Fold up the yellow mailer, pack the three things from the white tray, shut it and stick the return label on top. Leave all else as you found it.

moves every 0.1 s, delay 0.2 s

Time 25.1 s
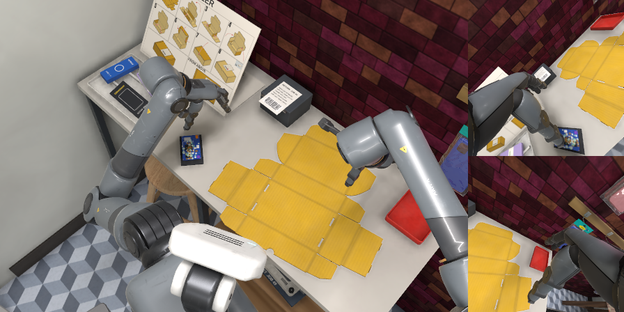C556 R578713385500600500582500557096t517487622i529606624m506607625r482607621e593675289 L485738440499600500418499442096t517513622i529394623m506393625r482393621e425754381

hold
B499500498
B497500492
B494500483
B490500474
R500499498 L501499499 B487500466
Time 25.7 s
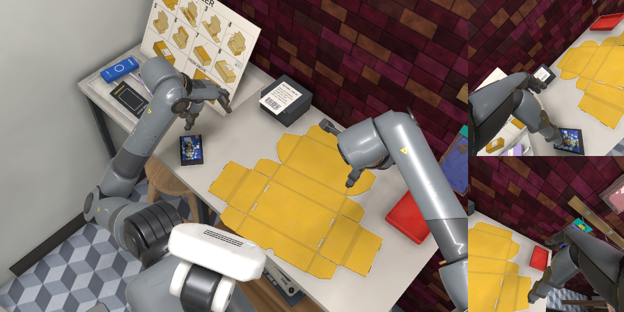C556 R579713383500600500583500555096t517487622i529606624m506607625r482607621e592675286 L487738440499600499417499444096t517513622i529394623m506393625r482393621e426754382

R500499498 B484501459
B481501452
R501500499 B478501446
L500499499 B476501441
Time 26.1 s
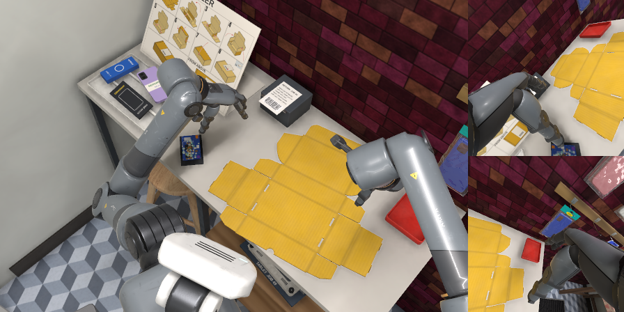C556 R584713367500600500589500545096t517487622i529606624m506607625r482607621e585675270 L499738435499600499411499454096t517513622i529394623m506393625r482393621e432754385

B474502435
L500500499 B472502429
B470502425
B469502424
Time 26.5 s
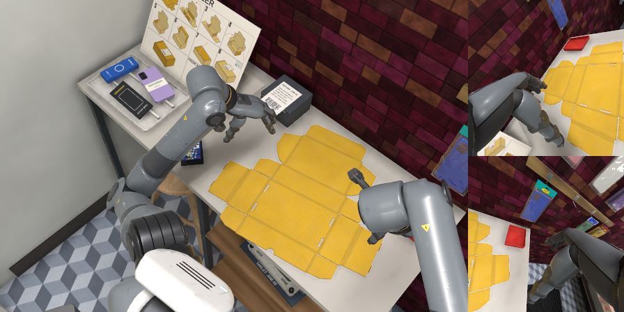C556 R588713340500600500596500527096t517487622i529606624m506607625r482607621e570675245 L518738423499600500404499472096t517513622i529394623m506393625r482393621e442754387

B468502420
L500500500 B467503417
R500500499 B466503416
B466503417
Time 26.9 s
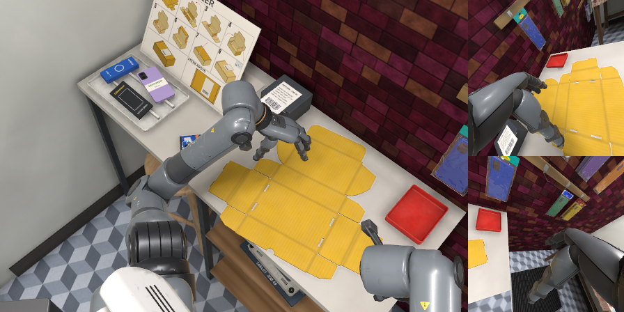C556 R585713308500600500600500503096t517487622i529606624m506607625r482607621e545675219 L536738405499600500400499496096t517513622i529394623m506393625r482393621e454754388

B467503418
B468503419
B468503422
R500500501 B469503426
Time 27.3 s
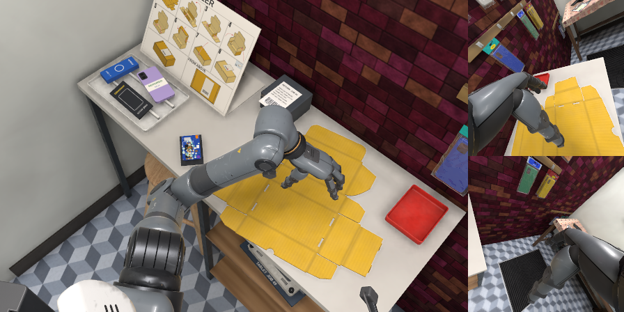C556 R574713274500600500597500478096t517487622i529606624m506607625r482607621e513675198 L551738381499600500402499521096t517513622i529394623m506393625r482393621e467754385

B471502429
B473502433
L500500501 B475502438
B477502442
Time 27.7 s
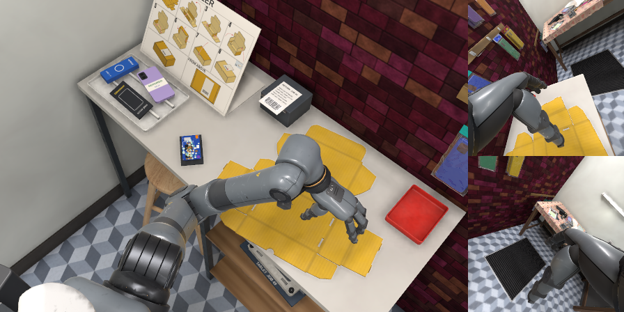C556 R557713249500600500590500457096t517487622i529606624m506607625r482607621e481675188 L558738358499600500409499542096t517513622i529394623m506393625r482393621e477754381

B479502450
B482501457
L500500501 B485501464
R501500501 B488501470
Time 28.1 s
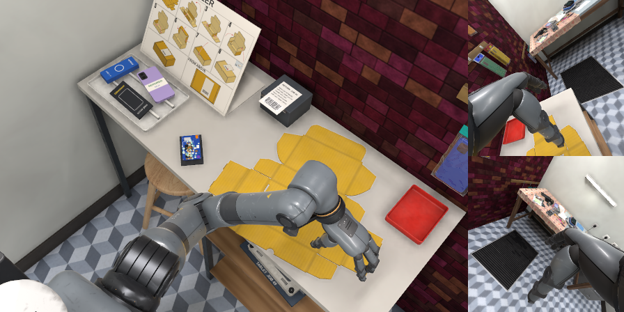C556 R542713233500600500582500443096t517487622i529606624m506607625r482607621e457675186 L560738341499600501417499556096t517513622i529394623m506393625r482393621e484754376

B491501476
R501500500 L500500500 B495501485
R501500501 L500500501
B500501501
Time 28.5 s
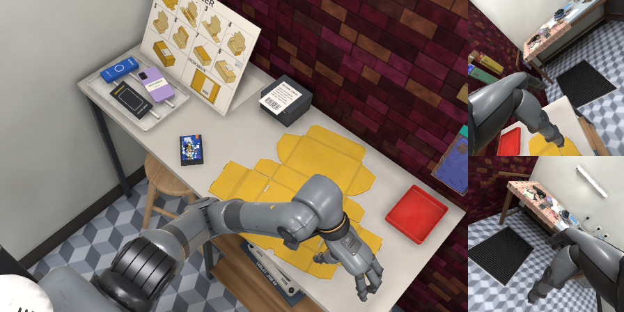C556 R535713228500600500578500438096t517487622i529606624m506607625r482607621e447675186 L560738333499600501421499561096t517513622i529394623m506393625r482393621e487754374

B500501509
B500501518
B500501527
R500500501 L499500502 B500501535
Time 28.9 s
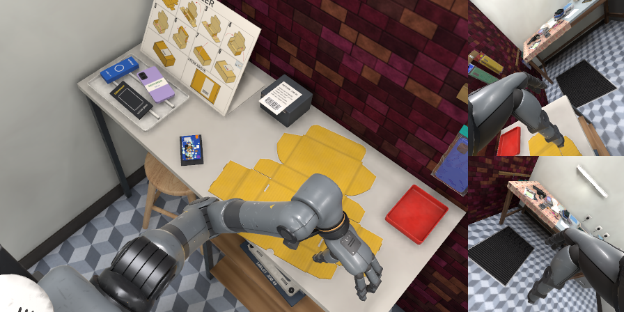C556 R536713231500600500580500440096t517487622i529606624m506607625r482607621e450675187 L559738337499600501420499560096t517513622i529394623m506393625r482393621e485754375

B500501541
R500500501 B500501548
R500500501 B500501554
B500501561
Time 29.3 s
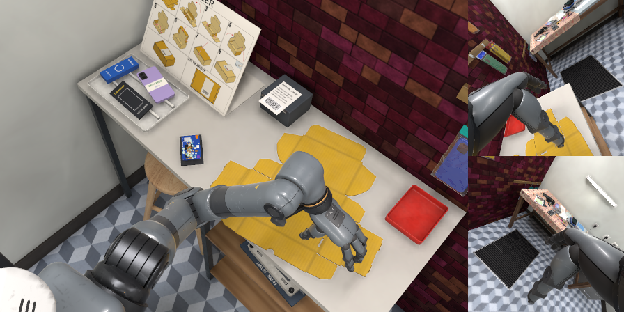C556 R543713246500600500586500449096t517487622i529606623m506607625r482607621e462675192 L552738354499600501413499550096t517513622i529394623m506393625r482393621e474754383

L500500501 B500501566
R500499501 B499501571
B499501574
B499501579
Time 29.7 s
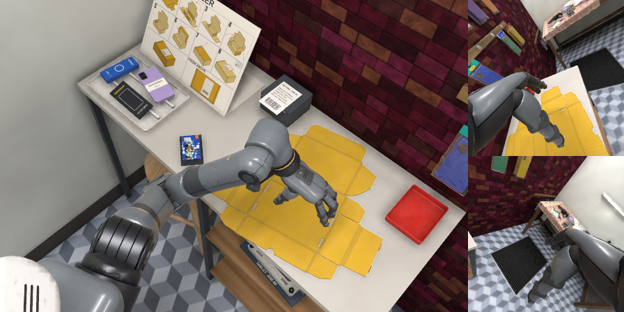C556 R549713271500600500594500467096t517487622i529606624m506607625r482607621e480675203 L538738380499600500405499532096t517513622i529394623m506393625r482393621e455754393

R499500501 L499499500 B500501582
L499500500 B499501584
B499501584
B499501585
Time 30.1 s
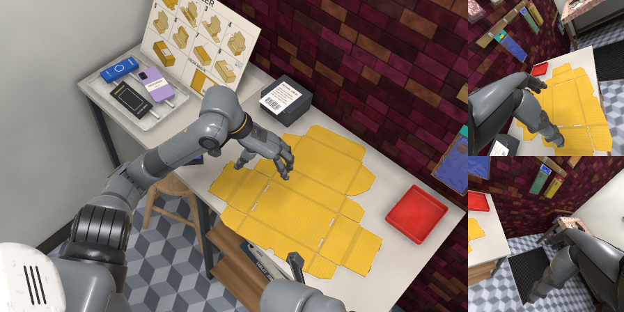C556 R550713304500600500600500491096t517487622i529606624m506607625r482607621e500675221 L513738406499600500400499508096t517513622i529394623m506393625r482393621e429754399

L499499500 B499501585
B499501583
B499501581
B499501579
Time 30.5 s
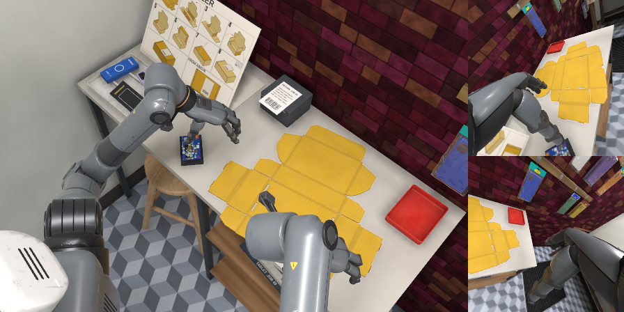C556 R542713338500600500599500516096t517487622i529606624m506607625r482607621e514675244 L481738427499600500401499483096t517513622i529394623m506393625r482393621e402754399

B499502575
B499502571
B499502566
L501500499 B499502560
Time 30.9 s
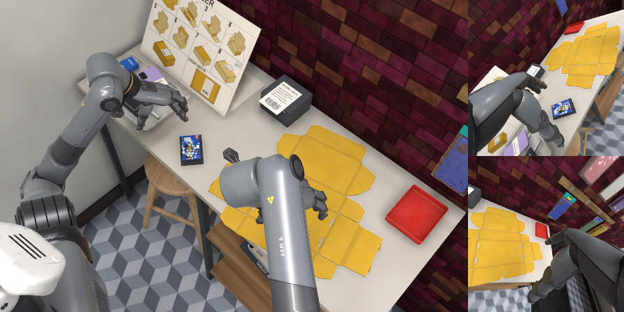C556 R528713365500600500593500538096t517487622i529606624m506607625r482607621e522675268 L448738439499600500408499461096t517513622i529394623m506393625r482393621e378754393

R501500499 B498502554
B498502547
B498502542
R500499499 B499502535
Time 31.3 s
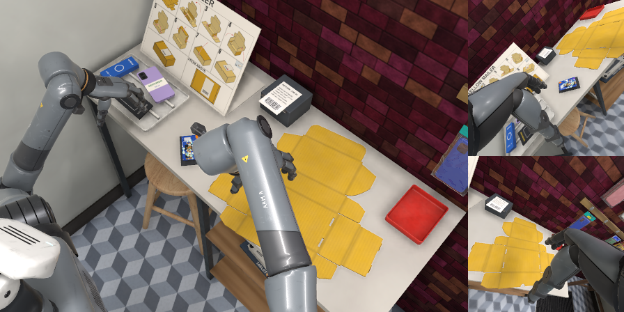C556 R515713383500600500585500553096t517487622i529606624m506607625r482607621e525675286 L424738442499600499415499447096t517513622i529394623m506393625r482393621e361754386

R501500499 L501500500 B499502526
R501500499 B499502518
R502500498 L502499499 B499502510
hold
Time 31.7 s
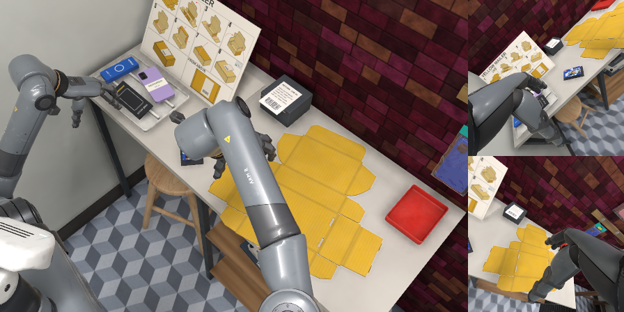C556 R507713391500600500580500560096t517487622i529606624m506607625r482607621e525675295 L411738442499600499420499440096t517513622i529394623m506393625r482393621e353754381

hold
R500500500
hold
L500500500
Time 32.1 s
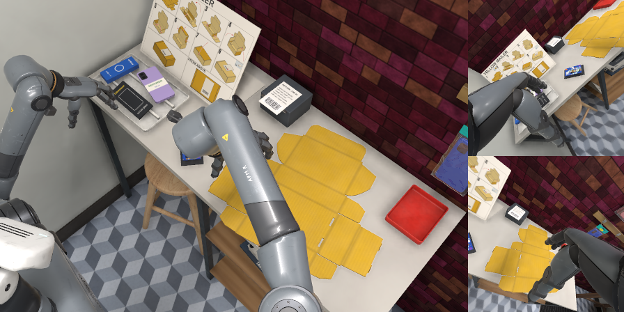C556 R506713391500600500580500560096t517487622i529606623m506607625r482607621e525675296 L410738442499600499421499439096t517513622i529394623m506393625r482393621e353754381

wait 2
B500500500
Rm500487500r500495501
Rm500461491r502473499
Ri500499500m500444469r505441478
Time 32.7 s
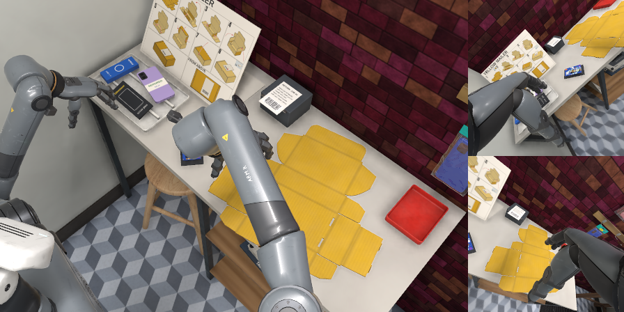C556 R506713391500600500580500560096t517487622i529606624m506604625r482606621e525675296 L410738442499600499421499439096t517513622i529394623m506393625r482393621e353754381

Rm500454455r504442453
Rm500478462r502467449
Rm500494480r500492468
Rr500499491
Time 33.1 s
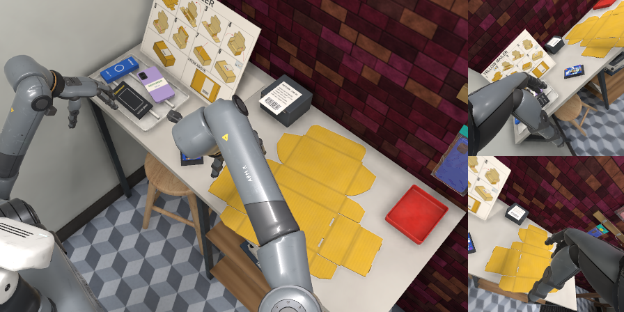C556 R506713391500600500580500560071t517487622i529605624m506545582r487540579e525675296 L410738442499600499421499439096t517513622i529394623m506393625r482393621e353754381

Rr500500497
hold
R498501501501500502500
R494503502501499505500
R490506504502499508500e502503499
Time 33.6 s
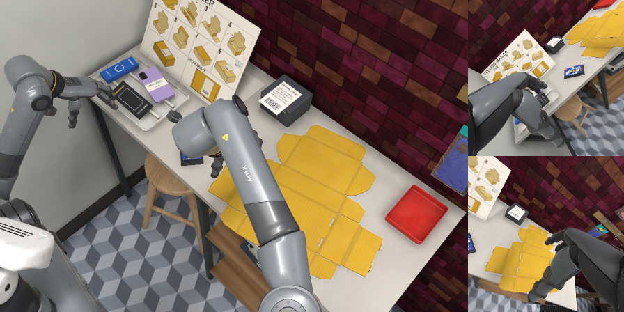C556 R506713391499600501580500560071t517487622i529605624m506544575r487540567e525676296 L410738442499600499421499439096t517513622i529394623m506393625r482393621e353754381

R485508505504499512500e503504498
R480509507505499517500e504507497
R475509509506500522500e505510497
R472506510508501526500e506512497
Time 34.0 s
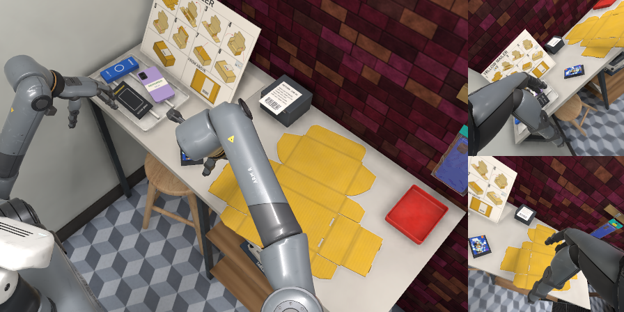C556 R499716394482598505578511562071t517487622i529605624m506544575r487540567e526678295 L410738442499600499421499439096t517513622i529394623m506393625r482393621e353754380

R469502511509502530500e507514496
R468496513509504534500e507515495
R469488515509507539500e507517495
R474480517510511543500e508519493
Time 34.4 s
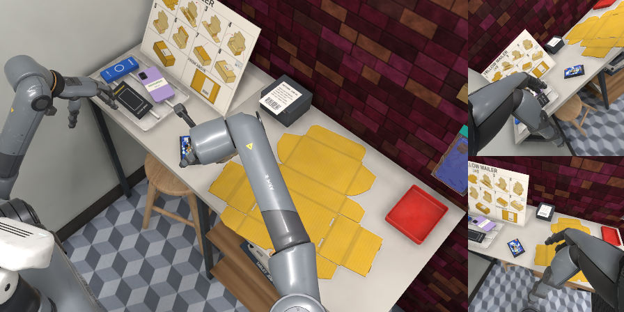C556 R484716399443580518570535562071t517487622i529605624m506544575r487540567e529683293 L410738442499600499421499439096t517513622i529394623m506393625r482393621e353754381

R483473519510515547500e508521493
R496467522509518550500e508524492
R513463524507521553500e507524492
R533463525506526556500e507524489
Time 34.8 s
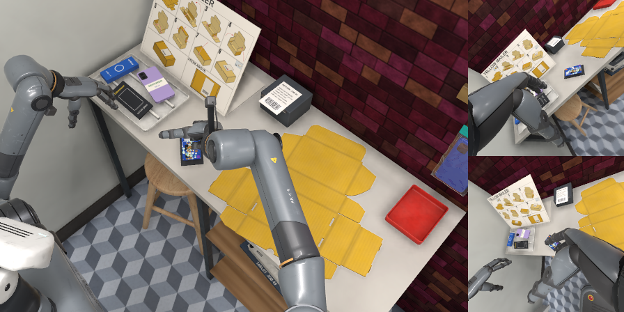C556 R476704409413525541547567558071t517487622i529605624m506544575r487540567e532691291 L410738442499600499421499439096t517513622i529394623m506393625r482393621e353754381

R554468525504530558500e507526487
R575481523502533558500e506527488
R594498518500536559500e505526487
R606519511498539560500
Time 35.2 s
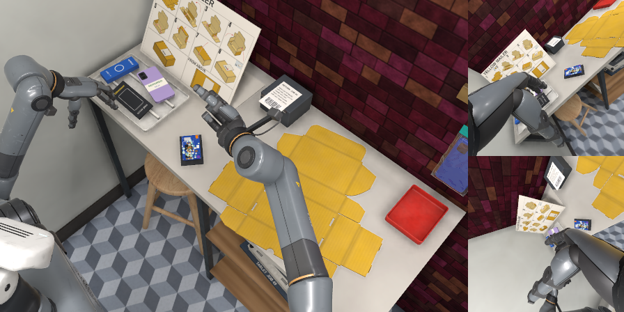C556 R498688420446458573504585552071t517487622i529605624m506544575r487540567e534701286 L410738442499600499421499439096t517513622i529394623m506393625r482393621e353754381

R600533506496538562500
R571535511496533565500e494522511
R534535522497527568500e486520528
R505542527495524570500e480518538
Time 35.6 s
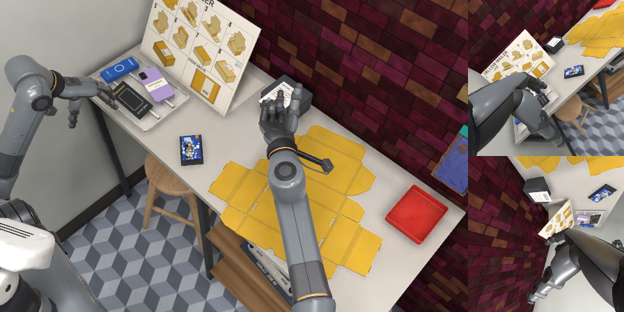C556 R541698425535453581458569559071t517487622i529605624m506544575r487540567e534712285 L410738442499600500421499439096t517513622i529394623m506393625r482393621e353754381

R495550522493523567500
R506556508490524559500
R526556491487525551500e488509516
R534555480485524544500e492507509
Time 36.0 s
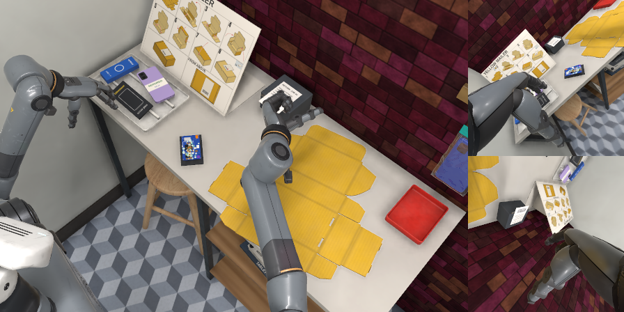C556 R545722433578519560437520575071t517487622i529605624m506544575r487540567e526718299 L410738442499600499421499439096t517513622i529394623m506393625r482393621e353754380

R527555475484521541500
R517551473485518537500
R512545471486514534500
R510539470488510530500
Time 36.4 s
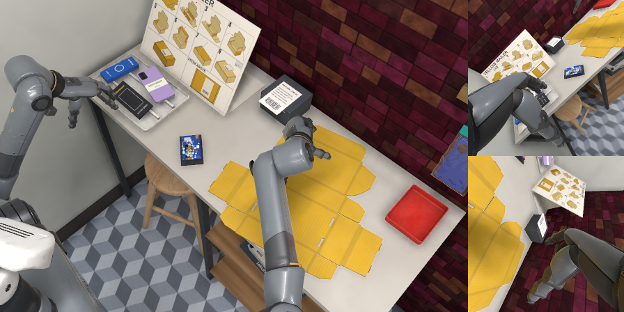C556 R556748421562575525457505590071t517487622i529605624m506544575r487540567e524721301 L410738442499600499421499439096t517513622i529394623m506393625r482393621e353754381

R509533471491507526500
R507527474493506523500
R503521477494504521500
R500516481496503518500e503500496
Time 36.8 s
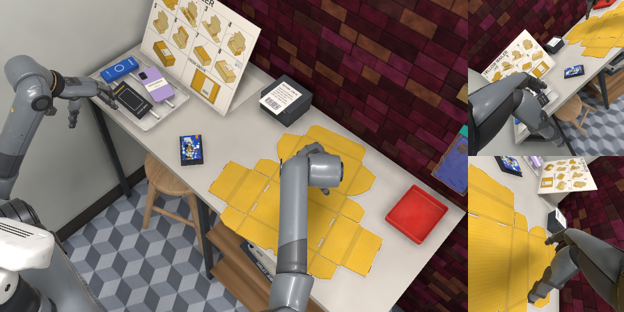C556 R559763408528596507468502595071t517487622i529605624m506544575r487540567e524723300 L410738442499600499421499439096t517513622i529394623m506393625r482393621e353754381

R499511484497502515500e504497495
R499508487498502512500
R499505491499501509500
R499503494499501506500
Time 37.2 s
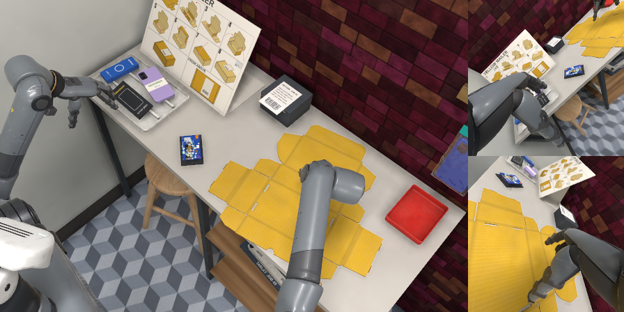C556 R558769401505600502471499596071t517487622i529605624m506544575r487540567e525723298 L410738442499600499421499439096t517513622i529394623m506393625r482393621e353754381

R499502497499500503500
R500501499500500501500
hold
R500499500
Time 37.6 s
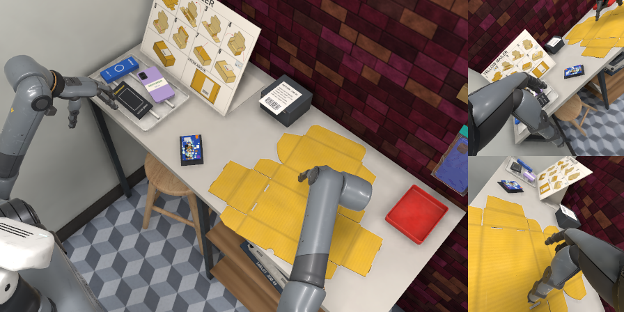C556 R557770399499600502471498596071t517487622i529605624m506544575r487540567e525724298 L410738442499600499421499439096t517513622i529394623m506393625r482393621e353754381

hold
R500507500 L506502495501500499500t500496501i500504501m500504500r500505500e496500495
R500524500 L520507485503500496500t500491502i499509501m500510500r501510500e495506486
R500532500 L525509481505499494500t500490501i499511501m500512500r501512500e516524484
R501523499 L517506488505499496500t500488500i499512500m500512500r501512500e568548493
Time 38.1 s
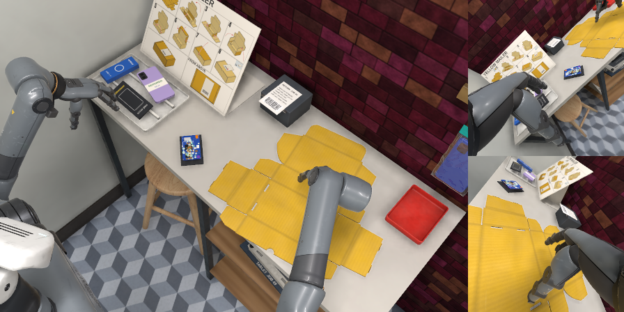C556 R557774399500600502471498596071t517487622i529605624m506544575r487540567e524725298 L414739439502600501421502439094t517508623i529399625m506398625r482398621e352755378

R501509500 L512504492502500498500t500489500i499512500m500512500r501512500e596547502
R501504501 L511503494499501499500t500488500i499511500m500512500r501512500e566524503
R500504500 L505502496t500486500i499512500m500512500r501512500
R498502499 Lt500497500i500501500m500501500r500505500
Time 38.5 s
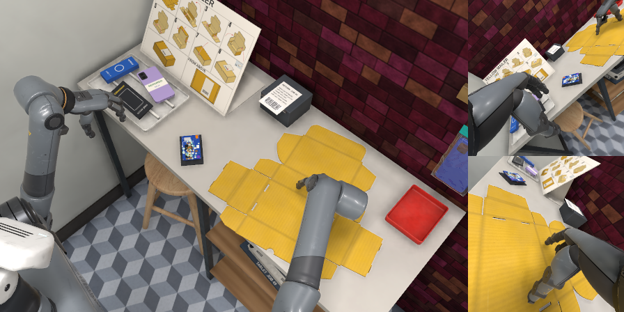C556 R557781399499600502471498596071t517487622i529605624m506544575r487540567e523727299 L421742435507600505421508439064t517494624i527415625m506414625r484414621e380771376

R498502500 Lt500487499i500506499m500503499r500505500
R500503500 Lt500499500i500504500m500504500
R501504500 Lt500497500m500505500r500504500
Lt499500500i500502500m500504500
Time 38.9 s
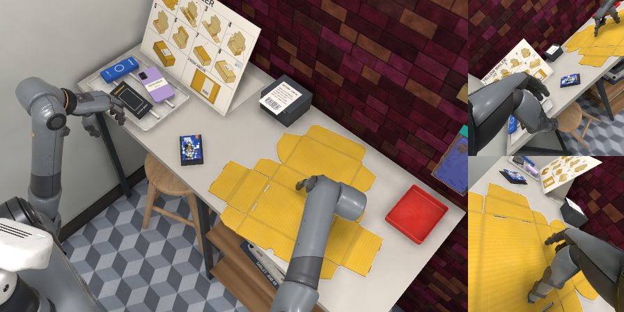C556 R557782399500600502471498596071t517487622i529605624m506544575r487540567e523727300 L420742434506600505421508439045t517483623i526422624m506420624r485422621e380771376

L500499500t501487498i499507499
Lt500501500i500501500m500501500
Lt500502500m500501500
hold
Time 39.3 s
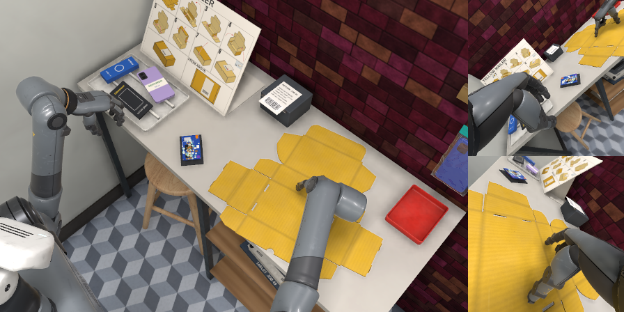C556 R557783399500600502471498596071t517487622i529605624m506544575r487540567e522728300 L420742435506600505421508439036t517477623i526427624m506423624r485424621e380770376

L502500500
L506499500499499500500
L511499501499498500500
L517498502500498500500
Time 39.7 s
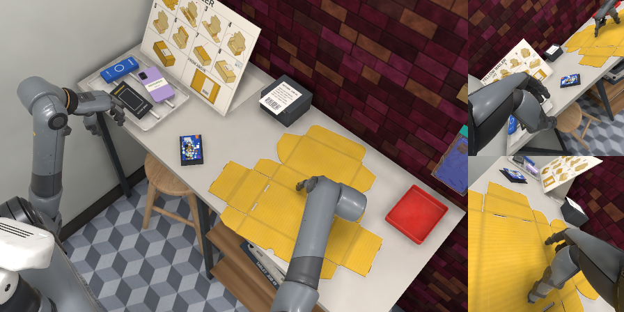C556 R557783399500600502471498596071t517487622i529605624m506544575r487540567e522728300 L422741435506600504422508438042t517482623i526425625m506424624r485424621e381770377

L522498502500497500500
L527497501500496500500
L531497500500495499500
L536496498501494499500
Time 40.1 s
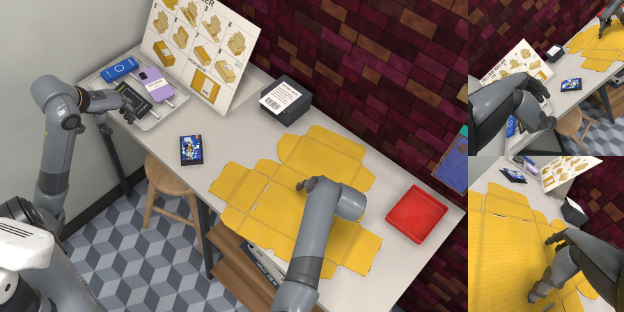C556 R557783399500600502471498596071t517487622i529605624m506544575r487540567e522728300 L431741435506600504424507435042t517482623i526425625m506424624r485424621e383769380

L539496497502494499500e506494512
L543497495502494499500e506492513
L545498492503494499500e508492513
L546499489505493498500e509492513
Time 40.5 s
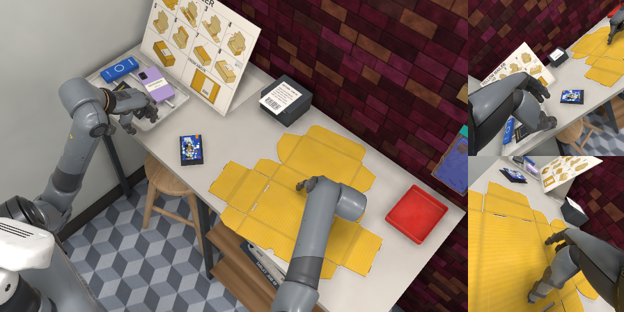C556 R557783399500600502471498596071t517487622i529605624m506544575r487540567e522727300 L448739434506600507431509428042t517482623i526425625m506424624r485424621e386766386

L547499486506493497500e509492513
L547501483507494496500e509491513
L545502480508495495500e508491513
L543505477509496495500e507491512
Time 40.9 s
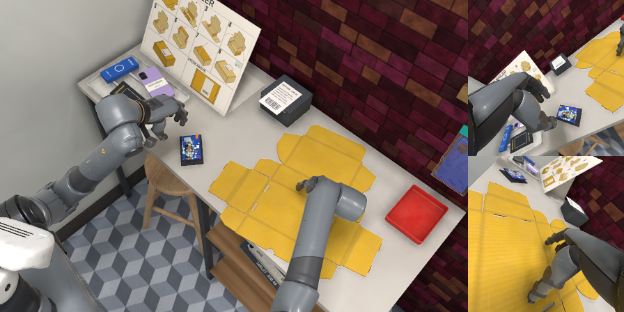C556 R557783399500600502471498596071t517487622i529605624m506544575r487540567e522727300 L468739429508598516439518423042t517482623i526425625m506424624r485424621e390763392

L541506474510497494500e507490512
L539509471511498493500e506489512
L535512468511500492500e504489511
L530514467510502491500e503489510
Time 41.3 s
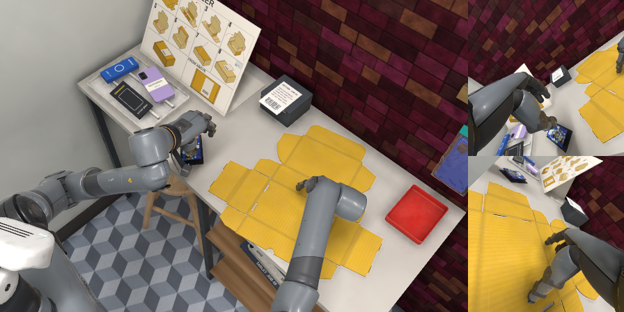C556 R557783399500600502471498596071t517487622i529605624m506544575r487540567e522727300 L486741419515594532446535424042t517482623i526425625m506424624r485424621e394758397

L526516467509504491500e502490510
L521517467509505491500e502489510
L517519466508506492500e501489510
L512520467507507492500e500489509
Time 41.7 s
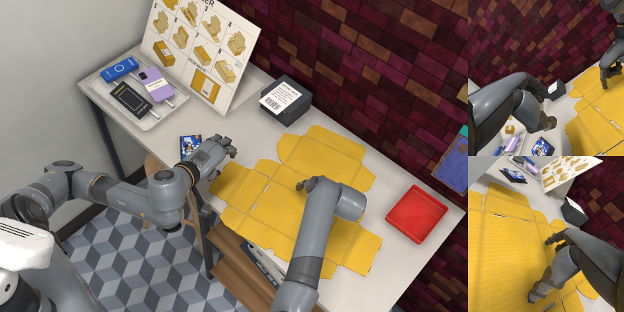C556 R557783399500600502471498596071t517487622i529605624m506544575r487540567e522728300 L498747405528585545448553433042t517482623i526425625m506424624r485424621e395753402

L508521470505508493500e499490508
L504521472504508494500e499491507
L501520475503508495500e499491507
L499518477503508495500e499491506
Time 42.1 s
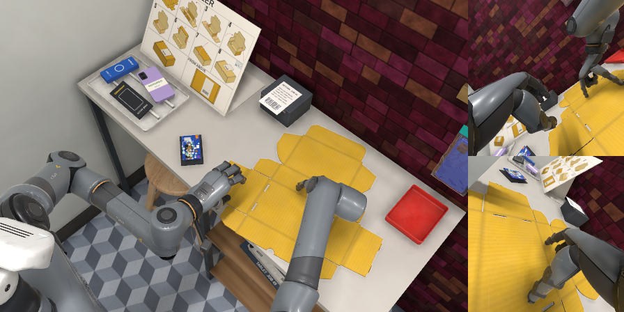C556 R557783399500600502471498596071t517487622i529605624m506544575r487540567e522727300 L503756392542576549448565444042t517482623i526425625m506424624r485424621e396749405

L498517480502507496500e498492506
L497514484501506497500e499494504
L497512488501505499500e498496503
L498508491500504499500e499496502
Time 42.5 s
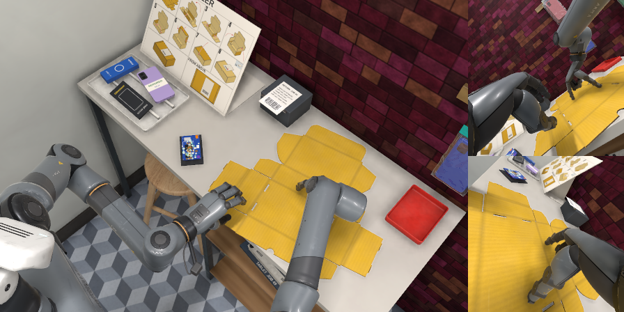C556 R557783399500600502471498596071t517487622i529605624m506544575r487540567e522727300 L502763383552571547447570452042t517482623i526425625m506424624r485424621e396746407

L498505494500503499500e499497502
hold
hold
hold
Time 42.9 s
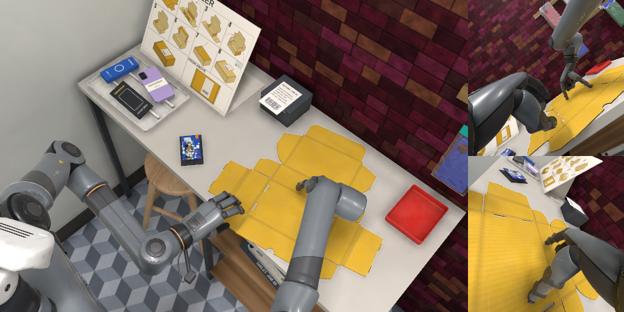C556 R557783399500600502471498596071t517487622i529605624m506544575r487540567e522728300 L502765380555570545446571455042t517482623i526425625m506424624r485424621e395745408

R499504499 L500510500
R498507498500502500500 L500519500
R496506495499505500500 L501523501500500501500
R494503492499507501500 L501522501
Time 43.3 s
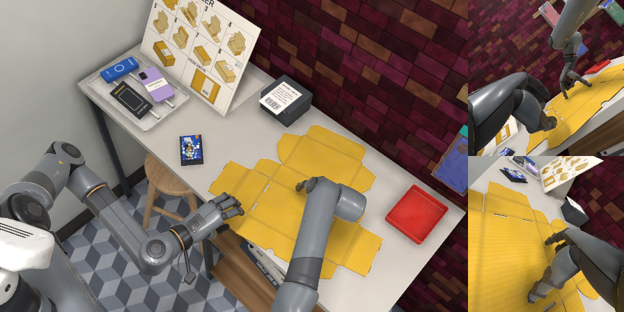C556 R557784399500600502472498596071t516487622i529605624m506544575r487540567e523729299 L502769380555570545446571455042t517482623i526425625m506424624r485424621e395746407

R493503490500509501500 L500514500e501502498
R492503491501509500500 Le502499500
R491503491500509500500t502501500
R491503491500509501500t503501500 L500500500
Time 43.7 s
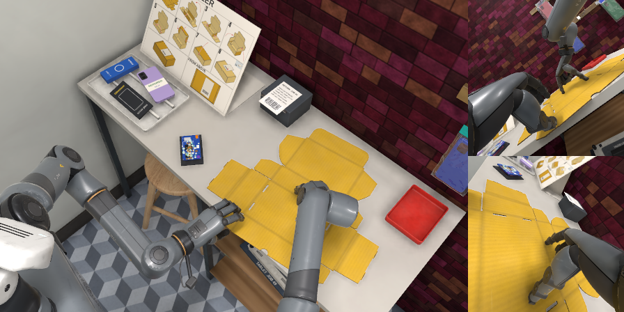C556 R554784396500600501484499599071t515487622i529605623m506544575r487540567e526733290 L502775380554571545445571455042t517482623i526425625m506424624r485424621e395747406

R493505492500508501500
R495508494500506500500t503501501
R498514497t503501501e500504495
R501520499500501501500t504501501
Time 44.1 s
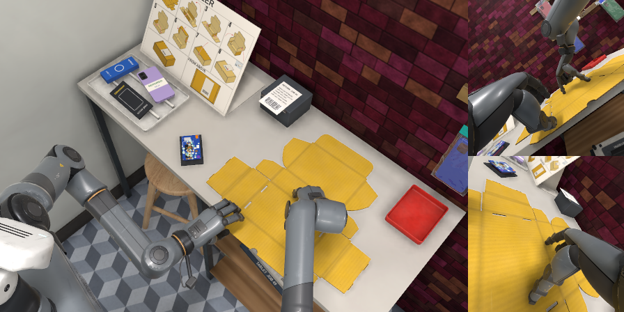C556 R551784393500600501494499600071t516487621i529605623m506544575r487540567e527737284 L502775380554571545445571455042t517482623i526425625m506424624r485424621e395747406

R502521499i500499500
Ri500498500
Rt505505502i500497501
Rt505506502i499495501
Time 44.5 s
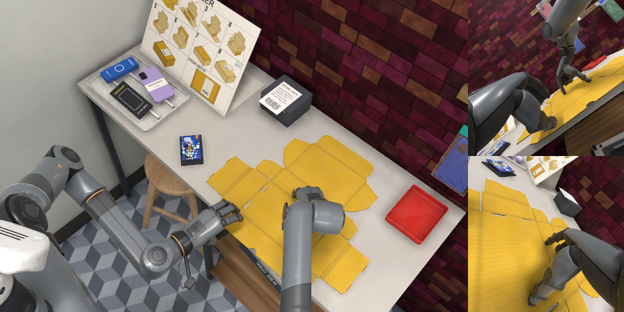C556 R551785393500600502494498600074t515484621i529604623m506544575r487540567e527736284 L501775380554571545445571455042t517482623i526425625m506424624r485424621e395747406

Ri499494502
Rt505507503i499492502
Rt506508503i499490503 L503502503
Rt506509503i499489503 L505503504
Rt506510504i499488503
Rt506511504i499487503
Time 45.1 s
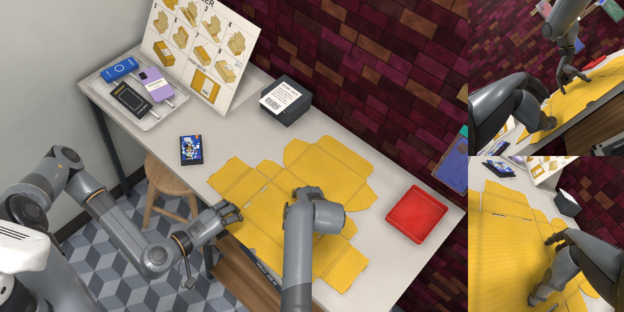C556 R551785393500600503494497600074t516483620i529603624m506544575r487540567e527736284 L501775380554571545445571455042t517482623i526425625m506424624r485424621e395747406

Rt506512504
hold
Rt507513505 L502503502
Rt507514505 L503517499500498500500
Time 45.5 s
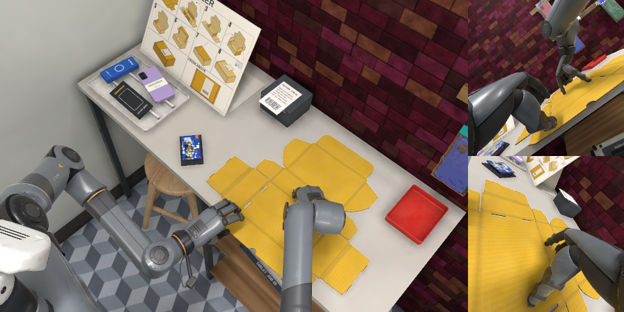C556 R551785394500600503494497600073t516483620i529602624m506544575r487540567e527736284 L502775380554571545445571455042t517482623i526425625m506424624r485424621e395747406

L505534495500495500500
Rt507515505 L510530500e511514489
L514514511e509501499
R501521497t507516505 L512498513499500501500e505495504
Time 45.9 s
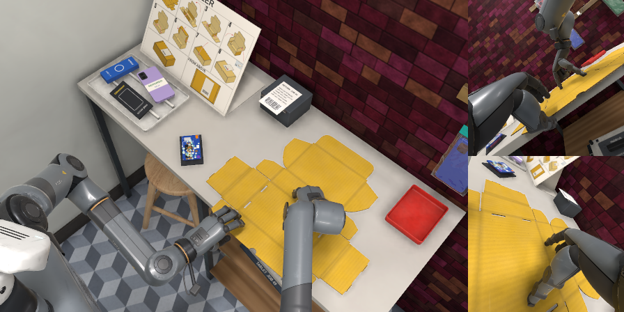C556 R551785393500600503494497600072t517484621i529602624m506544575r487540567e527736285 L503784379553570548448571453042t517482623i526425625m506424624r485424621e398753402

L508488508e502494505
Rt507517505 L506483506
L506482506
Rt507517505 L508483508t500496500
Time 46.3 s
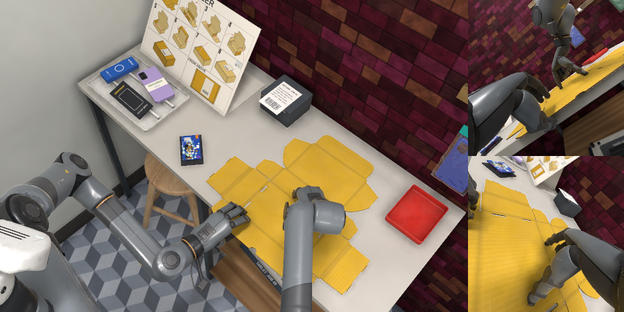C556 R551785393500600502494498600072t517485621i529603624m506544575r487540567e527736284 L506781383552571547447570452045t517486623i526425625m506424624r485424621e399750404

L511483510t500494500
Rt507518505 L514485513498500503500t501492500
L517488517494500506500t501490500e507489508
Rt506518504 L519491520491500509500t502488500e509487508
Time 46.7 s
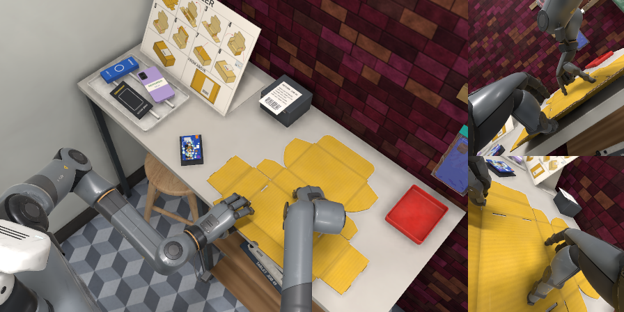C556 R551785393500600502494498600071t517486621i529603624m506544575r487540567e527736285 L510773386551572547446569452048t516489624i526425625m506424624r485424621e400748406

L520495520490500511500t502487500e511488507
L520499521491500510500t503487499e512489505
L520503521493500507500t503489499
Rt505518504 L520507520496499504500
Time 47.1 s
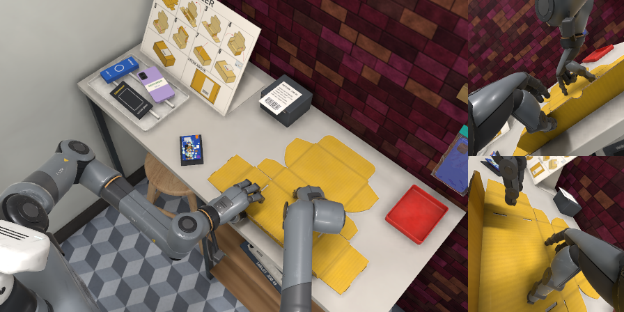C556 R552784393501600502495498600071t518486621i529604624m506544575r487540567e527736285 L516770393540584536437554444042t515483624i526425625m506424624r485424621e404743409

L518511519t503491499
Rt505519505 L513510513500500500500
hold
Lt502493499
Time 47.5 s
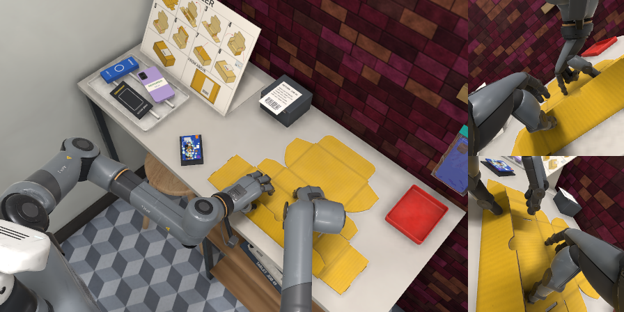C556 R552785393500600502495498600071t517486621i529604624m506544575r487540567e527736285 L522773399537587533436550442040t517481624i526425625m506424624r485424621e407742409

hold
L503504504t501496500
L501490504500504500500t501497500
L498473503500510501500t500498500i500499500r500499500e487479513
L491475500499514502500t500502500i500497500m500497500r500497500e476474515
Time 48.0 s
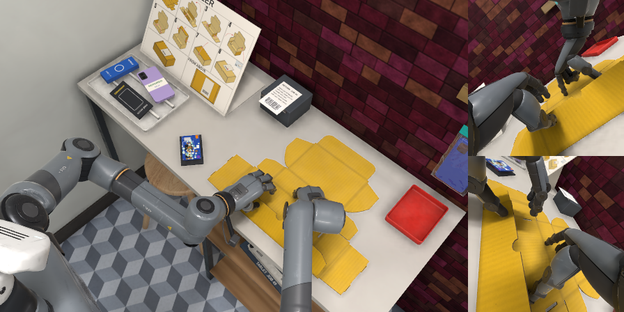C556 R552784393500600502495498600071t517487622i529604624m506544575r487540567e527736285 L522772399537587533435550442038t518479624i526425625m506424624r485424621e406741410

L483489497499517502500t499504500e466475512
Rt504519505 L477498495499518503500t499506500
L476499495498518503500t499505500
L477500494498518503500
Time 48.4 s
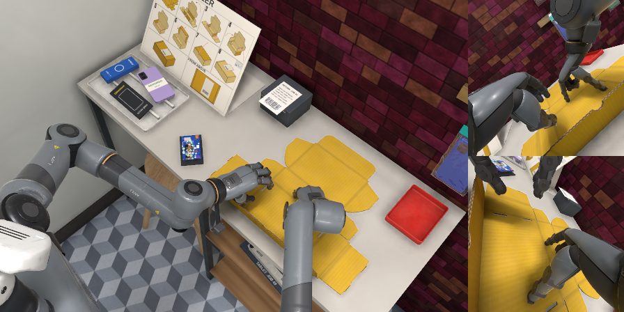C556 R552784393500600502495498600071t517487622i529603624m506544575r487540567e527736285 L516763398541588524423548457042t518480624i526422625m506422624r485422621e393730415

L478501495498518503500t499502500
L480506497498516504500
Rt504518504 L483514501498513505500
L490527508498509507500
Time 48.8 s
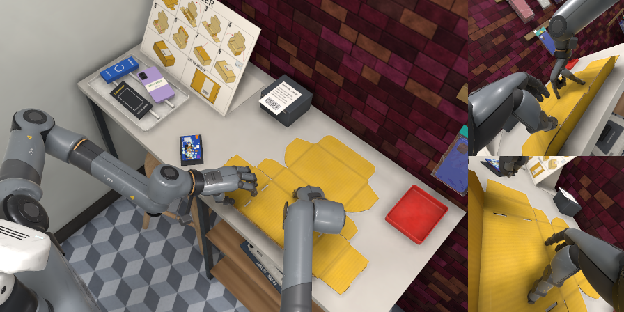C556 R552785393500600502495498600070t517487622i529603624m506544575r487540567e527736285 L505763394542590511413544479046t517484624i526422625m506421624r485421621e379718416

L497539515498504508500
Rt504518504 L506527519499505505500
L513506521499509501500
L519490520500511498500
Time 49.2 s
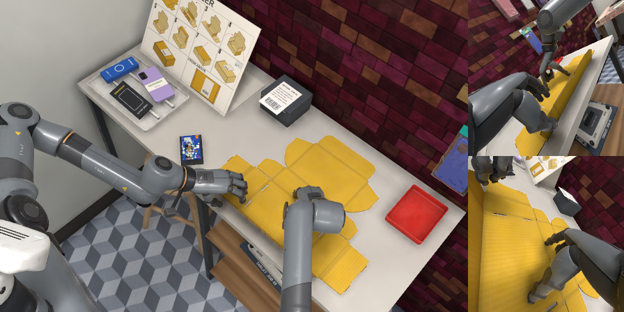C556 R552784393500600502495498600071t517486622i529603624m506544575r487540567e527736285 L501774397535594505407535488047t517485624i526422625m506421624r485421621e378717416

L523487515500509497500
L526489507500508497500
L528491498499507497500
Rt504519505 L527494490499507497500t500496500
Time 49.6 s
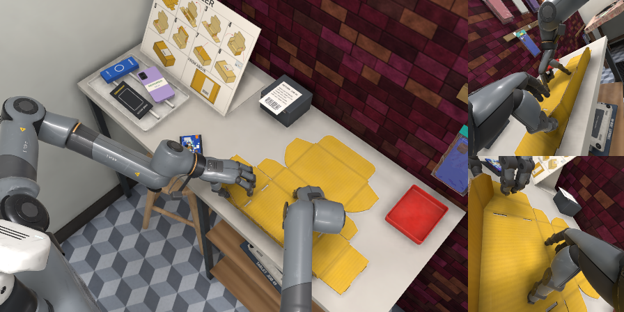C556 R552784393500600502495498600071t517486622i529603624m506544575r487540567e527736285 L508770404538593500407538502049t517487624i526422625m506421624r485421621e384712418

L524498484500507497500
L519502480500507497500t501495500
L515505477499507497500
L508510476499507497500t501495499
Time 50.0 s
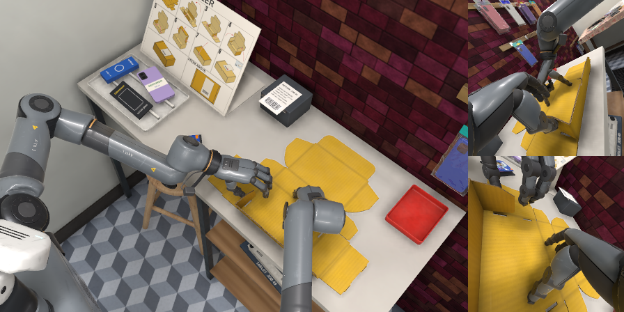C556 R552784393500600502495498600070t517487622i529603624m506544575r487540567e527736285 L518768398542591495410542512050t516488624i526422625m506421624r485421621e393714419

L502512476499507497500t501495499
L499510484499505498500
Rt504518504
L502503500t501500500
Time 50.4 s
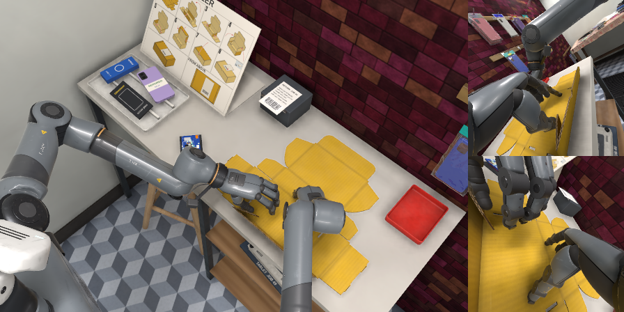C556 R552784393500600502495498600070t517487622i529603624m506544575r487540567e527736285 L520771387545589490414546521045t517482623i526422625m506421624r485421621e394721418

Rt504517504
Lt500502501
Lt500502501
Lt500503501
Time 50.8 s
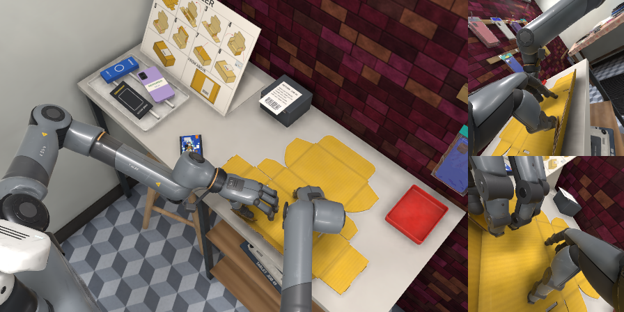C556 R552784393500600502495498600071t517487622i529603624m506544575r487540567e527736285 L520771386545588489414547521044t517482623i526422625m506421624r485421621e394721418

Rt504518505 L502503502
hold
Lt500502500
hold
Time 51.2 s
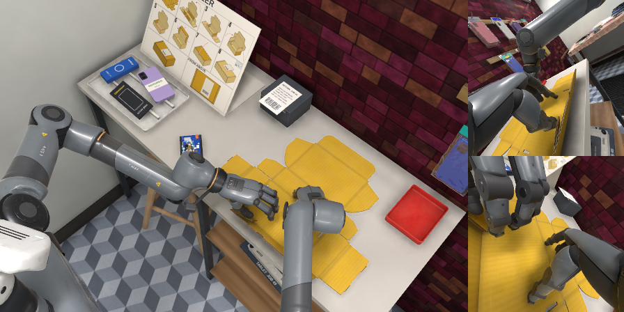C556 R552784393500600502495498600071t517487622i529603624m506544575r487540567e527736285 L520771386545588489414547521046t517484624i526422625m506421624r485421621e394721418

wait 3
Rt503517504
hold
hold
Lt501501499
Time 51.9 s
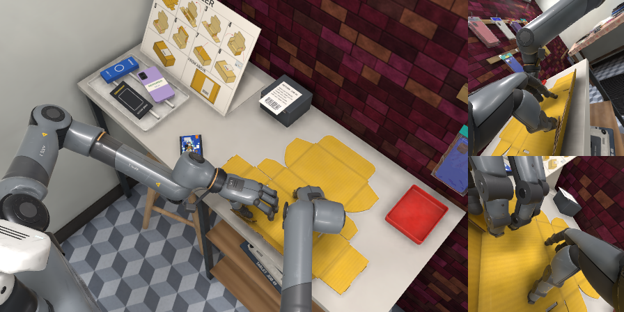C556 R552784393500600502495498600070t517487622i529603624m506544575r487540567e527736285 L520771386545588489414547521047t517485624i526422625m506421624r485421621e394721418

L507494505
L516478510499498498500
L520471518499496498500t500504500i500497500m500498500r500497500
L517478527499494499500t500502500
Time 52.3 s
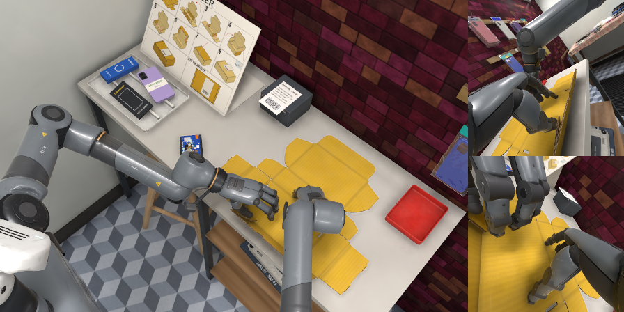C556 R552784393500600502495498600071t517486622i529603624m506544575r487540567e527736285 L522768387546588489414547521048t517486623i526422625m506421624r485421621e395719419

L512490536500491500500r500498500
L507500544500489501500
L505506548500489502500e499498500
L505509548500489502500e500500500
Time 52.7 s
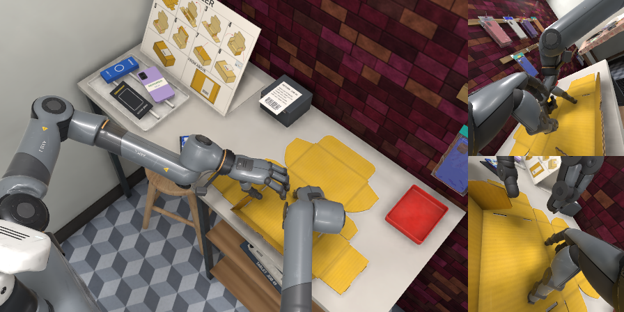C556 R552784393500600502495498600071t517486622i529603624m506544575r487540567e527736285 L527760399548587494413549511052t517488623i527419625m506419624r484419621e397715419

Rt504518505 L505512547500489501500e503503500
L504516546500489501500e503509499
L503518545500490501500
L502521544500490500500
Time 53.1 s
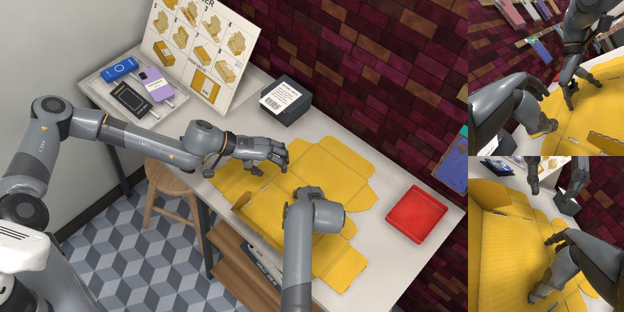C556 R551784393500600502495498600070t517487622i529603624m506544575r487540567e527736285 L528763419547588502412547497052t517488623i527419625m506419624r484419621e398716419

L502525540500491500500
L501532532500493500500
L502531520500496500500
Rt504517504 L503526508
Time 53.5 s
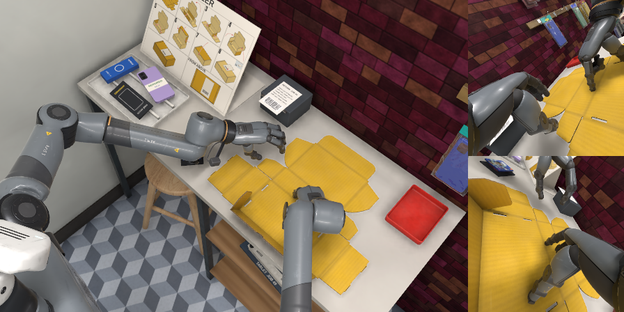C556 R551784393500600502495498600070t517487622i529603624m506544575r487540567e527736285 L528772437546588508413547485052t517488623i527419625m506419624r484419621e400724417

L506516500
L509508496
Rt504517504 L510504494t500500501
L511504493
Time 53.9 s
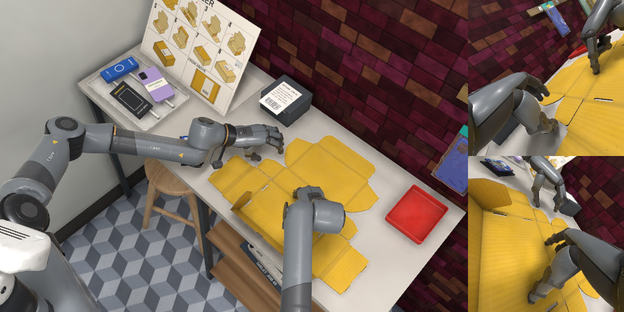C556 R552784393500600502495498600071t517487622i529603624m506544575r487540567e527736285 L529780439546588509413547483052t517487623i527419625m506419624r484419621e402730415

L511502493
L509500494
L508498495t506495500
R500521497t504518505 L507497495t508493500
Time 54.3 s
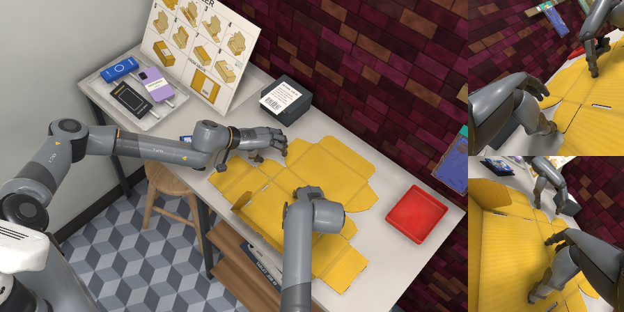C556 R551784393501600502495498600071t517486621i529603624m506544575r487540567e527736285 L531780437545589510413546483056t511492623i527419625m506419624r484419621e403730415

L506497496t510492500
Lt511490501
Rt504518505 Lt512489501
L506502495t512488500
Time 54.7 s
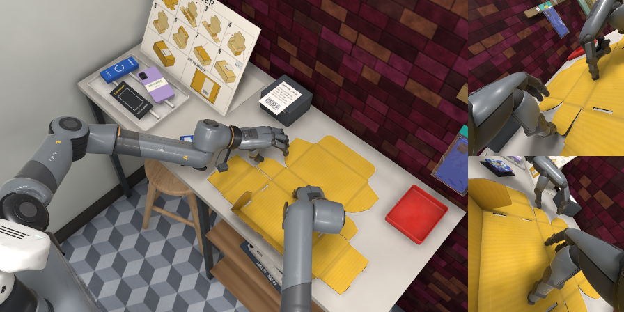C556 R551784393500600502495498600070t517486622i529603624m506544575r487540567e527736284 L532778437545589510413546483058t511493623i527419625m506419624r484419621e403729416

Lt513487500
Lt514486500
Lt514486500
Lt514485499
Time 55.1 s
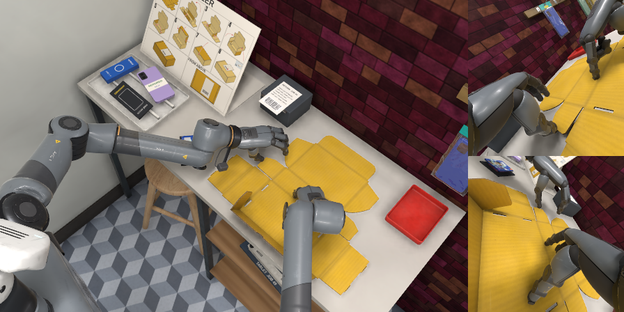C556 R552784393500600502495498600070t517486621i529603624m506544575r487540567e527736284 L531778437545589510413546484056t513492623i527419625m506419624r484419621e403729416

Rt504517505 Lt514485499
R499521498 L507502494498500499500t514485499
Lt514485499
Lt514485499
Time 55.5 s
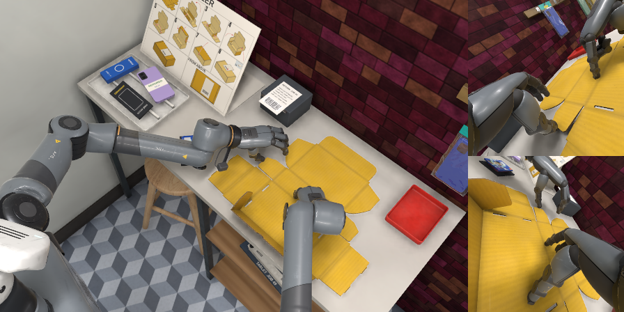C556 R552784393501600502496498600071t517486621i529602625m506544575r487540567e527736284 L531778438545589511413546484054t515490623i527419625m506419624r484419621e403728416

Lt514485499
Rt503517504 Lt514484498
Lt514484498
Lt514485498
Rt503519504 Lt514485498
Rt503519505 L508501493
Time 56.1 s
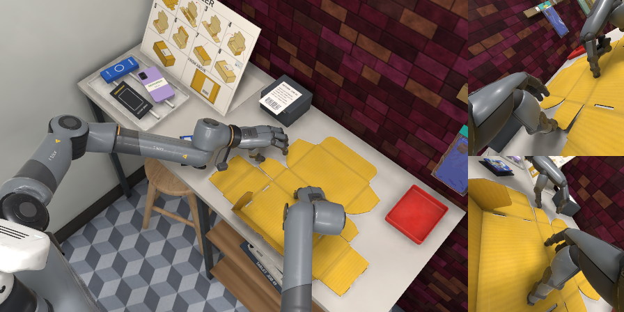C556 R552784393501600503496497600072t517485621i529602625m506544575r487540567e527736284 L531778438545589511413546484052t516488623i527419625m506419624r484419621e403728416

Rt503520505 L509500493
L509498493
Rt503521505 L508497492
L508496492
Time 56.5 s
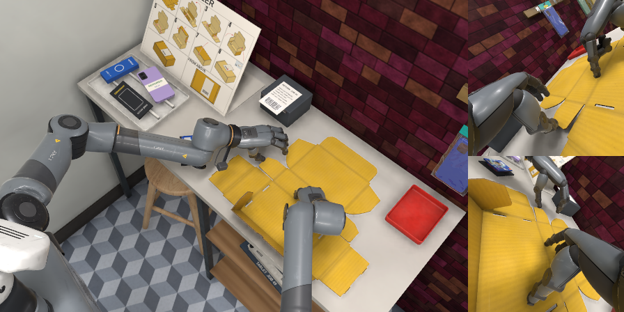C556 R552784393501600503496497600071t517485621i529601625m506544575r487540567e527736284 L531778438545589511413546484052t517487623i527419625m506419624r484419621e403727416

Rt503522505 L509495491
L509494490498501499500t513487499
L509493490t513488499
Rt503523505 L510493489
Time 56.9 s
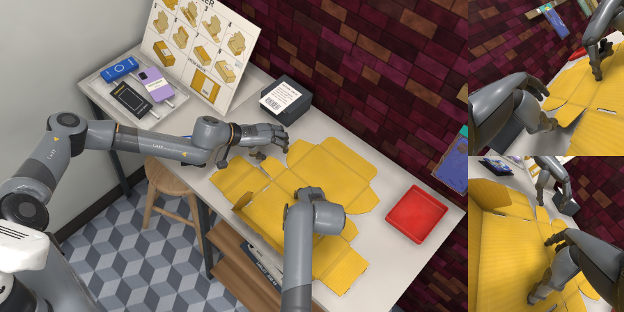C556 R552784393501600503496497600071t517485621i529602625m506544575r487540567e527736284 L531774437545589511413546484050t517485623i527419625m506419624r484419621e403725417

L513495488t512492499
L515497487t510495500
Rt503522505 L516501487t507500500
Rt503521505 L516504489t504506501
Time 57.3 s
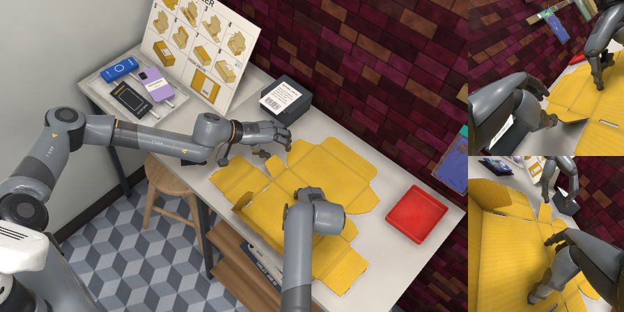C556 R552784393501600502496498600071t517486621i529602625m506544575r487540567e527736284 L533768434545589510413546485040t524476622i527419625m506419624r484419621e404722418

Rt503520505 L515504490t502512502
R499521500t503519505 L513504491t499515502
Rt503518505 L513506491t497517502
L513510492t495517502
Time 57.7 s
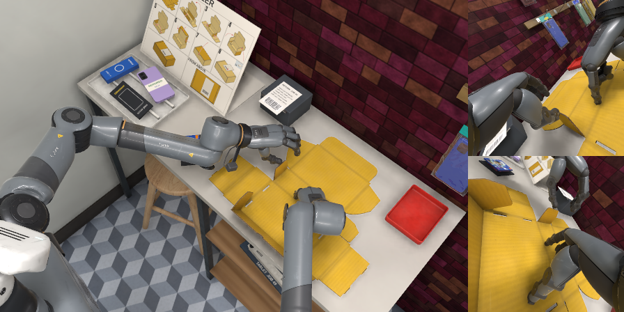C556 R552784393500600502496498600071t517486621i529603624m506544575r487540567e527736284 L539767428546588509413547484039t529474622i527419625m506419624r484419621e409723417

L514516493t494518501
L514522495t493518501
L512527497t492519500
L512525496t491512499
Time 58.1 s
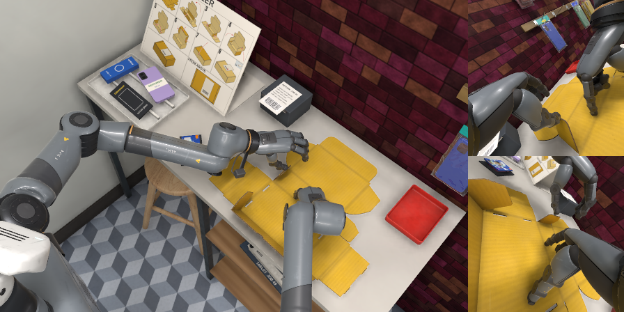C556 R552784393500600502496498600071t517486621i529602625m506544575r487540567e527736284 L545767423547588508413547484044t527480623i527419625m506419624r484419621e413727415

Rt502518505 L511520494t492503499
L509520495t494499500
R499521498 L507514498t497497500
Lt499495500
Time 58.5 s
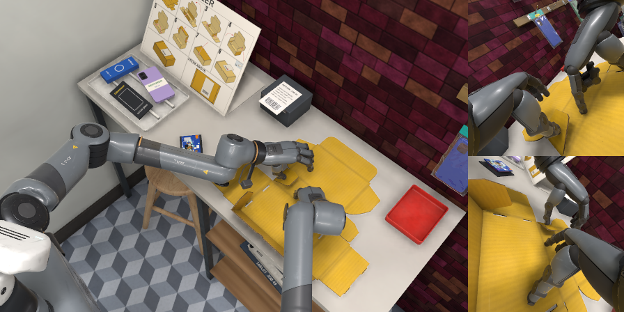C556 R552784393500600503496497600071t517485621i529601625m506544575r487540567e527736284 L548777421546589509413546484061t515497623i527419625m506419624r484419621e417734411

L503507502t502493500
Lt503493501
Lt503493501
Lt504494501
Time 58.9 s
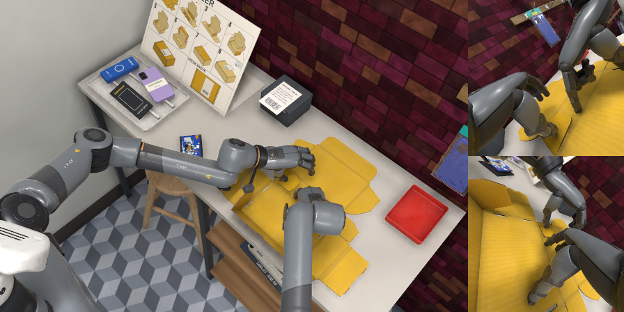C556 R552784393500600503496497600071t517486621i529602625m506544575r487540567e527736284 L548778420545589509413546484057t512492623i527419625m506419624r484419621e418734411

Lt504496500
Lt504497500
hold
Lt502500500
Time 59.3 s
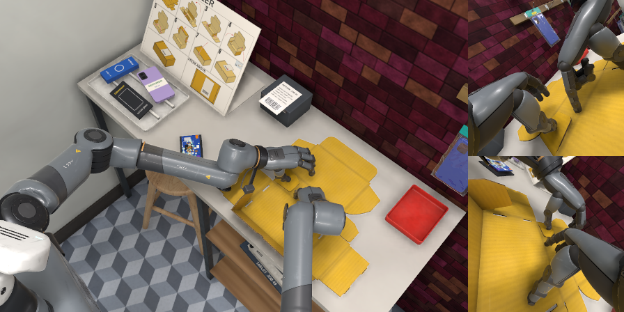C556 R552784393500600503496497600071t517486621i529602625m506544575r487540567e527736284 L549778420545589509413546484050t516486624i527419625m506419624r484419621e418735411

Rt503518504 Lt502501500
hold
Lt501502500
Rt502519504 L504497500499500500500
L509480494t501503500e505483506
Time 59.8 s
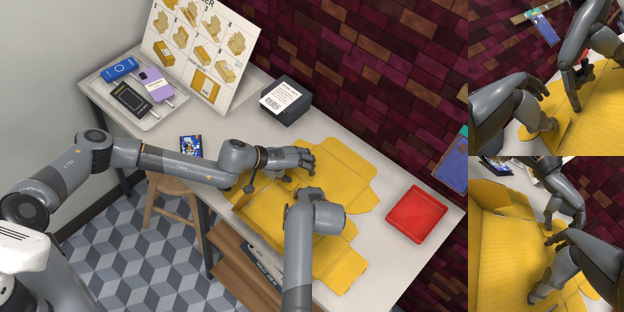C556 R552784393500600503496497600071t517485621i529602625m506544575r487540567e527736284 L549778420546588509413547484050t517485624i527419625m506419624r484419621e418735411

R499516499t502520505 L507466493500501500500
R500504498 L495463499t499501500
R501489498t501519503 L485470504500501502500t499505500i500496500m500495500r500496500
R501472500500499500500t500512502i499487501 L487482502499501503500t499510500i501490500m500490500r499490500
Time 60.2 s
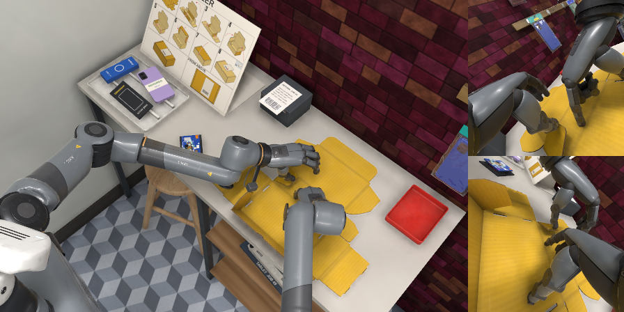C556 R552784393500600502496498600070t517487622i529602625m506544575r487540567e527736284 L550768417546588509413547485052t518488623i527419625m506419624r484419621e417726415

R501459499t499506499i500493499 L493492497499502504500t499514500i501486500m500485500r499486500
R500455496502500500500t499506499i500496498 L496499495500503505500t500514500i501487500m500486500r499487500
R498460489504501500500t499509499i499493499 L498502495500502505500t500509500i501492500r499491500
R494474475507503500500t499511500i499490500 L498502494500502505500
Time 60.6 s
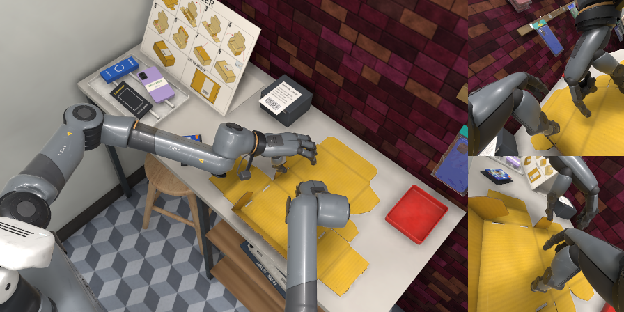C556 R552772392500600501495499600046t517503624i527588626m506544575r487540567e530731282 L545761418542590507411543486076t517499624i528407625m506407625r483407621e414717417

R491488461510504500500t500510500i499489500m500500499r500500499 L498502494499503505500i500499500m500499500
R489497451514505500500t500499500i500499500r500499500 L498501494500503505500
R486502448515506500500t500501500i500499500r500499500e489520425 L498501495500502505500
R485504448515506500500t500503500i499494499r500501500 L497502495500502505500
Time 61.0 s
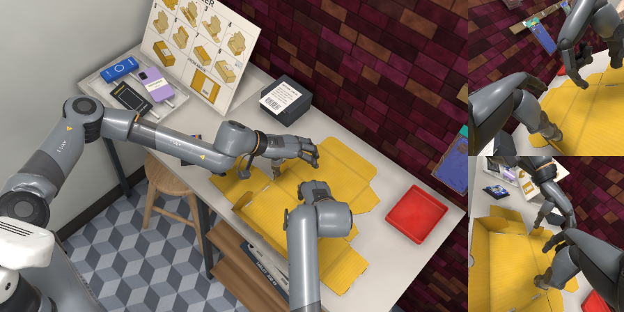C556 R549761381501599514500486599029t517515624i526577625m506544575r487540566e531736260 L544762416535593505407536490088t517506624i528401625m506401624r483401621e416711418

R486506451514506500500t501517498i498480496m500500497r500501498 L497502496499502505500
R489513457511505501500t500501500i500501500m500500501r500501500 L497502495499502505500
R496522467506504501500t500496500i501508501m500500501r500500501 L498501495500502505500
R506535481500502501500 L498502495500503505500
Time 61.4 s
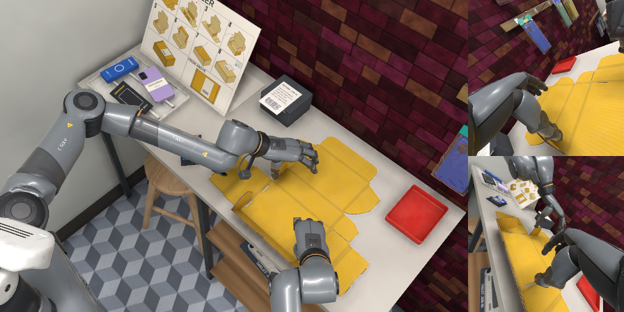C556 R544763359504594535508465593016t517522623i525565623m506544573r487541565e522742231 L543763413528596503404529492088t517506624i528401625m506401624r483401621e418706418

R510537493496501501500 L498503496500503505500e506485498
R507523499496500501500 L498503496500502505500e506486498
R502507500 L498501495500502505500e506491498
L497501494499502506500e505492498
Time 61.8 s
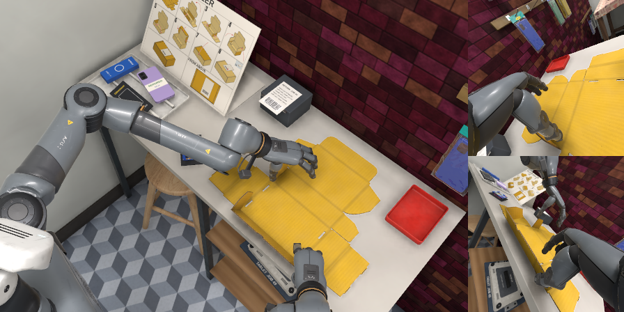C556 R546776352504594534512465593029t517515624i526577625m506544575r487541567e518744227 L542764411521598502402521496088t517506624i528401625m506401624r483401621e420700417

L497500494499502505500e505491498
L498502495500502505500
L499502495500503505500
L498503495500503505500
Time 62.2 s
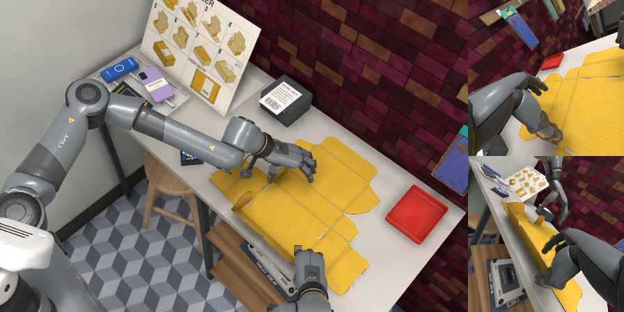C556 R546777352504594534511466593029t517515624i526577625m506544575r487541567e518744227 L540764409514599501401514499088t517506624i528401625m506401624r483401621e423697416

L497502495500502505500
L498501495500502505500
L498506495499502505500
L498516496499502504500
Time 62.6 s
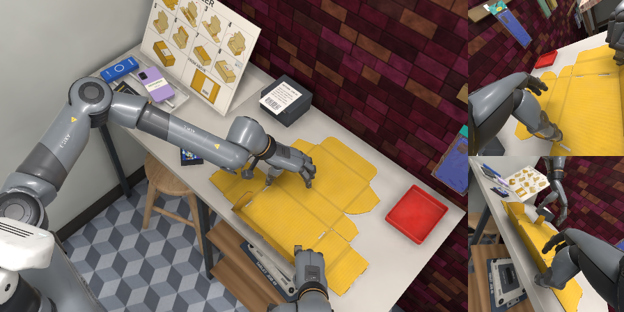C556 R546777352504594534511466593029t517515624i526577625m506544575r487541567e518744227 L539765407506600500400506503088t517506624i528401625m506401624r483401621e425695415

L499527498
L499537499e508517498
L499539500e507517498
L499531500
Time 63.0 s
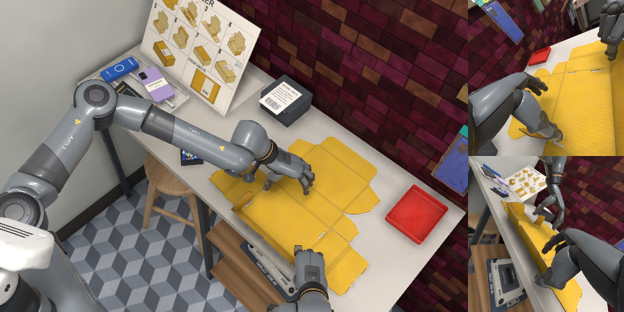C556 R546777352504594534511466593029t517515624i526577625m506544575r487541567e518744227 L538774405502600499400502505088t517506624i528401625m506401624r483401621e428700414

L500521500501500500500
L500518500
L498520500
hold
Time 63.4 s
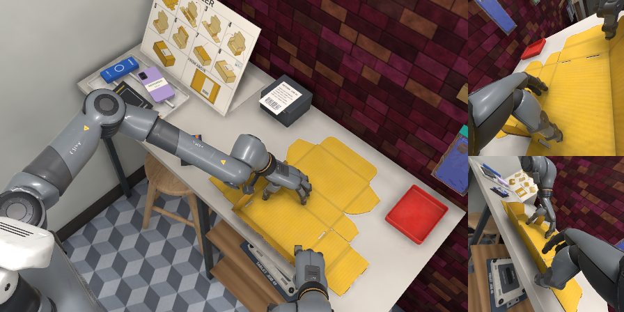C556 R546776352504594534511466593029t517515624i526577625m506544575r487541567e518744227 L539784405502600500400502505090t517508623i528401625m506402624r483400621e430704414

L497520501t501496501m500498501
Lm500497501
Lt501494501
hold
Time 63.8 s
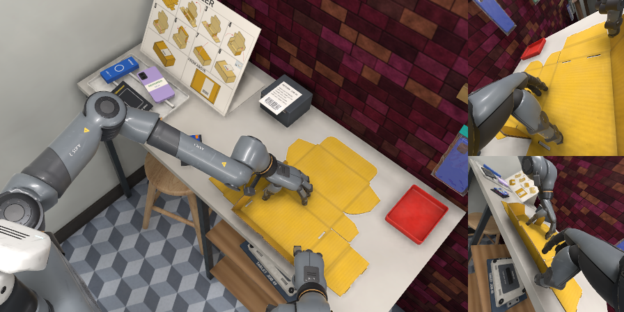C556 R545776352504594534511466593029t517515624i526577625m506544575r487541567e518744227 L539784405502600501400502505091t516509623i528401625m506403624r483400621e431704413

Lt501493502m500496502
R503502503
R504503504 Lt501492502m500495502
Lt501492502m500495501
Lt501492502
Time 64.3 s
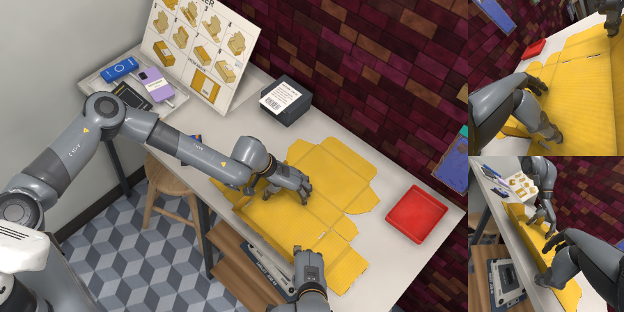C556 R546776352504594534511466593029t517515624i526577625m506544575r487541567e518744228 L539784405503600501400503505090t516508623i528401625m506402625r483400621e430705413

R503502502 Lt502491502m500494501
hold
R505502503500499500500
R513498509500494500500 Lt502491501m500494500
R520493515501489500500 Lt502491501
R519489521502489501500 Lt502490501m500494500
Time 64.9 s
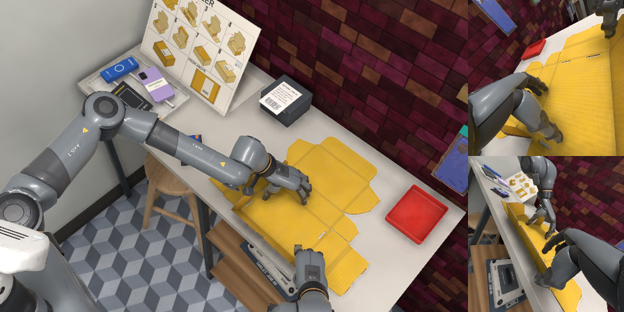C556 R547776353503594534507466594029t517515624i526577625m506544575r487541567e521742229 L539784405502600501400502505089t516507623i528401625m506401625r483400621e430705413

R513488524503491501500
R504490526503492500500 Lt502489502
R496492527504493500500
R489495526504493501500t500504500
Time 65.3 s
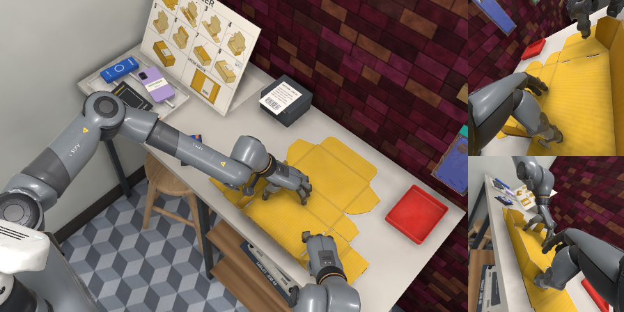C556 R552770362498592538494462592032t517512624i526577625m506544575r487541567e527738239 L539784405502600501400502505090t517508623i528401625m506401624r483400621e430704413

R484499523503493501500 Lt502488503
R479503517503493501500t500505500
R477507512503492501500t501506500 Lt502488503
R476511505503492501500t501506500 Lm500493501
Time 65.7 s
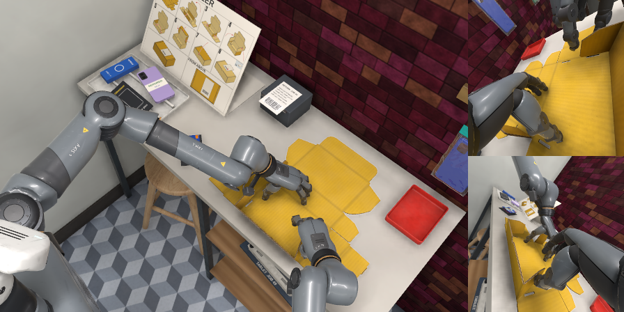C556 R544769371493590543484457589031t516513624i526577625m506544575r487541567e527741246 L539784405502600501400502505090t517507623i528401625m506401624r483400621e430704413

R478512500502494501500 Lt502488502
R488509499501496501500t502503499 Lt502487502
R498505501
R503503502500500501500t501500500 Lm500494500
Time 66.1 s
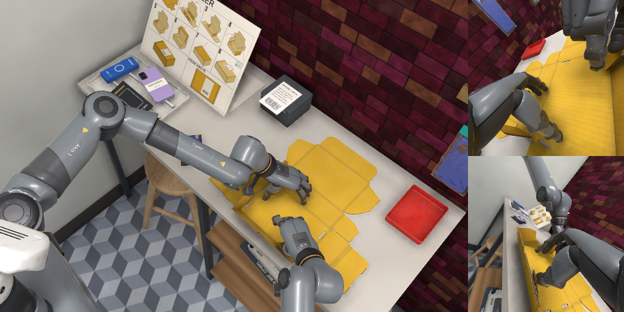C556 R534772372488588545476453585026t516518624i526577625m506544575r487541567e525744245 L538784405502600501400502505089t517506624i528401625m506401625r483400621e430704413

Rt501498500
hold
R504499504t500497500
R509485512501502501500t500497501 Lm500494500
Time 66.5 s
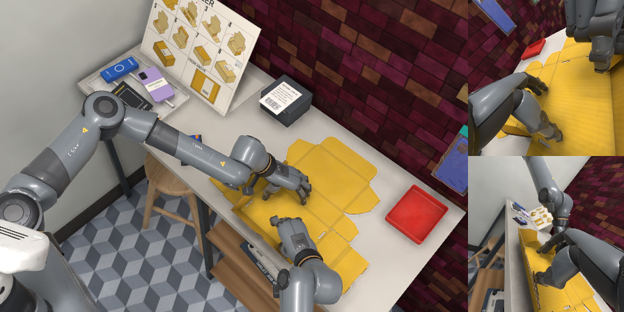C556 R534772372488588545476453585026t517518623i526577625m506544575r487541567e525744245 L538784405502600501400502505089t517506624i528401625m506400625r483400621e430704413

R516473519502504501500t500494501i500503500
R525475519501505501500
R534486515500507501500t500498500
R542497511500510500500
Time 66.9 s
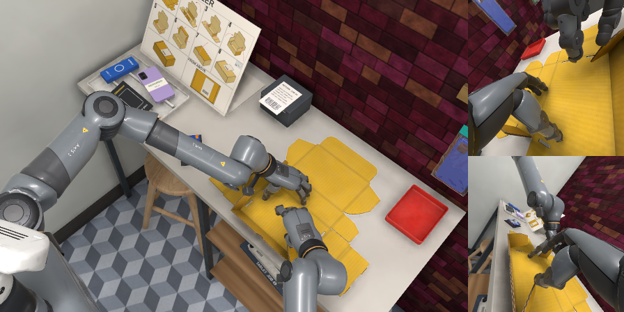C556 R540762377489587548481451585032t517513624i526579625m506544575r487541567e528741250 L538784405502600501400502505089t517506624i528401625m506400625r483400621e430704413

R547504508499512500500 Lm500495500
R549509506498512500500
R549511506498511500500 Lt503487502
R548515505499510500500
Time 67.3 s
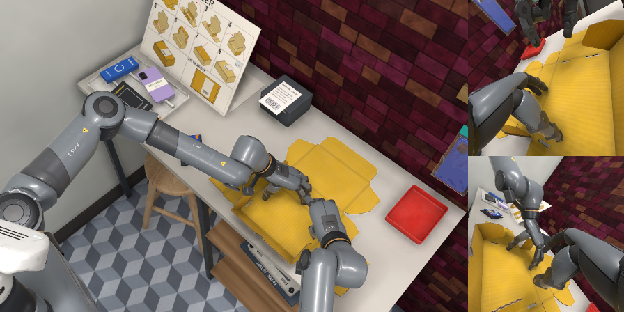C556 R558762380497588548495452588033t517513624i527580625m506544575r487541567e529739255 L538784405502600501400502505089t517506624i528401625m506400624r483400621e430704413

R547518504500510500500
R546521503500510500500 Lt503488502
R544524503499510499500
R537530503499508499500
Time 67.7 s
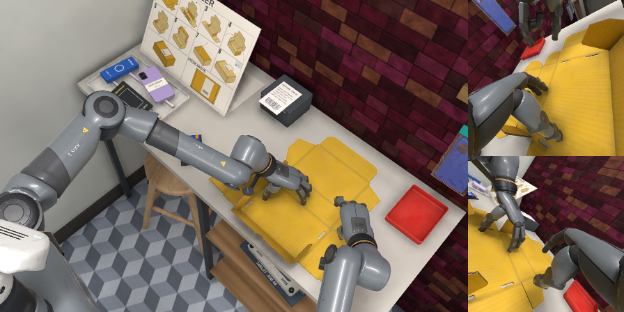C556 R577768381503588547508453588033t517513624i527580625m506544575r487541567e530739262 L538784405502600501400502505089t517506624i528401625m506400624r483400621e430704413

R526533503500506500500
R514528503
R505519504e499502504
R498511506 Lm500495501
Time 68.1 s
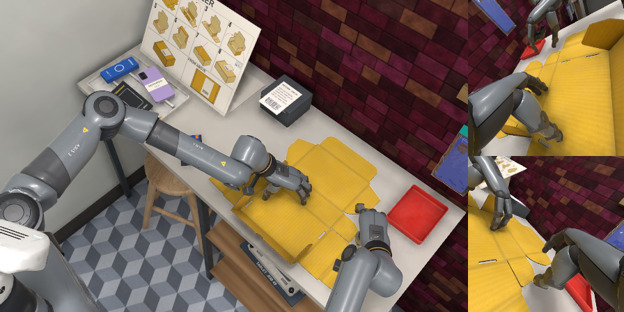C556 R588779381508588546515453587033t517513624i527580625m506544575r487541567e528740269 L539784405502600501400502505089t517506624i528401625m506400624r483400621e430704413

R495505509
R493505511t500499500 Lm500496501
R493505511
R494503510
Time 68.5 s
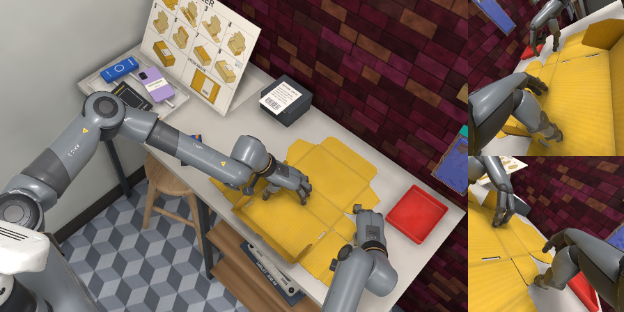C556 R586780383509588546515453587034t514511623i527580625m506544575r487541567e528741270 L539784405502600501400502505089t517506624i528401625m506400624r483400621e430705413

R495502509t506503500
R497500508t509505500
R497499507t511507501
Rt512509501
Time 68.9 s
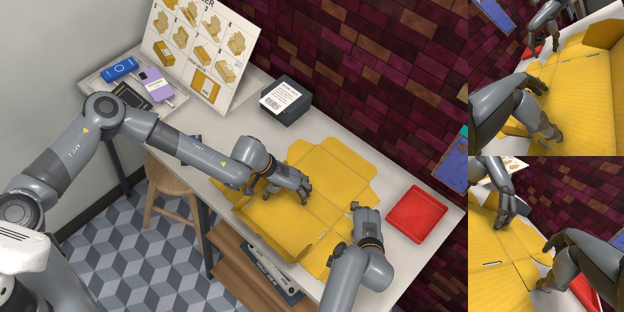C556 R585779384509588546514453587039t510507623i527580625m506544575r487541567e528740270 L539784405502600501400502505090t517507623i528401625m506401625r483400621e430705414

Rt514510501 Lm500494500
Rt515511501 Lt502486502
Rt515512500
Rt516513500
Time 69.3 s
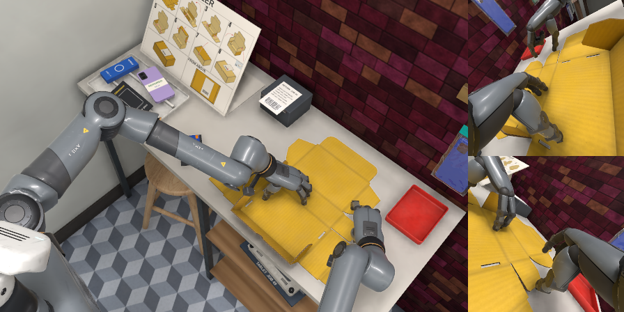C556 R586779384510588546514453587038t511507623i527580625m506544575r487541567e529740270 L539784405502600501400502505090t517507623i528401625m506401624r483400621e430705414

R495501506t516514500 L498520501
R495499506t517514499 Lt503485503m500493501
R494498507t517514499
R493497508t517514499 Lt503484503
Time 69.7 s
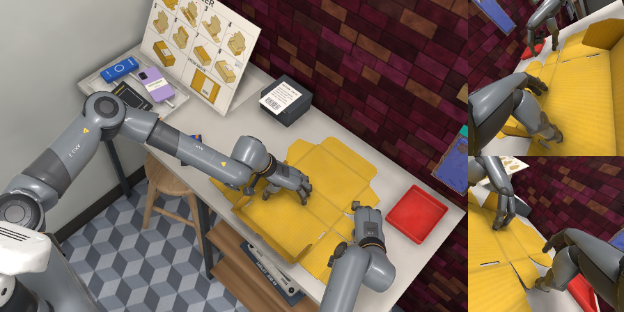C556 R586778384510589545514454587036t513510623i527580625m506544575r487541567e529740269 L539784405502600501400502505090t517507623i528401625m506401624r483400621e430705414

R492496509
R491496509t517513499
R490495510t517513499
R488496511
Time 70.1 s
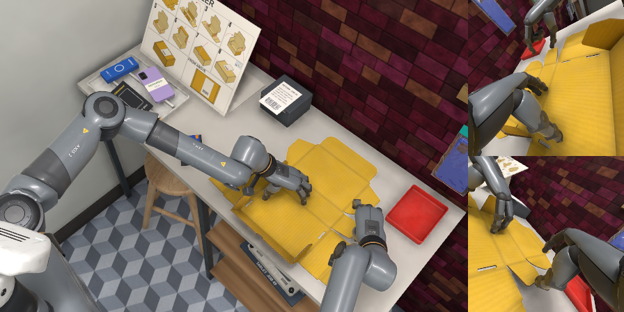C556 R585774383510588546514453587032t515513623i527580625m506544575r487541567e529739268 L539784405502600501400502505089t517507624i528401625m506401625r483400621e430705414

R487498514t516509499
R487501515 L500521500
R489503516t509501500 Lt503486502
R489505516t506494501 Lt503487502
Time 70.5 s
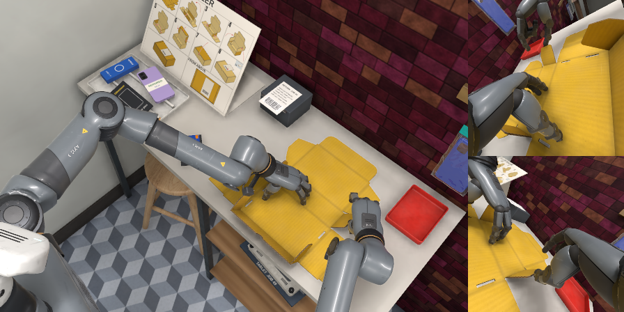C556 R581768386509588546514453587019t527526622i527580625m506544575r487541567e530738268 L538784405502600501400502505089t516505624i528401625m506399625r483400621e430705413

R490503514t502489502
R491502512t499488502 L500521501t503488502m500496500
R492504512t496489501
R492507513t495491501 L500521500
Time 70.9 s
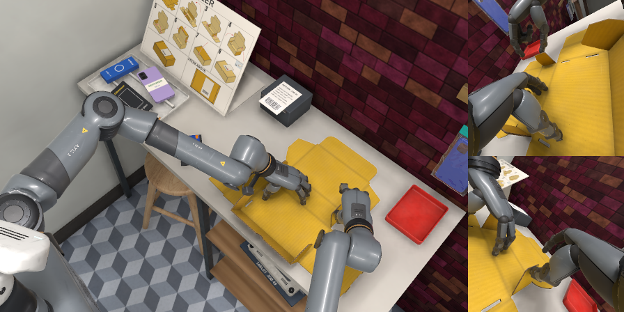C556 R576768392508588546515453587027t531518623i527580625m506544575r487541567e529740270 L538784405502600501400502505089t517505624i528401625m506399625r483400621e430705413

R494512514t494493500 Lt503488502m500496501
R496516515t495496500 Lm500496501
R495519515t495498500 L499521500t503488502
R494520513t494500500
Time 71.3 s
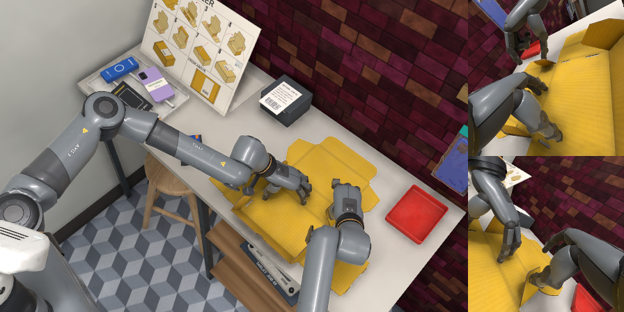C556 R572771397508588546515453587036t524509624i527580625m506544575r487541567e527741274 L539784405502600501400502505089t516506624i528401625m506400625r483400621e430705413

R494521510t493501500 L499521500
R495520509t494502500 L498521501
R499514506t496503499 Lm500496500
R502509504
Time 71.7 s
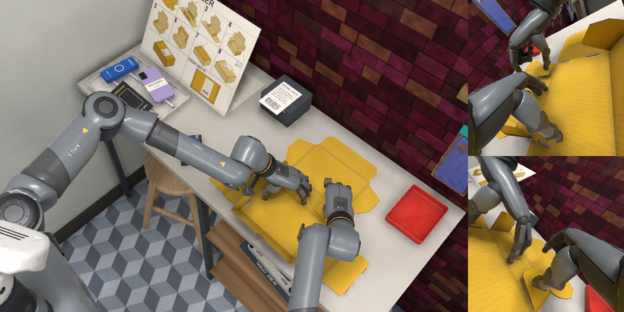C556 R568778401508588546515453587036t516510624i527580625m506544575r487541567e524744278 L539784405502600501400502505089t517506624i528401625m506400625r483400621e430705414

Rt500503500 L500521500
hold
R502503504t501502500 L499520500m500497501
R498487508t502501500
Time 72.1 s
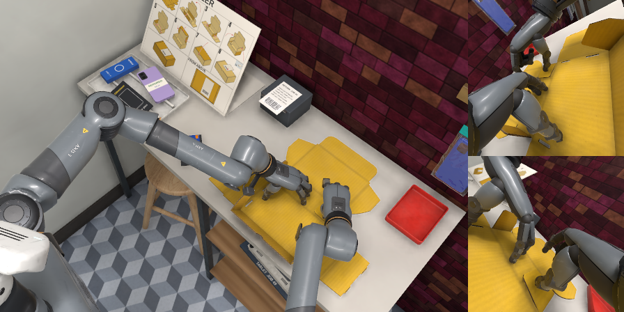C556 R568778401508588546515453587033t514512623i527580625m506544575r487541567e524744278 L539784405502600501400501505089t517506624i528401625m506400624r483400621e431705413

R497469508t503501500
R503461493 L499520500t503488502
R511468476t501499500e513488473
R517483463e512491464
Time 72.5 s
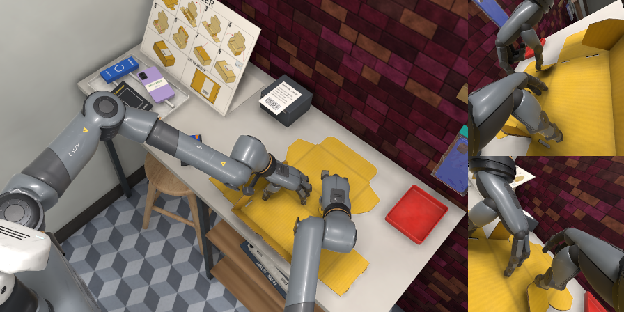C556 R567766401508588546515453587032t516513623i527580625m506544575r487541567e526742277 L538784405502600501400502505089t517506624i528401625m506400624r483400621e430705413

R520496457
R521506455 Lm500497501
R522510455
R521515456
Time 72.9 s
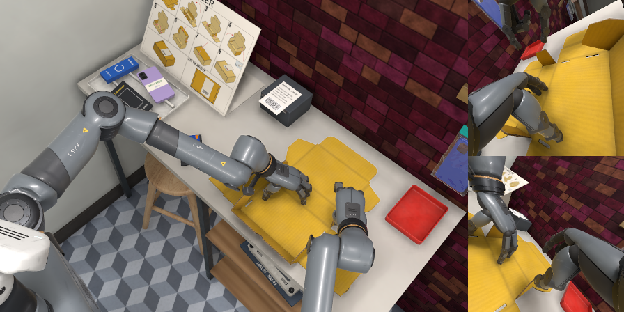C556 R574761383509588547515453587033t516513623i527580625m506544575r487541567e530739260 L539784405502600501400502505089t517507623i528401625m506400625r483400621e430704413

R521519457 Lm500497501
R521522458
R520524460
R517529467
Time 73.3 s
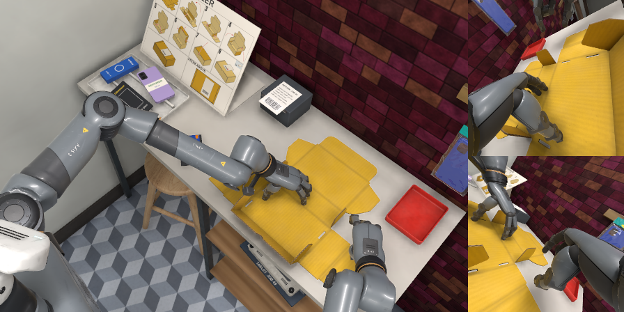C556 R582768363509588547515453587033t516513623i527580625m506544575r487541567e528739245 L539784405502600501400502505089t517507623i528401625m506401625r483400621e430705413

R514533476
R508528489
R502519501
R497510507 Lt503487502
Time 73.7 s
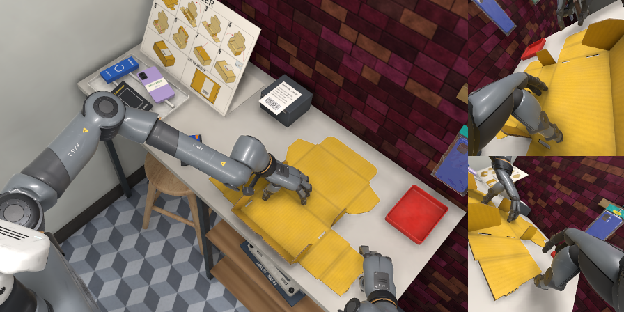C556 R586779352508588547515453587033t516512623i527580625m506544575r487541567e525742240 L539784405502600501400502505090t517507623i528401625m506401625r483400621e430705414

R495505510
R494505511
R494504511t501499501
R495502508
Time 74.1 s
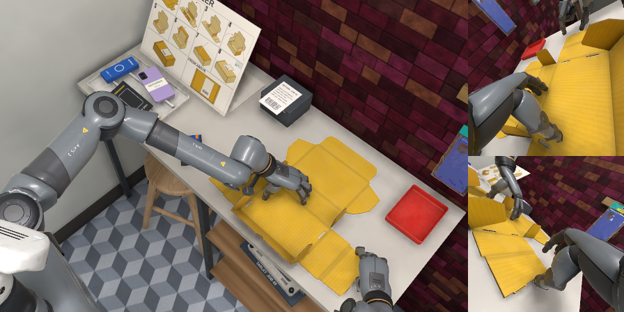C556 R584780354509588546515453587033t515512623i527580625m506544575r487541567e525742241 L539784405502600501400502505089t517507623i528401625m506400625r483400621e430705413

R497501507t505502501 Lm500497500
R498500506t507503501
R499500505t508505500 Lt503486503
R499500504t509506500 Lt503485503
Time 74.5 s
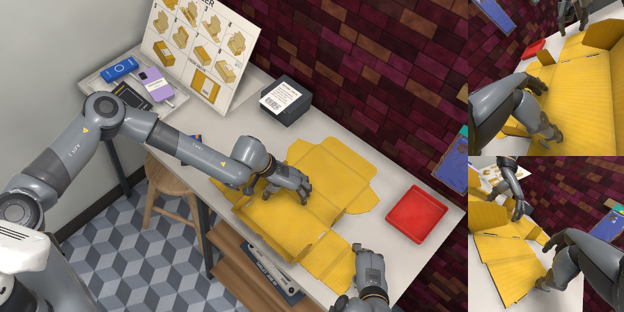C556 R582779355509588546514453587037t511508624i527580625m506544575r487541567e525742241 L539784405502600501400502505090t517508623i528401625m506401624r483400621e430705414

Rt510507500
Rt511508500
R499503505t511509500 Lm500496501
Rt512510500
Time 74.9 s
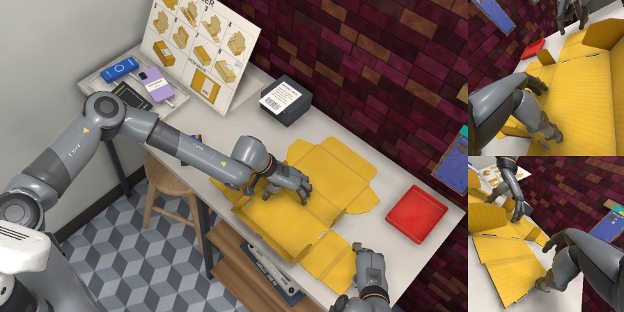C556 R583778355509588546514453587037t513508623i527580625m506544575r487541567e525742241 L539784405502600501400502505090t516507623i528401625m506401624r483400621e430705414

R497501505t512510500 Lt504485503
R495499505t512511500 Lt504484503
R495497506t512512500
R495496507t512513500
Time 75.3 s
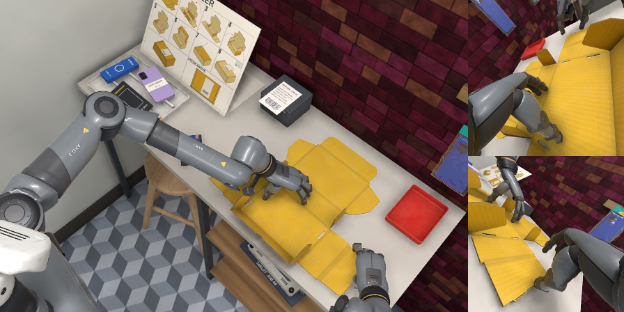C556 R582778355509588546514453587037t515508623i527580625m506544575r487541567e525742240 L539784405502600502400502506090t516508623i528401625m506402624r483400621e430705414

R495495507 Lm500495502
R494495508t513514499 Lt506484503
R493494509t512515499
R491494511 Lt507485502
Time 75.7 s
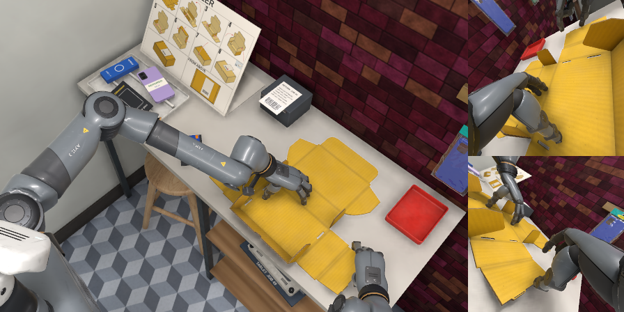C556 R581774355510589545514454587036t515509624i527580625m506544575r487541567e526741239 L539784405503600502400502506089t515507623i528401625m506402625r483400621e430705414

R490496513t513515499 Lm500494500
R488497515e501499501 L499521500
R487499517t513515499 Lt508485503
R486503518t513514499
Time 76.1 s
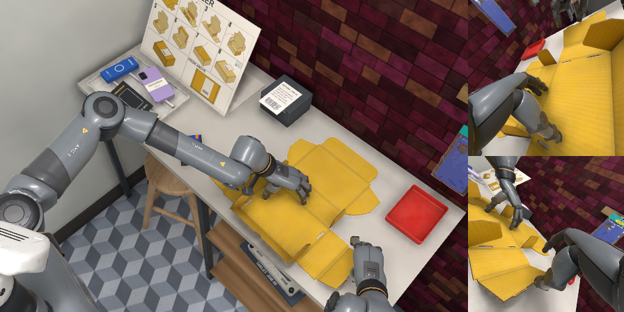C556 R579769357510589545514454588034t515512623i527580625m506544575r487541567e527739239 L539784405502600502400502506089t515507623i528401625m506401625r483400621e430705414

R487508519
R489512518t507504500 Lt509486502
R492511516t500495501
R496509510t497490502 Lt509487502
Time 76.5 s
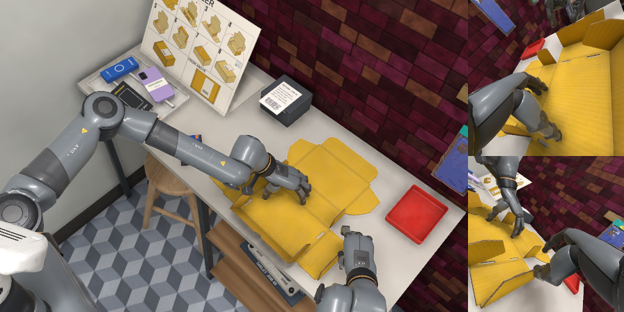C556 R572767363508589546514453587016t529529621i527580625m506544575r487541567e527740241 L538784405502600501400502506088t516505624i528401625m506399625r483400621e430704413

R511508496t495487502 L500521500t509488502m500497500
R525507482t493484502
R534507475t492482502 L501521499m500498500
R529511480499499501500t491491502i500497500 Lt509489502
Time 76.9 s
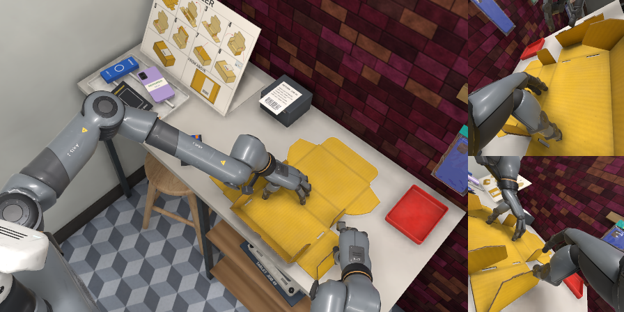C556 R575766361508588547515452587020t527526622i527580625m506544575r487541567e527739240 L538784406501600501400501506088t516504624i528401625m506398624r483400621e431704413

R509510498499494501500t494499501i499495500 Lm500499501
R489507514498489500500 L498521500t508488502
R480507521497486500500t499505500i500497500 Lt508488502
R478512522497485501500t503512499i499493499m500500497r500500497 L498521500
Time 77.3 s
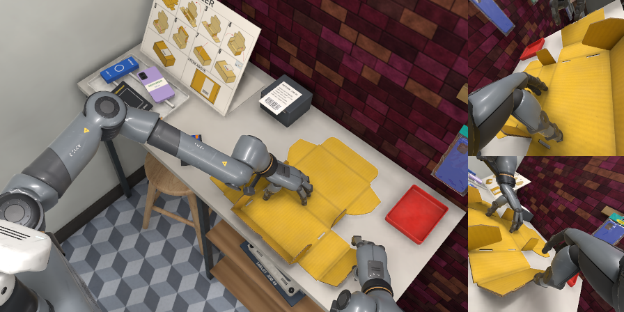C556 R579769357505589546508454588029t514514624i526576625m506544575r487541567e528737241 L539784405502600502400501506089t517506624i528401625m506400624r483400621e431704413

R485518516497485501500t507519498i499489498
R491523510497484502500t511524497i499486497m500500497r500500497 L499521500m500499501
R496526505498483503500t511521497i499488497m500500497r500500497 L499521500
R505513500499485502500t504509499i500494499m500500497r500500497
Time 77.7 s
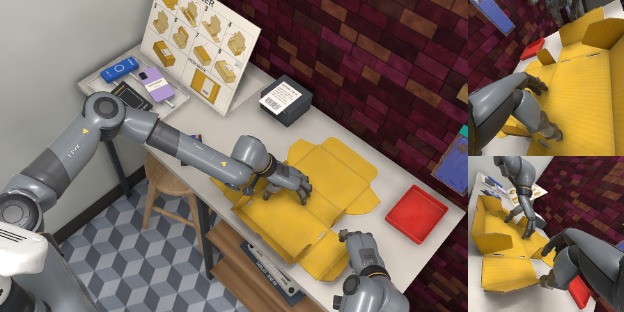C556 R572771361496592540487460591010t514528622i525565623m506544572r487541564e530737249 L539784405502600502400501506089t517505624i528401625m506399625r483400621e431704413

R506506494498488500500t502506499i500495499m500500497r500500497 L497521501t506489502m500500501
R505505494498492500500t500492503i501505503m500500505r500499505 L498521500m500501501
R506504496498496500500t499494503i500500503 Lt505490502
R505505497t499496503i500502503r500500505 L499521500m500502501
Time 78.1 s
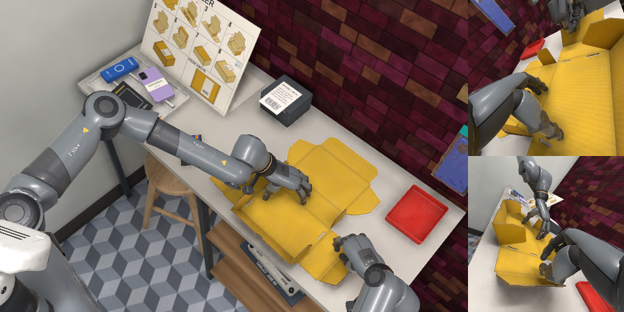C556 R572775360488592537471462588000t518536621i525558622m506544570r487540562e531737256 L539784405501600501400501506089t519505624i528401625m506399625r483400621e430704413

R505505497498499500500t500502501i500498501 Lt504490502m500502501
R505505498498499500500t500504500i500496500 Lm500502501
R504505499498498499500t500504499i500495498 Lt504490502
R504505499t500510497i499490496m500500498r500500498 Lt504490502m500502501
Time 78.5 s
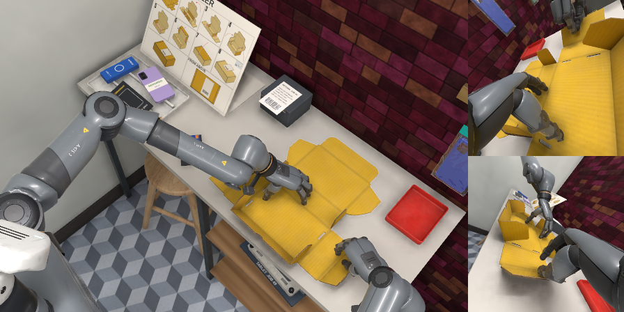C556 R574776358488593534469464588001t517533623i525559625m506544575r487540567e531736257 L539784405502600501400502506089t518506624i528401625m506400625r483400621e431704413

R504505499498499500500t500499500i500499500m500500501r500500499 L497521500
R504505499498499500500t501503499i500497499m500500499r500500499 Lt503490502
R503504500499499500500t501508498i499492497m500500497r500500497 Lm500502501
Rt501513496i499488495
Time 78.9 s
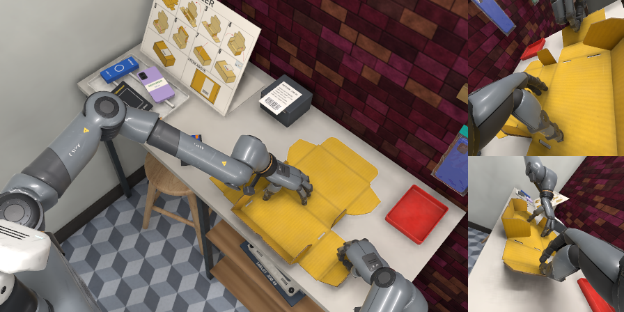C556 R574777356488594532467466588000t517537622i524553623m506544574r487540566e531736258 L539784405502600501400502506090t518507624i528401625m506400624r483400621e431705413

Rm500500497r500500497
Rt500496502i500506502m500500504r500500503 Lt503489502
Rt500497501i500503501m500500503r500500503 Lt502489502
Rt500496501i500506502m500500503r500500504
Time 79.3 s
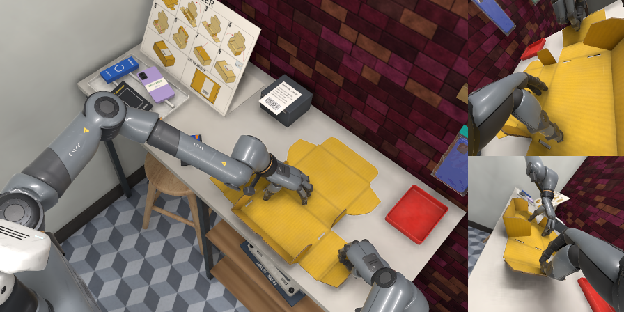C556 R574777356488594532466466588000t516540622i524551623m506544572r487540563e531736258 L539784405502600501400502505090t518507624i528401625m506400624r483400621e431705413

R502504501t500498501i500503501m500500501
Rr500500501 Lm500503501
hold
R502503502
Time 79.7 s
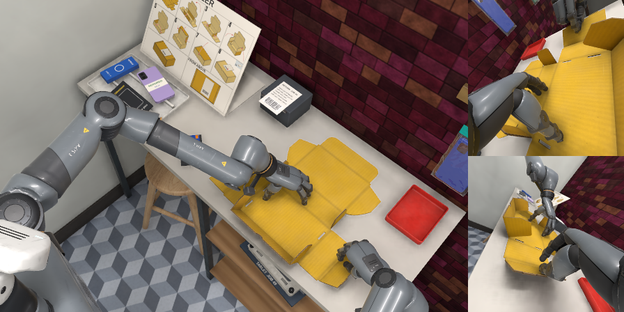C556 R574777356488594532466466588000t516537623i524556625m506544575r487540567e531736257 L539784405502600501400502505090t517507624i528401625m506400624r483400621e431705413

Lt502489502
Rt500499500i500501500
R504498500t500493500i500506500
R507492498501500501500t500487500i501512500 Lt501489502
R509487496
R510486496
R510486496501500501500
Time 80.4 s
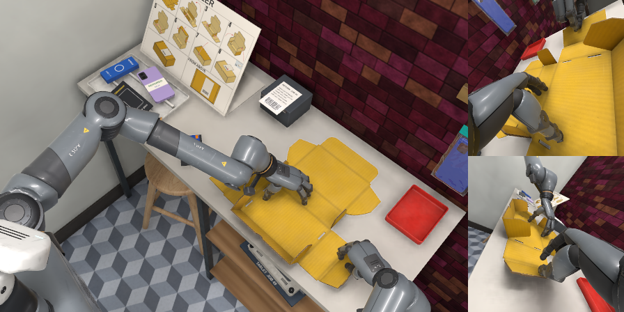C556 R575774355487594533466465587009t517529624i525565625m506544575r487540567e532735257 L539784405502600501400502505090t517507623i528401625m506400624r483400621e431705413

R509486496
R509493496501501501500
R510504495
R508518497e500501501
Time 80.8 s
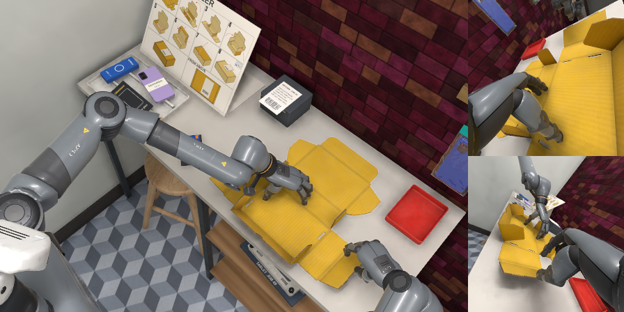C556 R579767353487593534467463587015t516524624i525568625m506544575r487540567e533732256 L539784405502600501400502505090t517507623i528401625m506400624r483400621e431705413

R504527501
R498527507499500500500
R492521512498500499500t500501500i500501500
R491514513498500499500t501507500i500495500 Lt501488502m500503502
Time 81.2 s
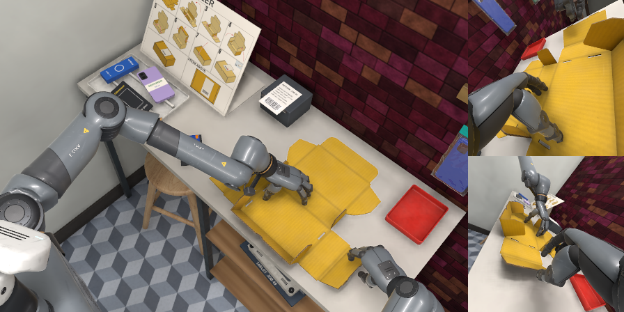C556 R580774351487593535468463587016t516524624i525568625m506544575r487540567e532734257 L539784405502600501400502505090t517507623i528401625m506400624r483400621e431705413

R492509511498500500500t500512500i499489500
R495506508i499489500 Lm500504502
R498503505499500500500t500501499i500500499
R500501502t501503498i500499498m500500498r500500498 Lm500504501
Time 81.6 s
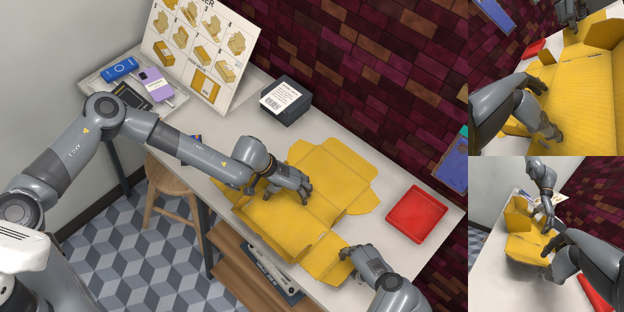C556 R576778355488594532467465588004t516532624i525562625m506544575r487540567e531736258 L539784405502600501400502505090t517507623i528401625m506400625r483400621e430705413

R501500501t502508496i500494496m500500497r500500497
R501501501t502516495i499485495m500500497r500500497
R500501502m500500497r500500497
R500500502t501507499i500494499m500500497r500500497 Lt500487502
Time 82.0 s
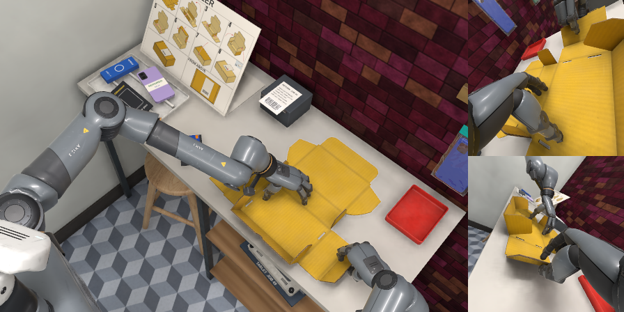C556 R575778355488594532467466588000t517538621i524556622m506544572r487540565e531736257 L539784405502600501400502505090t517507623i528401625m506401625r483400621e430705413

R500500502m500500497r500500497
Rt502507498i500493497m500500497r500500497
Rt502509497i499491496m500500497r500500497
Rt502510497i499490496m500500497
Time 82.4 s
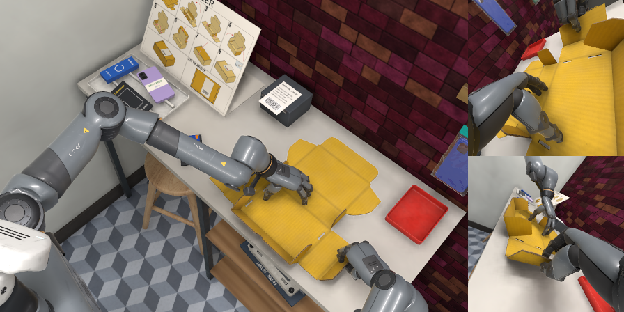C556 R574777356488594532467466588000t517541622i524554623m506544569r487540561e531736256 L539784405502600501400502505090t517507623i528401625m506401625r483400621e430705413

Rt502510496i499490496m500500497r500501498
Lt501486502
R502500501499499500500t502510496i499489495m500501498r500501499
R502496500499497500500r500501499
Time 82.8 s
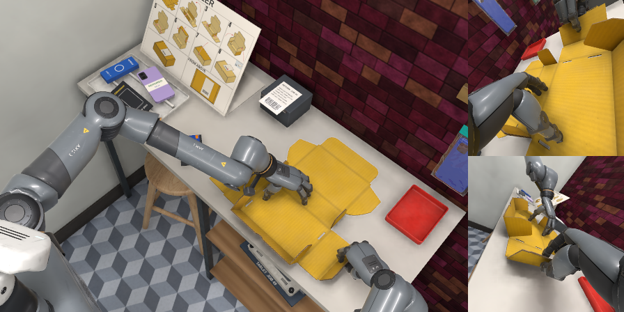C556 R574777356488594532467466588000t516541621i524554623m506544565r487541558e531736256 L539784405502600501400502505090t517507623i528401625m506401625r483400621e430705413

R500489503497494499500r500501499
R497481507494490498500 Lm500504501
R492476512491490496500 Lt501485503
R488476517488493494500
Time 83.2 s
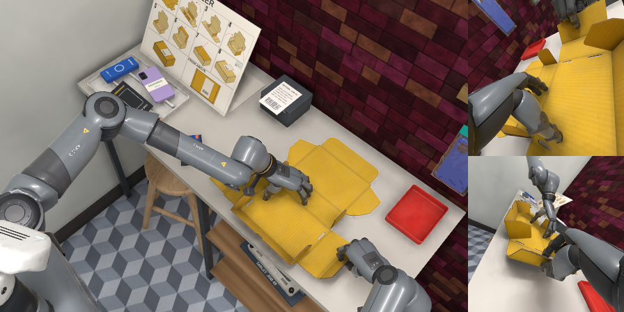C556 R573772356487595527459470586000t516541621i524554623m506545563r487542557e533733260 L539784405502600501400502505090t516507623i528401625m506401625r483400621e430705413

R485480519486496493500
R483484521485498492500e505479517
R481488523485499492500 Lt501485502
R481491524485500492500
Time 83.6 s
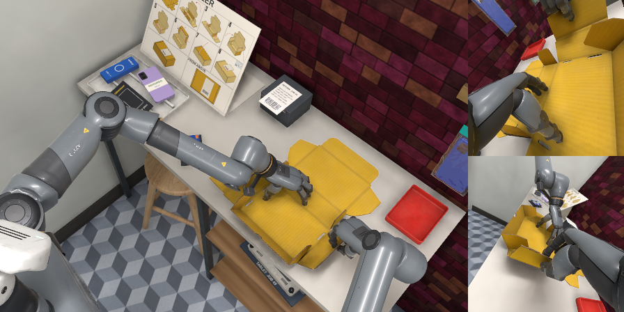C556 R567763363496600507451492587000t517541621i524554623m506545563r486542557e535725267 L539784405502600501400502505090t516507623i528401625m506401624r483400621e430705413

R480495525486500492500
R478499527486500492500 Lt502484502
R477503527487500493500 Lm500503501
R477508527488500494500
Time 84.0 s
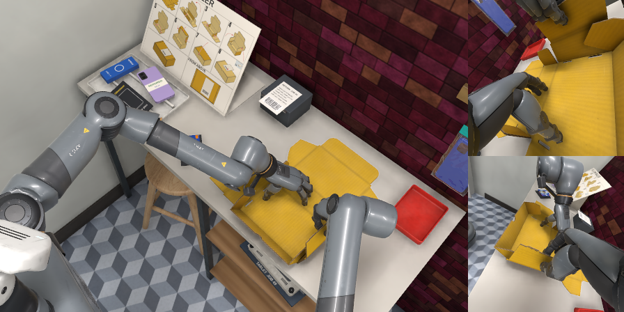C556 R558760372508599486451516586000t516541621i524554623m506545563r486542557e535719279 L539784405502600501400502505090t516508623i528401625m506401624r483400621e430705413

R478513526488500494500t504511496r500501500
R479517525489500495500 Lt502483503
R485515518493500497500 Lm500504501
R493509510
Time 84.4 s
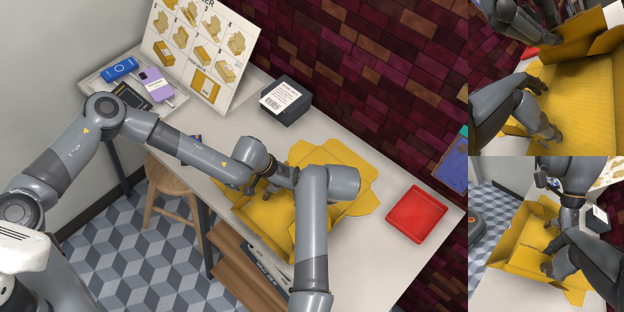C556 R549764381518594470454535581000t516540622i524554623m506545564r486543557e530716294 L539784405502600501400502505090t516507623i528401625m506400624r483400621e431705413

hold
Lt503483503
hold
Rt504511496i499489495 Lm500504502
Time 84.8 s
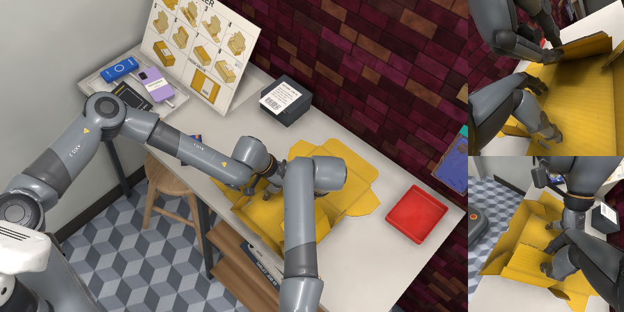C556 R548765383520592467454538580000t516540622i524554623m506545564r486543557e528716296 L539784405502600501400502505090t516507623i528401625m506400624r483400621e431705413

R501501501501500502500t502505499i500495498
R504498498504500504500t500499500i500501500
R507496496505500505500
R509495494506500505500t500499500
R510494494506500504500
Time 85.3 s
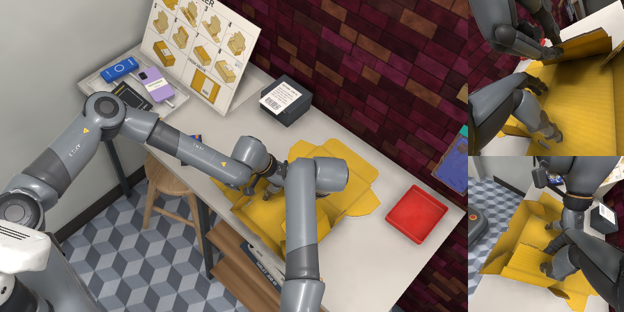C556 R549764382518594471453534582000t516539622i524556624m506545563r486543557e530716293 L539784405502600501400502506090t516507624i528401625m506400625r483400621e430705413

R511494494506501504500e508498485 Lt503484502
R509491496505500504500t501497500i501504500 Lm500505501
R506486500505500504500t501496500i501505500
R503483503505500504500 L497513502
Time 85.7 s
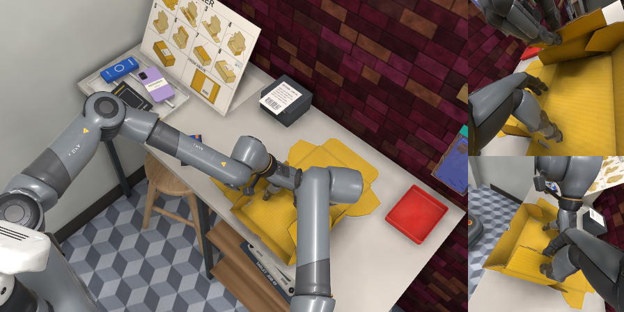C556 R552760378512597479452524584000t516537622i524556623m506545563r486543557e533716286 L539784405502600501400502506089t516506624i528401625m506400625r483400621e430705413

R502482503504500503500t500501500i500499500 L497500501498500501500
R502488502503501502500t500494501i501505501m500499504r500499503e502497498 L499484501t503486502m500507501e495487502
R499497502503501502500t500487501i501512501m500499507r500499505e501501496 L501466500500500499500e494479502
R496504501502502501500t500481501i502519501m500498507r500499505 L500454499500500499500t499507499m500498499e493476502
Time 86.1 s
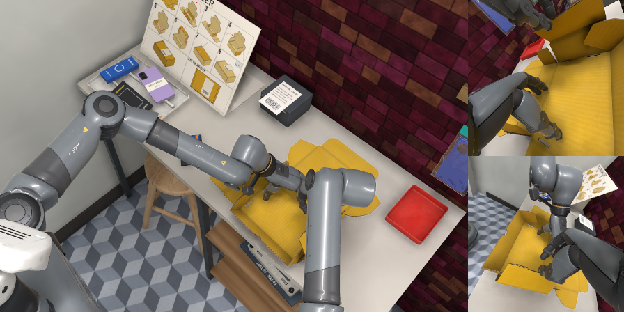C556 R553753379508599486451516586002t516534622i525559623m506545564r486543557e534715284 L538783405500600500400500506078t518496625i528401625m506403625r483401621e429702414

R495506501501502501500t500479500i502520501m500500506r500499505 L499452499t498511498i500501500r500502500e493477501
R496506503501502501500t501480500i502519500m500500505r500499504 L500461502496498499500t498516497i500496499m500492499r500496500
R496507503502501501500t501480500i502518500r500499504 L500478505491496499500t499515497i501493499m500490500r499493500
R496507503502501500500t501483500i502518500 L499490507488494498500
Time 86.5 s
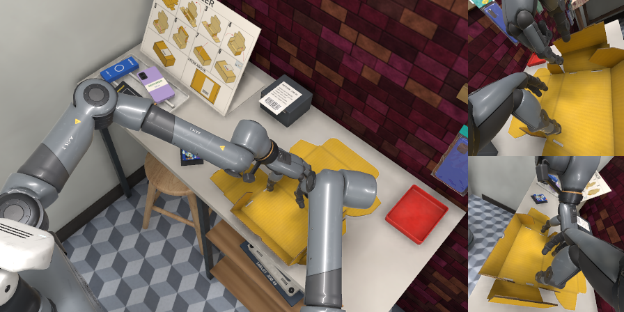C556 R551754380506599488453513587033t516513624i527581625m506543572r487541563e534716283 L538764405502600499400502505082t518500624i528402625m506402625r483401621e426693415

R496506502501502500500t500486499i501513500 L498497507486493497500i500497499r500496500
R496506502501502501500 L498500507485492497500
R496506502502502501500 L498500507484492497500
R496506502 L498501507484492497500
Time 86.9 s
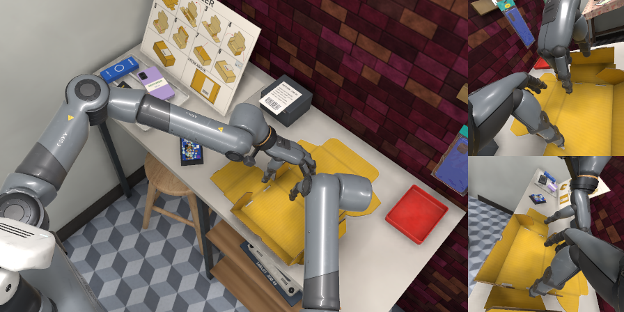C556 R550756381505599490455511589066t517491623i529603625m506543575r487541566e534719282 L538760407506598481400505495096t517513622i529396624m506393625r482393621e422695416

R497506502501501501500 L498501508485492497500
R496506502501502501500 L498500508485492498500
R496505502502502501500 L498500507485492498500
R496505502502502501500 L498501506485492497500
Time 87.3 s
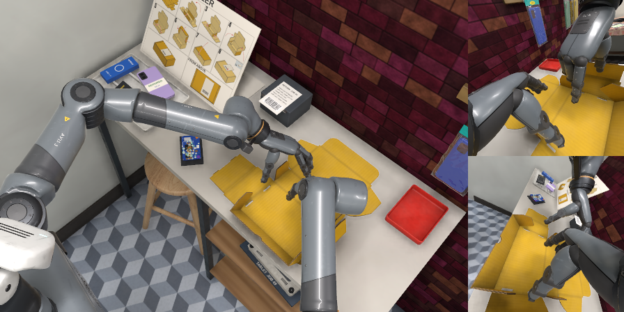C556 R548759382503600492457508590066t517489623i529601625m506543575r487541566e534721281 L538760409514591460402507482096t517513622i529398625m506393625r482393621e419700418

R497506502 L497501506485492497500
R496506503501501500500 L497501507485492497500e492508502
R496506503502502500500 L498501508485492497500
R496506502502502501500 L498501507484492497500
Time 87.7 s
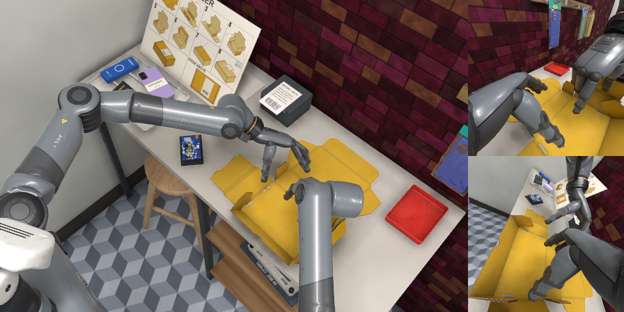C556 R547761383502600494459506591066t517489623i529601625m506543575r487541566e534723280 L537760412523579443405505469096t517513622i529398625m506393625r482393621e415705418

R497505501502502501500 L498501506484492497500
R496505502 L497502505485492497500
R496505502501501501500 L497501506485492497500
R496506503502502501500 L497501506485492498500
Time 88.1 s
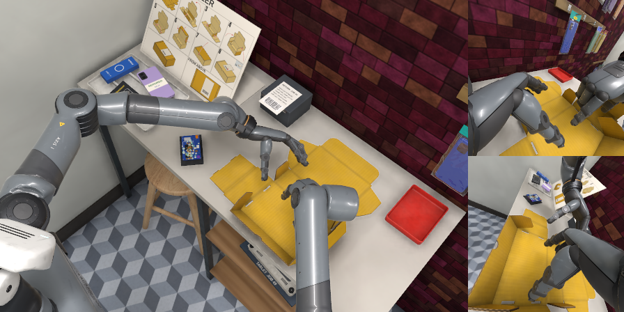C556 R545764384501600497462503592066t517489623i529601625m506543575r487541566e533725279 L536760414534562430410500457096t517513622i529398625m506393625r482393621e412711419

R496506503 L498502506485492498500
R496512501501501500500 L498502505485492497500
R497521501501501500500e497507498 L498502505484492497500
R498532501501501501500e495510499 L498502505485492497500
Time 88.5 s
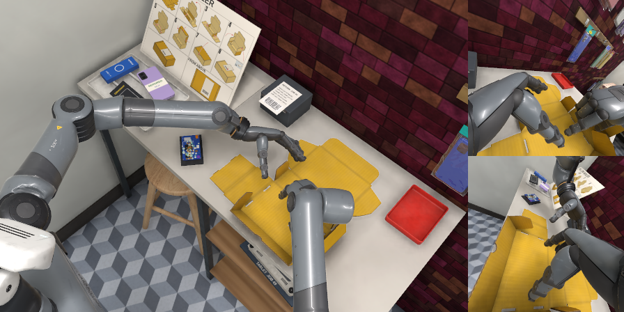C556 R543766386500600499464501593066t517489623i529601625m506543575r487541566e533727279 L536760416545544422416493447096t517513622i529398625m506393625r482393621e409716419

R500540500 L498501505485492497500e493517497
R500538500 L498501504489494498500e492517497
R500527500 L499501501495498499500e496509498
R500519500
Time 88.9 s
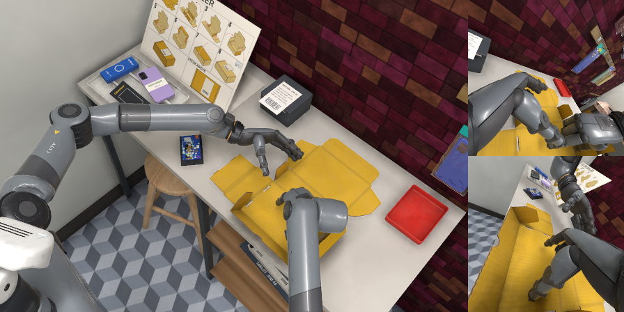C556 R543781386499600500465500594066t517489623i529601625m506543575r487541566e530733279 L535760418556524421422483440096t517513622i529398625m506393625r482393621e406723417

R500521498
R501523498i500502499 L501502501
R501523498t500502501i500503499
hold
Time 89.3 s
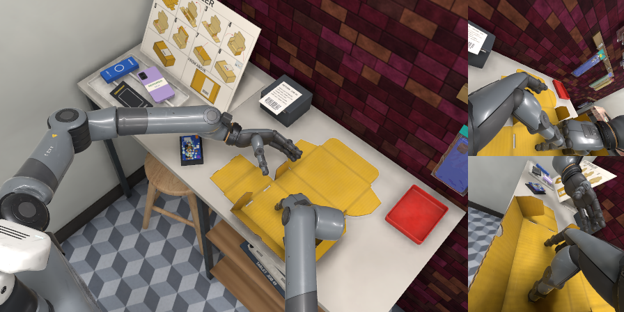C556 R542784386500600502465498594068t516487622i529601625m506543575r487541566e529734279 L535759418557522421422483440096t517513622i529398625m506393625r482393621e406723417

Rt500504501i500504498
Rt501504501i501505498
hold
Rt501504502
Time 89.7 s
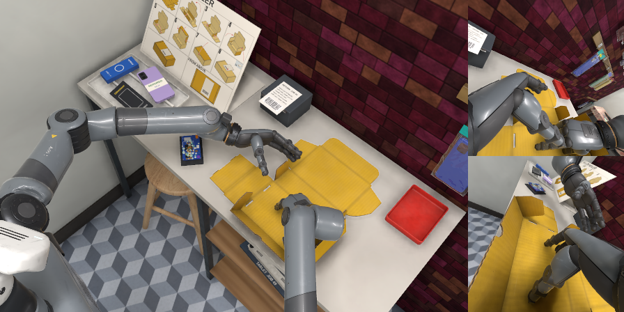C556 R542784387500600502465498594068t516488622i529601625m506543575r487541566e529734279 L534759418557522421422483440096t517513622i529398625m506393625r482393621e406723417

Ri501506498 L504503503
Rt501505502
Ri501506498
R501523498i501506498
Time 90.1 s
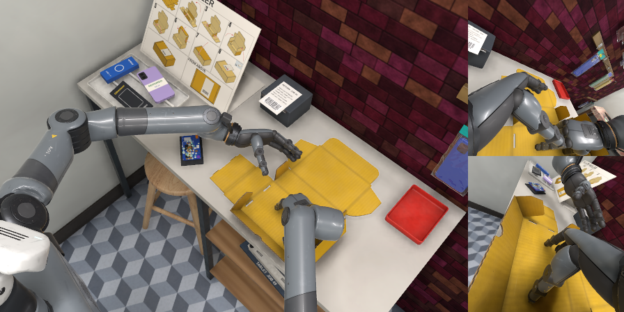C556 R542784386500600502465499594068t517488622i529602625m506543575r487541566e529734279 L535759418557522421422483440096t517513622i529398625m506393625r482393621e406723417

Rt501506502
hold
Lt500503499i501491497m500498499r500500499
Lt500511495i502485494m500491495r499495497
Lt500518490i502479487m500486491r499490494
Lt500519487i502480485m500480485r498481488
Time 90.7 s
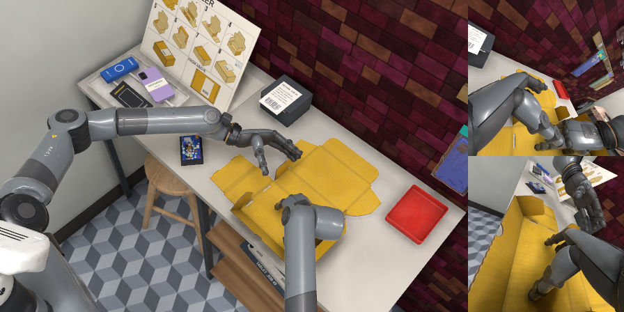C556 R542784386500600501465499594068t517489622i529603624m506543575r487541566e529734280 L535759418557522421422483440096t517515621i529394624m506392624r482393621e406723417

Lr498482486
Lt500507494i501492493m500490492
Rt501506501 Lt500503497r499494494
hold
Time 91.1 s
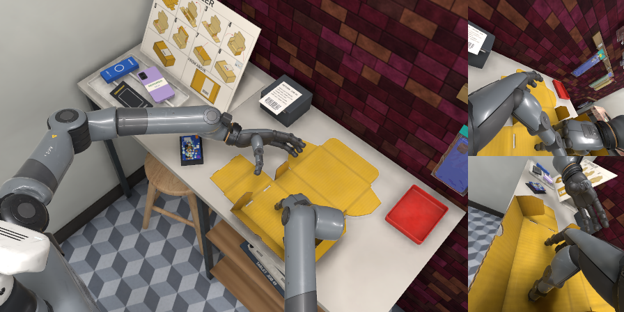C556 R542784386500600501465499594068t517489622i529603624m506543575r487541566e529734280 L535759418557522421422483440096t517535608i532372608m506372610r480373608e406723417

L503506503t500497502i500503503m500503503r500503503
Rt501507502 L503514503t500497502i500503502m500502501
L504523503499501500500t500491506i500507504m500504501
L505527503t500499500i500503501m500501500
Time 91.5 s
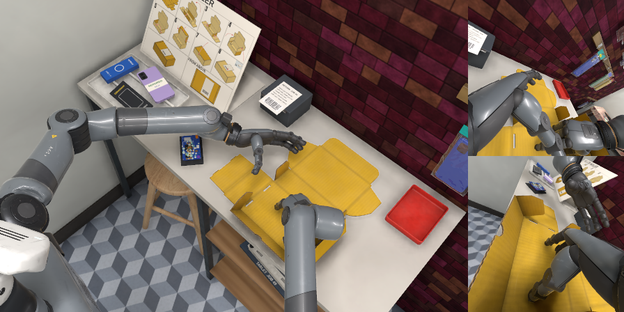C556 R543784386500600501465499594069t517488622i529603624m506543575r487541566e529734280 L535760418557522421422483440096t517535608i532372608m506371609r480371606e406725417

L503525502t500494504i500505503m500503502
Rt501508502 L497516497500501501500t500503498i500498499m500500501
L492506492m500500501e486504500
L491498491501500499500e482500502
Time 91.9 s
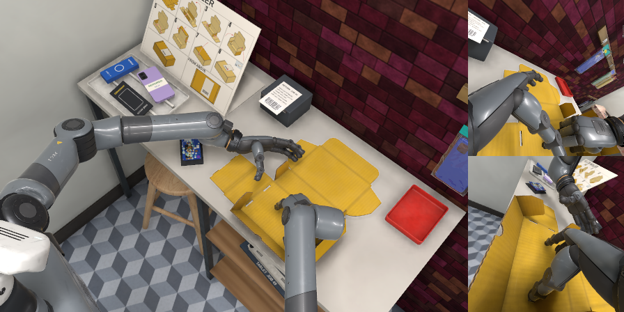C556 R543784386500600501465499594069t517488622i529603624m506543575r487541566e529734280 L535769417556522420421483441096t517530611i531377611m506374610r480373608e407731415

L491494492502500498500t500501499
Ri501503499 L490493491502500498500
L489494490502500498500
Rt500509503 L488496489502500497500r501507504
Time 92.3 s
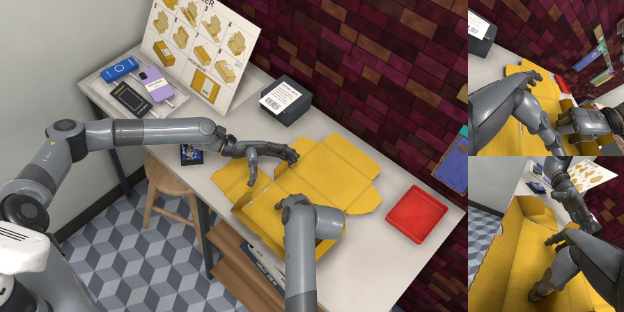C556 R543784386500600501465500594069t517488622i529604624m506543575r487541566e530734280 L530766413556523420421487440096t517533609i531374610m506373611r479369605e400730416

L488499488501500498500r501508505
L487501488501501498500r501510506
Rt501509502 L487504488501501499500r501510506
L487506487500500499500r501511506
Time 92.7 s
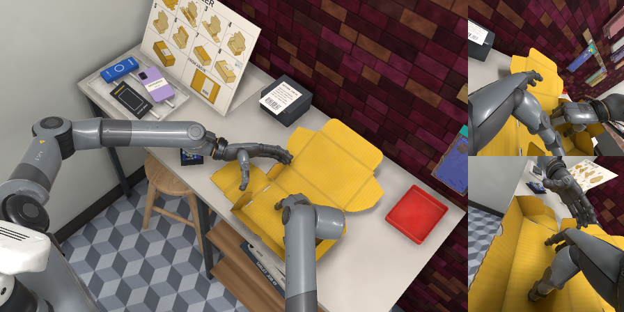C556 R542784386500600501465499594068t517489623i529604624m506543575r487541566e530734280 L525763408557524422420494440096t517533609i531374610m506373611r479368604e392729416

L487509487500500500500r501511506
L487512488500500500500r501510506
L489515490500500499500
Ri500502499 L492517492502500498500
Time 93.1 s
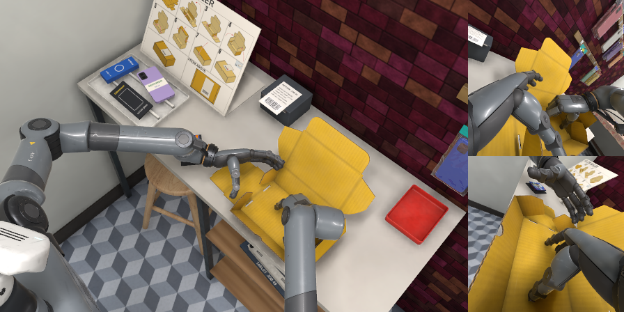C556 R542784386500600501465500594068t517489622i529604624m506543575r487541566e530734280 L518763403558525423420500440096t517533609i531374610m506373611r480374607e385730414

Rt501507501 L495519494506500496500r500503502
L497519496509500494500r500501501
Rt501507501 L499520498510500493500r500499500
Rt501506501i500501500 L500521499511500493500r500499500e496530481
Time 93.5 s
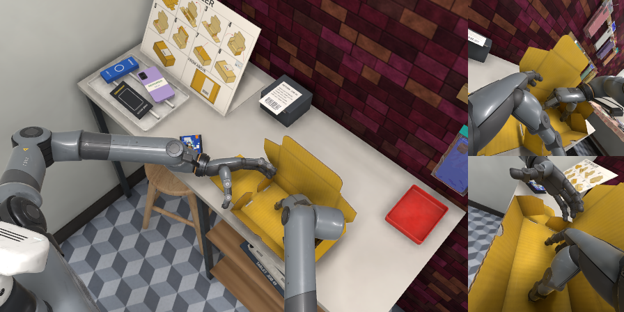C556 R542784386500600501465499594069t517488622i529604624m506543575r487541566e530734280 L514767399561528426421513440096t517533609i531374610m506373611r480378610e381739409

L500520500511499493500t500498502i500502502m500502502r500501501e497527480
Ri500499500 L501516502506499495500t500497502i500501500m500501500r500500501
L503511505502500498500t500491506i500504503m500503502r500503503
Ri500499500 L504508507t499481510i500510505m500506502
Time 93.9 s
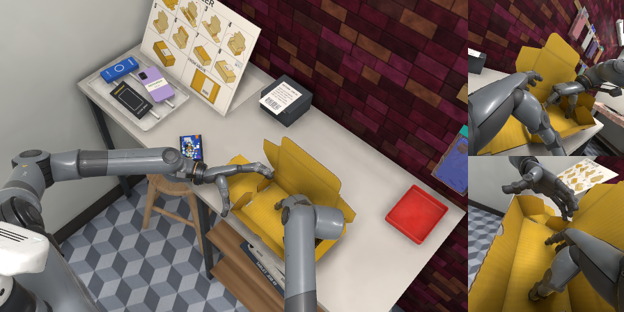C556 R543784386501600500465500594068t517489622i529605624m506543575r487541566e529733280 L513772397565533432424535444096t517532610i531375611m506374612r480375609e379750401

L504507507t499470513i499516507m500510504r501506504
Ri500498501 L504507506t499472511i499515506m500509503r501506504
Rt501505501i500496501 L505507506i500509503r501506504
Ri499494502 L506507505t499492503i501502501m500501501
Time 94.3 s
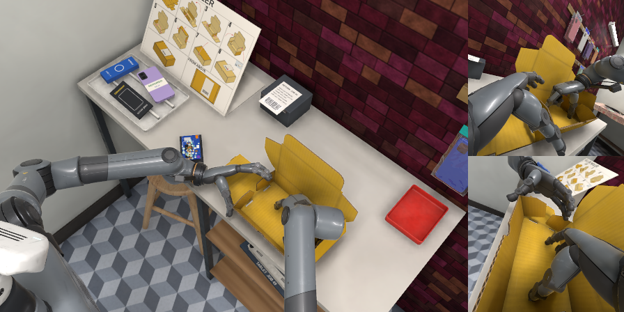C556 R543784386501600500465500594069t517489622i529605623m506543575r487541566e529733280 L513772399566533432425537446096t518512620i530388617m506382615r480376610e379751400

Ri499493502 L506507505t499502500i501497500m500499501r501505503
Ri499492502 L506506506t499500500i500506505m500509507r501508505
Ri499491502 L505506506t500492500i499509506m500511507r501513508
Ri499490502 L504507506t500494500i500508505r502516508
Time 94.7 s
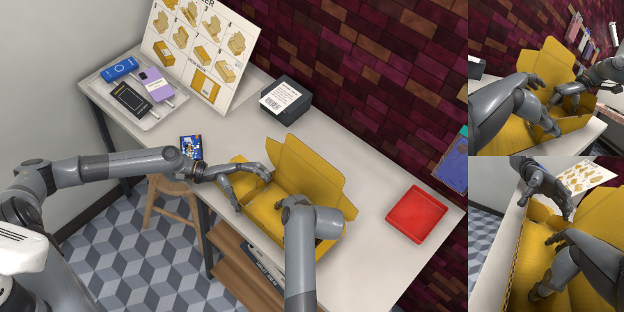C556 R542784386500600501465499594069t517488622i529604624m506543575r487541566e529734280 L514772400566533433425538445096t517502625i529391619m506384617r480378612e380751401

Ri499488503 L504507507t500491500i500506502m500505502
Ri499487503 L505507507t500499500i500501500m500501501
Ri498485503 L505507507t500503499i501498499m500499500
Ri498484503 L505507507t500507499i501495499m500498500r500504502
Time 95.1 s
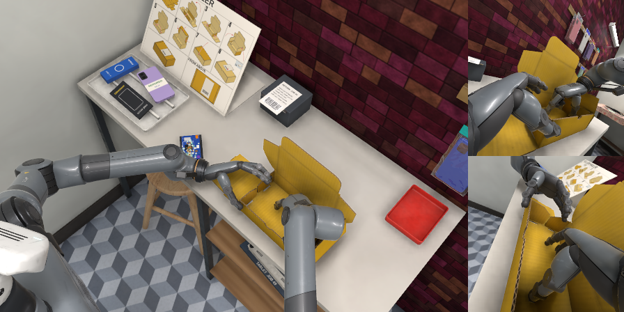C556 R542784386500600501465499594069t516488622i529603624m506543575r487541566e529734280 L515771401566533433425538445082t517497625i528401624m506396623r482390619e381752401

Lt500507500i500498501m500502501r501506501
L505507506t500509499m500501501r500504501
L505508506t500504499m500504501r501506501
L505508506t500502499r501506501
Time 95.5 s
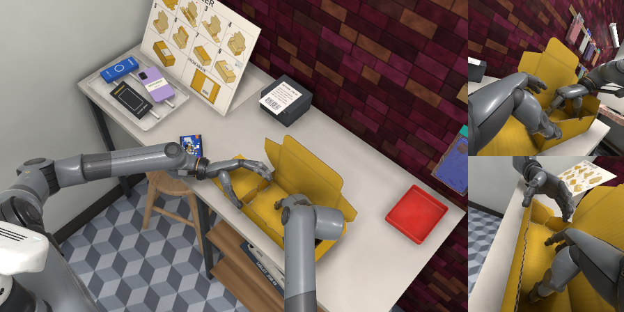C556 R542784386500600502465499594069t516488622i529603624m506543575r487541566e529734280 L515770402566533433425538445093t517506624i529397624m506395624r482393620e382751401

L505508505m500502500r501507501
Rt502506501 L505508505t500499500r501507501
Lr501506501
Lt499497501r501506501
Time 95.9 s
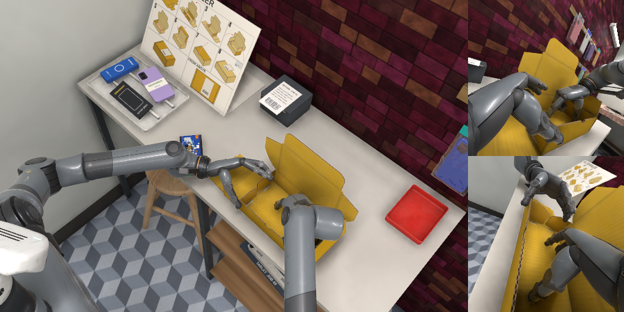C556 R542784386500600502465499594069t516488622i529602624m506543575r487541566e529734280 L516770403566533433425538445096t517511622i529398625m506398624r482396620e383751401

Rt502507501
Lt499496501r500505502
hold
hold
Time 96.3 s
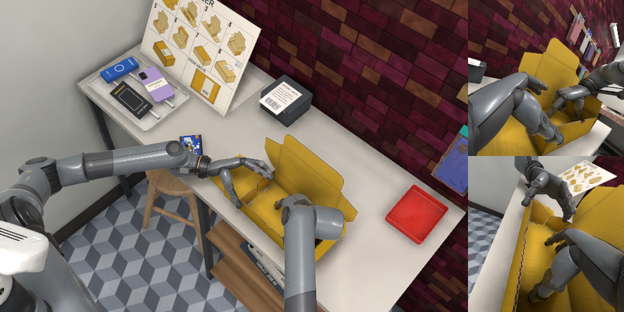C556 R542784386500600501465499594069t516487621i529602624m506543575r487541566e529734280 L516770403566533433425538445095t517510623i529398625m506398624r483399620e383751402

Rt502508502 Lt500497500
Lr500503501
Lt500496500
Lt500495501
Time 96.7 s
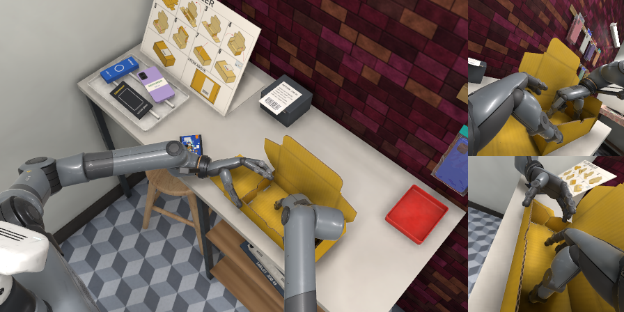C556 R542784387500600502465498594070t516486621i529602624m506543575r487541566e529734280 L516770403566533433425538445093t517508623i529398625m506398624r483399621e383751402

Rt503509502
hold
Lr500503500
Rt503508502 Lt501497501
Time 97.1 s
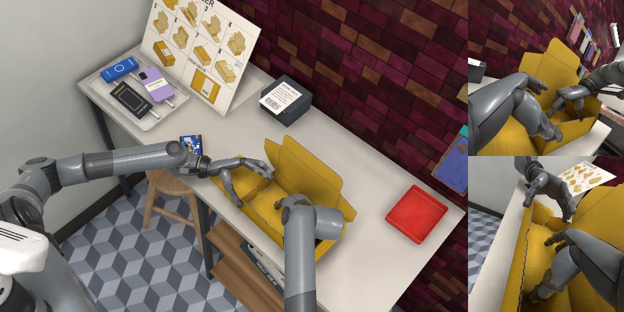C556 R542784387500600502465498594070t516486621i529602624m506543575r487541566e529734280 L516770403566533433425538445092t517506623i529398625m506398624r483399621e383751401

hold
hold
Lr500502501
hold
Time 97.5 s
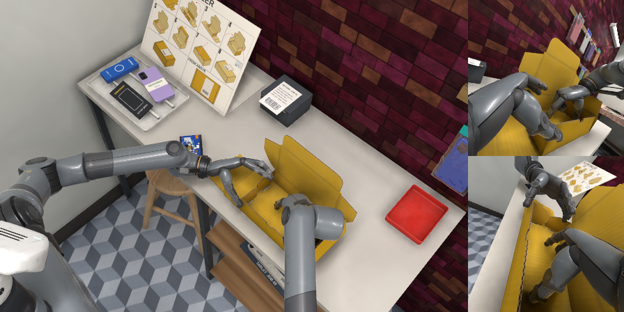C556 R542784387500600502465498594070t516486621i529602625m506543575r487541566e529734280 L516770403566533433425538445091t517506623i529398625m506398624r483399621e383751401

hold
hold
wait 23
R500503498498501500500
R500483498t502514504i499488503
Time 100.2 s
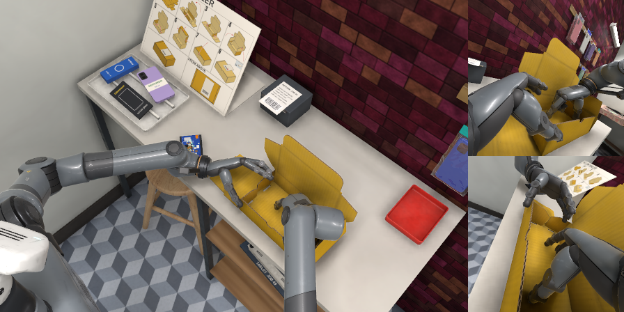C556 R542784387500600502465498594070t516486621i529602625m506543575r487541566e529734280 L516770403566533433425538445091t517506623i529398625m506398624r482398621e383751401

R500462500499501500500t500515503i499490501
R501449500t498515501i499496499 Lt500499500
R503451497500499500500t499510499i500498498 Lt500498500
R509458493502498501500t499507499i499496499
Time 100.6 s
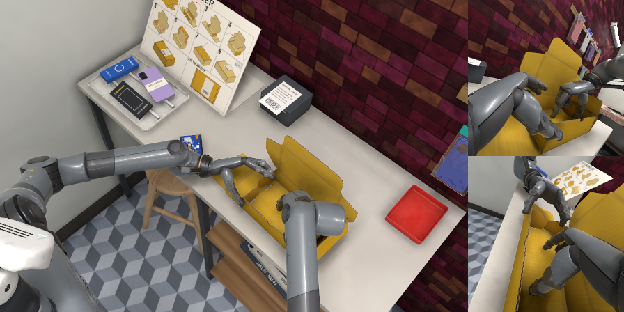C556 R542773386500600500466499594049t518501625i527589627m506543575r487541566e532729278 L517770404566533433425538445090t518505623i529398625m506398624r482397621e383751402

R520468484506497503500t500508499i500493499
R529478473509495504500t500509500i499490500e507496473 Lr500505501
R534486468511495506500t500503500i499491500e505500470
R533490469512496507500i500498500 Lr501506501
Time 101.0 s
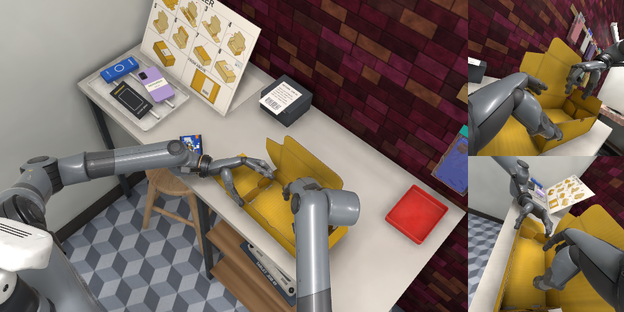C556 R547756381497600507463493593034t517513623i527582625m506543575r487541566e535725271 L517771404566533432425538445090t518505623i529398625m506398624r482397621e383751402

R525497476511502508500
R515504483509508510500t500499500 L500507501t499498500
R510508487508510511500
R508508488508511511500t500499500
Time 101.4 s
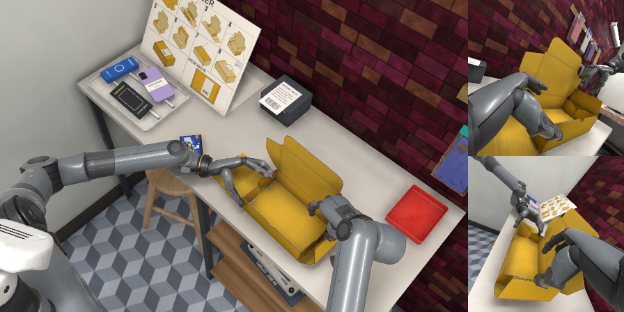C556 R559753369487596524464473589030t517514624i526578625m506543575r487541566e535728260 L517771404566533433425538445090t518505623i529398625m506398624r482398621e383751402

R508508488508512511500
R508509488508512511500 Lr501506501
R507509488509512511500
R508509487508511511500t501498500
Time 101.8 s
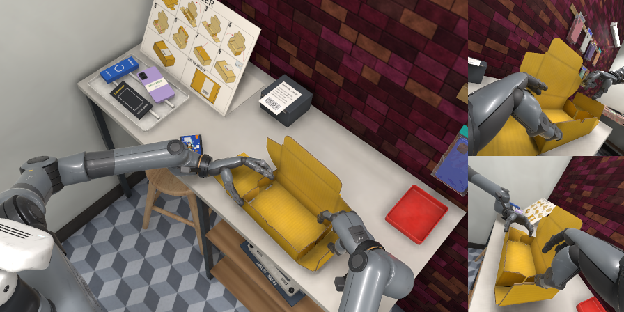C556 R562755364478590538485458589030t516514624i526579625m506543575r487541566e531735250 L517771404566533433425538445090t517504623i529398625m506398624r482397621e383751402

R512509484507510510500
R516511482506508508500t500499500 Lr501507502
R515522485504503504500
R510530491502499500500e495510503
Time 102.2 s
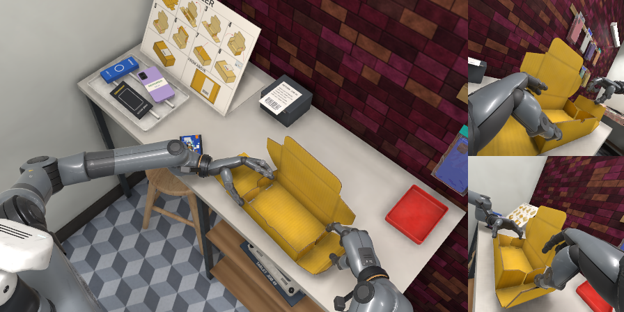C556 R566758358472581552506447585031t517513624i526579625m506543575r487541566e526741242 L517771404566533432425538446089t517504623i529398625m506398624r482398620e383751402

R499522504504493496500e498508512
R489508515506488494500t500501500 Lt500499500
R485501519507486493500
R487501517508486492500 Lt501499500
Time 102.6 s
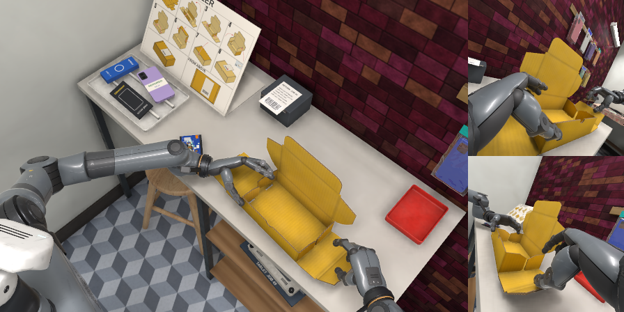C556 R567767356471578556500442581031t517513624i526579625m506543575r487541566e525745246 L517770404566533433425538446089t517504623i529398625m506398624r482398621e383751402

R488502515508486492500
R487503516508486493500
R486506518508487493500
R485508519506489494500i500499500
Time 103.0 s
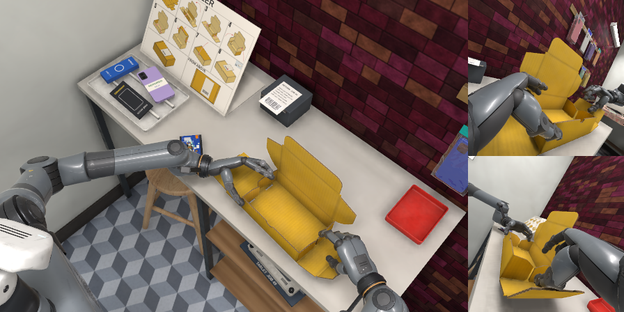C556 R561767363467575558477434572031t517514624i526579625m506543575r487541566e525747257 L517771404566533433425538445089t518504623i529398625m506398624r482398621e383751402

R488506516498493493500 Lr501507501
R493505511490497492500t500503500i500497500
R497506505491500495500i500497500
R500509502496501498500t500511499i499489498m500500498r500500498
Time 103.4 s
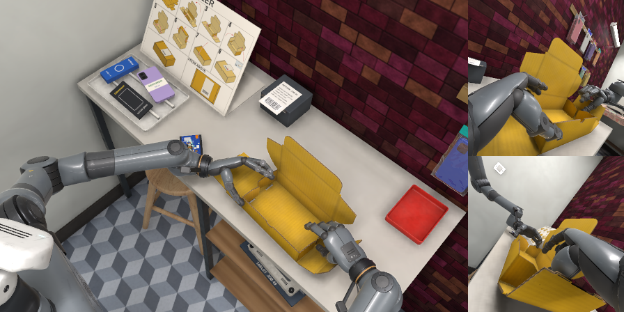C556 R555770370467577555460436566030t517514624i526578625m506543575r487541566e526746264 L517771404566533433425538446089t518504623i529398625m506398624r482398621e383751402

R501512500498500499500t500504500i500495500m500501500r500499500
R501511499t500504500i500496500m500500501 Lt499499500
R501511499499500500500t500502500i500498500m500500501r500500501
R502511499t501514497i499487496m500500498r500501498 Lr501507502
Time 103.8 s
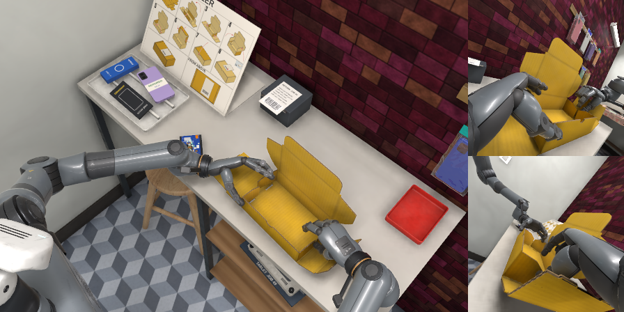C556 R555774370470581550458442570019t517521623i526570625m506544574r487540566e526746264 L517771404566533433425538445089t518504623i529398625m506398624r482398621e383751402

R501511500498500499500t500501500i500499500m500501500r500500501
R501510501i500504501m500500501r500500501
R500509502499500499500
R500510501499500499500e501499501
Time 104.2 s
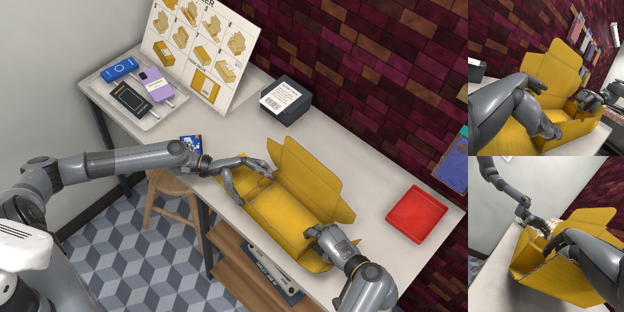C556 R555778370471582548458443571011t517527623i525565624m506544574r487540566e525746265 L517771404566533433425538445089t517504623i529398625m506398624r482398621e383751402

R501511501498500499500
R501511501497500499500t499495500i500503500
R499509503494500497500t499492501i500504500
R498507504491500495500t499489501
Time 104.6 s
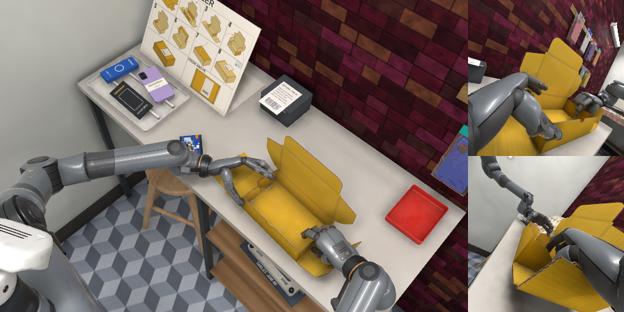C556 R555781370472584547457446572013t518527623i526570625m506544575r487540567e526746266 L517770404566533433425538445089t517504623i529398625m506398624r482398621e383751402

R498508504488500494500t499487501
R499508504487500494500t499486501
R499509504487500494500t499486502r500500503
R500510504488500494500t499486502
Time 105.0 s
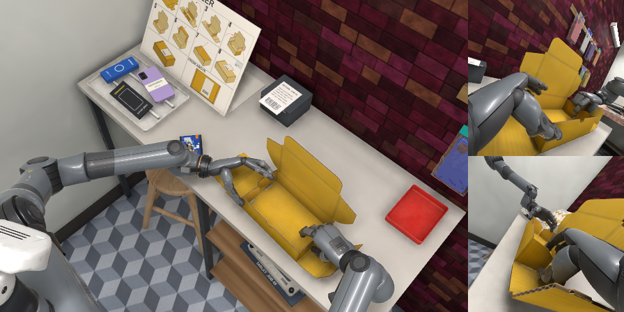C556 R555781371480591536453458578017t517525622i526573625m506544575r487540565e527743266 L517770404566533433425538445089t517504623i529398625m506398624r482398621e383751402

R500510503491500497500t499486501
Rt499487501r500501504
Lr501508501
Rt500493501r500501504
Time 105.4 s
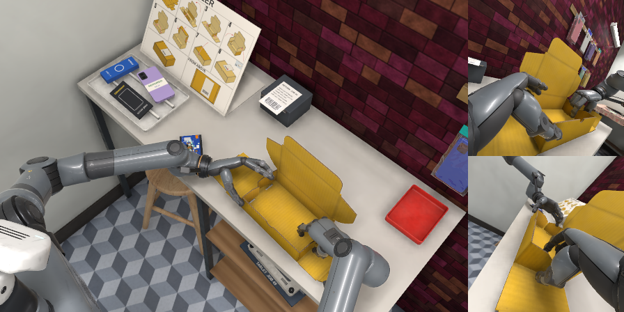C556 R554781371487596525451472583025t516517624i526573625m506544575r487540565e529740267 L517770404566533433425538445089t517504623i529398625m506398624r482398621e383751402

Rr500501504
Rt500495500 L501507501498500502500
hold
Rt501495500
Rt501496500
Rt501497500r500501504 Lt500500501r501507501
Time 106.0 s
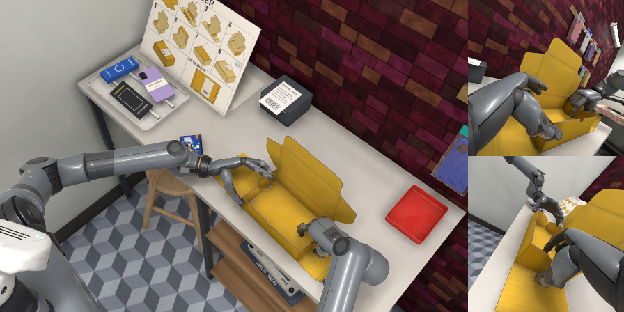C556 R554781371487596525451472583026t516516624i526573625m506544575r487540566e529740267 L517771403566533433425538445089t517504623i529398625m506398624r482398621e383751401

hold
Rt501498500
Rt501498501
R501507501t501497501i500502501
R501498502495501501500i500502500 Lr501507502
R502486503493502499500t501497500i500501500
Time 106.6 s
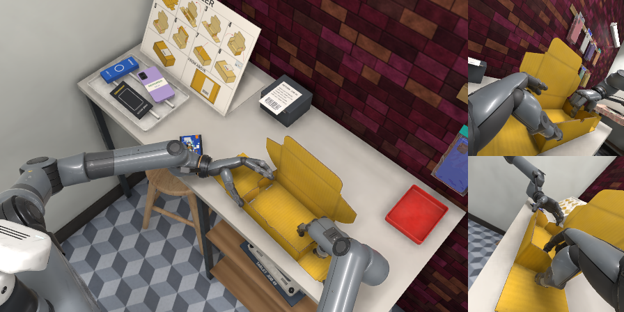C556 R554781371488596525451472582026t516517624i526573625m506544575r487540566e529740267 L517770404566533433425538445090t517505624i529398625m506398624r482398621e383751401

R502476503493502498500t500500499r500500502 Lt500498500
R501471502494502497500t500503499r500499498e509481500
R501472502495503497500r500499497 Lr501506501
R501472502496503498500
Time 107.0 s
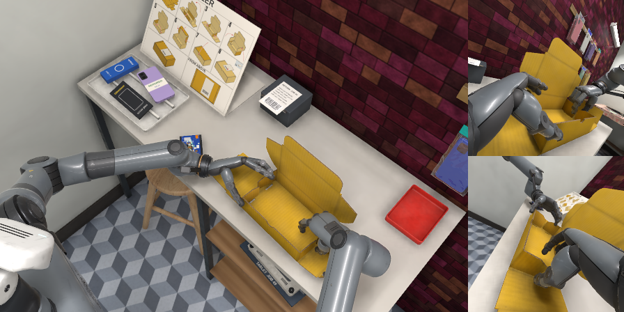C556 R555774372490598517453480586028t517515624i526575625m506544575r487541570e532735267 L517770404566533433425538445090t518505624i529398625m506398624r483399621e383751401

R500472502497502499500 L500507501t499499500
R501470502498502500500t499501500
R500469502499502500500
R501472502500502500500
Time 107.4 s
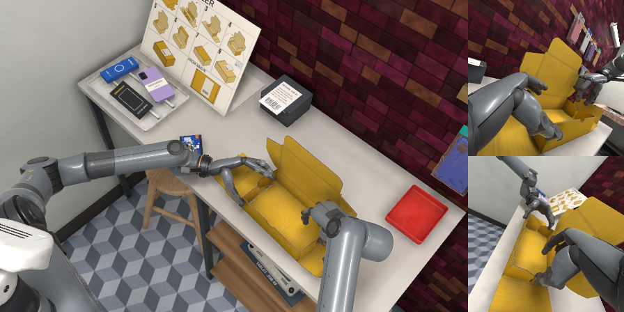C556 R555761372494599512455486588026t517517623i526575625m506544575r487540567e534729268 L517771404566533433425538445090t518505623i529398625m506398624r483399621e383751401

R501484501 Lr501505501
hold
hold
hold
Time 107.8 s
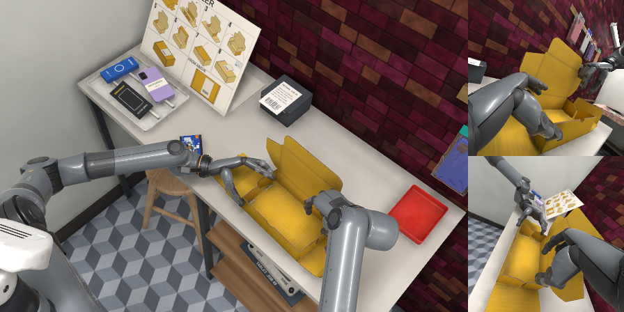C556 R555751373494599512458486590026t516517623i526575625m506544575r487540567e535726268 L517771404566533433425538445090t518505623i529398625m506398624r483399621e383751401

hold
R500501501 Lt499498500
R499500500
hold
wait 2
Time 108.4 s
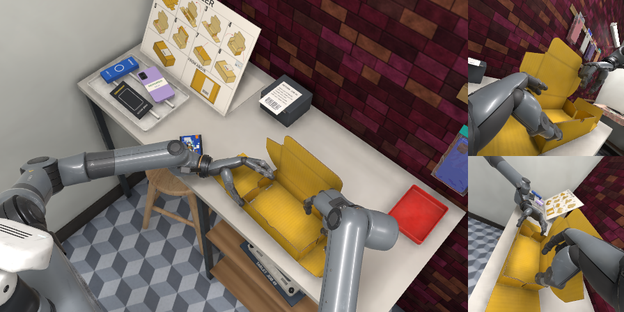C556 R555751372494599512457486589026t516517623i526575625m506544575r487540567e535726267 L517771404566533433425538445090t518505623i529398625m506398624r483398621e383751401

R507504493502506504500t500496500i500504500 Lt499499500m500499500r500505502
R513506486504513508500 L501506501
R517508481505515509500 L502506501r500505501
R516508482506515509500 L502505502
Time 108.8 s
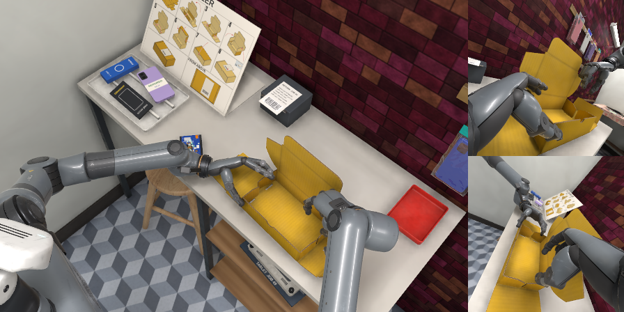C556 R556752370491599515464483592028t516516623i526577625m506544575r487540567e535728263 L517771404566533433425538445090t517505623i529398625m506398624r482398621e383751402

R516509483506515509500
R515509483505515509500 Lr500503501
R515509482505515509500e494506473
R515508482505515509500
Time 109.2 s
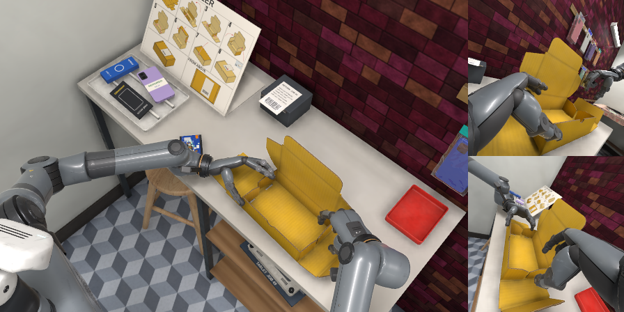C556 R563755363483595526488472595031t516514623i526579625m506544575r487540567e532733251 L517770404566533433425538445090t517505623i529398625m506398624r483399621e383751402

R515508482505515509500 Lr500503501
R515509482505515509500
R515509483505515509500 Lr500502500
R516509483505515509500
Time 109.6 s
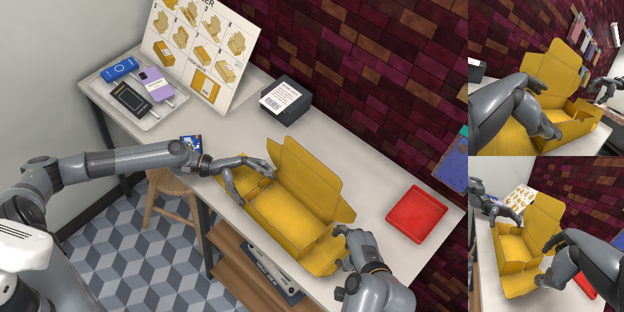C556 R569758355478590538514465592031t516514623i526579625m506544575r487540567e529736240 L517770404566533433425537445090t517505623i529398625m506398624r483399622e383751402

R515509483505515509500
R514511483505514509500
R513522485504510506500 Lt500499500
R510533490502505503500
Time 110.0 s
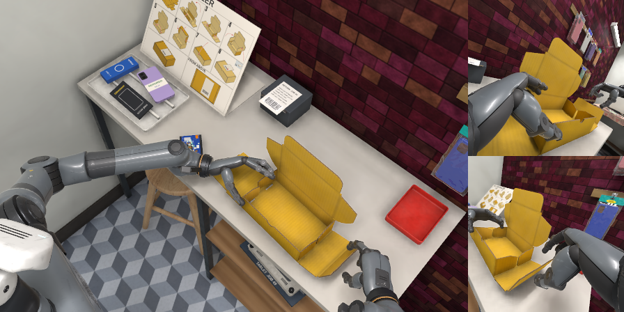C556 R575761347476583550539461583031t516514623i526579625m506544575r487540567e524739231 L517770404566533433425537445090t517504623i529398625m506398624r482398621e383751402

R502535500
R495529508
R494517507
Lt501500500r500502501
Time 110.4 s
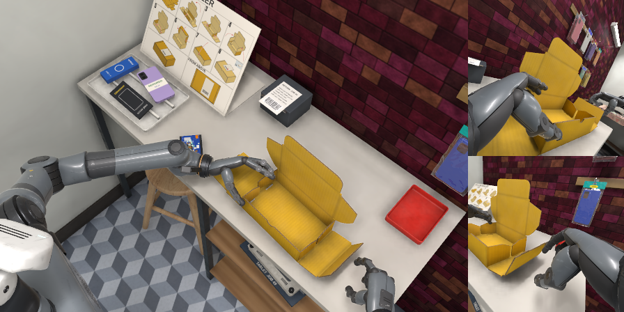C556 R577774344476581554546461579031t516514623i526579625m506544575r487540567e521745232 L517770404566533433425537445090t517504623i529398625m506398624r482398621e383751402

hold
R501501501
Lr500503501
hold
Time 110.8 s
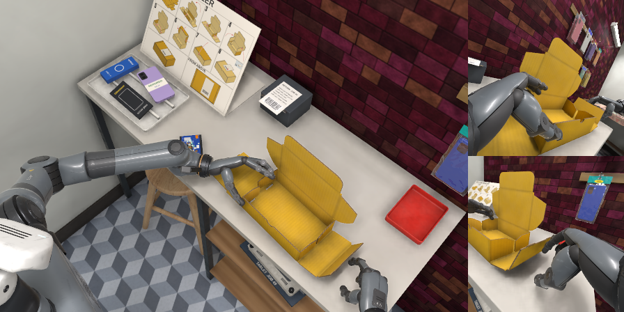C556 R576776345476581554546461579031t516514623i526579625m506544575r487540567e520745232 L517770404566533433425537445090t518505623i529398625m506398624r482397621e383751402

hold
hold
Lt500499500r500504501
hold
hold
hold
Lt499499501
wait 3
L502505501t500500499i500498499m500498500r500502501
L502504502r500501501
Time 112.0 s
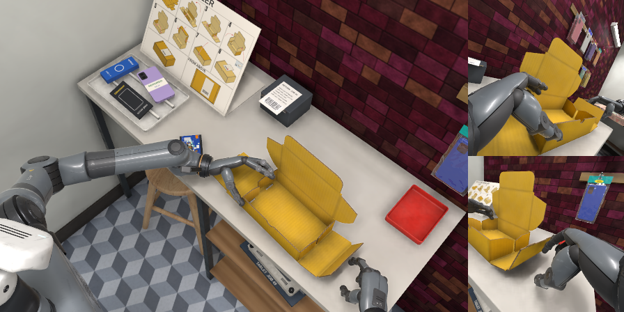C556 R576776346476581554546461580031t516514623i526579625m506544575r487540567e520745232 L517770404566533433425537445091t517505623i529398625m506398624r482397621e383751402

L503503503
L503502503t500499501i500499500
Lr500502500
hold
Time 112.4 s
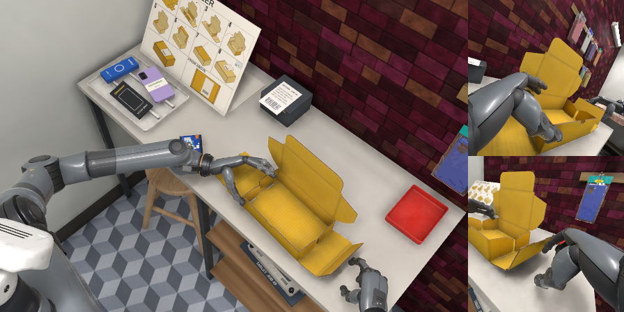C556 R576777346476581554546461580031t516514623i526579625m506544575r487540567e520745232 L518770405566533432425537445094t517507622i529396624m506396624r482396621e384751402

Lt500498500
Lt500499500
hold
hold
hold
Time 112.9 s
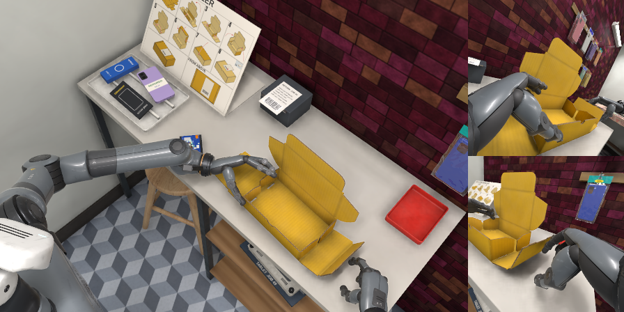C556 R576777346476581554546461580031t516514623i526579625m506544575r487540567e520745232 L518770405566533432425536445095t517507623i529396624m506396624r482396621e384751402

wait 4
Lt501499500r500501501
hold
hold
hold
Lr500503501
Lt499499500
hold
Lr500503500
Lr500504500
hold
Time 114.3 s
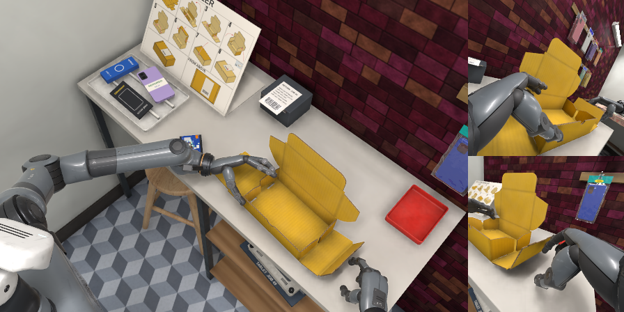C556 R576777346476581554546461580031t516514623i526579625m506544575r487540567e520745232 L518770405566533432425537445094t518507623i529396624m506396624r482395621e384751402

hold
hold
Lt499499500
hold
Lr500502501
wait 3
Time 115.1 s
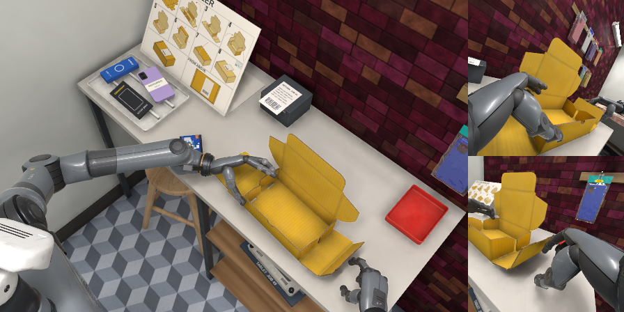C556 R576777346476581554546461580031t516514623i526579625m506544575r487540567e520745232 L518770405566533432425536445094t517506623i529396624m506396624r482396621e384751403

hold
Lr500503501
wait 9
R495493508501496498500
R491485515503492495500
R489484517504489494500
R490488515505488493500
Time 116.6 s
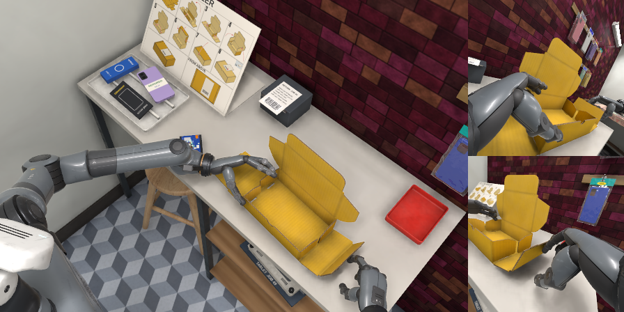C556 R574774349476581554540458581031t516514623i526579625m506544575r487540567e521745234 L518770405566533432425536445094t517506623i529396624m506396624r482396621e384751403

R491492513506487493500
R492494512506485492500
R493495511506485492500
R492494512507485492500 L500504501
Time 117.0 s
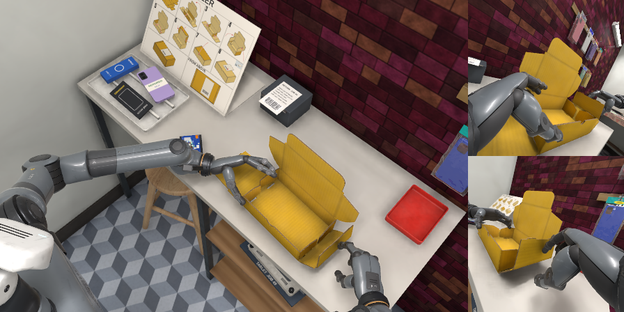C556 R570769354474579555519448583031t516514623i526579625m506544575r487540567e522748241 L518770405566533432425536445094t517506623i529396624m506396624r482396621e384751403

R491495512507485492500
R490496512507485492500i500501500
R489499515507486492500
R487502518508486493500
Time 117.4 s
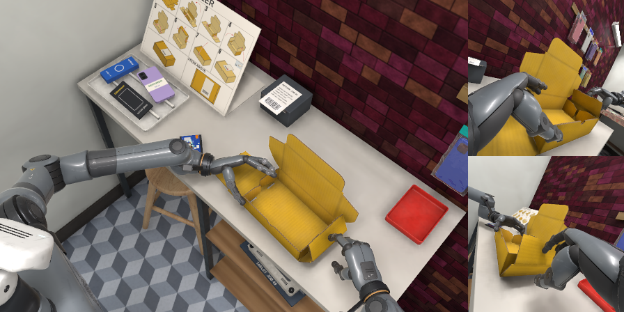C556 R566767360471577557493438579031t516514623i526579625m506544575r487540567e523749250 L518770405566533432425537445094t517506623i529396624m506396624r482396621e384751402

R486504519508486493500
R486504518507487492500t500501500e503496524
R488505516502490493500t501505500i500496500m500500499r500500499
R491506513497494493500t501510499i499491499m500500497r500500497
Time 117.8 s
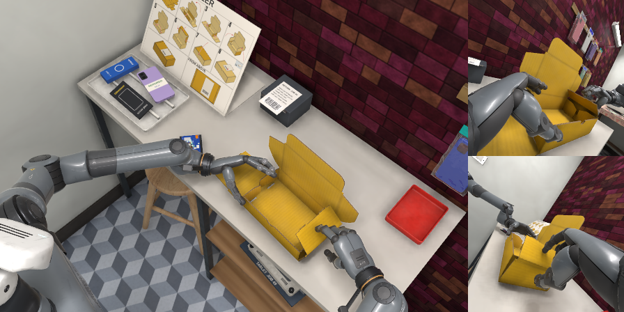C556 R560768367468573560471432567032t516513623i526579625m506544575r487540567e524749261 L518770405566533432425537445094t517506623i529396624m506396624r482396621e384751402

R494506509494497494500t501518497i498482497
R497507505493499495500t502525494i498476493m500500497r500500497
R499509502495501498500t501514497i499488497m500500497r500500497
R500509501t501507500i500496500m500500497r500500497
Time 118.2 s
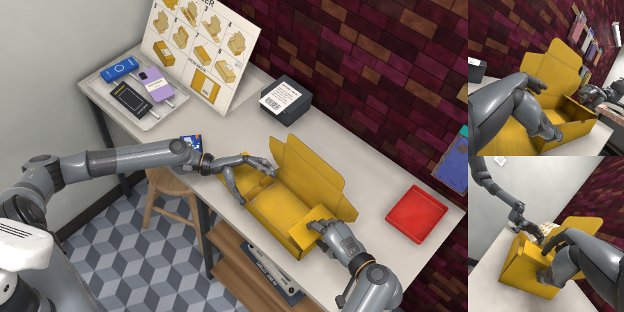C556 R557771371471580553461440569010t517527622i525564623m506544572r487540564e525746265 L518770405566533432425537445094t517506623i529396624m506396624r482396621e384751402

R499507501499500500500t500499501i500503502m500500497r500500497
R499506501t500497501m500500497
Rt500495502m500500497r500501498
Rt500494502i500502501
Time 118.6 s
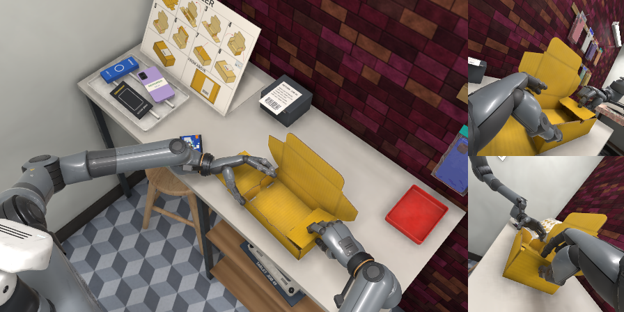C556 R557772371471581552461441571007t517531621i525565624m506544568r487540560e525746265 L518770405566533432425537445094t517506623i529396624m506396624r482396621e384751402

Rt500495501i500503501m500500501r500501500
Ri500504501m500500502r500500502
Rt500493500i501509501m500499508r500499507
Ri501510501m500500507 Lt500499500
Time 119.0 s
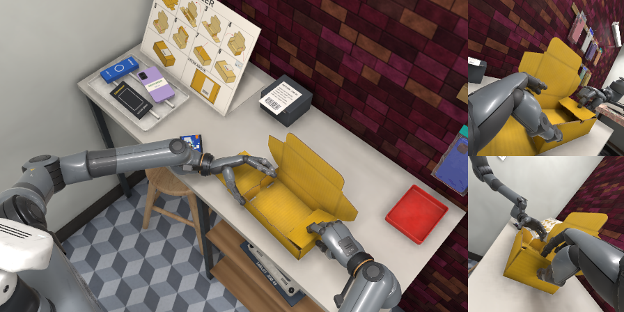C556 R557772371471581551461441571014t517525623i525566624m506544568r487541560e525747265 L518770405566533432425537445094t517506623i529396624m506396624r482396621e384751402

Ri501509501r500500505
Ri501506501m500501502 Lt501499500
hold
hold
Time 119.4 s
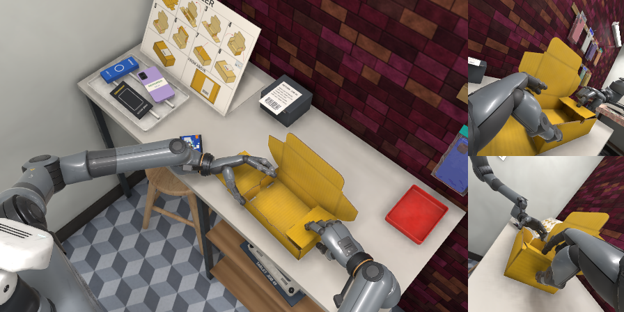C556 R557773371471581551461441571024t517520623i526576625m506544574r487540567e525747265 L518770405566533432425537445093t517506623i529396624m506396624r482396621e384751402

Ri500501500 Lt500499501
hold
Ri500499500
Lt500499500
Ri500498500
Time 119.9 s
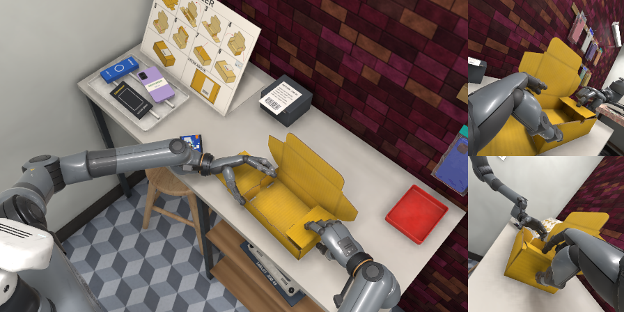C556 R557773371471581551461441571025t517519623i526576625m506544575r487540567e525747265 L518770405566533432425537445094t518506623i529396624m506396624r482396621e384751402

hold
Ri500498500
Ri500498500
Ri500498500
Ri500497500
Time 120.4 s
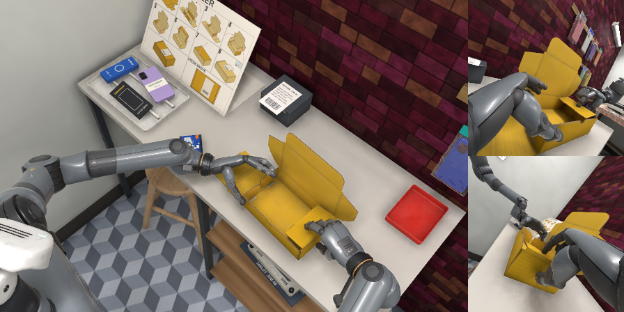C556 R556773371471581551461441571024t517519623i526576625m506544575r487540567e525747265 L518770405566533432425537445094t518506623i529396624m506396624r482396621e384751402

Lr500504501
hold
hold
Ri500497499
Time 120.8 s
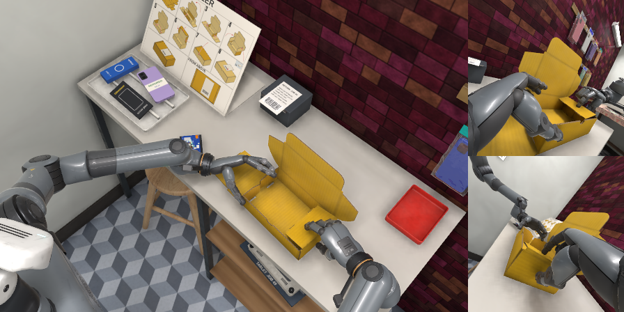C556 R556773371471581551461441571024t517519623i526575625m506544575r487540567e525747265 L518770405566533432425537445094t518506623i529396624m506396624r482396621e384751402

hold
hold
Ri500498500
hold
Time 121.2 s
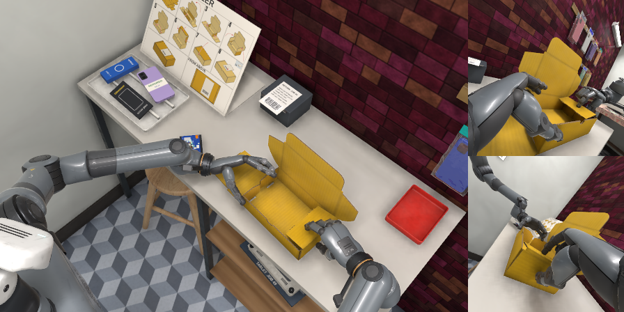C556 R557773371471581551461441571023t517519623i526574625m506544575r487540567e525747265 L518770405566533432425537445094t518506623i529396624m506396624r482396621e384751402

hold
hold
hold
Lt499500500
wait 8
Lt500499500
hold
hold
hold
hold
Ri500499501
hold
hold
hold
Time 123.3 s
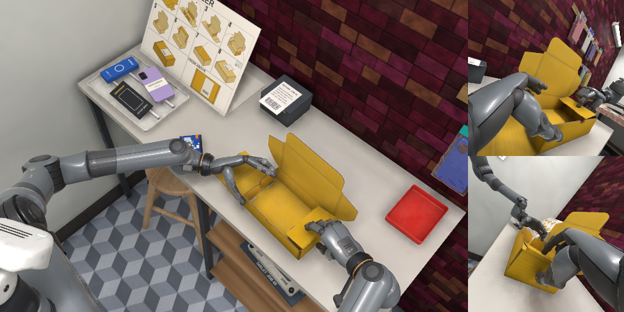C556 R557773371471581551461441571024t517519623i526574625m506544575r487540567e525747265 L518770405566533432425537445094t517506623i529396624m506396624r482396621e384751402

Ri500498499
hold
hold
hold
hold
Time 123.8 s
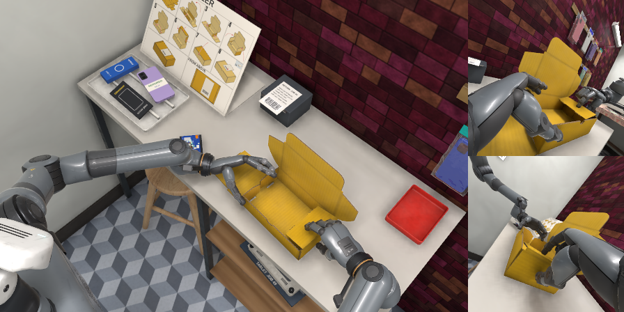C556 R557773371471581551461441571024t517519623i526574625m506544575r487540567e525747265 L518770405566533432425537445094t517506623i529396624m506396624r482395621e384751402

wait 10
Lr500503501
hold
hold
hold
hold
hold
hold
R500504501t500501501 Lr500504501
R500507501499500499500t500502500i500497499
R499509501t500506499i499493499m500500498r500500498
R499509501499500499500m500500497
R499510501498500499500t501505499r500500497
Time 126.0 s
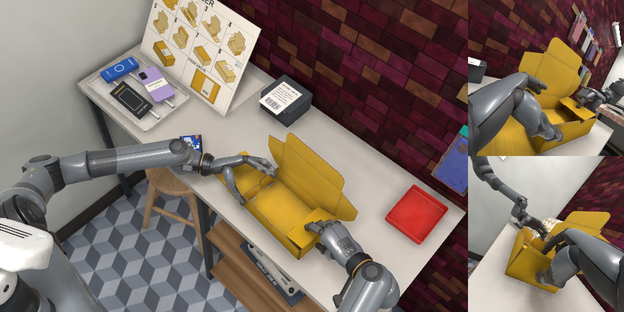C556 R556774371472581551461442571022t517520624i526573624m506544575r487540567e525747265 L518770405566533432425537445094t517506623i529396624m506396624r482396621e384751402

R500512501t501504500i500494499m500500498
R500513501498500500500t501505500i500494499r500500498
R500517501497500500500t500505499i499493499m500499498r500501498
R500520501t500507499i499492499m500499498r500500497
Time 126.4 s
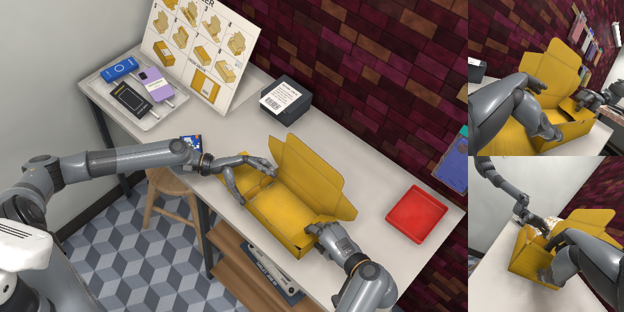C556 R556776371473582550460443572014t517526623i525567624m506545571r487540564e524747266 L518770405566533432425537445094t517506623i529396624m506396624r482396621e384751402

R499523501496500499500t500505499i499495499m500499499r500500498
R498524502492500497500t500501500i500501500m500499501r500500501
R498524504488500496500t500498500i500503500m500499502r500500502 Lt500501500
R497524505486500496500t500497500i500504500m500500502 Lt500504500
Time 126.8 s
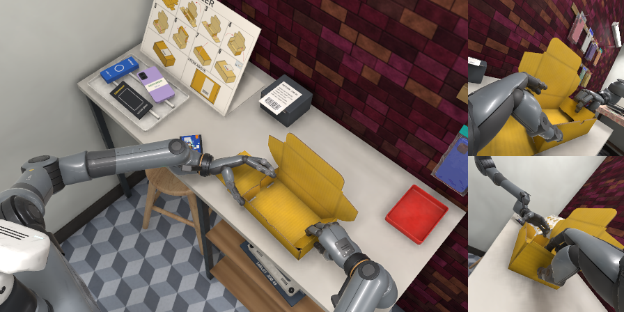C556 R557777371475584548459446573010t517529622i525564623m506547568r487541561e525746266 L518770404566533432425537445094t517506623i529396624m506396624r482396621e384751402

R496524506486500495500t500496500i500503500m500500503
R496524507485500495500t500496500i500503500
R496525506485500496500m500499504e504493509 Lt500501500
R498524505m500499506e502495507 L502504503
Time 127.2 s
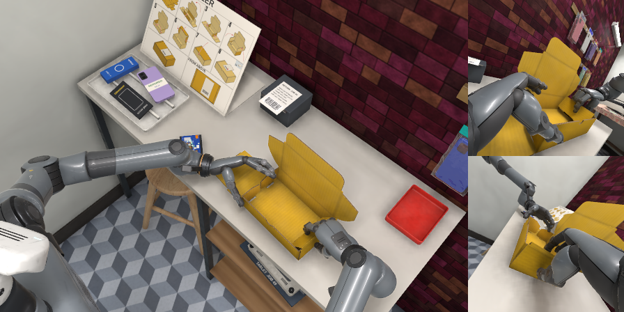C556 R556777372484592535455462581016t517525622i525568623m506547564r487541563e527743267 L518770404566533432425536445096t517510623i529396624m506396624r482396621e384751402

hold
Rm500500508 Lr500504500
R500522502496499502500m500500510
R500522501 L504504502
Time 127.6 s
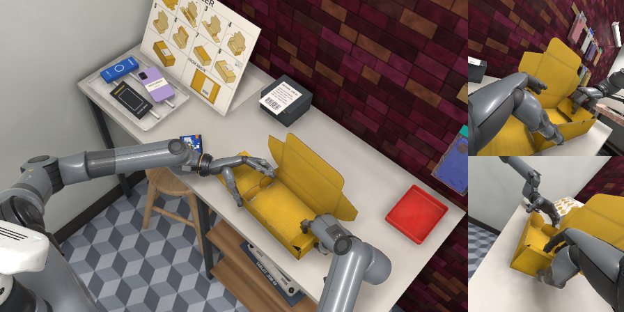C556 R556778373488595527454470584018t517523622i526570624m506546563r487541563e528741267 L517770404566533432425536445096t517511623i529396624m506396624r482396621e384751402

Ri500499501m500500512
R500521502496500502500t499500501i500504501m500499516r500500504 Lt500498500i500502500m500502500r500504501
R499519503491500499500t499502501m500498513 Lt500494502i500503501r500502501
R498517503485500496500m500499510 L502505503t500487503i500506502m500504501r500505501
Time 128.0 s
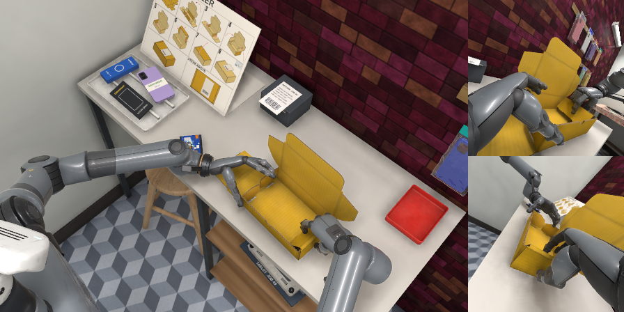C556 R556778372488596527453471584018t517523622i526570624m506545564r487541563e529740268 L518770404566533432425536445096t517511623i529396624m506396624r482397620e384751402

R497515502482500494500t500504500r500500501 L503505503t500494502i500502501m500501501
R497513503482499494500t500504500i500501500 Lt500493502i500504501m500504500r501508500
R496508503483499494500 L503505502i500502500
R497505503484500493500t500503500
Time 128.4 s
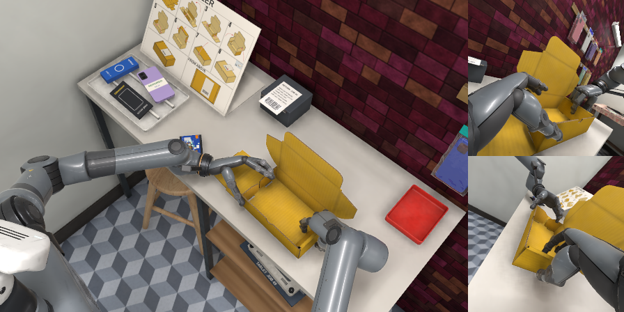C556 R556778373497599510452490587016t517526623i526574625m506542568r487541567e531735272 L518770405566533432425537445089t517505624i528401626m506399625r482398621e384751402

R498503502484500493500t500500501 L503505500t500497501
R499501501485500493500t501503499i500494499m500502504r500500499 Lt500499500i500498499m500499500
R501501500490500495500t502512496i499485497m500501501r500500497 Lt500501500
R502501499t502518494i499481496m500500497 Li500498500
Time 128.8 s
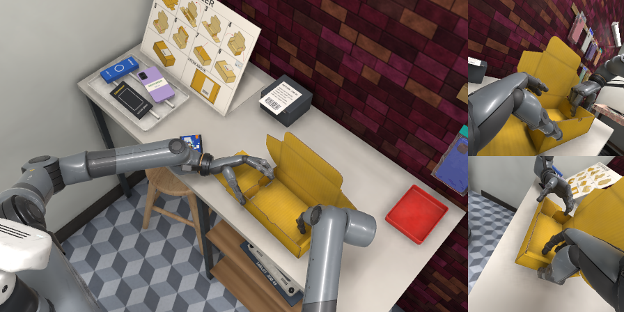C556 R555777372507599487452515587014t517528624i526575625m506542571r487541567e531730279 L518771405566533433425537445085t517504625i528403626m506402625r483401620e384751402

R502500498t502517494m500500497r500500497 Lt500501500i500498500m500499500
R502500498t502520493i499489497m500500497r500500497 Lt500501500
R501499499t502521493i499491497m500500497r500500497
R501499499502500502500t502522492i499491497m500500497r500500497
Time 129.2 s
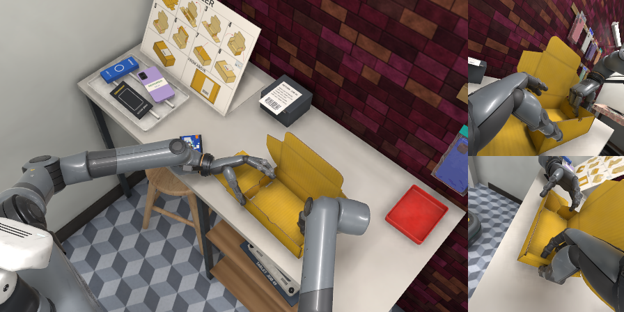C556 R556777371511598481453522585003t517533622i525561622m506545570r487541563e532729279 L518771405566533432425537445089t517506624i528401625m506401625r483402620e384751402

R501499499507500505500t503522492i499490497r500500497 L499504501
R501499499513500508500t503522492i499488496m500499498
R501498499516500509500t504522491i499486495r500501498
R501498499515500509500t504523490i499484493
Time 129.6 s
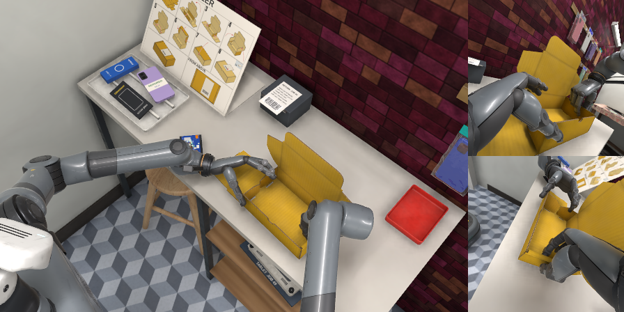C556 R556777370507599488452514587000t516539622i525558622m506546566r487541559e532731275 L518771405566533432425537445090t517507624i528400625m506400625r483401620e384751402

R501499499510500506500t503522491i499485494m500500499r500501498 Li500499500m500499500
R500500501t504524489i499482492r500501498 Lt499500500
Rt503520492i499486494m500500498
Rt504522490i499483492
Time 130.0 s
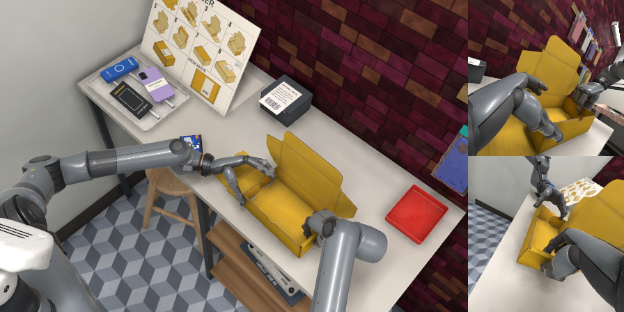C556 R556776370497600506452494587000t516540622i525559623m506546565r487542557e531735270 L518771405566533432425537445091t517507624i529399625m506400625r483401620e384751402

R500501501t504523489i499482491
hold
Rt504520492i499484493
R499504501t503515494i499488495
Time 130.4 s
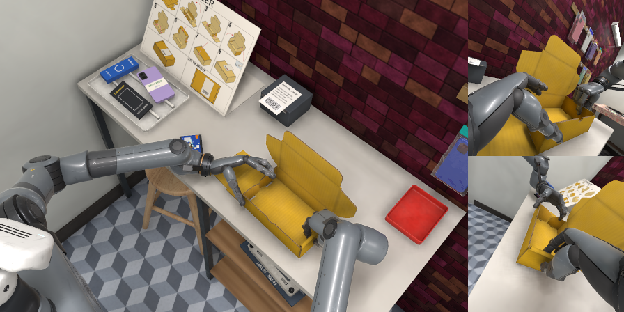C556 R556776370497600506452493587000t516540622i525559623m506546563r486542556e531735270 L518771405566533432425537445092t517508624i529399625m506400625r483401620e384751402

R499508502499500500500t502512496i499491497
R499510502498500500500t502510497i500494498
R499512501498500499500t502509497i500495498
R500516501t502508498i500496499
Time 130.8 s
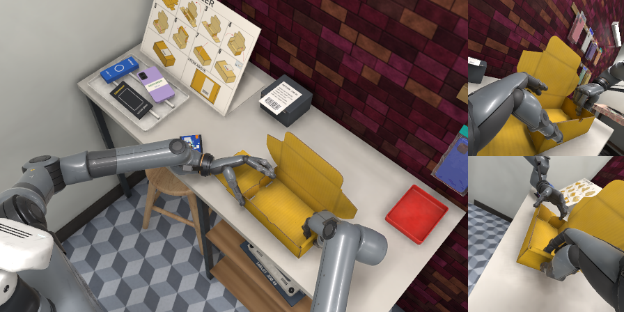C556 R556777371497600506452494587000t516540622i525559623m506545563r486542556e531735271 L518770405566534432425537445092t517508624i529399625m506400625r483401620e384751402

R500518501497500500500t502508498
R500519500t502507498 L502505501
R500519500i500497499
Rt502507498
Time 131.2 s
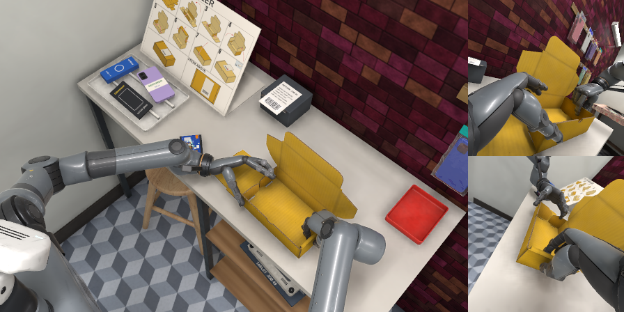C556 R556777371499600505452495588000t516539622i525559623m506546562r486542556e531735271 L518770404566533432425537445092t516508623i529399625m506400625r483401620e384751402

Ri500498499
R500519500t502506498
R500521500i500499499
R500524500t501505499
R500526500i500499500
R500528500
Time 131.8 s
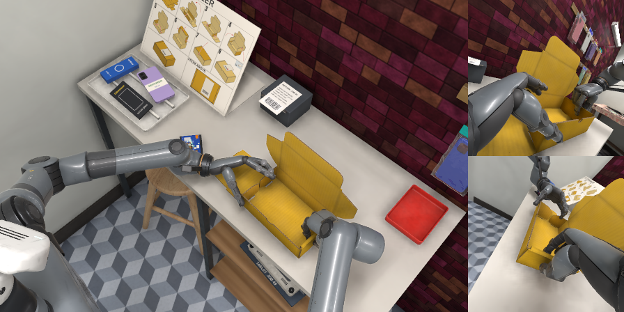C556 R556777371500600505452495588000t516538622i525559623m506546561r486542556e531735271 L518770404566533432425537445092t516508623i529399625m506400625r483400620e384751402

R500528499
hold
Lt500499500
hold
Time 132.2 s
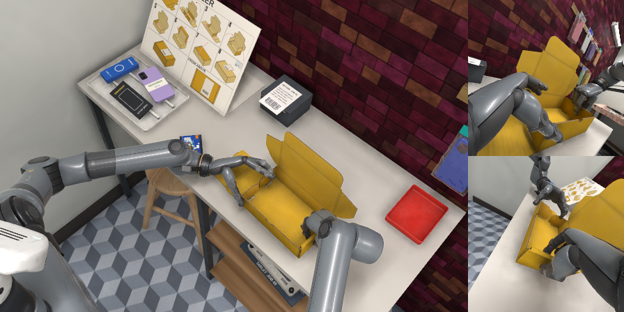C556 R556778371500600506452495588000t516537623i525558623m506545560r486542556e530736271 L517770404566533432425537445091t517507623i529399625m506400625r483400620e384751402

R501527499
R501522500497499502500t502508498
R501517501 Lt500498501i500501500m500501500
R501512502497498502500 Lt500494502i500504500m500502500
R501508504 L503505503t500491502i500504500
R501507504 Lt500494501i500502500
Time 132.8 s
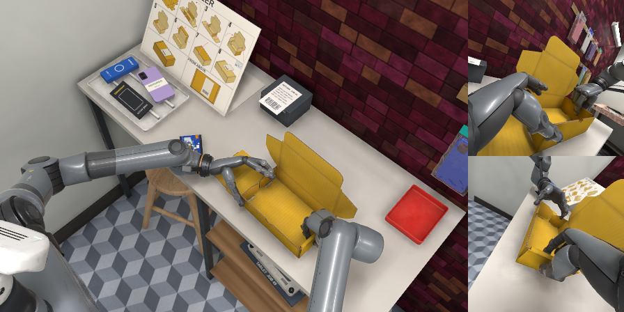C556 R556777371500600505451495587000t516537623i525558623m506546560r486542556e531735272 L518771404566533432425537445091t517507623i528401626m506400625r483400620e384751402

R500507503i500498499 Lt500495501i500501500m500502500r501506501
L502505500
Lt500498500
Lt501500500i500499500
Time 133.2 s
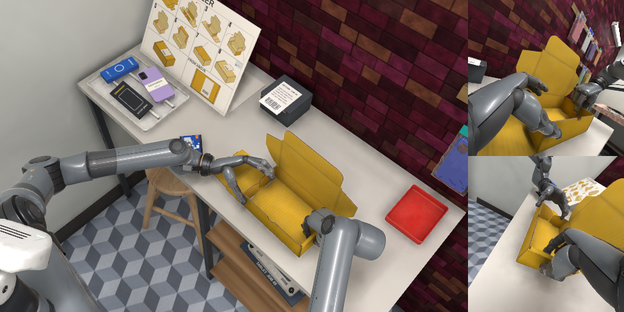C556 R556777372499600504450496586000t516537623i525559623m506545562r486542556e531735273 L518771405566534432425537445083t516502625i528404626m506402625r483401620e384751402

Lm500499500
Lt500502500i500498500
hold
Rt502510497i500496499m500499502r500500501 Lt500501500
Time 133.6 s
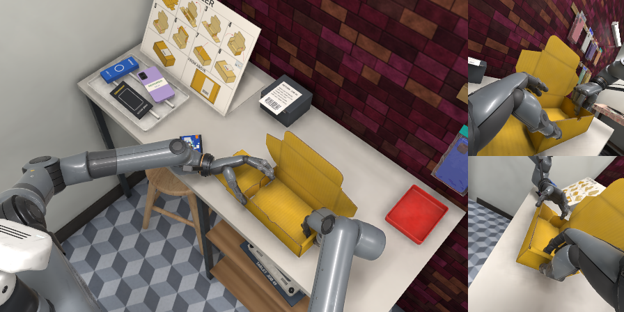C556 R556777372499600504450496586000t516537623i525559623m506545562r486542556e531735273 L518771405566534433425537445086t517505624i528402625m506402625r483402620e384751402

Rt502519493i499488495m500499503 Lt500498500
Rt504526489i499481491 Lt500495501i500502500m500501500
R500508502m500500502 Lt500494501i500503500
Rt504526488i498482491 Lt500497501i500501500
Rm500500501r500500499 Lt500499500
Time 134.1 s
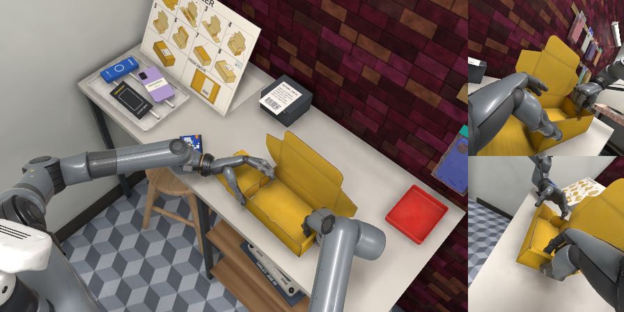C556 R556777372499600504450496587000t516538623i524557622m506545562r486542557e531735273 L518771405566534433425537445084t516503624i528403626m506402625r483402620e384751402

Li500498500m500499500
Lt501500500
hold
R500509501t504523490i499484493m500500501 Lt500501500
R500511501t504519493i499488496r500501500
R500513501t503516495i499491497 Li500499500
R499516501t503514495i500493497
R500518501t502512496i499495498
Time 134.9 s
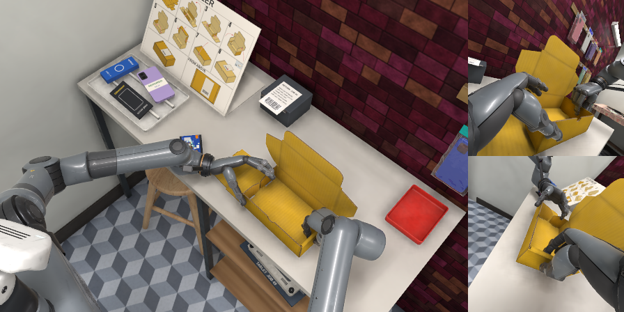C556 R556777372499600504450496587000t516538623i524557623m506545562r486543556e531735273 L518771405566534433425537445086t517505624i528402625m506402625r483402620e384751402

R500518501t502511496i500496498 Lt500498500i500501500
Rt502510497i500497499 L502506502t500497500i500502500
Lr500499501
Rt502510497i500498499 Lt501500500m500499500
Rt502509497 Lt500501500i500499500
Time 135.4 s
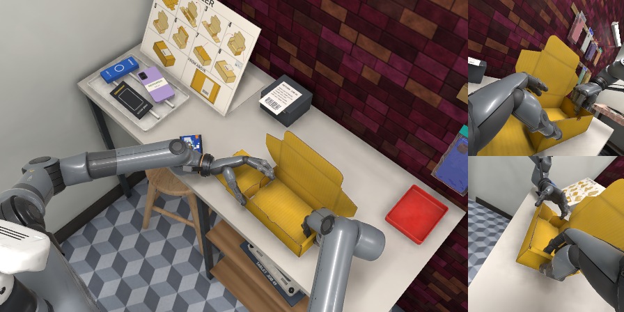C556 R556777372499600505450495586000t516537623i524557623m506546561r486543556e530735273 L518771405566533433425537445083t517502624i528403626m506402625r483401620e385751402

Ri500498500 Lt500502500
R500518501t502509498i500499500 Lt500504499i500498499m500499500
R500520501t501508498 Li500498499r500503501
R500522501
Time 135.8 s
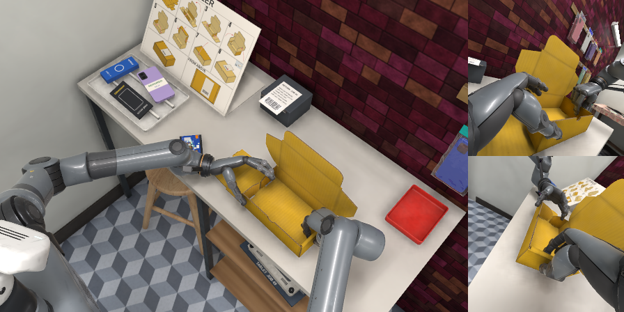C556 R556777372500600505450495586000t516537623i524557623m506546561r486543556e530735273 L518771404566533433425537445086t517504624i528402625m506401625r482398620e385751402

Lr500504501
R503503503500500500500 L503503503500500500500
Lr500505501
Rt501507498 L502503502499500501500t499499501
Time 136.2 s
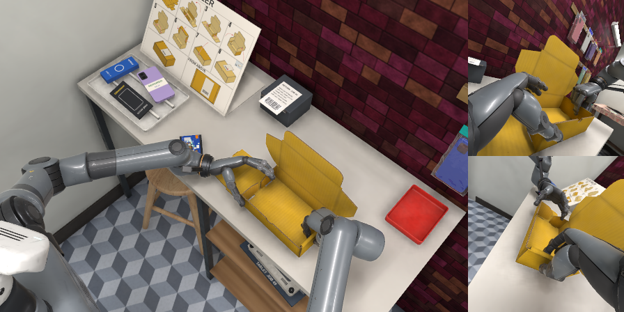C556 R556777372500600505450495586000t516537623i524557623m506546561r486543556e530735273 L518771404566533433425537445090t517507623i528401625m506401625r482398620e385752401

R499505500499500501500 Lt499498501r500505501
R499505500
R500505499 L502503500t499497501
hold
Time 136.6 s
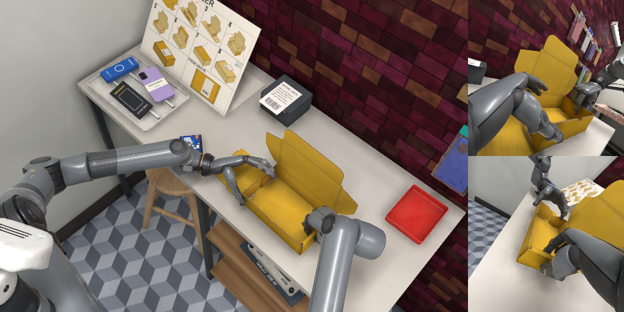C556 R557777373500600506450495586000t516538623i525559623m506545563r486543556e531735273 L518771405566534433425538445091t517508623i528401625m506401625r483399621e384751402

hold
R498516497497500501500 L500504498497500501500r500505501
R497526495496500502500 L500505497495500502500t500497500
R497530494 L501505497
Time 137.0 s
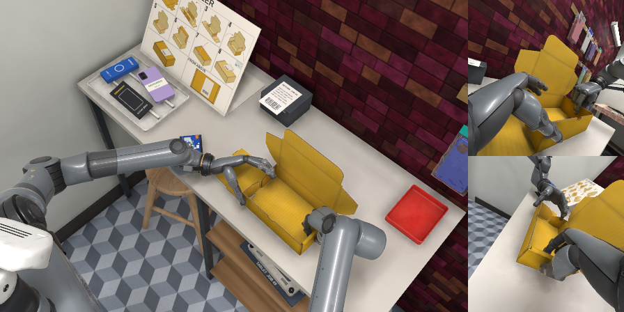C556 R557777373499600506450495586000t516538623i525559623m506545562r486543556e530735274 L518771405566534433425538445090t516507624i528401625m506401625r483399621e384752402

R498532494496500502500i500499500 Lt501498500r501506502
R500532495 Lt501500500
R500532496 L503506502t501501500
Lt501502500r501507501
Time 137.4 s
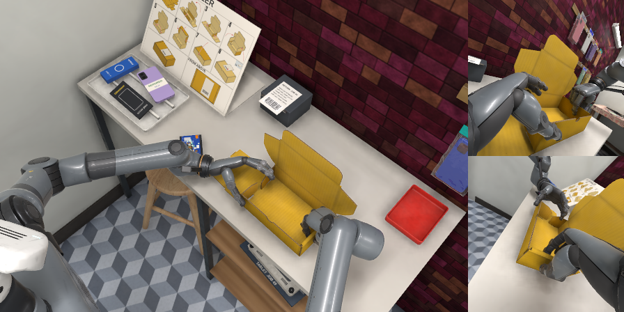C556 R556778373500600505450495586000t515536623i524558623m506546560r486543556e530735274 L518771404566532432425536445087t516504624i528401625m506401625r483399621e384752401

hold
Rt502506499m500500502
R501527496t501502500m500500501
R502522497495499502500t500501500 Lt500499500
R502516499495499502500t500501500m500500501 L503505502
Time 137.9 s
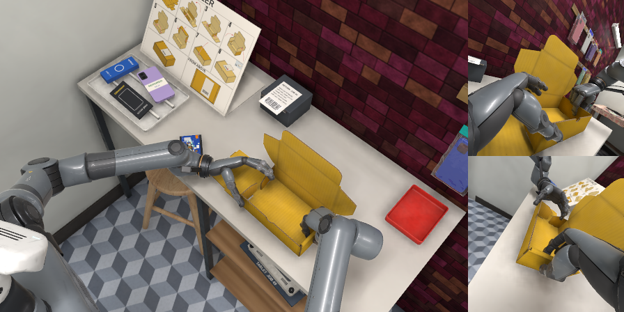C556 R556778373500600505450496586000t515536623i524557623m506546560r486543556e530735274 L517770404566532432425536445090t517507624i528401625m506401625r483400621e384752401

R503511500496499502500 L502505504
R503505501496499501500 L502505505
R503501502t501501499m500500502r500499501
R503501502m500499502 L501505504t500498501r500504501
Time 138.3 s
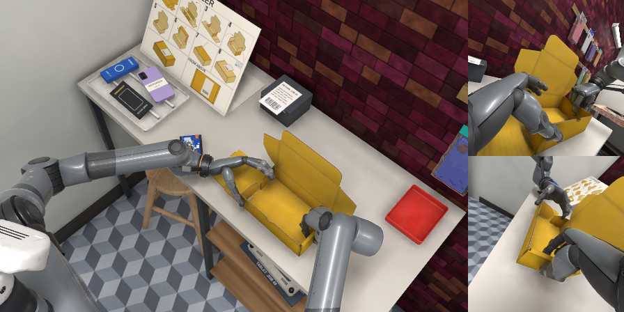C556 R555778373500600502448499585000t514535623i524557623m506546559r486543556e530734276 L518770404566532432425536445090t517507623i528401625m506401625r483402621e384752402

R502501501m500499503r500500501 Lr500503501
R501501501499499500500
Rt502500500i500504501m500499513r500498510
Rt502503499i500500501r500497508 Lt499497501r500503500
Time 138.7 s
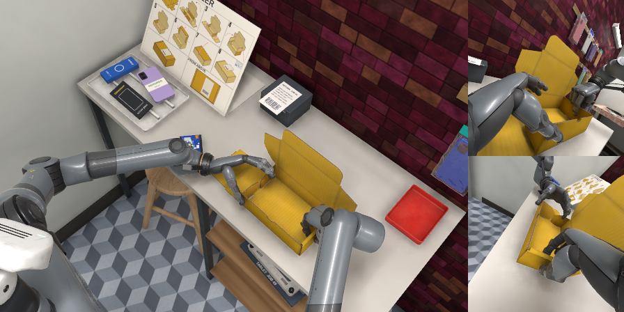C556 R556777373500600500448500585000t515535623i525558623m506545562r486543557e530733277 L518770405566532432425536445091t517508623i528401625m506401625r483402621e384752402

Rt502508498i500496499m500500507r500499504 L501504501
Rt502512497i499491497m500501499r500500497 L501503501r500502500
Rt500496501i500502501m500500503r500500502 L502502502
Ri500504502m500500504 Lt501497500
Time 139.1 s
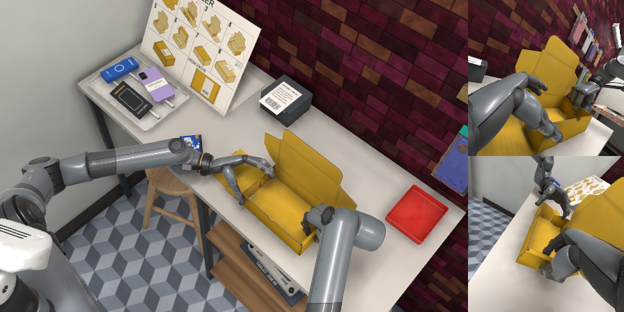C556 R556776373500600500447500585000t516536622i524558624m506543570r487541564e530733277 L518770405566532432425536445090t516507624i528401625m506401625r483401621e384751402

Rt501494501m500500505 Lr500502501
R501501501500500500500t500497501m500501506 L501501501500500500500
Rt501500500m500501506
Rt500501500i500499500m500501507 Lr500501500
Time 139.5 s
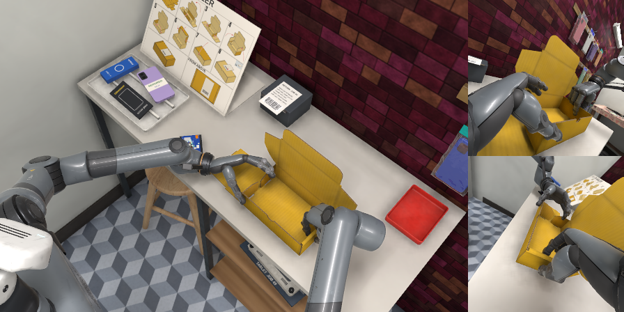C556 R556776374500600500447500585004t517531624i525561625m506543571r487540567e531733277 L518770405566532432425536444087t516504624i528401625m506401625r483401621e384751402

Rm500502507
Lt500501500
hold
Rm500502504 Lt500501500r500500501
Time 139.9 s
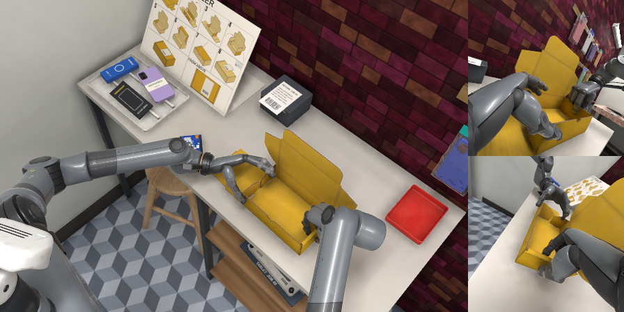C556 R556776374500600500447500585004t517532624i525560625m506543576r487540567e531733277 L518770405566532432425536445087t517504624i528401625m506401625r483401621e384751402

Rm500502503 Lt500501500r500500501
R499507499 L500501501499500501500r500501500
R498510499498500501500 Lr500501499
R498510499m500501503 L500501501499500501500
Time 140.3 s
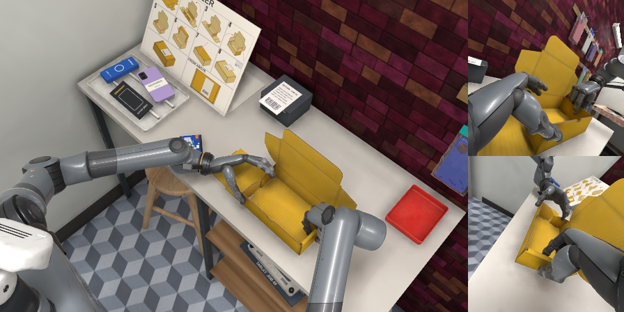C556 R557775374500600500447500585004t517532624i525560625m506544576r487540567e531733277 L518770405566532432425536445090t517507623i528401625m506401625r483400622e384751402

R499510498
hold
hold
R499507499 Lr500500501
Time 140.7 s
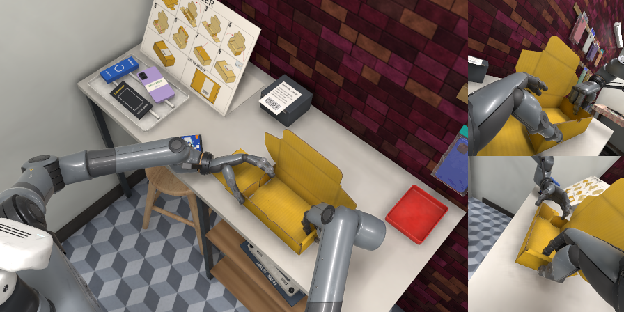C556 R556776374500600500447500585004t517532624i525560625m506544574r487540567e531733277 L518770406566533432425535444090t517507623i528401625m506401625r483401621e384751402

R500505500m500500504
R500503501499501500500m500500504
R500501502
Lr500501500
hold
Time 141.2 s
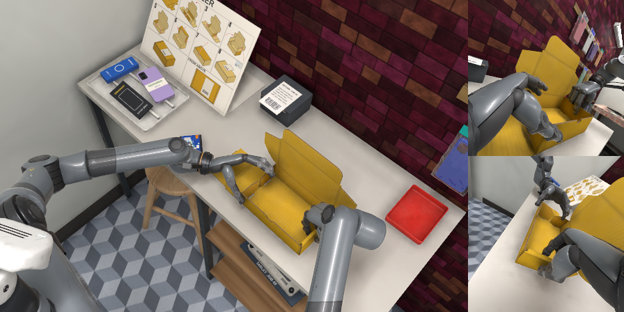C556 R556776374500600499448500585004t517532624i525560625m506543576r487540567e531733278 L518770406566533432425535444090t517507623i528401625m506401625r483400621e384751402

Lt500499500
hold
Rm500501501 Lt501501500i500498500m500497500r500498500
R500501500 L501501501t501503500m500496500r500497500
R500499500 L502500501i500498500m500497500r500497500
Rm500501500 Lt500501500r500498500
Li500499500
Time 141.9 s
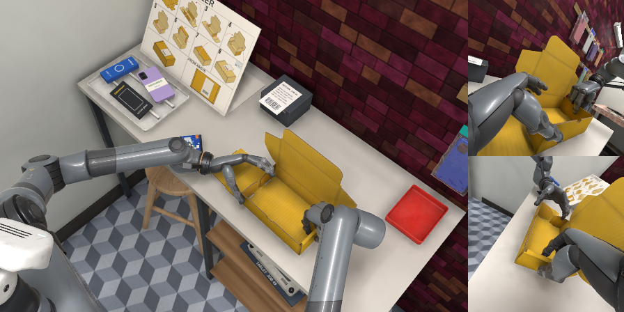C556 R556775374500600499448501585004t517532624i525560625m506544576r487540567e531732278 L518770406566533432425535444095t517509623i529398624m506398625r482398621e384751402

Rm500500498
hold
Rm500499499 Lr500501500
Lr500502500
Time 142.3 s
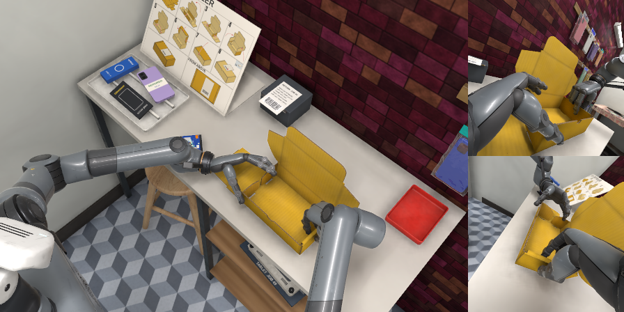C556 R556775374500600499448501585004t517532624i525560625m506544575r487540567e531732278 L518770406566533432425535444096t517510623i529397624m506397625r482395621e384750402

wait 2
Lt500499500r500503501
R500499500 L499499498
R500499499 L498498497
L498499498
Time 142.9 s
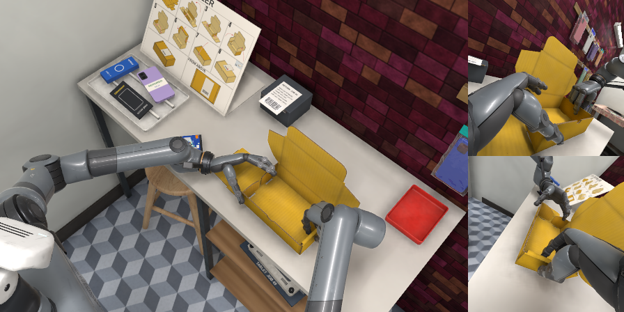C556 R556775374500600499448501585004t517532624i525560625m506544575r487540567e531732278 L518770406566533432425535444096t517509623i529397624m506397625r482396621e384750402

Lr500503500
Lt499499500
hold
Lr500502501
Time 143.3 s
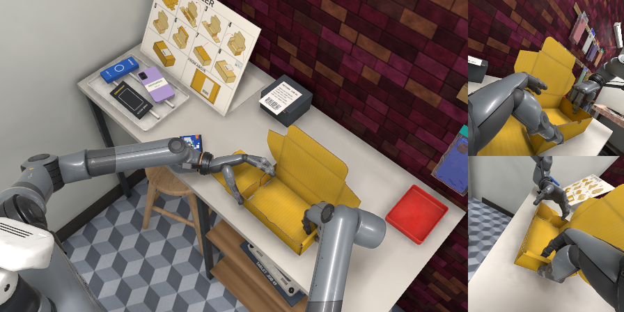C556 R556775374500600499448501585004t517532624i525560625m506544575r487540567e531732278 L518769405566533432425535444096t517510623i529397624m506397625r482397621e383750403

Lt500497501i500503500m500502500r500503501
R500500500501500500500 Lt500496502r500504501
L500501501m500502500
Lt500496501r500504500
R500500500501500500500t500505500i500495500 Lt500498501
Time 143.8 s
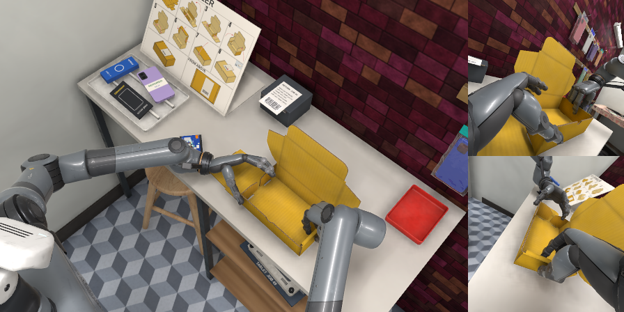C556 R556775374500600500448500585004t517532624i525560625m506544575r487540567e531732277 L518769405566533432425535444093t517509623i528400625m506399625r482398621e383750402

R500501500t500506500i499493500 Lt500496501i500503501m500501500r501506500
R500502499501500501500t500501500i499493500 Lt500495501i500504501r501506500
R500503499502500501500t501503499i500496499 Lt500494501i500504501m500501500
R500505499502500501500t501507498i500494497m500500499r500500499 Lm500501500
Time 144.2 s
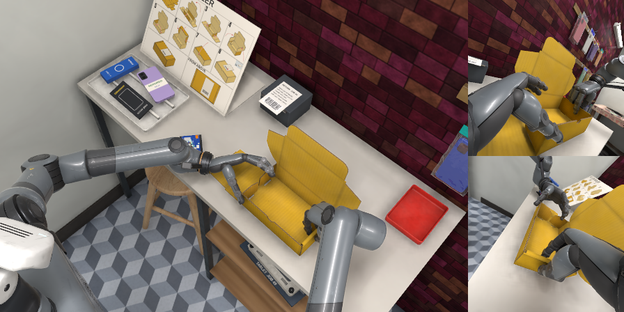C556 R556775374500600501448499585000t516534624i524556626m506544575r487540567e531733277 L518770406566533432425535444090t517507624i528402625m506400625r483401620e383750402

R500506499501500501500t501512496i499491495m500500497r500500497 L501501500i500502500m500502500r500504501
R501508498 L501501500t500499500r500504501
R500510499t502510497m500500497r500500497 Lt500501500i500500499r500504501
R500513500500500500500t502508498m500500497r500500497 Lr500504500
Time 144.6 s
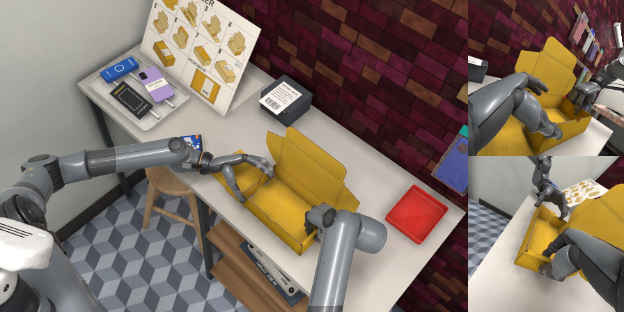C556 R556776374498600503448496586000t516535623i524555625m506544573r487540565e530734276 L518770405566533432425535444084t517503624i528405626m506401625r483403620e384750402

R500515500m500500497r500500497 Lr500504500
R500518500
R500521500m500500497r500500497
R500523499 Lr500503501
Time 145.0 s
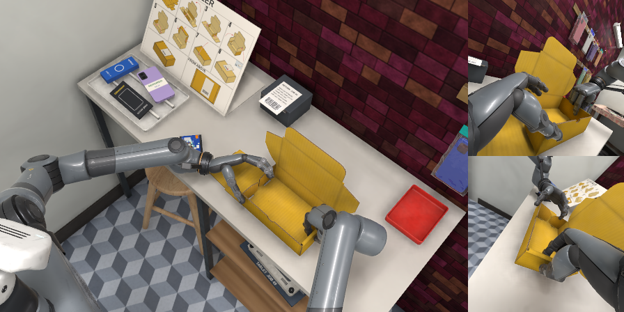C556 R556776374499600504448496586000t516536623i524555625m506544569r487540561e530734276 L517769405566533432425535444085t517505624i528405625m506402625r483406620e384750402

R501523499
Rt502509498m500500497r500501498 Lt500501500i500496500m500498500r499493500
hold
hold
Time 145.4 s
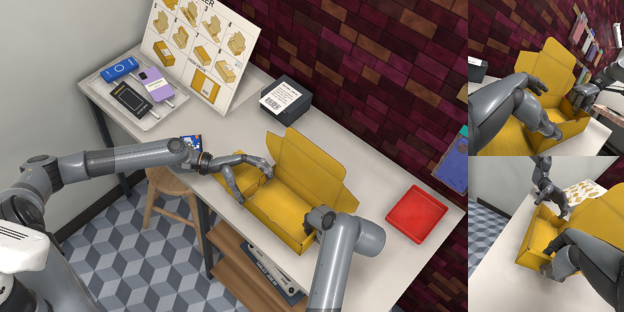C556 R556777374499600505448495586000t516536623i524554624m506544567r487540559e530735276 L517769405566532432425535444085t517505624i528405625m506402625r483407621e384750402

Rm500501498r500501499 Li500499500r500498500
Lt500501500i500499500
L504503503
hold
hold
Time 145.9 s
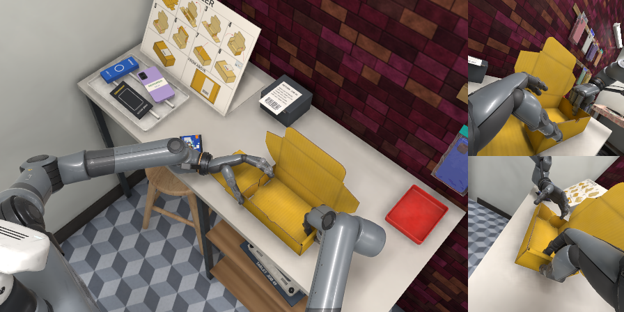C556 R556777374499600505448495586000t516536623i524554624m506545563r487542557e530735276 L517769405566532432425535444090t517507624i528400625m506400625r483400621e384750402

hold
R503503502500500500500
hold
hold
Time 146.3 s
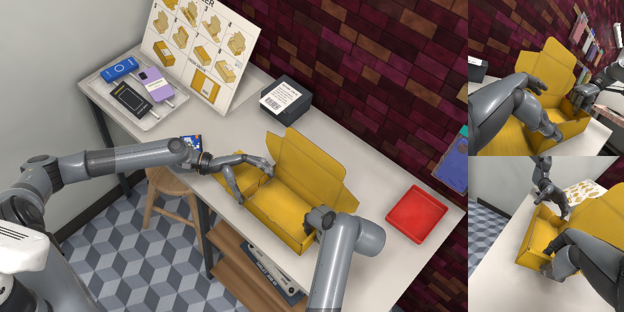C556 R556776374499600505448496586000t516535623i524555624m506545563r487542557e530735276 L517770405566532432425535444091t517507624i528400625m506400625r483400621e384750402

hold
hold
hold
R498517498498499501500 L500502499
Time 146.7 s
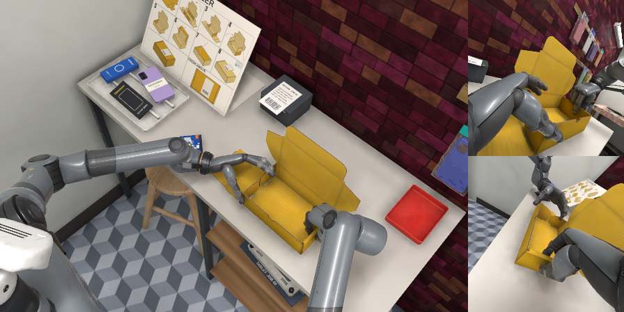C556 R557776375499600505449495586000t516535623i524555625m506545563r487542557e530735276 L518770406566533432425535444091t517507624i528400625m506400625r483399621e384750402

R497527496497499502500
R501499500500500500500 L501501501
L503501503
hold
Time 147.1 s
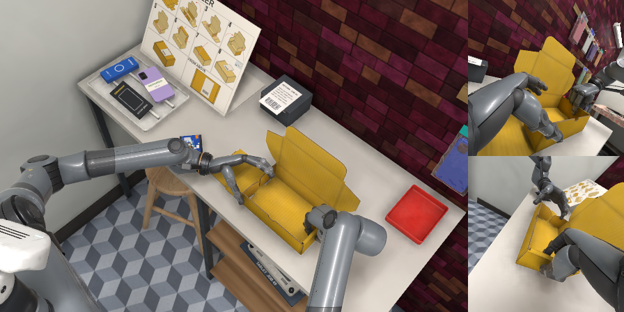C556 R556776374499600505448496585000t515536623i524555625m506545563r487542557e530735276 L517770405566532432425535444091t517507624i528400625m506400625r483399621e384751402

hold
hold
Rt501507498i499492497r500501500
Rt501504499i500495499m500500501r500500501
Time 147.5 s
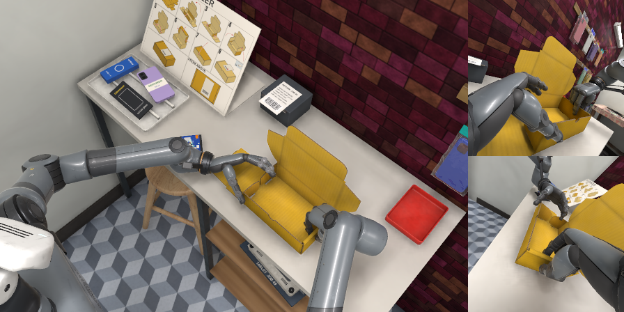C556 R557777374499600505448495586000t515536623i524555625m506545563r487542557e530735276 L518770406566533432425535444091t517507624i528400625m506400625r483399621e384750402

R500503500m500499503r500500502
R499512498499500500500m500499504r500499503 L499501499
R498521497498499501500t501505499 L498501498
R498521497t502506499i500494498 Lr500501501
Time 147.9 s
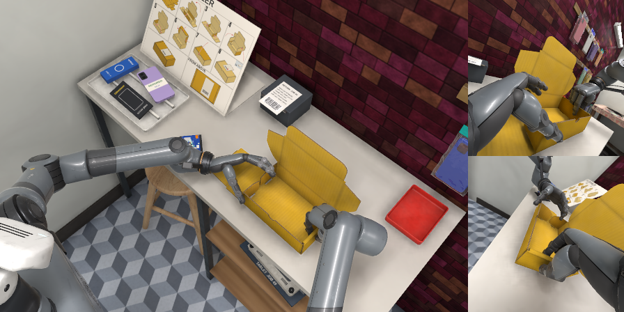C556 R557777374499600505449495586000t515535623i524555625m506544566r487542558e530735276 L518770406566533432425535444091t517507624i528400625m506400625r483399621e384750402

R498520496497500501500i500493497m500500501
Rt503508498i499492497m500500501r500500499
Rm500501500r500501498
R499519496t503510498i499491497 Lr500500499
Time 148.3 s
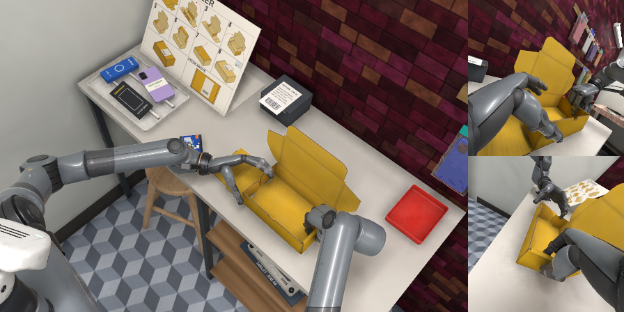C556 R557778375500600505448496585000t514535623i524554625m506545565r487542559e530735276 L517770405566532432425535444091t517507624i528400625m506400625r483400622e383750402

Rm500500499r500501498
Lr500499499
L501501500r500499500
hold
hold
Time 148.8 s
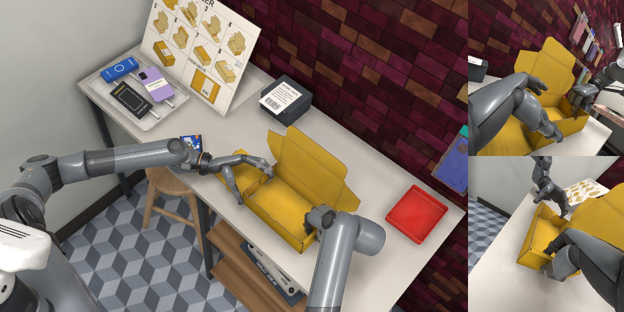C556 R557778374500600505448496585000t514536623i524554625m506546563r486543557e530735276 L517770405566532432425535444091t517507624i528400625m506400625r483400621e383750402

R499518497t504509498 L502500501i500499500m500499500
R500515498499499502500t502504499i500496499 L501495500t500505498i501495499m500493500r499494500
R501512499501499503500t500499500i500501500 L501490500t500507497i501493498m500492499r499493499
R501508500502500503500 L500487500t500506498r499494499
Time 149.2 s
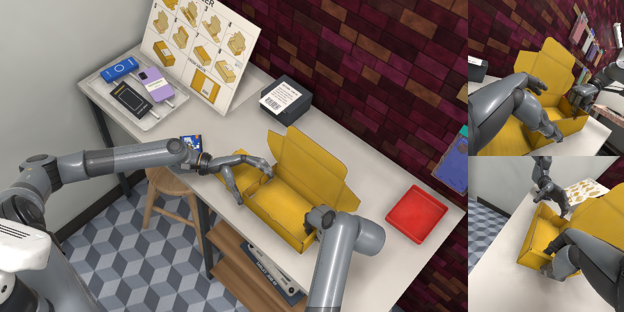C556 R557778374499600505448496585000t514535623i524554625m506546563r486543557e530735277 L517768405566532432425535444094t517508623i529398624m506398625r482398621e382750403

R502504501502500503500t500499500i500502500 L499487503502500501500
R503500502t500499500i500502500 L496489513508500502500i500499500r500499500
R503495503502500502500t500497500i500504500 L493491524513499504500
R501482502t502491500i501510500m500498504r500498504 L491490530516499505500
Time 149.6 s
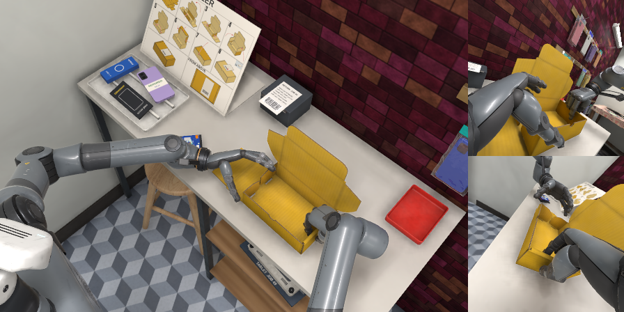C556 R557778375496600508448492585002t513533623i524556625m506545563r486543557e529735277 L516763407565537434424537446096t517514621i529392623m506392624r482392620e380744406

R499471501501501501500t502486500i501515500m500500506r500498506 L491490531517499505500
R498472502499504500500t503484500i502517500m500500506r500498507 L491491531518499505500e496469512
R497481505498508500500t502483500i502518500m500500506r500499505 L491493529518498506500e496469511
R495491508498513499500t501483500i502517500m500500505r500500504 L492497526518498506500e496472508
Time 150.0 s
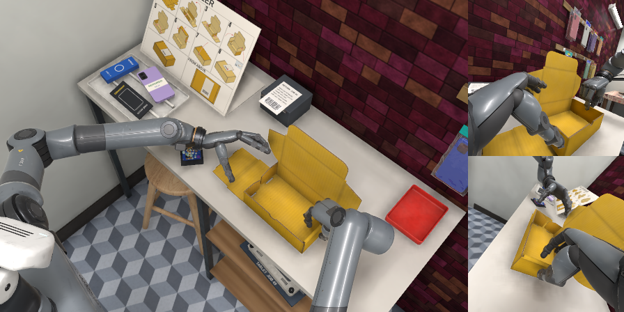C556 R557768376495599509450490586022t516520624i526571625m506545569r487541562e531733276 L512760421563557447422543455096t517514621i529392623m506392624r482392620e378731412

R493498509498516499500t500482500i501517500m500499504 L492501521517499506500e497475506
R492500509498516500500t500484500i501516500 L492503517517499505500e499474506
R492500510498516500500t500491500i501510500 L493505514518499505500e498473505
R493499510498516499500m500500501 L494506513517498505500e501472505
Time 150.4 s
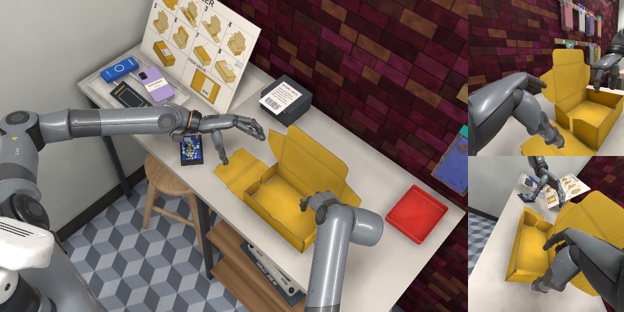C556 R555766379497600506470493595054t516498624i528594625m506544574r487541566e531734274 L508760431558573465419547465096t517514621i529392623m506392624r482392620e377720415

R493500509498515499500 L494506512516498505500e500476504
R494500509498515500500e500500501 L493506511516499505500e497495500
R493500510498516500500 L494506510517500505500
R494500509498515499500 L494508512517499505500
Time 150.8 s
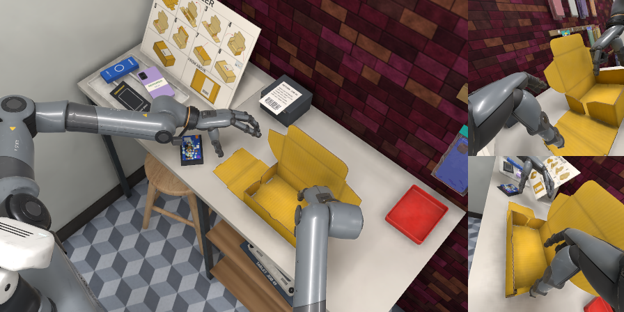C556 R552766384499600503492497600060t516495624i528598625m506544575r487541566e530735274 L505763437552584486416548475096t517514621i529393623m506392624r482392620e376712416

R494503508498513499500 L493507514517498505500
R496508506499510500500 L495505510513499503500
R497512504499507500500
R499516501
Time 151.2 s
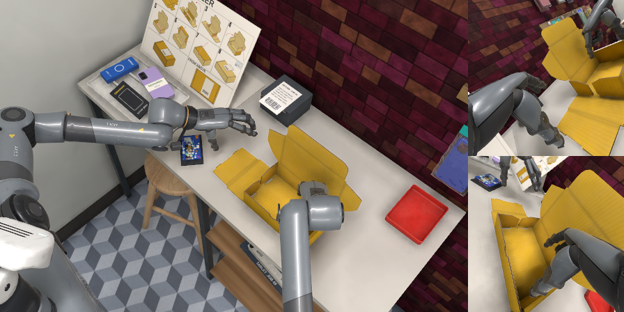C556 R550767387500600501512499599060t516495624i528598625m506544575r487541566e529736277 L502766443547588506413547485096t517514621i529393623m506392624r482392620e374720414

R500517500
R500518500
R499518500
R500519500
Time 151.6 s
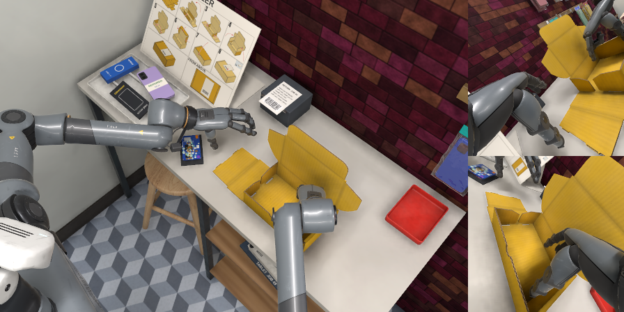C556 R549774387500600500515500599060t516495624i528598625m506544575r487541566e528739277 L503766443547588507413547486096t517514621i529393623m506392624r482392620e374721414

R501519500
R500518500
R500518500 L500500500
R500518500
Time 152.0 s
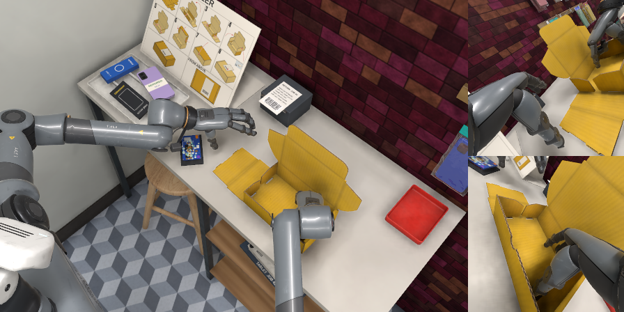C556 R549782388500600500515500599060t516495624i528598625m506544575r487541566e526741277 L503766443547588507413547486096t517514621i529393623m506392624r482392620e374721414

R500519499
R500521499 L501501501500500501500
R500522498t501501500
hold
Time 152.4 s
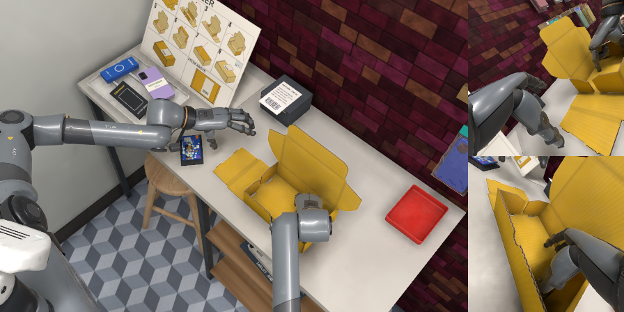C556 R549784388501600501515499599061t516493623i528597625m506544575r487541566e525742277 L502765442547588508413547486096t517514621i529393623m506392624r482392620e374721414

Rt502503500i500502499
hold
Rt502504501i500503499 L502502502
hold
Rt502505502 L502503503
Rt503505502
Ri500503500
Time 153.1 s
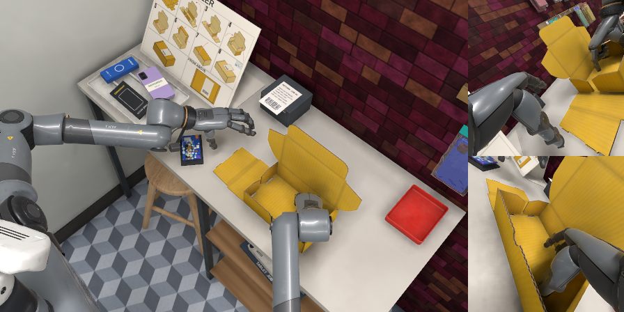C556 R549784388501600501515499599062t516492623i528597625m506544575r487541566e525742278 L502765442546588508413547486096t517514621i529393623m506392624r482392620e374720414

Rt503505501 L504503502
Rt503505501
Rt503505501
Rt503506501 L502502502m500510501r500503501
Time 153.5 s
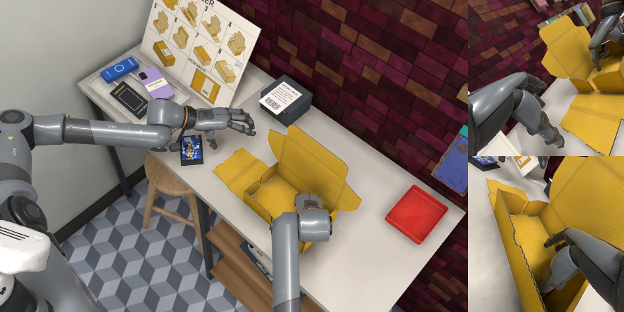C556 R549784388501600501514499599061t516493623i528597625m506544575r487541566e525742277 L502766443546588508413547486096t517514621i529393623m506392624r482392620e374721414

Li500501500m500534494r502525501
Ri500504499 Li500502501m500555473r505559481
Rt504507502 Lt500499501m500550459r505561455
Lm500527460r502537449
Lm500509477r500510466
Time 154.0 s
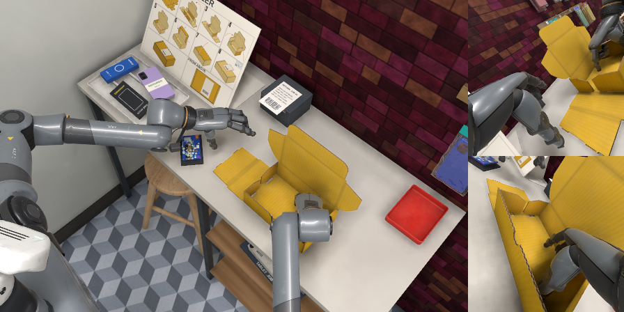C556 R549784388501600501514499599061t516493623i528598625m506544575r487541566e525742277 L502766443546588508413547486081t517514621i529394623m506440607r486439612e374721414

Lm500501491r500501490
Lm500501497r500500496
Lt500497501i500504501
L503505503t500491502i499509502
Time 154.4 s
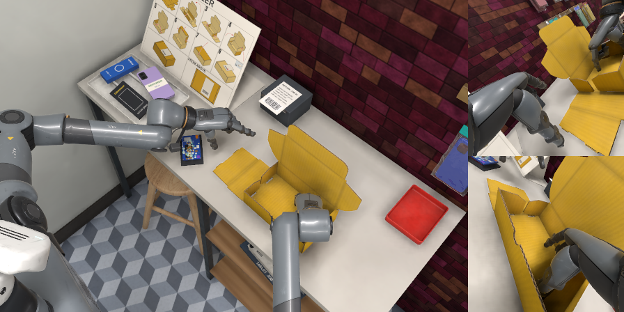C556 R549784388501600501514499599061t516494624i528598625m506544575r487541566e525742278 L502766443546588508413547486071t517513622i529394624m506456576r487460569e374721414

Rt504507501 L503506503t500486502i499512501
L502506503t500488501i499512500
L502506503t500490500i499510500
Rt504508502 L502507503t500491500i499511500
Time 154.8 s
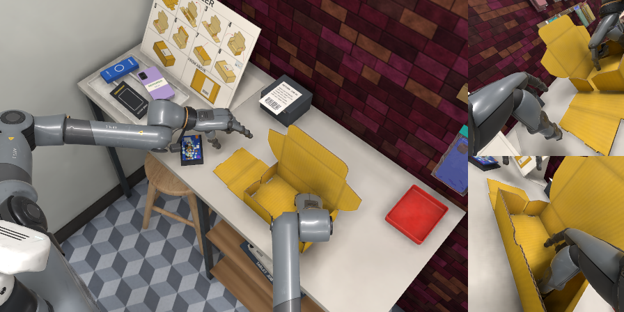C556 R549784388501600501514499599061t517493623i528598625m506544575r487541566e525742278 L502767443546588508413547486051t517500624i528408625m506456575r487460567e374721414

L503507503t500490500i500504500
L503507503t500495500i500505500m500500499r500500499
Rt504508502 L503506503t500503500i500499500m500499500r500499500
L502506503t500499500i500503500
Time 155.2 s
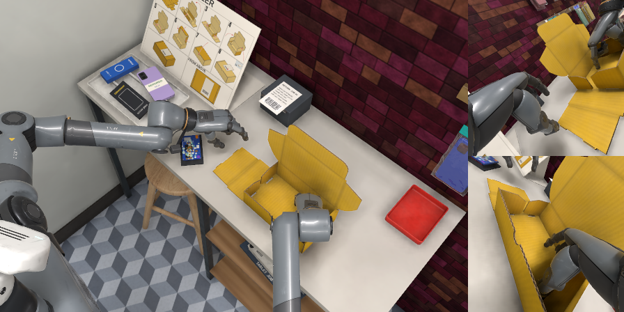C556 R549784388501600501514499599061t517494623i528598625m506544575r487541566e525742278 L502768443546588508413547486036t517489624i527417625m506456575r487460567e375722414

L502506503t500499500
Rt504508502 L503507503t500499500
L503507503t500498500m500501500
L503507503t500493499i499509499m500501499r500500499
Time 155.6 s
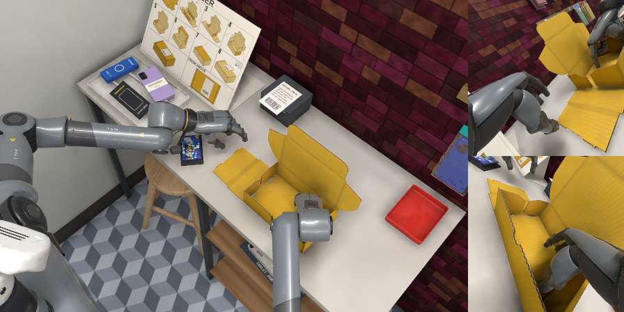C556 R549784388501600501514499599061t517494624i528598625m506544575r487541566e525742278 L502770443546588508413547486036t517490624i527419625m506456575r487459567e375723414

L502507503t500502500i500501500m500501500r500501500
Rt504508501 L502507503t500500499
L502506503t500501500
L502506503
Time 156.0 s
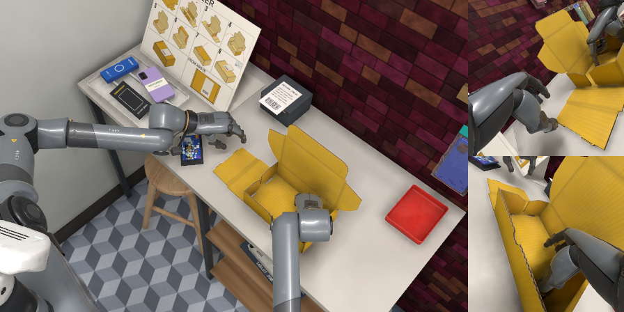C556 R549784388501600501514499599061t517494624i528598625m506544575r487541566e525742278 L502771444546588508413547486033t517489624i526422625m506457575r487460567e375724414

L503509502
Rt504509502 L503518502
L503524502
Ri500502500 L503522502
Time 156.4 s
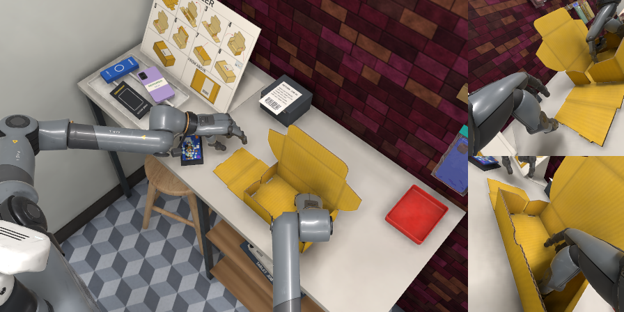C556 R549784388501600501514499599061t517494623i528599625m506544575r487541566e525742278 L502775444546588508413547486032t517487624i527420625m506457575r487460567e376726413

L504516500
L507510498500499500500
L510505495
L511505494
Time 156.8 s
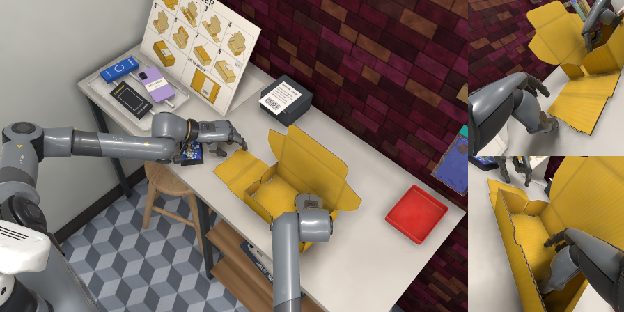C556 R549784388501600501514499599061t517494623i528598625m506544575r487541566e525742278 L503780443547588508413547486032t517487624i527420625m506457575r487460567e377731412

Ri500502499 L510504494
Rt504509502 L509502495t501501500
Rt505510502 L508500497t504500500
L506499498
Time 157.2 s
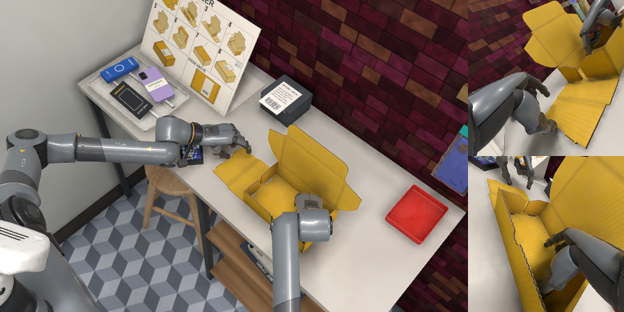C556 R549784388501600501514499599061t517494623i528598625m506544575r487541566e525742278 L506780440546588509413547486034t512489623i527420625m506457575r487460567e379735411

L505499498t508496501
L504500499t509494501
Rt505511502 Lt509492501
Lt510491500
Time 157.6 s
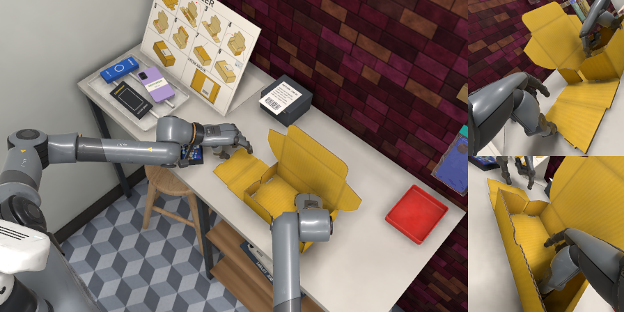C556 R549784388501600501514499599061t517493623i528598625m506544575r487541566e526742277 L506779440546588509413547486038t512493623i527420625m506457575r487460567e379735411

Lt510490500
Lt510489500
L506501497t511488500
L507501496t511487500
L507499496
L507497495t512485500
L507496495t513485499
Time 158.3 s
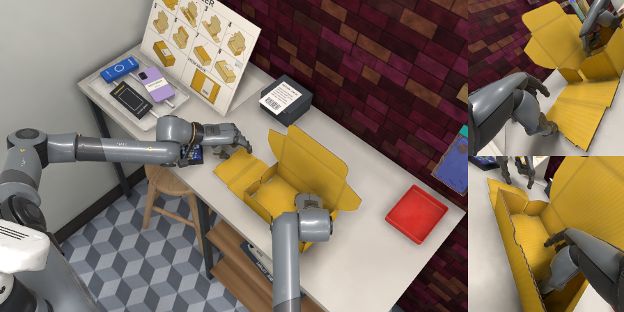C556 R549784388501600501514499599061t517493623i528598625m506544575r487541566e526742277 L506779440545589509412546486037t514492623i527420625m506457575r487460567e379734411

Rt505512502 L507495494t513484499
L508494493t514483499
L509493492
L510493491t515483499
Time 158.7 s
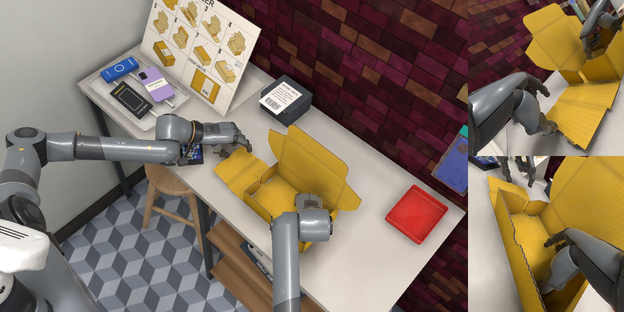C556 R549784388501600501514499599061t517493623i528598625m506544575r487541566e526742277 L506777440545589510412546487036t514491623i527420625m506457575r487460567e378733411

L512493489t515483498
L514494488t516483498
L516496486
L518499485t516485498
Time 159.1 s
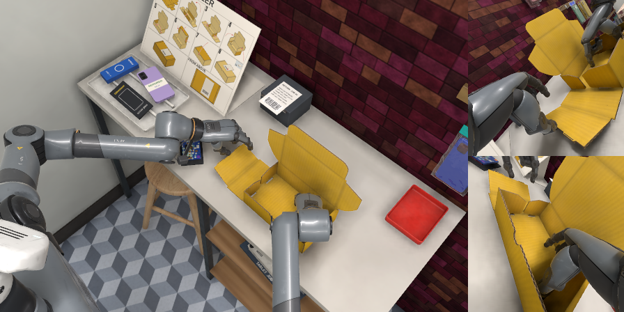C556 R549784388501600501514499599061t517493623i528598625m506544575r487541566e526742277 L507772438545589510412546487033t514488623i527420625m506457575r487460567e378732412

L519504485t516486499
Ri500501500 L518509487t512494500
L516508492t506505502
L513507493t501511503
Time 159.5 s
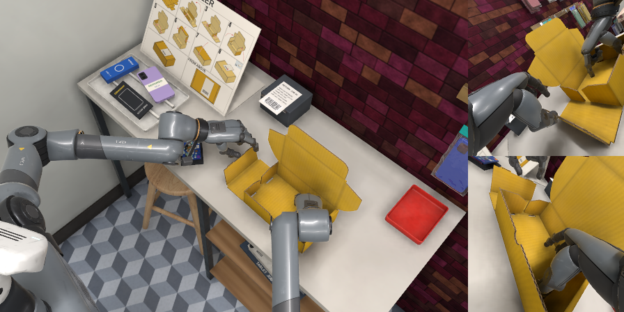C556 R549784387501600500514500599061t517495623i528600625m506544575r487541566e525742278 L512768432546589508412546486015t529470621i527420625m506457575r487460567e382736411

R500521500t505511502i500499500 L508506496499502500500t499509502i500504500
L496505507499508502500t496510502
L486503518500512502500t495512502
Ri500499501 L484503521500510502500t493515502e494437517
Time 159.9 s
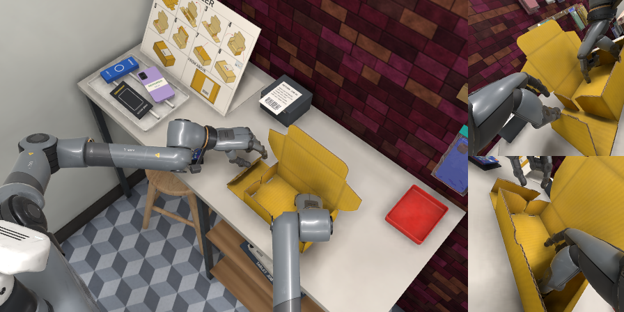C556 R549784388501600500514500599061t517494623i528600625m506544575r487541566e525742278 L516768428546588506412547488016t531472622i526422625m506457575r487460567e384733413

Ri500498501 L488506520499506502500t492517502
R499522500500501501500 L491507517499505502500t492517502
R499522500 L492506515500505502500t491514501
R499522499t506513503 L494503512500506502500t494501500i500502500e499497500
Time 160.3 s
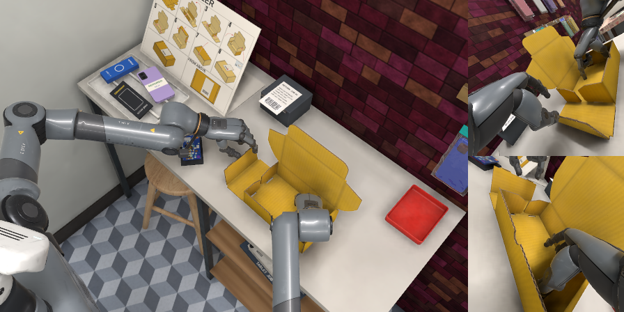C556 R549784388501600501514499599061t517494623i528599625m506544575r487541566e525742278 L509767435545589500411545500025t522482623i526424625m506457575r487460567e383711418

L495507509500510503500t498489499i500507499m500500499r500499499e501512499
L496513506501515503500t500496500i500501500m500499500r500499500e507522499
R500522498 L497516505501517504500t501498500i500500499
Ri500499500 L498516504500516504500t501495499i500505499m500500499r500500499
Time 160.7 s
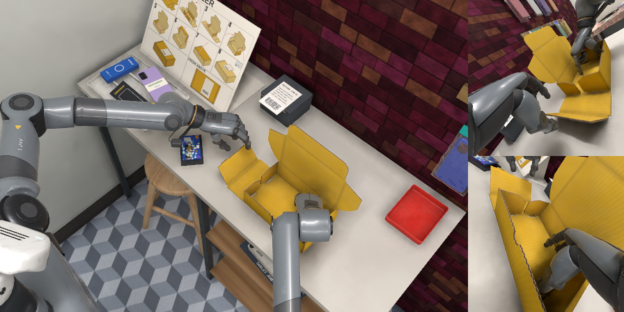C556 R549784388501600501514499599061t517494624i528598625m506544575r487541566e525742278 L505769438542591495410542511025t516483624i526428625m506457574r487460566e384715418

Rt502506502i500497501 L503516499500511504500t500497500i500503500m500500501r500501500
Rt500508502i499492502m500500497r500500498 L509516493501507504500t500495500i500503501m500500501
Rt500510502i499491502r500500497 L512515490501505504500t500496500m500500501r500500501
Rm500500497 L511513491501504503500i500502500m500500499
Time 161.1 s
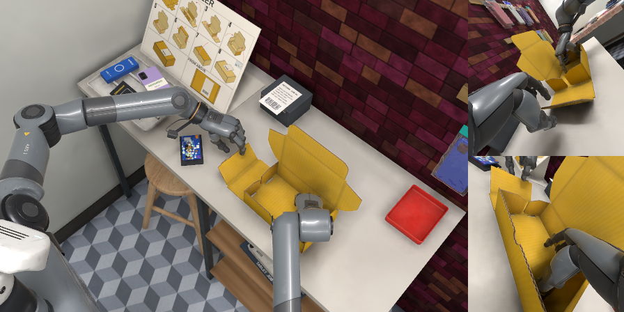C556 R549784388501600501514499599061t517494624i528598625m506544575r487541566e525742277 L504775437536593488412538530021t517480624i526431625m506456575r487460566e390721418

Rm500500497r500500497 L508509494t500491499i499509498m500500497r500499498
Rm500500497r500500497 Lt500496500i500506500m500500499r500500499
L503501500t500492500i499509500m500500501r500500501
Rm500500497r500500497 L502501500t500491501i500502501r500500501
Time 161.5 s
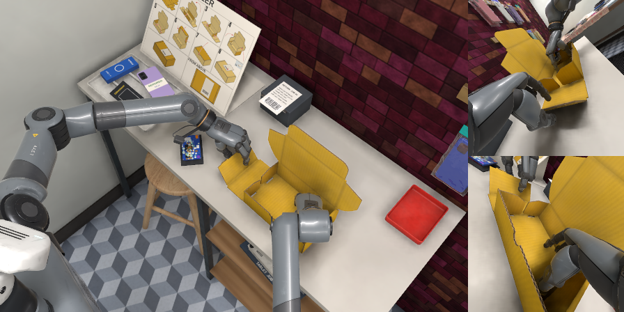C556 R549784388501600502515498599061t516493624i528597626m506544570r487541562e525742277 L507779433532594488413535534011t517474623i525436624m506456573r487459566e393722417

L502501500t500492500i500505500r500500501
Rm500500497r500501497 L502501500t500499499i500503499
L502501500t500495497i499509496m500500498r500500498
Rm500500497r500501498 L502501501t501490495i499513494m500500497r500500497
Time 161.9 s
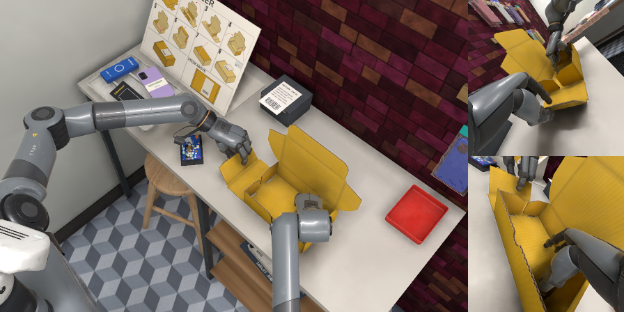C556 R549784388501600502515498599061t516493624i528597626m506544567r487541559e525742277 L507778433532594488413535534001t517466624i525442625m506456575r487460567e392722418

L502501501t502486495i499515494m500500497r500500497
L502500500t501491498i499508498m500500497r500500497
Rm500501499r500501499 L502501501m500500497r500500497
Lt502491497i499508496m500500497r500500497
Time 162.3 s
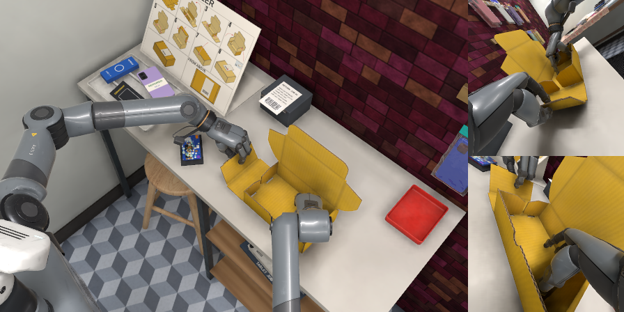C556 R549784388501600502515498599061t516493624i528597626m506544564r487542557e525742277 L507777432533594488413535534000t516463621i524449622m506456572r487460564e392721418

Lt502490496i499510495m500500497r500500497
Lt502489497i499511496m500500497
Lt502489497i499511496m500500497r500499497
Lt503488496i499511495m500500497
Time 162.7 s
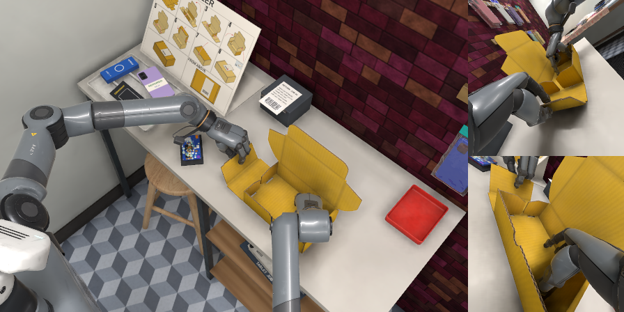C556 R549784388501600502515498599061t516493624i528597626m506545563r486543556e525742277 L507777432533594488413535534000t516462622i524450623m506456567r487459560e392721418

Lt503489496i499510495m500500497r500499498
Lt502492498i499507497m500499498r500499499
Lt502495499i500505499r500499499
Lt502496499i500504499
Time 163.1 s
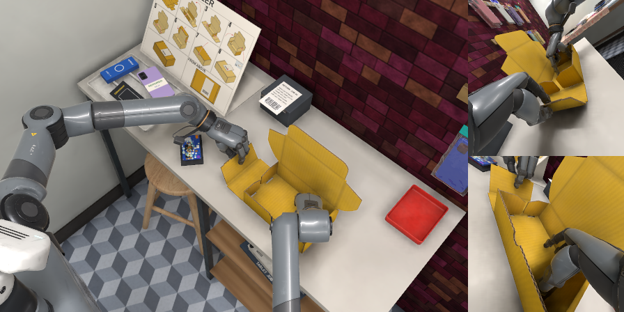C556 R549784388501600502515498599061t516493624i528597626m506545563r486543556e525742277 L507777432533594488413535534000t516463622i524450623m506456564r487458557e392721418

Lt502497499i500503499
L502503501t501499500i500501500m500500502r500500502
L501501502500501501500t502493498i500505498m500501503r500501503
L500497502500503501500t502487496i499511495r500501502
L503489500501506503500t503485494i499514493m500500499r500500499
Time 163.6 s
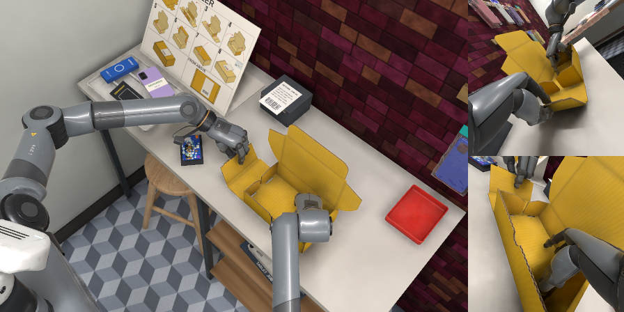C556 R549784388501600502515498599061t515493624i528597626m506545563r486543556e525742277 L507777432532594488413535534000t516464623i524449624m506455565r487458558e392721418

L508481496502509506500t503485495i499515493
L513477491504509509500r500499498
L516477488506507512500m500500499
L519481485506505513500e527479503
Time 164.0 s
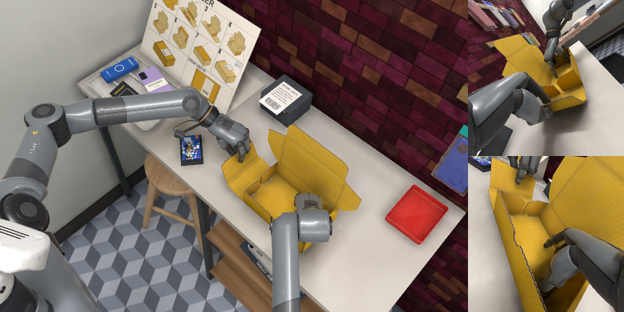C556 R549784388501600502515498599061t515493624i528597626m506545563r486543556e525742277 L508771430526596487415529544000t516462623i524450624m506455565r487458558e397718419

L521485483507502514500
L523488482508501515500
L524491480508501515500
L525495479508500514500
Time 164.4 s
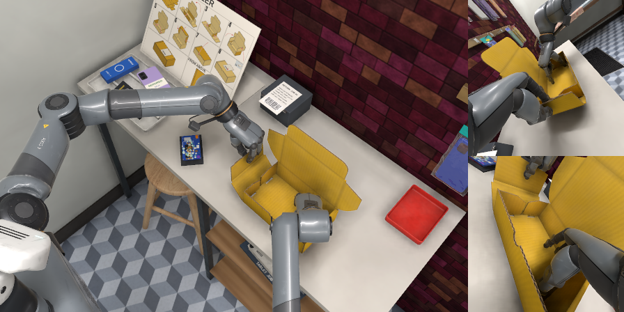C556 R549784388500600502515498599061t515493624i528597626m506545563r486543556e525743277 L515763424506600497414507550000t516462623i524449624m506455564r486457557e409710419

L525498478508500514500
L520500483506500510500
hold
L504501499500500501500
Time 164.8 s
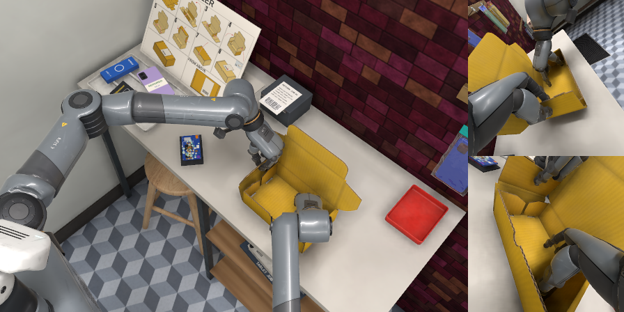C556 R549784388501600502515498599061t515493624i528596626m506545563r486543556e525743277 L523760415486599509415483550000t516461623i524449624m506455564r486457557e425706416

hold
Li499517492
Lt503488496i499516492
L501502502498500499500t501494498i499508497
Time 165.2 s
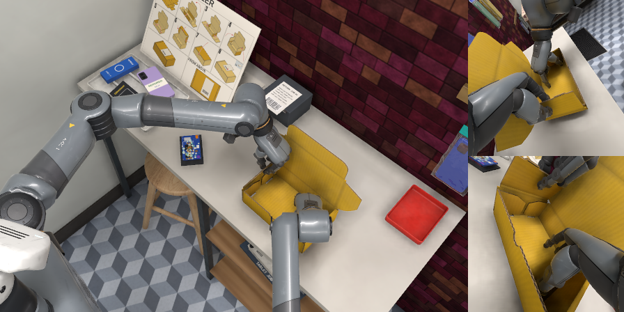C556 R549784388501600502515498599061t515493623i528596626m506545563r486543556e525743277 L524760415484598510415481549000t516461623i524449624m506455564r486457557e425706415

L497501506497500496500t500500499i500499500
L495501509496500495500t500501500
L494501511496500495500t500501500i500499500
L494501510496500494500t500502500i500498499
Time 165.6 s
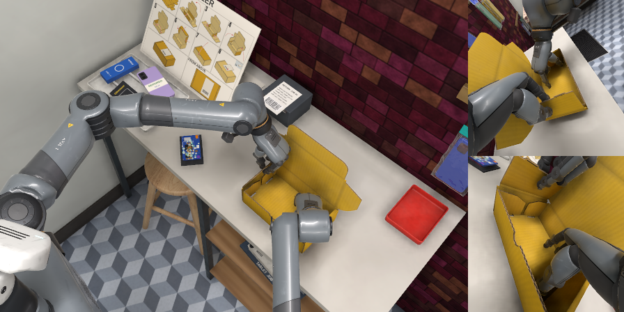C556 R549784388500600502515498599061t515493624i528596626m506545563r486543556e525743277 L523760416487599508415485550000t516463623i524447625m506455564r486457557e422707417

L494501511496500494500t501500500i500499500
L495497511496500495500t501505500i501493500m500500502r500501501
L495491510496500496500t501508500i501490500m500501506r500501505
L496486509497500496500i501491500m500501507r500501505e489492503
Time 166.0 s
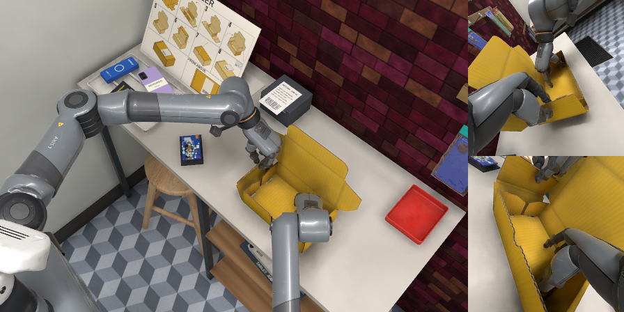C556 R549784388501600502515498599061t515493624i528596626m506545563r486543556e525743277 L520759419496600503414495550000t516465623i524446625m506455564r486457557e415708418

Re498505498 L496485509497500495500t500502501i500497501m500500507r500501505
L495490509495497495500t500506501i500495501m500500505r500501505
L493499509492491494500t500511500i501490500r500501504
L492506508491488493500t500516500i501485500m500500502
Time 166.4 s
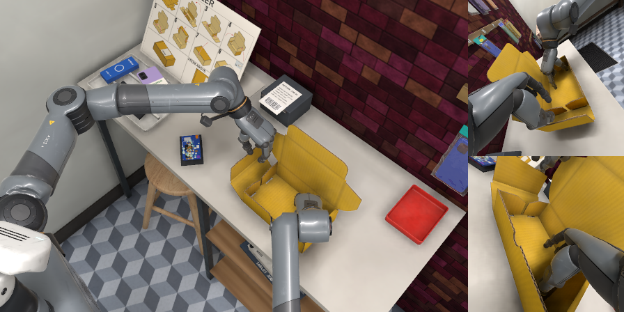C556 R549784388500600502515498599061t515493624i528597626m506545563r486543556e525742277 L517752422504600498414504550009t517472623i525437625m506456572r487459563e409705420

L492507509491487493500t500511500r500500502
L492507508490486494500t500505500r500500501
L492507508490486493500
L492507508491487493500
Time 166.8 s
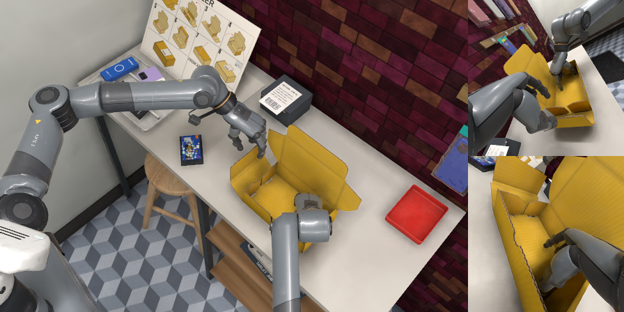C556 R549784388501600502515498599061t515493624i528597626m506545563r486543556e526742277 L513753424516598487407519532031t517486624i526422625m506456575r487460566e397707420

L492508508491487493500
L492507508490487493500
L491508508490487494500
L491508508491487494500
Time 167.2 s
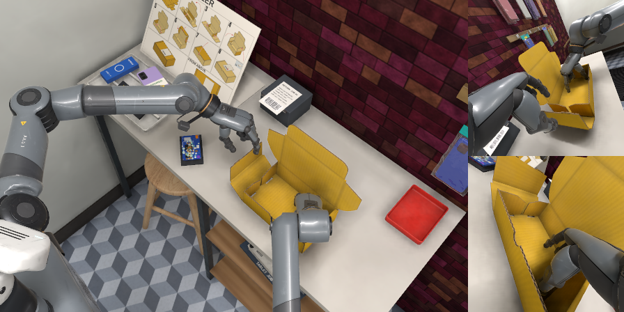C556 R549784388501600502515498599061t515493624i528597626m506545563r486543556e526742277 L509755427530593479406532510031t516487624i526421625m506456575r487460567e387707419

L492507507491486493500
L492508507490487493500
L491509508491487493500
L490516511493490495500
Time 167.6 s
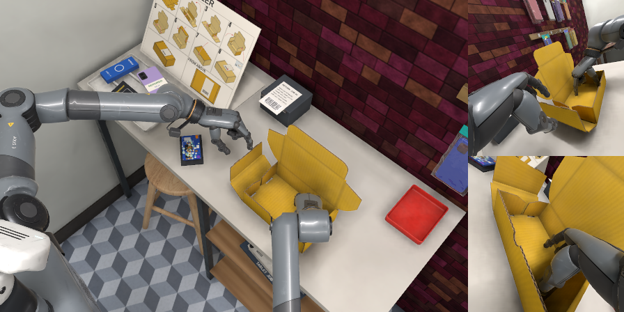C556 R549784388501600502515498599061t515493624i528597626m506545563r486543556e526742277 L505756429544586474410542486031t517487624i526421625m506456575r487460567e378706417

L487526516496495498500
L492533513
L501533504500501499500
L511521494503505498500
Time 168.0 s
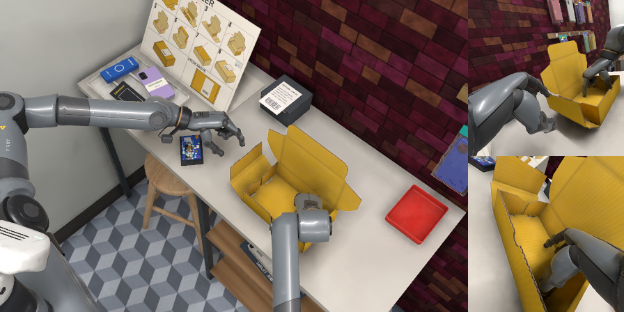C556 R549784388501600502515498599061t515493624i528597626m506545563r486543556e526742277 L499764433553581473416546472031t516487624i526421625m506456575r487460567e373712415

L518505487506510497500
L520496486507514495500
L517496488507515494500
L515498491507514493500e514525496
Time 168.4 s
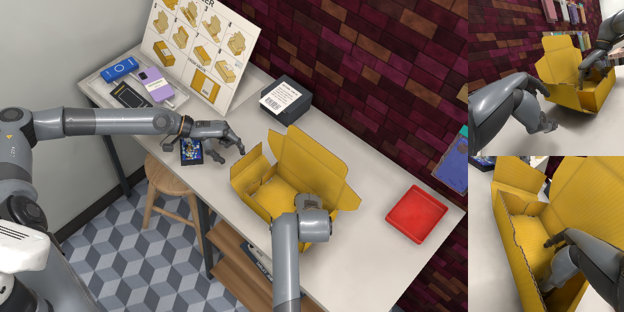C556 R549784388501600502515498599061t515493624i528597626m506545563r486543556e525742277 L503769429553580472415551484031t517487624i526421625m506456575r487460567e377724414

L514499491507514492500e516522496
L514499491507514492500
L514500491507514493500
L517501490507514493500i500499499
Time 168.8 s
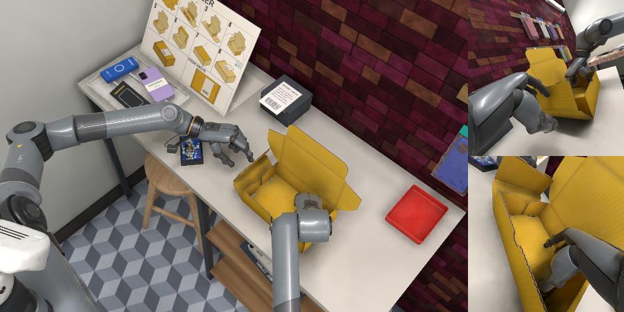C556 R549784388501600502515498599061t515493624i528597626m506545563r486543556e525742277 L509767424556577469421561508031t517487624i526421625m506456575r487460567e384734412

L520504487507514492500
L521507485506513493500
L520510485505511494500t500499500
L518510488506507500500t501497500i500502500
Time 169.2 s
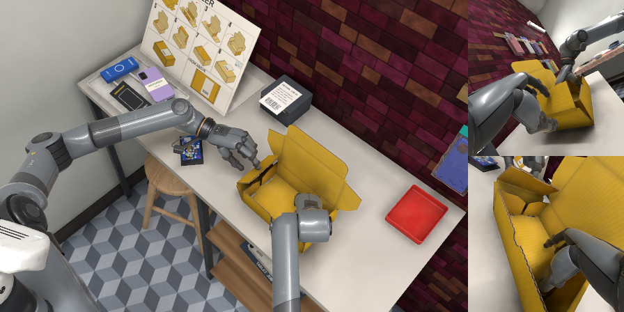C556 R549784388501600502515498599061t515493624i528597626m506545563r486543556e525742277 L515767418558573465433568530032t516487624i526421624m506456575r487460567e394741410

L515508492508503509500t501492499i500507500m500500498r500500498
L510508497507501510500t501489499i499510499m500500497r500500497
L505511501503500506500t500495500i500505500m500500497
L502513502t500495500i500505500m500500498r500500498
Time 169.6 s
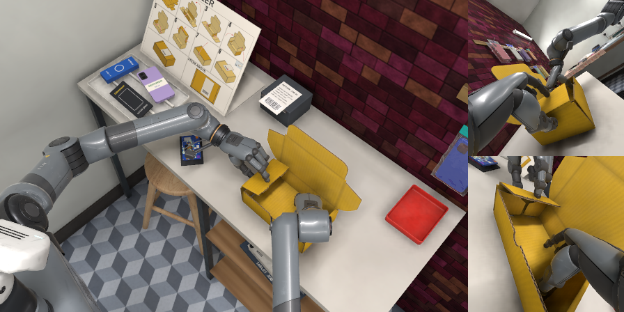C556 R549784388501600502515498599061t515493624i528597626m506545563r486543556e525742277 L521769413552579467434561543026t517482623i526424624m506456574r487460566e401739411

L501514502i499505500e499501500
L501515502500499501500t500498500i500506499
L501515503t500499500i499507499
L502517502501500502500
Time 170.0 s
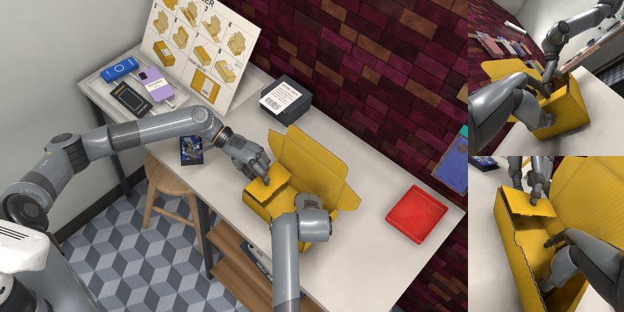C556 R549784388501600502515498599061t515493624i528597626m506545563r486543556e526742277 L521773413550581469432559544017t517475623i526427625m506456571r487460563e401739411

R501522498 L503518502i499507499
L503516501500500502500t500500501i499507499
L502516501500500502500t500498500
L502519501500500503500t500497500
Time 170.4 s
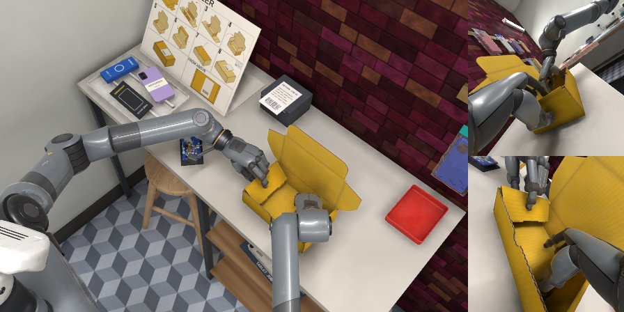C556 R549784388501600502515498599061t515493624i528597626m506545563r486543556e525742277 L521777413549582470431557544013t517473622i525432624m506456571r487460563e401740411

L503523501500500503500t500497500i500504500m500501499r500499499
L504524500502500506500t500499500i500502500m500501500
L505524500504500510500t500501500i500499500m500501501r500501500
L506524499505500513500t500502500i500498500m500501501r500501501
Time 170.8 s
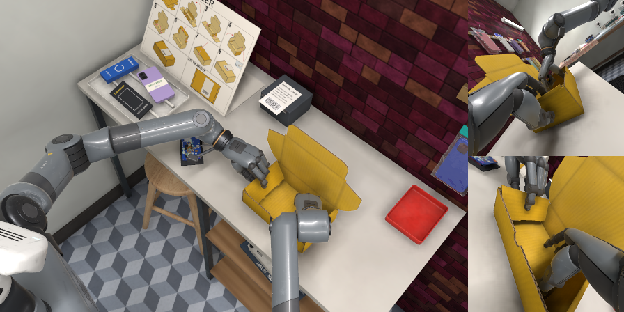C556 R549784388501600501515499599060t515494624i528597626m506545563r486543556e525742278 L521777413548583472430556545011t517471622i525434624m506454569r487459562e402739411

L506525499506500515500t500503500i500497500m500500502
L507525498506500515500t500504500i500497500m500500503
L507525498505500515500m500500504
L506525499503500512500i500498500m500501506
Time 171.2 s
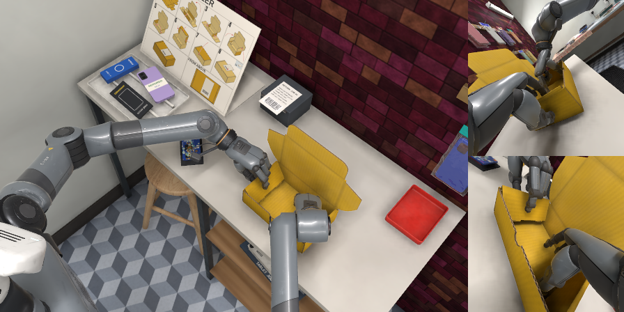C556 R549784388501600501515499599060t514494624i528597626m506545563r486543556e525742278 L521777413535592481423540550015t517473622i526431624m506454564r487460563e405733414

Lm500501507
Li500501500m500501508
Li500501500m500501509
L503519502t499504501i500497501m500501515r500500502
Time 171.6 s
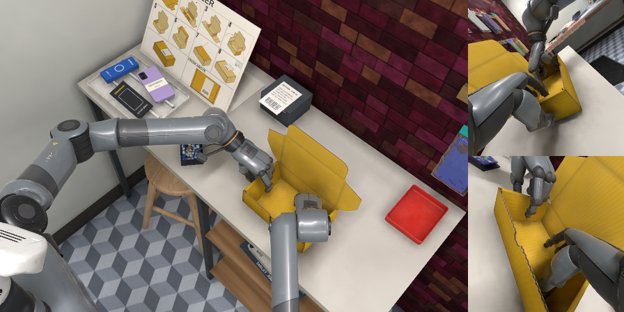C556 R549784388501600501515499599060t514494624i528597626m506545563r486543556e525742278 L522779412526596487419529552018t517476622i526429624m506454563r487460563e407730415

L503518501500501507500i500502501m500501513r500500504e508496500
L503515501504501512500t500503501i499508501m500500511r500500503
L504513500506500516500t501496500i500504499m500499509r500500501
L504511499506500517500t501483497i499512496m500499506r500500498
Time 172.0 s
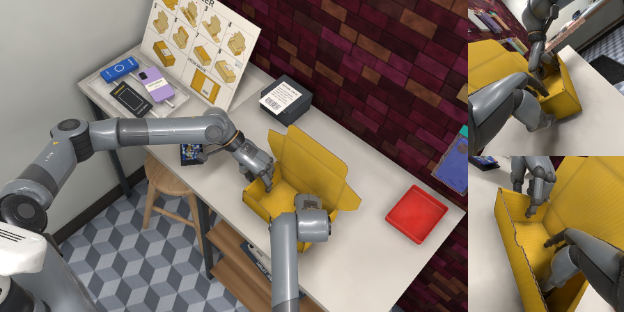C556 R549784388501600501515499599060t514494624i528597626m506545563r486543556e525742277 L522778413522597489418524553019t517479623i526430625m506457566r487460566e409727416

L504508499507500517500t502473493i498519492m500499503r500500497
L503505499507500516500t502473491i498522491m500499500r500500497
L503503499508500516500m500499498r500500497
R501522498 L502500500508500515500t504476491i499518492m500499498r500500497
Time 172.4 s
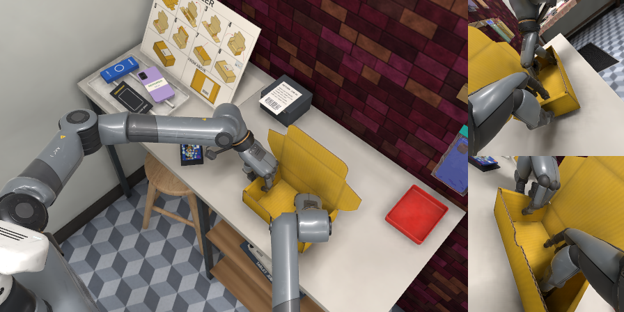C556 R549784388501600502515498599061t515494624i528597626m506545563r486543556e525742277 L521778413501600501416500554005t517469622i525440622m506457567r487460564e417721416

L502498500506500511500t504475491i499516494m500499499r500500497
L501498500t504475491r500500497
L500497501500500502500t504476490i499515494
Lt504475490i499517492m500500499r500499498
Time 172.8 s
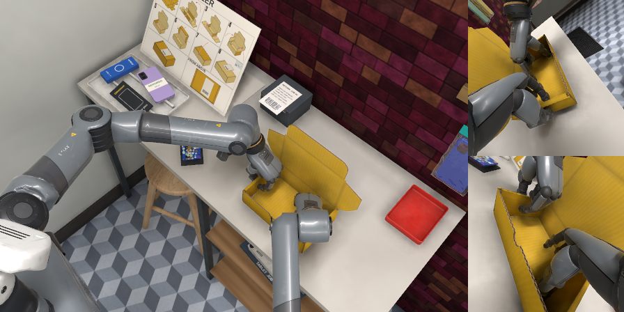C556 R549784388500600502514498599061t515493623i528596626m506545563r486543556e525742277 L521778413483598511417480552000t517465622i524446621m506455564r487460560e422718415

L500498501i499519491r500499498
L500498502
L499497502497500496500
L499496503493500490500i498520491r500499499
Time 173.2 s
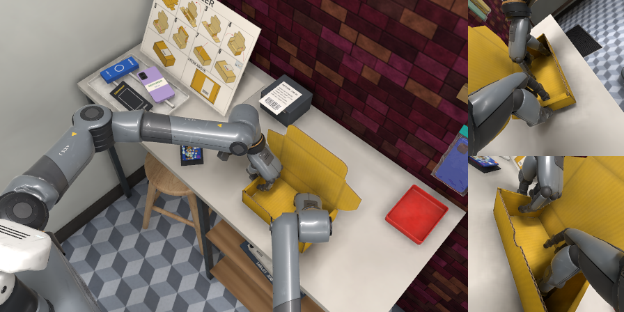C556 R549784388500600502514498599061t515493623i528596626m506545563r486543556e525742277 L520778413482598511417479552000t516463622i524444622m506455563r487459558e422718415

L498496504491500486500
L498495504490500484500
L499495504492500488500t504478490i498522489r500499500e481504503
L501496503496500494500t504475489i498524488
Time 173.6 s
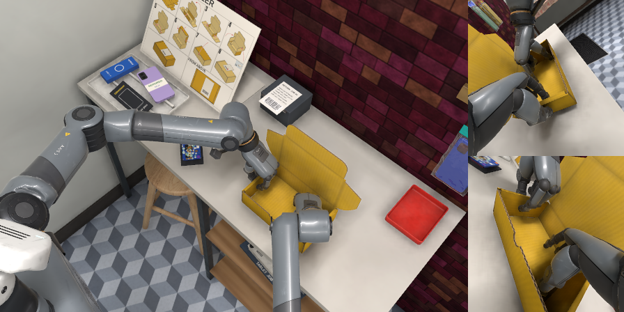C556 R549784388500600502514498599061t514493623i528596626m506545563r486543556e525742277 L519777413498600502415497553000t516462622i524444623m506455563r487458557e412722417

R503522495 L503496501
hold
hold
L503497501
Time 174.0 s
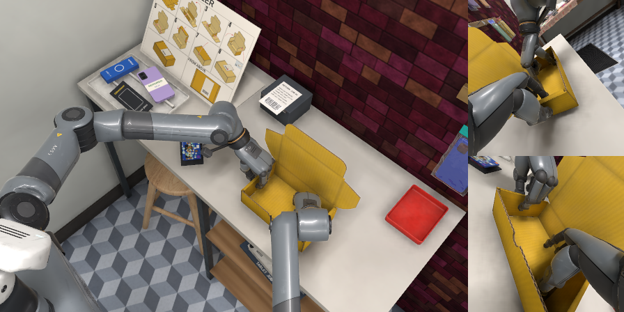C556 R548784389500600502514498599061t515493624i528597626m506545563r486543556e526742277 L519777414506600497415507552000t516463623i524445623m506455563r486457557e410722417

L503501501t504479492i499518492
L503505501500501501500t504483494i499514494
L502508501501501502500t503485495i499512495
L502511501t502487496i499510496
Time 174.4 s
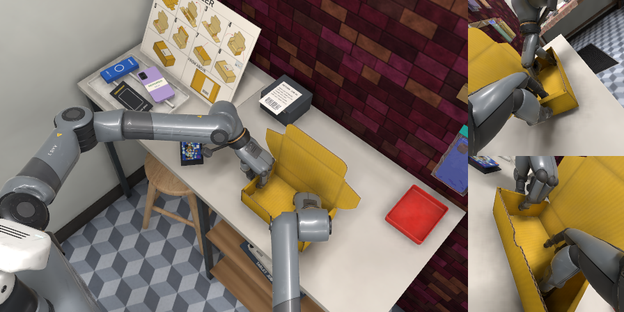C556 R549784389500600502514498599061t515493624i528597626m506545563r486543556e525742278 L519777414506600497415507552000t516464623i524445624m506455563r486457557e411722417

L502514501500500502500t502488496i499508497
L502517501500500503500t502489496
L502517501t502489497i499507498
Lt501490497
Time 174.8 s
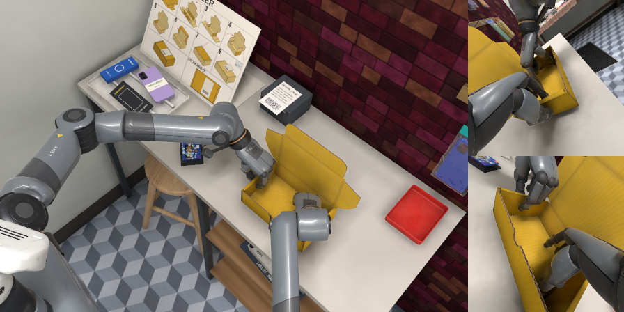C556 R548784388501600501514499599060t515495624i528598626m506545563r486543556e525742278 L519778414505600498415505553000t516464623i524445624m506455562r486457557e412722417

Li499506498
Lt501490497
R503518497 Lt501493498i500504498m500500501
R504500497t502506501i499494501m500500503r500499503 L501514502499500501500t500498499i500501499
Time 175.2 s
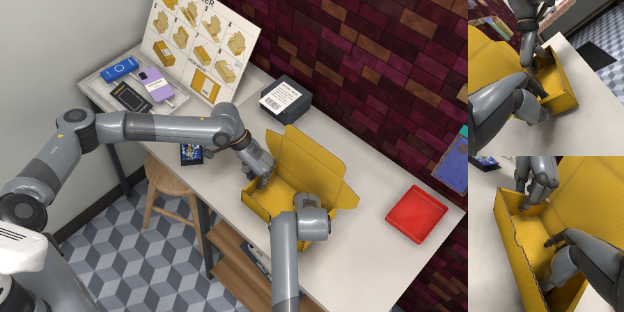C556 R548784388501600501514499599060t515495624i528598626m506545563r486543556e525742278 L519778414504600499415504553000t516465623i524445624m506455562r486457557e412722417

R505478498t502500500i500499500m500500506r500497506 L501512502498500500500t500501500i500499500m500500501
R505458501t501494498i500504499m500499510r500500507 L501509502498500500500t500501500m500500501
R503450501t500497499i500503499m500499509r500499508 L499507501498500500500t500501500i500498500m500500501
R505464496503501501500t500505499i499495499 L498504501498500499500t500502500i500497500
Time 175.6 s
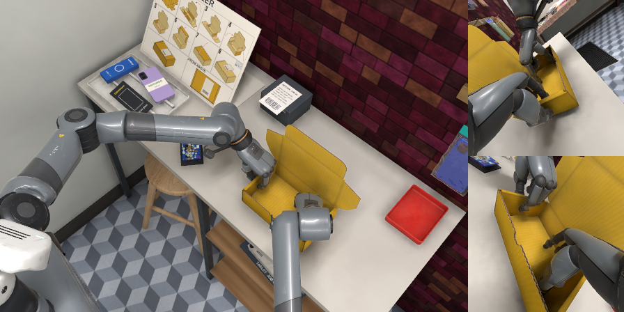C556 R550778387500600500515500599055t516498625i528595626m506544568r487541560e528739277 L520778414506600498416506553001t516467623i524445623m506455561r486457557e412723417

R509479491506502502500t500512500i499489500 L498502502498500499500t500505500i500493501m500500502r500501501
R511491486508503503500t500511500i499490500 L499500501498499499500t501506500i501493501m500503505r500501505
R512493485509504502500t500511500i499489500 L499496500498499498500t501504500i501494501m500501507r500502506
R512494484509504502500t500510500i499490500 L499485500499500499500m500501512r500502506
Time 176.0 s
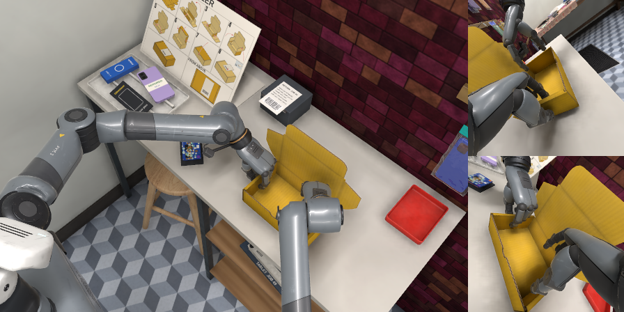C556 R552764385499600506517494598046t516504624i527590625m506543575r487540567e530737272 L520778414507600496416509553007t516470623i525439624m506455563r487458557e410723417

R512494485509504503500t500502500i500499500m500500499 L498475501500500500500m500500508r500501505
R512494484509504503500t501507499i500495499m500500497r500500497 L496473504500497500500i500499500
R512495483509504503500t501501500i500497500m500501500r500499500 L491478507500493500500m500499501r500500502
R511495484508504503500t500502500m500500501r500500501 L484486512500489501500e479485505
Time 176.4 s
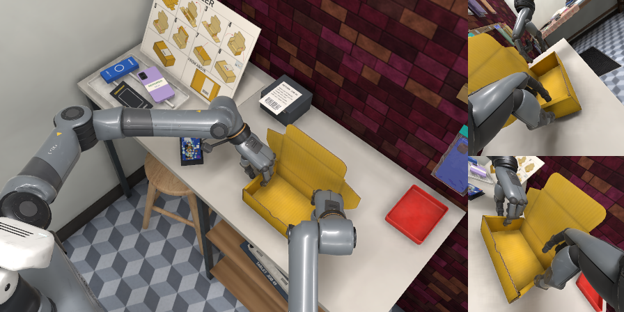C556 R557761379496598520523482596034t516513624i527581625m506543575r487540567e529741262 L520770415509599495415511552011t517473623i525435625m506457574r487460565e408720418

R512494484508504503500t500501500i500496500m500500501r500500501e497504479 L479493516500486501500r500500501
R512494484509504503500t499500500i500499500e496503479 L478495519500484500500
R512494484509504502500i500501500 L477495519500484500500
R512495484509504502500t500499500 L477495519500484501500
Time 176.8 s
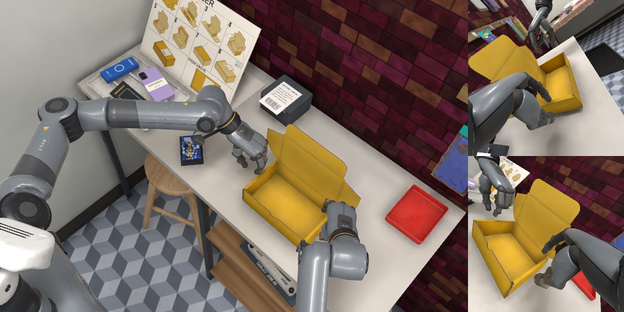C556 R563758372493594533530471591028t517516624i526576625m506544575r487540567e527743253 L513765421509600496407510536012t517473623i525435625m506456575r487460566e397714419

R512495485509504503500i500501500 L477495519500483501500
R513494488508504503500 L477495519500483501500
R514493491507505502500t500498500i500502500 L479495517500485500500
R517491497506505501500t500493500i501508500 L487497511500491500500
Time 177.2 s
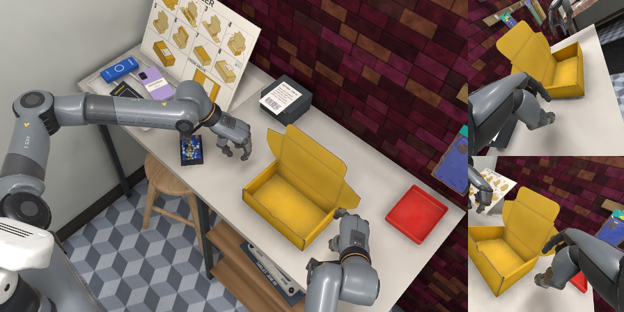C556 R568755366492589546537460584029t517515624i526578625m506544575r487540566e524746246 L503762429509600499401509511012t517473623i525435625m506456575r487460567e385708419

R520491504504504501500t500493500
R524488512503504500500
R526487518502505500500
R526486521501506499500
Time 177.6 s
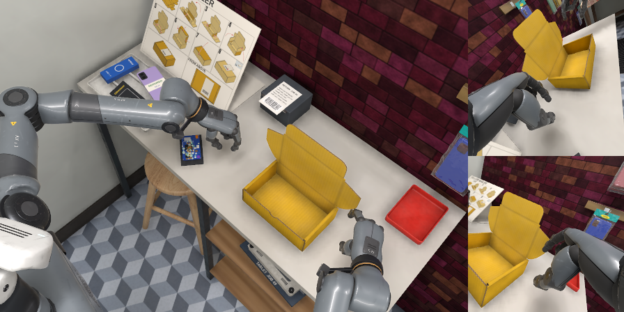C556 R576751366494585553543455578039t517509624i527585625m506544575r487540566e525745249 L498761433509600500400509500012t517473623i525435625m506456575r487460567e382706418

R525486520500505499500
R515491512500503499500
R505497504
hold
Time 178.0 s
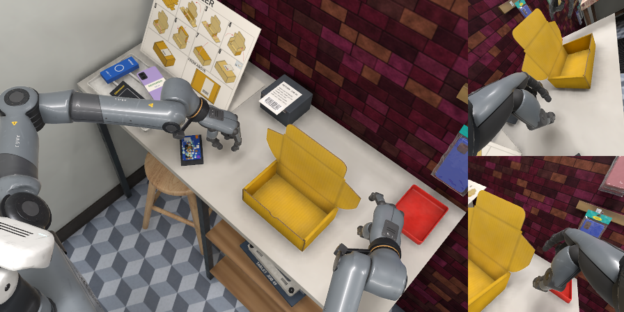C556 R587745374498584554548453574040t517508624i527585625m506544575r487540566e529741259 L498761433509600500400509501012t517473623i525435625m506456575r487460567e382706418

hold
hold
hold
L499500500
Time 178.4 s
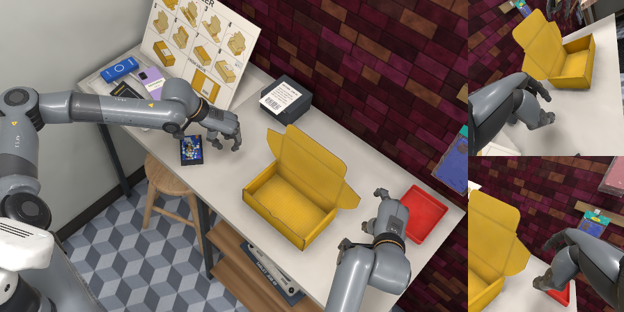C556 R587745375499584554548453574040t517508624i527585625m506544575r487540566e529741259 L498761433509600500400509501012t517473623i525435625m506456575r487460567e382706418

L498498499
hold
hold
hold
hold
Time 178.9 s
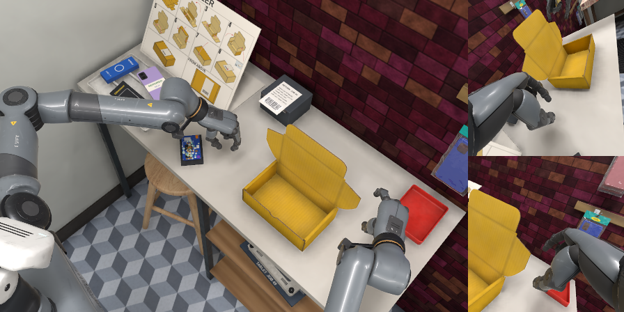C556 R587745375499584554548453574040t517508624i527585625m506544575r487540566e529741259 L498760433509600500400509501012t517473623i525435625m506456575r487460567e382706418

L500500499t500503501i500495501m500500503
Lt499514503i502483503m500497520
Lt500528501i503469501m500476541
Lt500531499i503468498m500453543
Lt501526496i502479496m500442527
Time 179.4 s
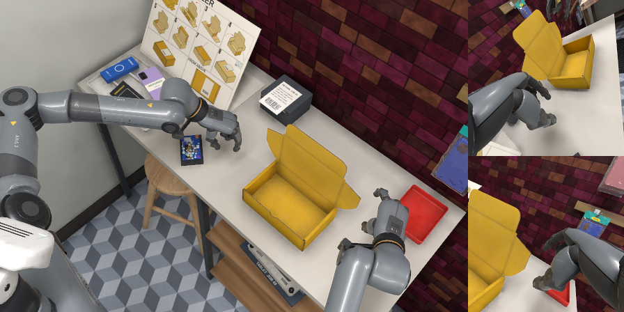C556 R587745375499584554548453574040t517508624i527585625m506544575r487540566e529741259 L498760433509600500400509501037t516487626i527416628m506452598r487460567e382706418

Li501489497m500465509
Lm500480500
hold
hold
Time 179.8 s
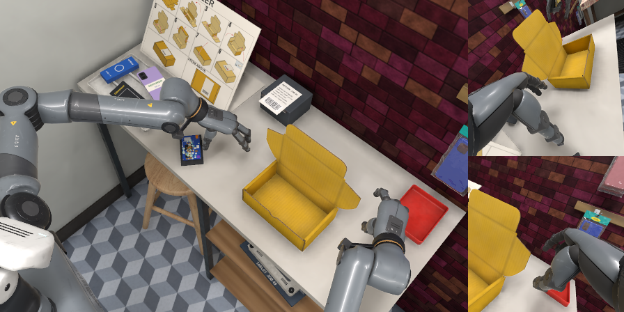C556 R587745375499584554548453574040t517508624i527585625m506544575r487540566e529741259 L498760433509600500400509501096t517512622i529394623m506398625r487460567e382706418

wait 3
Rt500498500i500502500m500500502
Rt500493501i501508501m500503518
Rt500486500i501515500m500518538
Rt500483499i502516499m500551545
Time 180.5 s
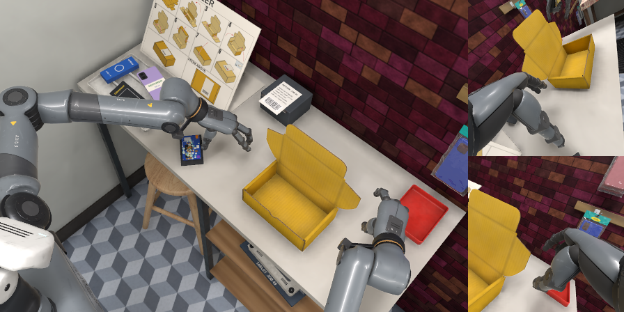C556 R587745375499584554548453574045t516505624i527589626m506543580r487540566e529741259 L498760433509600500400509501096t517513622i529394623m506393625r487460567e382706418

Rt501487498i501511498m500554531
Ri501505498
Rt500497499m500521500
hold
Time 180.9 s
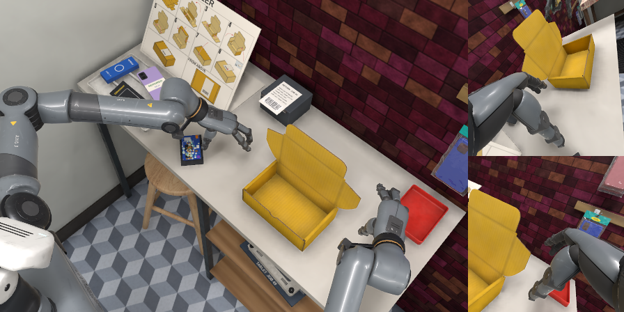C556 R587745375499584554548453574096t517488622i529605624m506597626r487540566e529741259 L498760433509600500400509501096t517513622i529394623m506393625r487460567e382706418

Ri500501500
hold
hold
hold
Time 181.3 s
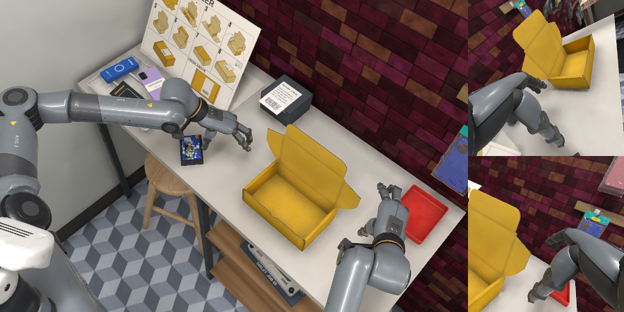C556 R587745375499584554548453574096t517487622i529607623m506607625r487540566e529741259 L498760433509600500400509501096t517513622i529394623m506393625r487460567e382706418

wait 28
L491500511500492500500
L482500523500484500500
L477500528500481500500
L476500528499481500500t500491502i500503501m500503500
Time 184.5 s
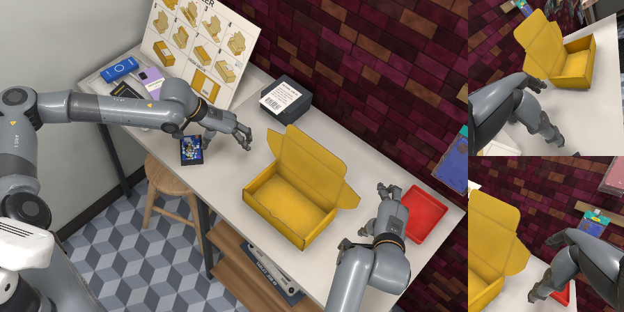C556 R587745375499584554548453574096t517487622i529606623m506607625r487540566e529741259 L495761436509600501401509493096t517513622i529394623m506393625r487460567e378704417

L477501527499482500500t500485502i499508501m500509500
L477502526500482501500t500484501i499511501m500512500
L476502526500481501500i499512500m500512500
L474502527499481500500t499496500i500505500m500505500
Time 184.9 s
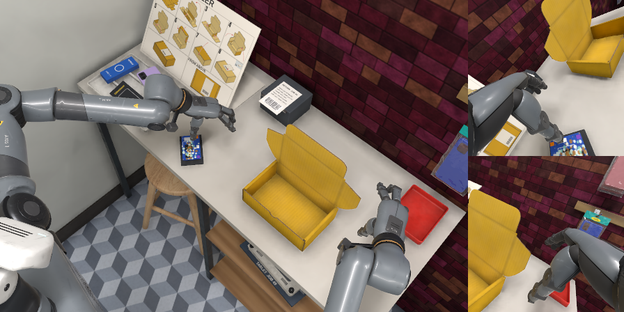C556 R587745375499584554548453574096t517487622i529606623m506607625r487540566e529741259 L485761448508600502407508465086t517502624i528400625m506399624r487460567e372700415

L474503527499482500500i500505500m500505500
L474503527499482500500i500504500m500504500
L474503527499481501500
L475503526500481501500
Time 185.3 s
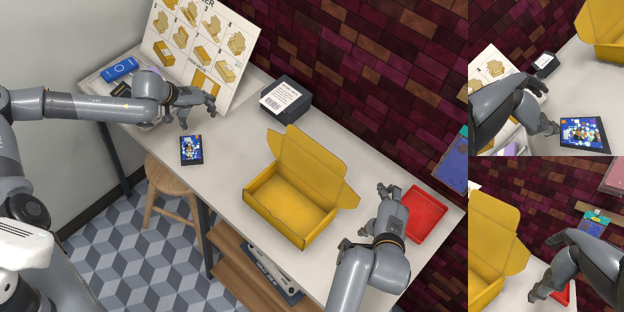C556 R587745375499584554548453574096t517487622i529606623m506607625r487540566e529741259 L474762460507600503420507441070t517496624i528409625m506409624r487460567e367697412

L475504526500482501500
L475504526499482500500
L474504527499481500500
L474503527499482501500
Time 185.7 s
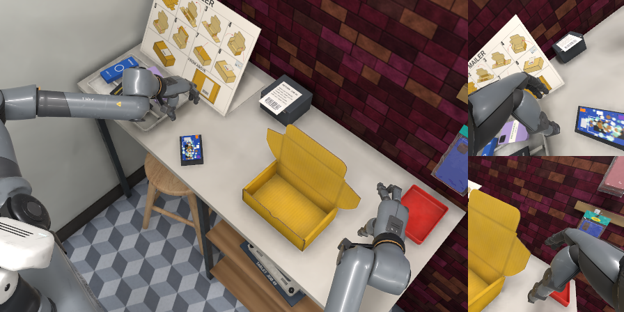C556 R587745375499584554548453574096t517487622i529606623m506607625r487540566e529741259 L463763471505600504439506421068t516495624i527412625m506411624r487460567e365696411

L474503526499482501500
L474503526499481501500
L474503526499481501500
L475503527500482500500e504501502
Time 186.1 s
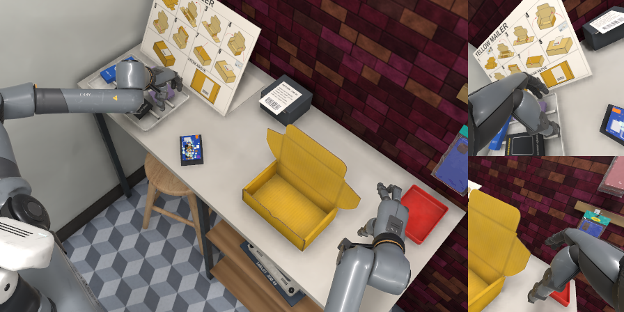C556 R587745375499584554548453574096t517487622i529606623m506607625r487540566e529741259 L452765483504600503464504407068t516495624i527412625m506411625r487460567e365697411

L475503527500482500500e505504503
L475502527499482501500e505508503
L474504526499482501500
L475504526499481500500
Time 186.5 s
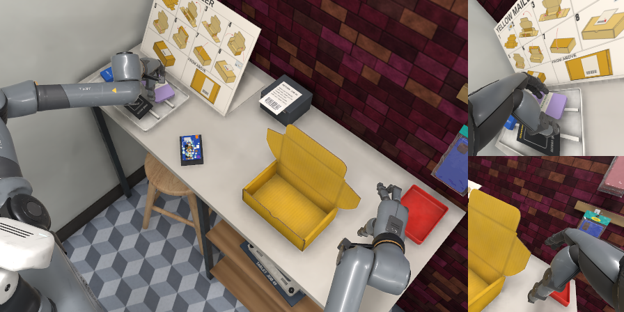C556 R587745375499584554548453574096t517487622i529606623m506607625r487540566e529741259 L440766494503600503491503400068t516495624i527412625m506411625r487460567e367699412

L474503526499481501500
L474503526499482501500
L474503527500482501500
L474503527500481500500
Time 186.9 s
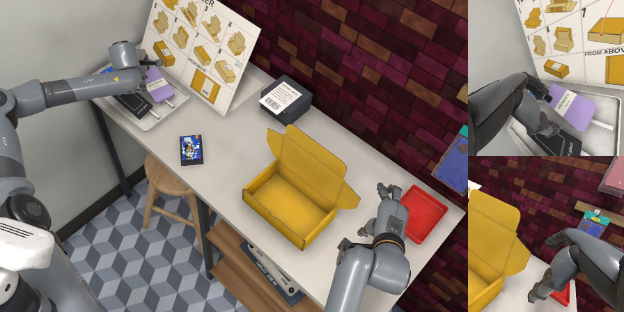C556 R587745375499584554548453574096t517487622i529606623m506607625r487540566e529741259 L429768506501600501519501402068t516495624i527412625m506411625r487460567e372704415

L475503527500481500500
L475503527499482501500
L475503526499483501500
L477504524500483501500e544510506
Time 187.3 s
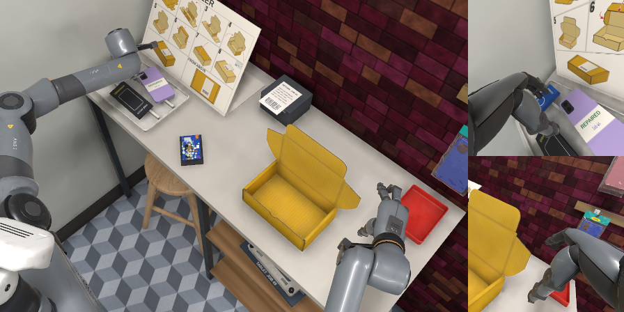C556 R587745375499584554548453574096t517487622i529606623m506607625r487540566e529741259 L418769517501600500545500411068t516495624i527412625m506411625r487460567e382711418

L485502516501489501500e534505504
L495498507501496501500e516501500
hold
hold
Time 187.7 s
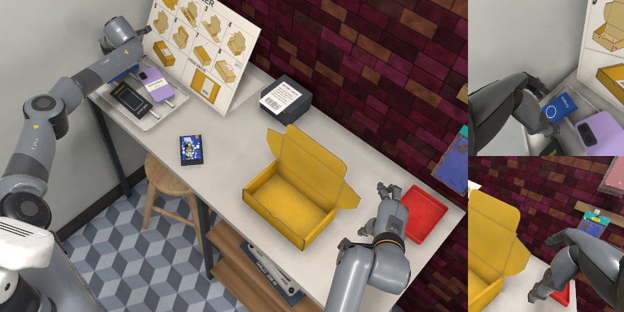C556 R587745375499584554548453574096t517487622i529606623m506607625r487540566e529741259 L410771525500600499562500421068t516495624i527412625m506411625r487460567e395714419

hold
hold
hold
L500500499
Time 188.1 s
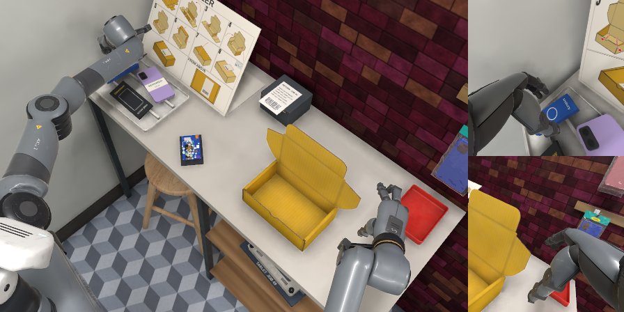C556 R587745375499584554548453574096t517487622i529606623m506607625r487540566e529741259 L410770526500600500562500421068t516495624i527412625m506411625r487460567e395714419

hold
L500500500
hold
hold
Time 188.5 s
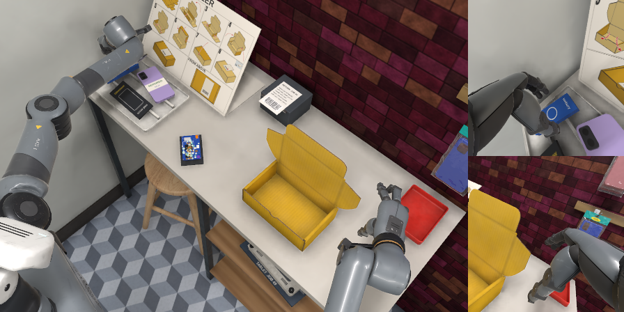C556 R587745375499584554548453574096t517487622i529606623m506607625r487540566e529741259 L410770525499600500562500421068t516495624i527412625m506411625r487460567e395714419

hold
hold
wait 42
L499510501
L499519502500501500500
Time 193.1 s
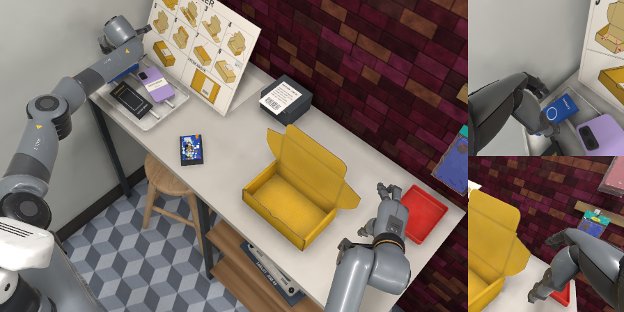C556 R587745375499584554548453574096t517487622i529606623m506607625r487540566e529741259 L410770526500600500562500421068t516495624i527412625m506411625r487460567e395714419

L499520501
L500515501
L499512500
L500510499
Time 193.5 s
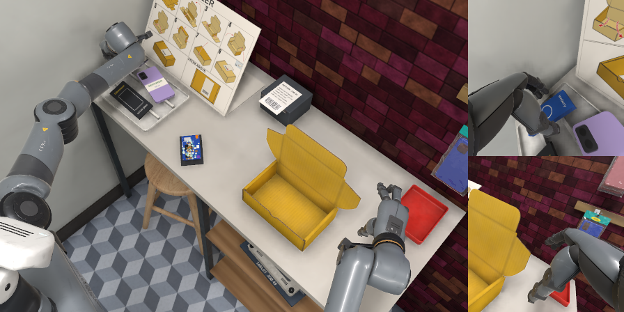C556 R587745375499584554548453574096t517487622i529606623m506607625r487540566e529741259 L409778526500600500561500421068t516495624i527412625m506411625r487460567e399718419

L500506500
hold
L500500500
hold
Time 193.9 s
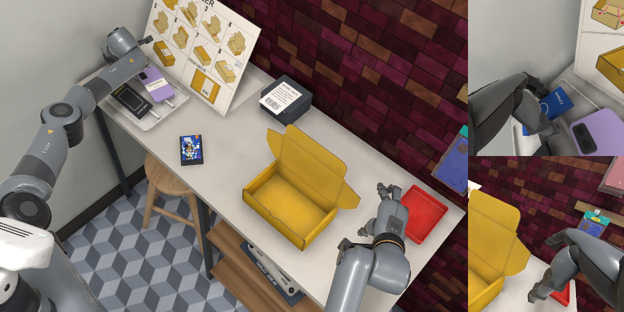C556 R587745375499584554548453574096t517487622i529606623m506607625r487540566e529741259 L409781526500600500561500421068t516495624i527412625m506411624r487460567e402720418

hold
hold
hold
hold
Lm500501500
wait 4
Lt500498500i500504500m500504500
Lt500497500i499505500m500505500
Lt500497500i499505500m500505500
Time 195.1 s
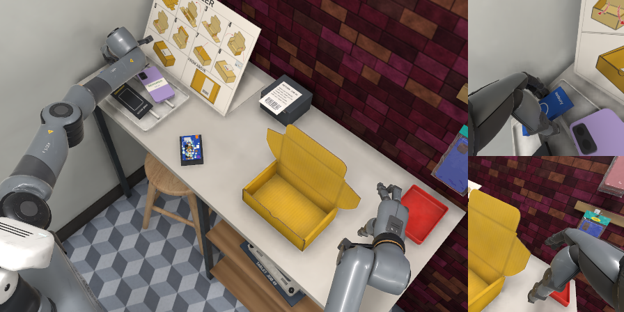C556 R587745375499584554548453574096t517487622i529606623m506607625r487540566e529741259 L409781526499600500561500421067t516495624i527412625m506412624r487460567e401720418

Lt500497500i500505500m500505500
Lt500497500i500505500m500505500
Lt500497500i500505500m500505500
Lt500496500i500505500m500505500
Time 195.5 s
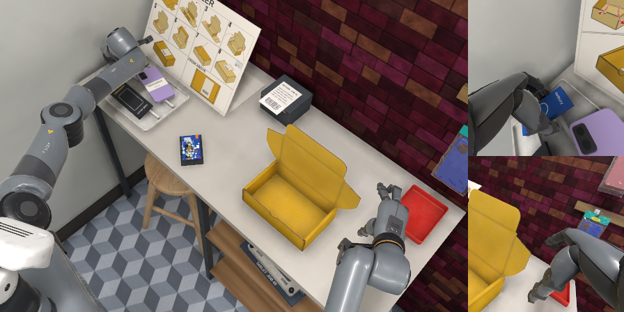C556 R587745375499584554548453574096t517487622i529606623m506607625r487540566e529741259 L409781526499600500561500421057t517492624i527419625m506418624r487460567e401720418

Lt500496500i500505500m500505500
Lt500496500i500505500m500505500
Lt500496500i500505500m500505500
Lt500501500i500505500m500505500
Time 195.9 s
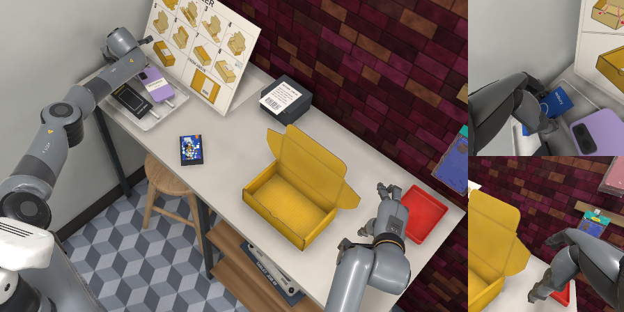C556 R587745375499584554548453574096t517487622i529606623m506607625r487540566e529741259 L409781526499600500561500421047t517488624i526425625m506425624r487460567e401720418

Lt500497500i500501500m500501500
Lt501492499i500501499m500501499r500500498
Lt501487499i500502500m500502499r500500497
Li500504499m500504498
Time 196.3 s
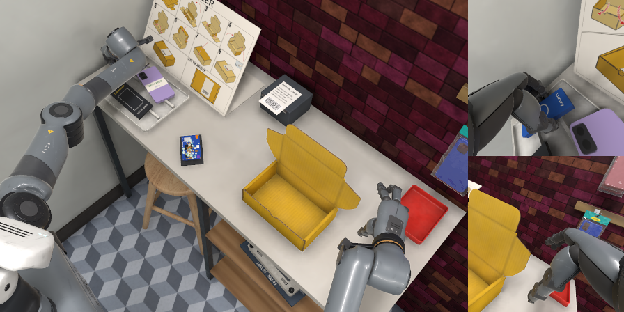C556 R587745375499584554548453574096t517487622i529606623m506607625r487540566e529741259 L409781526499600500561500421044t517488624i526427625m506427625r487460567e401720418

Lt500489499i499507499m500507499r500500497
Lr500500497
Lr500500497
Lt501489498r500500497
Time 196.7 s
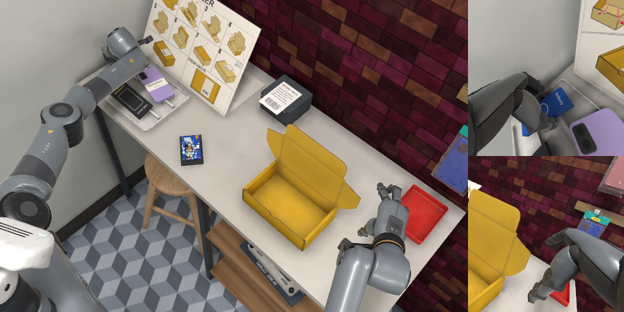C556 R587745375499584554548453574096t517487622i529606623m506607625r487540566e529741259 L409781526500600500561500421041t517485624i526427625m506427625r487460563e401720418

hold
Lr500499497
hold
hold
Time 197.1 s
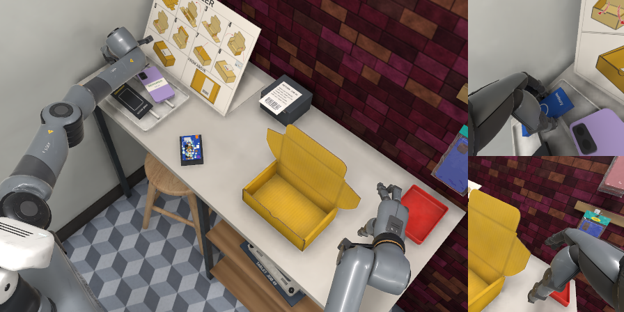C556 R587745375499584554548453574096t517487622i529606623m506607625r487540566e529741259 L409781526499600500561500421041t517485623i526428625m506428625r487459559e401720418

Lt501488499r500499499
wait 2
L500499500
L500495500
L500489500
L500480499
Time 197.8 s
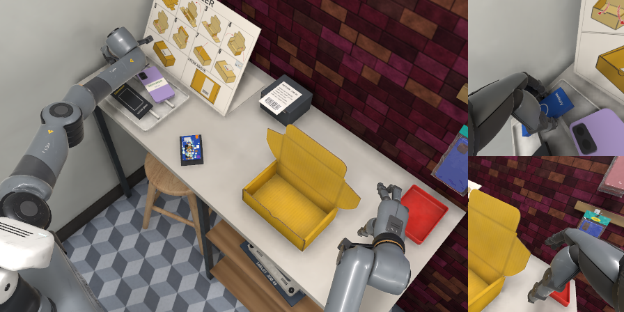C556 R587745375499584554548453574096t517487622i529606623m506607625r487540566e529741259 L409781526499600500561500421041t517485623i526428625m506428625r487458557e401719418

L503475496500501499500
L511480486500504500500
L521488475500507500500
L529493467500510500500
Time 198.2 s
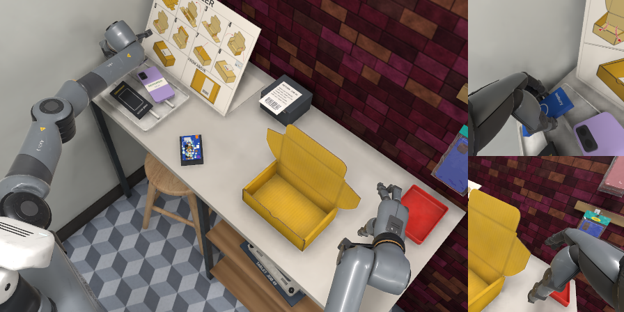C556 R587745375499584554548453574096t517487622i529606623m506607625r487540566e529741259 L411772525500600500560500420041t517485623i526428625m506428625r487458557e391714419

L533495462499511500500
L535497460499512500500
L535497460499512500500
L535498459499512499500
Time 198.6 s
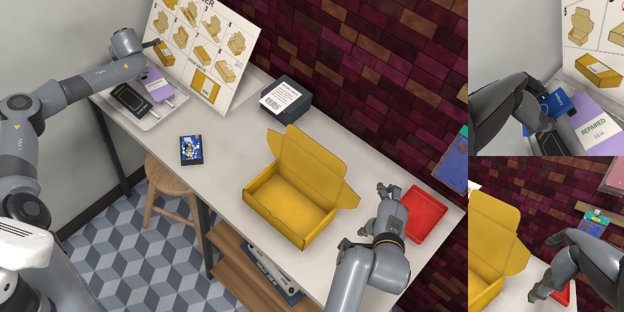C556 R587745375499584554548453574096t517487622i529606623m506607625r487540566e529741259 L423769511499600501548501412041t517485623i526428625m506428625r487458557e377709416

L536497459499512499500
L535497460499512500500
L535497460499512500500
L535497460499512500500
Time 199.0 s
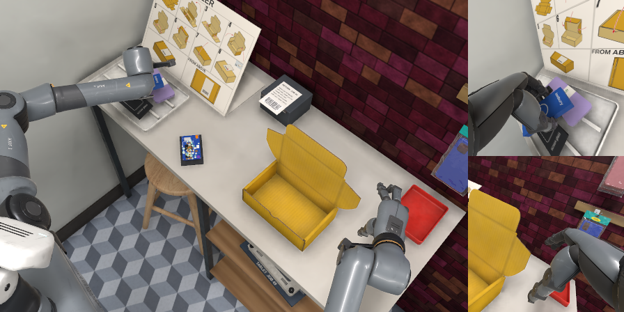C556 R587745375499584554548453574096t517487622i529606623m506607625r487540566e529741259 L438768493500600501532501405041t517485623i526428625m506428625r487458557e372706415

L535498460499512500500
L536498460499512500500
L535497460500512500500
L535496460500512500500
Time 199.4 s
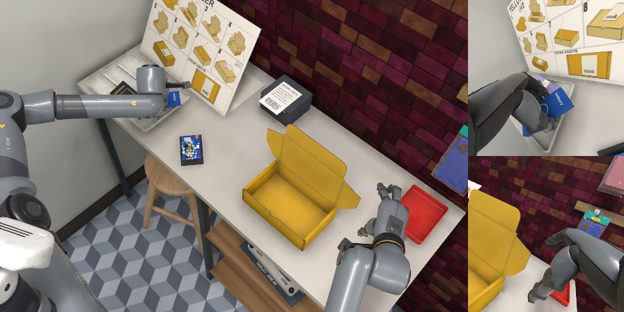C556 R587745375499584554548453574096t517487622i529606623m506607625r487540566e529741259 L453767476500600500514500401041t517485623i526428625m506428625r487458557e373707415

L534497461499512500500e513506504
L535497461499512500500e514506504
L535497460500512499500e516509504
L535497460500512500500e519511504
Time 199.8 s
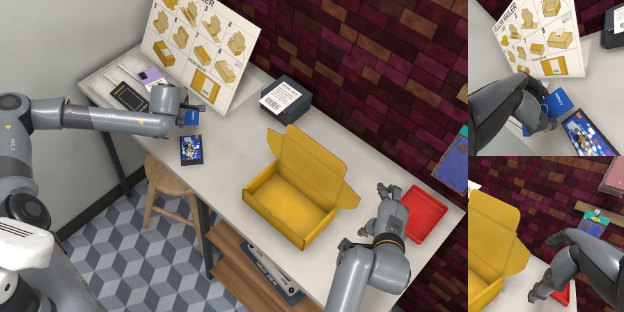C556 R587745375499584554548453574096t517487622i529606623m506607625r487540566e529741259 L468765459499600500496500400041t517485623i526428625m506428625r487458557e378710417

L536497462499512500500
L537498463499512500500
L537499463500511500500
L539498464500512500500
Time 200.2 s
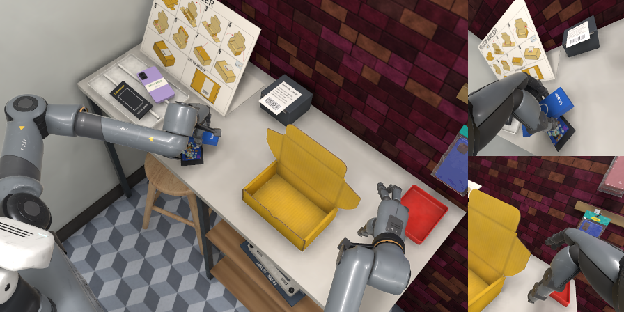C556 R587745375499584554548453574096t517487622i529606623m506607625r487540566e529741259 L484764442500600500478500402041t517485623i526428625m506428625r487458557e388715418

L540498466499512499500e533509500
L541499468500512499500e535508498
L542500469500512500500e537508496
L542500468500512500500e538507494
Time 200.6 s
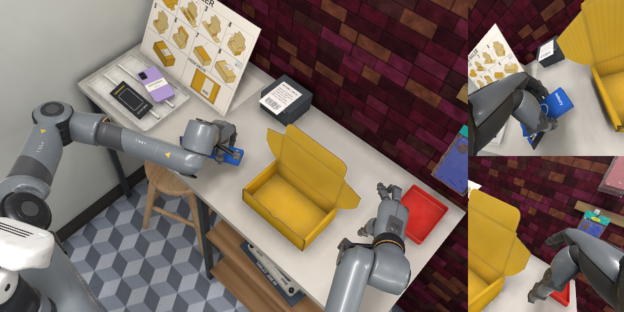C556 R587745375499584554548453574096t517487622i529606623m506607625r487540566e529741259 L501764427500600500462500408041t517485623i526428625m506428625r487458557e403720418

L542500469500511499500e537505492
L542499469500511499500
L542499469500512499500
L542500469500512500500
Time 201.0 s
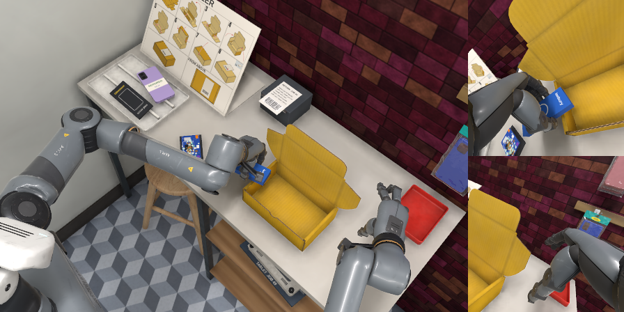C556 R587745375499584554548453574096t517487622i529606623m506607625r487540566e529741259 L520764414500600500446500416041t517485623i526428625m506428625r487458557e419722415

L542500469500512500500
L533506475500509499500e528501486
L521514484500506499500m500507497r500499499e517503490
L510523493e506507494
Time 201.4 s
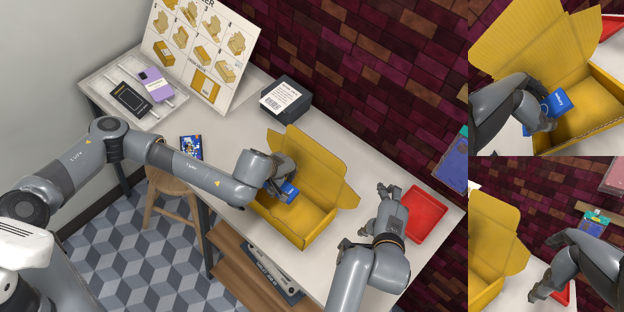C556 R587745375499584554548453574096t517487622i529606623m506607625r487540566e529741259 L538764400499600500432499427041t517485623i526428625m506428625r487458557e434723408

L503528498499501499500
L500531500
L500530500
L499522500
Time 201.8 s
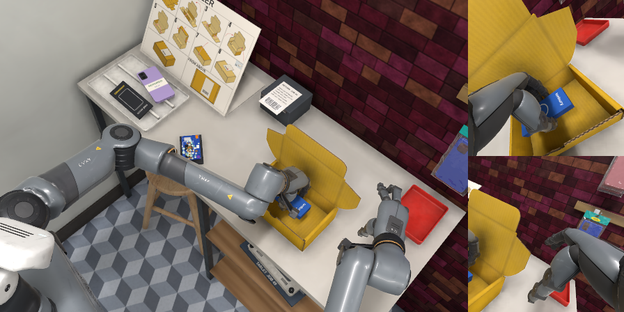C556 R587745375499584554548453574096t517487622i529606623m506607625r487540566e529741259 L542774397500600499429499429041t517485624i526428625m506428624r486457556e436727406

L499509500
hold
hold
hold
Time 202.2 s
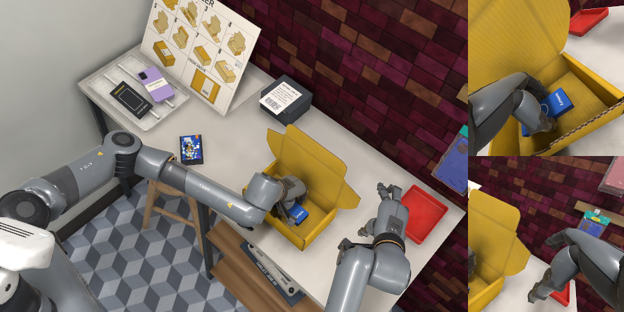C556 R587745375499584554548453574096t517487622i529606623m506607625r487540566e529741259 L542782397500600499429499429041t517485624i526428625m506428624r486457556e436730405

L500499500
hold
L500498500
hold
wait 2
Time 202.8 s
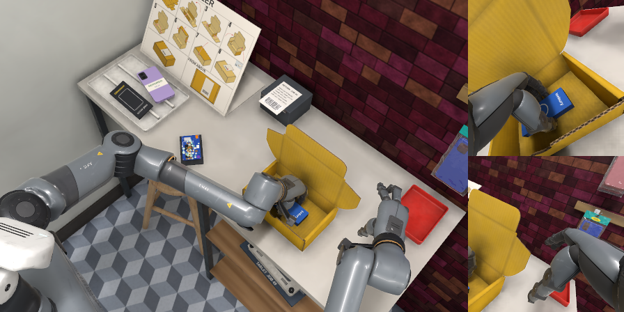C556 R587745375499584554548453574096t517487622i529606623m506607625r487540566e529741259 L542781397500600499429500429041t517485624i526428625m506428624r486457556e436730405

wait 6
L500500500
L500502500
L500504500
L500505500
L500504500
L500504499
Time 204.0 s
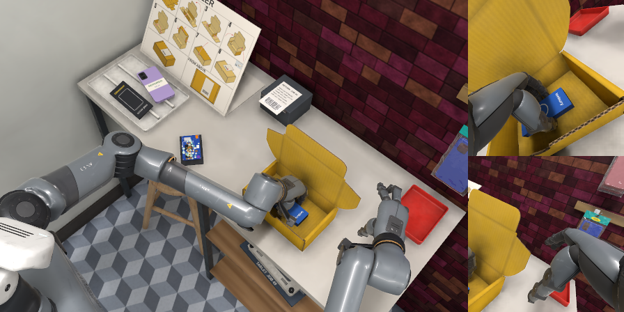C556 R587745375499584554548453574096t517487622i529606623m506607625r487540566e529741259 L542783397500600499429500429041t517485624i526428625m506428624r486457556e436731405

L500505499
L500500500
hold
hold
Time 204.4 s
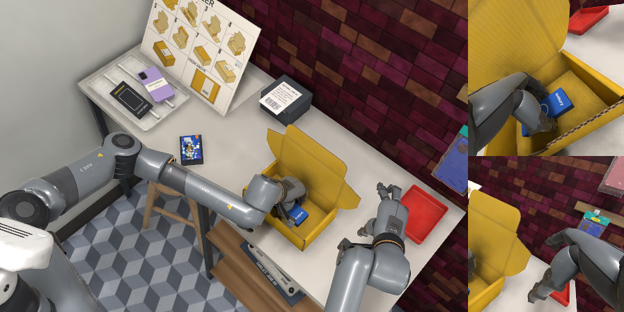C556 R587745375499584554548453574096t517487622i529606623m506607625r487540566e529741259 L542783397500600499429500429041t517485624i526428624m506428624r486457556e436731404

L499500500
Lm500505499
hold
hold
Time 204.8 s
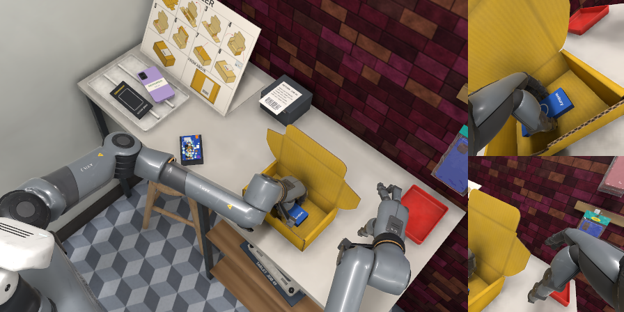C556 R587745375499584554548453574096t517487622i529606623m506607625r487540566e529741259 L542783397500600499429500429041t517486624i526428624m506428624r486457556e435731405

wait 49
Lt501489499i500505499
Lt500495500i500502500m500502500
Lt500501500i500499500m500499500
Lt500501500
Lt500501500i500498500m500498500
Lt500501500i500498500m500498500
Lt500503500i500496500m500496500
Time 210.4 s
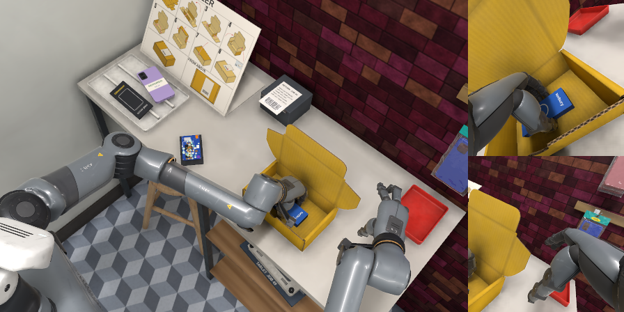C556 R587745375499584554548453574096t517487622i529606623m506607625r487540566e529741259 L542783397500600499429500429045t516488624i526427625m506427624r486457556e435731405

Lt500504500i501491500m500490500r500502504
Lt500502500i501490500m500490500r500503506
Lt501499500i501492500m500491500r500502507
Lt501498500i500499500r500501506
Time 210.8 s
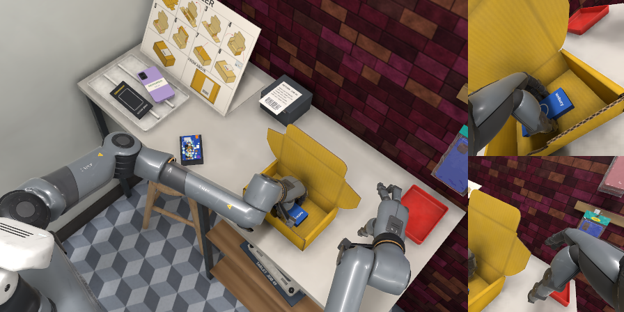C556 R587745375499584554548453574096t517487622i529606623m506607625r487540566e529741259 L542783397500600499429500429054t516491624i527420625m506420624r487458558e435731405

L500500499i500502500r500500504
L499500499r500500503
L499499498t500499500m500500501
L498499499m500501501
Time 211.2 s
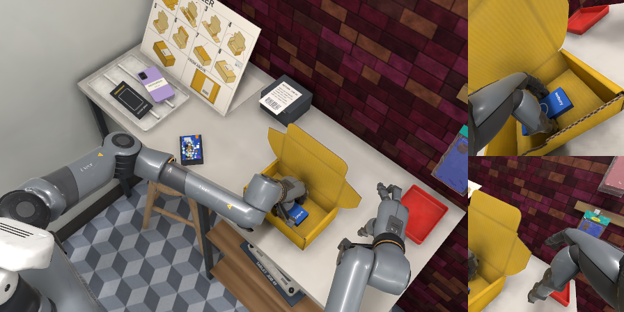C556 R587745375499584554548453574096t517487622i529606623m506607625r487540566e529741259 L542783397500600499429500429057t517489624i527417625m506414624r487460565e435731405

L499489499m500503500
L499475500m500504500
L499466500
L497465500
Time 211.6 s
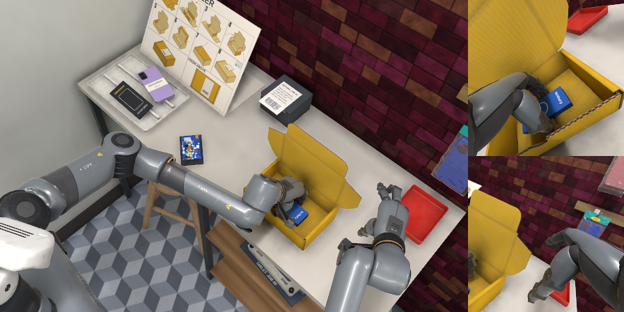C556 R587745375499584554548453574096t517487622i529606623m506607625r487540566e529741259 L541780397500600499429500429056t517489624i527418625m506416625r487460567e435729405

L486469501
L471474504e477489516
L461484514e464490520
L459493526500501500500
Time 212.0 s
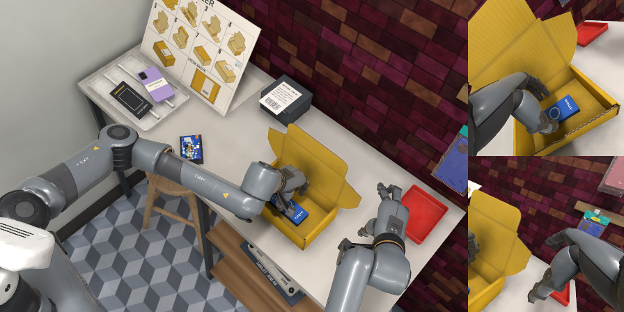C556 R587745375499584554548453574096t517487622i529606623m506607625r487540566e529741259 L537766397500600499429500429054t517489624i527418625m506418625r487460567e430725410

L459500532500502501500
L459500533
L460500534500501501500
L462501535500502500500t500501500i500499500m500498500
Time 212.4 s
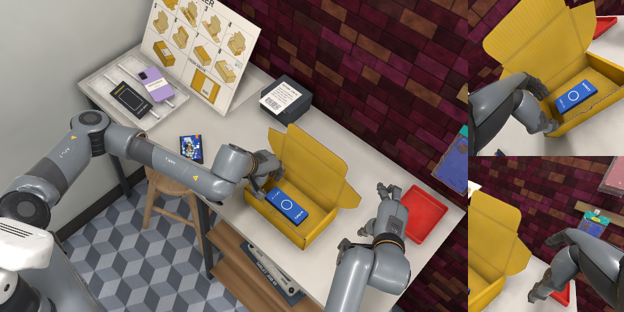C556 R587745375499584554548453574096t517487622i529606623m506607625r487540566e529741259 L519763408500600500428500430054t517489624i527418625m506418625r487460567e411722417

L463501536t500507500i501493500m500493500e456483504
L464502538500502500500t500512500i501488500m500488500
L466502539t500516500i501485500m500484500
L468503540500502501500t500514499i501489500m500486499
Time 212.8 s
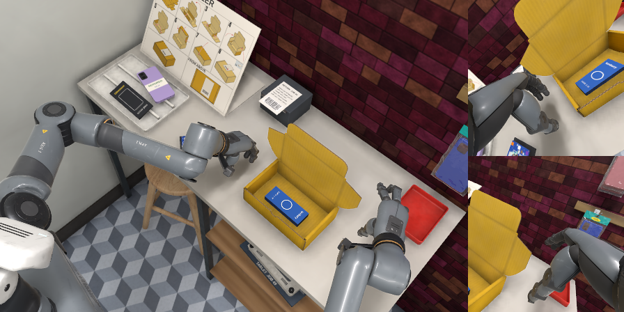C556 R587745375499584554548453574096t517487622i529606623m506607625r487540566e529741259 L503763423500600500427500432063t517492624i527413625m506414625r487460567e391716419

L469503541500503500500t500509499
L470503542500502500500i500497500m500496500
L470503542501502500500i500497500
L470503543501502500500
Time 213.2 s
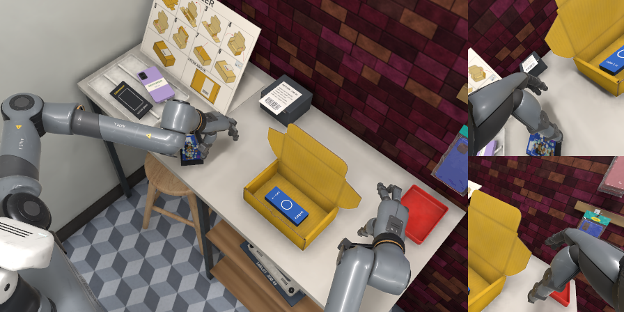C556 R587745375499584554548453574096t517487622i529606623m506607625r487540566e529741259 L489765441500600500424500435093t517509623i528400625m506398624r487460567e378709417

L470503543500502500500
L470504542500503500500e488485495
L470504542
L470502543501502500500
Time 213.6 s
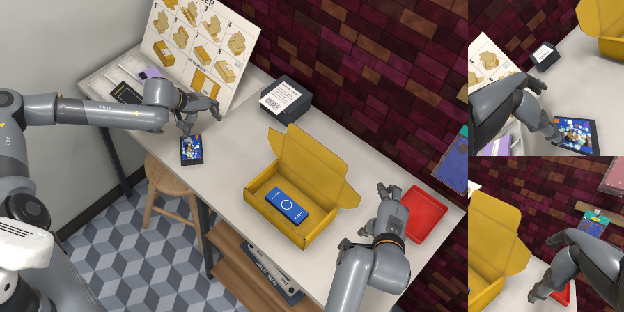C556 R587745375499584554548453574096t517487622i529606623m506607625r487540566e529741259 L476767459500600500422500438096t517509623i529397625m506397625r487460567e371702415

L469503543500502500500
L470504542500503500500
L470504542501503500500
L470503542
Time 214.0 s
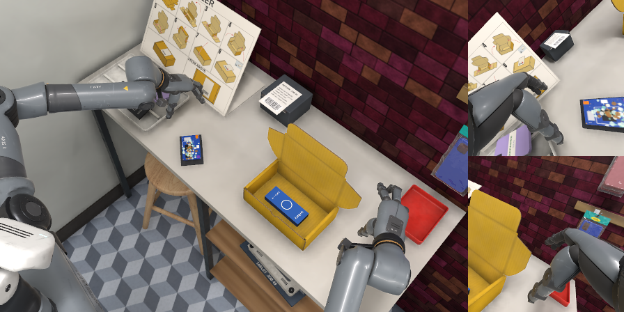C556 R587745375499584554548453574096t517487622i529606623m506607625r487540566e529741259 L463768478500600500420500440096t517509623i529397625m506397625r487460567e370701414

L470503542501502501500
L470503543501503501500
L470503543501503500500
L469503543501502500500
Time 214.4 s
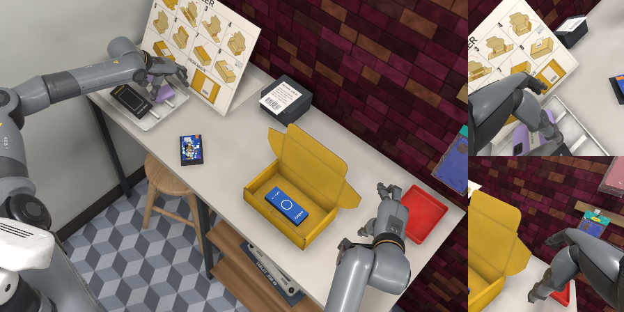C556 R587745375499584554548453574096t517487622i529606623m506607625r487540566e529741259 L450770496500600500417500444096t517509623i529397625m506397625r487460567e375706416

L478503530501502501500
L490502512500501501500
hold
hold
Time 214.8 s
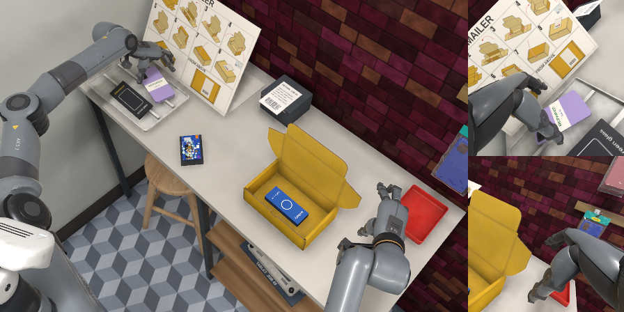C556 R587745375499584554548453574096t517487622i529606623m506607625r487540566e529741259 L439772510500600500415500447096t517509623i529397625m506397625r487460567e384712418

hold
hold
hold
hold
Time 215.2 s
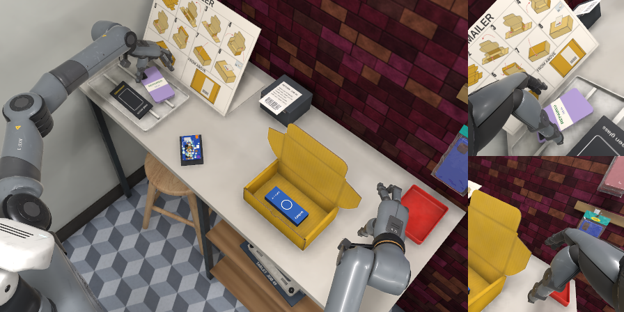C556 R587745375499584554548453574096t517487622i529606623m506607625r487540566e529741259 L439771510500600500415500447096t517509623i529397625m506397625r487460567e384712418

hold
hold
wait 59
L496511500501500500500
L493520499
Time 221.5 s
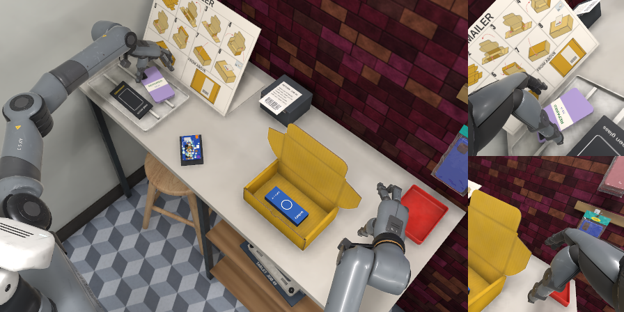C556 R587745375499584554548453574096t517487622i529606623m506607625r487540566e529741259 L439771510500600500415500447096t517509623i529397625m506397625r487460567e384712418

L495516499
L498506500
hold
hold
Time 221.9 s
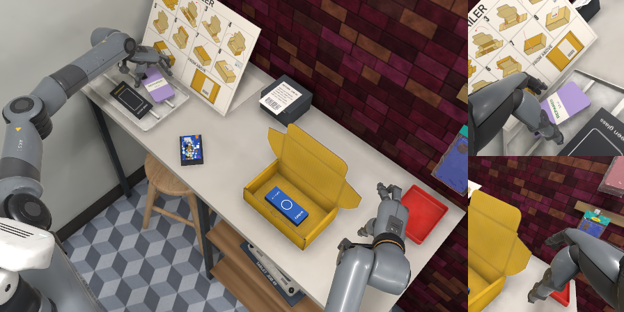C556 R587745375499584554548453574096t517487622i529606623m506607625r487540566e529741259 L437777510500600501415500447096t517509623i529397625m506397625r487460567e383714418

hold
hold
hold
hold
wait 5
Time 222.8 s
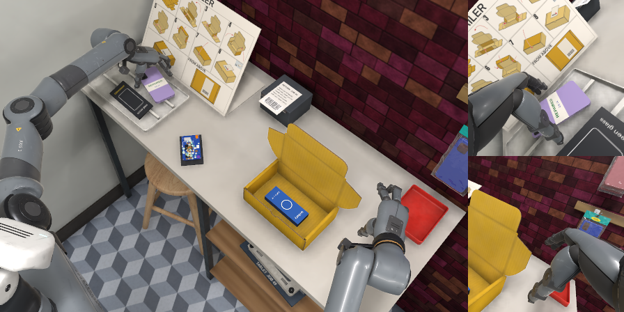C556 R587745375499584554548453574096t517487622i529606623m506607625r487540566e529741259 L437777510500600501415500447096t517509623i529397625m506397625r487460567e383714418

L500501500
L500503500
L501505500e503499501
L500505500
L500504500
L499505500
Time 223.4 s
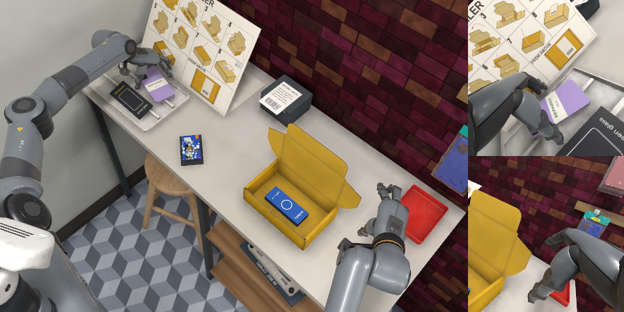C556 R587745375499584554548453574096t517487622i529606623m506607625r487540566e529741259 L437779510500600501415500447096t517509623i529397625m506397625r487460567e384714418

L500505500
L500504500
L500504500
L500504499
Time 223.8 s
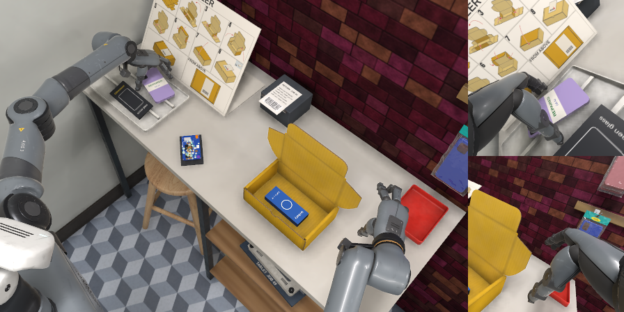C556 R587745375499584554548453574096t517487622i529606623m506607625r487540566e529741259 L437781510500600501415500447096t517509623i529397625m506397625r487460567e385715418

L500503499
hold
hold
hold
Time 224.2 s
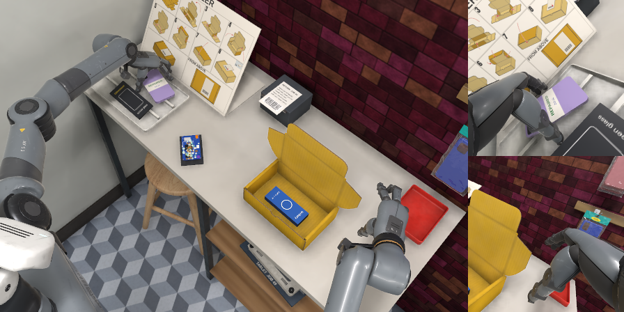C556 R587745375499584554548453574096t517487622i529606623m506607625r487540566e529741259 L437782510500600501415500447096t517509623i529397625m506397625r487460567e385715418

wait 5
L500500500
Lt500495501i500502500m500502500
L499500499t500493501i500505500m500504500
L497500498i500505500m500504500
Lt500496500i500499500m500504500
Lt500497500m500505500
Lt500497500
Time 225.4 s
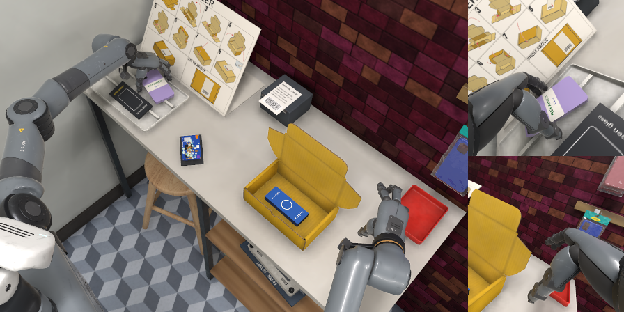C556 R587745375499584554548453574096t517487622i529606623m506607625r487540566e529741259 L437782510500600501415500447085t517502624i528400624m506401625r487460567e384715418

Lt500497500m500505500
Lm500505500
Lt500498500m500500499
Lt500497500m500499500
hold
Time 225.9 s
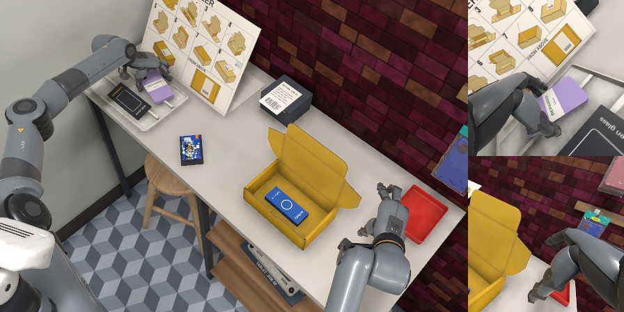C556 R587745375499584554548453574096t517487622i529606623m506607625r487540566e529741259 L437782510500600501415500447079t517498624i529398625m506407625r487460567e384715418

hold
Lt500498499
Lt500498500
Lt499497500
Lt499496500
hold
Lt500497500
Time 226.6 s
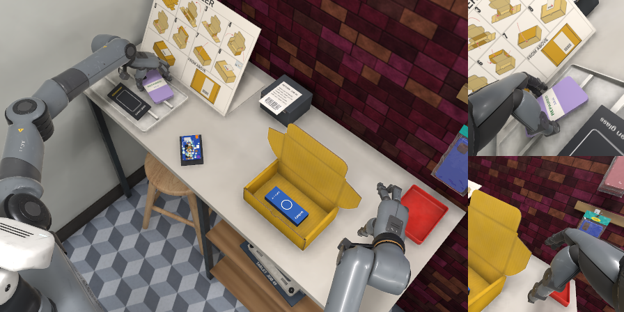C556 R587745375499584554548453574096t517487622i529606623m506607625r487540566e529741259 L436782510500600501415500447075t517493624i529398625m506405625r487460567e384715418

Lt500497500
Lt500497500
Lt500501500
Lt501495500i500504501m500504500r500500499
Lt501488499i499508502m500508500r500500497
Lt501482498i499510502m500510499
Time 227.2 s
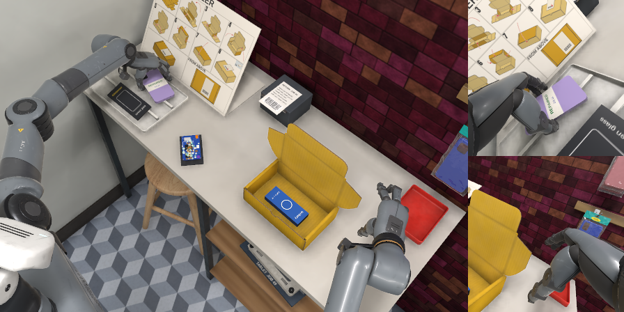C556 R587745375499584554548453574096t517487622i529606623m506607625r487540566e529741259 L437782510500600501415500447072t517490624i529399625m506405625r487460567e384715418

Lr500500497
Lt500484498m500513499r500500497
Lr500500497
Lr500500497
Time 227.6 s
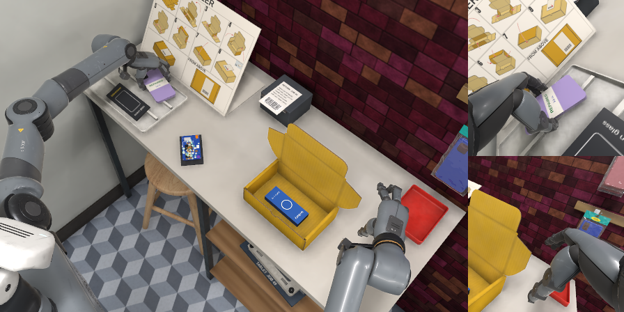C556 R587745375499584554548453574096t517487622i529606623m506607625r487540566e529741259 L437782510500600501415500447066t517487624i528404626m506405624r487460563e384715418

Lr500500497
hold
Li500506500r500499498
hold
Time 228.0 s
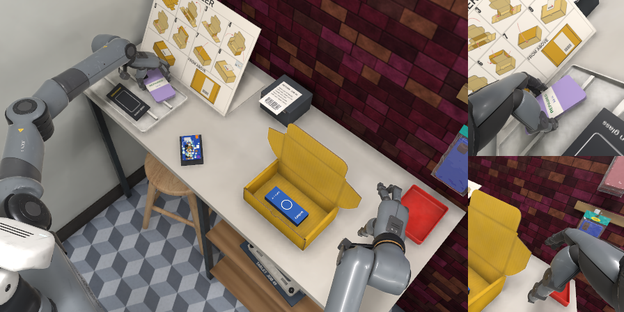C556 R587745375499584554548453574096t517487622i529606623m506607625r487540566e529741259 L437782510500600501415500447066t517487624i528404626m506405624r487460559e384715418

hold
Li500505501r500499499
hold
hold
L500496500
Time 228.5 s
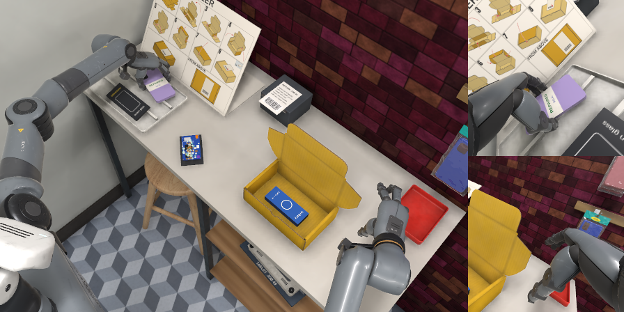C556 R587745375499584554548453574096t517487622i529606623m506607625r487540566e529741259 L437782510500600501416500447066t517487624i528404625m506405624r487458557e384715418

L500491500
L500481499
L502472496
L512475484500499500500
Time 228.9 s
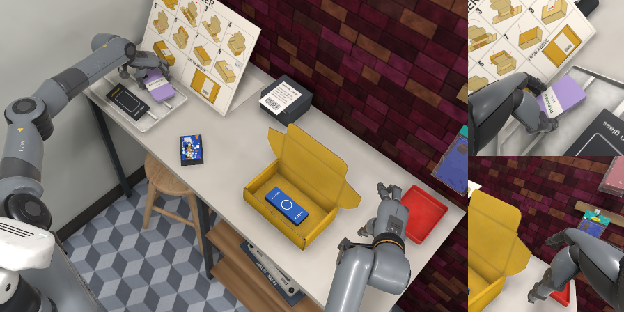C556 R587745375499584554548453574096t517487622i529606623m506607625r487540566e529741259 L437780510499600501415500447065t517487624i528405626m506405624r487458557e382713418

L524485469500498500500
L531494459499498500500
L533496456499498499500
L534496455500498499500
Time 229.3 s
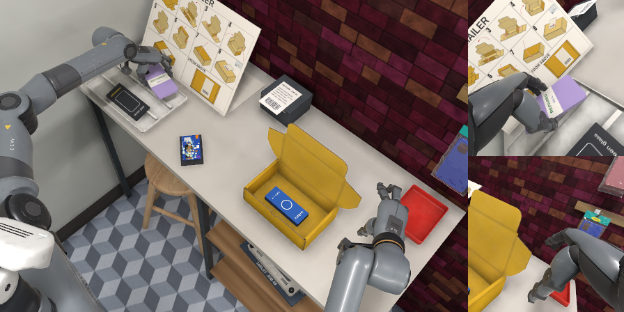C556 R587745375499584554548453574096t517487622i529606623m506607625r487540566e529741259 L443771501499600501417500445065t517487624i528405626m506405624r487458557e373706415

L534497455500497500500e492487496
L534496455499497500500t500484498i501504501r500499499e497490498
L534496456499497499500
L533497456499497499500
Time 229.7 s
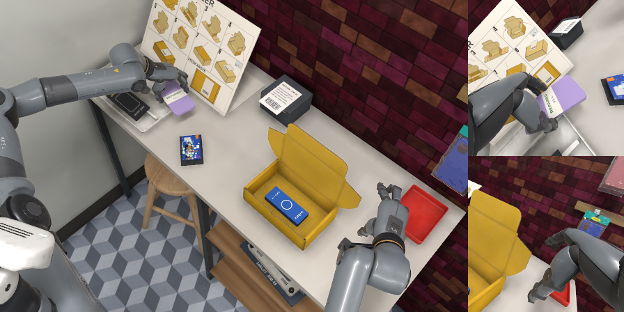C556 R587745375499584554548453574096t517487622i529606623m506607625r487540566e529741259 L458770482499600502419500442065t517487624i528405626m506405624r487458557e369700413

L533496456499498500500i501504500
L533496456499498500500
L534496457499497500500i501504500
L534497456499497500500i501504501
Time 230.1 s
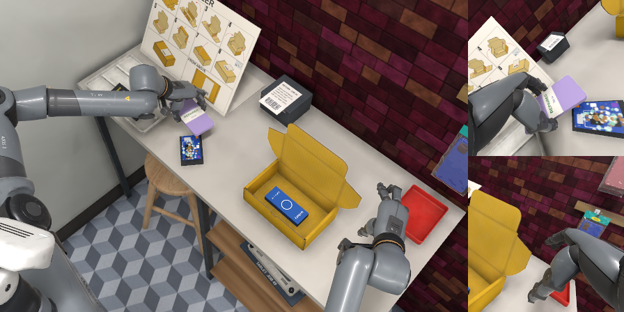C556 R587745375499584554548453574096t517487622i529606623m506607625r487540566e529741259 L472768463499600501421500439065t516487624i528405626m506405624r486457556e371702414

L533496456500498500500i501503501
L533496457500498499500i501504501
L533496457500497500500i501504501
L535497458500497500500i501504500e532518505
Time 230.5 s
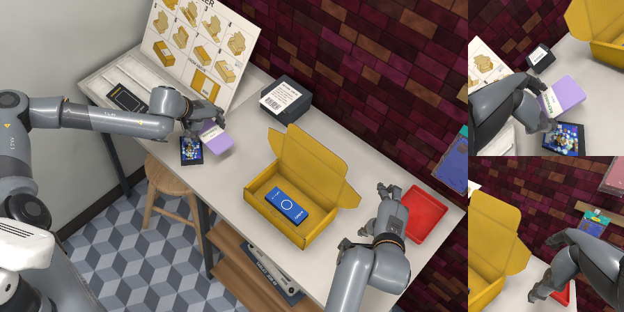C556 R587745375499584554548453574096t517487622i529606623m506607625r487540566e529741259 L487766444500600501424500435065t516487624i528404626m506405624r486457556e379710417

L536497459500498500500i501504500e537516504
L538498460500498500500i501503500e541517502
L539499462i501503501e545517499
L541498464500499500500i501503501
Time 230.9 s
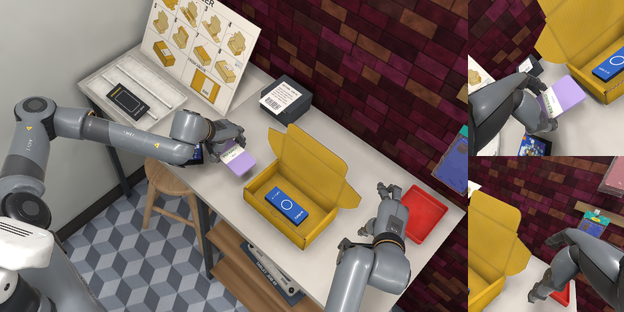C556 R587745375499584554548453574096t517487622i529606623m506607625r487540566e529741259 L502765426500600501427501432065t516487624i528405625m506405624r486457556e395718419

L542499466499498500500i501504501
L543500467i501504501
L544500468500499499500i501504500
L542501471i501503500e546504483
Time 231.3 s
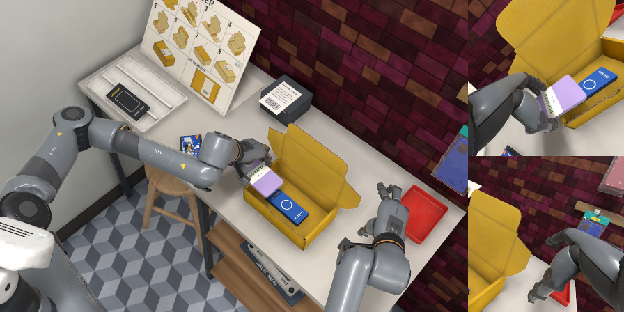C556 R587745375499584554548453574096t517487622i529606623m506607625r487540566e529741259 L520765411499600500428500430065t516487624i528404626m506405624r486457556e416724415

L538505474500499500500i501503500e541501482
L525514483i501503501e526504486
L510524493i501503501e509510492
L500531500i501504501e499513496
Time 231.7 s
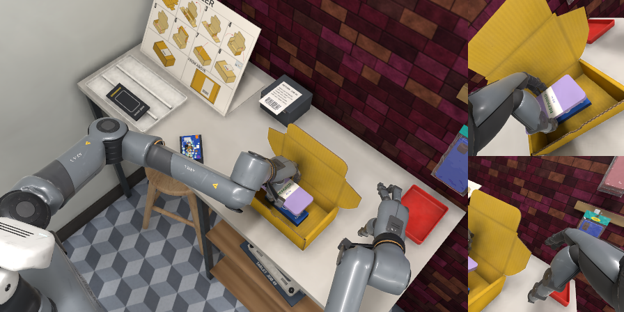C556 R587745375499584554548453574096t517487622i529606623m506607625r487540566e529741259 L538767399499600500429500429065t516487624i528404625m506405624r486457556e433725408

L498531501500500499500i501504501e497512497
L499521501i501503500
L500508500i501503500
Li501503500
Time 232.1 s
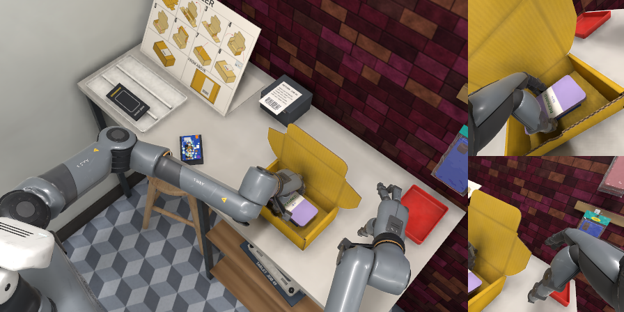C556 R587745375499584554548453574096t517487622i529606623m506607625r487540566e529741259 L538779398500600501429500429065t516487624i528404626m506405624r486457556e433730407

Li501503501
Li501503501
Li501503501
Li501503500
Li501503500
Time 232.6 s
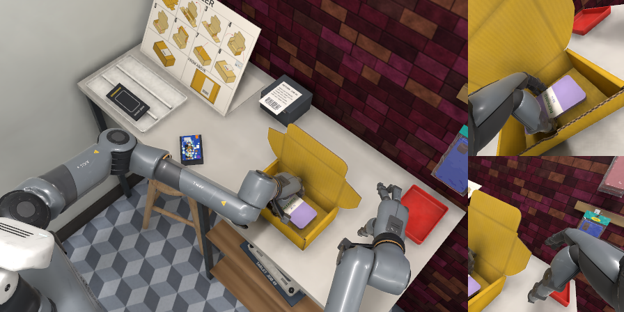C556 R587745375499584554548453574096t517487622i529606623m506607625r487540566e529741259 L538780398500600501429500429065t516487624i528404626m506405624r486457556e433730407

Li501503500
Li501503501
Li501503501
Li501503501
Lt501485498i502503500
L500501500i502503500m499513500
L500503500i502503500m499513500
L499504499i502503501m499513500
L500500500i502503501m499513500
Li502503501m499514500
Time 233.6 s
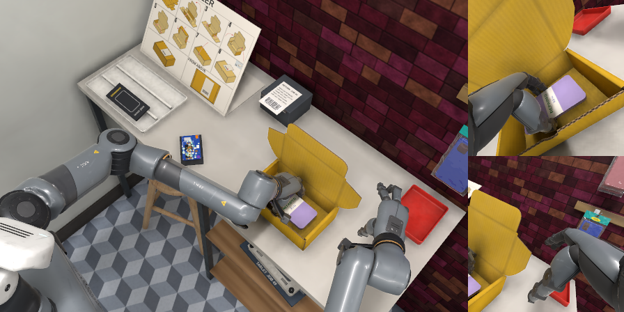C556 R587745375499584554548453574096t517487622i529606623m506607625r487540566e529741259 L539780398500600501429501429065t516487624i528404625m506405624r486457556e433730406

L500500500i502503500
Li502503500m499514499
Li502503500m499513499
Li502503500m499514499
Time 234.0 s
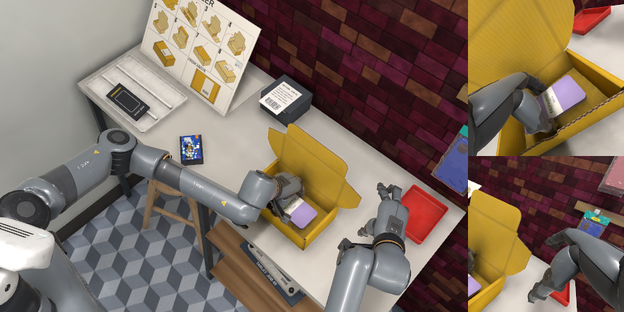C556 R587745375499584554548453574096t517487622i529606623m506607625r487540566e529741259 L538780398500600501429501429065t516486623i528404625m506405625r486457556e433730407

Li502503501m499513500
Li502503501m499513500
Li502503501m499513500
Li502503500m499514499
Li502503500m499514499
Li502503500m499514499
Li502503501m499513500
Li502502501m499513500
Li502503501m499513500
Li502503500m499514499
Li502503500m499514499
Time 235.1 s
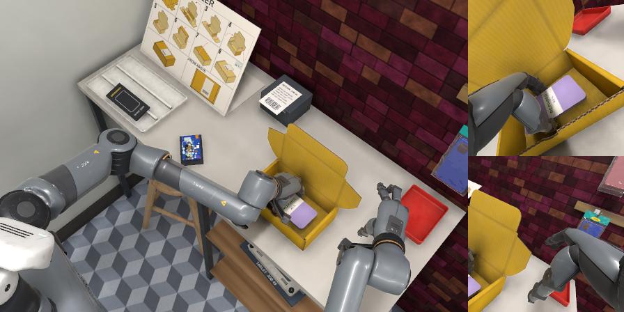C556 R587745375499584554548453574096t517487622i529606623m506607625r487540566e529741259 L538780398500600501429501429065t516487623i528404625m506405625r486457556e433730407

Li502502500m499514499
Li502502501m499513500
Li502503501m499513500
Li502503501m499513500
Li502503500m499514499
Li502503500m499514499
Li502503500m499514499
Li502502500m499513499
Li502502501m499513500
Li502502501m499513500
Li502503501m499513500
Li502503500m499514499
Li502503500m499514499
Li502503500m499514499
Li502502501m499513500
Li502502501m499513500
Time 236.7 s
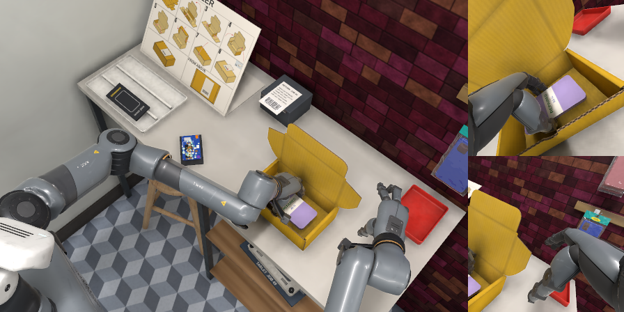C556 R587745375499584554548453574096t517487622i529606623m506607625r487540566e529741259 L538780398500600501429501429066t516487623i528404625m506405625r486457556e433730407

Li502503501m499513500
Li502503500m499514499
Li502503500m499514499
Li502503500m499514499
Li502502500m499513499
Li502502501m499513500
Li502502501m499513500
Li502503501m499513500
Li502503500m499514499
Li502503500m499514499
Li502503500m499514499
Li502502500m499513499
Li502502501m499513500
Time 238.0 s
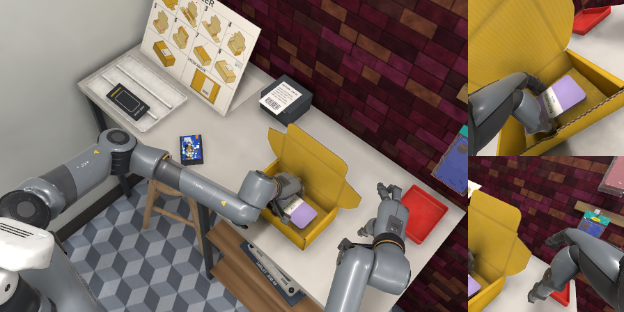C556 R587745375499584554548453574096t517487622i529606623m506607625r487540566e529741259 L538780398500600501429501429066t516487623i528404625m506405625r486457556e433730407

Li502502501m499513500
Li502503501m499513500
Lt500485498i502503500m499514499
Li502503500m499514499
Li502503500m499514499
Li502502501m499513500
Li502502501m499513500
Li502503501m499513500
Li502503500m499514499
Li502503500m499514499
Li502502500m499514499
Li502502500m499513499
Li502502501m499513500
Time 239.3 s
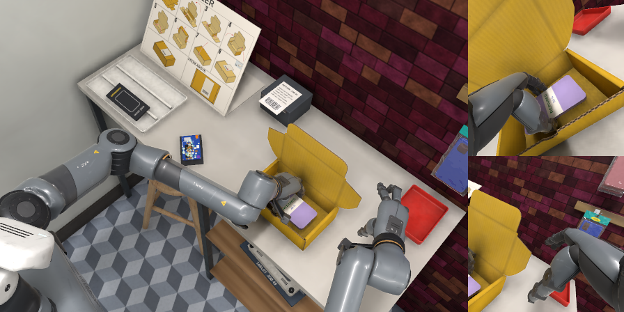C556 R587745375499584554548453574096t517487622i529606623m506607625r487540566e529741259 L538780398500600501429501429066t516487623i528404625m506405625r486457556e433730407

Li502503501m499513500
Li502503501m498513500
Li502503500m498514499
Li502503500m498514499
Li502502500m498514499
Li502502500m498513499
Li502502501m498513500
Li502503501m498513500
Li502503501m498513500
Lt501485498i502503500m498514499
Li502503500m498514499
Li502502500m498514499
Li502502501m498513500
Li502502501m498513500
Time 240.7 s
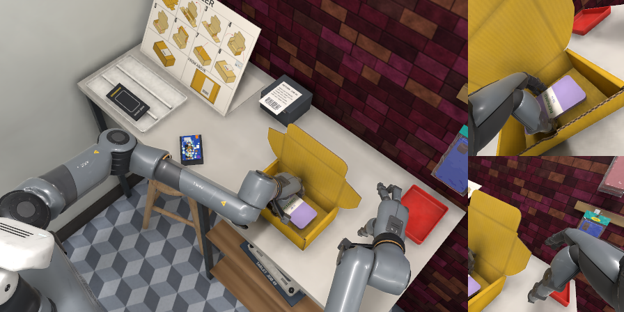C556 R587745375499584554548453574096t517487622i529606623m506607625r487540566e529741259 L538780398500600501429501429066t516487623i528404626m506405625r486457556e433730407

Li502503500m498513499
Li502503500m498514499
Li502503500m498514499
Li502502501m498513500
Li502502501m498513500
Li502503501m498513500
Li502503500m498514499
Li502503500m498514499
Li502502500m498514499
Li502502501m498513500
Li502502501m498513500
Lt501488499i502502501m499511500
Lt500495500i501501500m499504500
Lt500501500i500500499m500500499
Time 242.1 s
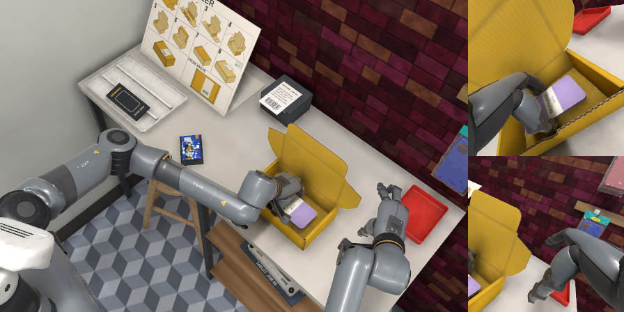C556 R587745375499584554548453574096t517487622i529606623m506607625r487540566e529741259 L538780398500600501429501429066t516487623i528404626m506405625r486457556e433730407

Lt500501500i500499500m500499500
Lt500501500i500498500m500498500
Lt500502500i500497500m500498500
Lt500504500i500496500m500496500
Lt500504500i500498500m500497500r500500501
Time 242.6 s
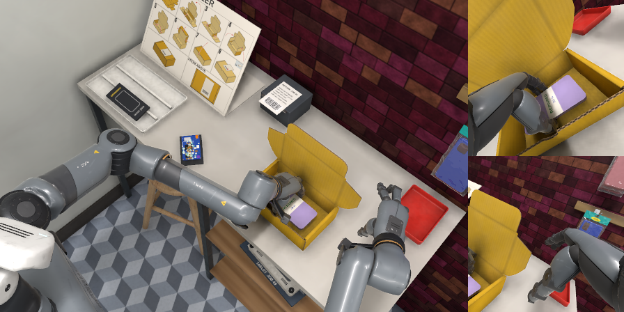C556 R587745375499584554548453574096t517487622i529606623m506607625r487540566e529741259 L538780398500600501429501429071t516489624i528402625m506403625r486457556e433730407

Lt500508500i500501500m500499500r500501505
L501500501t500509500i500502500m500502500
L502499503i500502499m500504500r500501505
L503499503i500503499m500504500r500501505
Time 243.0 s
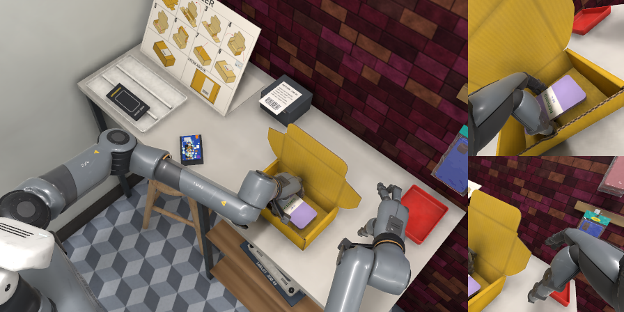C556 R587745375499584554548453574096t517487622i529606623m506607625r487540566e529741259 L539780399500600501429500429080t516497624i528401625m506401625r487458560e433730406

L503497502i500503500m500504500r500501504
L502486501i500503500m500503500r500501503
L499472501
L493465498
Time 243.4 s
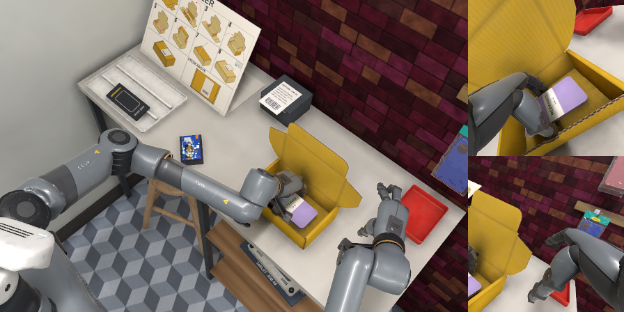C556 R587745375499584554548453574096t517487622i529606623m506607625r487540566e529741259 L540778400500600501429500429079t516500624i528405625m506406625r487459565e433729406

L484466495t501498500i500501500m500502500r500500501
L473475504500497500500t501492500i499507500m500508500e481490513
L464486517500494500500t500488500i499512500m500512500e469493516
L460494528499492501500t500489500i499511500m500512500e464496515
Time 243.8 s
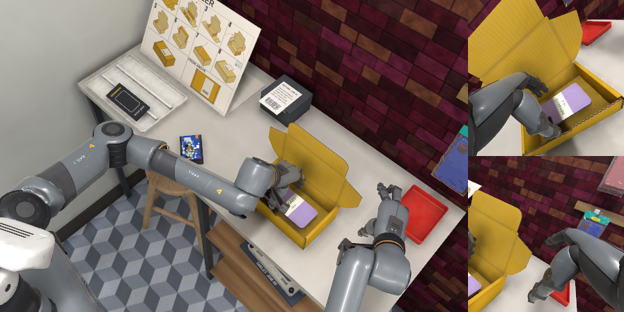C556 R587745375499584554548453574096t517487622i529606623m506607625r487540566e529741259 L533764399500600501431501428073t517498624i528408625m506409625r487460566e429725411

L459498534499491501500t500496500i500505500m500505500e462496513
L459498535500490500500t500497500i500505500m500504500e461495511
L459499534500490500500t500497500m500502500e460493509
L459499535500491501500
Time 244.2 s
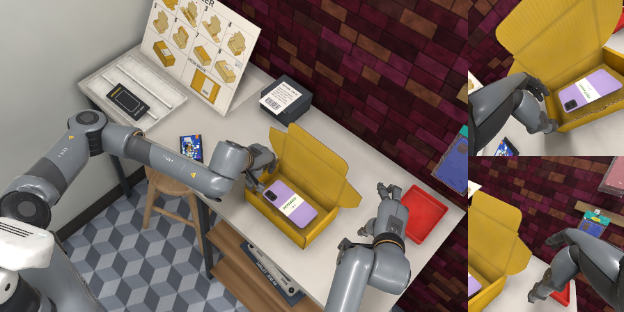C556 R587745375499584554548453574096t517487622i529606623m506607625r487540566e529741259 L516762413501600500441501420053t517488624i527419625m506420625r487459566e412723416

L459499535500491501500t500497500i500502500m500503500
L459500534501491500500t500499500i500501500m500501500
L458501533502491500500m500499500
L457502532503492499500e461481498
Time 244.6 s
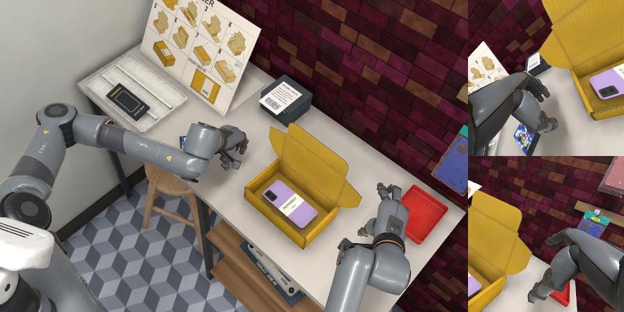C556 R587745375499584554548453574096t517487622i529606623m506607625r487540566e529741259 L498762428501600501452501412046t517485624i526422625m506423625r487459566e395719418

L457503531503492499500m500499500
L457503531504492499500
L457504531504493499500
L457505531504493499500
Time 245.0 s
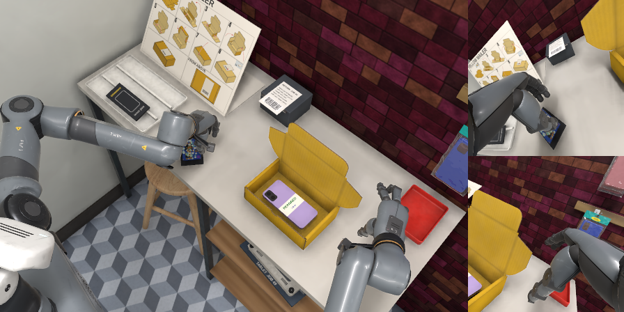C556 R587745375499584554548453574096t517487622i529606623m506607625r487540566e529741259 L479763442502600506463506407047t517485624i526422625m506421625r487459566e377711416

L457505531505493499500
L457504531505492499500
L457504531505492499500
L457505530505493499500
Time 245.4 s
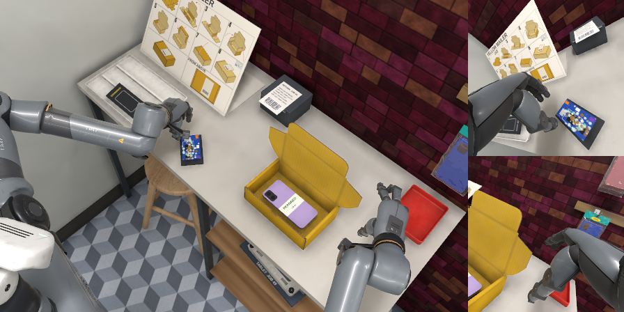C556 R587745375499584554548453574096t517487622i529606623m506607625r487540566e529741259 L461765456503599513474513404047t517485624i526422625m506421625r487459566e365699411

L457505530505493499500
L458505530505493499500
L459506530506494498500
L461507528507495499500
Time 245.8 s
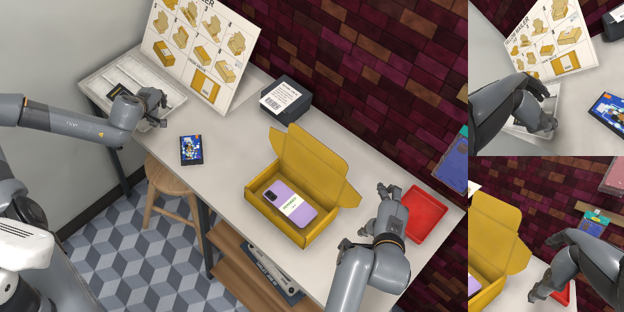C556 R587745375499584554548453574096t517487622i529606623m506607625r487540566e529741259 L442767469503598520484521403047t517485624i526422625m506421625r487459566e359687405

L462508527508495499500
L464508527509496499500
L465509527509497499500
L465510526510497499500
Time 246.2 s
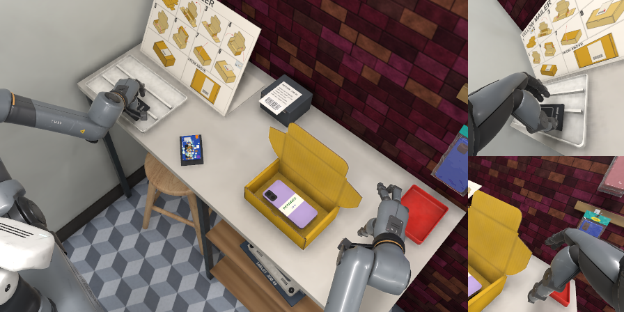C556 R587745375499584554548453574096t517487622i529606623m506607625r487540566e529741259 L426771481503595532491532406047t517485624i526422625m506421625r487459566e358683403

L467509524509497499500
L479506516506498500500
L492502506
hold
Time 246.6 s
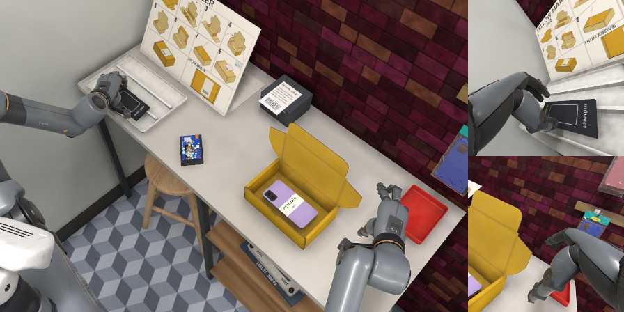C556 R587745375499584554548453574096t517487622i529606623m506607625r487540566e529741259 L413774491502590543495543410047t517485624i526422625m506421625r487459566e357685403

hold
hold
hold
hold
L501500499
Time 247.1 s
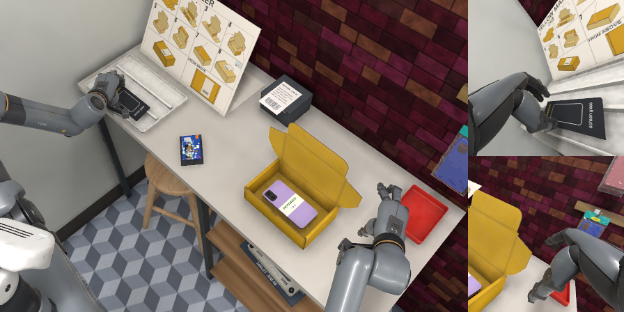C556 R587745375499584554548453574096t517487622i529606623m506607625r487540566e529741259 L413774492502590543495544410047t517485624i526422625m506421625r487459566e357685403

hold
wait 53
L500501500
L500503499500500499500
L499504499
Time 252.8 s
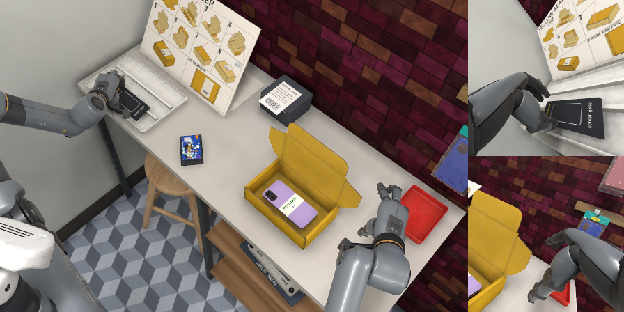C556 R587745375499584554548453574096t517487622i529606623m506607625r487540566e529741259 L413774491502590543495544410047t517485624i526422625m506421625r487459566e357685403

L498504499
L499504499
L499505499
L499505499
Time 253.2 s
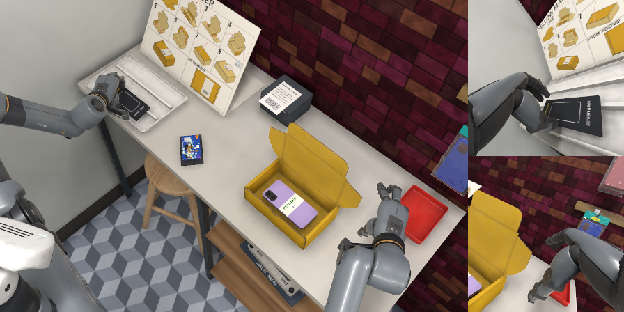C556 R587745375499584554548453574096t517487622i529606623m506607625r487540566e529741259 L413776491503590543495544410047t517485624i526422625m506421625r487459566e357686404

L500505500
L500505500
L500505500
L500505499
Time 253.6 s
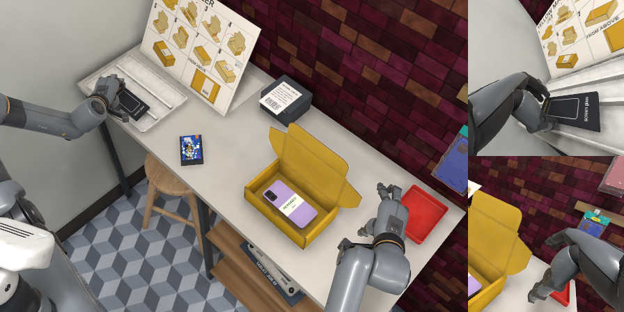C556 R587745375499584554548453574096t517487622i529606623m506607625r487540566e529741259 L412778491503590544495544410047t517485624i526422625m506421625r487459566e357688404

L500506499
L499505500
L499499500
Lt499503500
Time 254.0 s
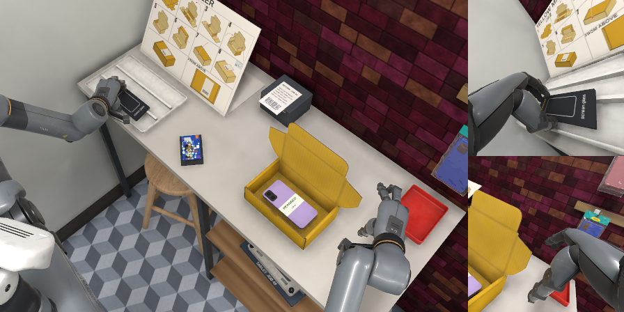C556 R587745375499584554548453574096t517487622i529606623m506607625r487540566e529741259 L413780491503590544495544410045t517483624i526422625m506421625r487459566e357690404

Lt499503500
Lt499503500
hold
Lt499503500
hold
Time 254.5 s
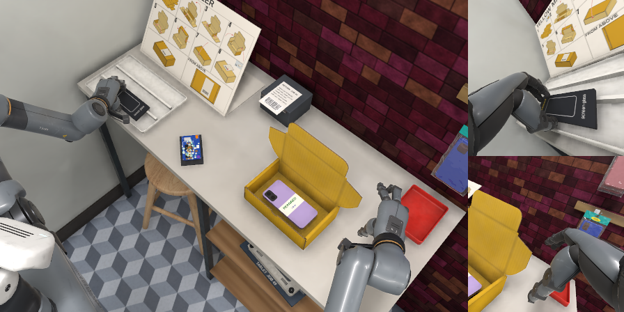C556 R587745375499584554548453574096t517487622i529606623m506607625r487540566e529741259 L412779491503590543495544410046t517484624i526422625m506421625r487459566e357689404

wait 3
Lt498503500
hold
L501500501
L502500502t499503500
L503500503501500500500
L504500504t500502500
L504500505
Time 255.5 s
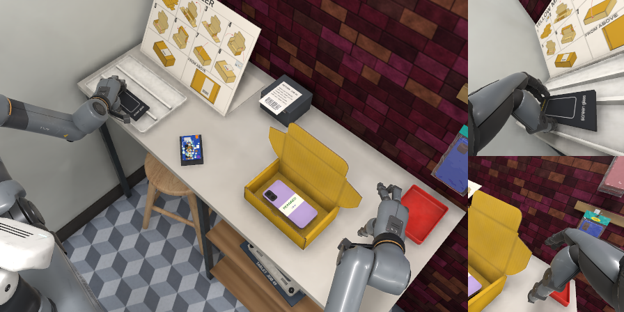C556 R587745375499584554548453574096t517487622i529606623m506607625r487540566e529741259 L413779492503590544495544410048t516487623i526422625m506421625r487459566e357690405

L504500504
L503500503t501500500
L502500502
Lt501499500
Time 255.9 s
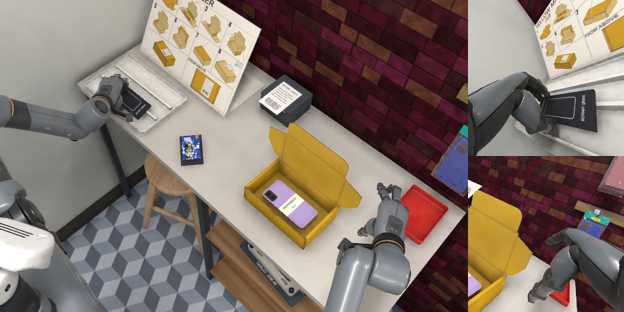C556 R587745375499584554548453574096t517487622i529606623m506607625r487540566e529741259 L415779493503590544495544410049t516487623i526422625m506421625r487459566e357692405

hold
Lt501499501
Lt501498501
hold
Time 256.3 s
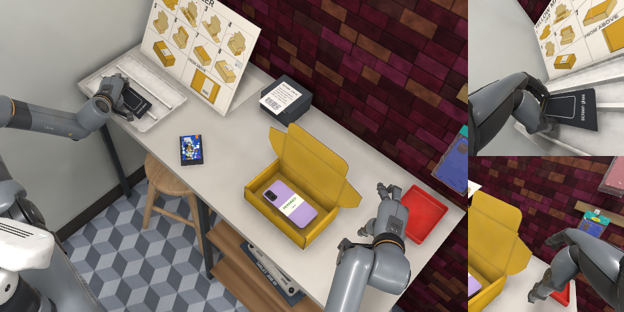C556 R587745375499584554548453574096t517487622i529606623m506607625r487540566e529741259 L415779493503590544495544410048t516486624i526422625m506421625r487459566e357692405

Lt501499500
hold
hold
hold
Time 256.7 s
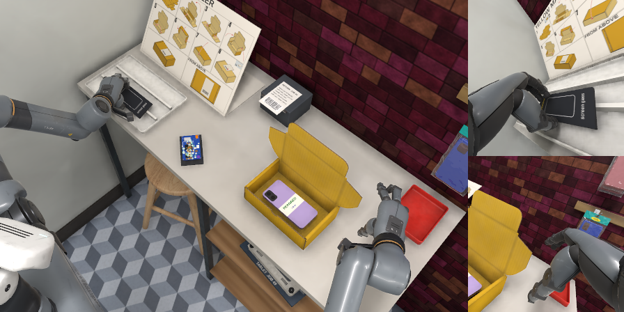C556 R587745375499584554548453574096t517487622i529606623m506607625r487540566e529741259 L415779493503590544495544410047t517485624i526422625m506421625r487459566e357692405

Lt500500499
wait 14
L501499501
L502499502499501501500
L503500503496505501500
L503500502492508501500
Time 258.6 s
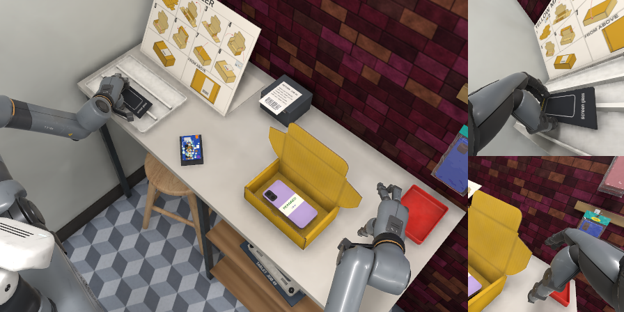C556 R587745375499584554548453574096t517487622i529606623m506607625r487540566e529741259 L415779494503590544495544410047t517485623i526422625m506421625r487459566e357692405

L502499502489510502500
L502498502489511502500
L502498501490512502500
L502498501490512502500
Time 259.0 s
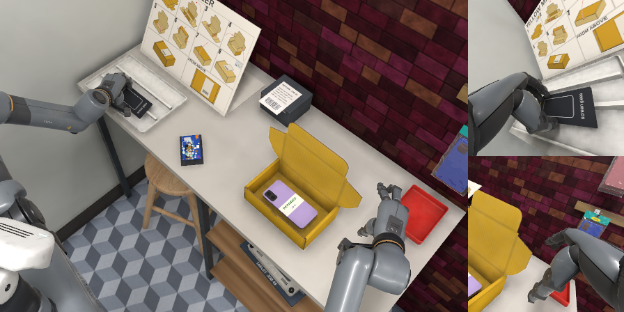C556 R587745375499584554548453574096t517487622i529606623m506607625r487540566e529741259 L416779494505595532483532407047t517485623i526422625m506421625r487459566e357689405

L503498501490512503500
L504498502491512503500
L504498502492512503500
L503499501493511503500
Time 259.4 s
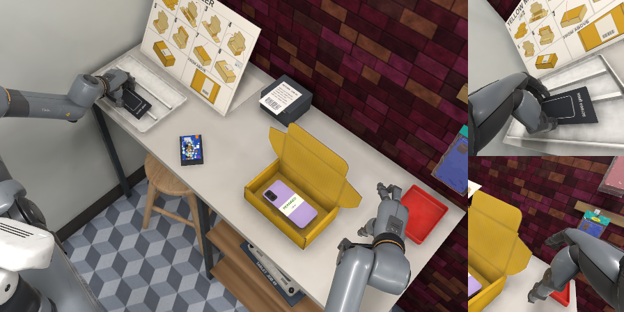C556 R587745375499584554548453574096t517487622i529606623m506607625r487540566e529741259 L417779494505599516465517408047t517485623i526422625m506421625r487459566e358689405

L503495499495511503500
L502491498497511503500t500502501i500497500m500498500
L502490499498511502500t500508501i501492500m500492500
L503493500498511502500t500512500i501488500m500488500
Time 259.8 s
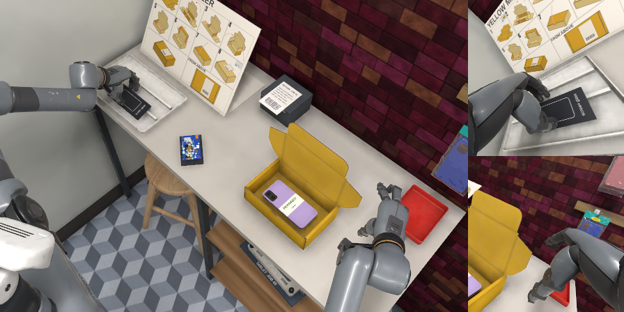C556 R587745375499584554548453574096t517487622i529606623m506607625r487540566e529741259 L419777494504600506450507414047t517485623i526422625m506421625r487459566e359688406

L504496500497512503500
L504498501497511503500
L503499500498508502500
hold
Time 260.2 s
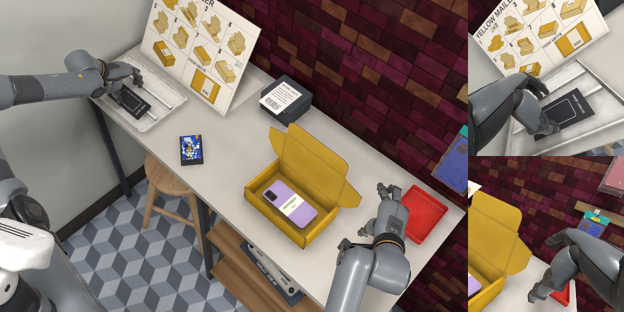C556 R587745375499584554548453574096t517487622i529606623m506607625r487540566e529741259 L420775494501600502436502424069t517496624i527410625m506410625r487459566e360689407

hold
hold
hold
hold
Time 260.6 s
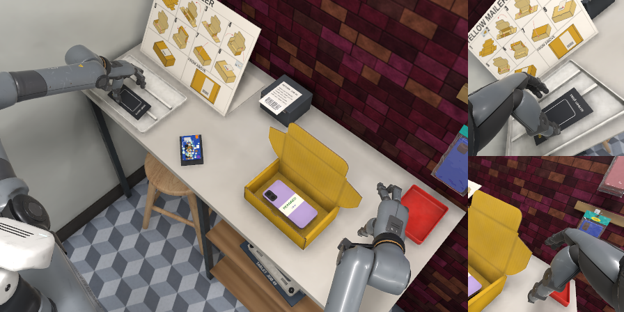C556 R587745375499584554548453574096t517487622i529606623m506607625r487540566e529741259 L421775494500600500432500427071t517497623i528410625m506409625r487459566e361690407

hold
hold
L499500500
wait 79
Lt500498500
L499501498501501499500t500492500i500505500m500506500
L497502497503503498500t500488500i499511500m500512500
L496502496503504497500t500494500i499511500m500512500
L497502496502504497500t500496500i500504500m500505500
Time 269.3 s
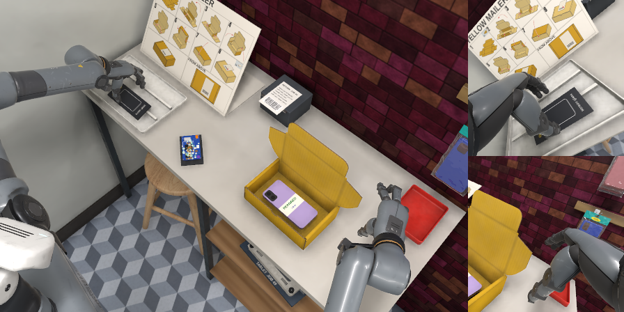C556 R587745375499584554548453574096t517487622i529606623m506607625r487540566e529741259 L420775494501600501431502428063t517492623i527413625m506412625r487459566e360689407

L497503497502503497500t499500500
L497503497503503497500t500494500i500502500m500502500r500500499
L496503497503504497500t500499500m500502500r500500501
L497503497503504497500t500497500m500503500r500501500
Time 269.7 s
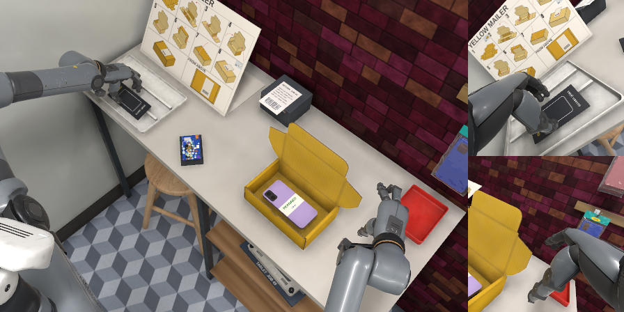C556 R587745375499584554548453574096t517487622i529606623m506607625r487540566e529741259 L419776492506600505427508432051t517487623i527419625m506420625r487459566e359687406

L497503497502503498500t500500501m500500499r500500501
L498503498502502499500t500499500m500499500
L499504499501501499500t500501500m500499500
L500505499t500500499
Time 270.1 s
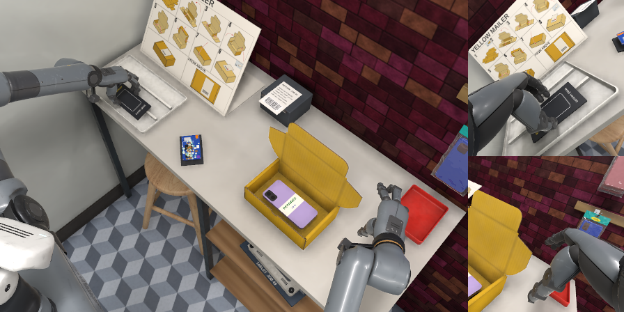C556 R587745375499584554548453574096t517487622i529606623m506607625r487540566e529741259 L418778491510599509424513436046t517484624i526422625m506423624r487460567e359687405

L500505499
L500505500
L500503500
hold
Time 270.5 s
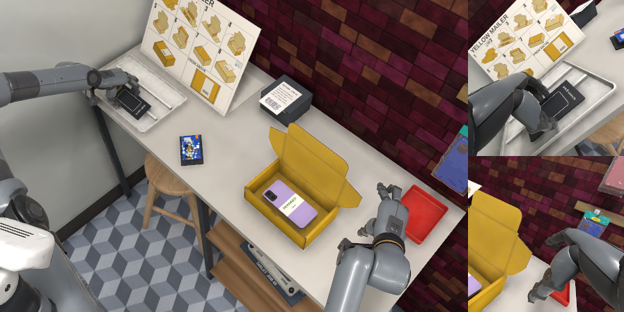C556 R587745375499584554548453574096t517487622i529606623m506607625r487540566e529741259 L418780491511599509424514436046t517484623i526422625m506422625r487460567e359688406

Lt500500501
hold
hold
hold
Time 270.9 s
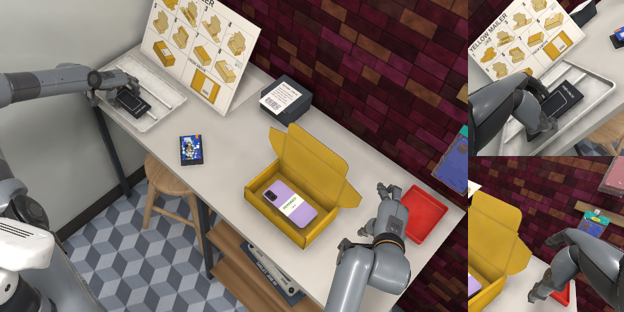C556 R587745375499584554548453574096t517487622i529606623m506607625r487540566e529741259 L418780491511599509424514436046t517484624i526422625m506422625r487460567e359688406

hold
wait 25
L501501501
L502501502
L502501502
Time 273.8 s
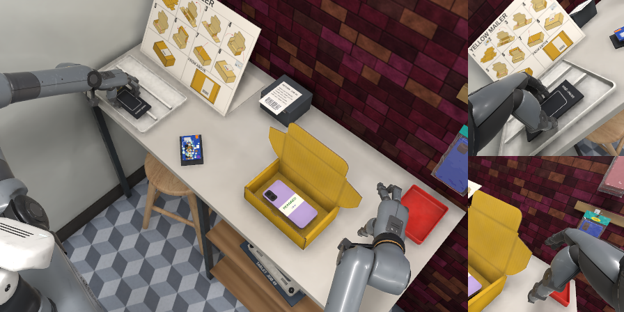C556 R587745375499584554548453574096t517487622i529606623m506607625r487540566e529741259 L418780491511599509424514436046t517484624i526422625m506422624r487460567e359688406

L502501503
L502501503t500500499
L502501502
L503501502
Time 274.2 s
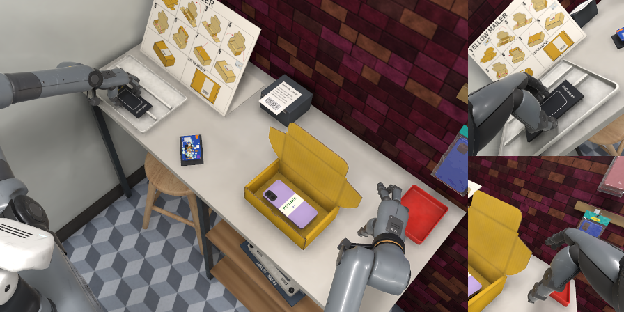C556 R587745375499584554548453574096t517487622i529606623m506607625r487540566e529741259 L419780492511599509424514436046t517484624i526422625m506422624r487460567e360689406

L503501502
hold
hold
hold
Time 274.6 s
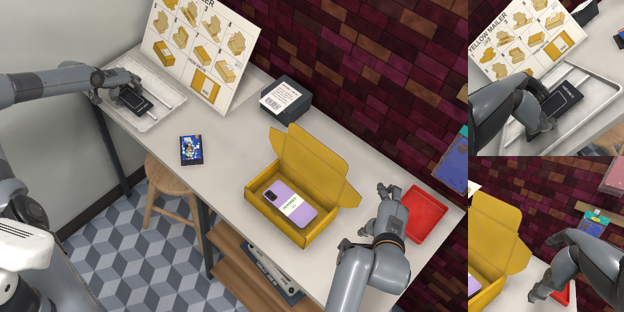C556 R587745375499584554548453574096t517487622i529606623m506607625r487540566e529741259 L420780493511599509424514436046t517485623i526422625m506422624r487460567e360690407

Lt500499501
hold
Lm500499501
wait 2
Lm500499500
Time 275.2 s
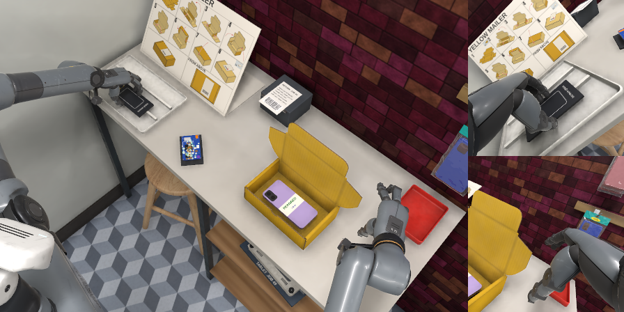C556 R587745375499584554548453574096t517487622i529606623m506607625r487540566e529741259 L420780493511599509424514436046t517484624i526422625m506422625r487460567e360690407

hold
hold
hold
hold
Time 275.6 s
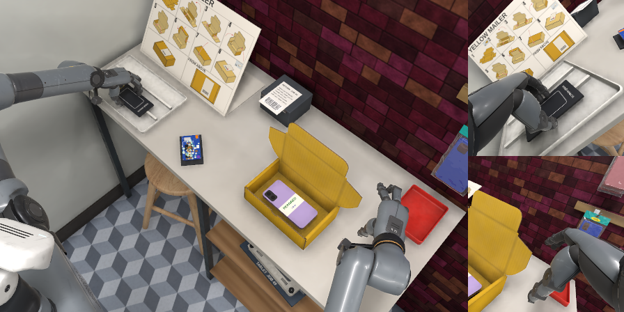C556 R587745375499584554548453574096t517487622i529606623m506607625r487540566e529741259 L420780493510599509424514436046t517484624i526422625m506422625r487460567e360690407

Lt500499499
hold
hold
hold
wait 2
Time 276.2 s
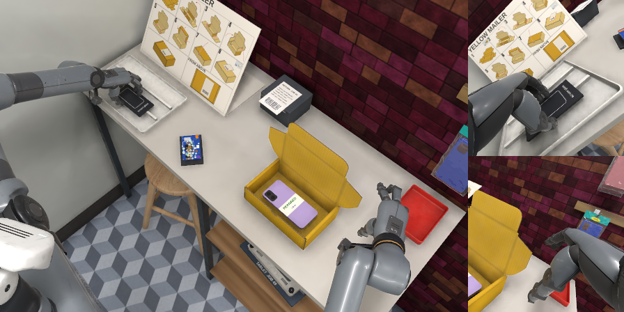C556 R587745375499584554548453574096t517487622i529606623m506607625r487540566e529741259 L420780493510599509424514436046t517484623i526422625m506422625r487460567e360690407

hold
Lt500500501
hold
hold
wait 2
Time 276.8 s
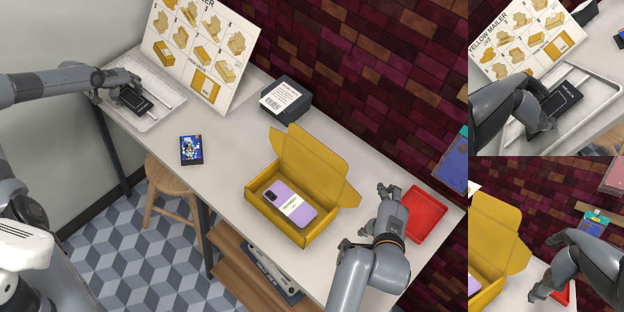C556 R587745375499584554548453574096t517487622i529606623m506607625r487540566e529741259 L420780493511599509424514436046t517484624i526422625m506422625r487460567e360690407

Lm500501500
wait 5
L500500500
L500499500t500500499
L499497500
L499495500t500503499i500497500m500497500
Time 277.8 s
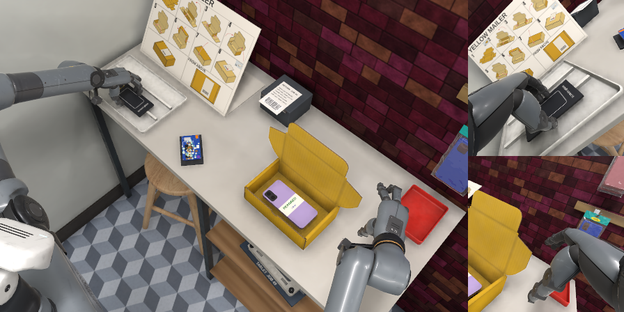C556 R587745375499584554548453574096t517487622i529606623m506607625r487540566e529741259 L420780493510599509424514436046t517484624i526422625m506422625r487460567e360690407

L500496500499499501500t500508500i501492500m500491500
L502498500498498502500t500512501i501488500m500487500
L502499501498497502500
L501499502497496502500m500495500
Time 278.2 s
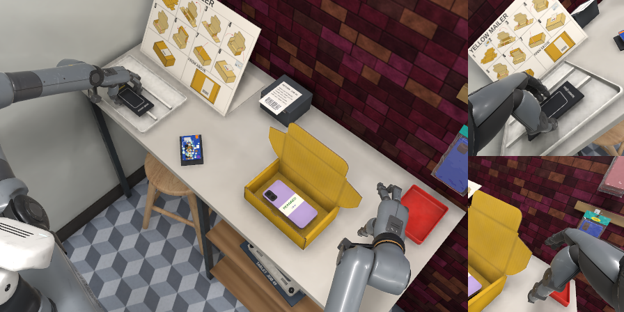C556 R587745375499584554548453574096t517487622i529606623m506607625r487540566e529741259 L419779493509599508425513435056t517489623i527417625m506417625r487460567e360689407

L502499502497496503500t500502500
L502499502498497503500
L502499502498497503500
L501498502498496503500
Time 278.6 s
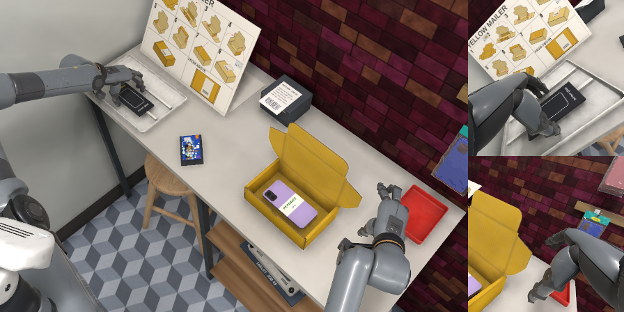C556 R587745375499584554548453574096t517487622i529606623m506607625r487540566e529741259 L420778493505600505428507431071t517497624i528410625m506409625r487460567e361690407

L501499502498496502500
L501500501498497502500
hold
L500499500499500501500
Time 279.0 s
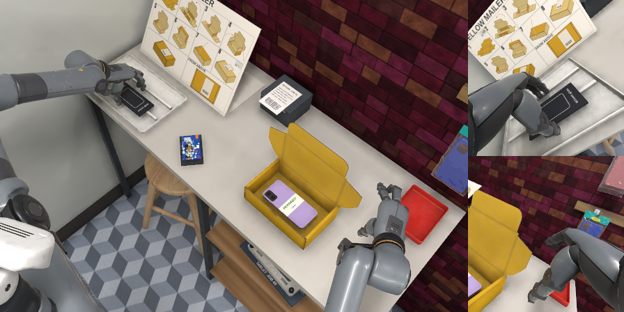C556 R587745375499584554548453574096t517487622i529606623m506607625r487540566e529741259 L421778494501600502431502427071t517497624i528410625m506409625r487460567e361691408

hold
hold
hold
hold
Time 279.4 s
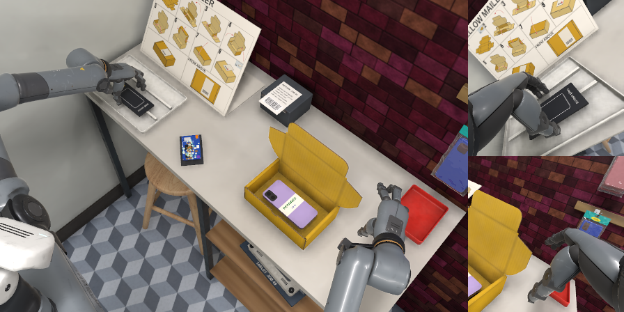C556 R587745375499584554548453574096t517487622i529606623m506607625r487540566e529741259 L421778494500600500432500427071t517497624i528410625m506409625r487460567e361691408

hold
L500500500
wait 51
L500503500
L500506500
L500508500
L499507500
L499507500
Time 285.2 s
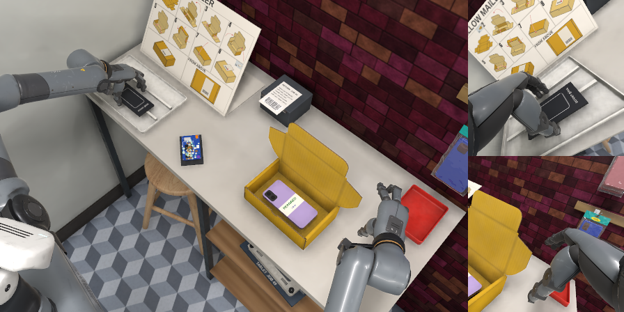C556 R587745375499584554548453574096t517487622i529606623m506607625r487540566e529741259 L421780494500600500432500427071t517497624i528410625m506409625r487460567e362692408

L500507500
hold
hold
hold
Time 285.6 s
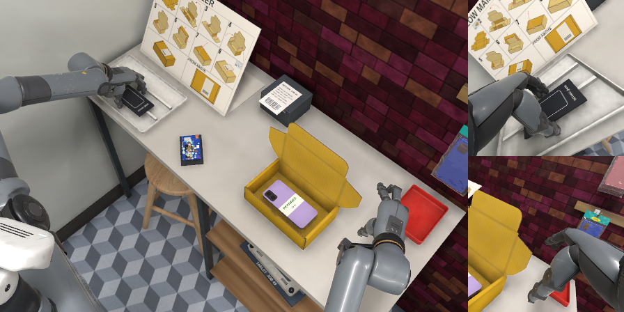C556 R587745375499584554548453574096t517487622i529606623m506607625r487540566e529741259 L421783494500600500432500427071t517497624i528410625m506409625r487460567e362694409

hold
L500500500
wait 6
Lt500498500i500503500m500504500
Lt500497500i500504500m500505500
Lt500497500i500504500m500505500
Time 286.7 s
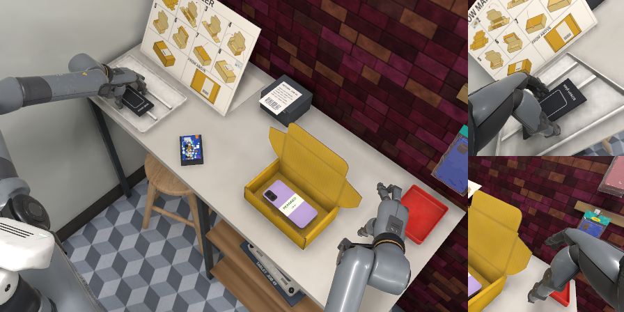C556 R587745375499584554548453574096t517487622i529606623m506607625r487540566e529741259 L421783494500600500432500427070t517497624i527410625m506410625r487460567e362694409

Lt500497500i500504500m500505500
Lt500497500i500504500m500505500
Lt500497500i500504500m500505500
Lt500501500i500505500m500501500
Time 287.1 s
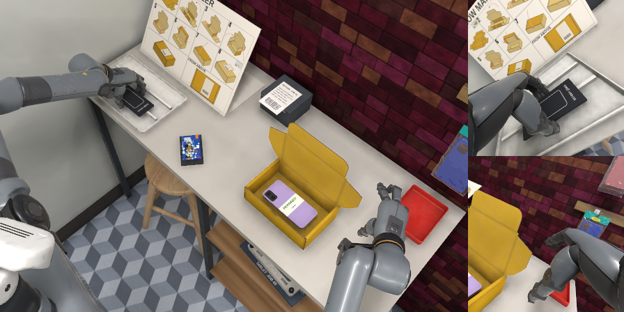C556 R587745375499584554548453574096t517487622i529606623m506607625r487540566e529741259 L421783494500600500432500427061t517494624i527416625m506417625r487460567e362694409

Lm500499500
Lt500497500i500500499m500502500r500500499
Lt501491500i500501500m500504499r500500497
Lt501487500i500503500m500506499
Lt501489500r500500497
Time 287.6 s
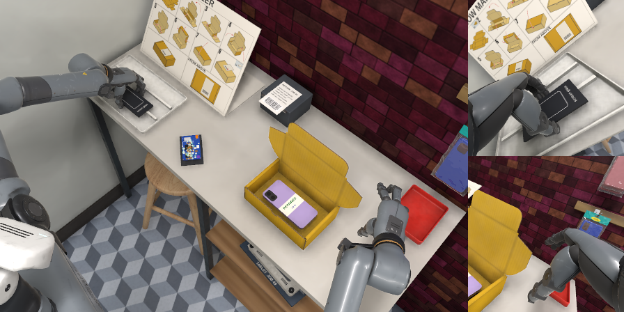C556 R587745375499584554548453574096t517487622i529606623m506607625r487540566e529741259 L421783494500600500432500427060t517494624i527418624m506418625r487460567e362694409

Lt500489500i500506500m500506499r500500497
Lm500507499r500500497
Lr500500497
Lm500506499r500500497
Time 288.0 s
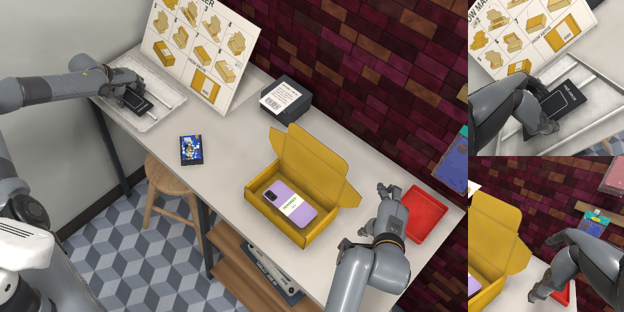C556 R587745375499584554548453574096t517487622i529606623m506607625r487540566e529741259 L421783494500600500432500427057t517492624i527419625m506419625r487459562e362694409

hold
Lt501489499r500499497
hold
hold
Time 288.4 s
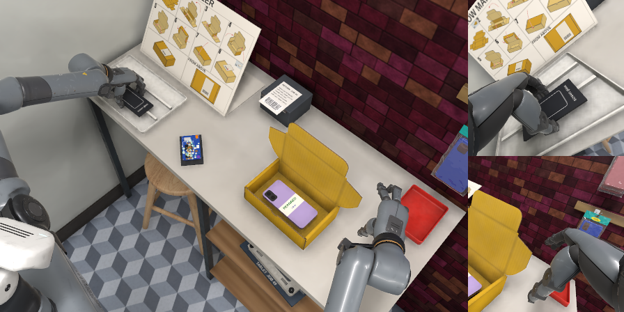C556 R587745375499584554548453574096t517487622i529606623m506607625r487540566e529741259 L421783494500600500432500427057t517492624i527419625m506419625r487459559e362694409

Lr500499499
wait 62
L500495500
L500489500
L501479499
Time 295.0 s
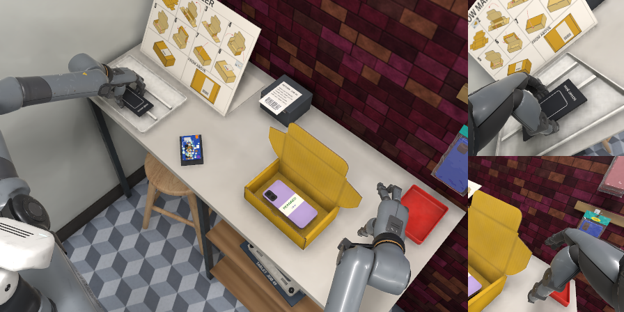C556 R587745375499584554548453574096t517487622i529606623m506607625r487540566e529741259 L421783494500600500432500427057t517492624i527419625m506419625r486458557e362694409

L504473495
L517478485
L531487473
L539494467
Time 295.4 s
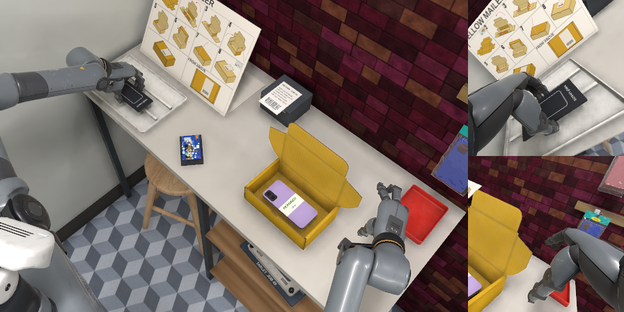C556 R587745375499584554548453574096t517487622i529606623m506607625r487540566e529741259 L422774493500600501432500427057t517492624i527419625m506419625r486458557e360688407

L541495465
L541496464499501499500
L541496465
L542496465
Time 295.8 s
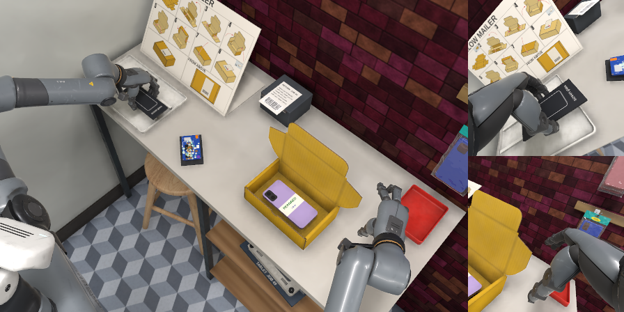C556 R587745375499584554548453574096t517487622i529606623m506607625r487540566e529741259 L439771479499600501432500427057t517492624i527419625m506419625r486458557e360687406

L541496465
L541496465500501500500
L541496465e514516511
L541495465e517517512
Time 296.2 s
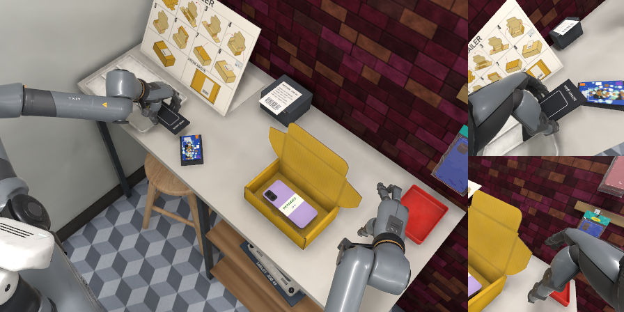C556 R587745375499584554548453574096t517487622i529606623m506607625r487540566e529741259 L456769464500600501431501427057t517492624i527419625m506419625r486458557e363692409

L541495465499501500500e518518512
L541496465
L541496465
L541496466
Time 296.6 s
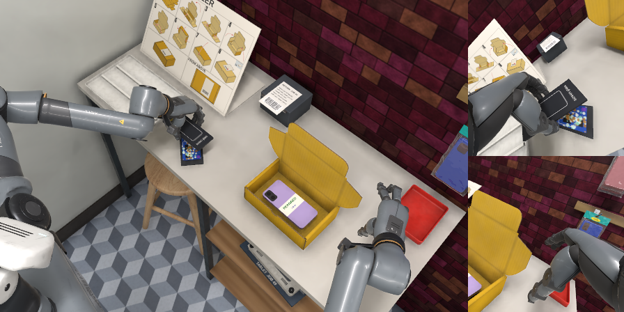C556 R587745375499584554548453574096t517487622i529606623m506607625r487540566e529741259 L474767449500600500430500428057t517492624i527419625m506419625r486458557e371700414

L541496465
L542497465501501499500
L542497466
L542498467501501499500e543517503
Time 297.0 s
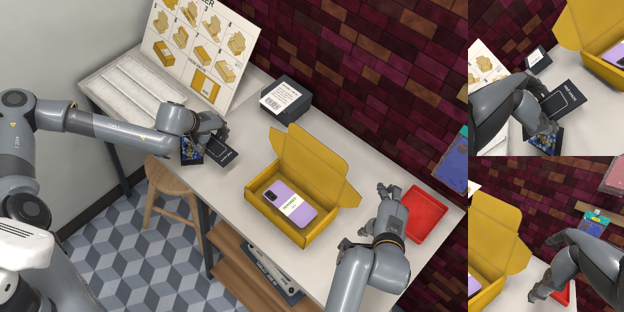C556 R587745375499584554548453574096t517487622i529606623m506607625r487540566e529741259 L492765434500600500430500428057t517492624i527419625m506419625r486458557e385711418

L543498467501501499500e546514500
L543499468502500498500e546513497
L543499468e546515493
L543500468501501498500e546512490
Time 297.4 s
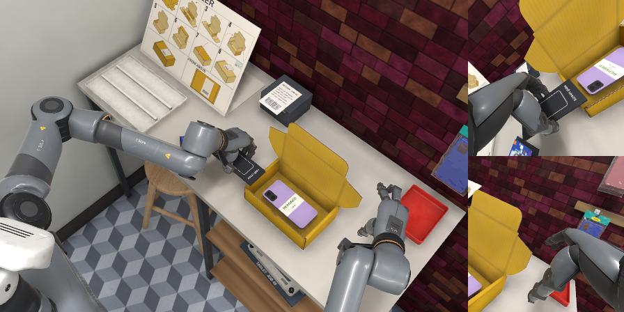C556 R587745375499584554548453574096t517487622i529606623m506607625r487540566e529741259 L511764420501600502430503429057t517492624i527419625m506419625r486458557e405718419

L543500468502501498500
L543500468502501498500
L540501469501500498500
L527510479501500498500
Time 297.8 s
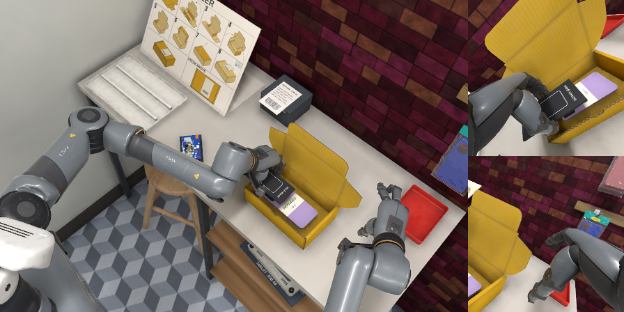C556 R587745375499584554548453574096t517487622i529606623m506607625r487540566e529741259 L530764406504600505429506430057t517492624i527419625m506419625r486458557e425722413

L513521490
L504529498e503510495
L500529500e500508497
L499518500
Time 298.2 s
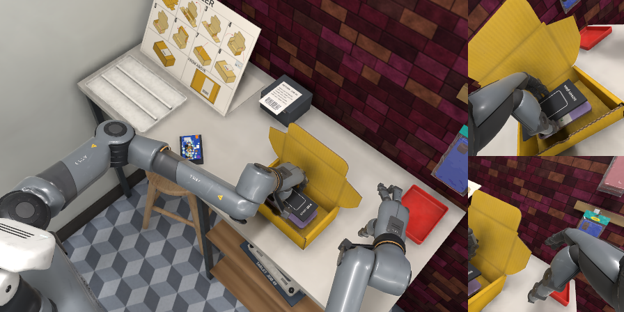C556 R587745375499584554548453574096t517487622i529606623m506607625r487540566e529741259 L540770398506600506429508430057t517492624i527419625m506419625r486458557e433726408

L500506500
hold
hold
hold
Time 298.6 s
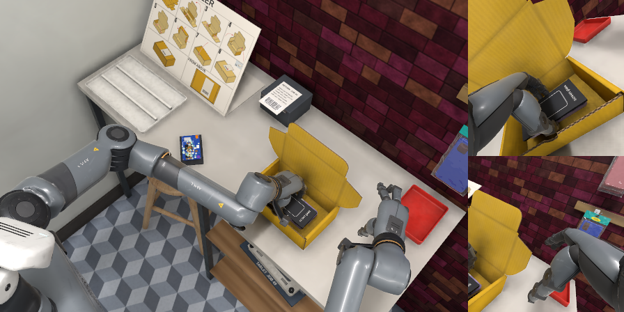C556 R587745375499584554548453574096t517487622i529606623m506607625r487540566e529741259 L540777398506600506429508430057t517492624i527419625m506419625r486458557e433728408

hold
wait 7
L500502500
L500504499
L500505499500500501500
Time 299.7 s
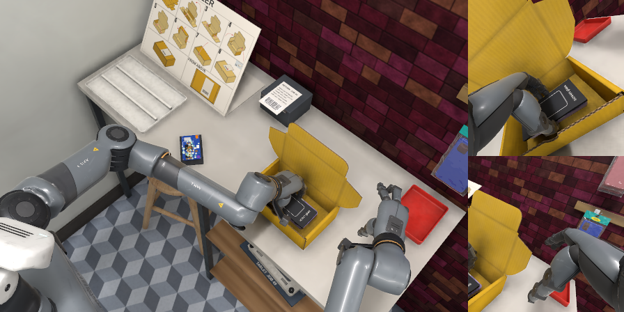C556 R587745375499584554548453574096t517487622i529606623m506607625r487540566e529741259 L540777399506600506429508430057t517492624i527419625m506419625r486458557e432728408

L500505499
L500499500500500500500
L499499500
hold
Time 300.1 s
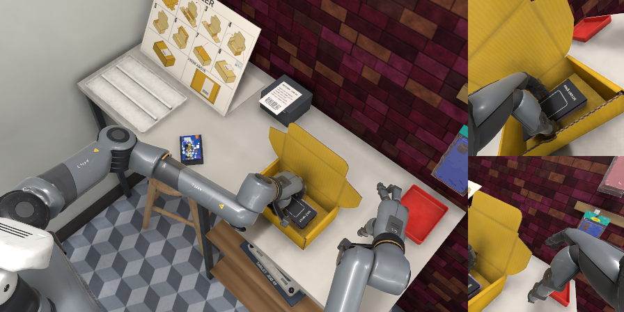C556 R587745375499584554548453574096t517487622i529606623m506607625r487540566e529741259 L540777398506600506429509430057t517492624i527419625m506419624r486458557e433728407

hold
hold
hold
hold
hold
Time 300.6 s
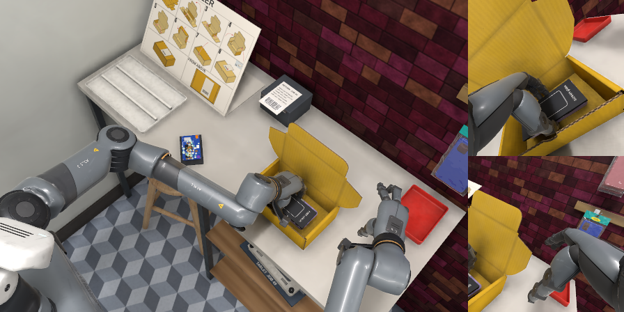C556 R587745375499584554548453574096t517487622i529606623m506607625r487540566e529741259 L540777398506600506429508430057t517492624i527419625m506419624r486458557e433728407

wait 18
Rt500507502i500499501m500498500 Lt501491500i500504499m500505499
R500500501t500514502i499493501m500493500 Lt500496500i500502500m500502500
R501500502t500517502i499489501m500488500 Lt500501500i500499500m500499500
Rt500513501i499486501m500489500 Lt500501500
Rt500504500i499488500m500489500 L500499499t500501500i500498500m500498500
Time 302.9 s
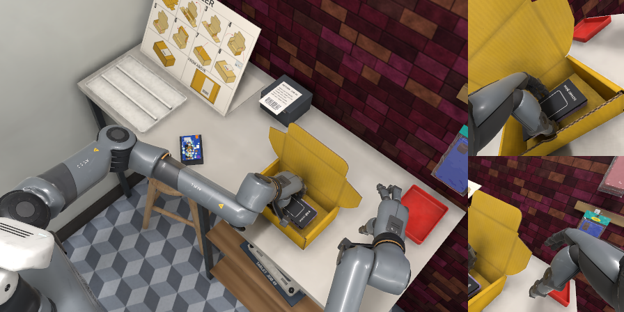C556 R587745375499584554548453574083t517500624i528599625m506600625r487540566e529741259 L540777398506600506429508430058t517493624i527418625m506418625r486458557e433728407

R500500501t500503500i500496500m500490500 L500497499t500502500i500498500m500498500
R501499502i500496500m500495500 L500489500t500504500i500495500m500495500
Rt500500499i500499500m500501500 L500480502t500505500i501494500m500493500r500501505
R500500501t500504500i500497500m500500499r500500499 L496473501t500502500r500502506
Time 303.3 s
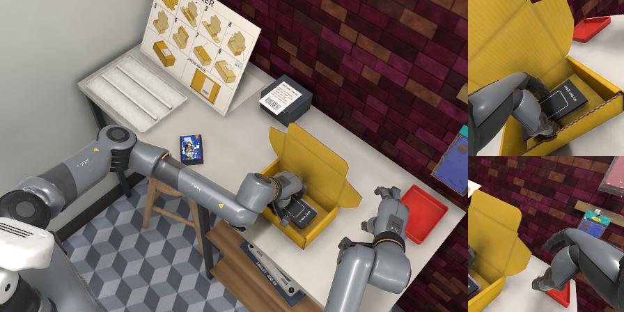C556 R588745376499584554548453574066t517506624i527589625m506588625r487540566e529741260 L540775398506600506429508430064t517496624i527415625m506415625r486458557e433728408

R500500501t500500499i500499500m500498500r500500501 L489470501t500496500i500501500m500501500r500502509
R501500501t500503500i500499500r500500501 L478474507500501498500i500502500
Rt500499500 L469480516500503495500t500492501i500504500m500505500r500500501e461491519
R500500502 L466486526500505492500t500499500i500499500m500501500r500500501e449490520
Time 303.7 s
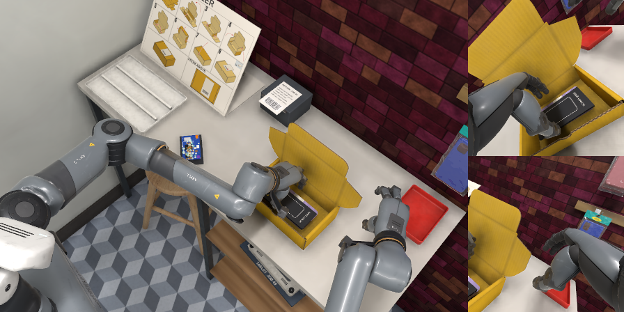C556 R588745376499584554548453574062t517508623i527586625m506587625r487540567e529741261 L536764400507600506429509430066t517495624i527413625m506413625r487460566e428724411

L466488533500506491500t500496500i500502500m500502500r500499500
R500499502 L466490535500506490500t500501500i500500499m500499500r500500501
L467489536500506490500t500501500i500501500r500500501
L467489535500506490500
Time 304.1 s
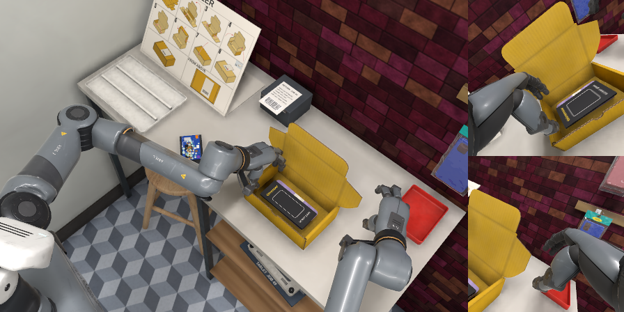C556 R588745377499584554548453574063t517507624i527586625m506587625r487540567e529741261 L521758413521598505426519436060t517491624i527414625m506415625r487460566e404720418

R500500500 L468490535500506489500
L475490534500506489500
L485488534500506490500e471484495
L502487533500506490500e492490499
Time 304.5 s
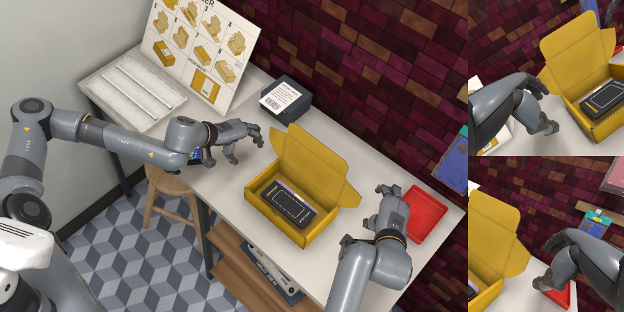C556 R588745377499584554548453574063t517507624i527586625m506587625r487540567e529740262 L509754428536593503424532443062t517493624i527414625m506414625r487460567e382713417

L517487531500505490500
R501501500 L528486529500505490500
L531485526500505491500
L521490516500503494500
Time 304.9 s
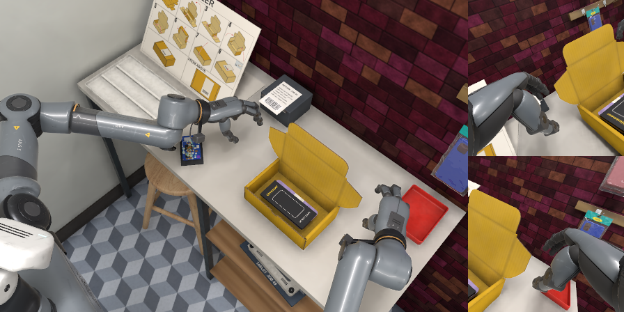C556 R588745377499584554548453574063t517507624i527586625m506587625r487540567e529741262 L515748441550587499425542450062t517493624i527414625m506414625r487460567e383712418

hold
hold
hold
hold
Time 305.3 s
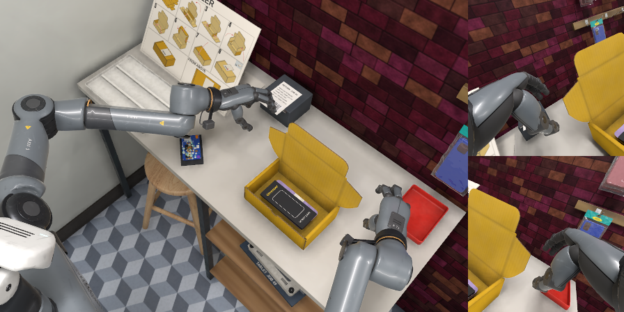C556 R588745377499584554548453574063t517507624i527586625m506587625r487540567e529741261 L520745445554584498426546452062t517493624i527414625m506414625r487460567e387713419

hold
Le499504499
Le501514498
L500500500e501523496
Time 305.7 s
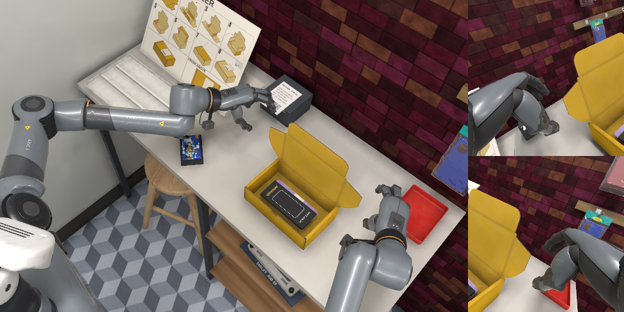C556 R588745377499584554548453574063t517507624i527586625m506587625r487540567e529740262 L520745445554584498426546452062t517493624i527414625m506414625r487460567e387714418

Le502526495
Le503529493
Le505532491
Le507533489
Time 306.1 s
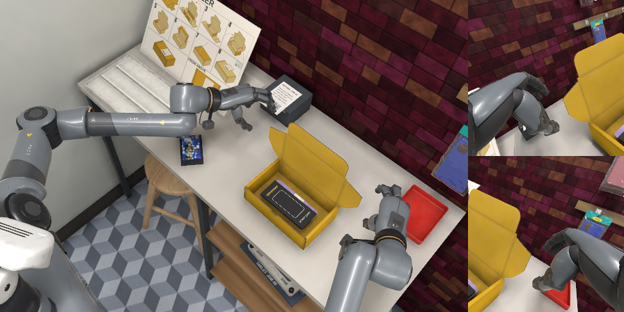C556 R588745377499584554548453574063t517507624i527586625m506587625r487540567e529740262 L520745445554584498426546452062t517493624i527414625m506414625r487460567e388725416

Le510534487
Le510529488
hold
hold
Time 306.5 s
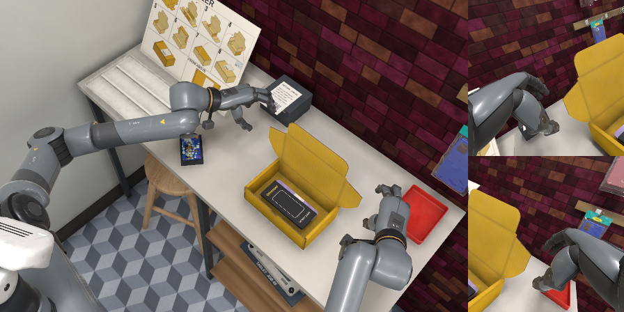C556 R588745377499584554548453574063t517507624i527586625m506587625r487540567e529740262 L520745445554584497426546452062t517493624i527414625m506414625r487460567e392738411

hold
hold
R501500502500501500500 L502500500
R505500512499502499500 L512500504502499501500
R508500523498503497500 L523501508503498502500
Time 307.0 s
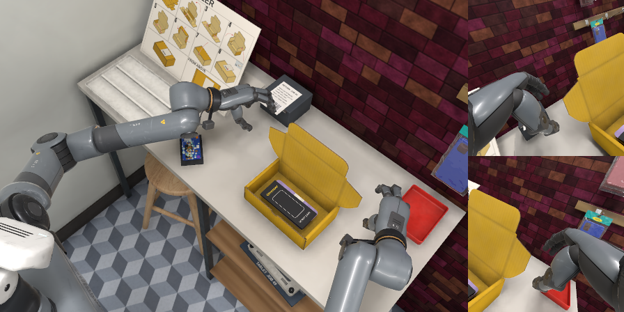C556 R589745377499584554548453574063t517507624i527586625m506586625r487540567e529740262 L520745445554584498426546452062t517493624i527414625m506414625r487460567e392739411

R510500528498503497500 L529502509503497502500
R509501527498503497500 L528502507503497502500
R501500521 L522500500
R493499515 L515499492501499500500
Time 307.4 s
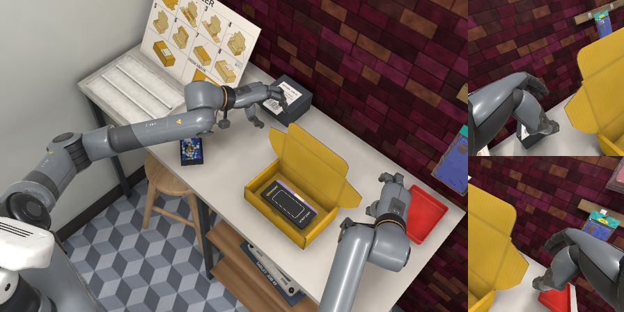C556 R593746388504586552550453573063t517507624i527586625m506586625r487540567e530737273 L531746449551586503426546451062t517493624i527414625m506414625r487460567e405739411

R489499508 L507499489501499500500
R489499502 L503499489
R490500497500502500500 L498500490500498500500
R491500494500503500500 L495500490500497500500
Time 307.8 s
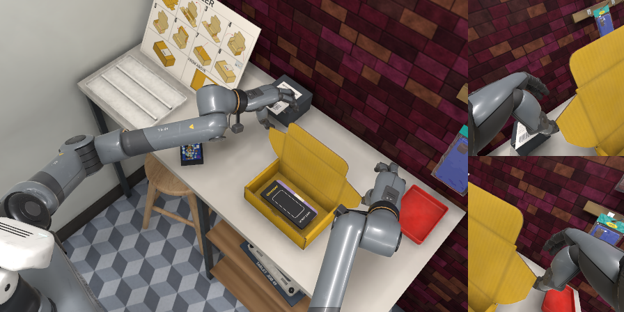C556 R589746392505586551550453573063t517507624i527586625m506586625r487540567e528738276 L535746445551586505426546451062t516493624i527414625m506414625r487460567e409741410

R490500493500505500500 L493500490500496500500
R490500493500506500500 L492501489500494500500t503500500
R489500494500507500500 L493500489500493499500
R488500494500506500500t504501501 L494500488500494499500t505500500
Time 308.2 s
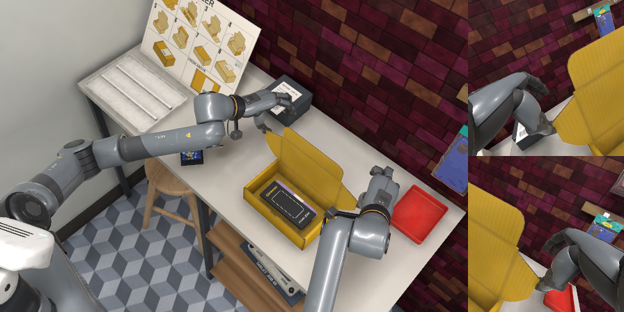C556 R586746389509586550554453570063t514507623i527586625m506586625r487540567e527742272 L532746442550586508429546446063t514493624i527414625m506414625r487460567e407744408

R487499497501504500500t506501501 L496500488499496500500
R486500499 L499500486t507499500
R483500501t508502501 L501500483
R482500502500500501500t508503500 L502501481t508498501
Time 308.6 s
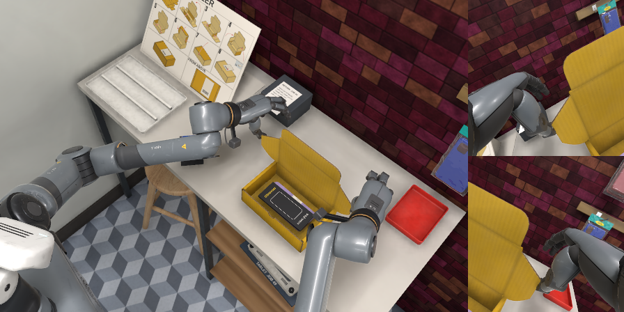C556 R582745386512586550557453567064t513506624i527586625m506586625r487540567e524747270 L530746438550586511433546442064t514494623i527414625m506414625r487460567e405747406

R483501504500499501500t507502500 L503501482500501500500
R484501506500497501500t505502500 L505501484499504500500t504498501
R487500507500491503500t503501500 L506501488497509500500
R491500507500485504500 L506500492496514499500t501499500
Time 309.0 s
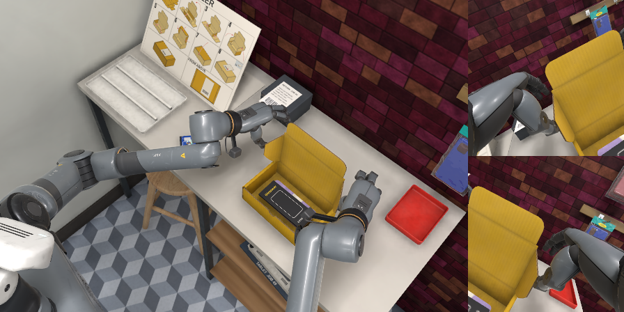C556 R575746387510586550556453568062t520508624i527586625m506586625r487540567e523749269 L531746431550586509431546444062t519492624i527414625m506414625r487460567e406749405

R493500507500483504500t501501500 L506499494496516499500t501500500
R493500507500483504500 L507499494496517499500t500500499
R493500507500483504500t500501500 L507499494496517500500
R494499507499483504500t500501500 L508499493496517501500t499500500
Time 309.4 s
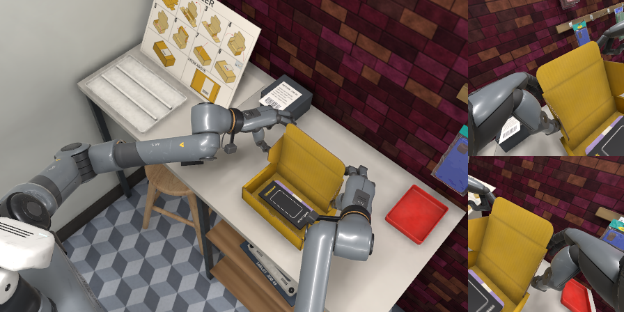C556 R571746391494586551541456580062t519508624i527586625m506586625r487540567e527742269 L534746427551586493420544459062t519492624i527414625m506414625r487460567e405743409

R492499509498483503500t500501500 L509499492497517502500
R489500512497482502500t500501500 L511499490498517503500i500499500
R489500513496482501500t500502500 L511500490499517504500t501497500
R492499510496484501500t500503500i500501500 L509500492499516504500i500499499
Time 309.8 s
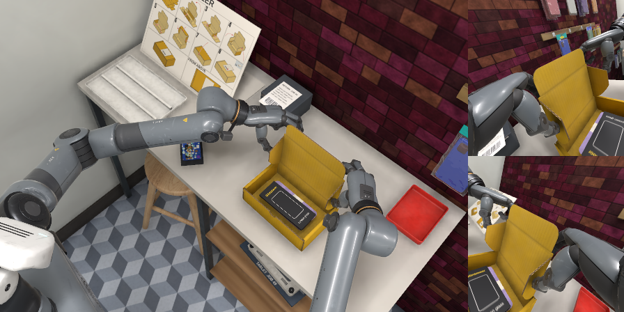C556 R568746394477586545522459589064t518506623i527586625m506586625r487540567e530735276 L537746424545586476411540478065t517496623i527415625m506414625r487460567e408735413

R494499506498490501500t500504500 L506499494499511502500m500501500
R496500503 Lt501494501i500502500m500503500r500500499
Rt501505501 Lt501491501i500503501r500500497
Rt501506501 Lt501492501m500503500
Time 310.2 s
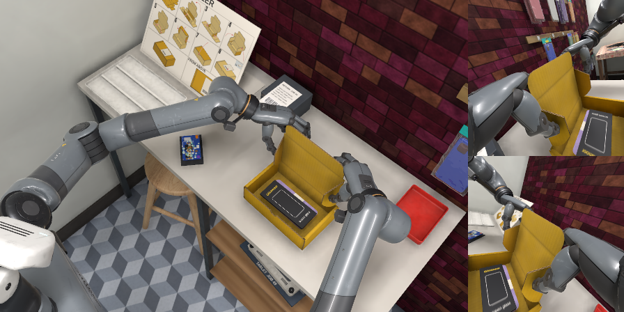C556 R566746396469586539509461592065t516505623i527586625m506586625r487540567e530730283 L539746422539586468408538492065t516495623i527414624m506415625r487460567e414732413

Lt501495500i500501500m500501500r500500497
Rt501504500m500499500 Lt501497500r500500497
R497501502t501507500i500497500m500496500r500500498 Lt501498500i500499500m500499500r500499498
Rr500500497 Lr500499500
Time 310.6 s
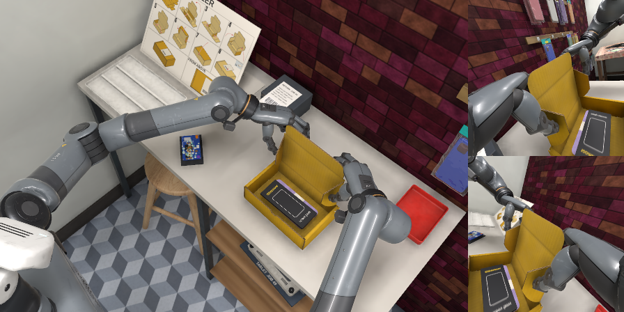C556 R566746396469586539509461592064t516506624i527586625m506586625r487540567e530730283 L539746422539586467408538492060t516493624i527417625m506417625r487460563e414732413

Rm500497499r500500497 Lt501498500i500499500r500500501
Rt501508500i500498500m500498499r500500497 Lm500499500r500500502
Ri500498500m500498500r500500497
Rt501506500m500499500r500500497 Lt502498500
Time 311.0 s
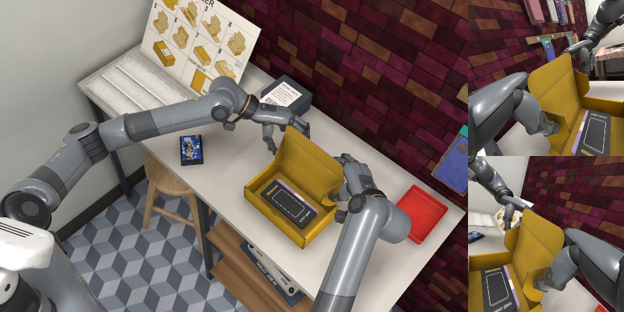C556 R566745396469586539509461592059t516507624i527583625m506582624r487540564e530730283 L539746422539586467408538492062t515494624i527416625m506416625r487459563e414732413

Rr500501498 Lr500500501
R496501502t501506500i500499500 L501501496t502500500i500502500m500502500r500501503e500496502
R491503500500499498500t501508500i500498500m500499500 L498503492502499501500t502493500i500503500m500503500r500501502
R486506498501499497500m500498500e500509488 L494506487504499500500r500500499
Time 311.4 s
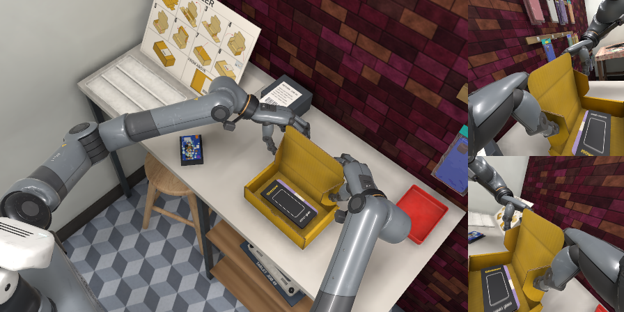C556 R566746396468586539509461592057t516508624i527582625m506581624r487541561e530730283 L539746422539586467408538492063t515495623i527416625m506416625r487459565e414731413

R484509495501499496500 L491508484504500499500t502491500i500503499m500503499
R484511492501499496500t502508500i500498500m500498500 L491511484504500499500t502492500i500503500m500503499r500499498
R486515492501499496500t502508500m500498500r500500501 L492515486504500499500t502492500i500503500m500504500r500500498
R487519494501500496500t502508500i500496500m500497500 L493518488504500499500t503493500i500503500
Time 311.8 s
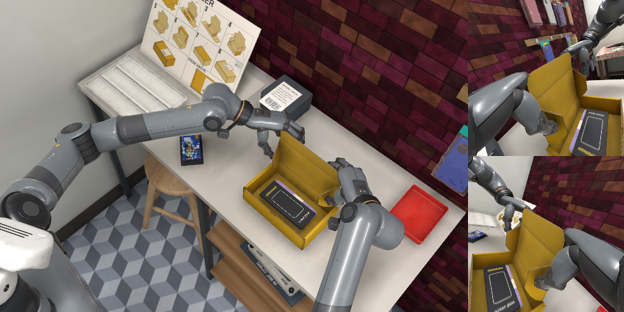C556 R562747392471586543506457590052t515512624i527580625m506579624r487541561e530735276 L535747418543586472410543492054t514490623i527420624m506420624r487459564e407733414

R488522494500500496500t502508499 L494522489504500500500t503498500i500499500m500498501r500501503
R490526495500500496500t503509499i500494500m500496500r500501498 L494525490504500500500
R493523497501500496500t502506499 L496522493504500498500r500500503
R493518494502500496500t500502500 L494516493504500498500
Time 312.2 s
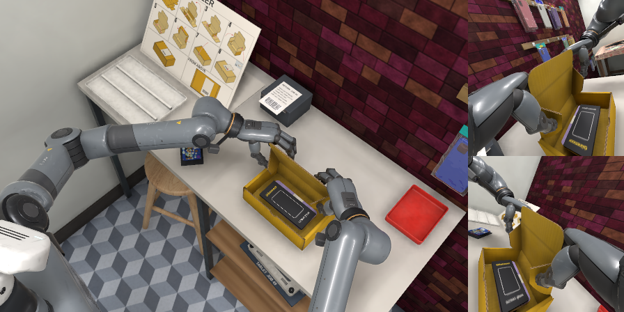C556 R557753389476585547504453588042t516519623i526578625m506576624r487541561e528741269 L532754414546585476412546495051t517487623i527420625m506420625r487460566e401737412

R495512495t499499500 L496509495503500499500t501499500
Rt499498500m500501500r500499501 L499504498
Ri500498499r500499502
Rr500499503
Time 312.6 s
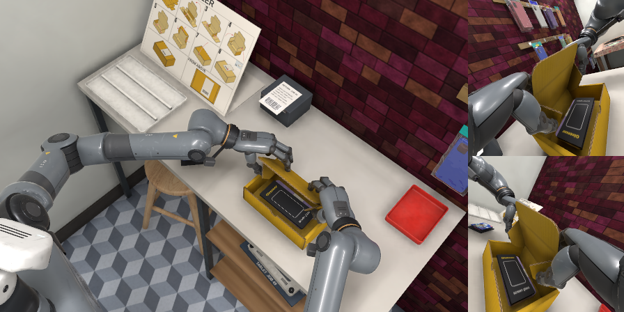C556 R555756387479585549502450587041t516518623i526577625m506574624r487542560e526744266 L530758412548585480413549497052t516488623i527419625m506419625r487460567e398740411

Rt501500500i500499500r500499503 Lt502498501
R501505499 L500501500
R501510497501501499500r500500502 L497507501501500498500
R501515494502501498500i500499500 L493512502502500497500t501500500i500498500m500498500
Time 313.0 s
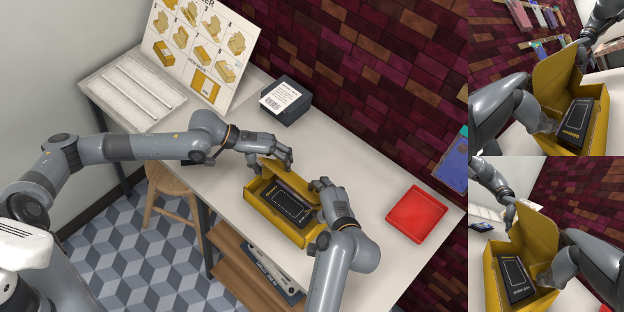C556 R555757387479585549502450587043t516517623i526578625m506575624r487540563e526744266 L530758412548585480413548497052t517487624i527419625m506419625r487460567e398740411

R503515491499499498500i500499500r500500499 L491513504502500500500t501501500
R505514491495498499500t499500500i500499500r500500499 L492511505501501504500t500502500
R507512492490497500500t499499500i500499500m500502500 L493509506499503510500
R507510492486497501500 L493506506498505514500t500504500i500499500m500497500
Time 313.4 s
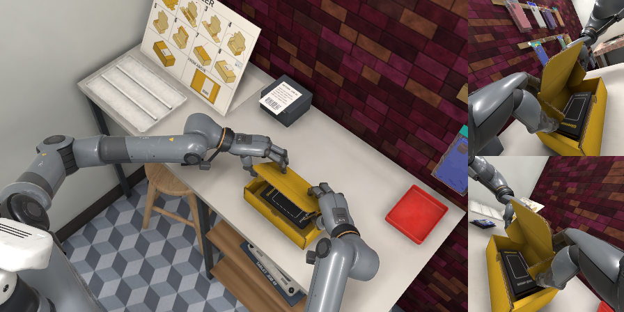C556 R556761384481586548499451587046t516516623i527582625m506575624r487541563e526746264 L526762413548586481413548499055t518488624i527416625m506418625r487460567e394740411

R508508491484496500500t500499500i500498500m500502500 L493505506500505515500t500503499
R507507492484495498500t500496500i500500499m500504500 L494505505502506514500
R505506493486494494500t501493500i500503500m500508500r500500502 L495504504506507513500t499501500
R504507494488493490500t501494500i500504500m500508500 L495504504509508511500
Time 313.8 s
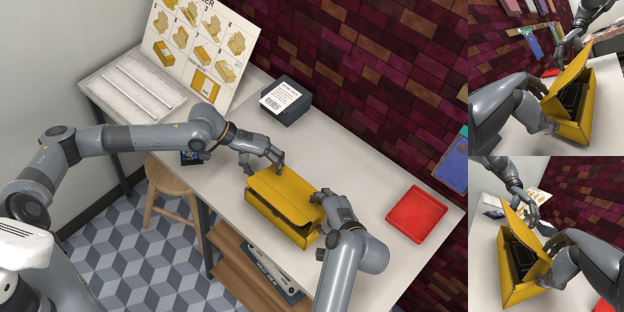C556 R559764381478593528493469595052t515514623i527584625m506580624r487541563e529739268 L523765415528594478405530506061t518492623i527413625m506415625r487460567e398734414

R504507495489492489500t501497500m500506500r500500503 L495505503511508511500i500502500
R504505496490492489500m500502500 L496505502511507510500i500503500
R502503498494495493500i500498500m500499500 L498503502507505506500
Ri500497500m500498500
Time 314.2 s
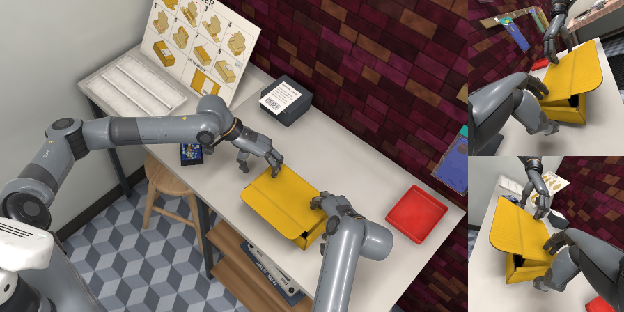C556 R561767378491599511479487597064t516508623i527589625m506588624r487540566e531734272 L520767417511599490403512520062t517492624i527414625m506414625r487460567e404729416

Ri500497500m500497500 Lm500501500
Ri500496500 Lm500502500
Rm500497500 L500499499500499500500t500504500i500498501m500497500
L501491494501495499500t500506500i501494501m500494500
R500501499i500497500 L502482489502491497500i501494500
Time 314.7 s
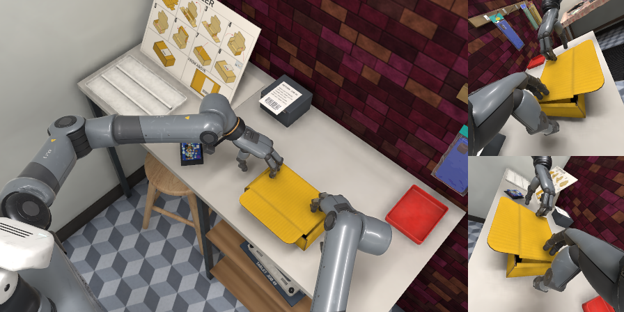C556 R561767378493599509477489597062t516508623i527587624m506586624r487541566e531733273 L520767417509599492403510522062t517493624i527415625m506414625r487460567e404728416

L503478485502489496500
L504480484502488496500t500504500i500496500m500496500
L506485483502487497500t500509500i501491500m500491500
Rm500499501 L509491481501485498500t500512499i501491500m500488500
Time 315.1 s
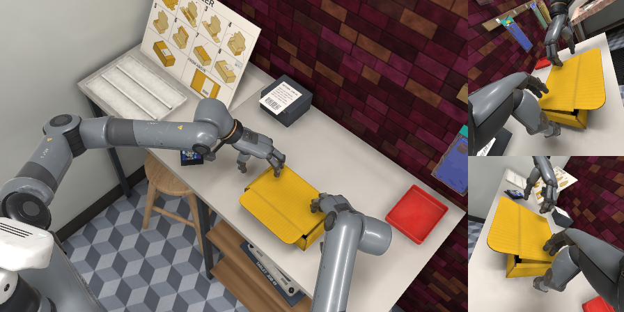C556 R561767377493599509477489597061t516508623i527586624m506585624r487541566e532733273 L521759412515599497401515507074t517499624i528408625m506408625r487460567e401728416

L512496478500483499500
Ri500498501m500500501 L513499477499482500500i500496499
L513500476499482500500i500497499
Ri500501500 L514501477499482499500
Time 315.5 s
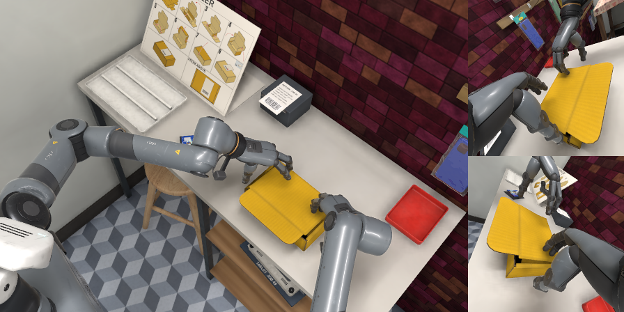C556 R561767377493599509477489597060t516508623i527585625m506585625r487541566e532733272 L526756403516599502403516482096t516510623i529398625m506396625r487460567e407732414

L514501477500482499500
L514501477500482500500e530507489
Rm500500499 L514500477499482500500
L514500477499482500500
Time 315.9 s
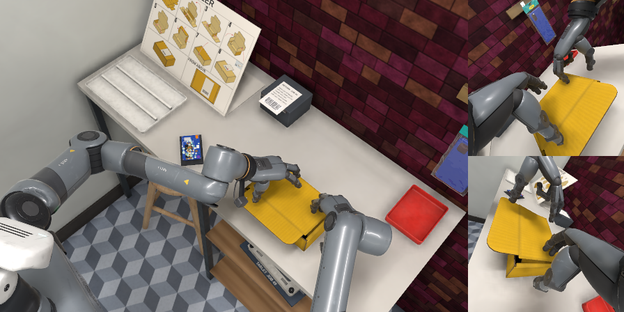C556 R561767377493599509477489597060t516508623i527585625m506585625r487541566e532733272 L531756393517598505412517457096t517510623i529396624m506396625r487460567e418737409

L514501477499482500500
Ri500499500 L513501479500483500500
Rm500501500 L508500487500489500500
L502500495
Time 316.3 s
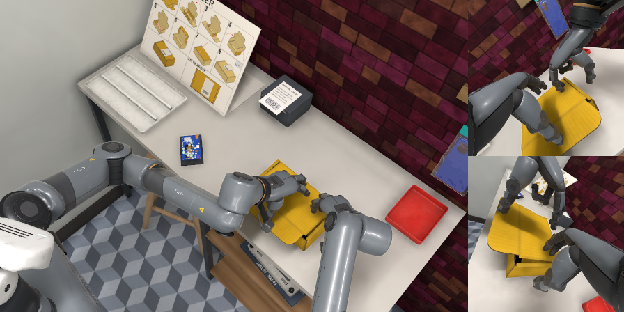C556 R561767377493599509477489597061t516508623i527586625m506585624r487541566e532733272 L537757384515599508426517434096t517510623i529396624m506396625r487460567e433739402

hold
Ri500498500
hold
L501500500
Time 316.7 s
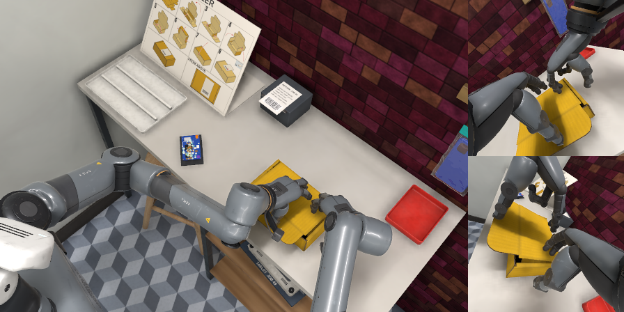C556 R561767377493599509477489597061t516508623i527585625m506585624r487541566e532733272 L538756382515598509429517432096t517510623i529396624m506396625r487460567e434740400

hold
Lt500501500i500499500m500499500r500501505
Lt500502500i500498500m500498500r500497526
Lr498471550
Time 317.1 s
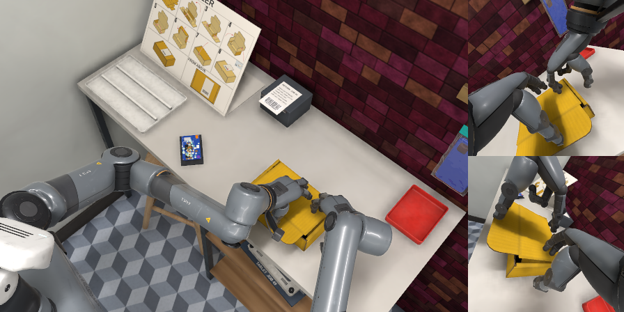C556 R561767377493599509477489597061t516508623i527585624m506585624r487541566e532733272 L538756383515598509429517432096t516511623i529396624m506396625r487460568e434739400

Lt501502500i500499500m500498500r496443547
Ri500498500 Lr495443526
Lt500501500r497467506
Lr499484498
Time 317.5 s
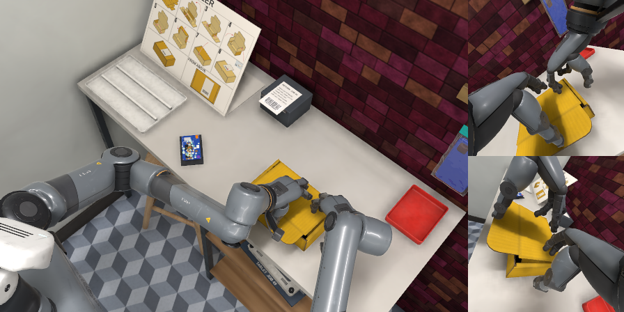C556 R561767377493599509477489597061t516508623i527585624m506585624r487541566e532733272 L538756382515598509429517432096t517513622i529394624m506393625r484411623e434739400

Lr499491498
L499504501t500498501i500502501m500502500r500496498
Ri500498500 L496513502
R503500507500499500500t500495500i500503501m500505500 L496516502500501500500
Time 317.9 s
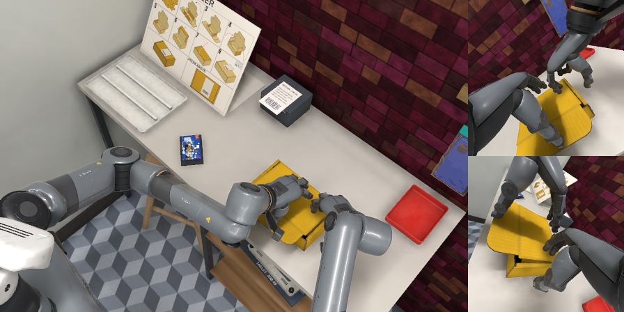C556 R561767377493599509477489597061t516508623i527585624m506585624r487541566e532733272 L538757383515598509429517432096t517513622i529394624m506394625r482395621e434740401

R510499518501498499500t500490500i501510501m500510500 L497511501
R514497527502498498500i501511500 L499506500501500499500
R516495529502498497500i501506499 L499505500
R515495528502497497500i500501499 L499504499501500498500t499499500
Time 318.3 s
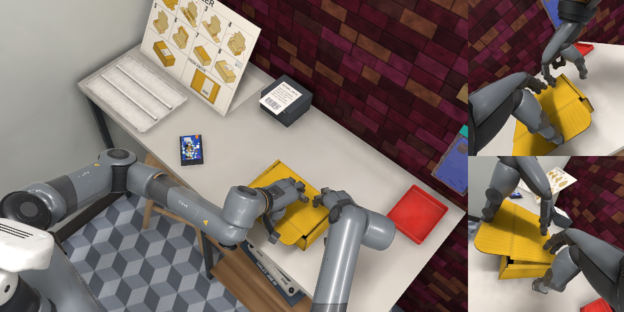C556 R565767384493599510475488596077t516500623i528594625m506594624r487541566e531730281 L536762383515598509428518433096t517511622i529396624m506395625r482396621e431742401

R515495527502497498500 L499504499502500498500
R513499523502498498500 L499504499
R506510512 L499504500501500499500
R502520502 L500504500501500499500t499499501
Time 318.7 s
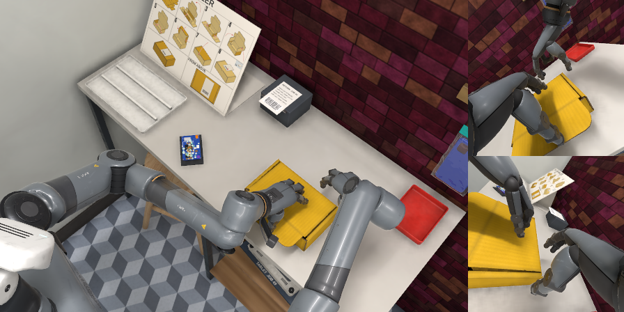C556 R570765395495599513470486595080t516498623i528595624m506595624r487541566e525719300 L536763383517598511429520433096t517511622i529396624m506395625r482396621e431743400

R501522498 L500503499502500499500
R500519498 L500504498502500498500t499498500e497499502
R497513497 L499504499
R495507495 L499504500502500498500
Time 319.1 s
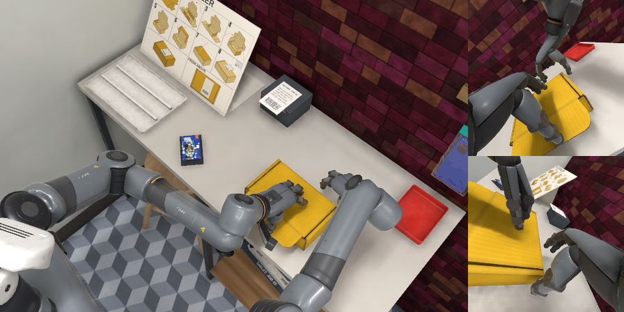C556 R571774395496599513471486595080t516498623i528595624m506595624r487541566e523720303 L536765382519597513429523433096t516510623i529396624m506395625r482396621e430743401

R497503496 L499506500504500496500
R499501498 L500508500506500494500t500499500
L501510502507500492500t501498500
L502511504507500492500
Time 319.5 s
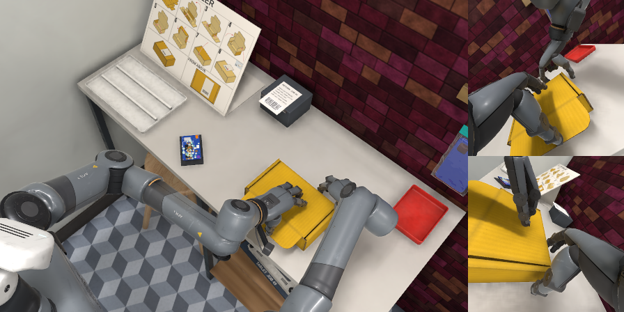C556 R569776394496599513471486595080t516498623i528595624m506595624r487541566e524724299 L536767382524595518431530435096t516511622i529396624m506395625r482396621e428744401

L504510506506500494500t502496501
L507509507t501495501
L508507509502500498500
Ri500498501 L508504509
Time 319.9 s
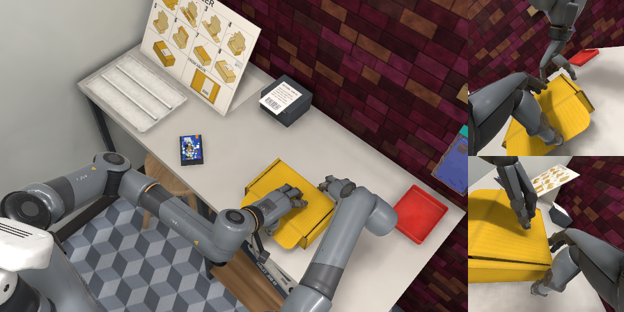C556 R569775394496599513471486595081t516498623i528596624m506595624r487541566e524724299 L537770384532592525433540437096t517512621i529396624m506395625r482396621e426746400

L509502510
L509500510
Ri500496501 L509498511
L508498509
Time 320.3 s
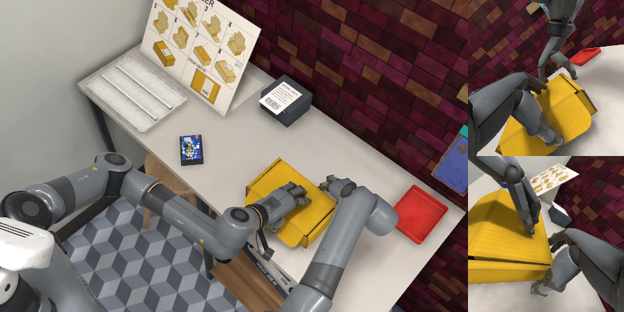C556 R570775394496599513472486595081t516498623i528597625m506595624r487541566e524724299 L541771387532591525433541438096t517513621i529396624m506395625r482396621e427746400

L505498506
Ri500497500
hold
Ri500497500
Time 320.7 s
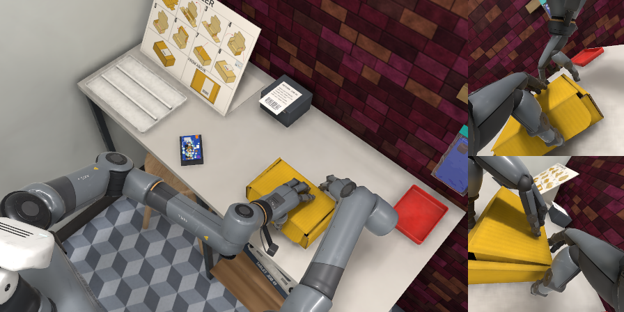C556 R570775394496599513472486595081t516498623i528595624m506595624r487541566e524724299 L542771389532591525433541438096t517513621i529396624m506395625r482396621e428745400

hold
hold
Lt499493502
Ri500497501
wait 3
L501496502
L501494502500500500500e502495503
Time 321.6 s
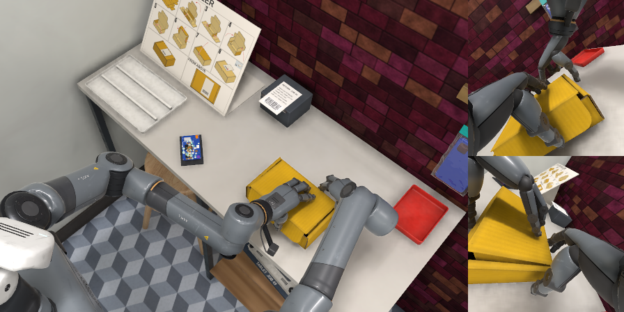C556 R570775394496599513472486595080t516498623i528595625m506595624r487541566e524724299 L542771389532591525433541438096t517514621i529396624m506395625r482396621e428745400

L501491503
L501490502500500500500t500491502i500502501m500503500r500502500
Ri500498500 L501489502499499501500t500491502
L501489501t500492503m500501500r500503500
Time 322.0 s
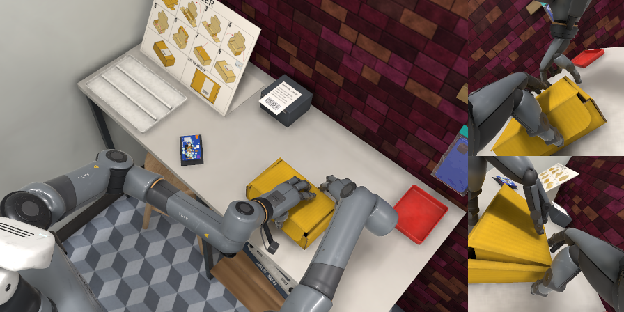C556 R570776394496599513472486595080t516498623i528594625m506595624r487541566e524724299 L543768389532592525433540438096t516511622i529397624m506396625r482397621e429744401

L501490501499500502500t500495502i500505500m500504500r501506500
Ri500500499 L500491501498500502500
L500491501498500502500t501496501m500504499
Ri500501500 L500492501498500502500t501499501i500499500m500499500r500503500
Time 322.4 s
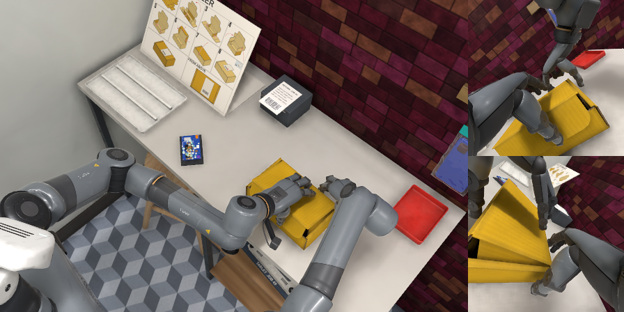C556 R570776394496599513471486595079t516498623i528593625m506595624r487541566e524724299 L543765389529593522432536436093t516511622i528403625m506400625r483402621e430742401

L501491502498500502500t501494502i500501501m500499500
L501491502498500502500
L502491502t501490503i500504500m500503500r500502500
L502492502499500501500
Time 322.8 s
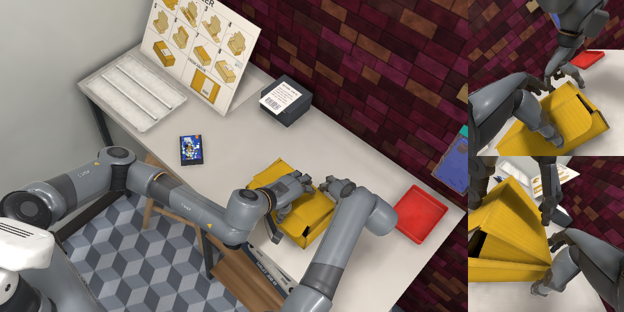C556 R570776394496599513471487595080t516498623i528595625m506595624r487541566e524724299 L542761389526595519431532435094t516512622i528403626m506400625r483405621e431741402

L503496504499500501500m500502500
L505499505499499501500
L505501506
L505501506500500500500
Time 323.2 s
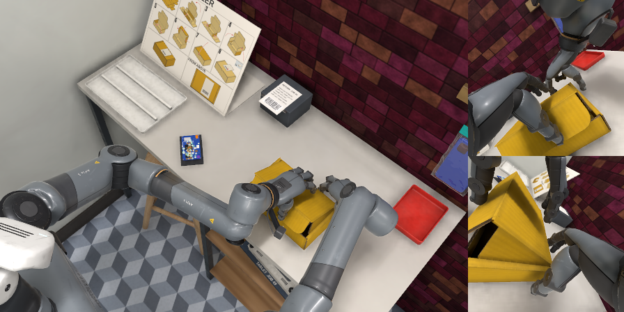C556 R570776394496599513471487595080t516498623i528595625m506595624r487541566e524724299 L544760390524596517430529434089t517510623i528406625m506403625r483407621e433739402

L503501504500500500500
L502500502t500493502
L501499501
hold
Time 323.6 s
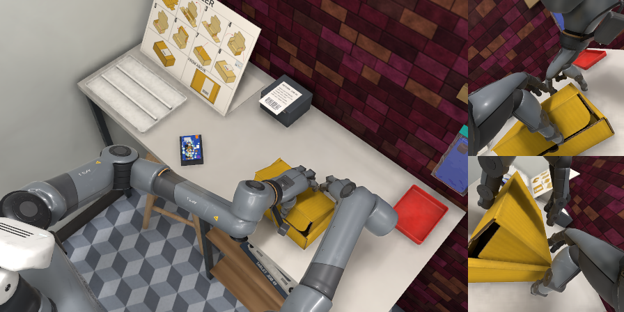C556 R570776394496599513471487595080t516498623i528595625m506595624r487541566e524724299 L545760392523596517430528434089t517510623i528406625m506403625r483407621e433739401

Ri500500501
Ri500500501
Ri500499500
hold
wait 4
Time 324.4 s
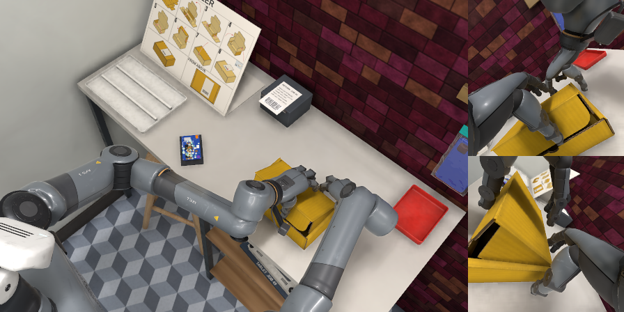C556 R570776394496599513471487595080t516498623i528595625m506595624r487541566e524724299 L545760392523596517430528434089t517510623i528406625m506403625r483407621e433739401

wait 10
Ri500499499
hold
hold
hold
hold
Ri500500501
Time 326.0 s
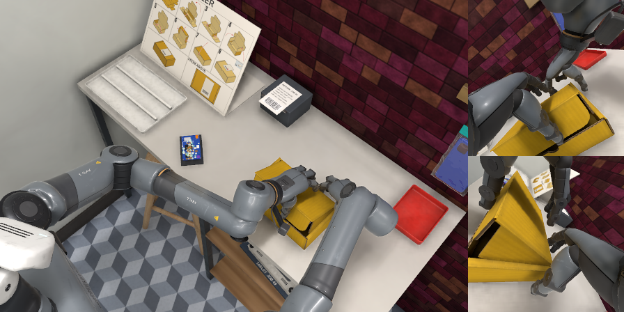C556 R570776394496599513471487595081t516498623i528595625m506595624r487541566e524724299 L545760392523596517430528434088t517509623i528406625m506403625r483407621e433739401

hold
hold
hold
hold
hold
Ri500499500
Ri500498500
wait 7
Ri500500501
hold
hold
Ri500499500
hold
hold
Ri500499500
hold
hold
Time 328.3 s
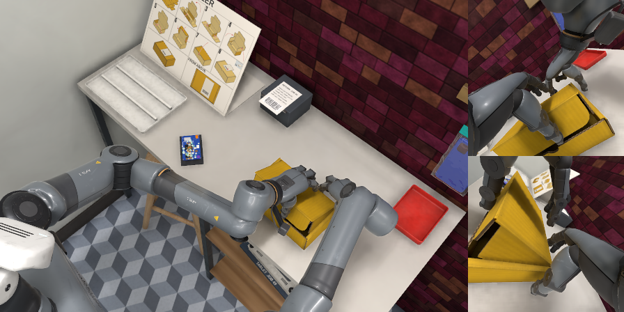C556 R570776394496599513471487595080t516498623i528594624m506595624r487541566e524724299 L545760392523596517430528434088t517509623i528406625m506403625r483407621e433739401

hold
hold
hold
Ri500499499
hold
hold
hold
hold
hold
Ri500499501
hold
Ri500499501
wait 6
Ri500499500
hold
hold
hold
hold
L500505500499500501500e500498501
L500510500497500503500
L499511500496500505500t500493502i500502500m500502500r500503500
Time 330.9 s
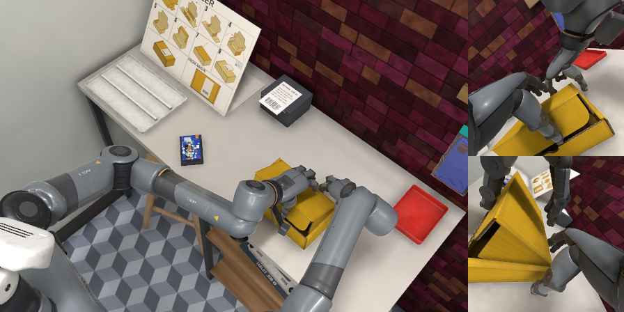C556 R570776394496599513471487595080t516498623i528595625m506595624r487541566e524724299 L545760392523596516430528434087t516508623i528406625m506403625r483407621e433739401

L498511498495500506500
L497508497493500507500m500502500
L496505496491500509500t500494501
L496503496493500507500t501497500i500499500m500499500r500498500
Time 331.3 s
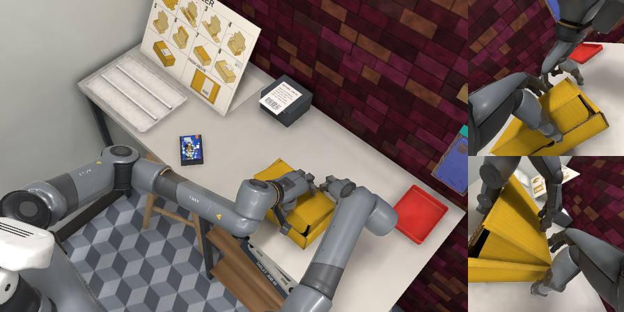C556 R570776394496599513471487595080t516498623i528595625m506595624r487541566e524724299 L544765391515598509428517433083t516505624i528408625m506404625r483409621e434739401

Ri500500499 L496506496496500505500t500501499i500497500m500499500r500496500
L497507497497500504500t500504499i500495500m500499500r499492500
Ri500501500 L498505497497500503500m500499500
L498505497497500503500
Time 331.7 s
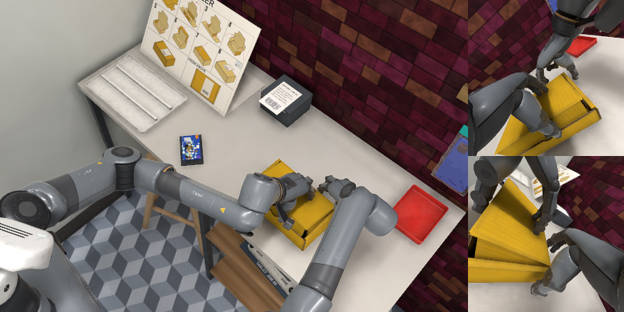C556 R569776394496599513471486595080t516498623i528594624m506595624r487541566e524724298 L542766389507600502427506432083t517502624i528404625m506401624r483406621e436739400

L497506497m500501501
L498508498
L499511498m500504501
L499512499m500505501
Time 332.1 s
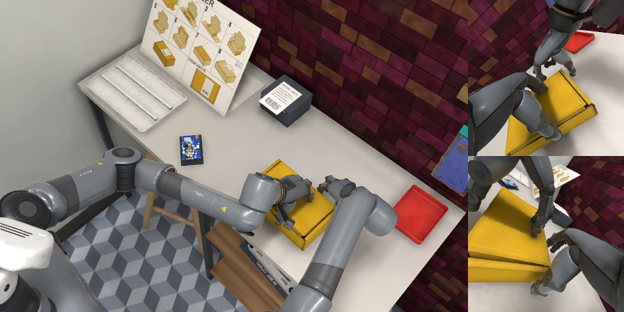C556 R569776394496599513471486595080t516498623i528595625m506595624r487541566e524724298 L541767388505600499427503431090t516506624i528401625m506397624r483401621e436739400

L499513499500500500500m500506502
L500513499499500501500m500507502
hold
Lm500508502
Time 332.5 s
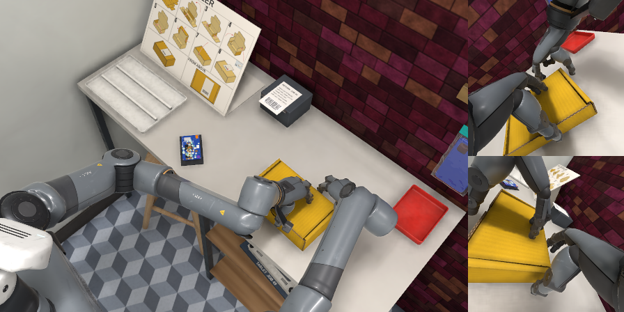C556 R569775394496599513471486595080t516498623i528595625m506595624r487541566e524724299 L541769388507600502427506431090t516506624i528401625m506397624r483401621e435740399

Lm500509502
R501499501 L499510499
R503489503 L498500499498501501500m500509502
R506478503t501505500i500497500m500497500 L498489499500501499500m500510503
R507469495t501507500i500495500m500495500 L496479502502501497500m500508502e496493507
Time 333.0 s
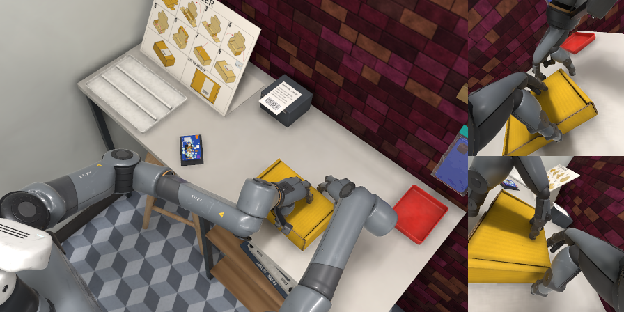C556 R569775394496599513471486595080t516498623i528595625m506595624r487541566e525723299 L541769388507600502428507431090t516506624i528401625m506398624r483401621e435740400

R508464485m500495500e514492480 L494474506504503495500m500498500e491491511
R509462476t500505500i500495500m500495500e517494473 L490477514506506493500m500495499
R509464475i500499500m500499500e514495475 L487481521507508491500m500494498
R505478485t500512500i500495500m500495500r500500499e508496485 L485484525507509490500
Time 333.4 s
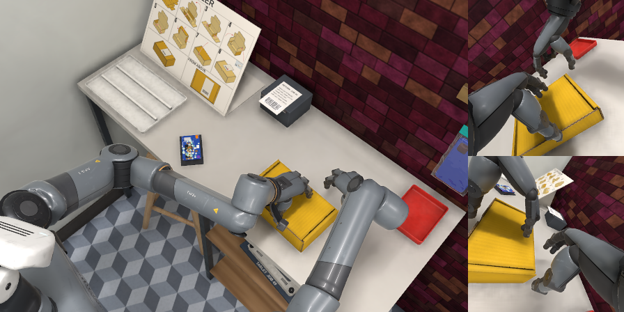C556 R573761391496599513471486595069t517505623i528590625m506590624r487541566e530720292 L539760390513599507426514435086t516506624i528401625m506405626r483401621e430738404

R501493496t500502500i500499500m500499500r500500501 L485483526508509490500
Rt500499500i500498500m500498500r500500501 L485484526508509490500
Rt500495500 L485484525508509490500
L485484524508509490500
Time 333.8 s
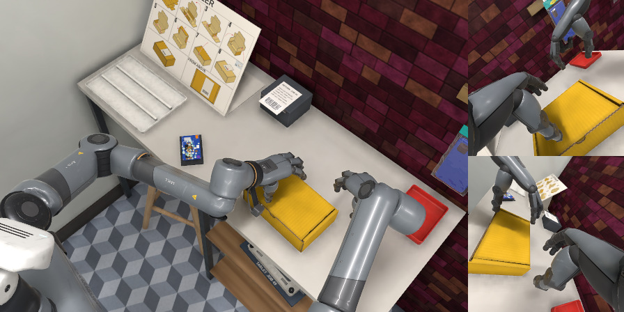C556 R575753385496599513471486595059t517511623i527587625m506587624r487540566e532719288 L534753401529594515421533448088t516506624i528401625m506401624r483401621e414736411

L486484523507508490500
L491490515504505494500
hold
hold
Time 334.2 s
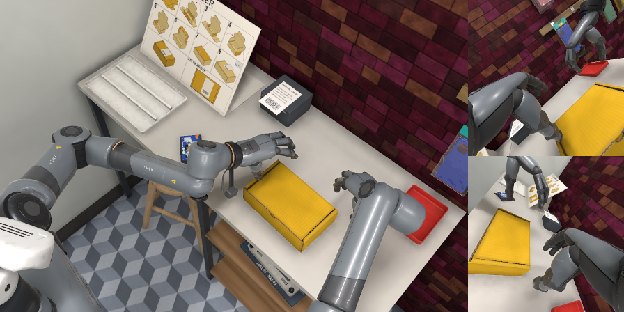C556 R574753385496599513471486595063t517507623i527586625m506587624r487541567e532719288 L528746411544587521421549462088t516506624i528401625m506401624r483401621e401735414

L501501499500500500500
hold
hold
R500499500 Lt500501500i500499500r500501500
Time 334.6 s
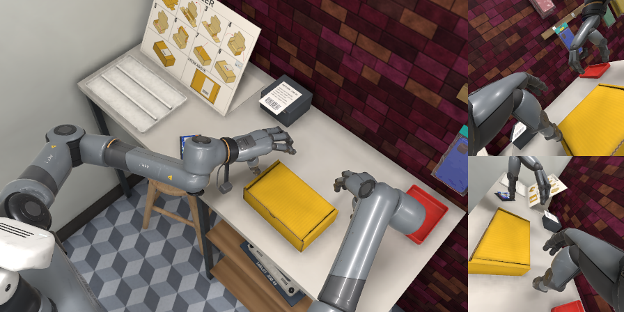C556 R575753385496599513471486595063t517507623i527586625m506587624r487541567e532719288 L528746412545587521421549463088t516506624i528401625m506401624r483401621e400735414

Lt500503499i500496499m500498500r502519499
Lt501505499i501494499m500495500r504548483
Lt501506498m500493500r504554458
Li500497499r502535451
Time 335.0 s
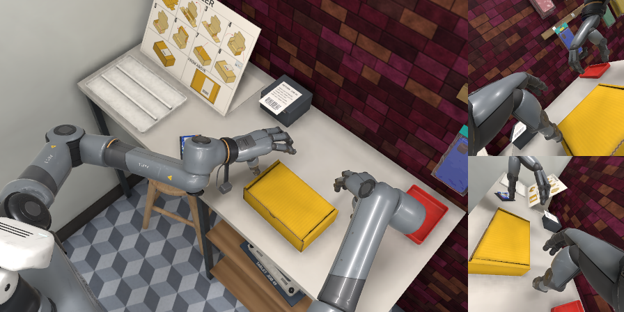C556 R575753385496599513471486595063t517507623i527586625m506587624r487541567e532719288 L528746412545587521421549463092t516507623i529399625m506400624r484414620e400735414

Lm500497500r500511466
hold
Lr500500495
hold
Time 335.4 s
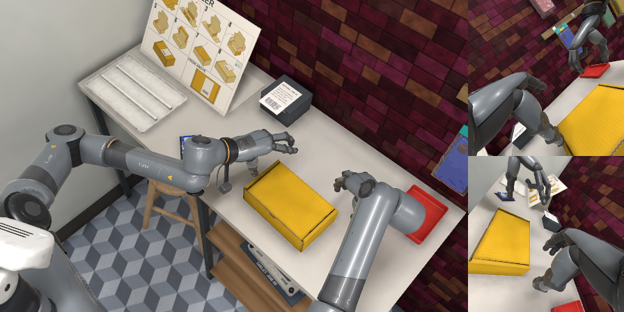C556 R575753385496599513471486595063t517507623i527586625m506587624r487541567e532719288 L528746412545587521421549463096t517512622i529397625m506393624r487460570e401735414

hold
hold
hold
hold
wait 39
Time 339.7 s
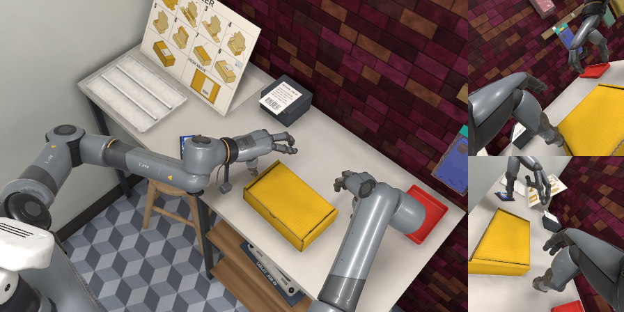C556 R575753385496599513471486595063t517507623i527586625m506587624r487541567e532719288 L528746412545587521421549463096t517513622i529396624m506393625r487460567e400735414

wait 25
R495502498505500502500 L499501508500499500500t500488502i500504501m500505500e498497501
R491503495510499504500 L498502515501497499500t500483502i499509501m500510500e496497501
R489504493513499504500 L498502518501497498500t500483501i499510500m500512500
R489503493513499504500 L498502518501497499500t500487500i499508499m500512500
R489504494513499505500 L497502518501496499500t500487500i499507499m500512500
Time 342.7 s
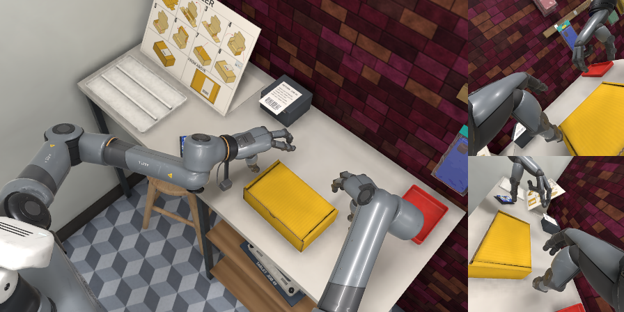C556 R572754384493597523471476593063t517507623i527586625m506587624r487541567e532725281 L527746416545586523423550461081t517500624i528404626m506401625r487460567e399734414

R490503495512499504500 L497502518501496499500t500485500i499510500m500512500
R494502497507500503500 L498503518501497498500t500485500i499511500m500512500
L498502519501497498500t500489500i499511500m500512500
R500500500 L497502518501497499500t500499500i499511500m500512500
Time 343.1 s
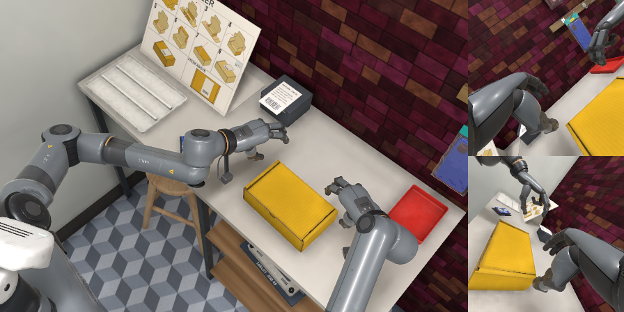C556 R568755383487591539472459587063t517507623i527586625m506587624r487541567e531734273 L527747424545585526426552458051t517483624i527415625m506416625r487460567e398735413

L497502519501496499500t500499500i499511500m500510500
L498502518501496499500t500499500i499506500m500505500
L498503517501497499500i500504500m500503500
L498502517501497499500t500499500i500503500
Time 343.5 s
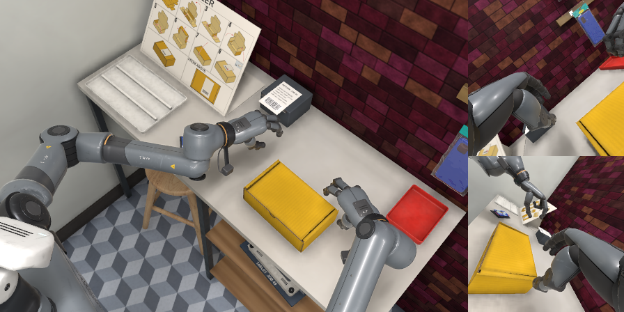C556 R567755383487591540472458586063t517507623i527586625m506587624r487541567e531734273 L525748432546584529429554455031t517477624i526429625m506430625r487460567e397735413

L497502518501496498500t500492498i499506498m500505498r500500498e498499501
L498502518501497498500t500499500i500502500m500501500r500501500e499499501
L498502518501497499500i500499500r500500501
L498502518501497499500m500498501r500500501
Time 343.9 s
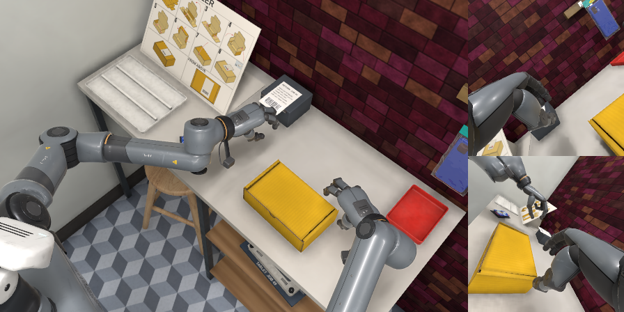C556 R568755383487591540472458586063t517507623i527586625m506587624r487541567e531734273 L524749440546583533433556452022t517472623i525434624m506434624r487460566e396735413

L497503518501496499500
L497502518501496499500i500499500
L498502517501497498500
L498502518501497498500
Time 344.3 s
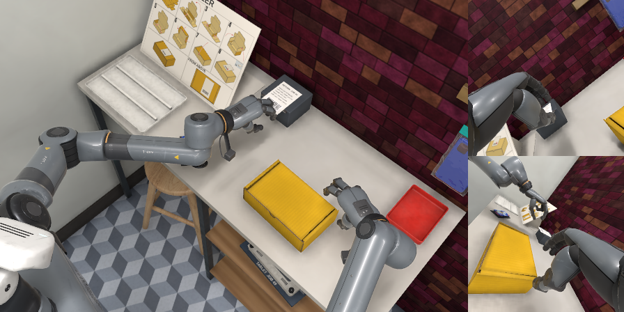C556 R568755383487591540472458586063t517507623i527586625m506587624r487541567e531734273 L523751448545582536436558450026t517475624i525432625m506432625r487460567e396736413

L498503518501497499500
L498502518501497499500
L497502518501496499500
L497502518501496499500
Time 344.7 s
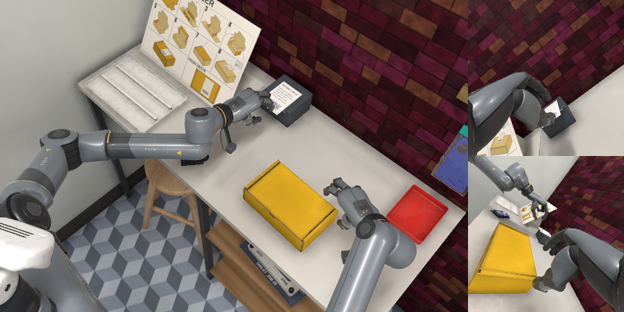C556 R568755383487591540472458586063t517507623i527586625m506587624r487541567e531734273 L523752456545580539439560448026t517475624i525432625m506432625r487460567e397738412

L498503517501497498500
L499507516502497498500
L500512514502498498500e504507496
L502518512503498497500e506512493
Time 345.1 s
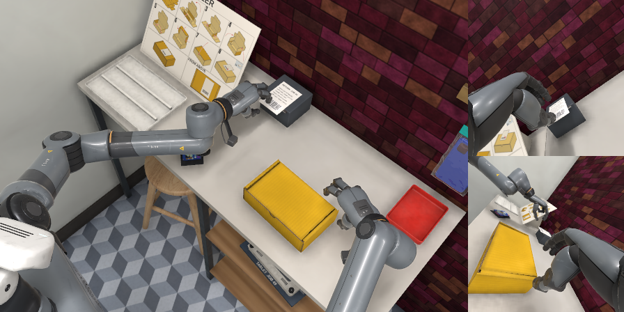C556 R568755383487591540472458586063t517507623i527586625m506587624r487541567e531734273 L522753463545579543443562446026t517475624i525432625m506432625r487460567e399740411

L504524509504499496500
L505529507504500495500
L505530506504500495500
L503520503
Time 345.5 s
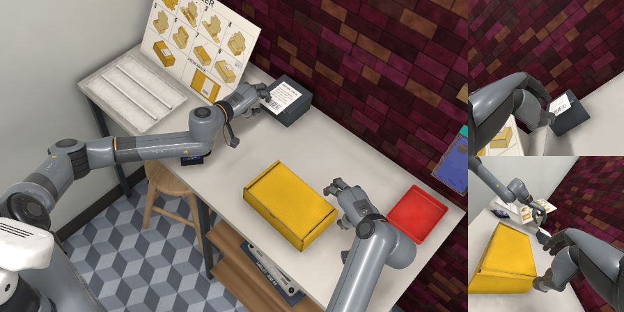C556 R568755383487591540472458586063t517507623i527586625m506587624r487541567e531734273 L523761468547574547447567448026t517475624i525432625m506432625r487460567e402747406

L501508501
L500499500
hold
hold
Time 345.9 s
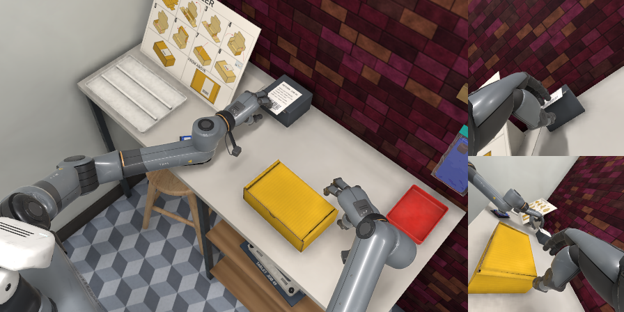C556 R568755383487591540472458586063t517507623i527586625m506587624r487541567e531734273 L524768470550571549450570449026t517475624i525432625m506432625r487460567e404752403

hold
L506499505
L511499511
L513500513
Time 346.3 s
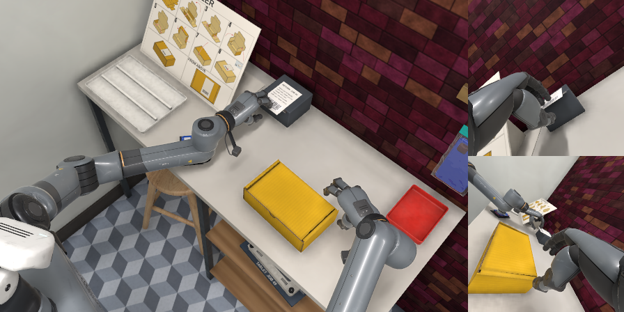C556 R567755383487591540472458586063t517507623i527586625m506587624r487541567e531734273 L525768470550571549450570450026t517475624i525432625m506432625r487460567e406752403

L512501512e517494501
L507500507
L502499502
hold
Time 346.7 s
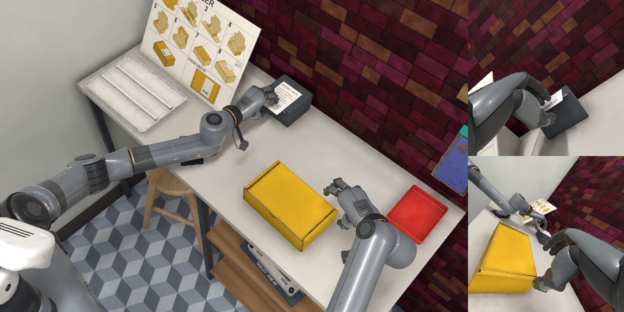C556 R568755383487591540472458586063t517507623i527586625m506587624r487541567e531734273 L530768475550571549449570450026t517475624i525432625m506432625r487460567e413750403

Lt500497500i500503500m500503500
Lt500495500i500505500m500505500
Lm500505500
Lt499496500i500505500m500505500
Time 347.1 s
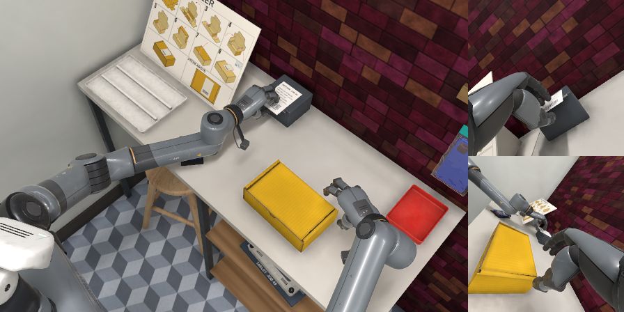C556 R568755383487591540472458586063t517507623i527586625m506587624r487541567e531734273 L530768475550571549450570450022t517472624i525434625m506434625r487460567e413750403

Lt499496500i500505500m500505500
Lt500496500i500505500m500505500
Lt500496500i500505500m500505500
Lt500496500i500505500m500503500
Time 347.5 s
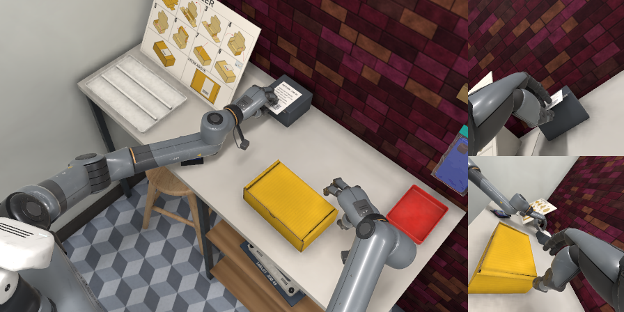C556 R568755383487591540472458586063t517507623i527586625m506587624r487541567e531734273 L530768475550571549450570450010t517467624i525440625m506441625r487460567e413750403

Lt500501500i499505500m500500499
Lt500499500i500501500m500502499
Lt501494499i500502499m500504499r500500499
Lt501489497i500504498m500505498r500500497
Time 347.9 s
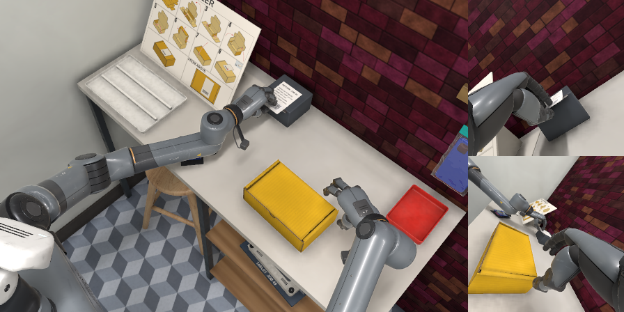C556 R568755383487591540472458586063t517507623i527586625m506587624r487541567e531734273 L530768475550571549450570450008t516467624i524444625m506442624r487460567e413750403

Lt501487496i500505498m500506498
Lt501490497m500507497r500500497
Lt501494498i499506498m500508497r500500497
Lr500500497
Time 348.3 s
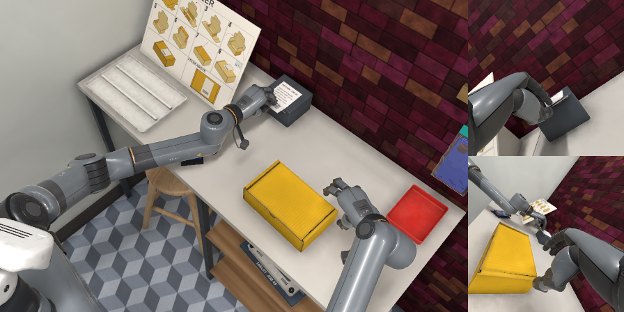C556 R567755382487591540472458586063t517507623i527586625m506587624r487541567e531734273 L530767475550571549450570450002t517461622i524443625m506442625r487460564e412750403

Lr500500497
L500502501r500500497
L500496501
L500488501r500499498
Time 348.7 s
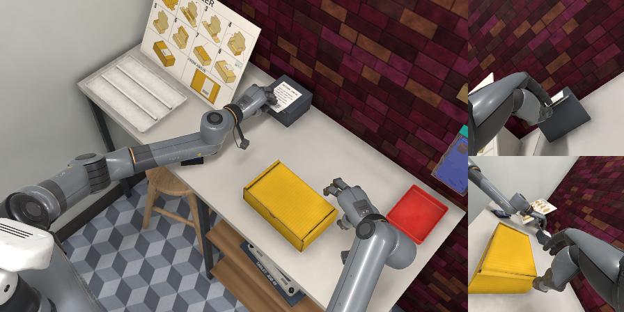C556 R567755382487591540472458586063t517507623i527586625m506587624r487541567e531734273 L530767475550571550450571450001t517461622i524444625m506443625r487460560e412750403

L500479500i500506498m500506497r500499498
L499472499t501495499
L499469499r500499499
L500467499
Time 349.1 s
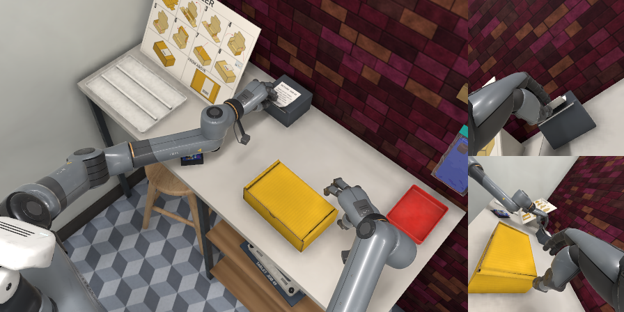C556 R568755383487591540472458586063t517507623i527586625m506587624r487541567e531734273 L530760475550571549450570450000t517460622i524447624m506447623r487459557e411746406

L501470497i500505498r500498499
L501473493501500500500t500495498
L502482480501500499500e495495503
L504492467502500498500e494503499
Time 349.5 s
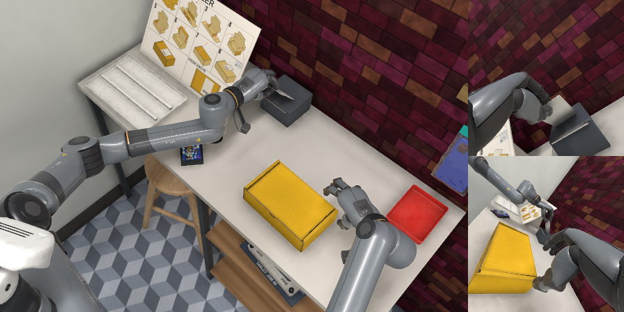C556 R568755383487591540472458586063t517507623i527586625m506587624r487541567e531734273 L530747474550571550450570450000t517460622i524447624m506447623r486457556e409740410

L505499460502500498500e495511494
L505502457502501498500e497515492
L505502456502501498500e498514492
L505502456502500498500e500513491
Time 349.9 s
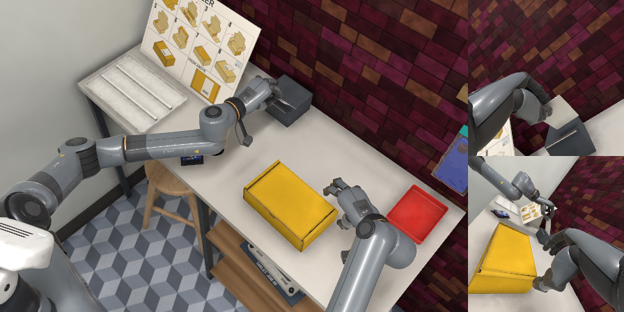C556 R568755383487591540472458586063t517507623i527586625m506587624r487541567e531734273 L532745458552568551452573452000t517460622i524447624m506447623r486457556e407743408

L505501457502500498500
L505502457502501498500
L505503457502501498500
L505502457502501498500e506511490
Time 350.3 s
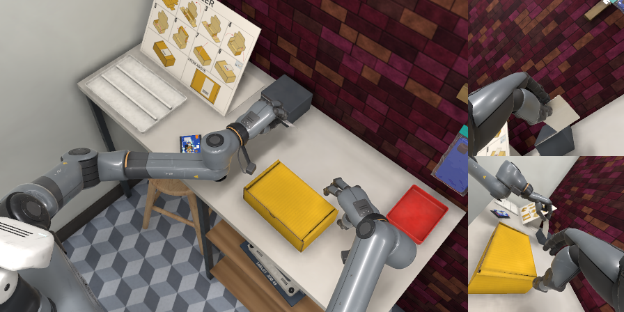C556 R568755382487591540472458586063t517507623i527586625m506587624r487541567e531734273 L534745439555565553454576455000t517460622i524447624m506447623r486457556e408749404

L505501456502500498500e508510490
L505502456502500498500e509511489
L505502457502501498500e510511488
L505502457502501498500e510510487
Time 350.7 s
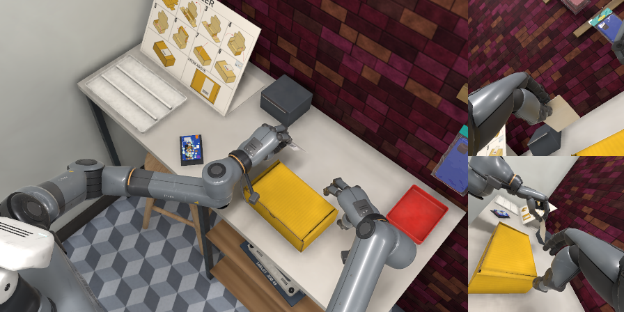C556 R568755383487591540472458586063t517507623i527586625m506587624r487541567e531734273 L536746420557561555456579457000t517460622i524447624m506447623r486457556e411754399

L505501457502500498500e512510486
L505502457502500498500e513509485
L505502457502501498500e513509485
L504502460502501498500e513507485
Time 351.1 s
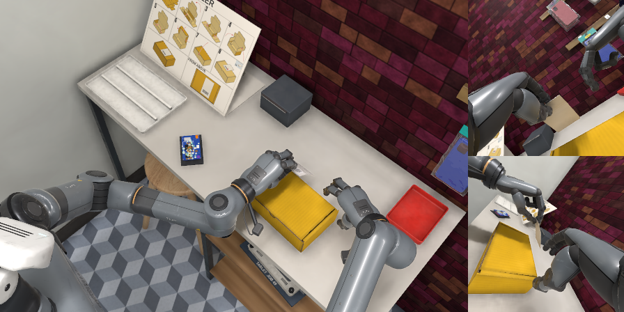C556 R568755383487591540472458586063t517507623i527586625m506587624r487541567e531734273 L538746402559558556458582460000t517460622i524447624m506447623r486457556e416758393

L503501475
hold
hold
L499500501
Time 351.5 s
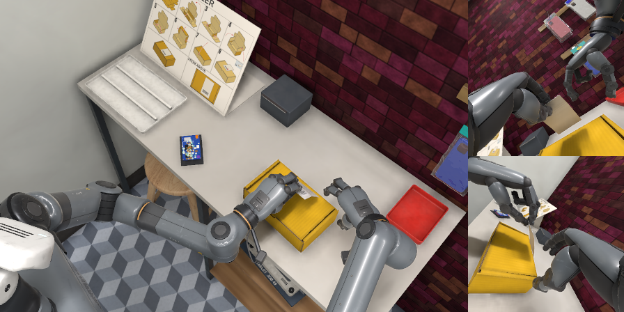C556 R568755382487591540472458586063t517507623i527586625m506587624r487541567e531734273 L540746390561555557460583462000t517460622i524447624m506447623r486457556e420760389

L499501500
L500506500
L501512500
L500515500
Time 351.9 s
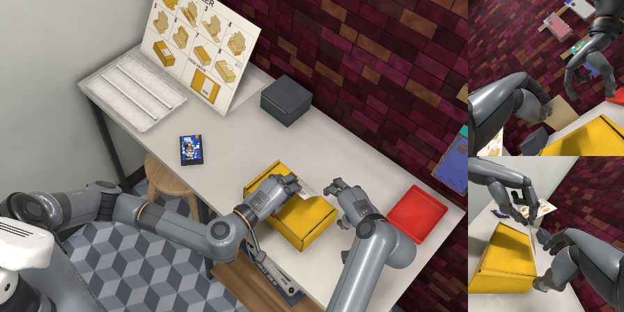C556 R568755382487591540472458586063t517507623i527586625m506587624r487541567e531734273 L540747390561555557460583462000t517460622i524447624m506447623r486457556e419761389

L498515499
L497514498
L495514496t500496499m500504498
L494514495
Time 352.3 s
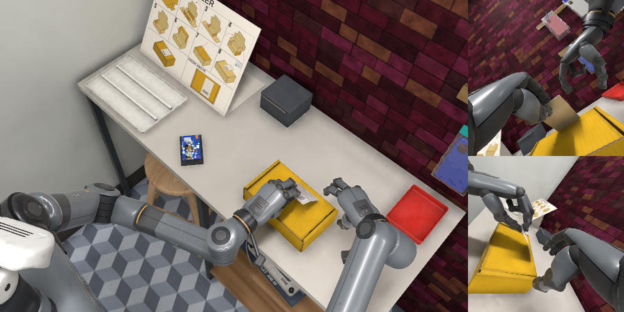C556 R568755383487591540472458586063t517507623i527586625m506587624r487541567e531734273 L539754390561555557460583462000t517460622i524447624m506447623r486457556e418762388

L494513495
L495513495
L495514495e496501500
L496514496
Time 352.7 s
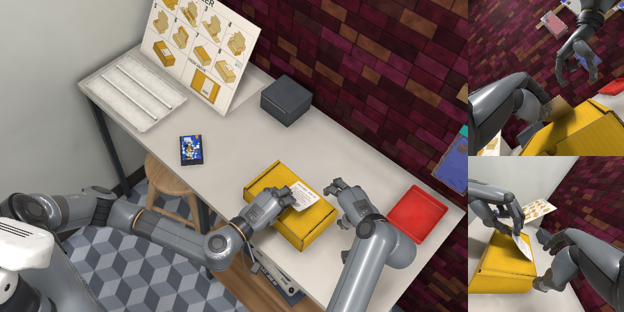C556 R568755383487591540472458586063t517507623i527586625m506587624r487541567e531734273 L537760388561555557460583462000t517460622i524447624m506447623r486457556e415764387

L498513498
L499508499500500500500
hold
hold
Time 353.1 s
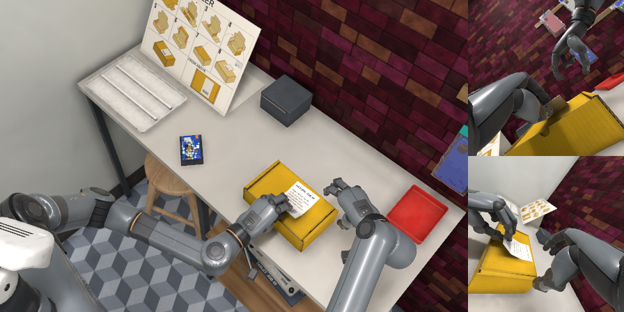C556 R568755383487591540472458586063t517507623i527586625m506587624r487541567e531734273 L536765387561555557460583462000t517460622i524447624m506448623r486457556e414764386

R487502517 L500500499500501500500
R474505535 L500500499500502500500
R467507544 L500500499500502500500
R469507542 L499500500500502500500
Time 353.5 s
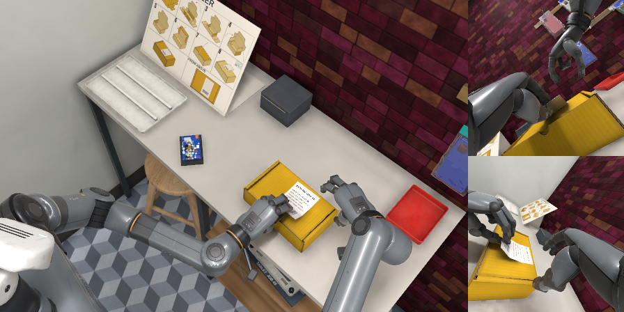C556 R562756390486591540472458586063t517507623i527586625m506586624r487541567e530734278 L536765386562555556459583463000t517460622i524447624m506448623r486457556e414764387

R474508534 L500500499
R481511525501500499500 L500500499500501500500
R488513516
R494513508
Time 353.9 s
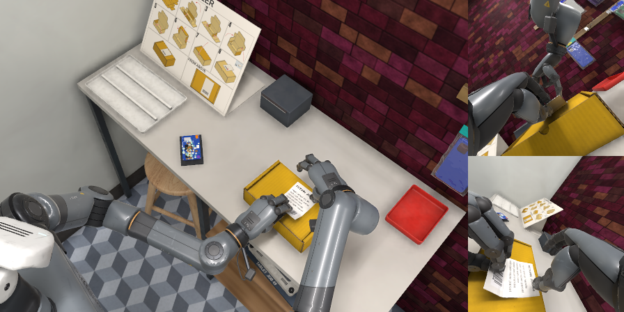C556 R551760405487591540472458586063t517507623i527586625m506586624r487541567e525735288 L536765386563555555458583464000t517460622i524447624m506448623r486457556e413764387

R498512502
R500510500 Lt500496499i500504499m500502499
R499509499 L501499500t500499500i500501500m500501500
L502499501t500501500i500499500m500499500
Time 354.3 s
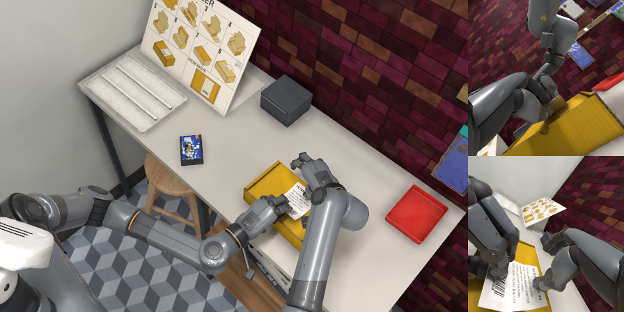C556 R550764407488591540472458586061t517509623i527586625m506586624r487541567e524736290 L536765386563555555458583464000t516461623i524447624m506448623r486457556e413764387

R500508501500500501500 L502498501i500498500m500499500
Rt501497501 L502498502t500502500i500498500m500498500
Rt500496501 L502498502t500503500i500497500m500497500
L502499502t501504500i500496500m500496500
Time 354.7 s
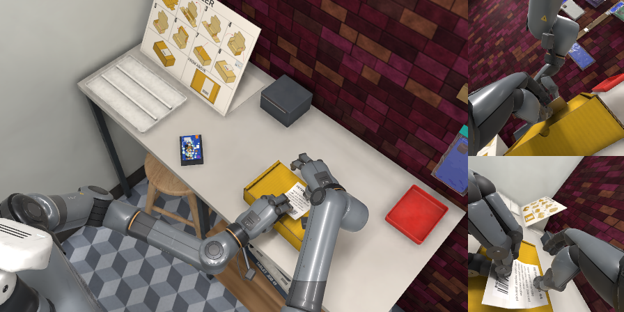C556 R550764406488591540472458586060t517510623i527586625m506586624r487541567e524736290 L536764386563555555458584464000t516462623i524445624m506446623r486457556e413764387

Rt500495500 L502499502t501504500
hold
Rt501494500
hold
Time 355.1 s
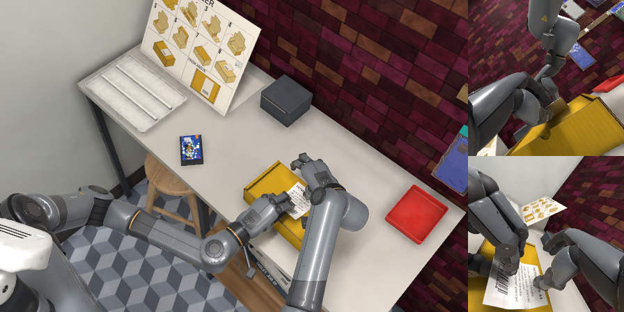C556 R550764407488591539472459587061t516509624i527586625m506586624r487541567e524736290 L536763386563555555458584464008t516467623i525441624m506443623r486457556e414763388

Rt501494500
Rt501493500
L501502501
L502502502t500499500
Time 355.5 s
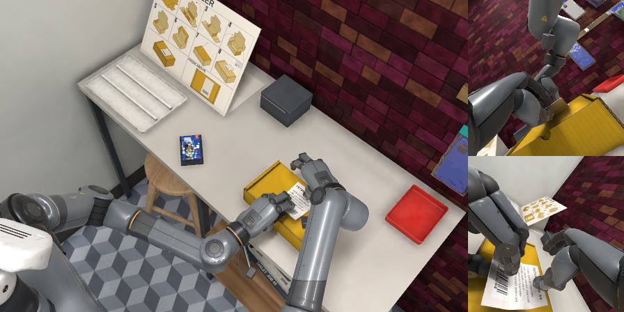C556 R550764407488591540472459586061t517509624i527586625m506586624r487541567e524736290 L536763386563555555458584464009t517467623i525441624m506443623r486457556e414763388

Rt501493500
hold
Rt501492500
hold
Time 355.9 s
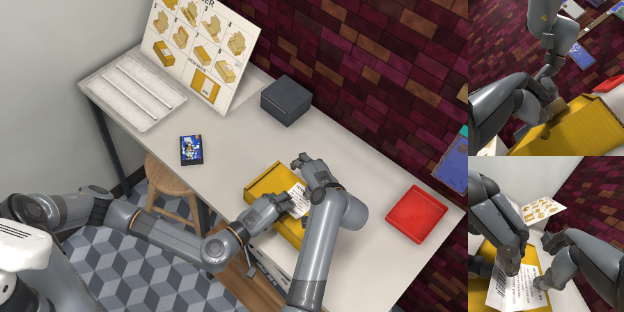C556 R550764407488591540472459586061t517508624i527586625m506586624r487541567e524736290 L537763387563555555458584464008t517466623i525441624m506442623r486457556e414763388

R500508500 L500501499
R500507500 L497501497
R500506500 L496501497t500500499
Rt501492499 L497500497t500499499
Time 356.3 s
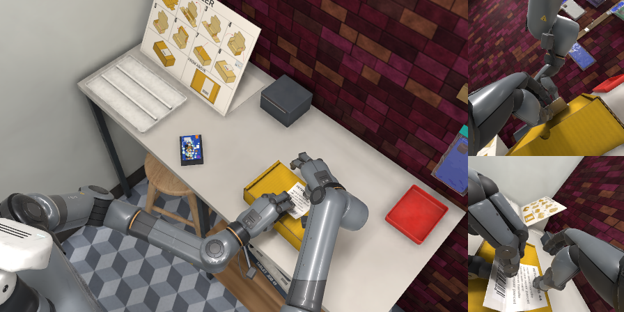C556 R550764407487591540472459586062t517508624i527586625m506586624r487541567e524736290 L536764386563555555458583464008t517466623i525441624m506442623r486457556e413764387

L497499497
Rt499494499 L497499497
L498500497
Rt497496500 L497500497
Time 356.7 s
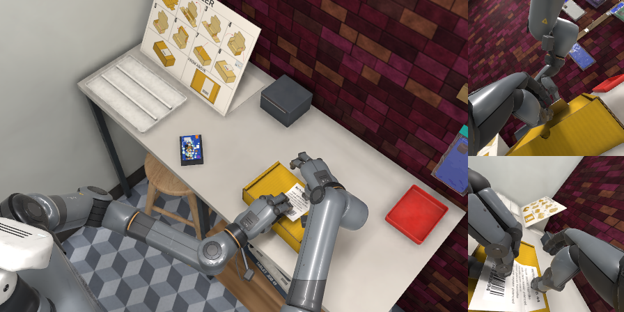C556 R549764407487591539472459587065t520505623i527586625m506586624r487541567e524736290 L535763385563555555459583464008t517467622i525441624m506442623r486457556e413764387

Rt497497500 Lt500500501i500498500m500497500r500502504
Rt496497500 L500501500t500501501r500501505
Lt500502501i500498500m500497501r500501505
Rt496498499 Lt500502501m500498501r500501505
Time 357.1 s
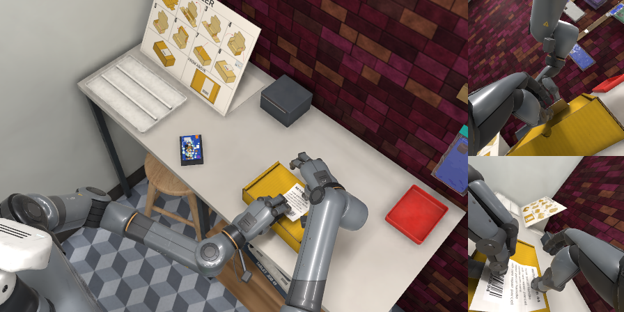C556 R549764407487591540472458586065t519505624i527586625m506586624r487541567e524736290 L534763384563555555459584464010t517466623i525440624m506440623r487458559e412764387

Lr500501505
Rt496498500 Li500499500r500501504
hold
Rt496498500
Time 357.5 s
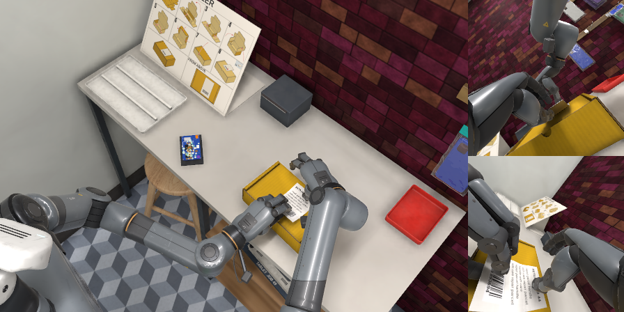C556 R549764407487591539472459587064t518506623i527586625m506586624r487541567e524736290 L534763384563555555458584464013t516468624i525439624m506439624r487459565e412764387

Lr500500501
L500501500
Rt497498500 L499501499500501500500
L498501498
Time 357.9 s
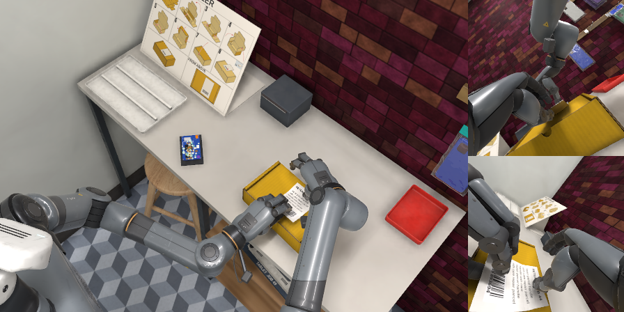C556 R549764407487591539472458587063t516507623i527586625m506586624r487541567e524736290 L534763384563555555459584464014t516468624i525438624m506439624r487460567e412764387

L498501499
L498501499
Rt498497500 L498501498500501500500
L497501498
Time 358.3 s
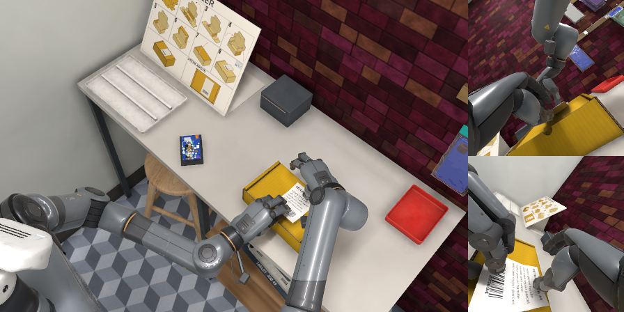C556 R549764407487591540472458587063t516507623i527586625m506586624r487541567e524736290 L533763383564555554458584464014t516468624i525438624m506439624r487459567e411765387

L497500498
L497500497
Rt499497500 L498501498
L499501499
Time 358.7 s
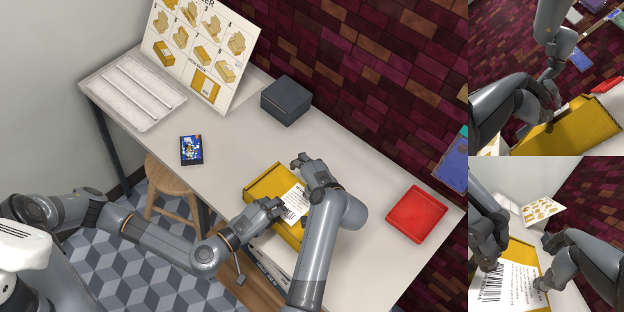C556 R549764407487591540472458587063t516507624i527586625m506586624r487541567e524736290 L531763381564555554458584465014t516468624i525438624m506439624r487459567e409765387

hold
hold
hold
hold
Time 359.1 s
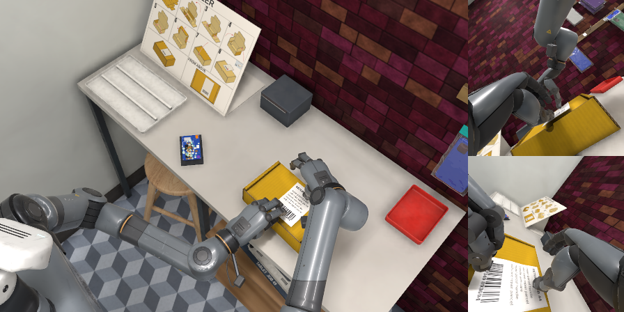C556 R549764407487591540472458587063t516507624i527586625m506586624r487541567e524736290 L530763381564555554458584465014t516468624i525438624m506439624r487459567e409765387

R499495496e505500491 L490497502499501501500t500506500i501494500m500494500e490497507
R495486492501501500500t499497500 L479494506498503503500t500509500i501491500m500491500e477495513
R486488485t501500500 L471493519497505505500e464488521
R477498480t501502500 L469492531496507506500e456479526
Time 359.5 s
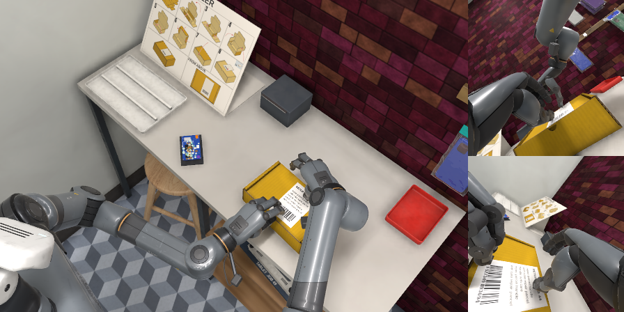C556 R549761405488591540473458587065t515505624i527586625m506586624r487541567e526736286 L526762382564557552456582464023t516473624i525433624m506434624r487459567e404764389

R483510485t501502500 L468491538496508506500e451471528
R494516495 L470491539496509506500e451464527
R500514500 L472492540495509507500e454458524
L475492540495509507500t500502500i500498500m500497500e459453521
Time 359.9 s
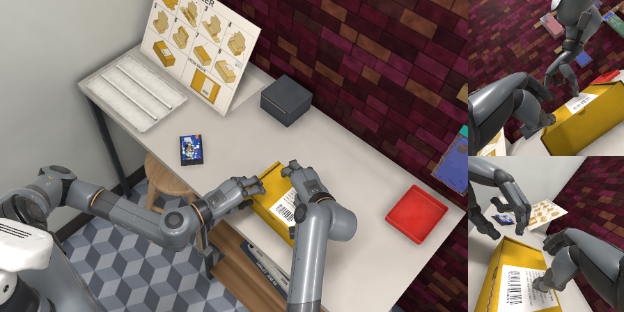C556 R543764400488591541473458586063t516506624i527586625m506586624r487541567e526741278 L513758397564565540444576466031t516477624i526429624m506430624r487459567e384752401

R499495499 L483491542496509508500t500508500i501492500m500492500
R497485497 L492491546496510510500t500513500i501487500m500487500
R487487488 L498491549496511511500t500513500i501487500m500487500
R477498478 L501490549496512511500m500492500
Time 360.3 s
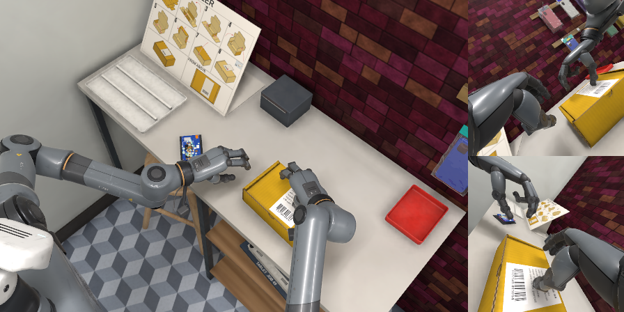C556 R542761399488591540473458586062t516507624i527586625m506586624r487541567e526741277 L505756415560576526430565470046t516484624i526422624m506422624r487459567e371731409

R482508483 L502490545496511510500
R494514494500500501500 L502490543496510509500
R500514500 L501494533497507507500
R500509501 L500496516
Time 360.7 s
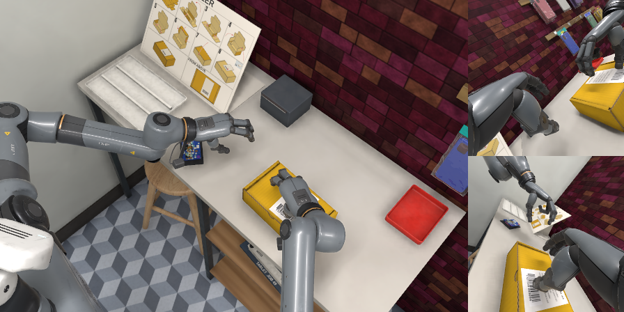C556 R535763393488591541473458586063t516507624i527586625m506586624r487541567e525745270 L506752434550585512417552480062t516492624i527414624m506414624r487459567e374709415

R499498500
R499488500
R503479495
R508476486 L500501500
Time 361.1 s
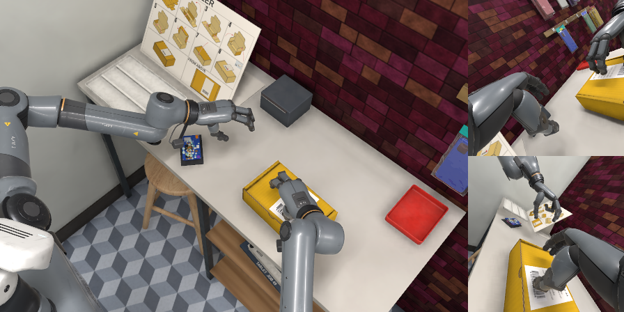C556 R535762393487591540473458587063t516507624i527586625m506586624r487541567e526745270 L505751438548587510415549481062t516492624i527414624m506414624r487459567e375704416

R513477475
R517479468500500500500
R520480464
R520480463
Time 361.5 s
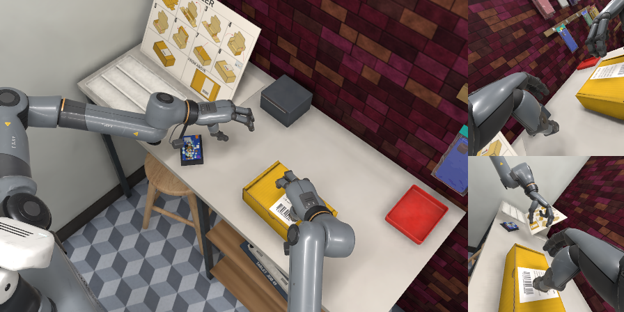C556 R540753384488591541473458587063t516507624i527586625m506586624r487541567e528742263 L505751438548587510415549481062t516492624i527414624m506414624r487459567e375705416

R519480463
R519480463
R520480464
R520481464e502487477
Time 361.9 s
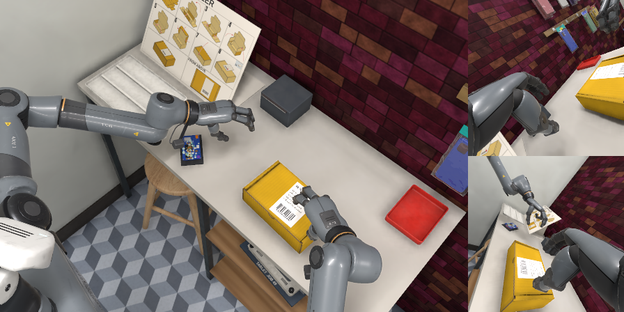C556 R549744368488590541473457586063t516507624i527586625m506586624r487541567e530739251 L505751438548587510415549481062t516492624i527414624m506414624r487459567e375705416

R514485473
R506493488
R501499498
hold
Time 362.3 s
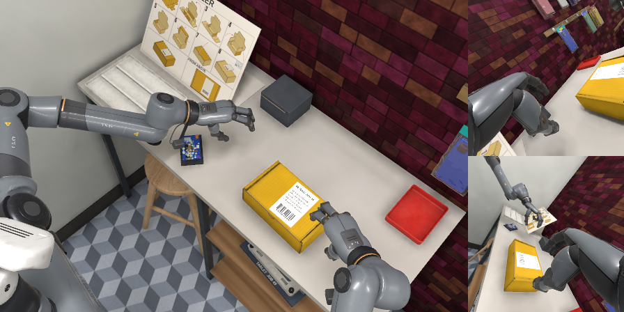C556 R555738356488590541473457586063t516507624i527586625m506586624r487541567e530735244 L505751438548587510415549481062t516492624i527414624m506414624r487459567e375705416

hold
hold
hold
L499498499
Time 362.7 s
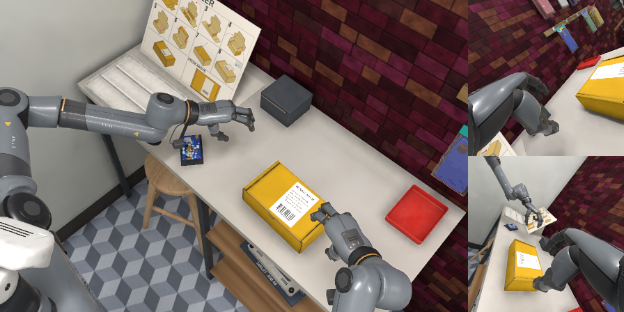C556 R555738357487591541473458586063t516507624i527586625m506586624r487541567e530735244 L505751438548587510415549481062t516492624i527414624m506414624r487459567e375705416

hold
hold
R500500500
hold
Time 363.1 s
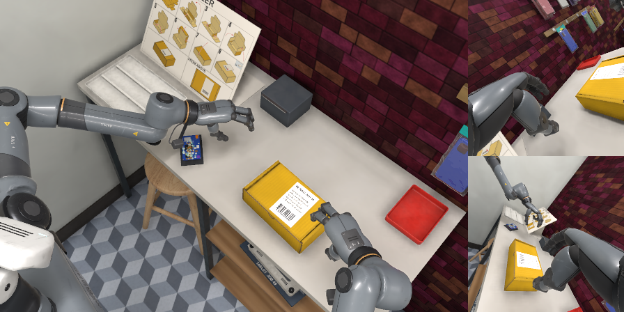C556 R555738357487591541473458586063t516507624i527586625m506586624r487541567e530735244 L505751438548587510415549481062t516492624i527414624m506414624r487459567e375704416

hold
hold
hold
hold
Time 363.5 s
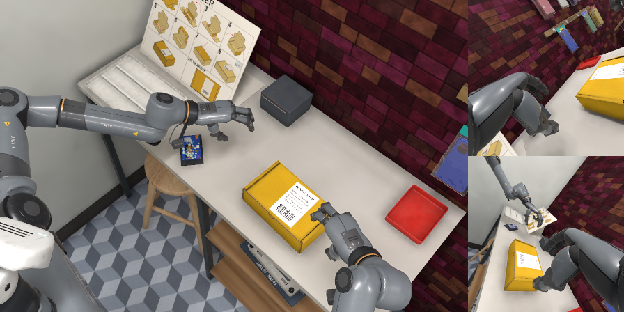C556 R555738357487591541473458586063t516507624i527586625m506586624r487541567e530735244 L505751438548587510415549481062t516492624i527414624m506414624r487459567e375704416

hold
hold
hold
hold
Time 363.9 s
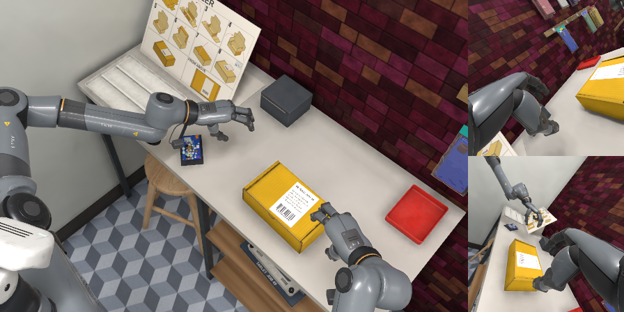C556 R555738357487591541473458586063t516507624i527586625m506586624r487541567e530735244 L505751438548587510415549481062t516492624i527414624m506414624r487459567e375704416

done
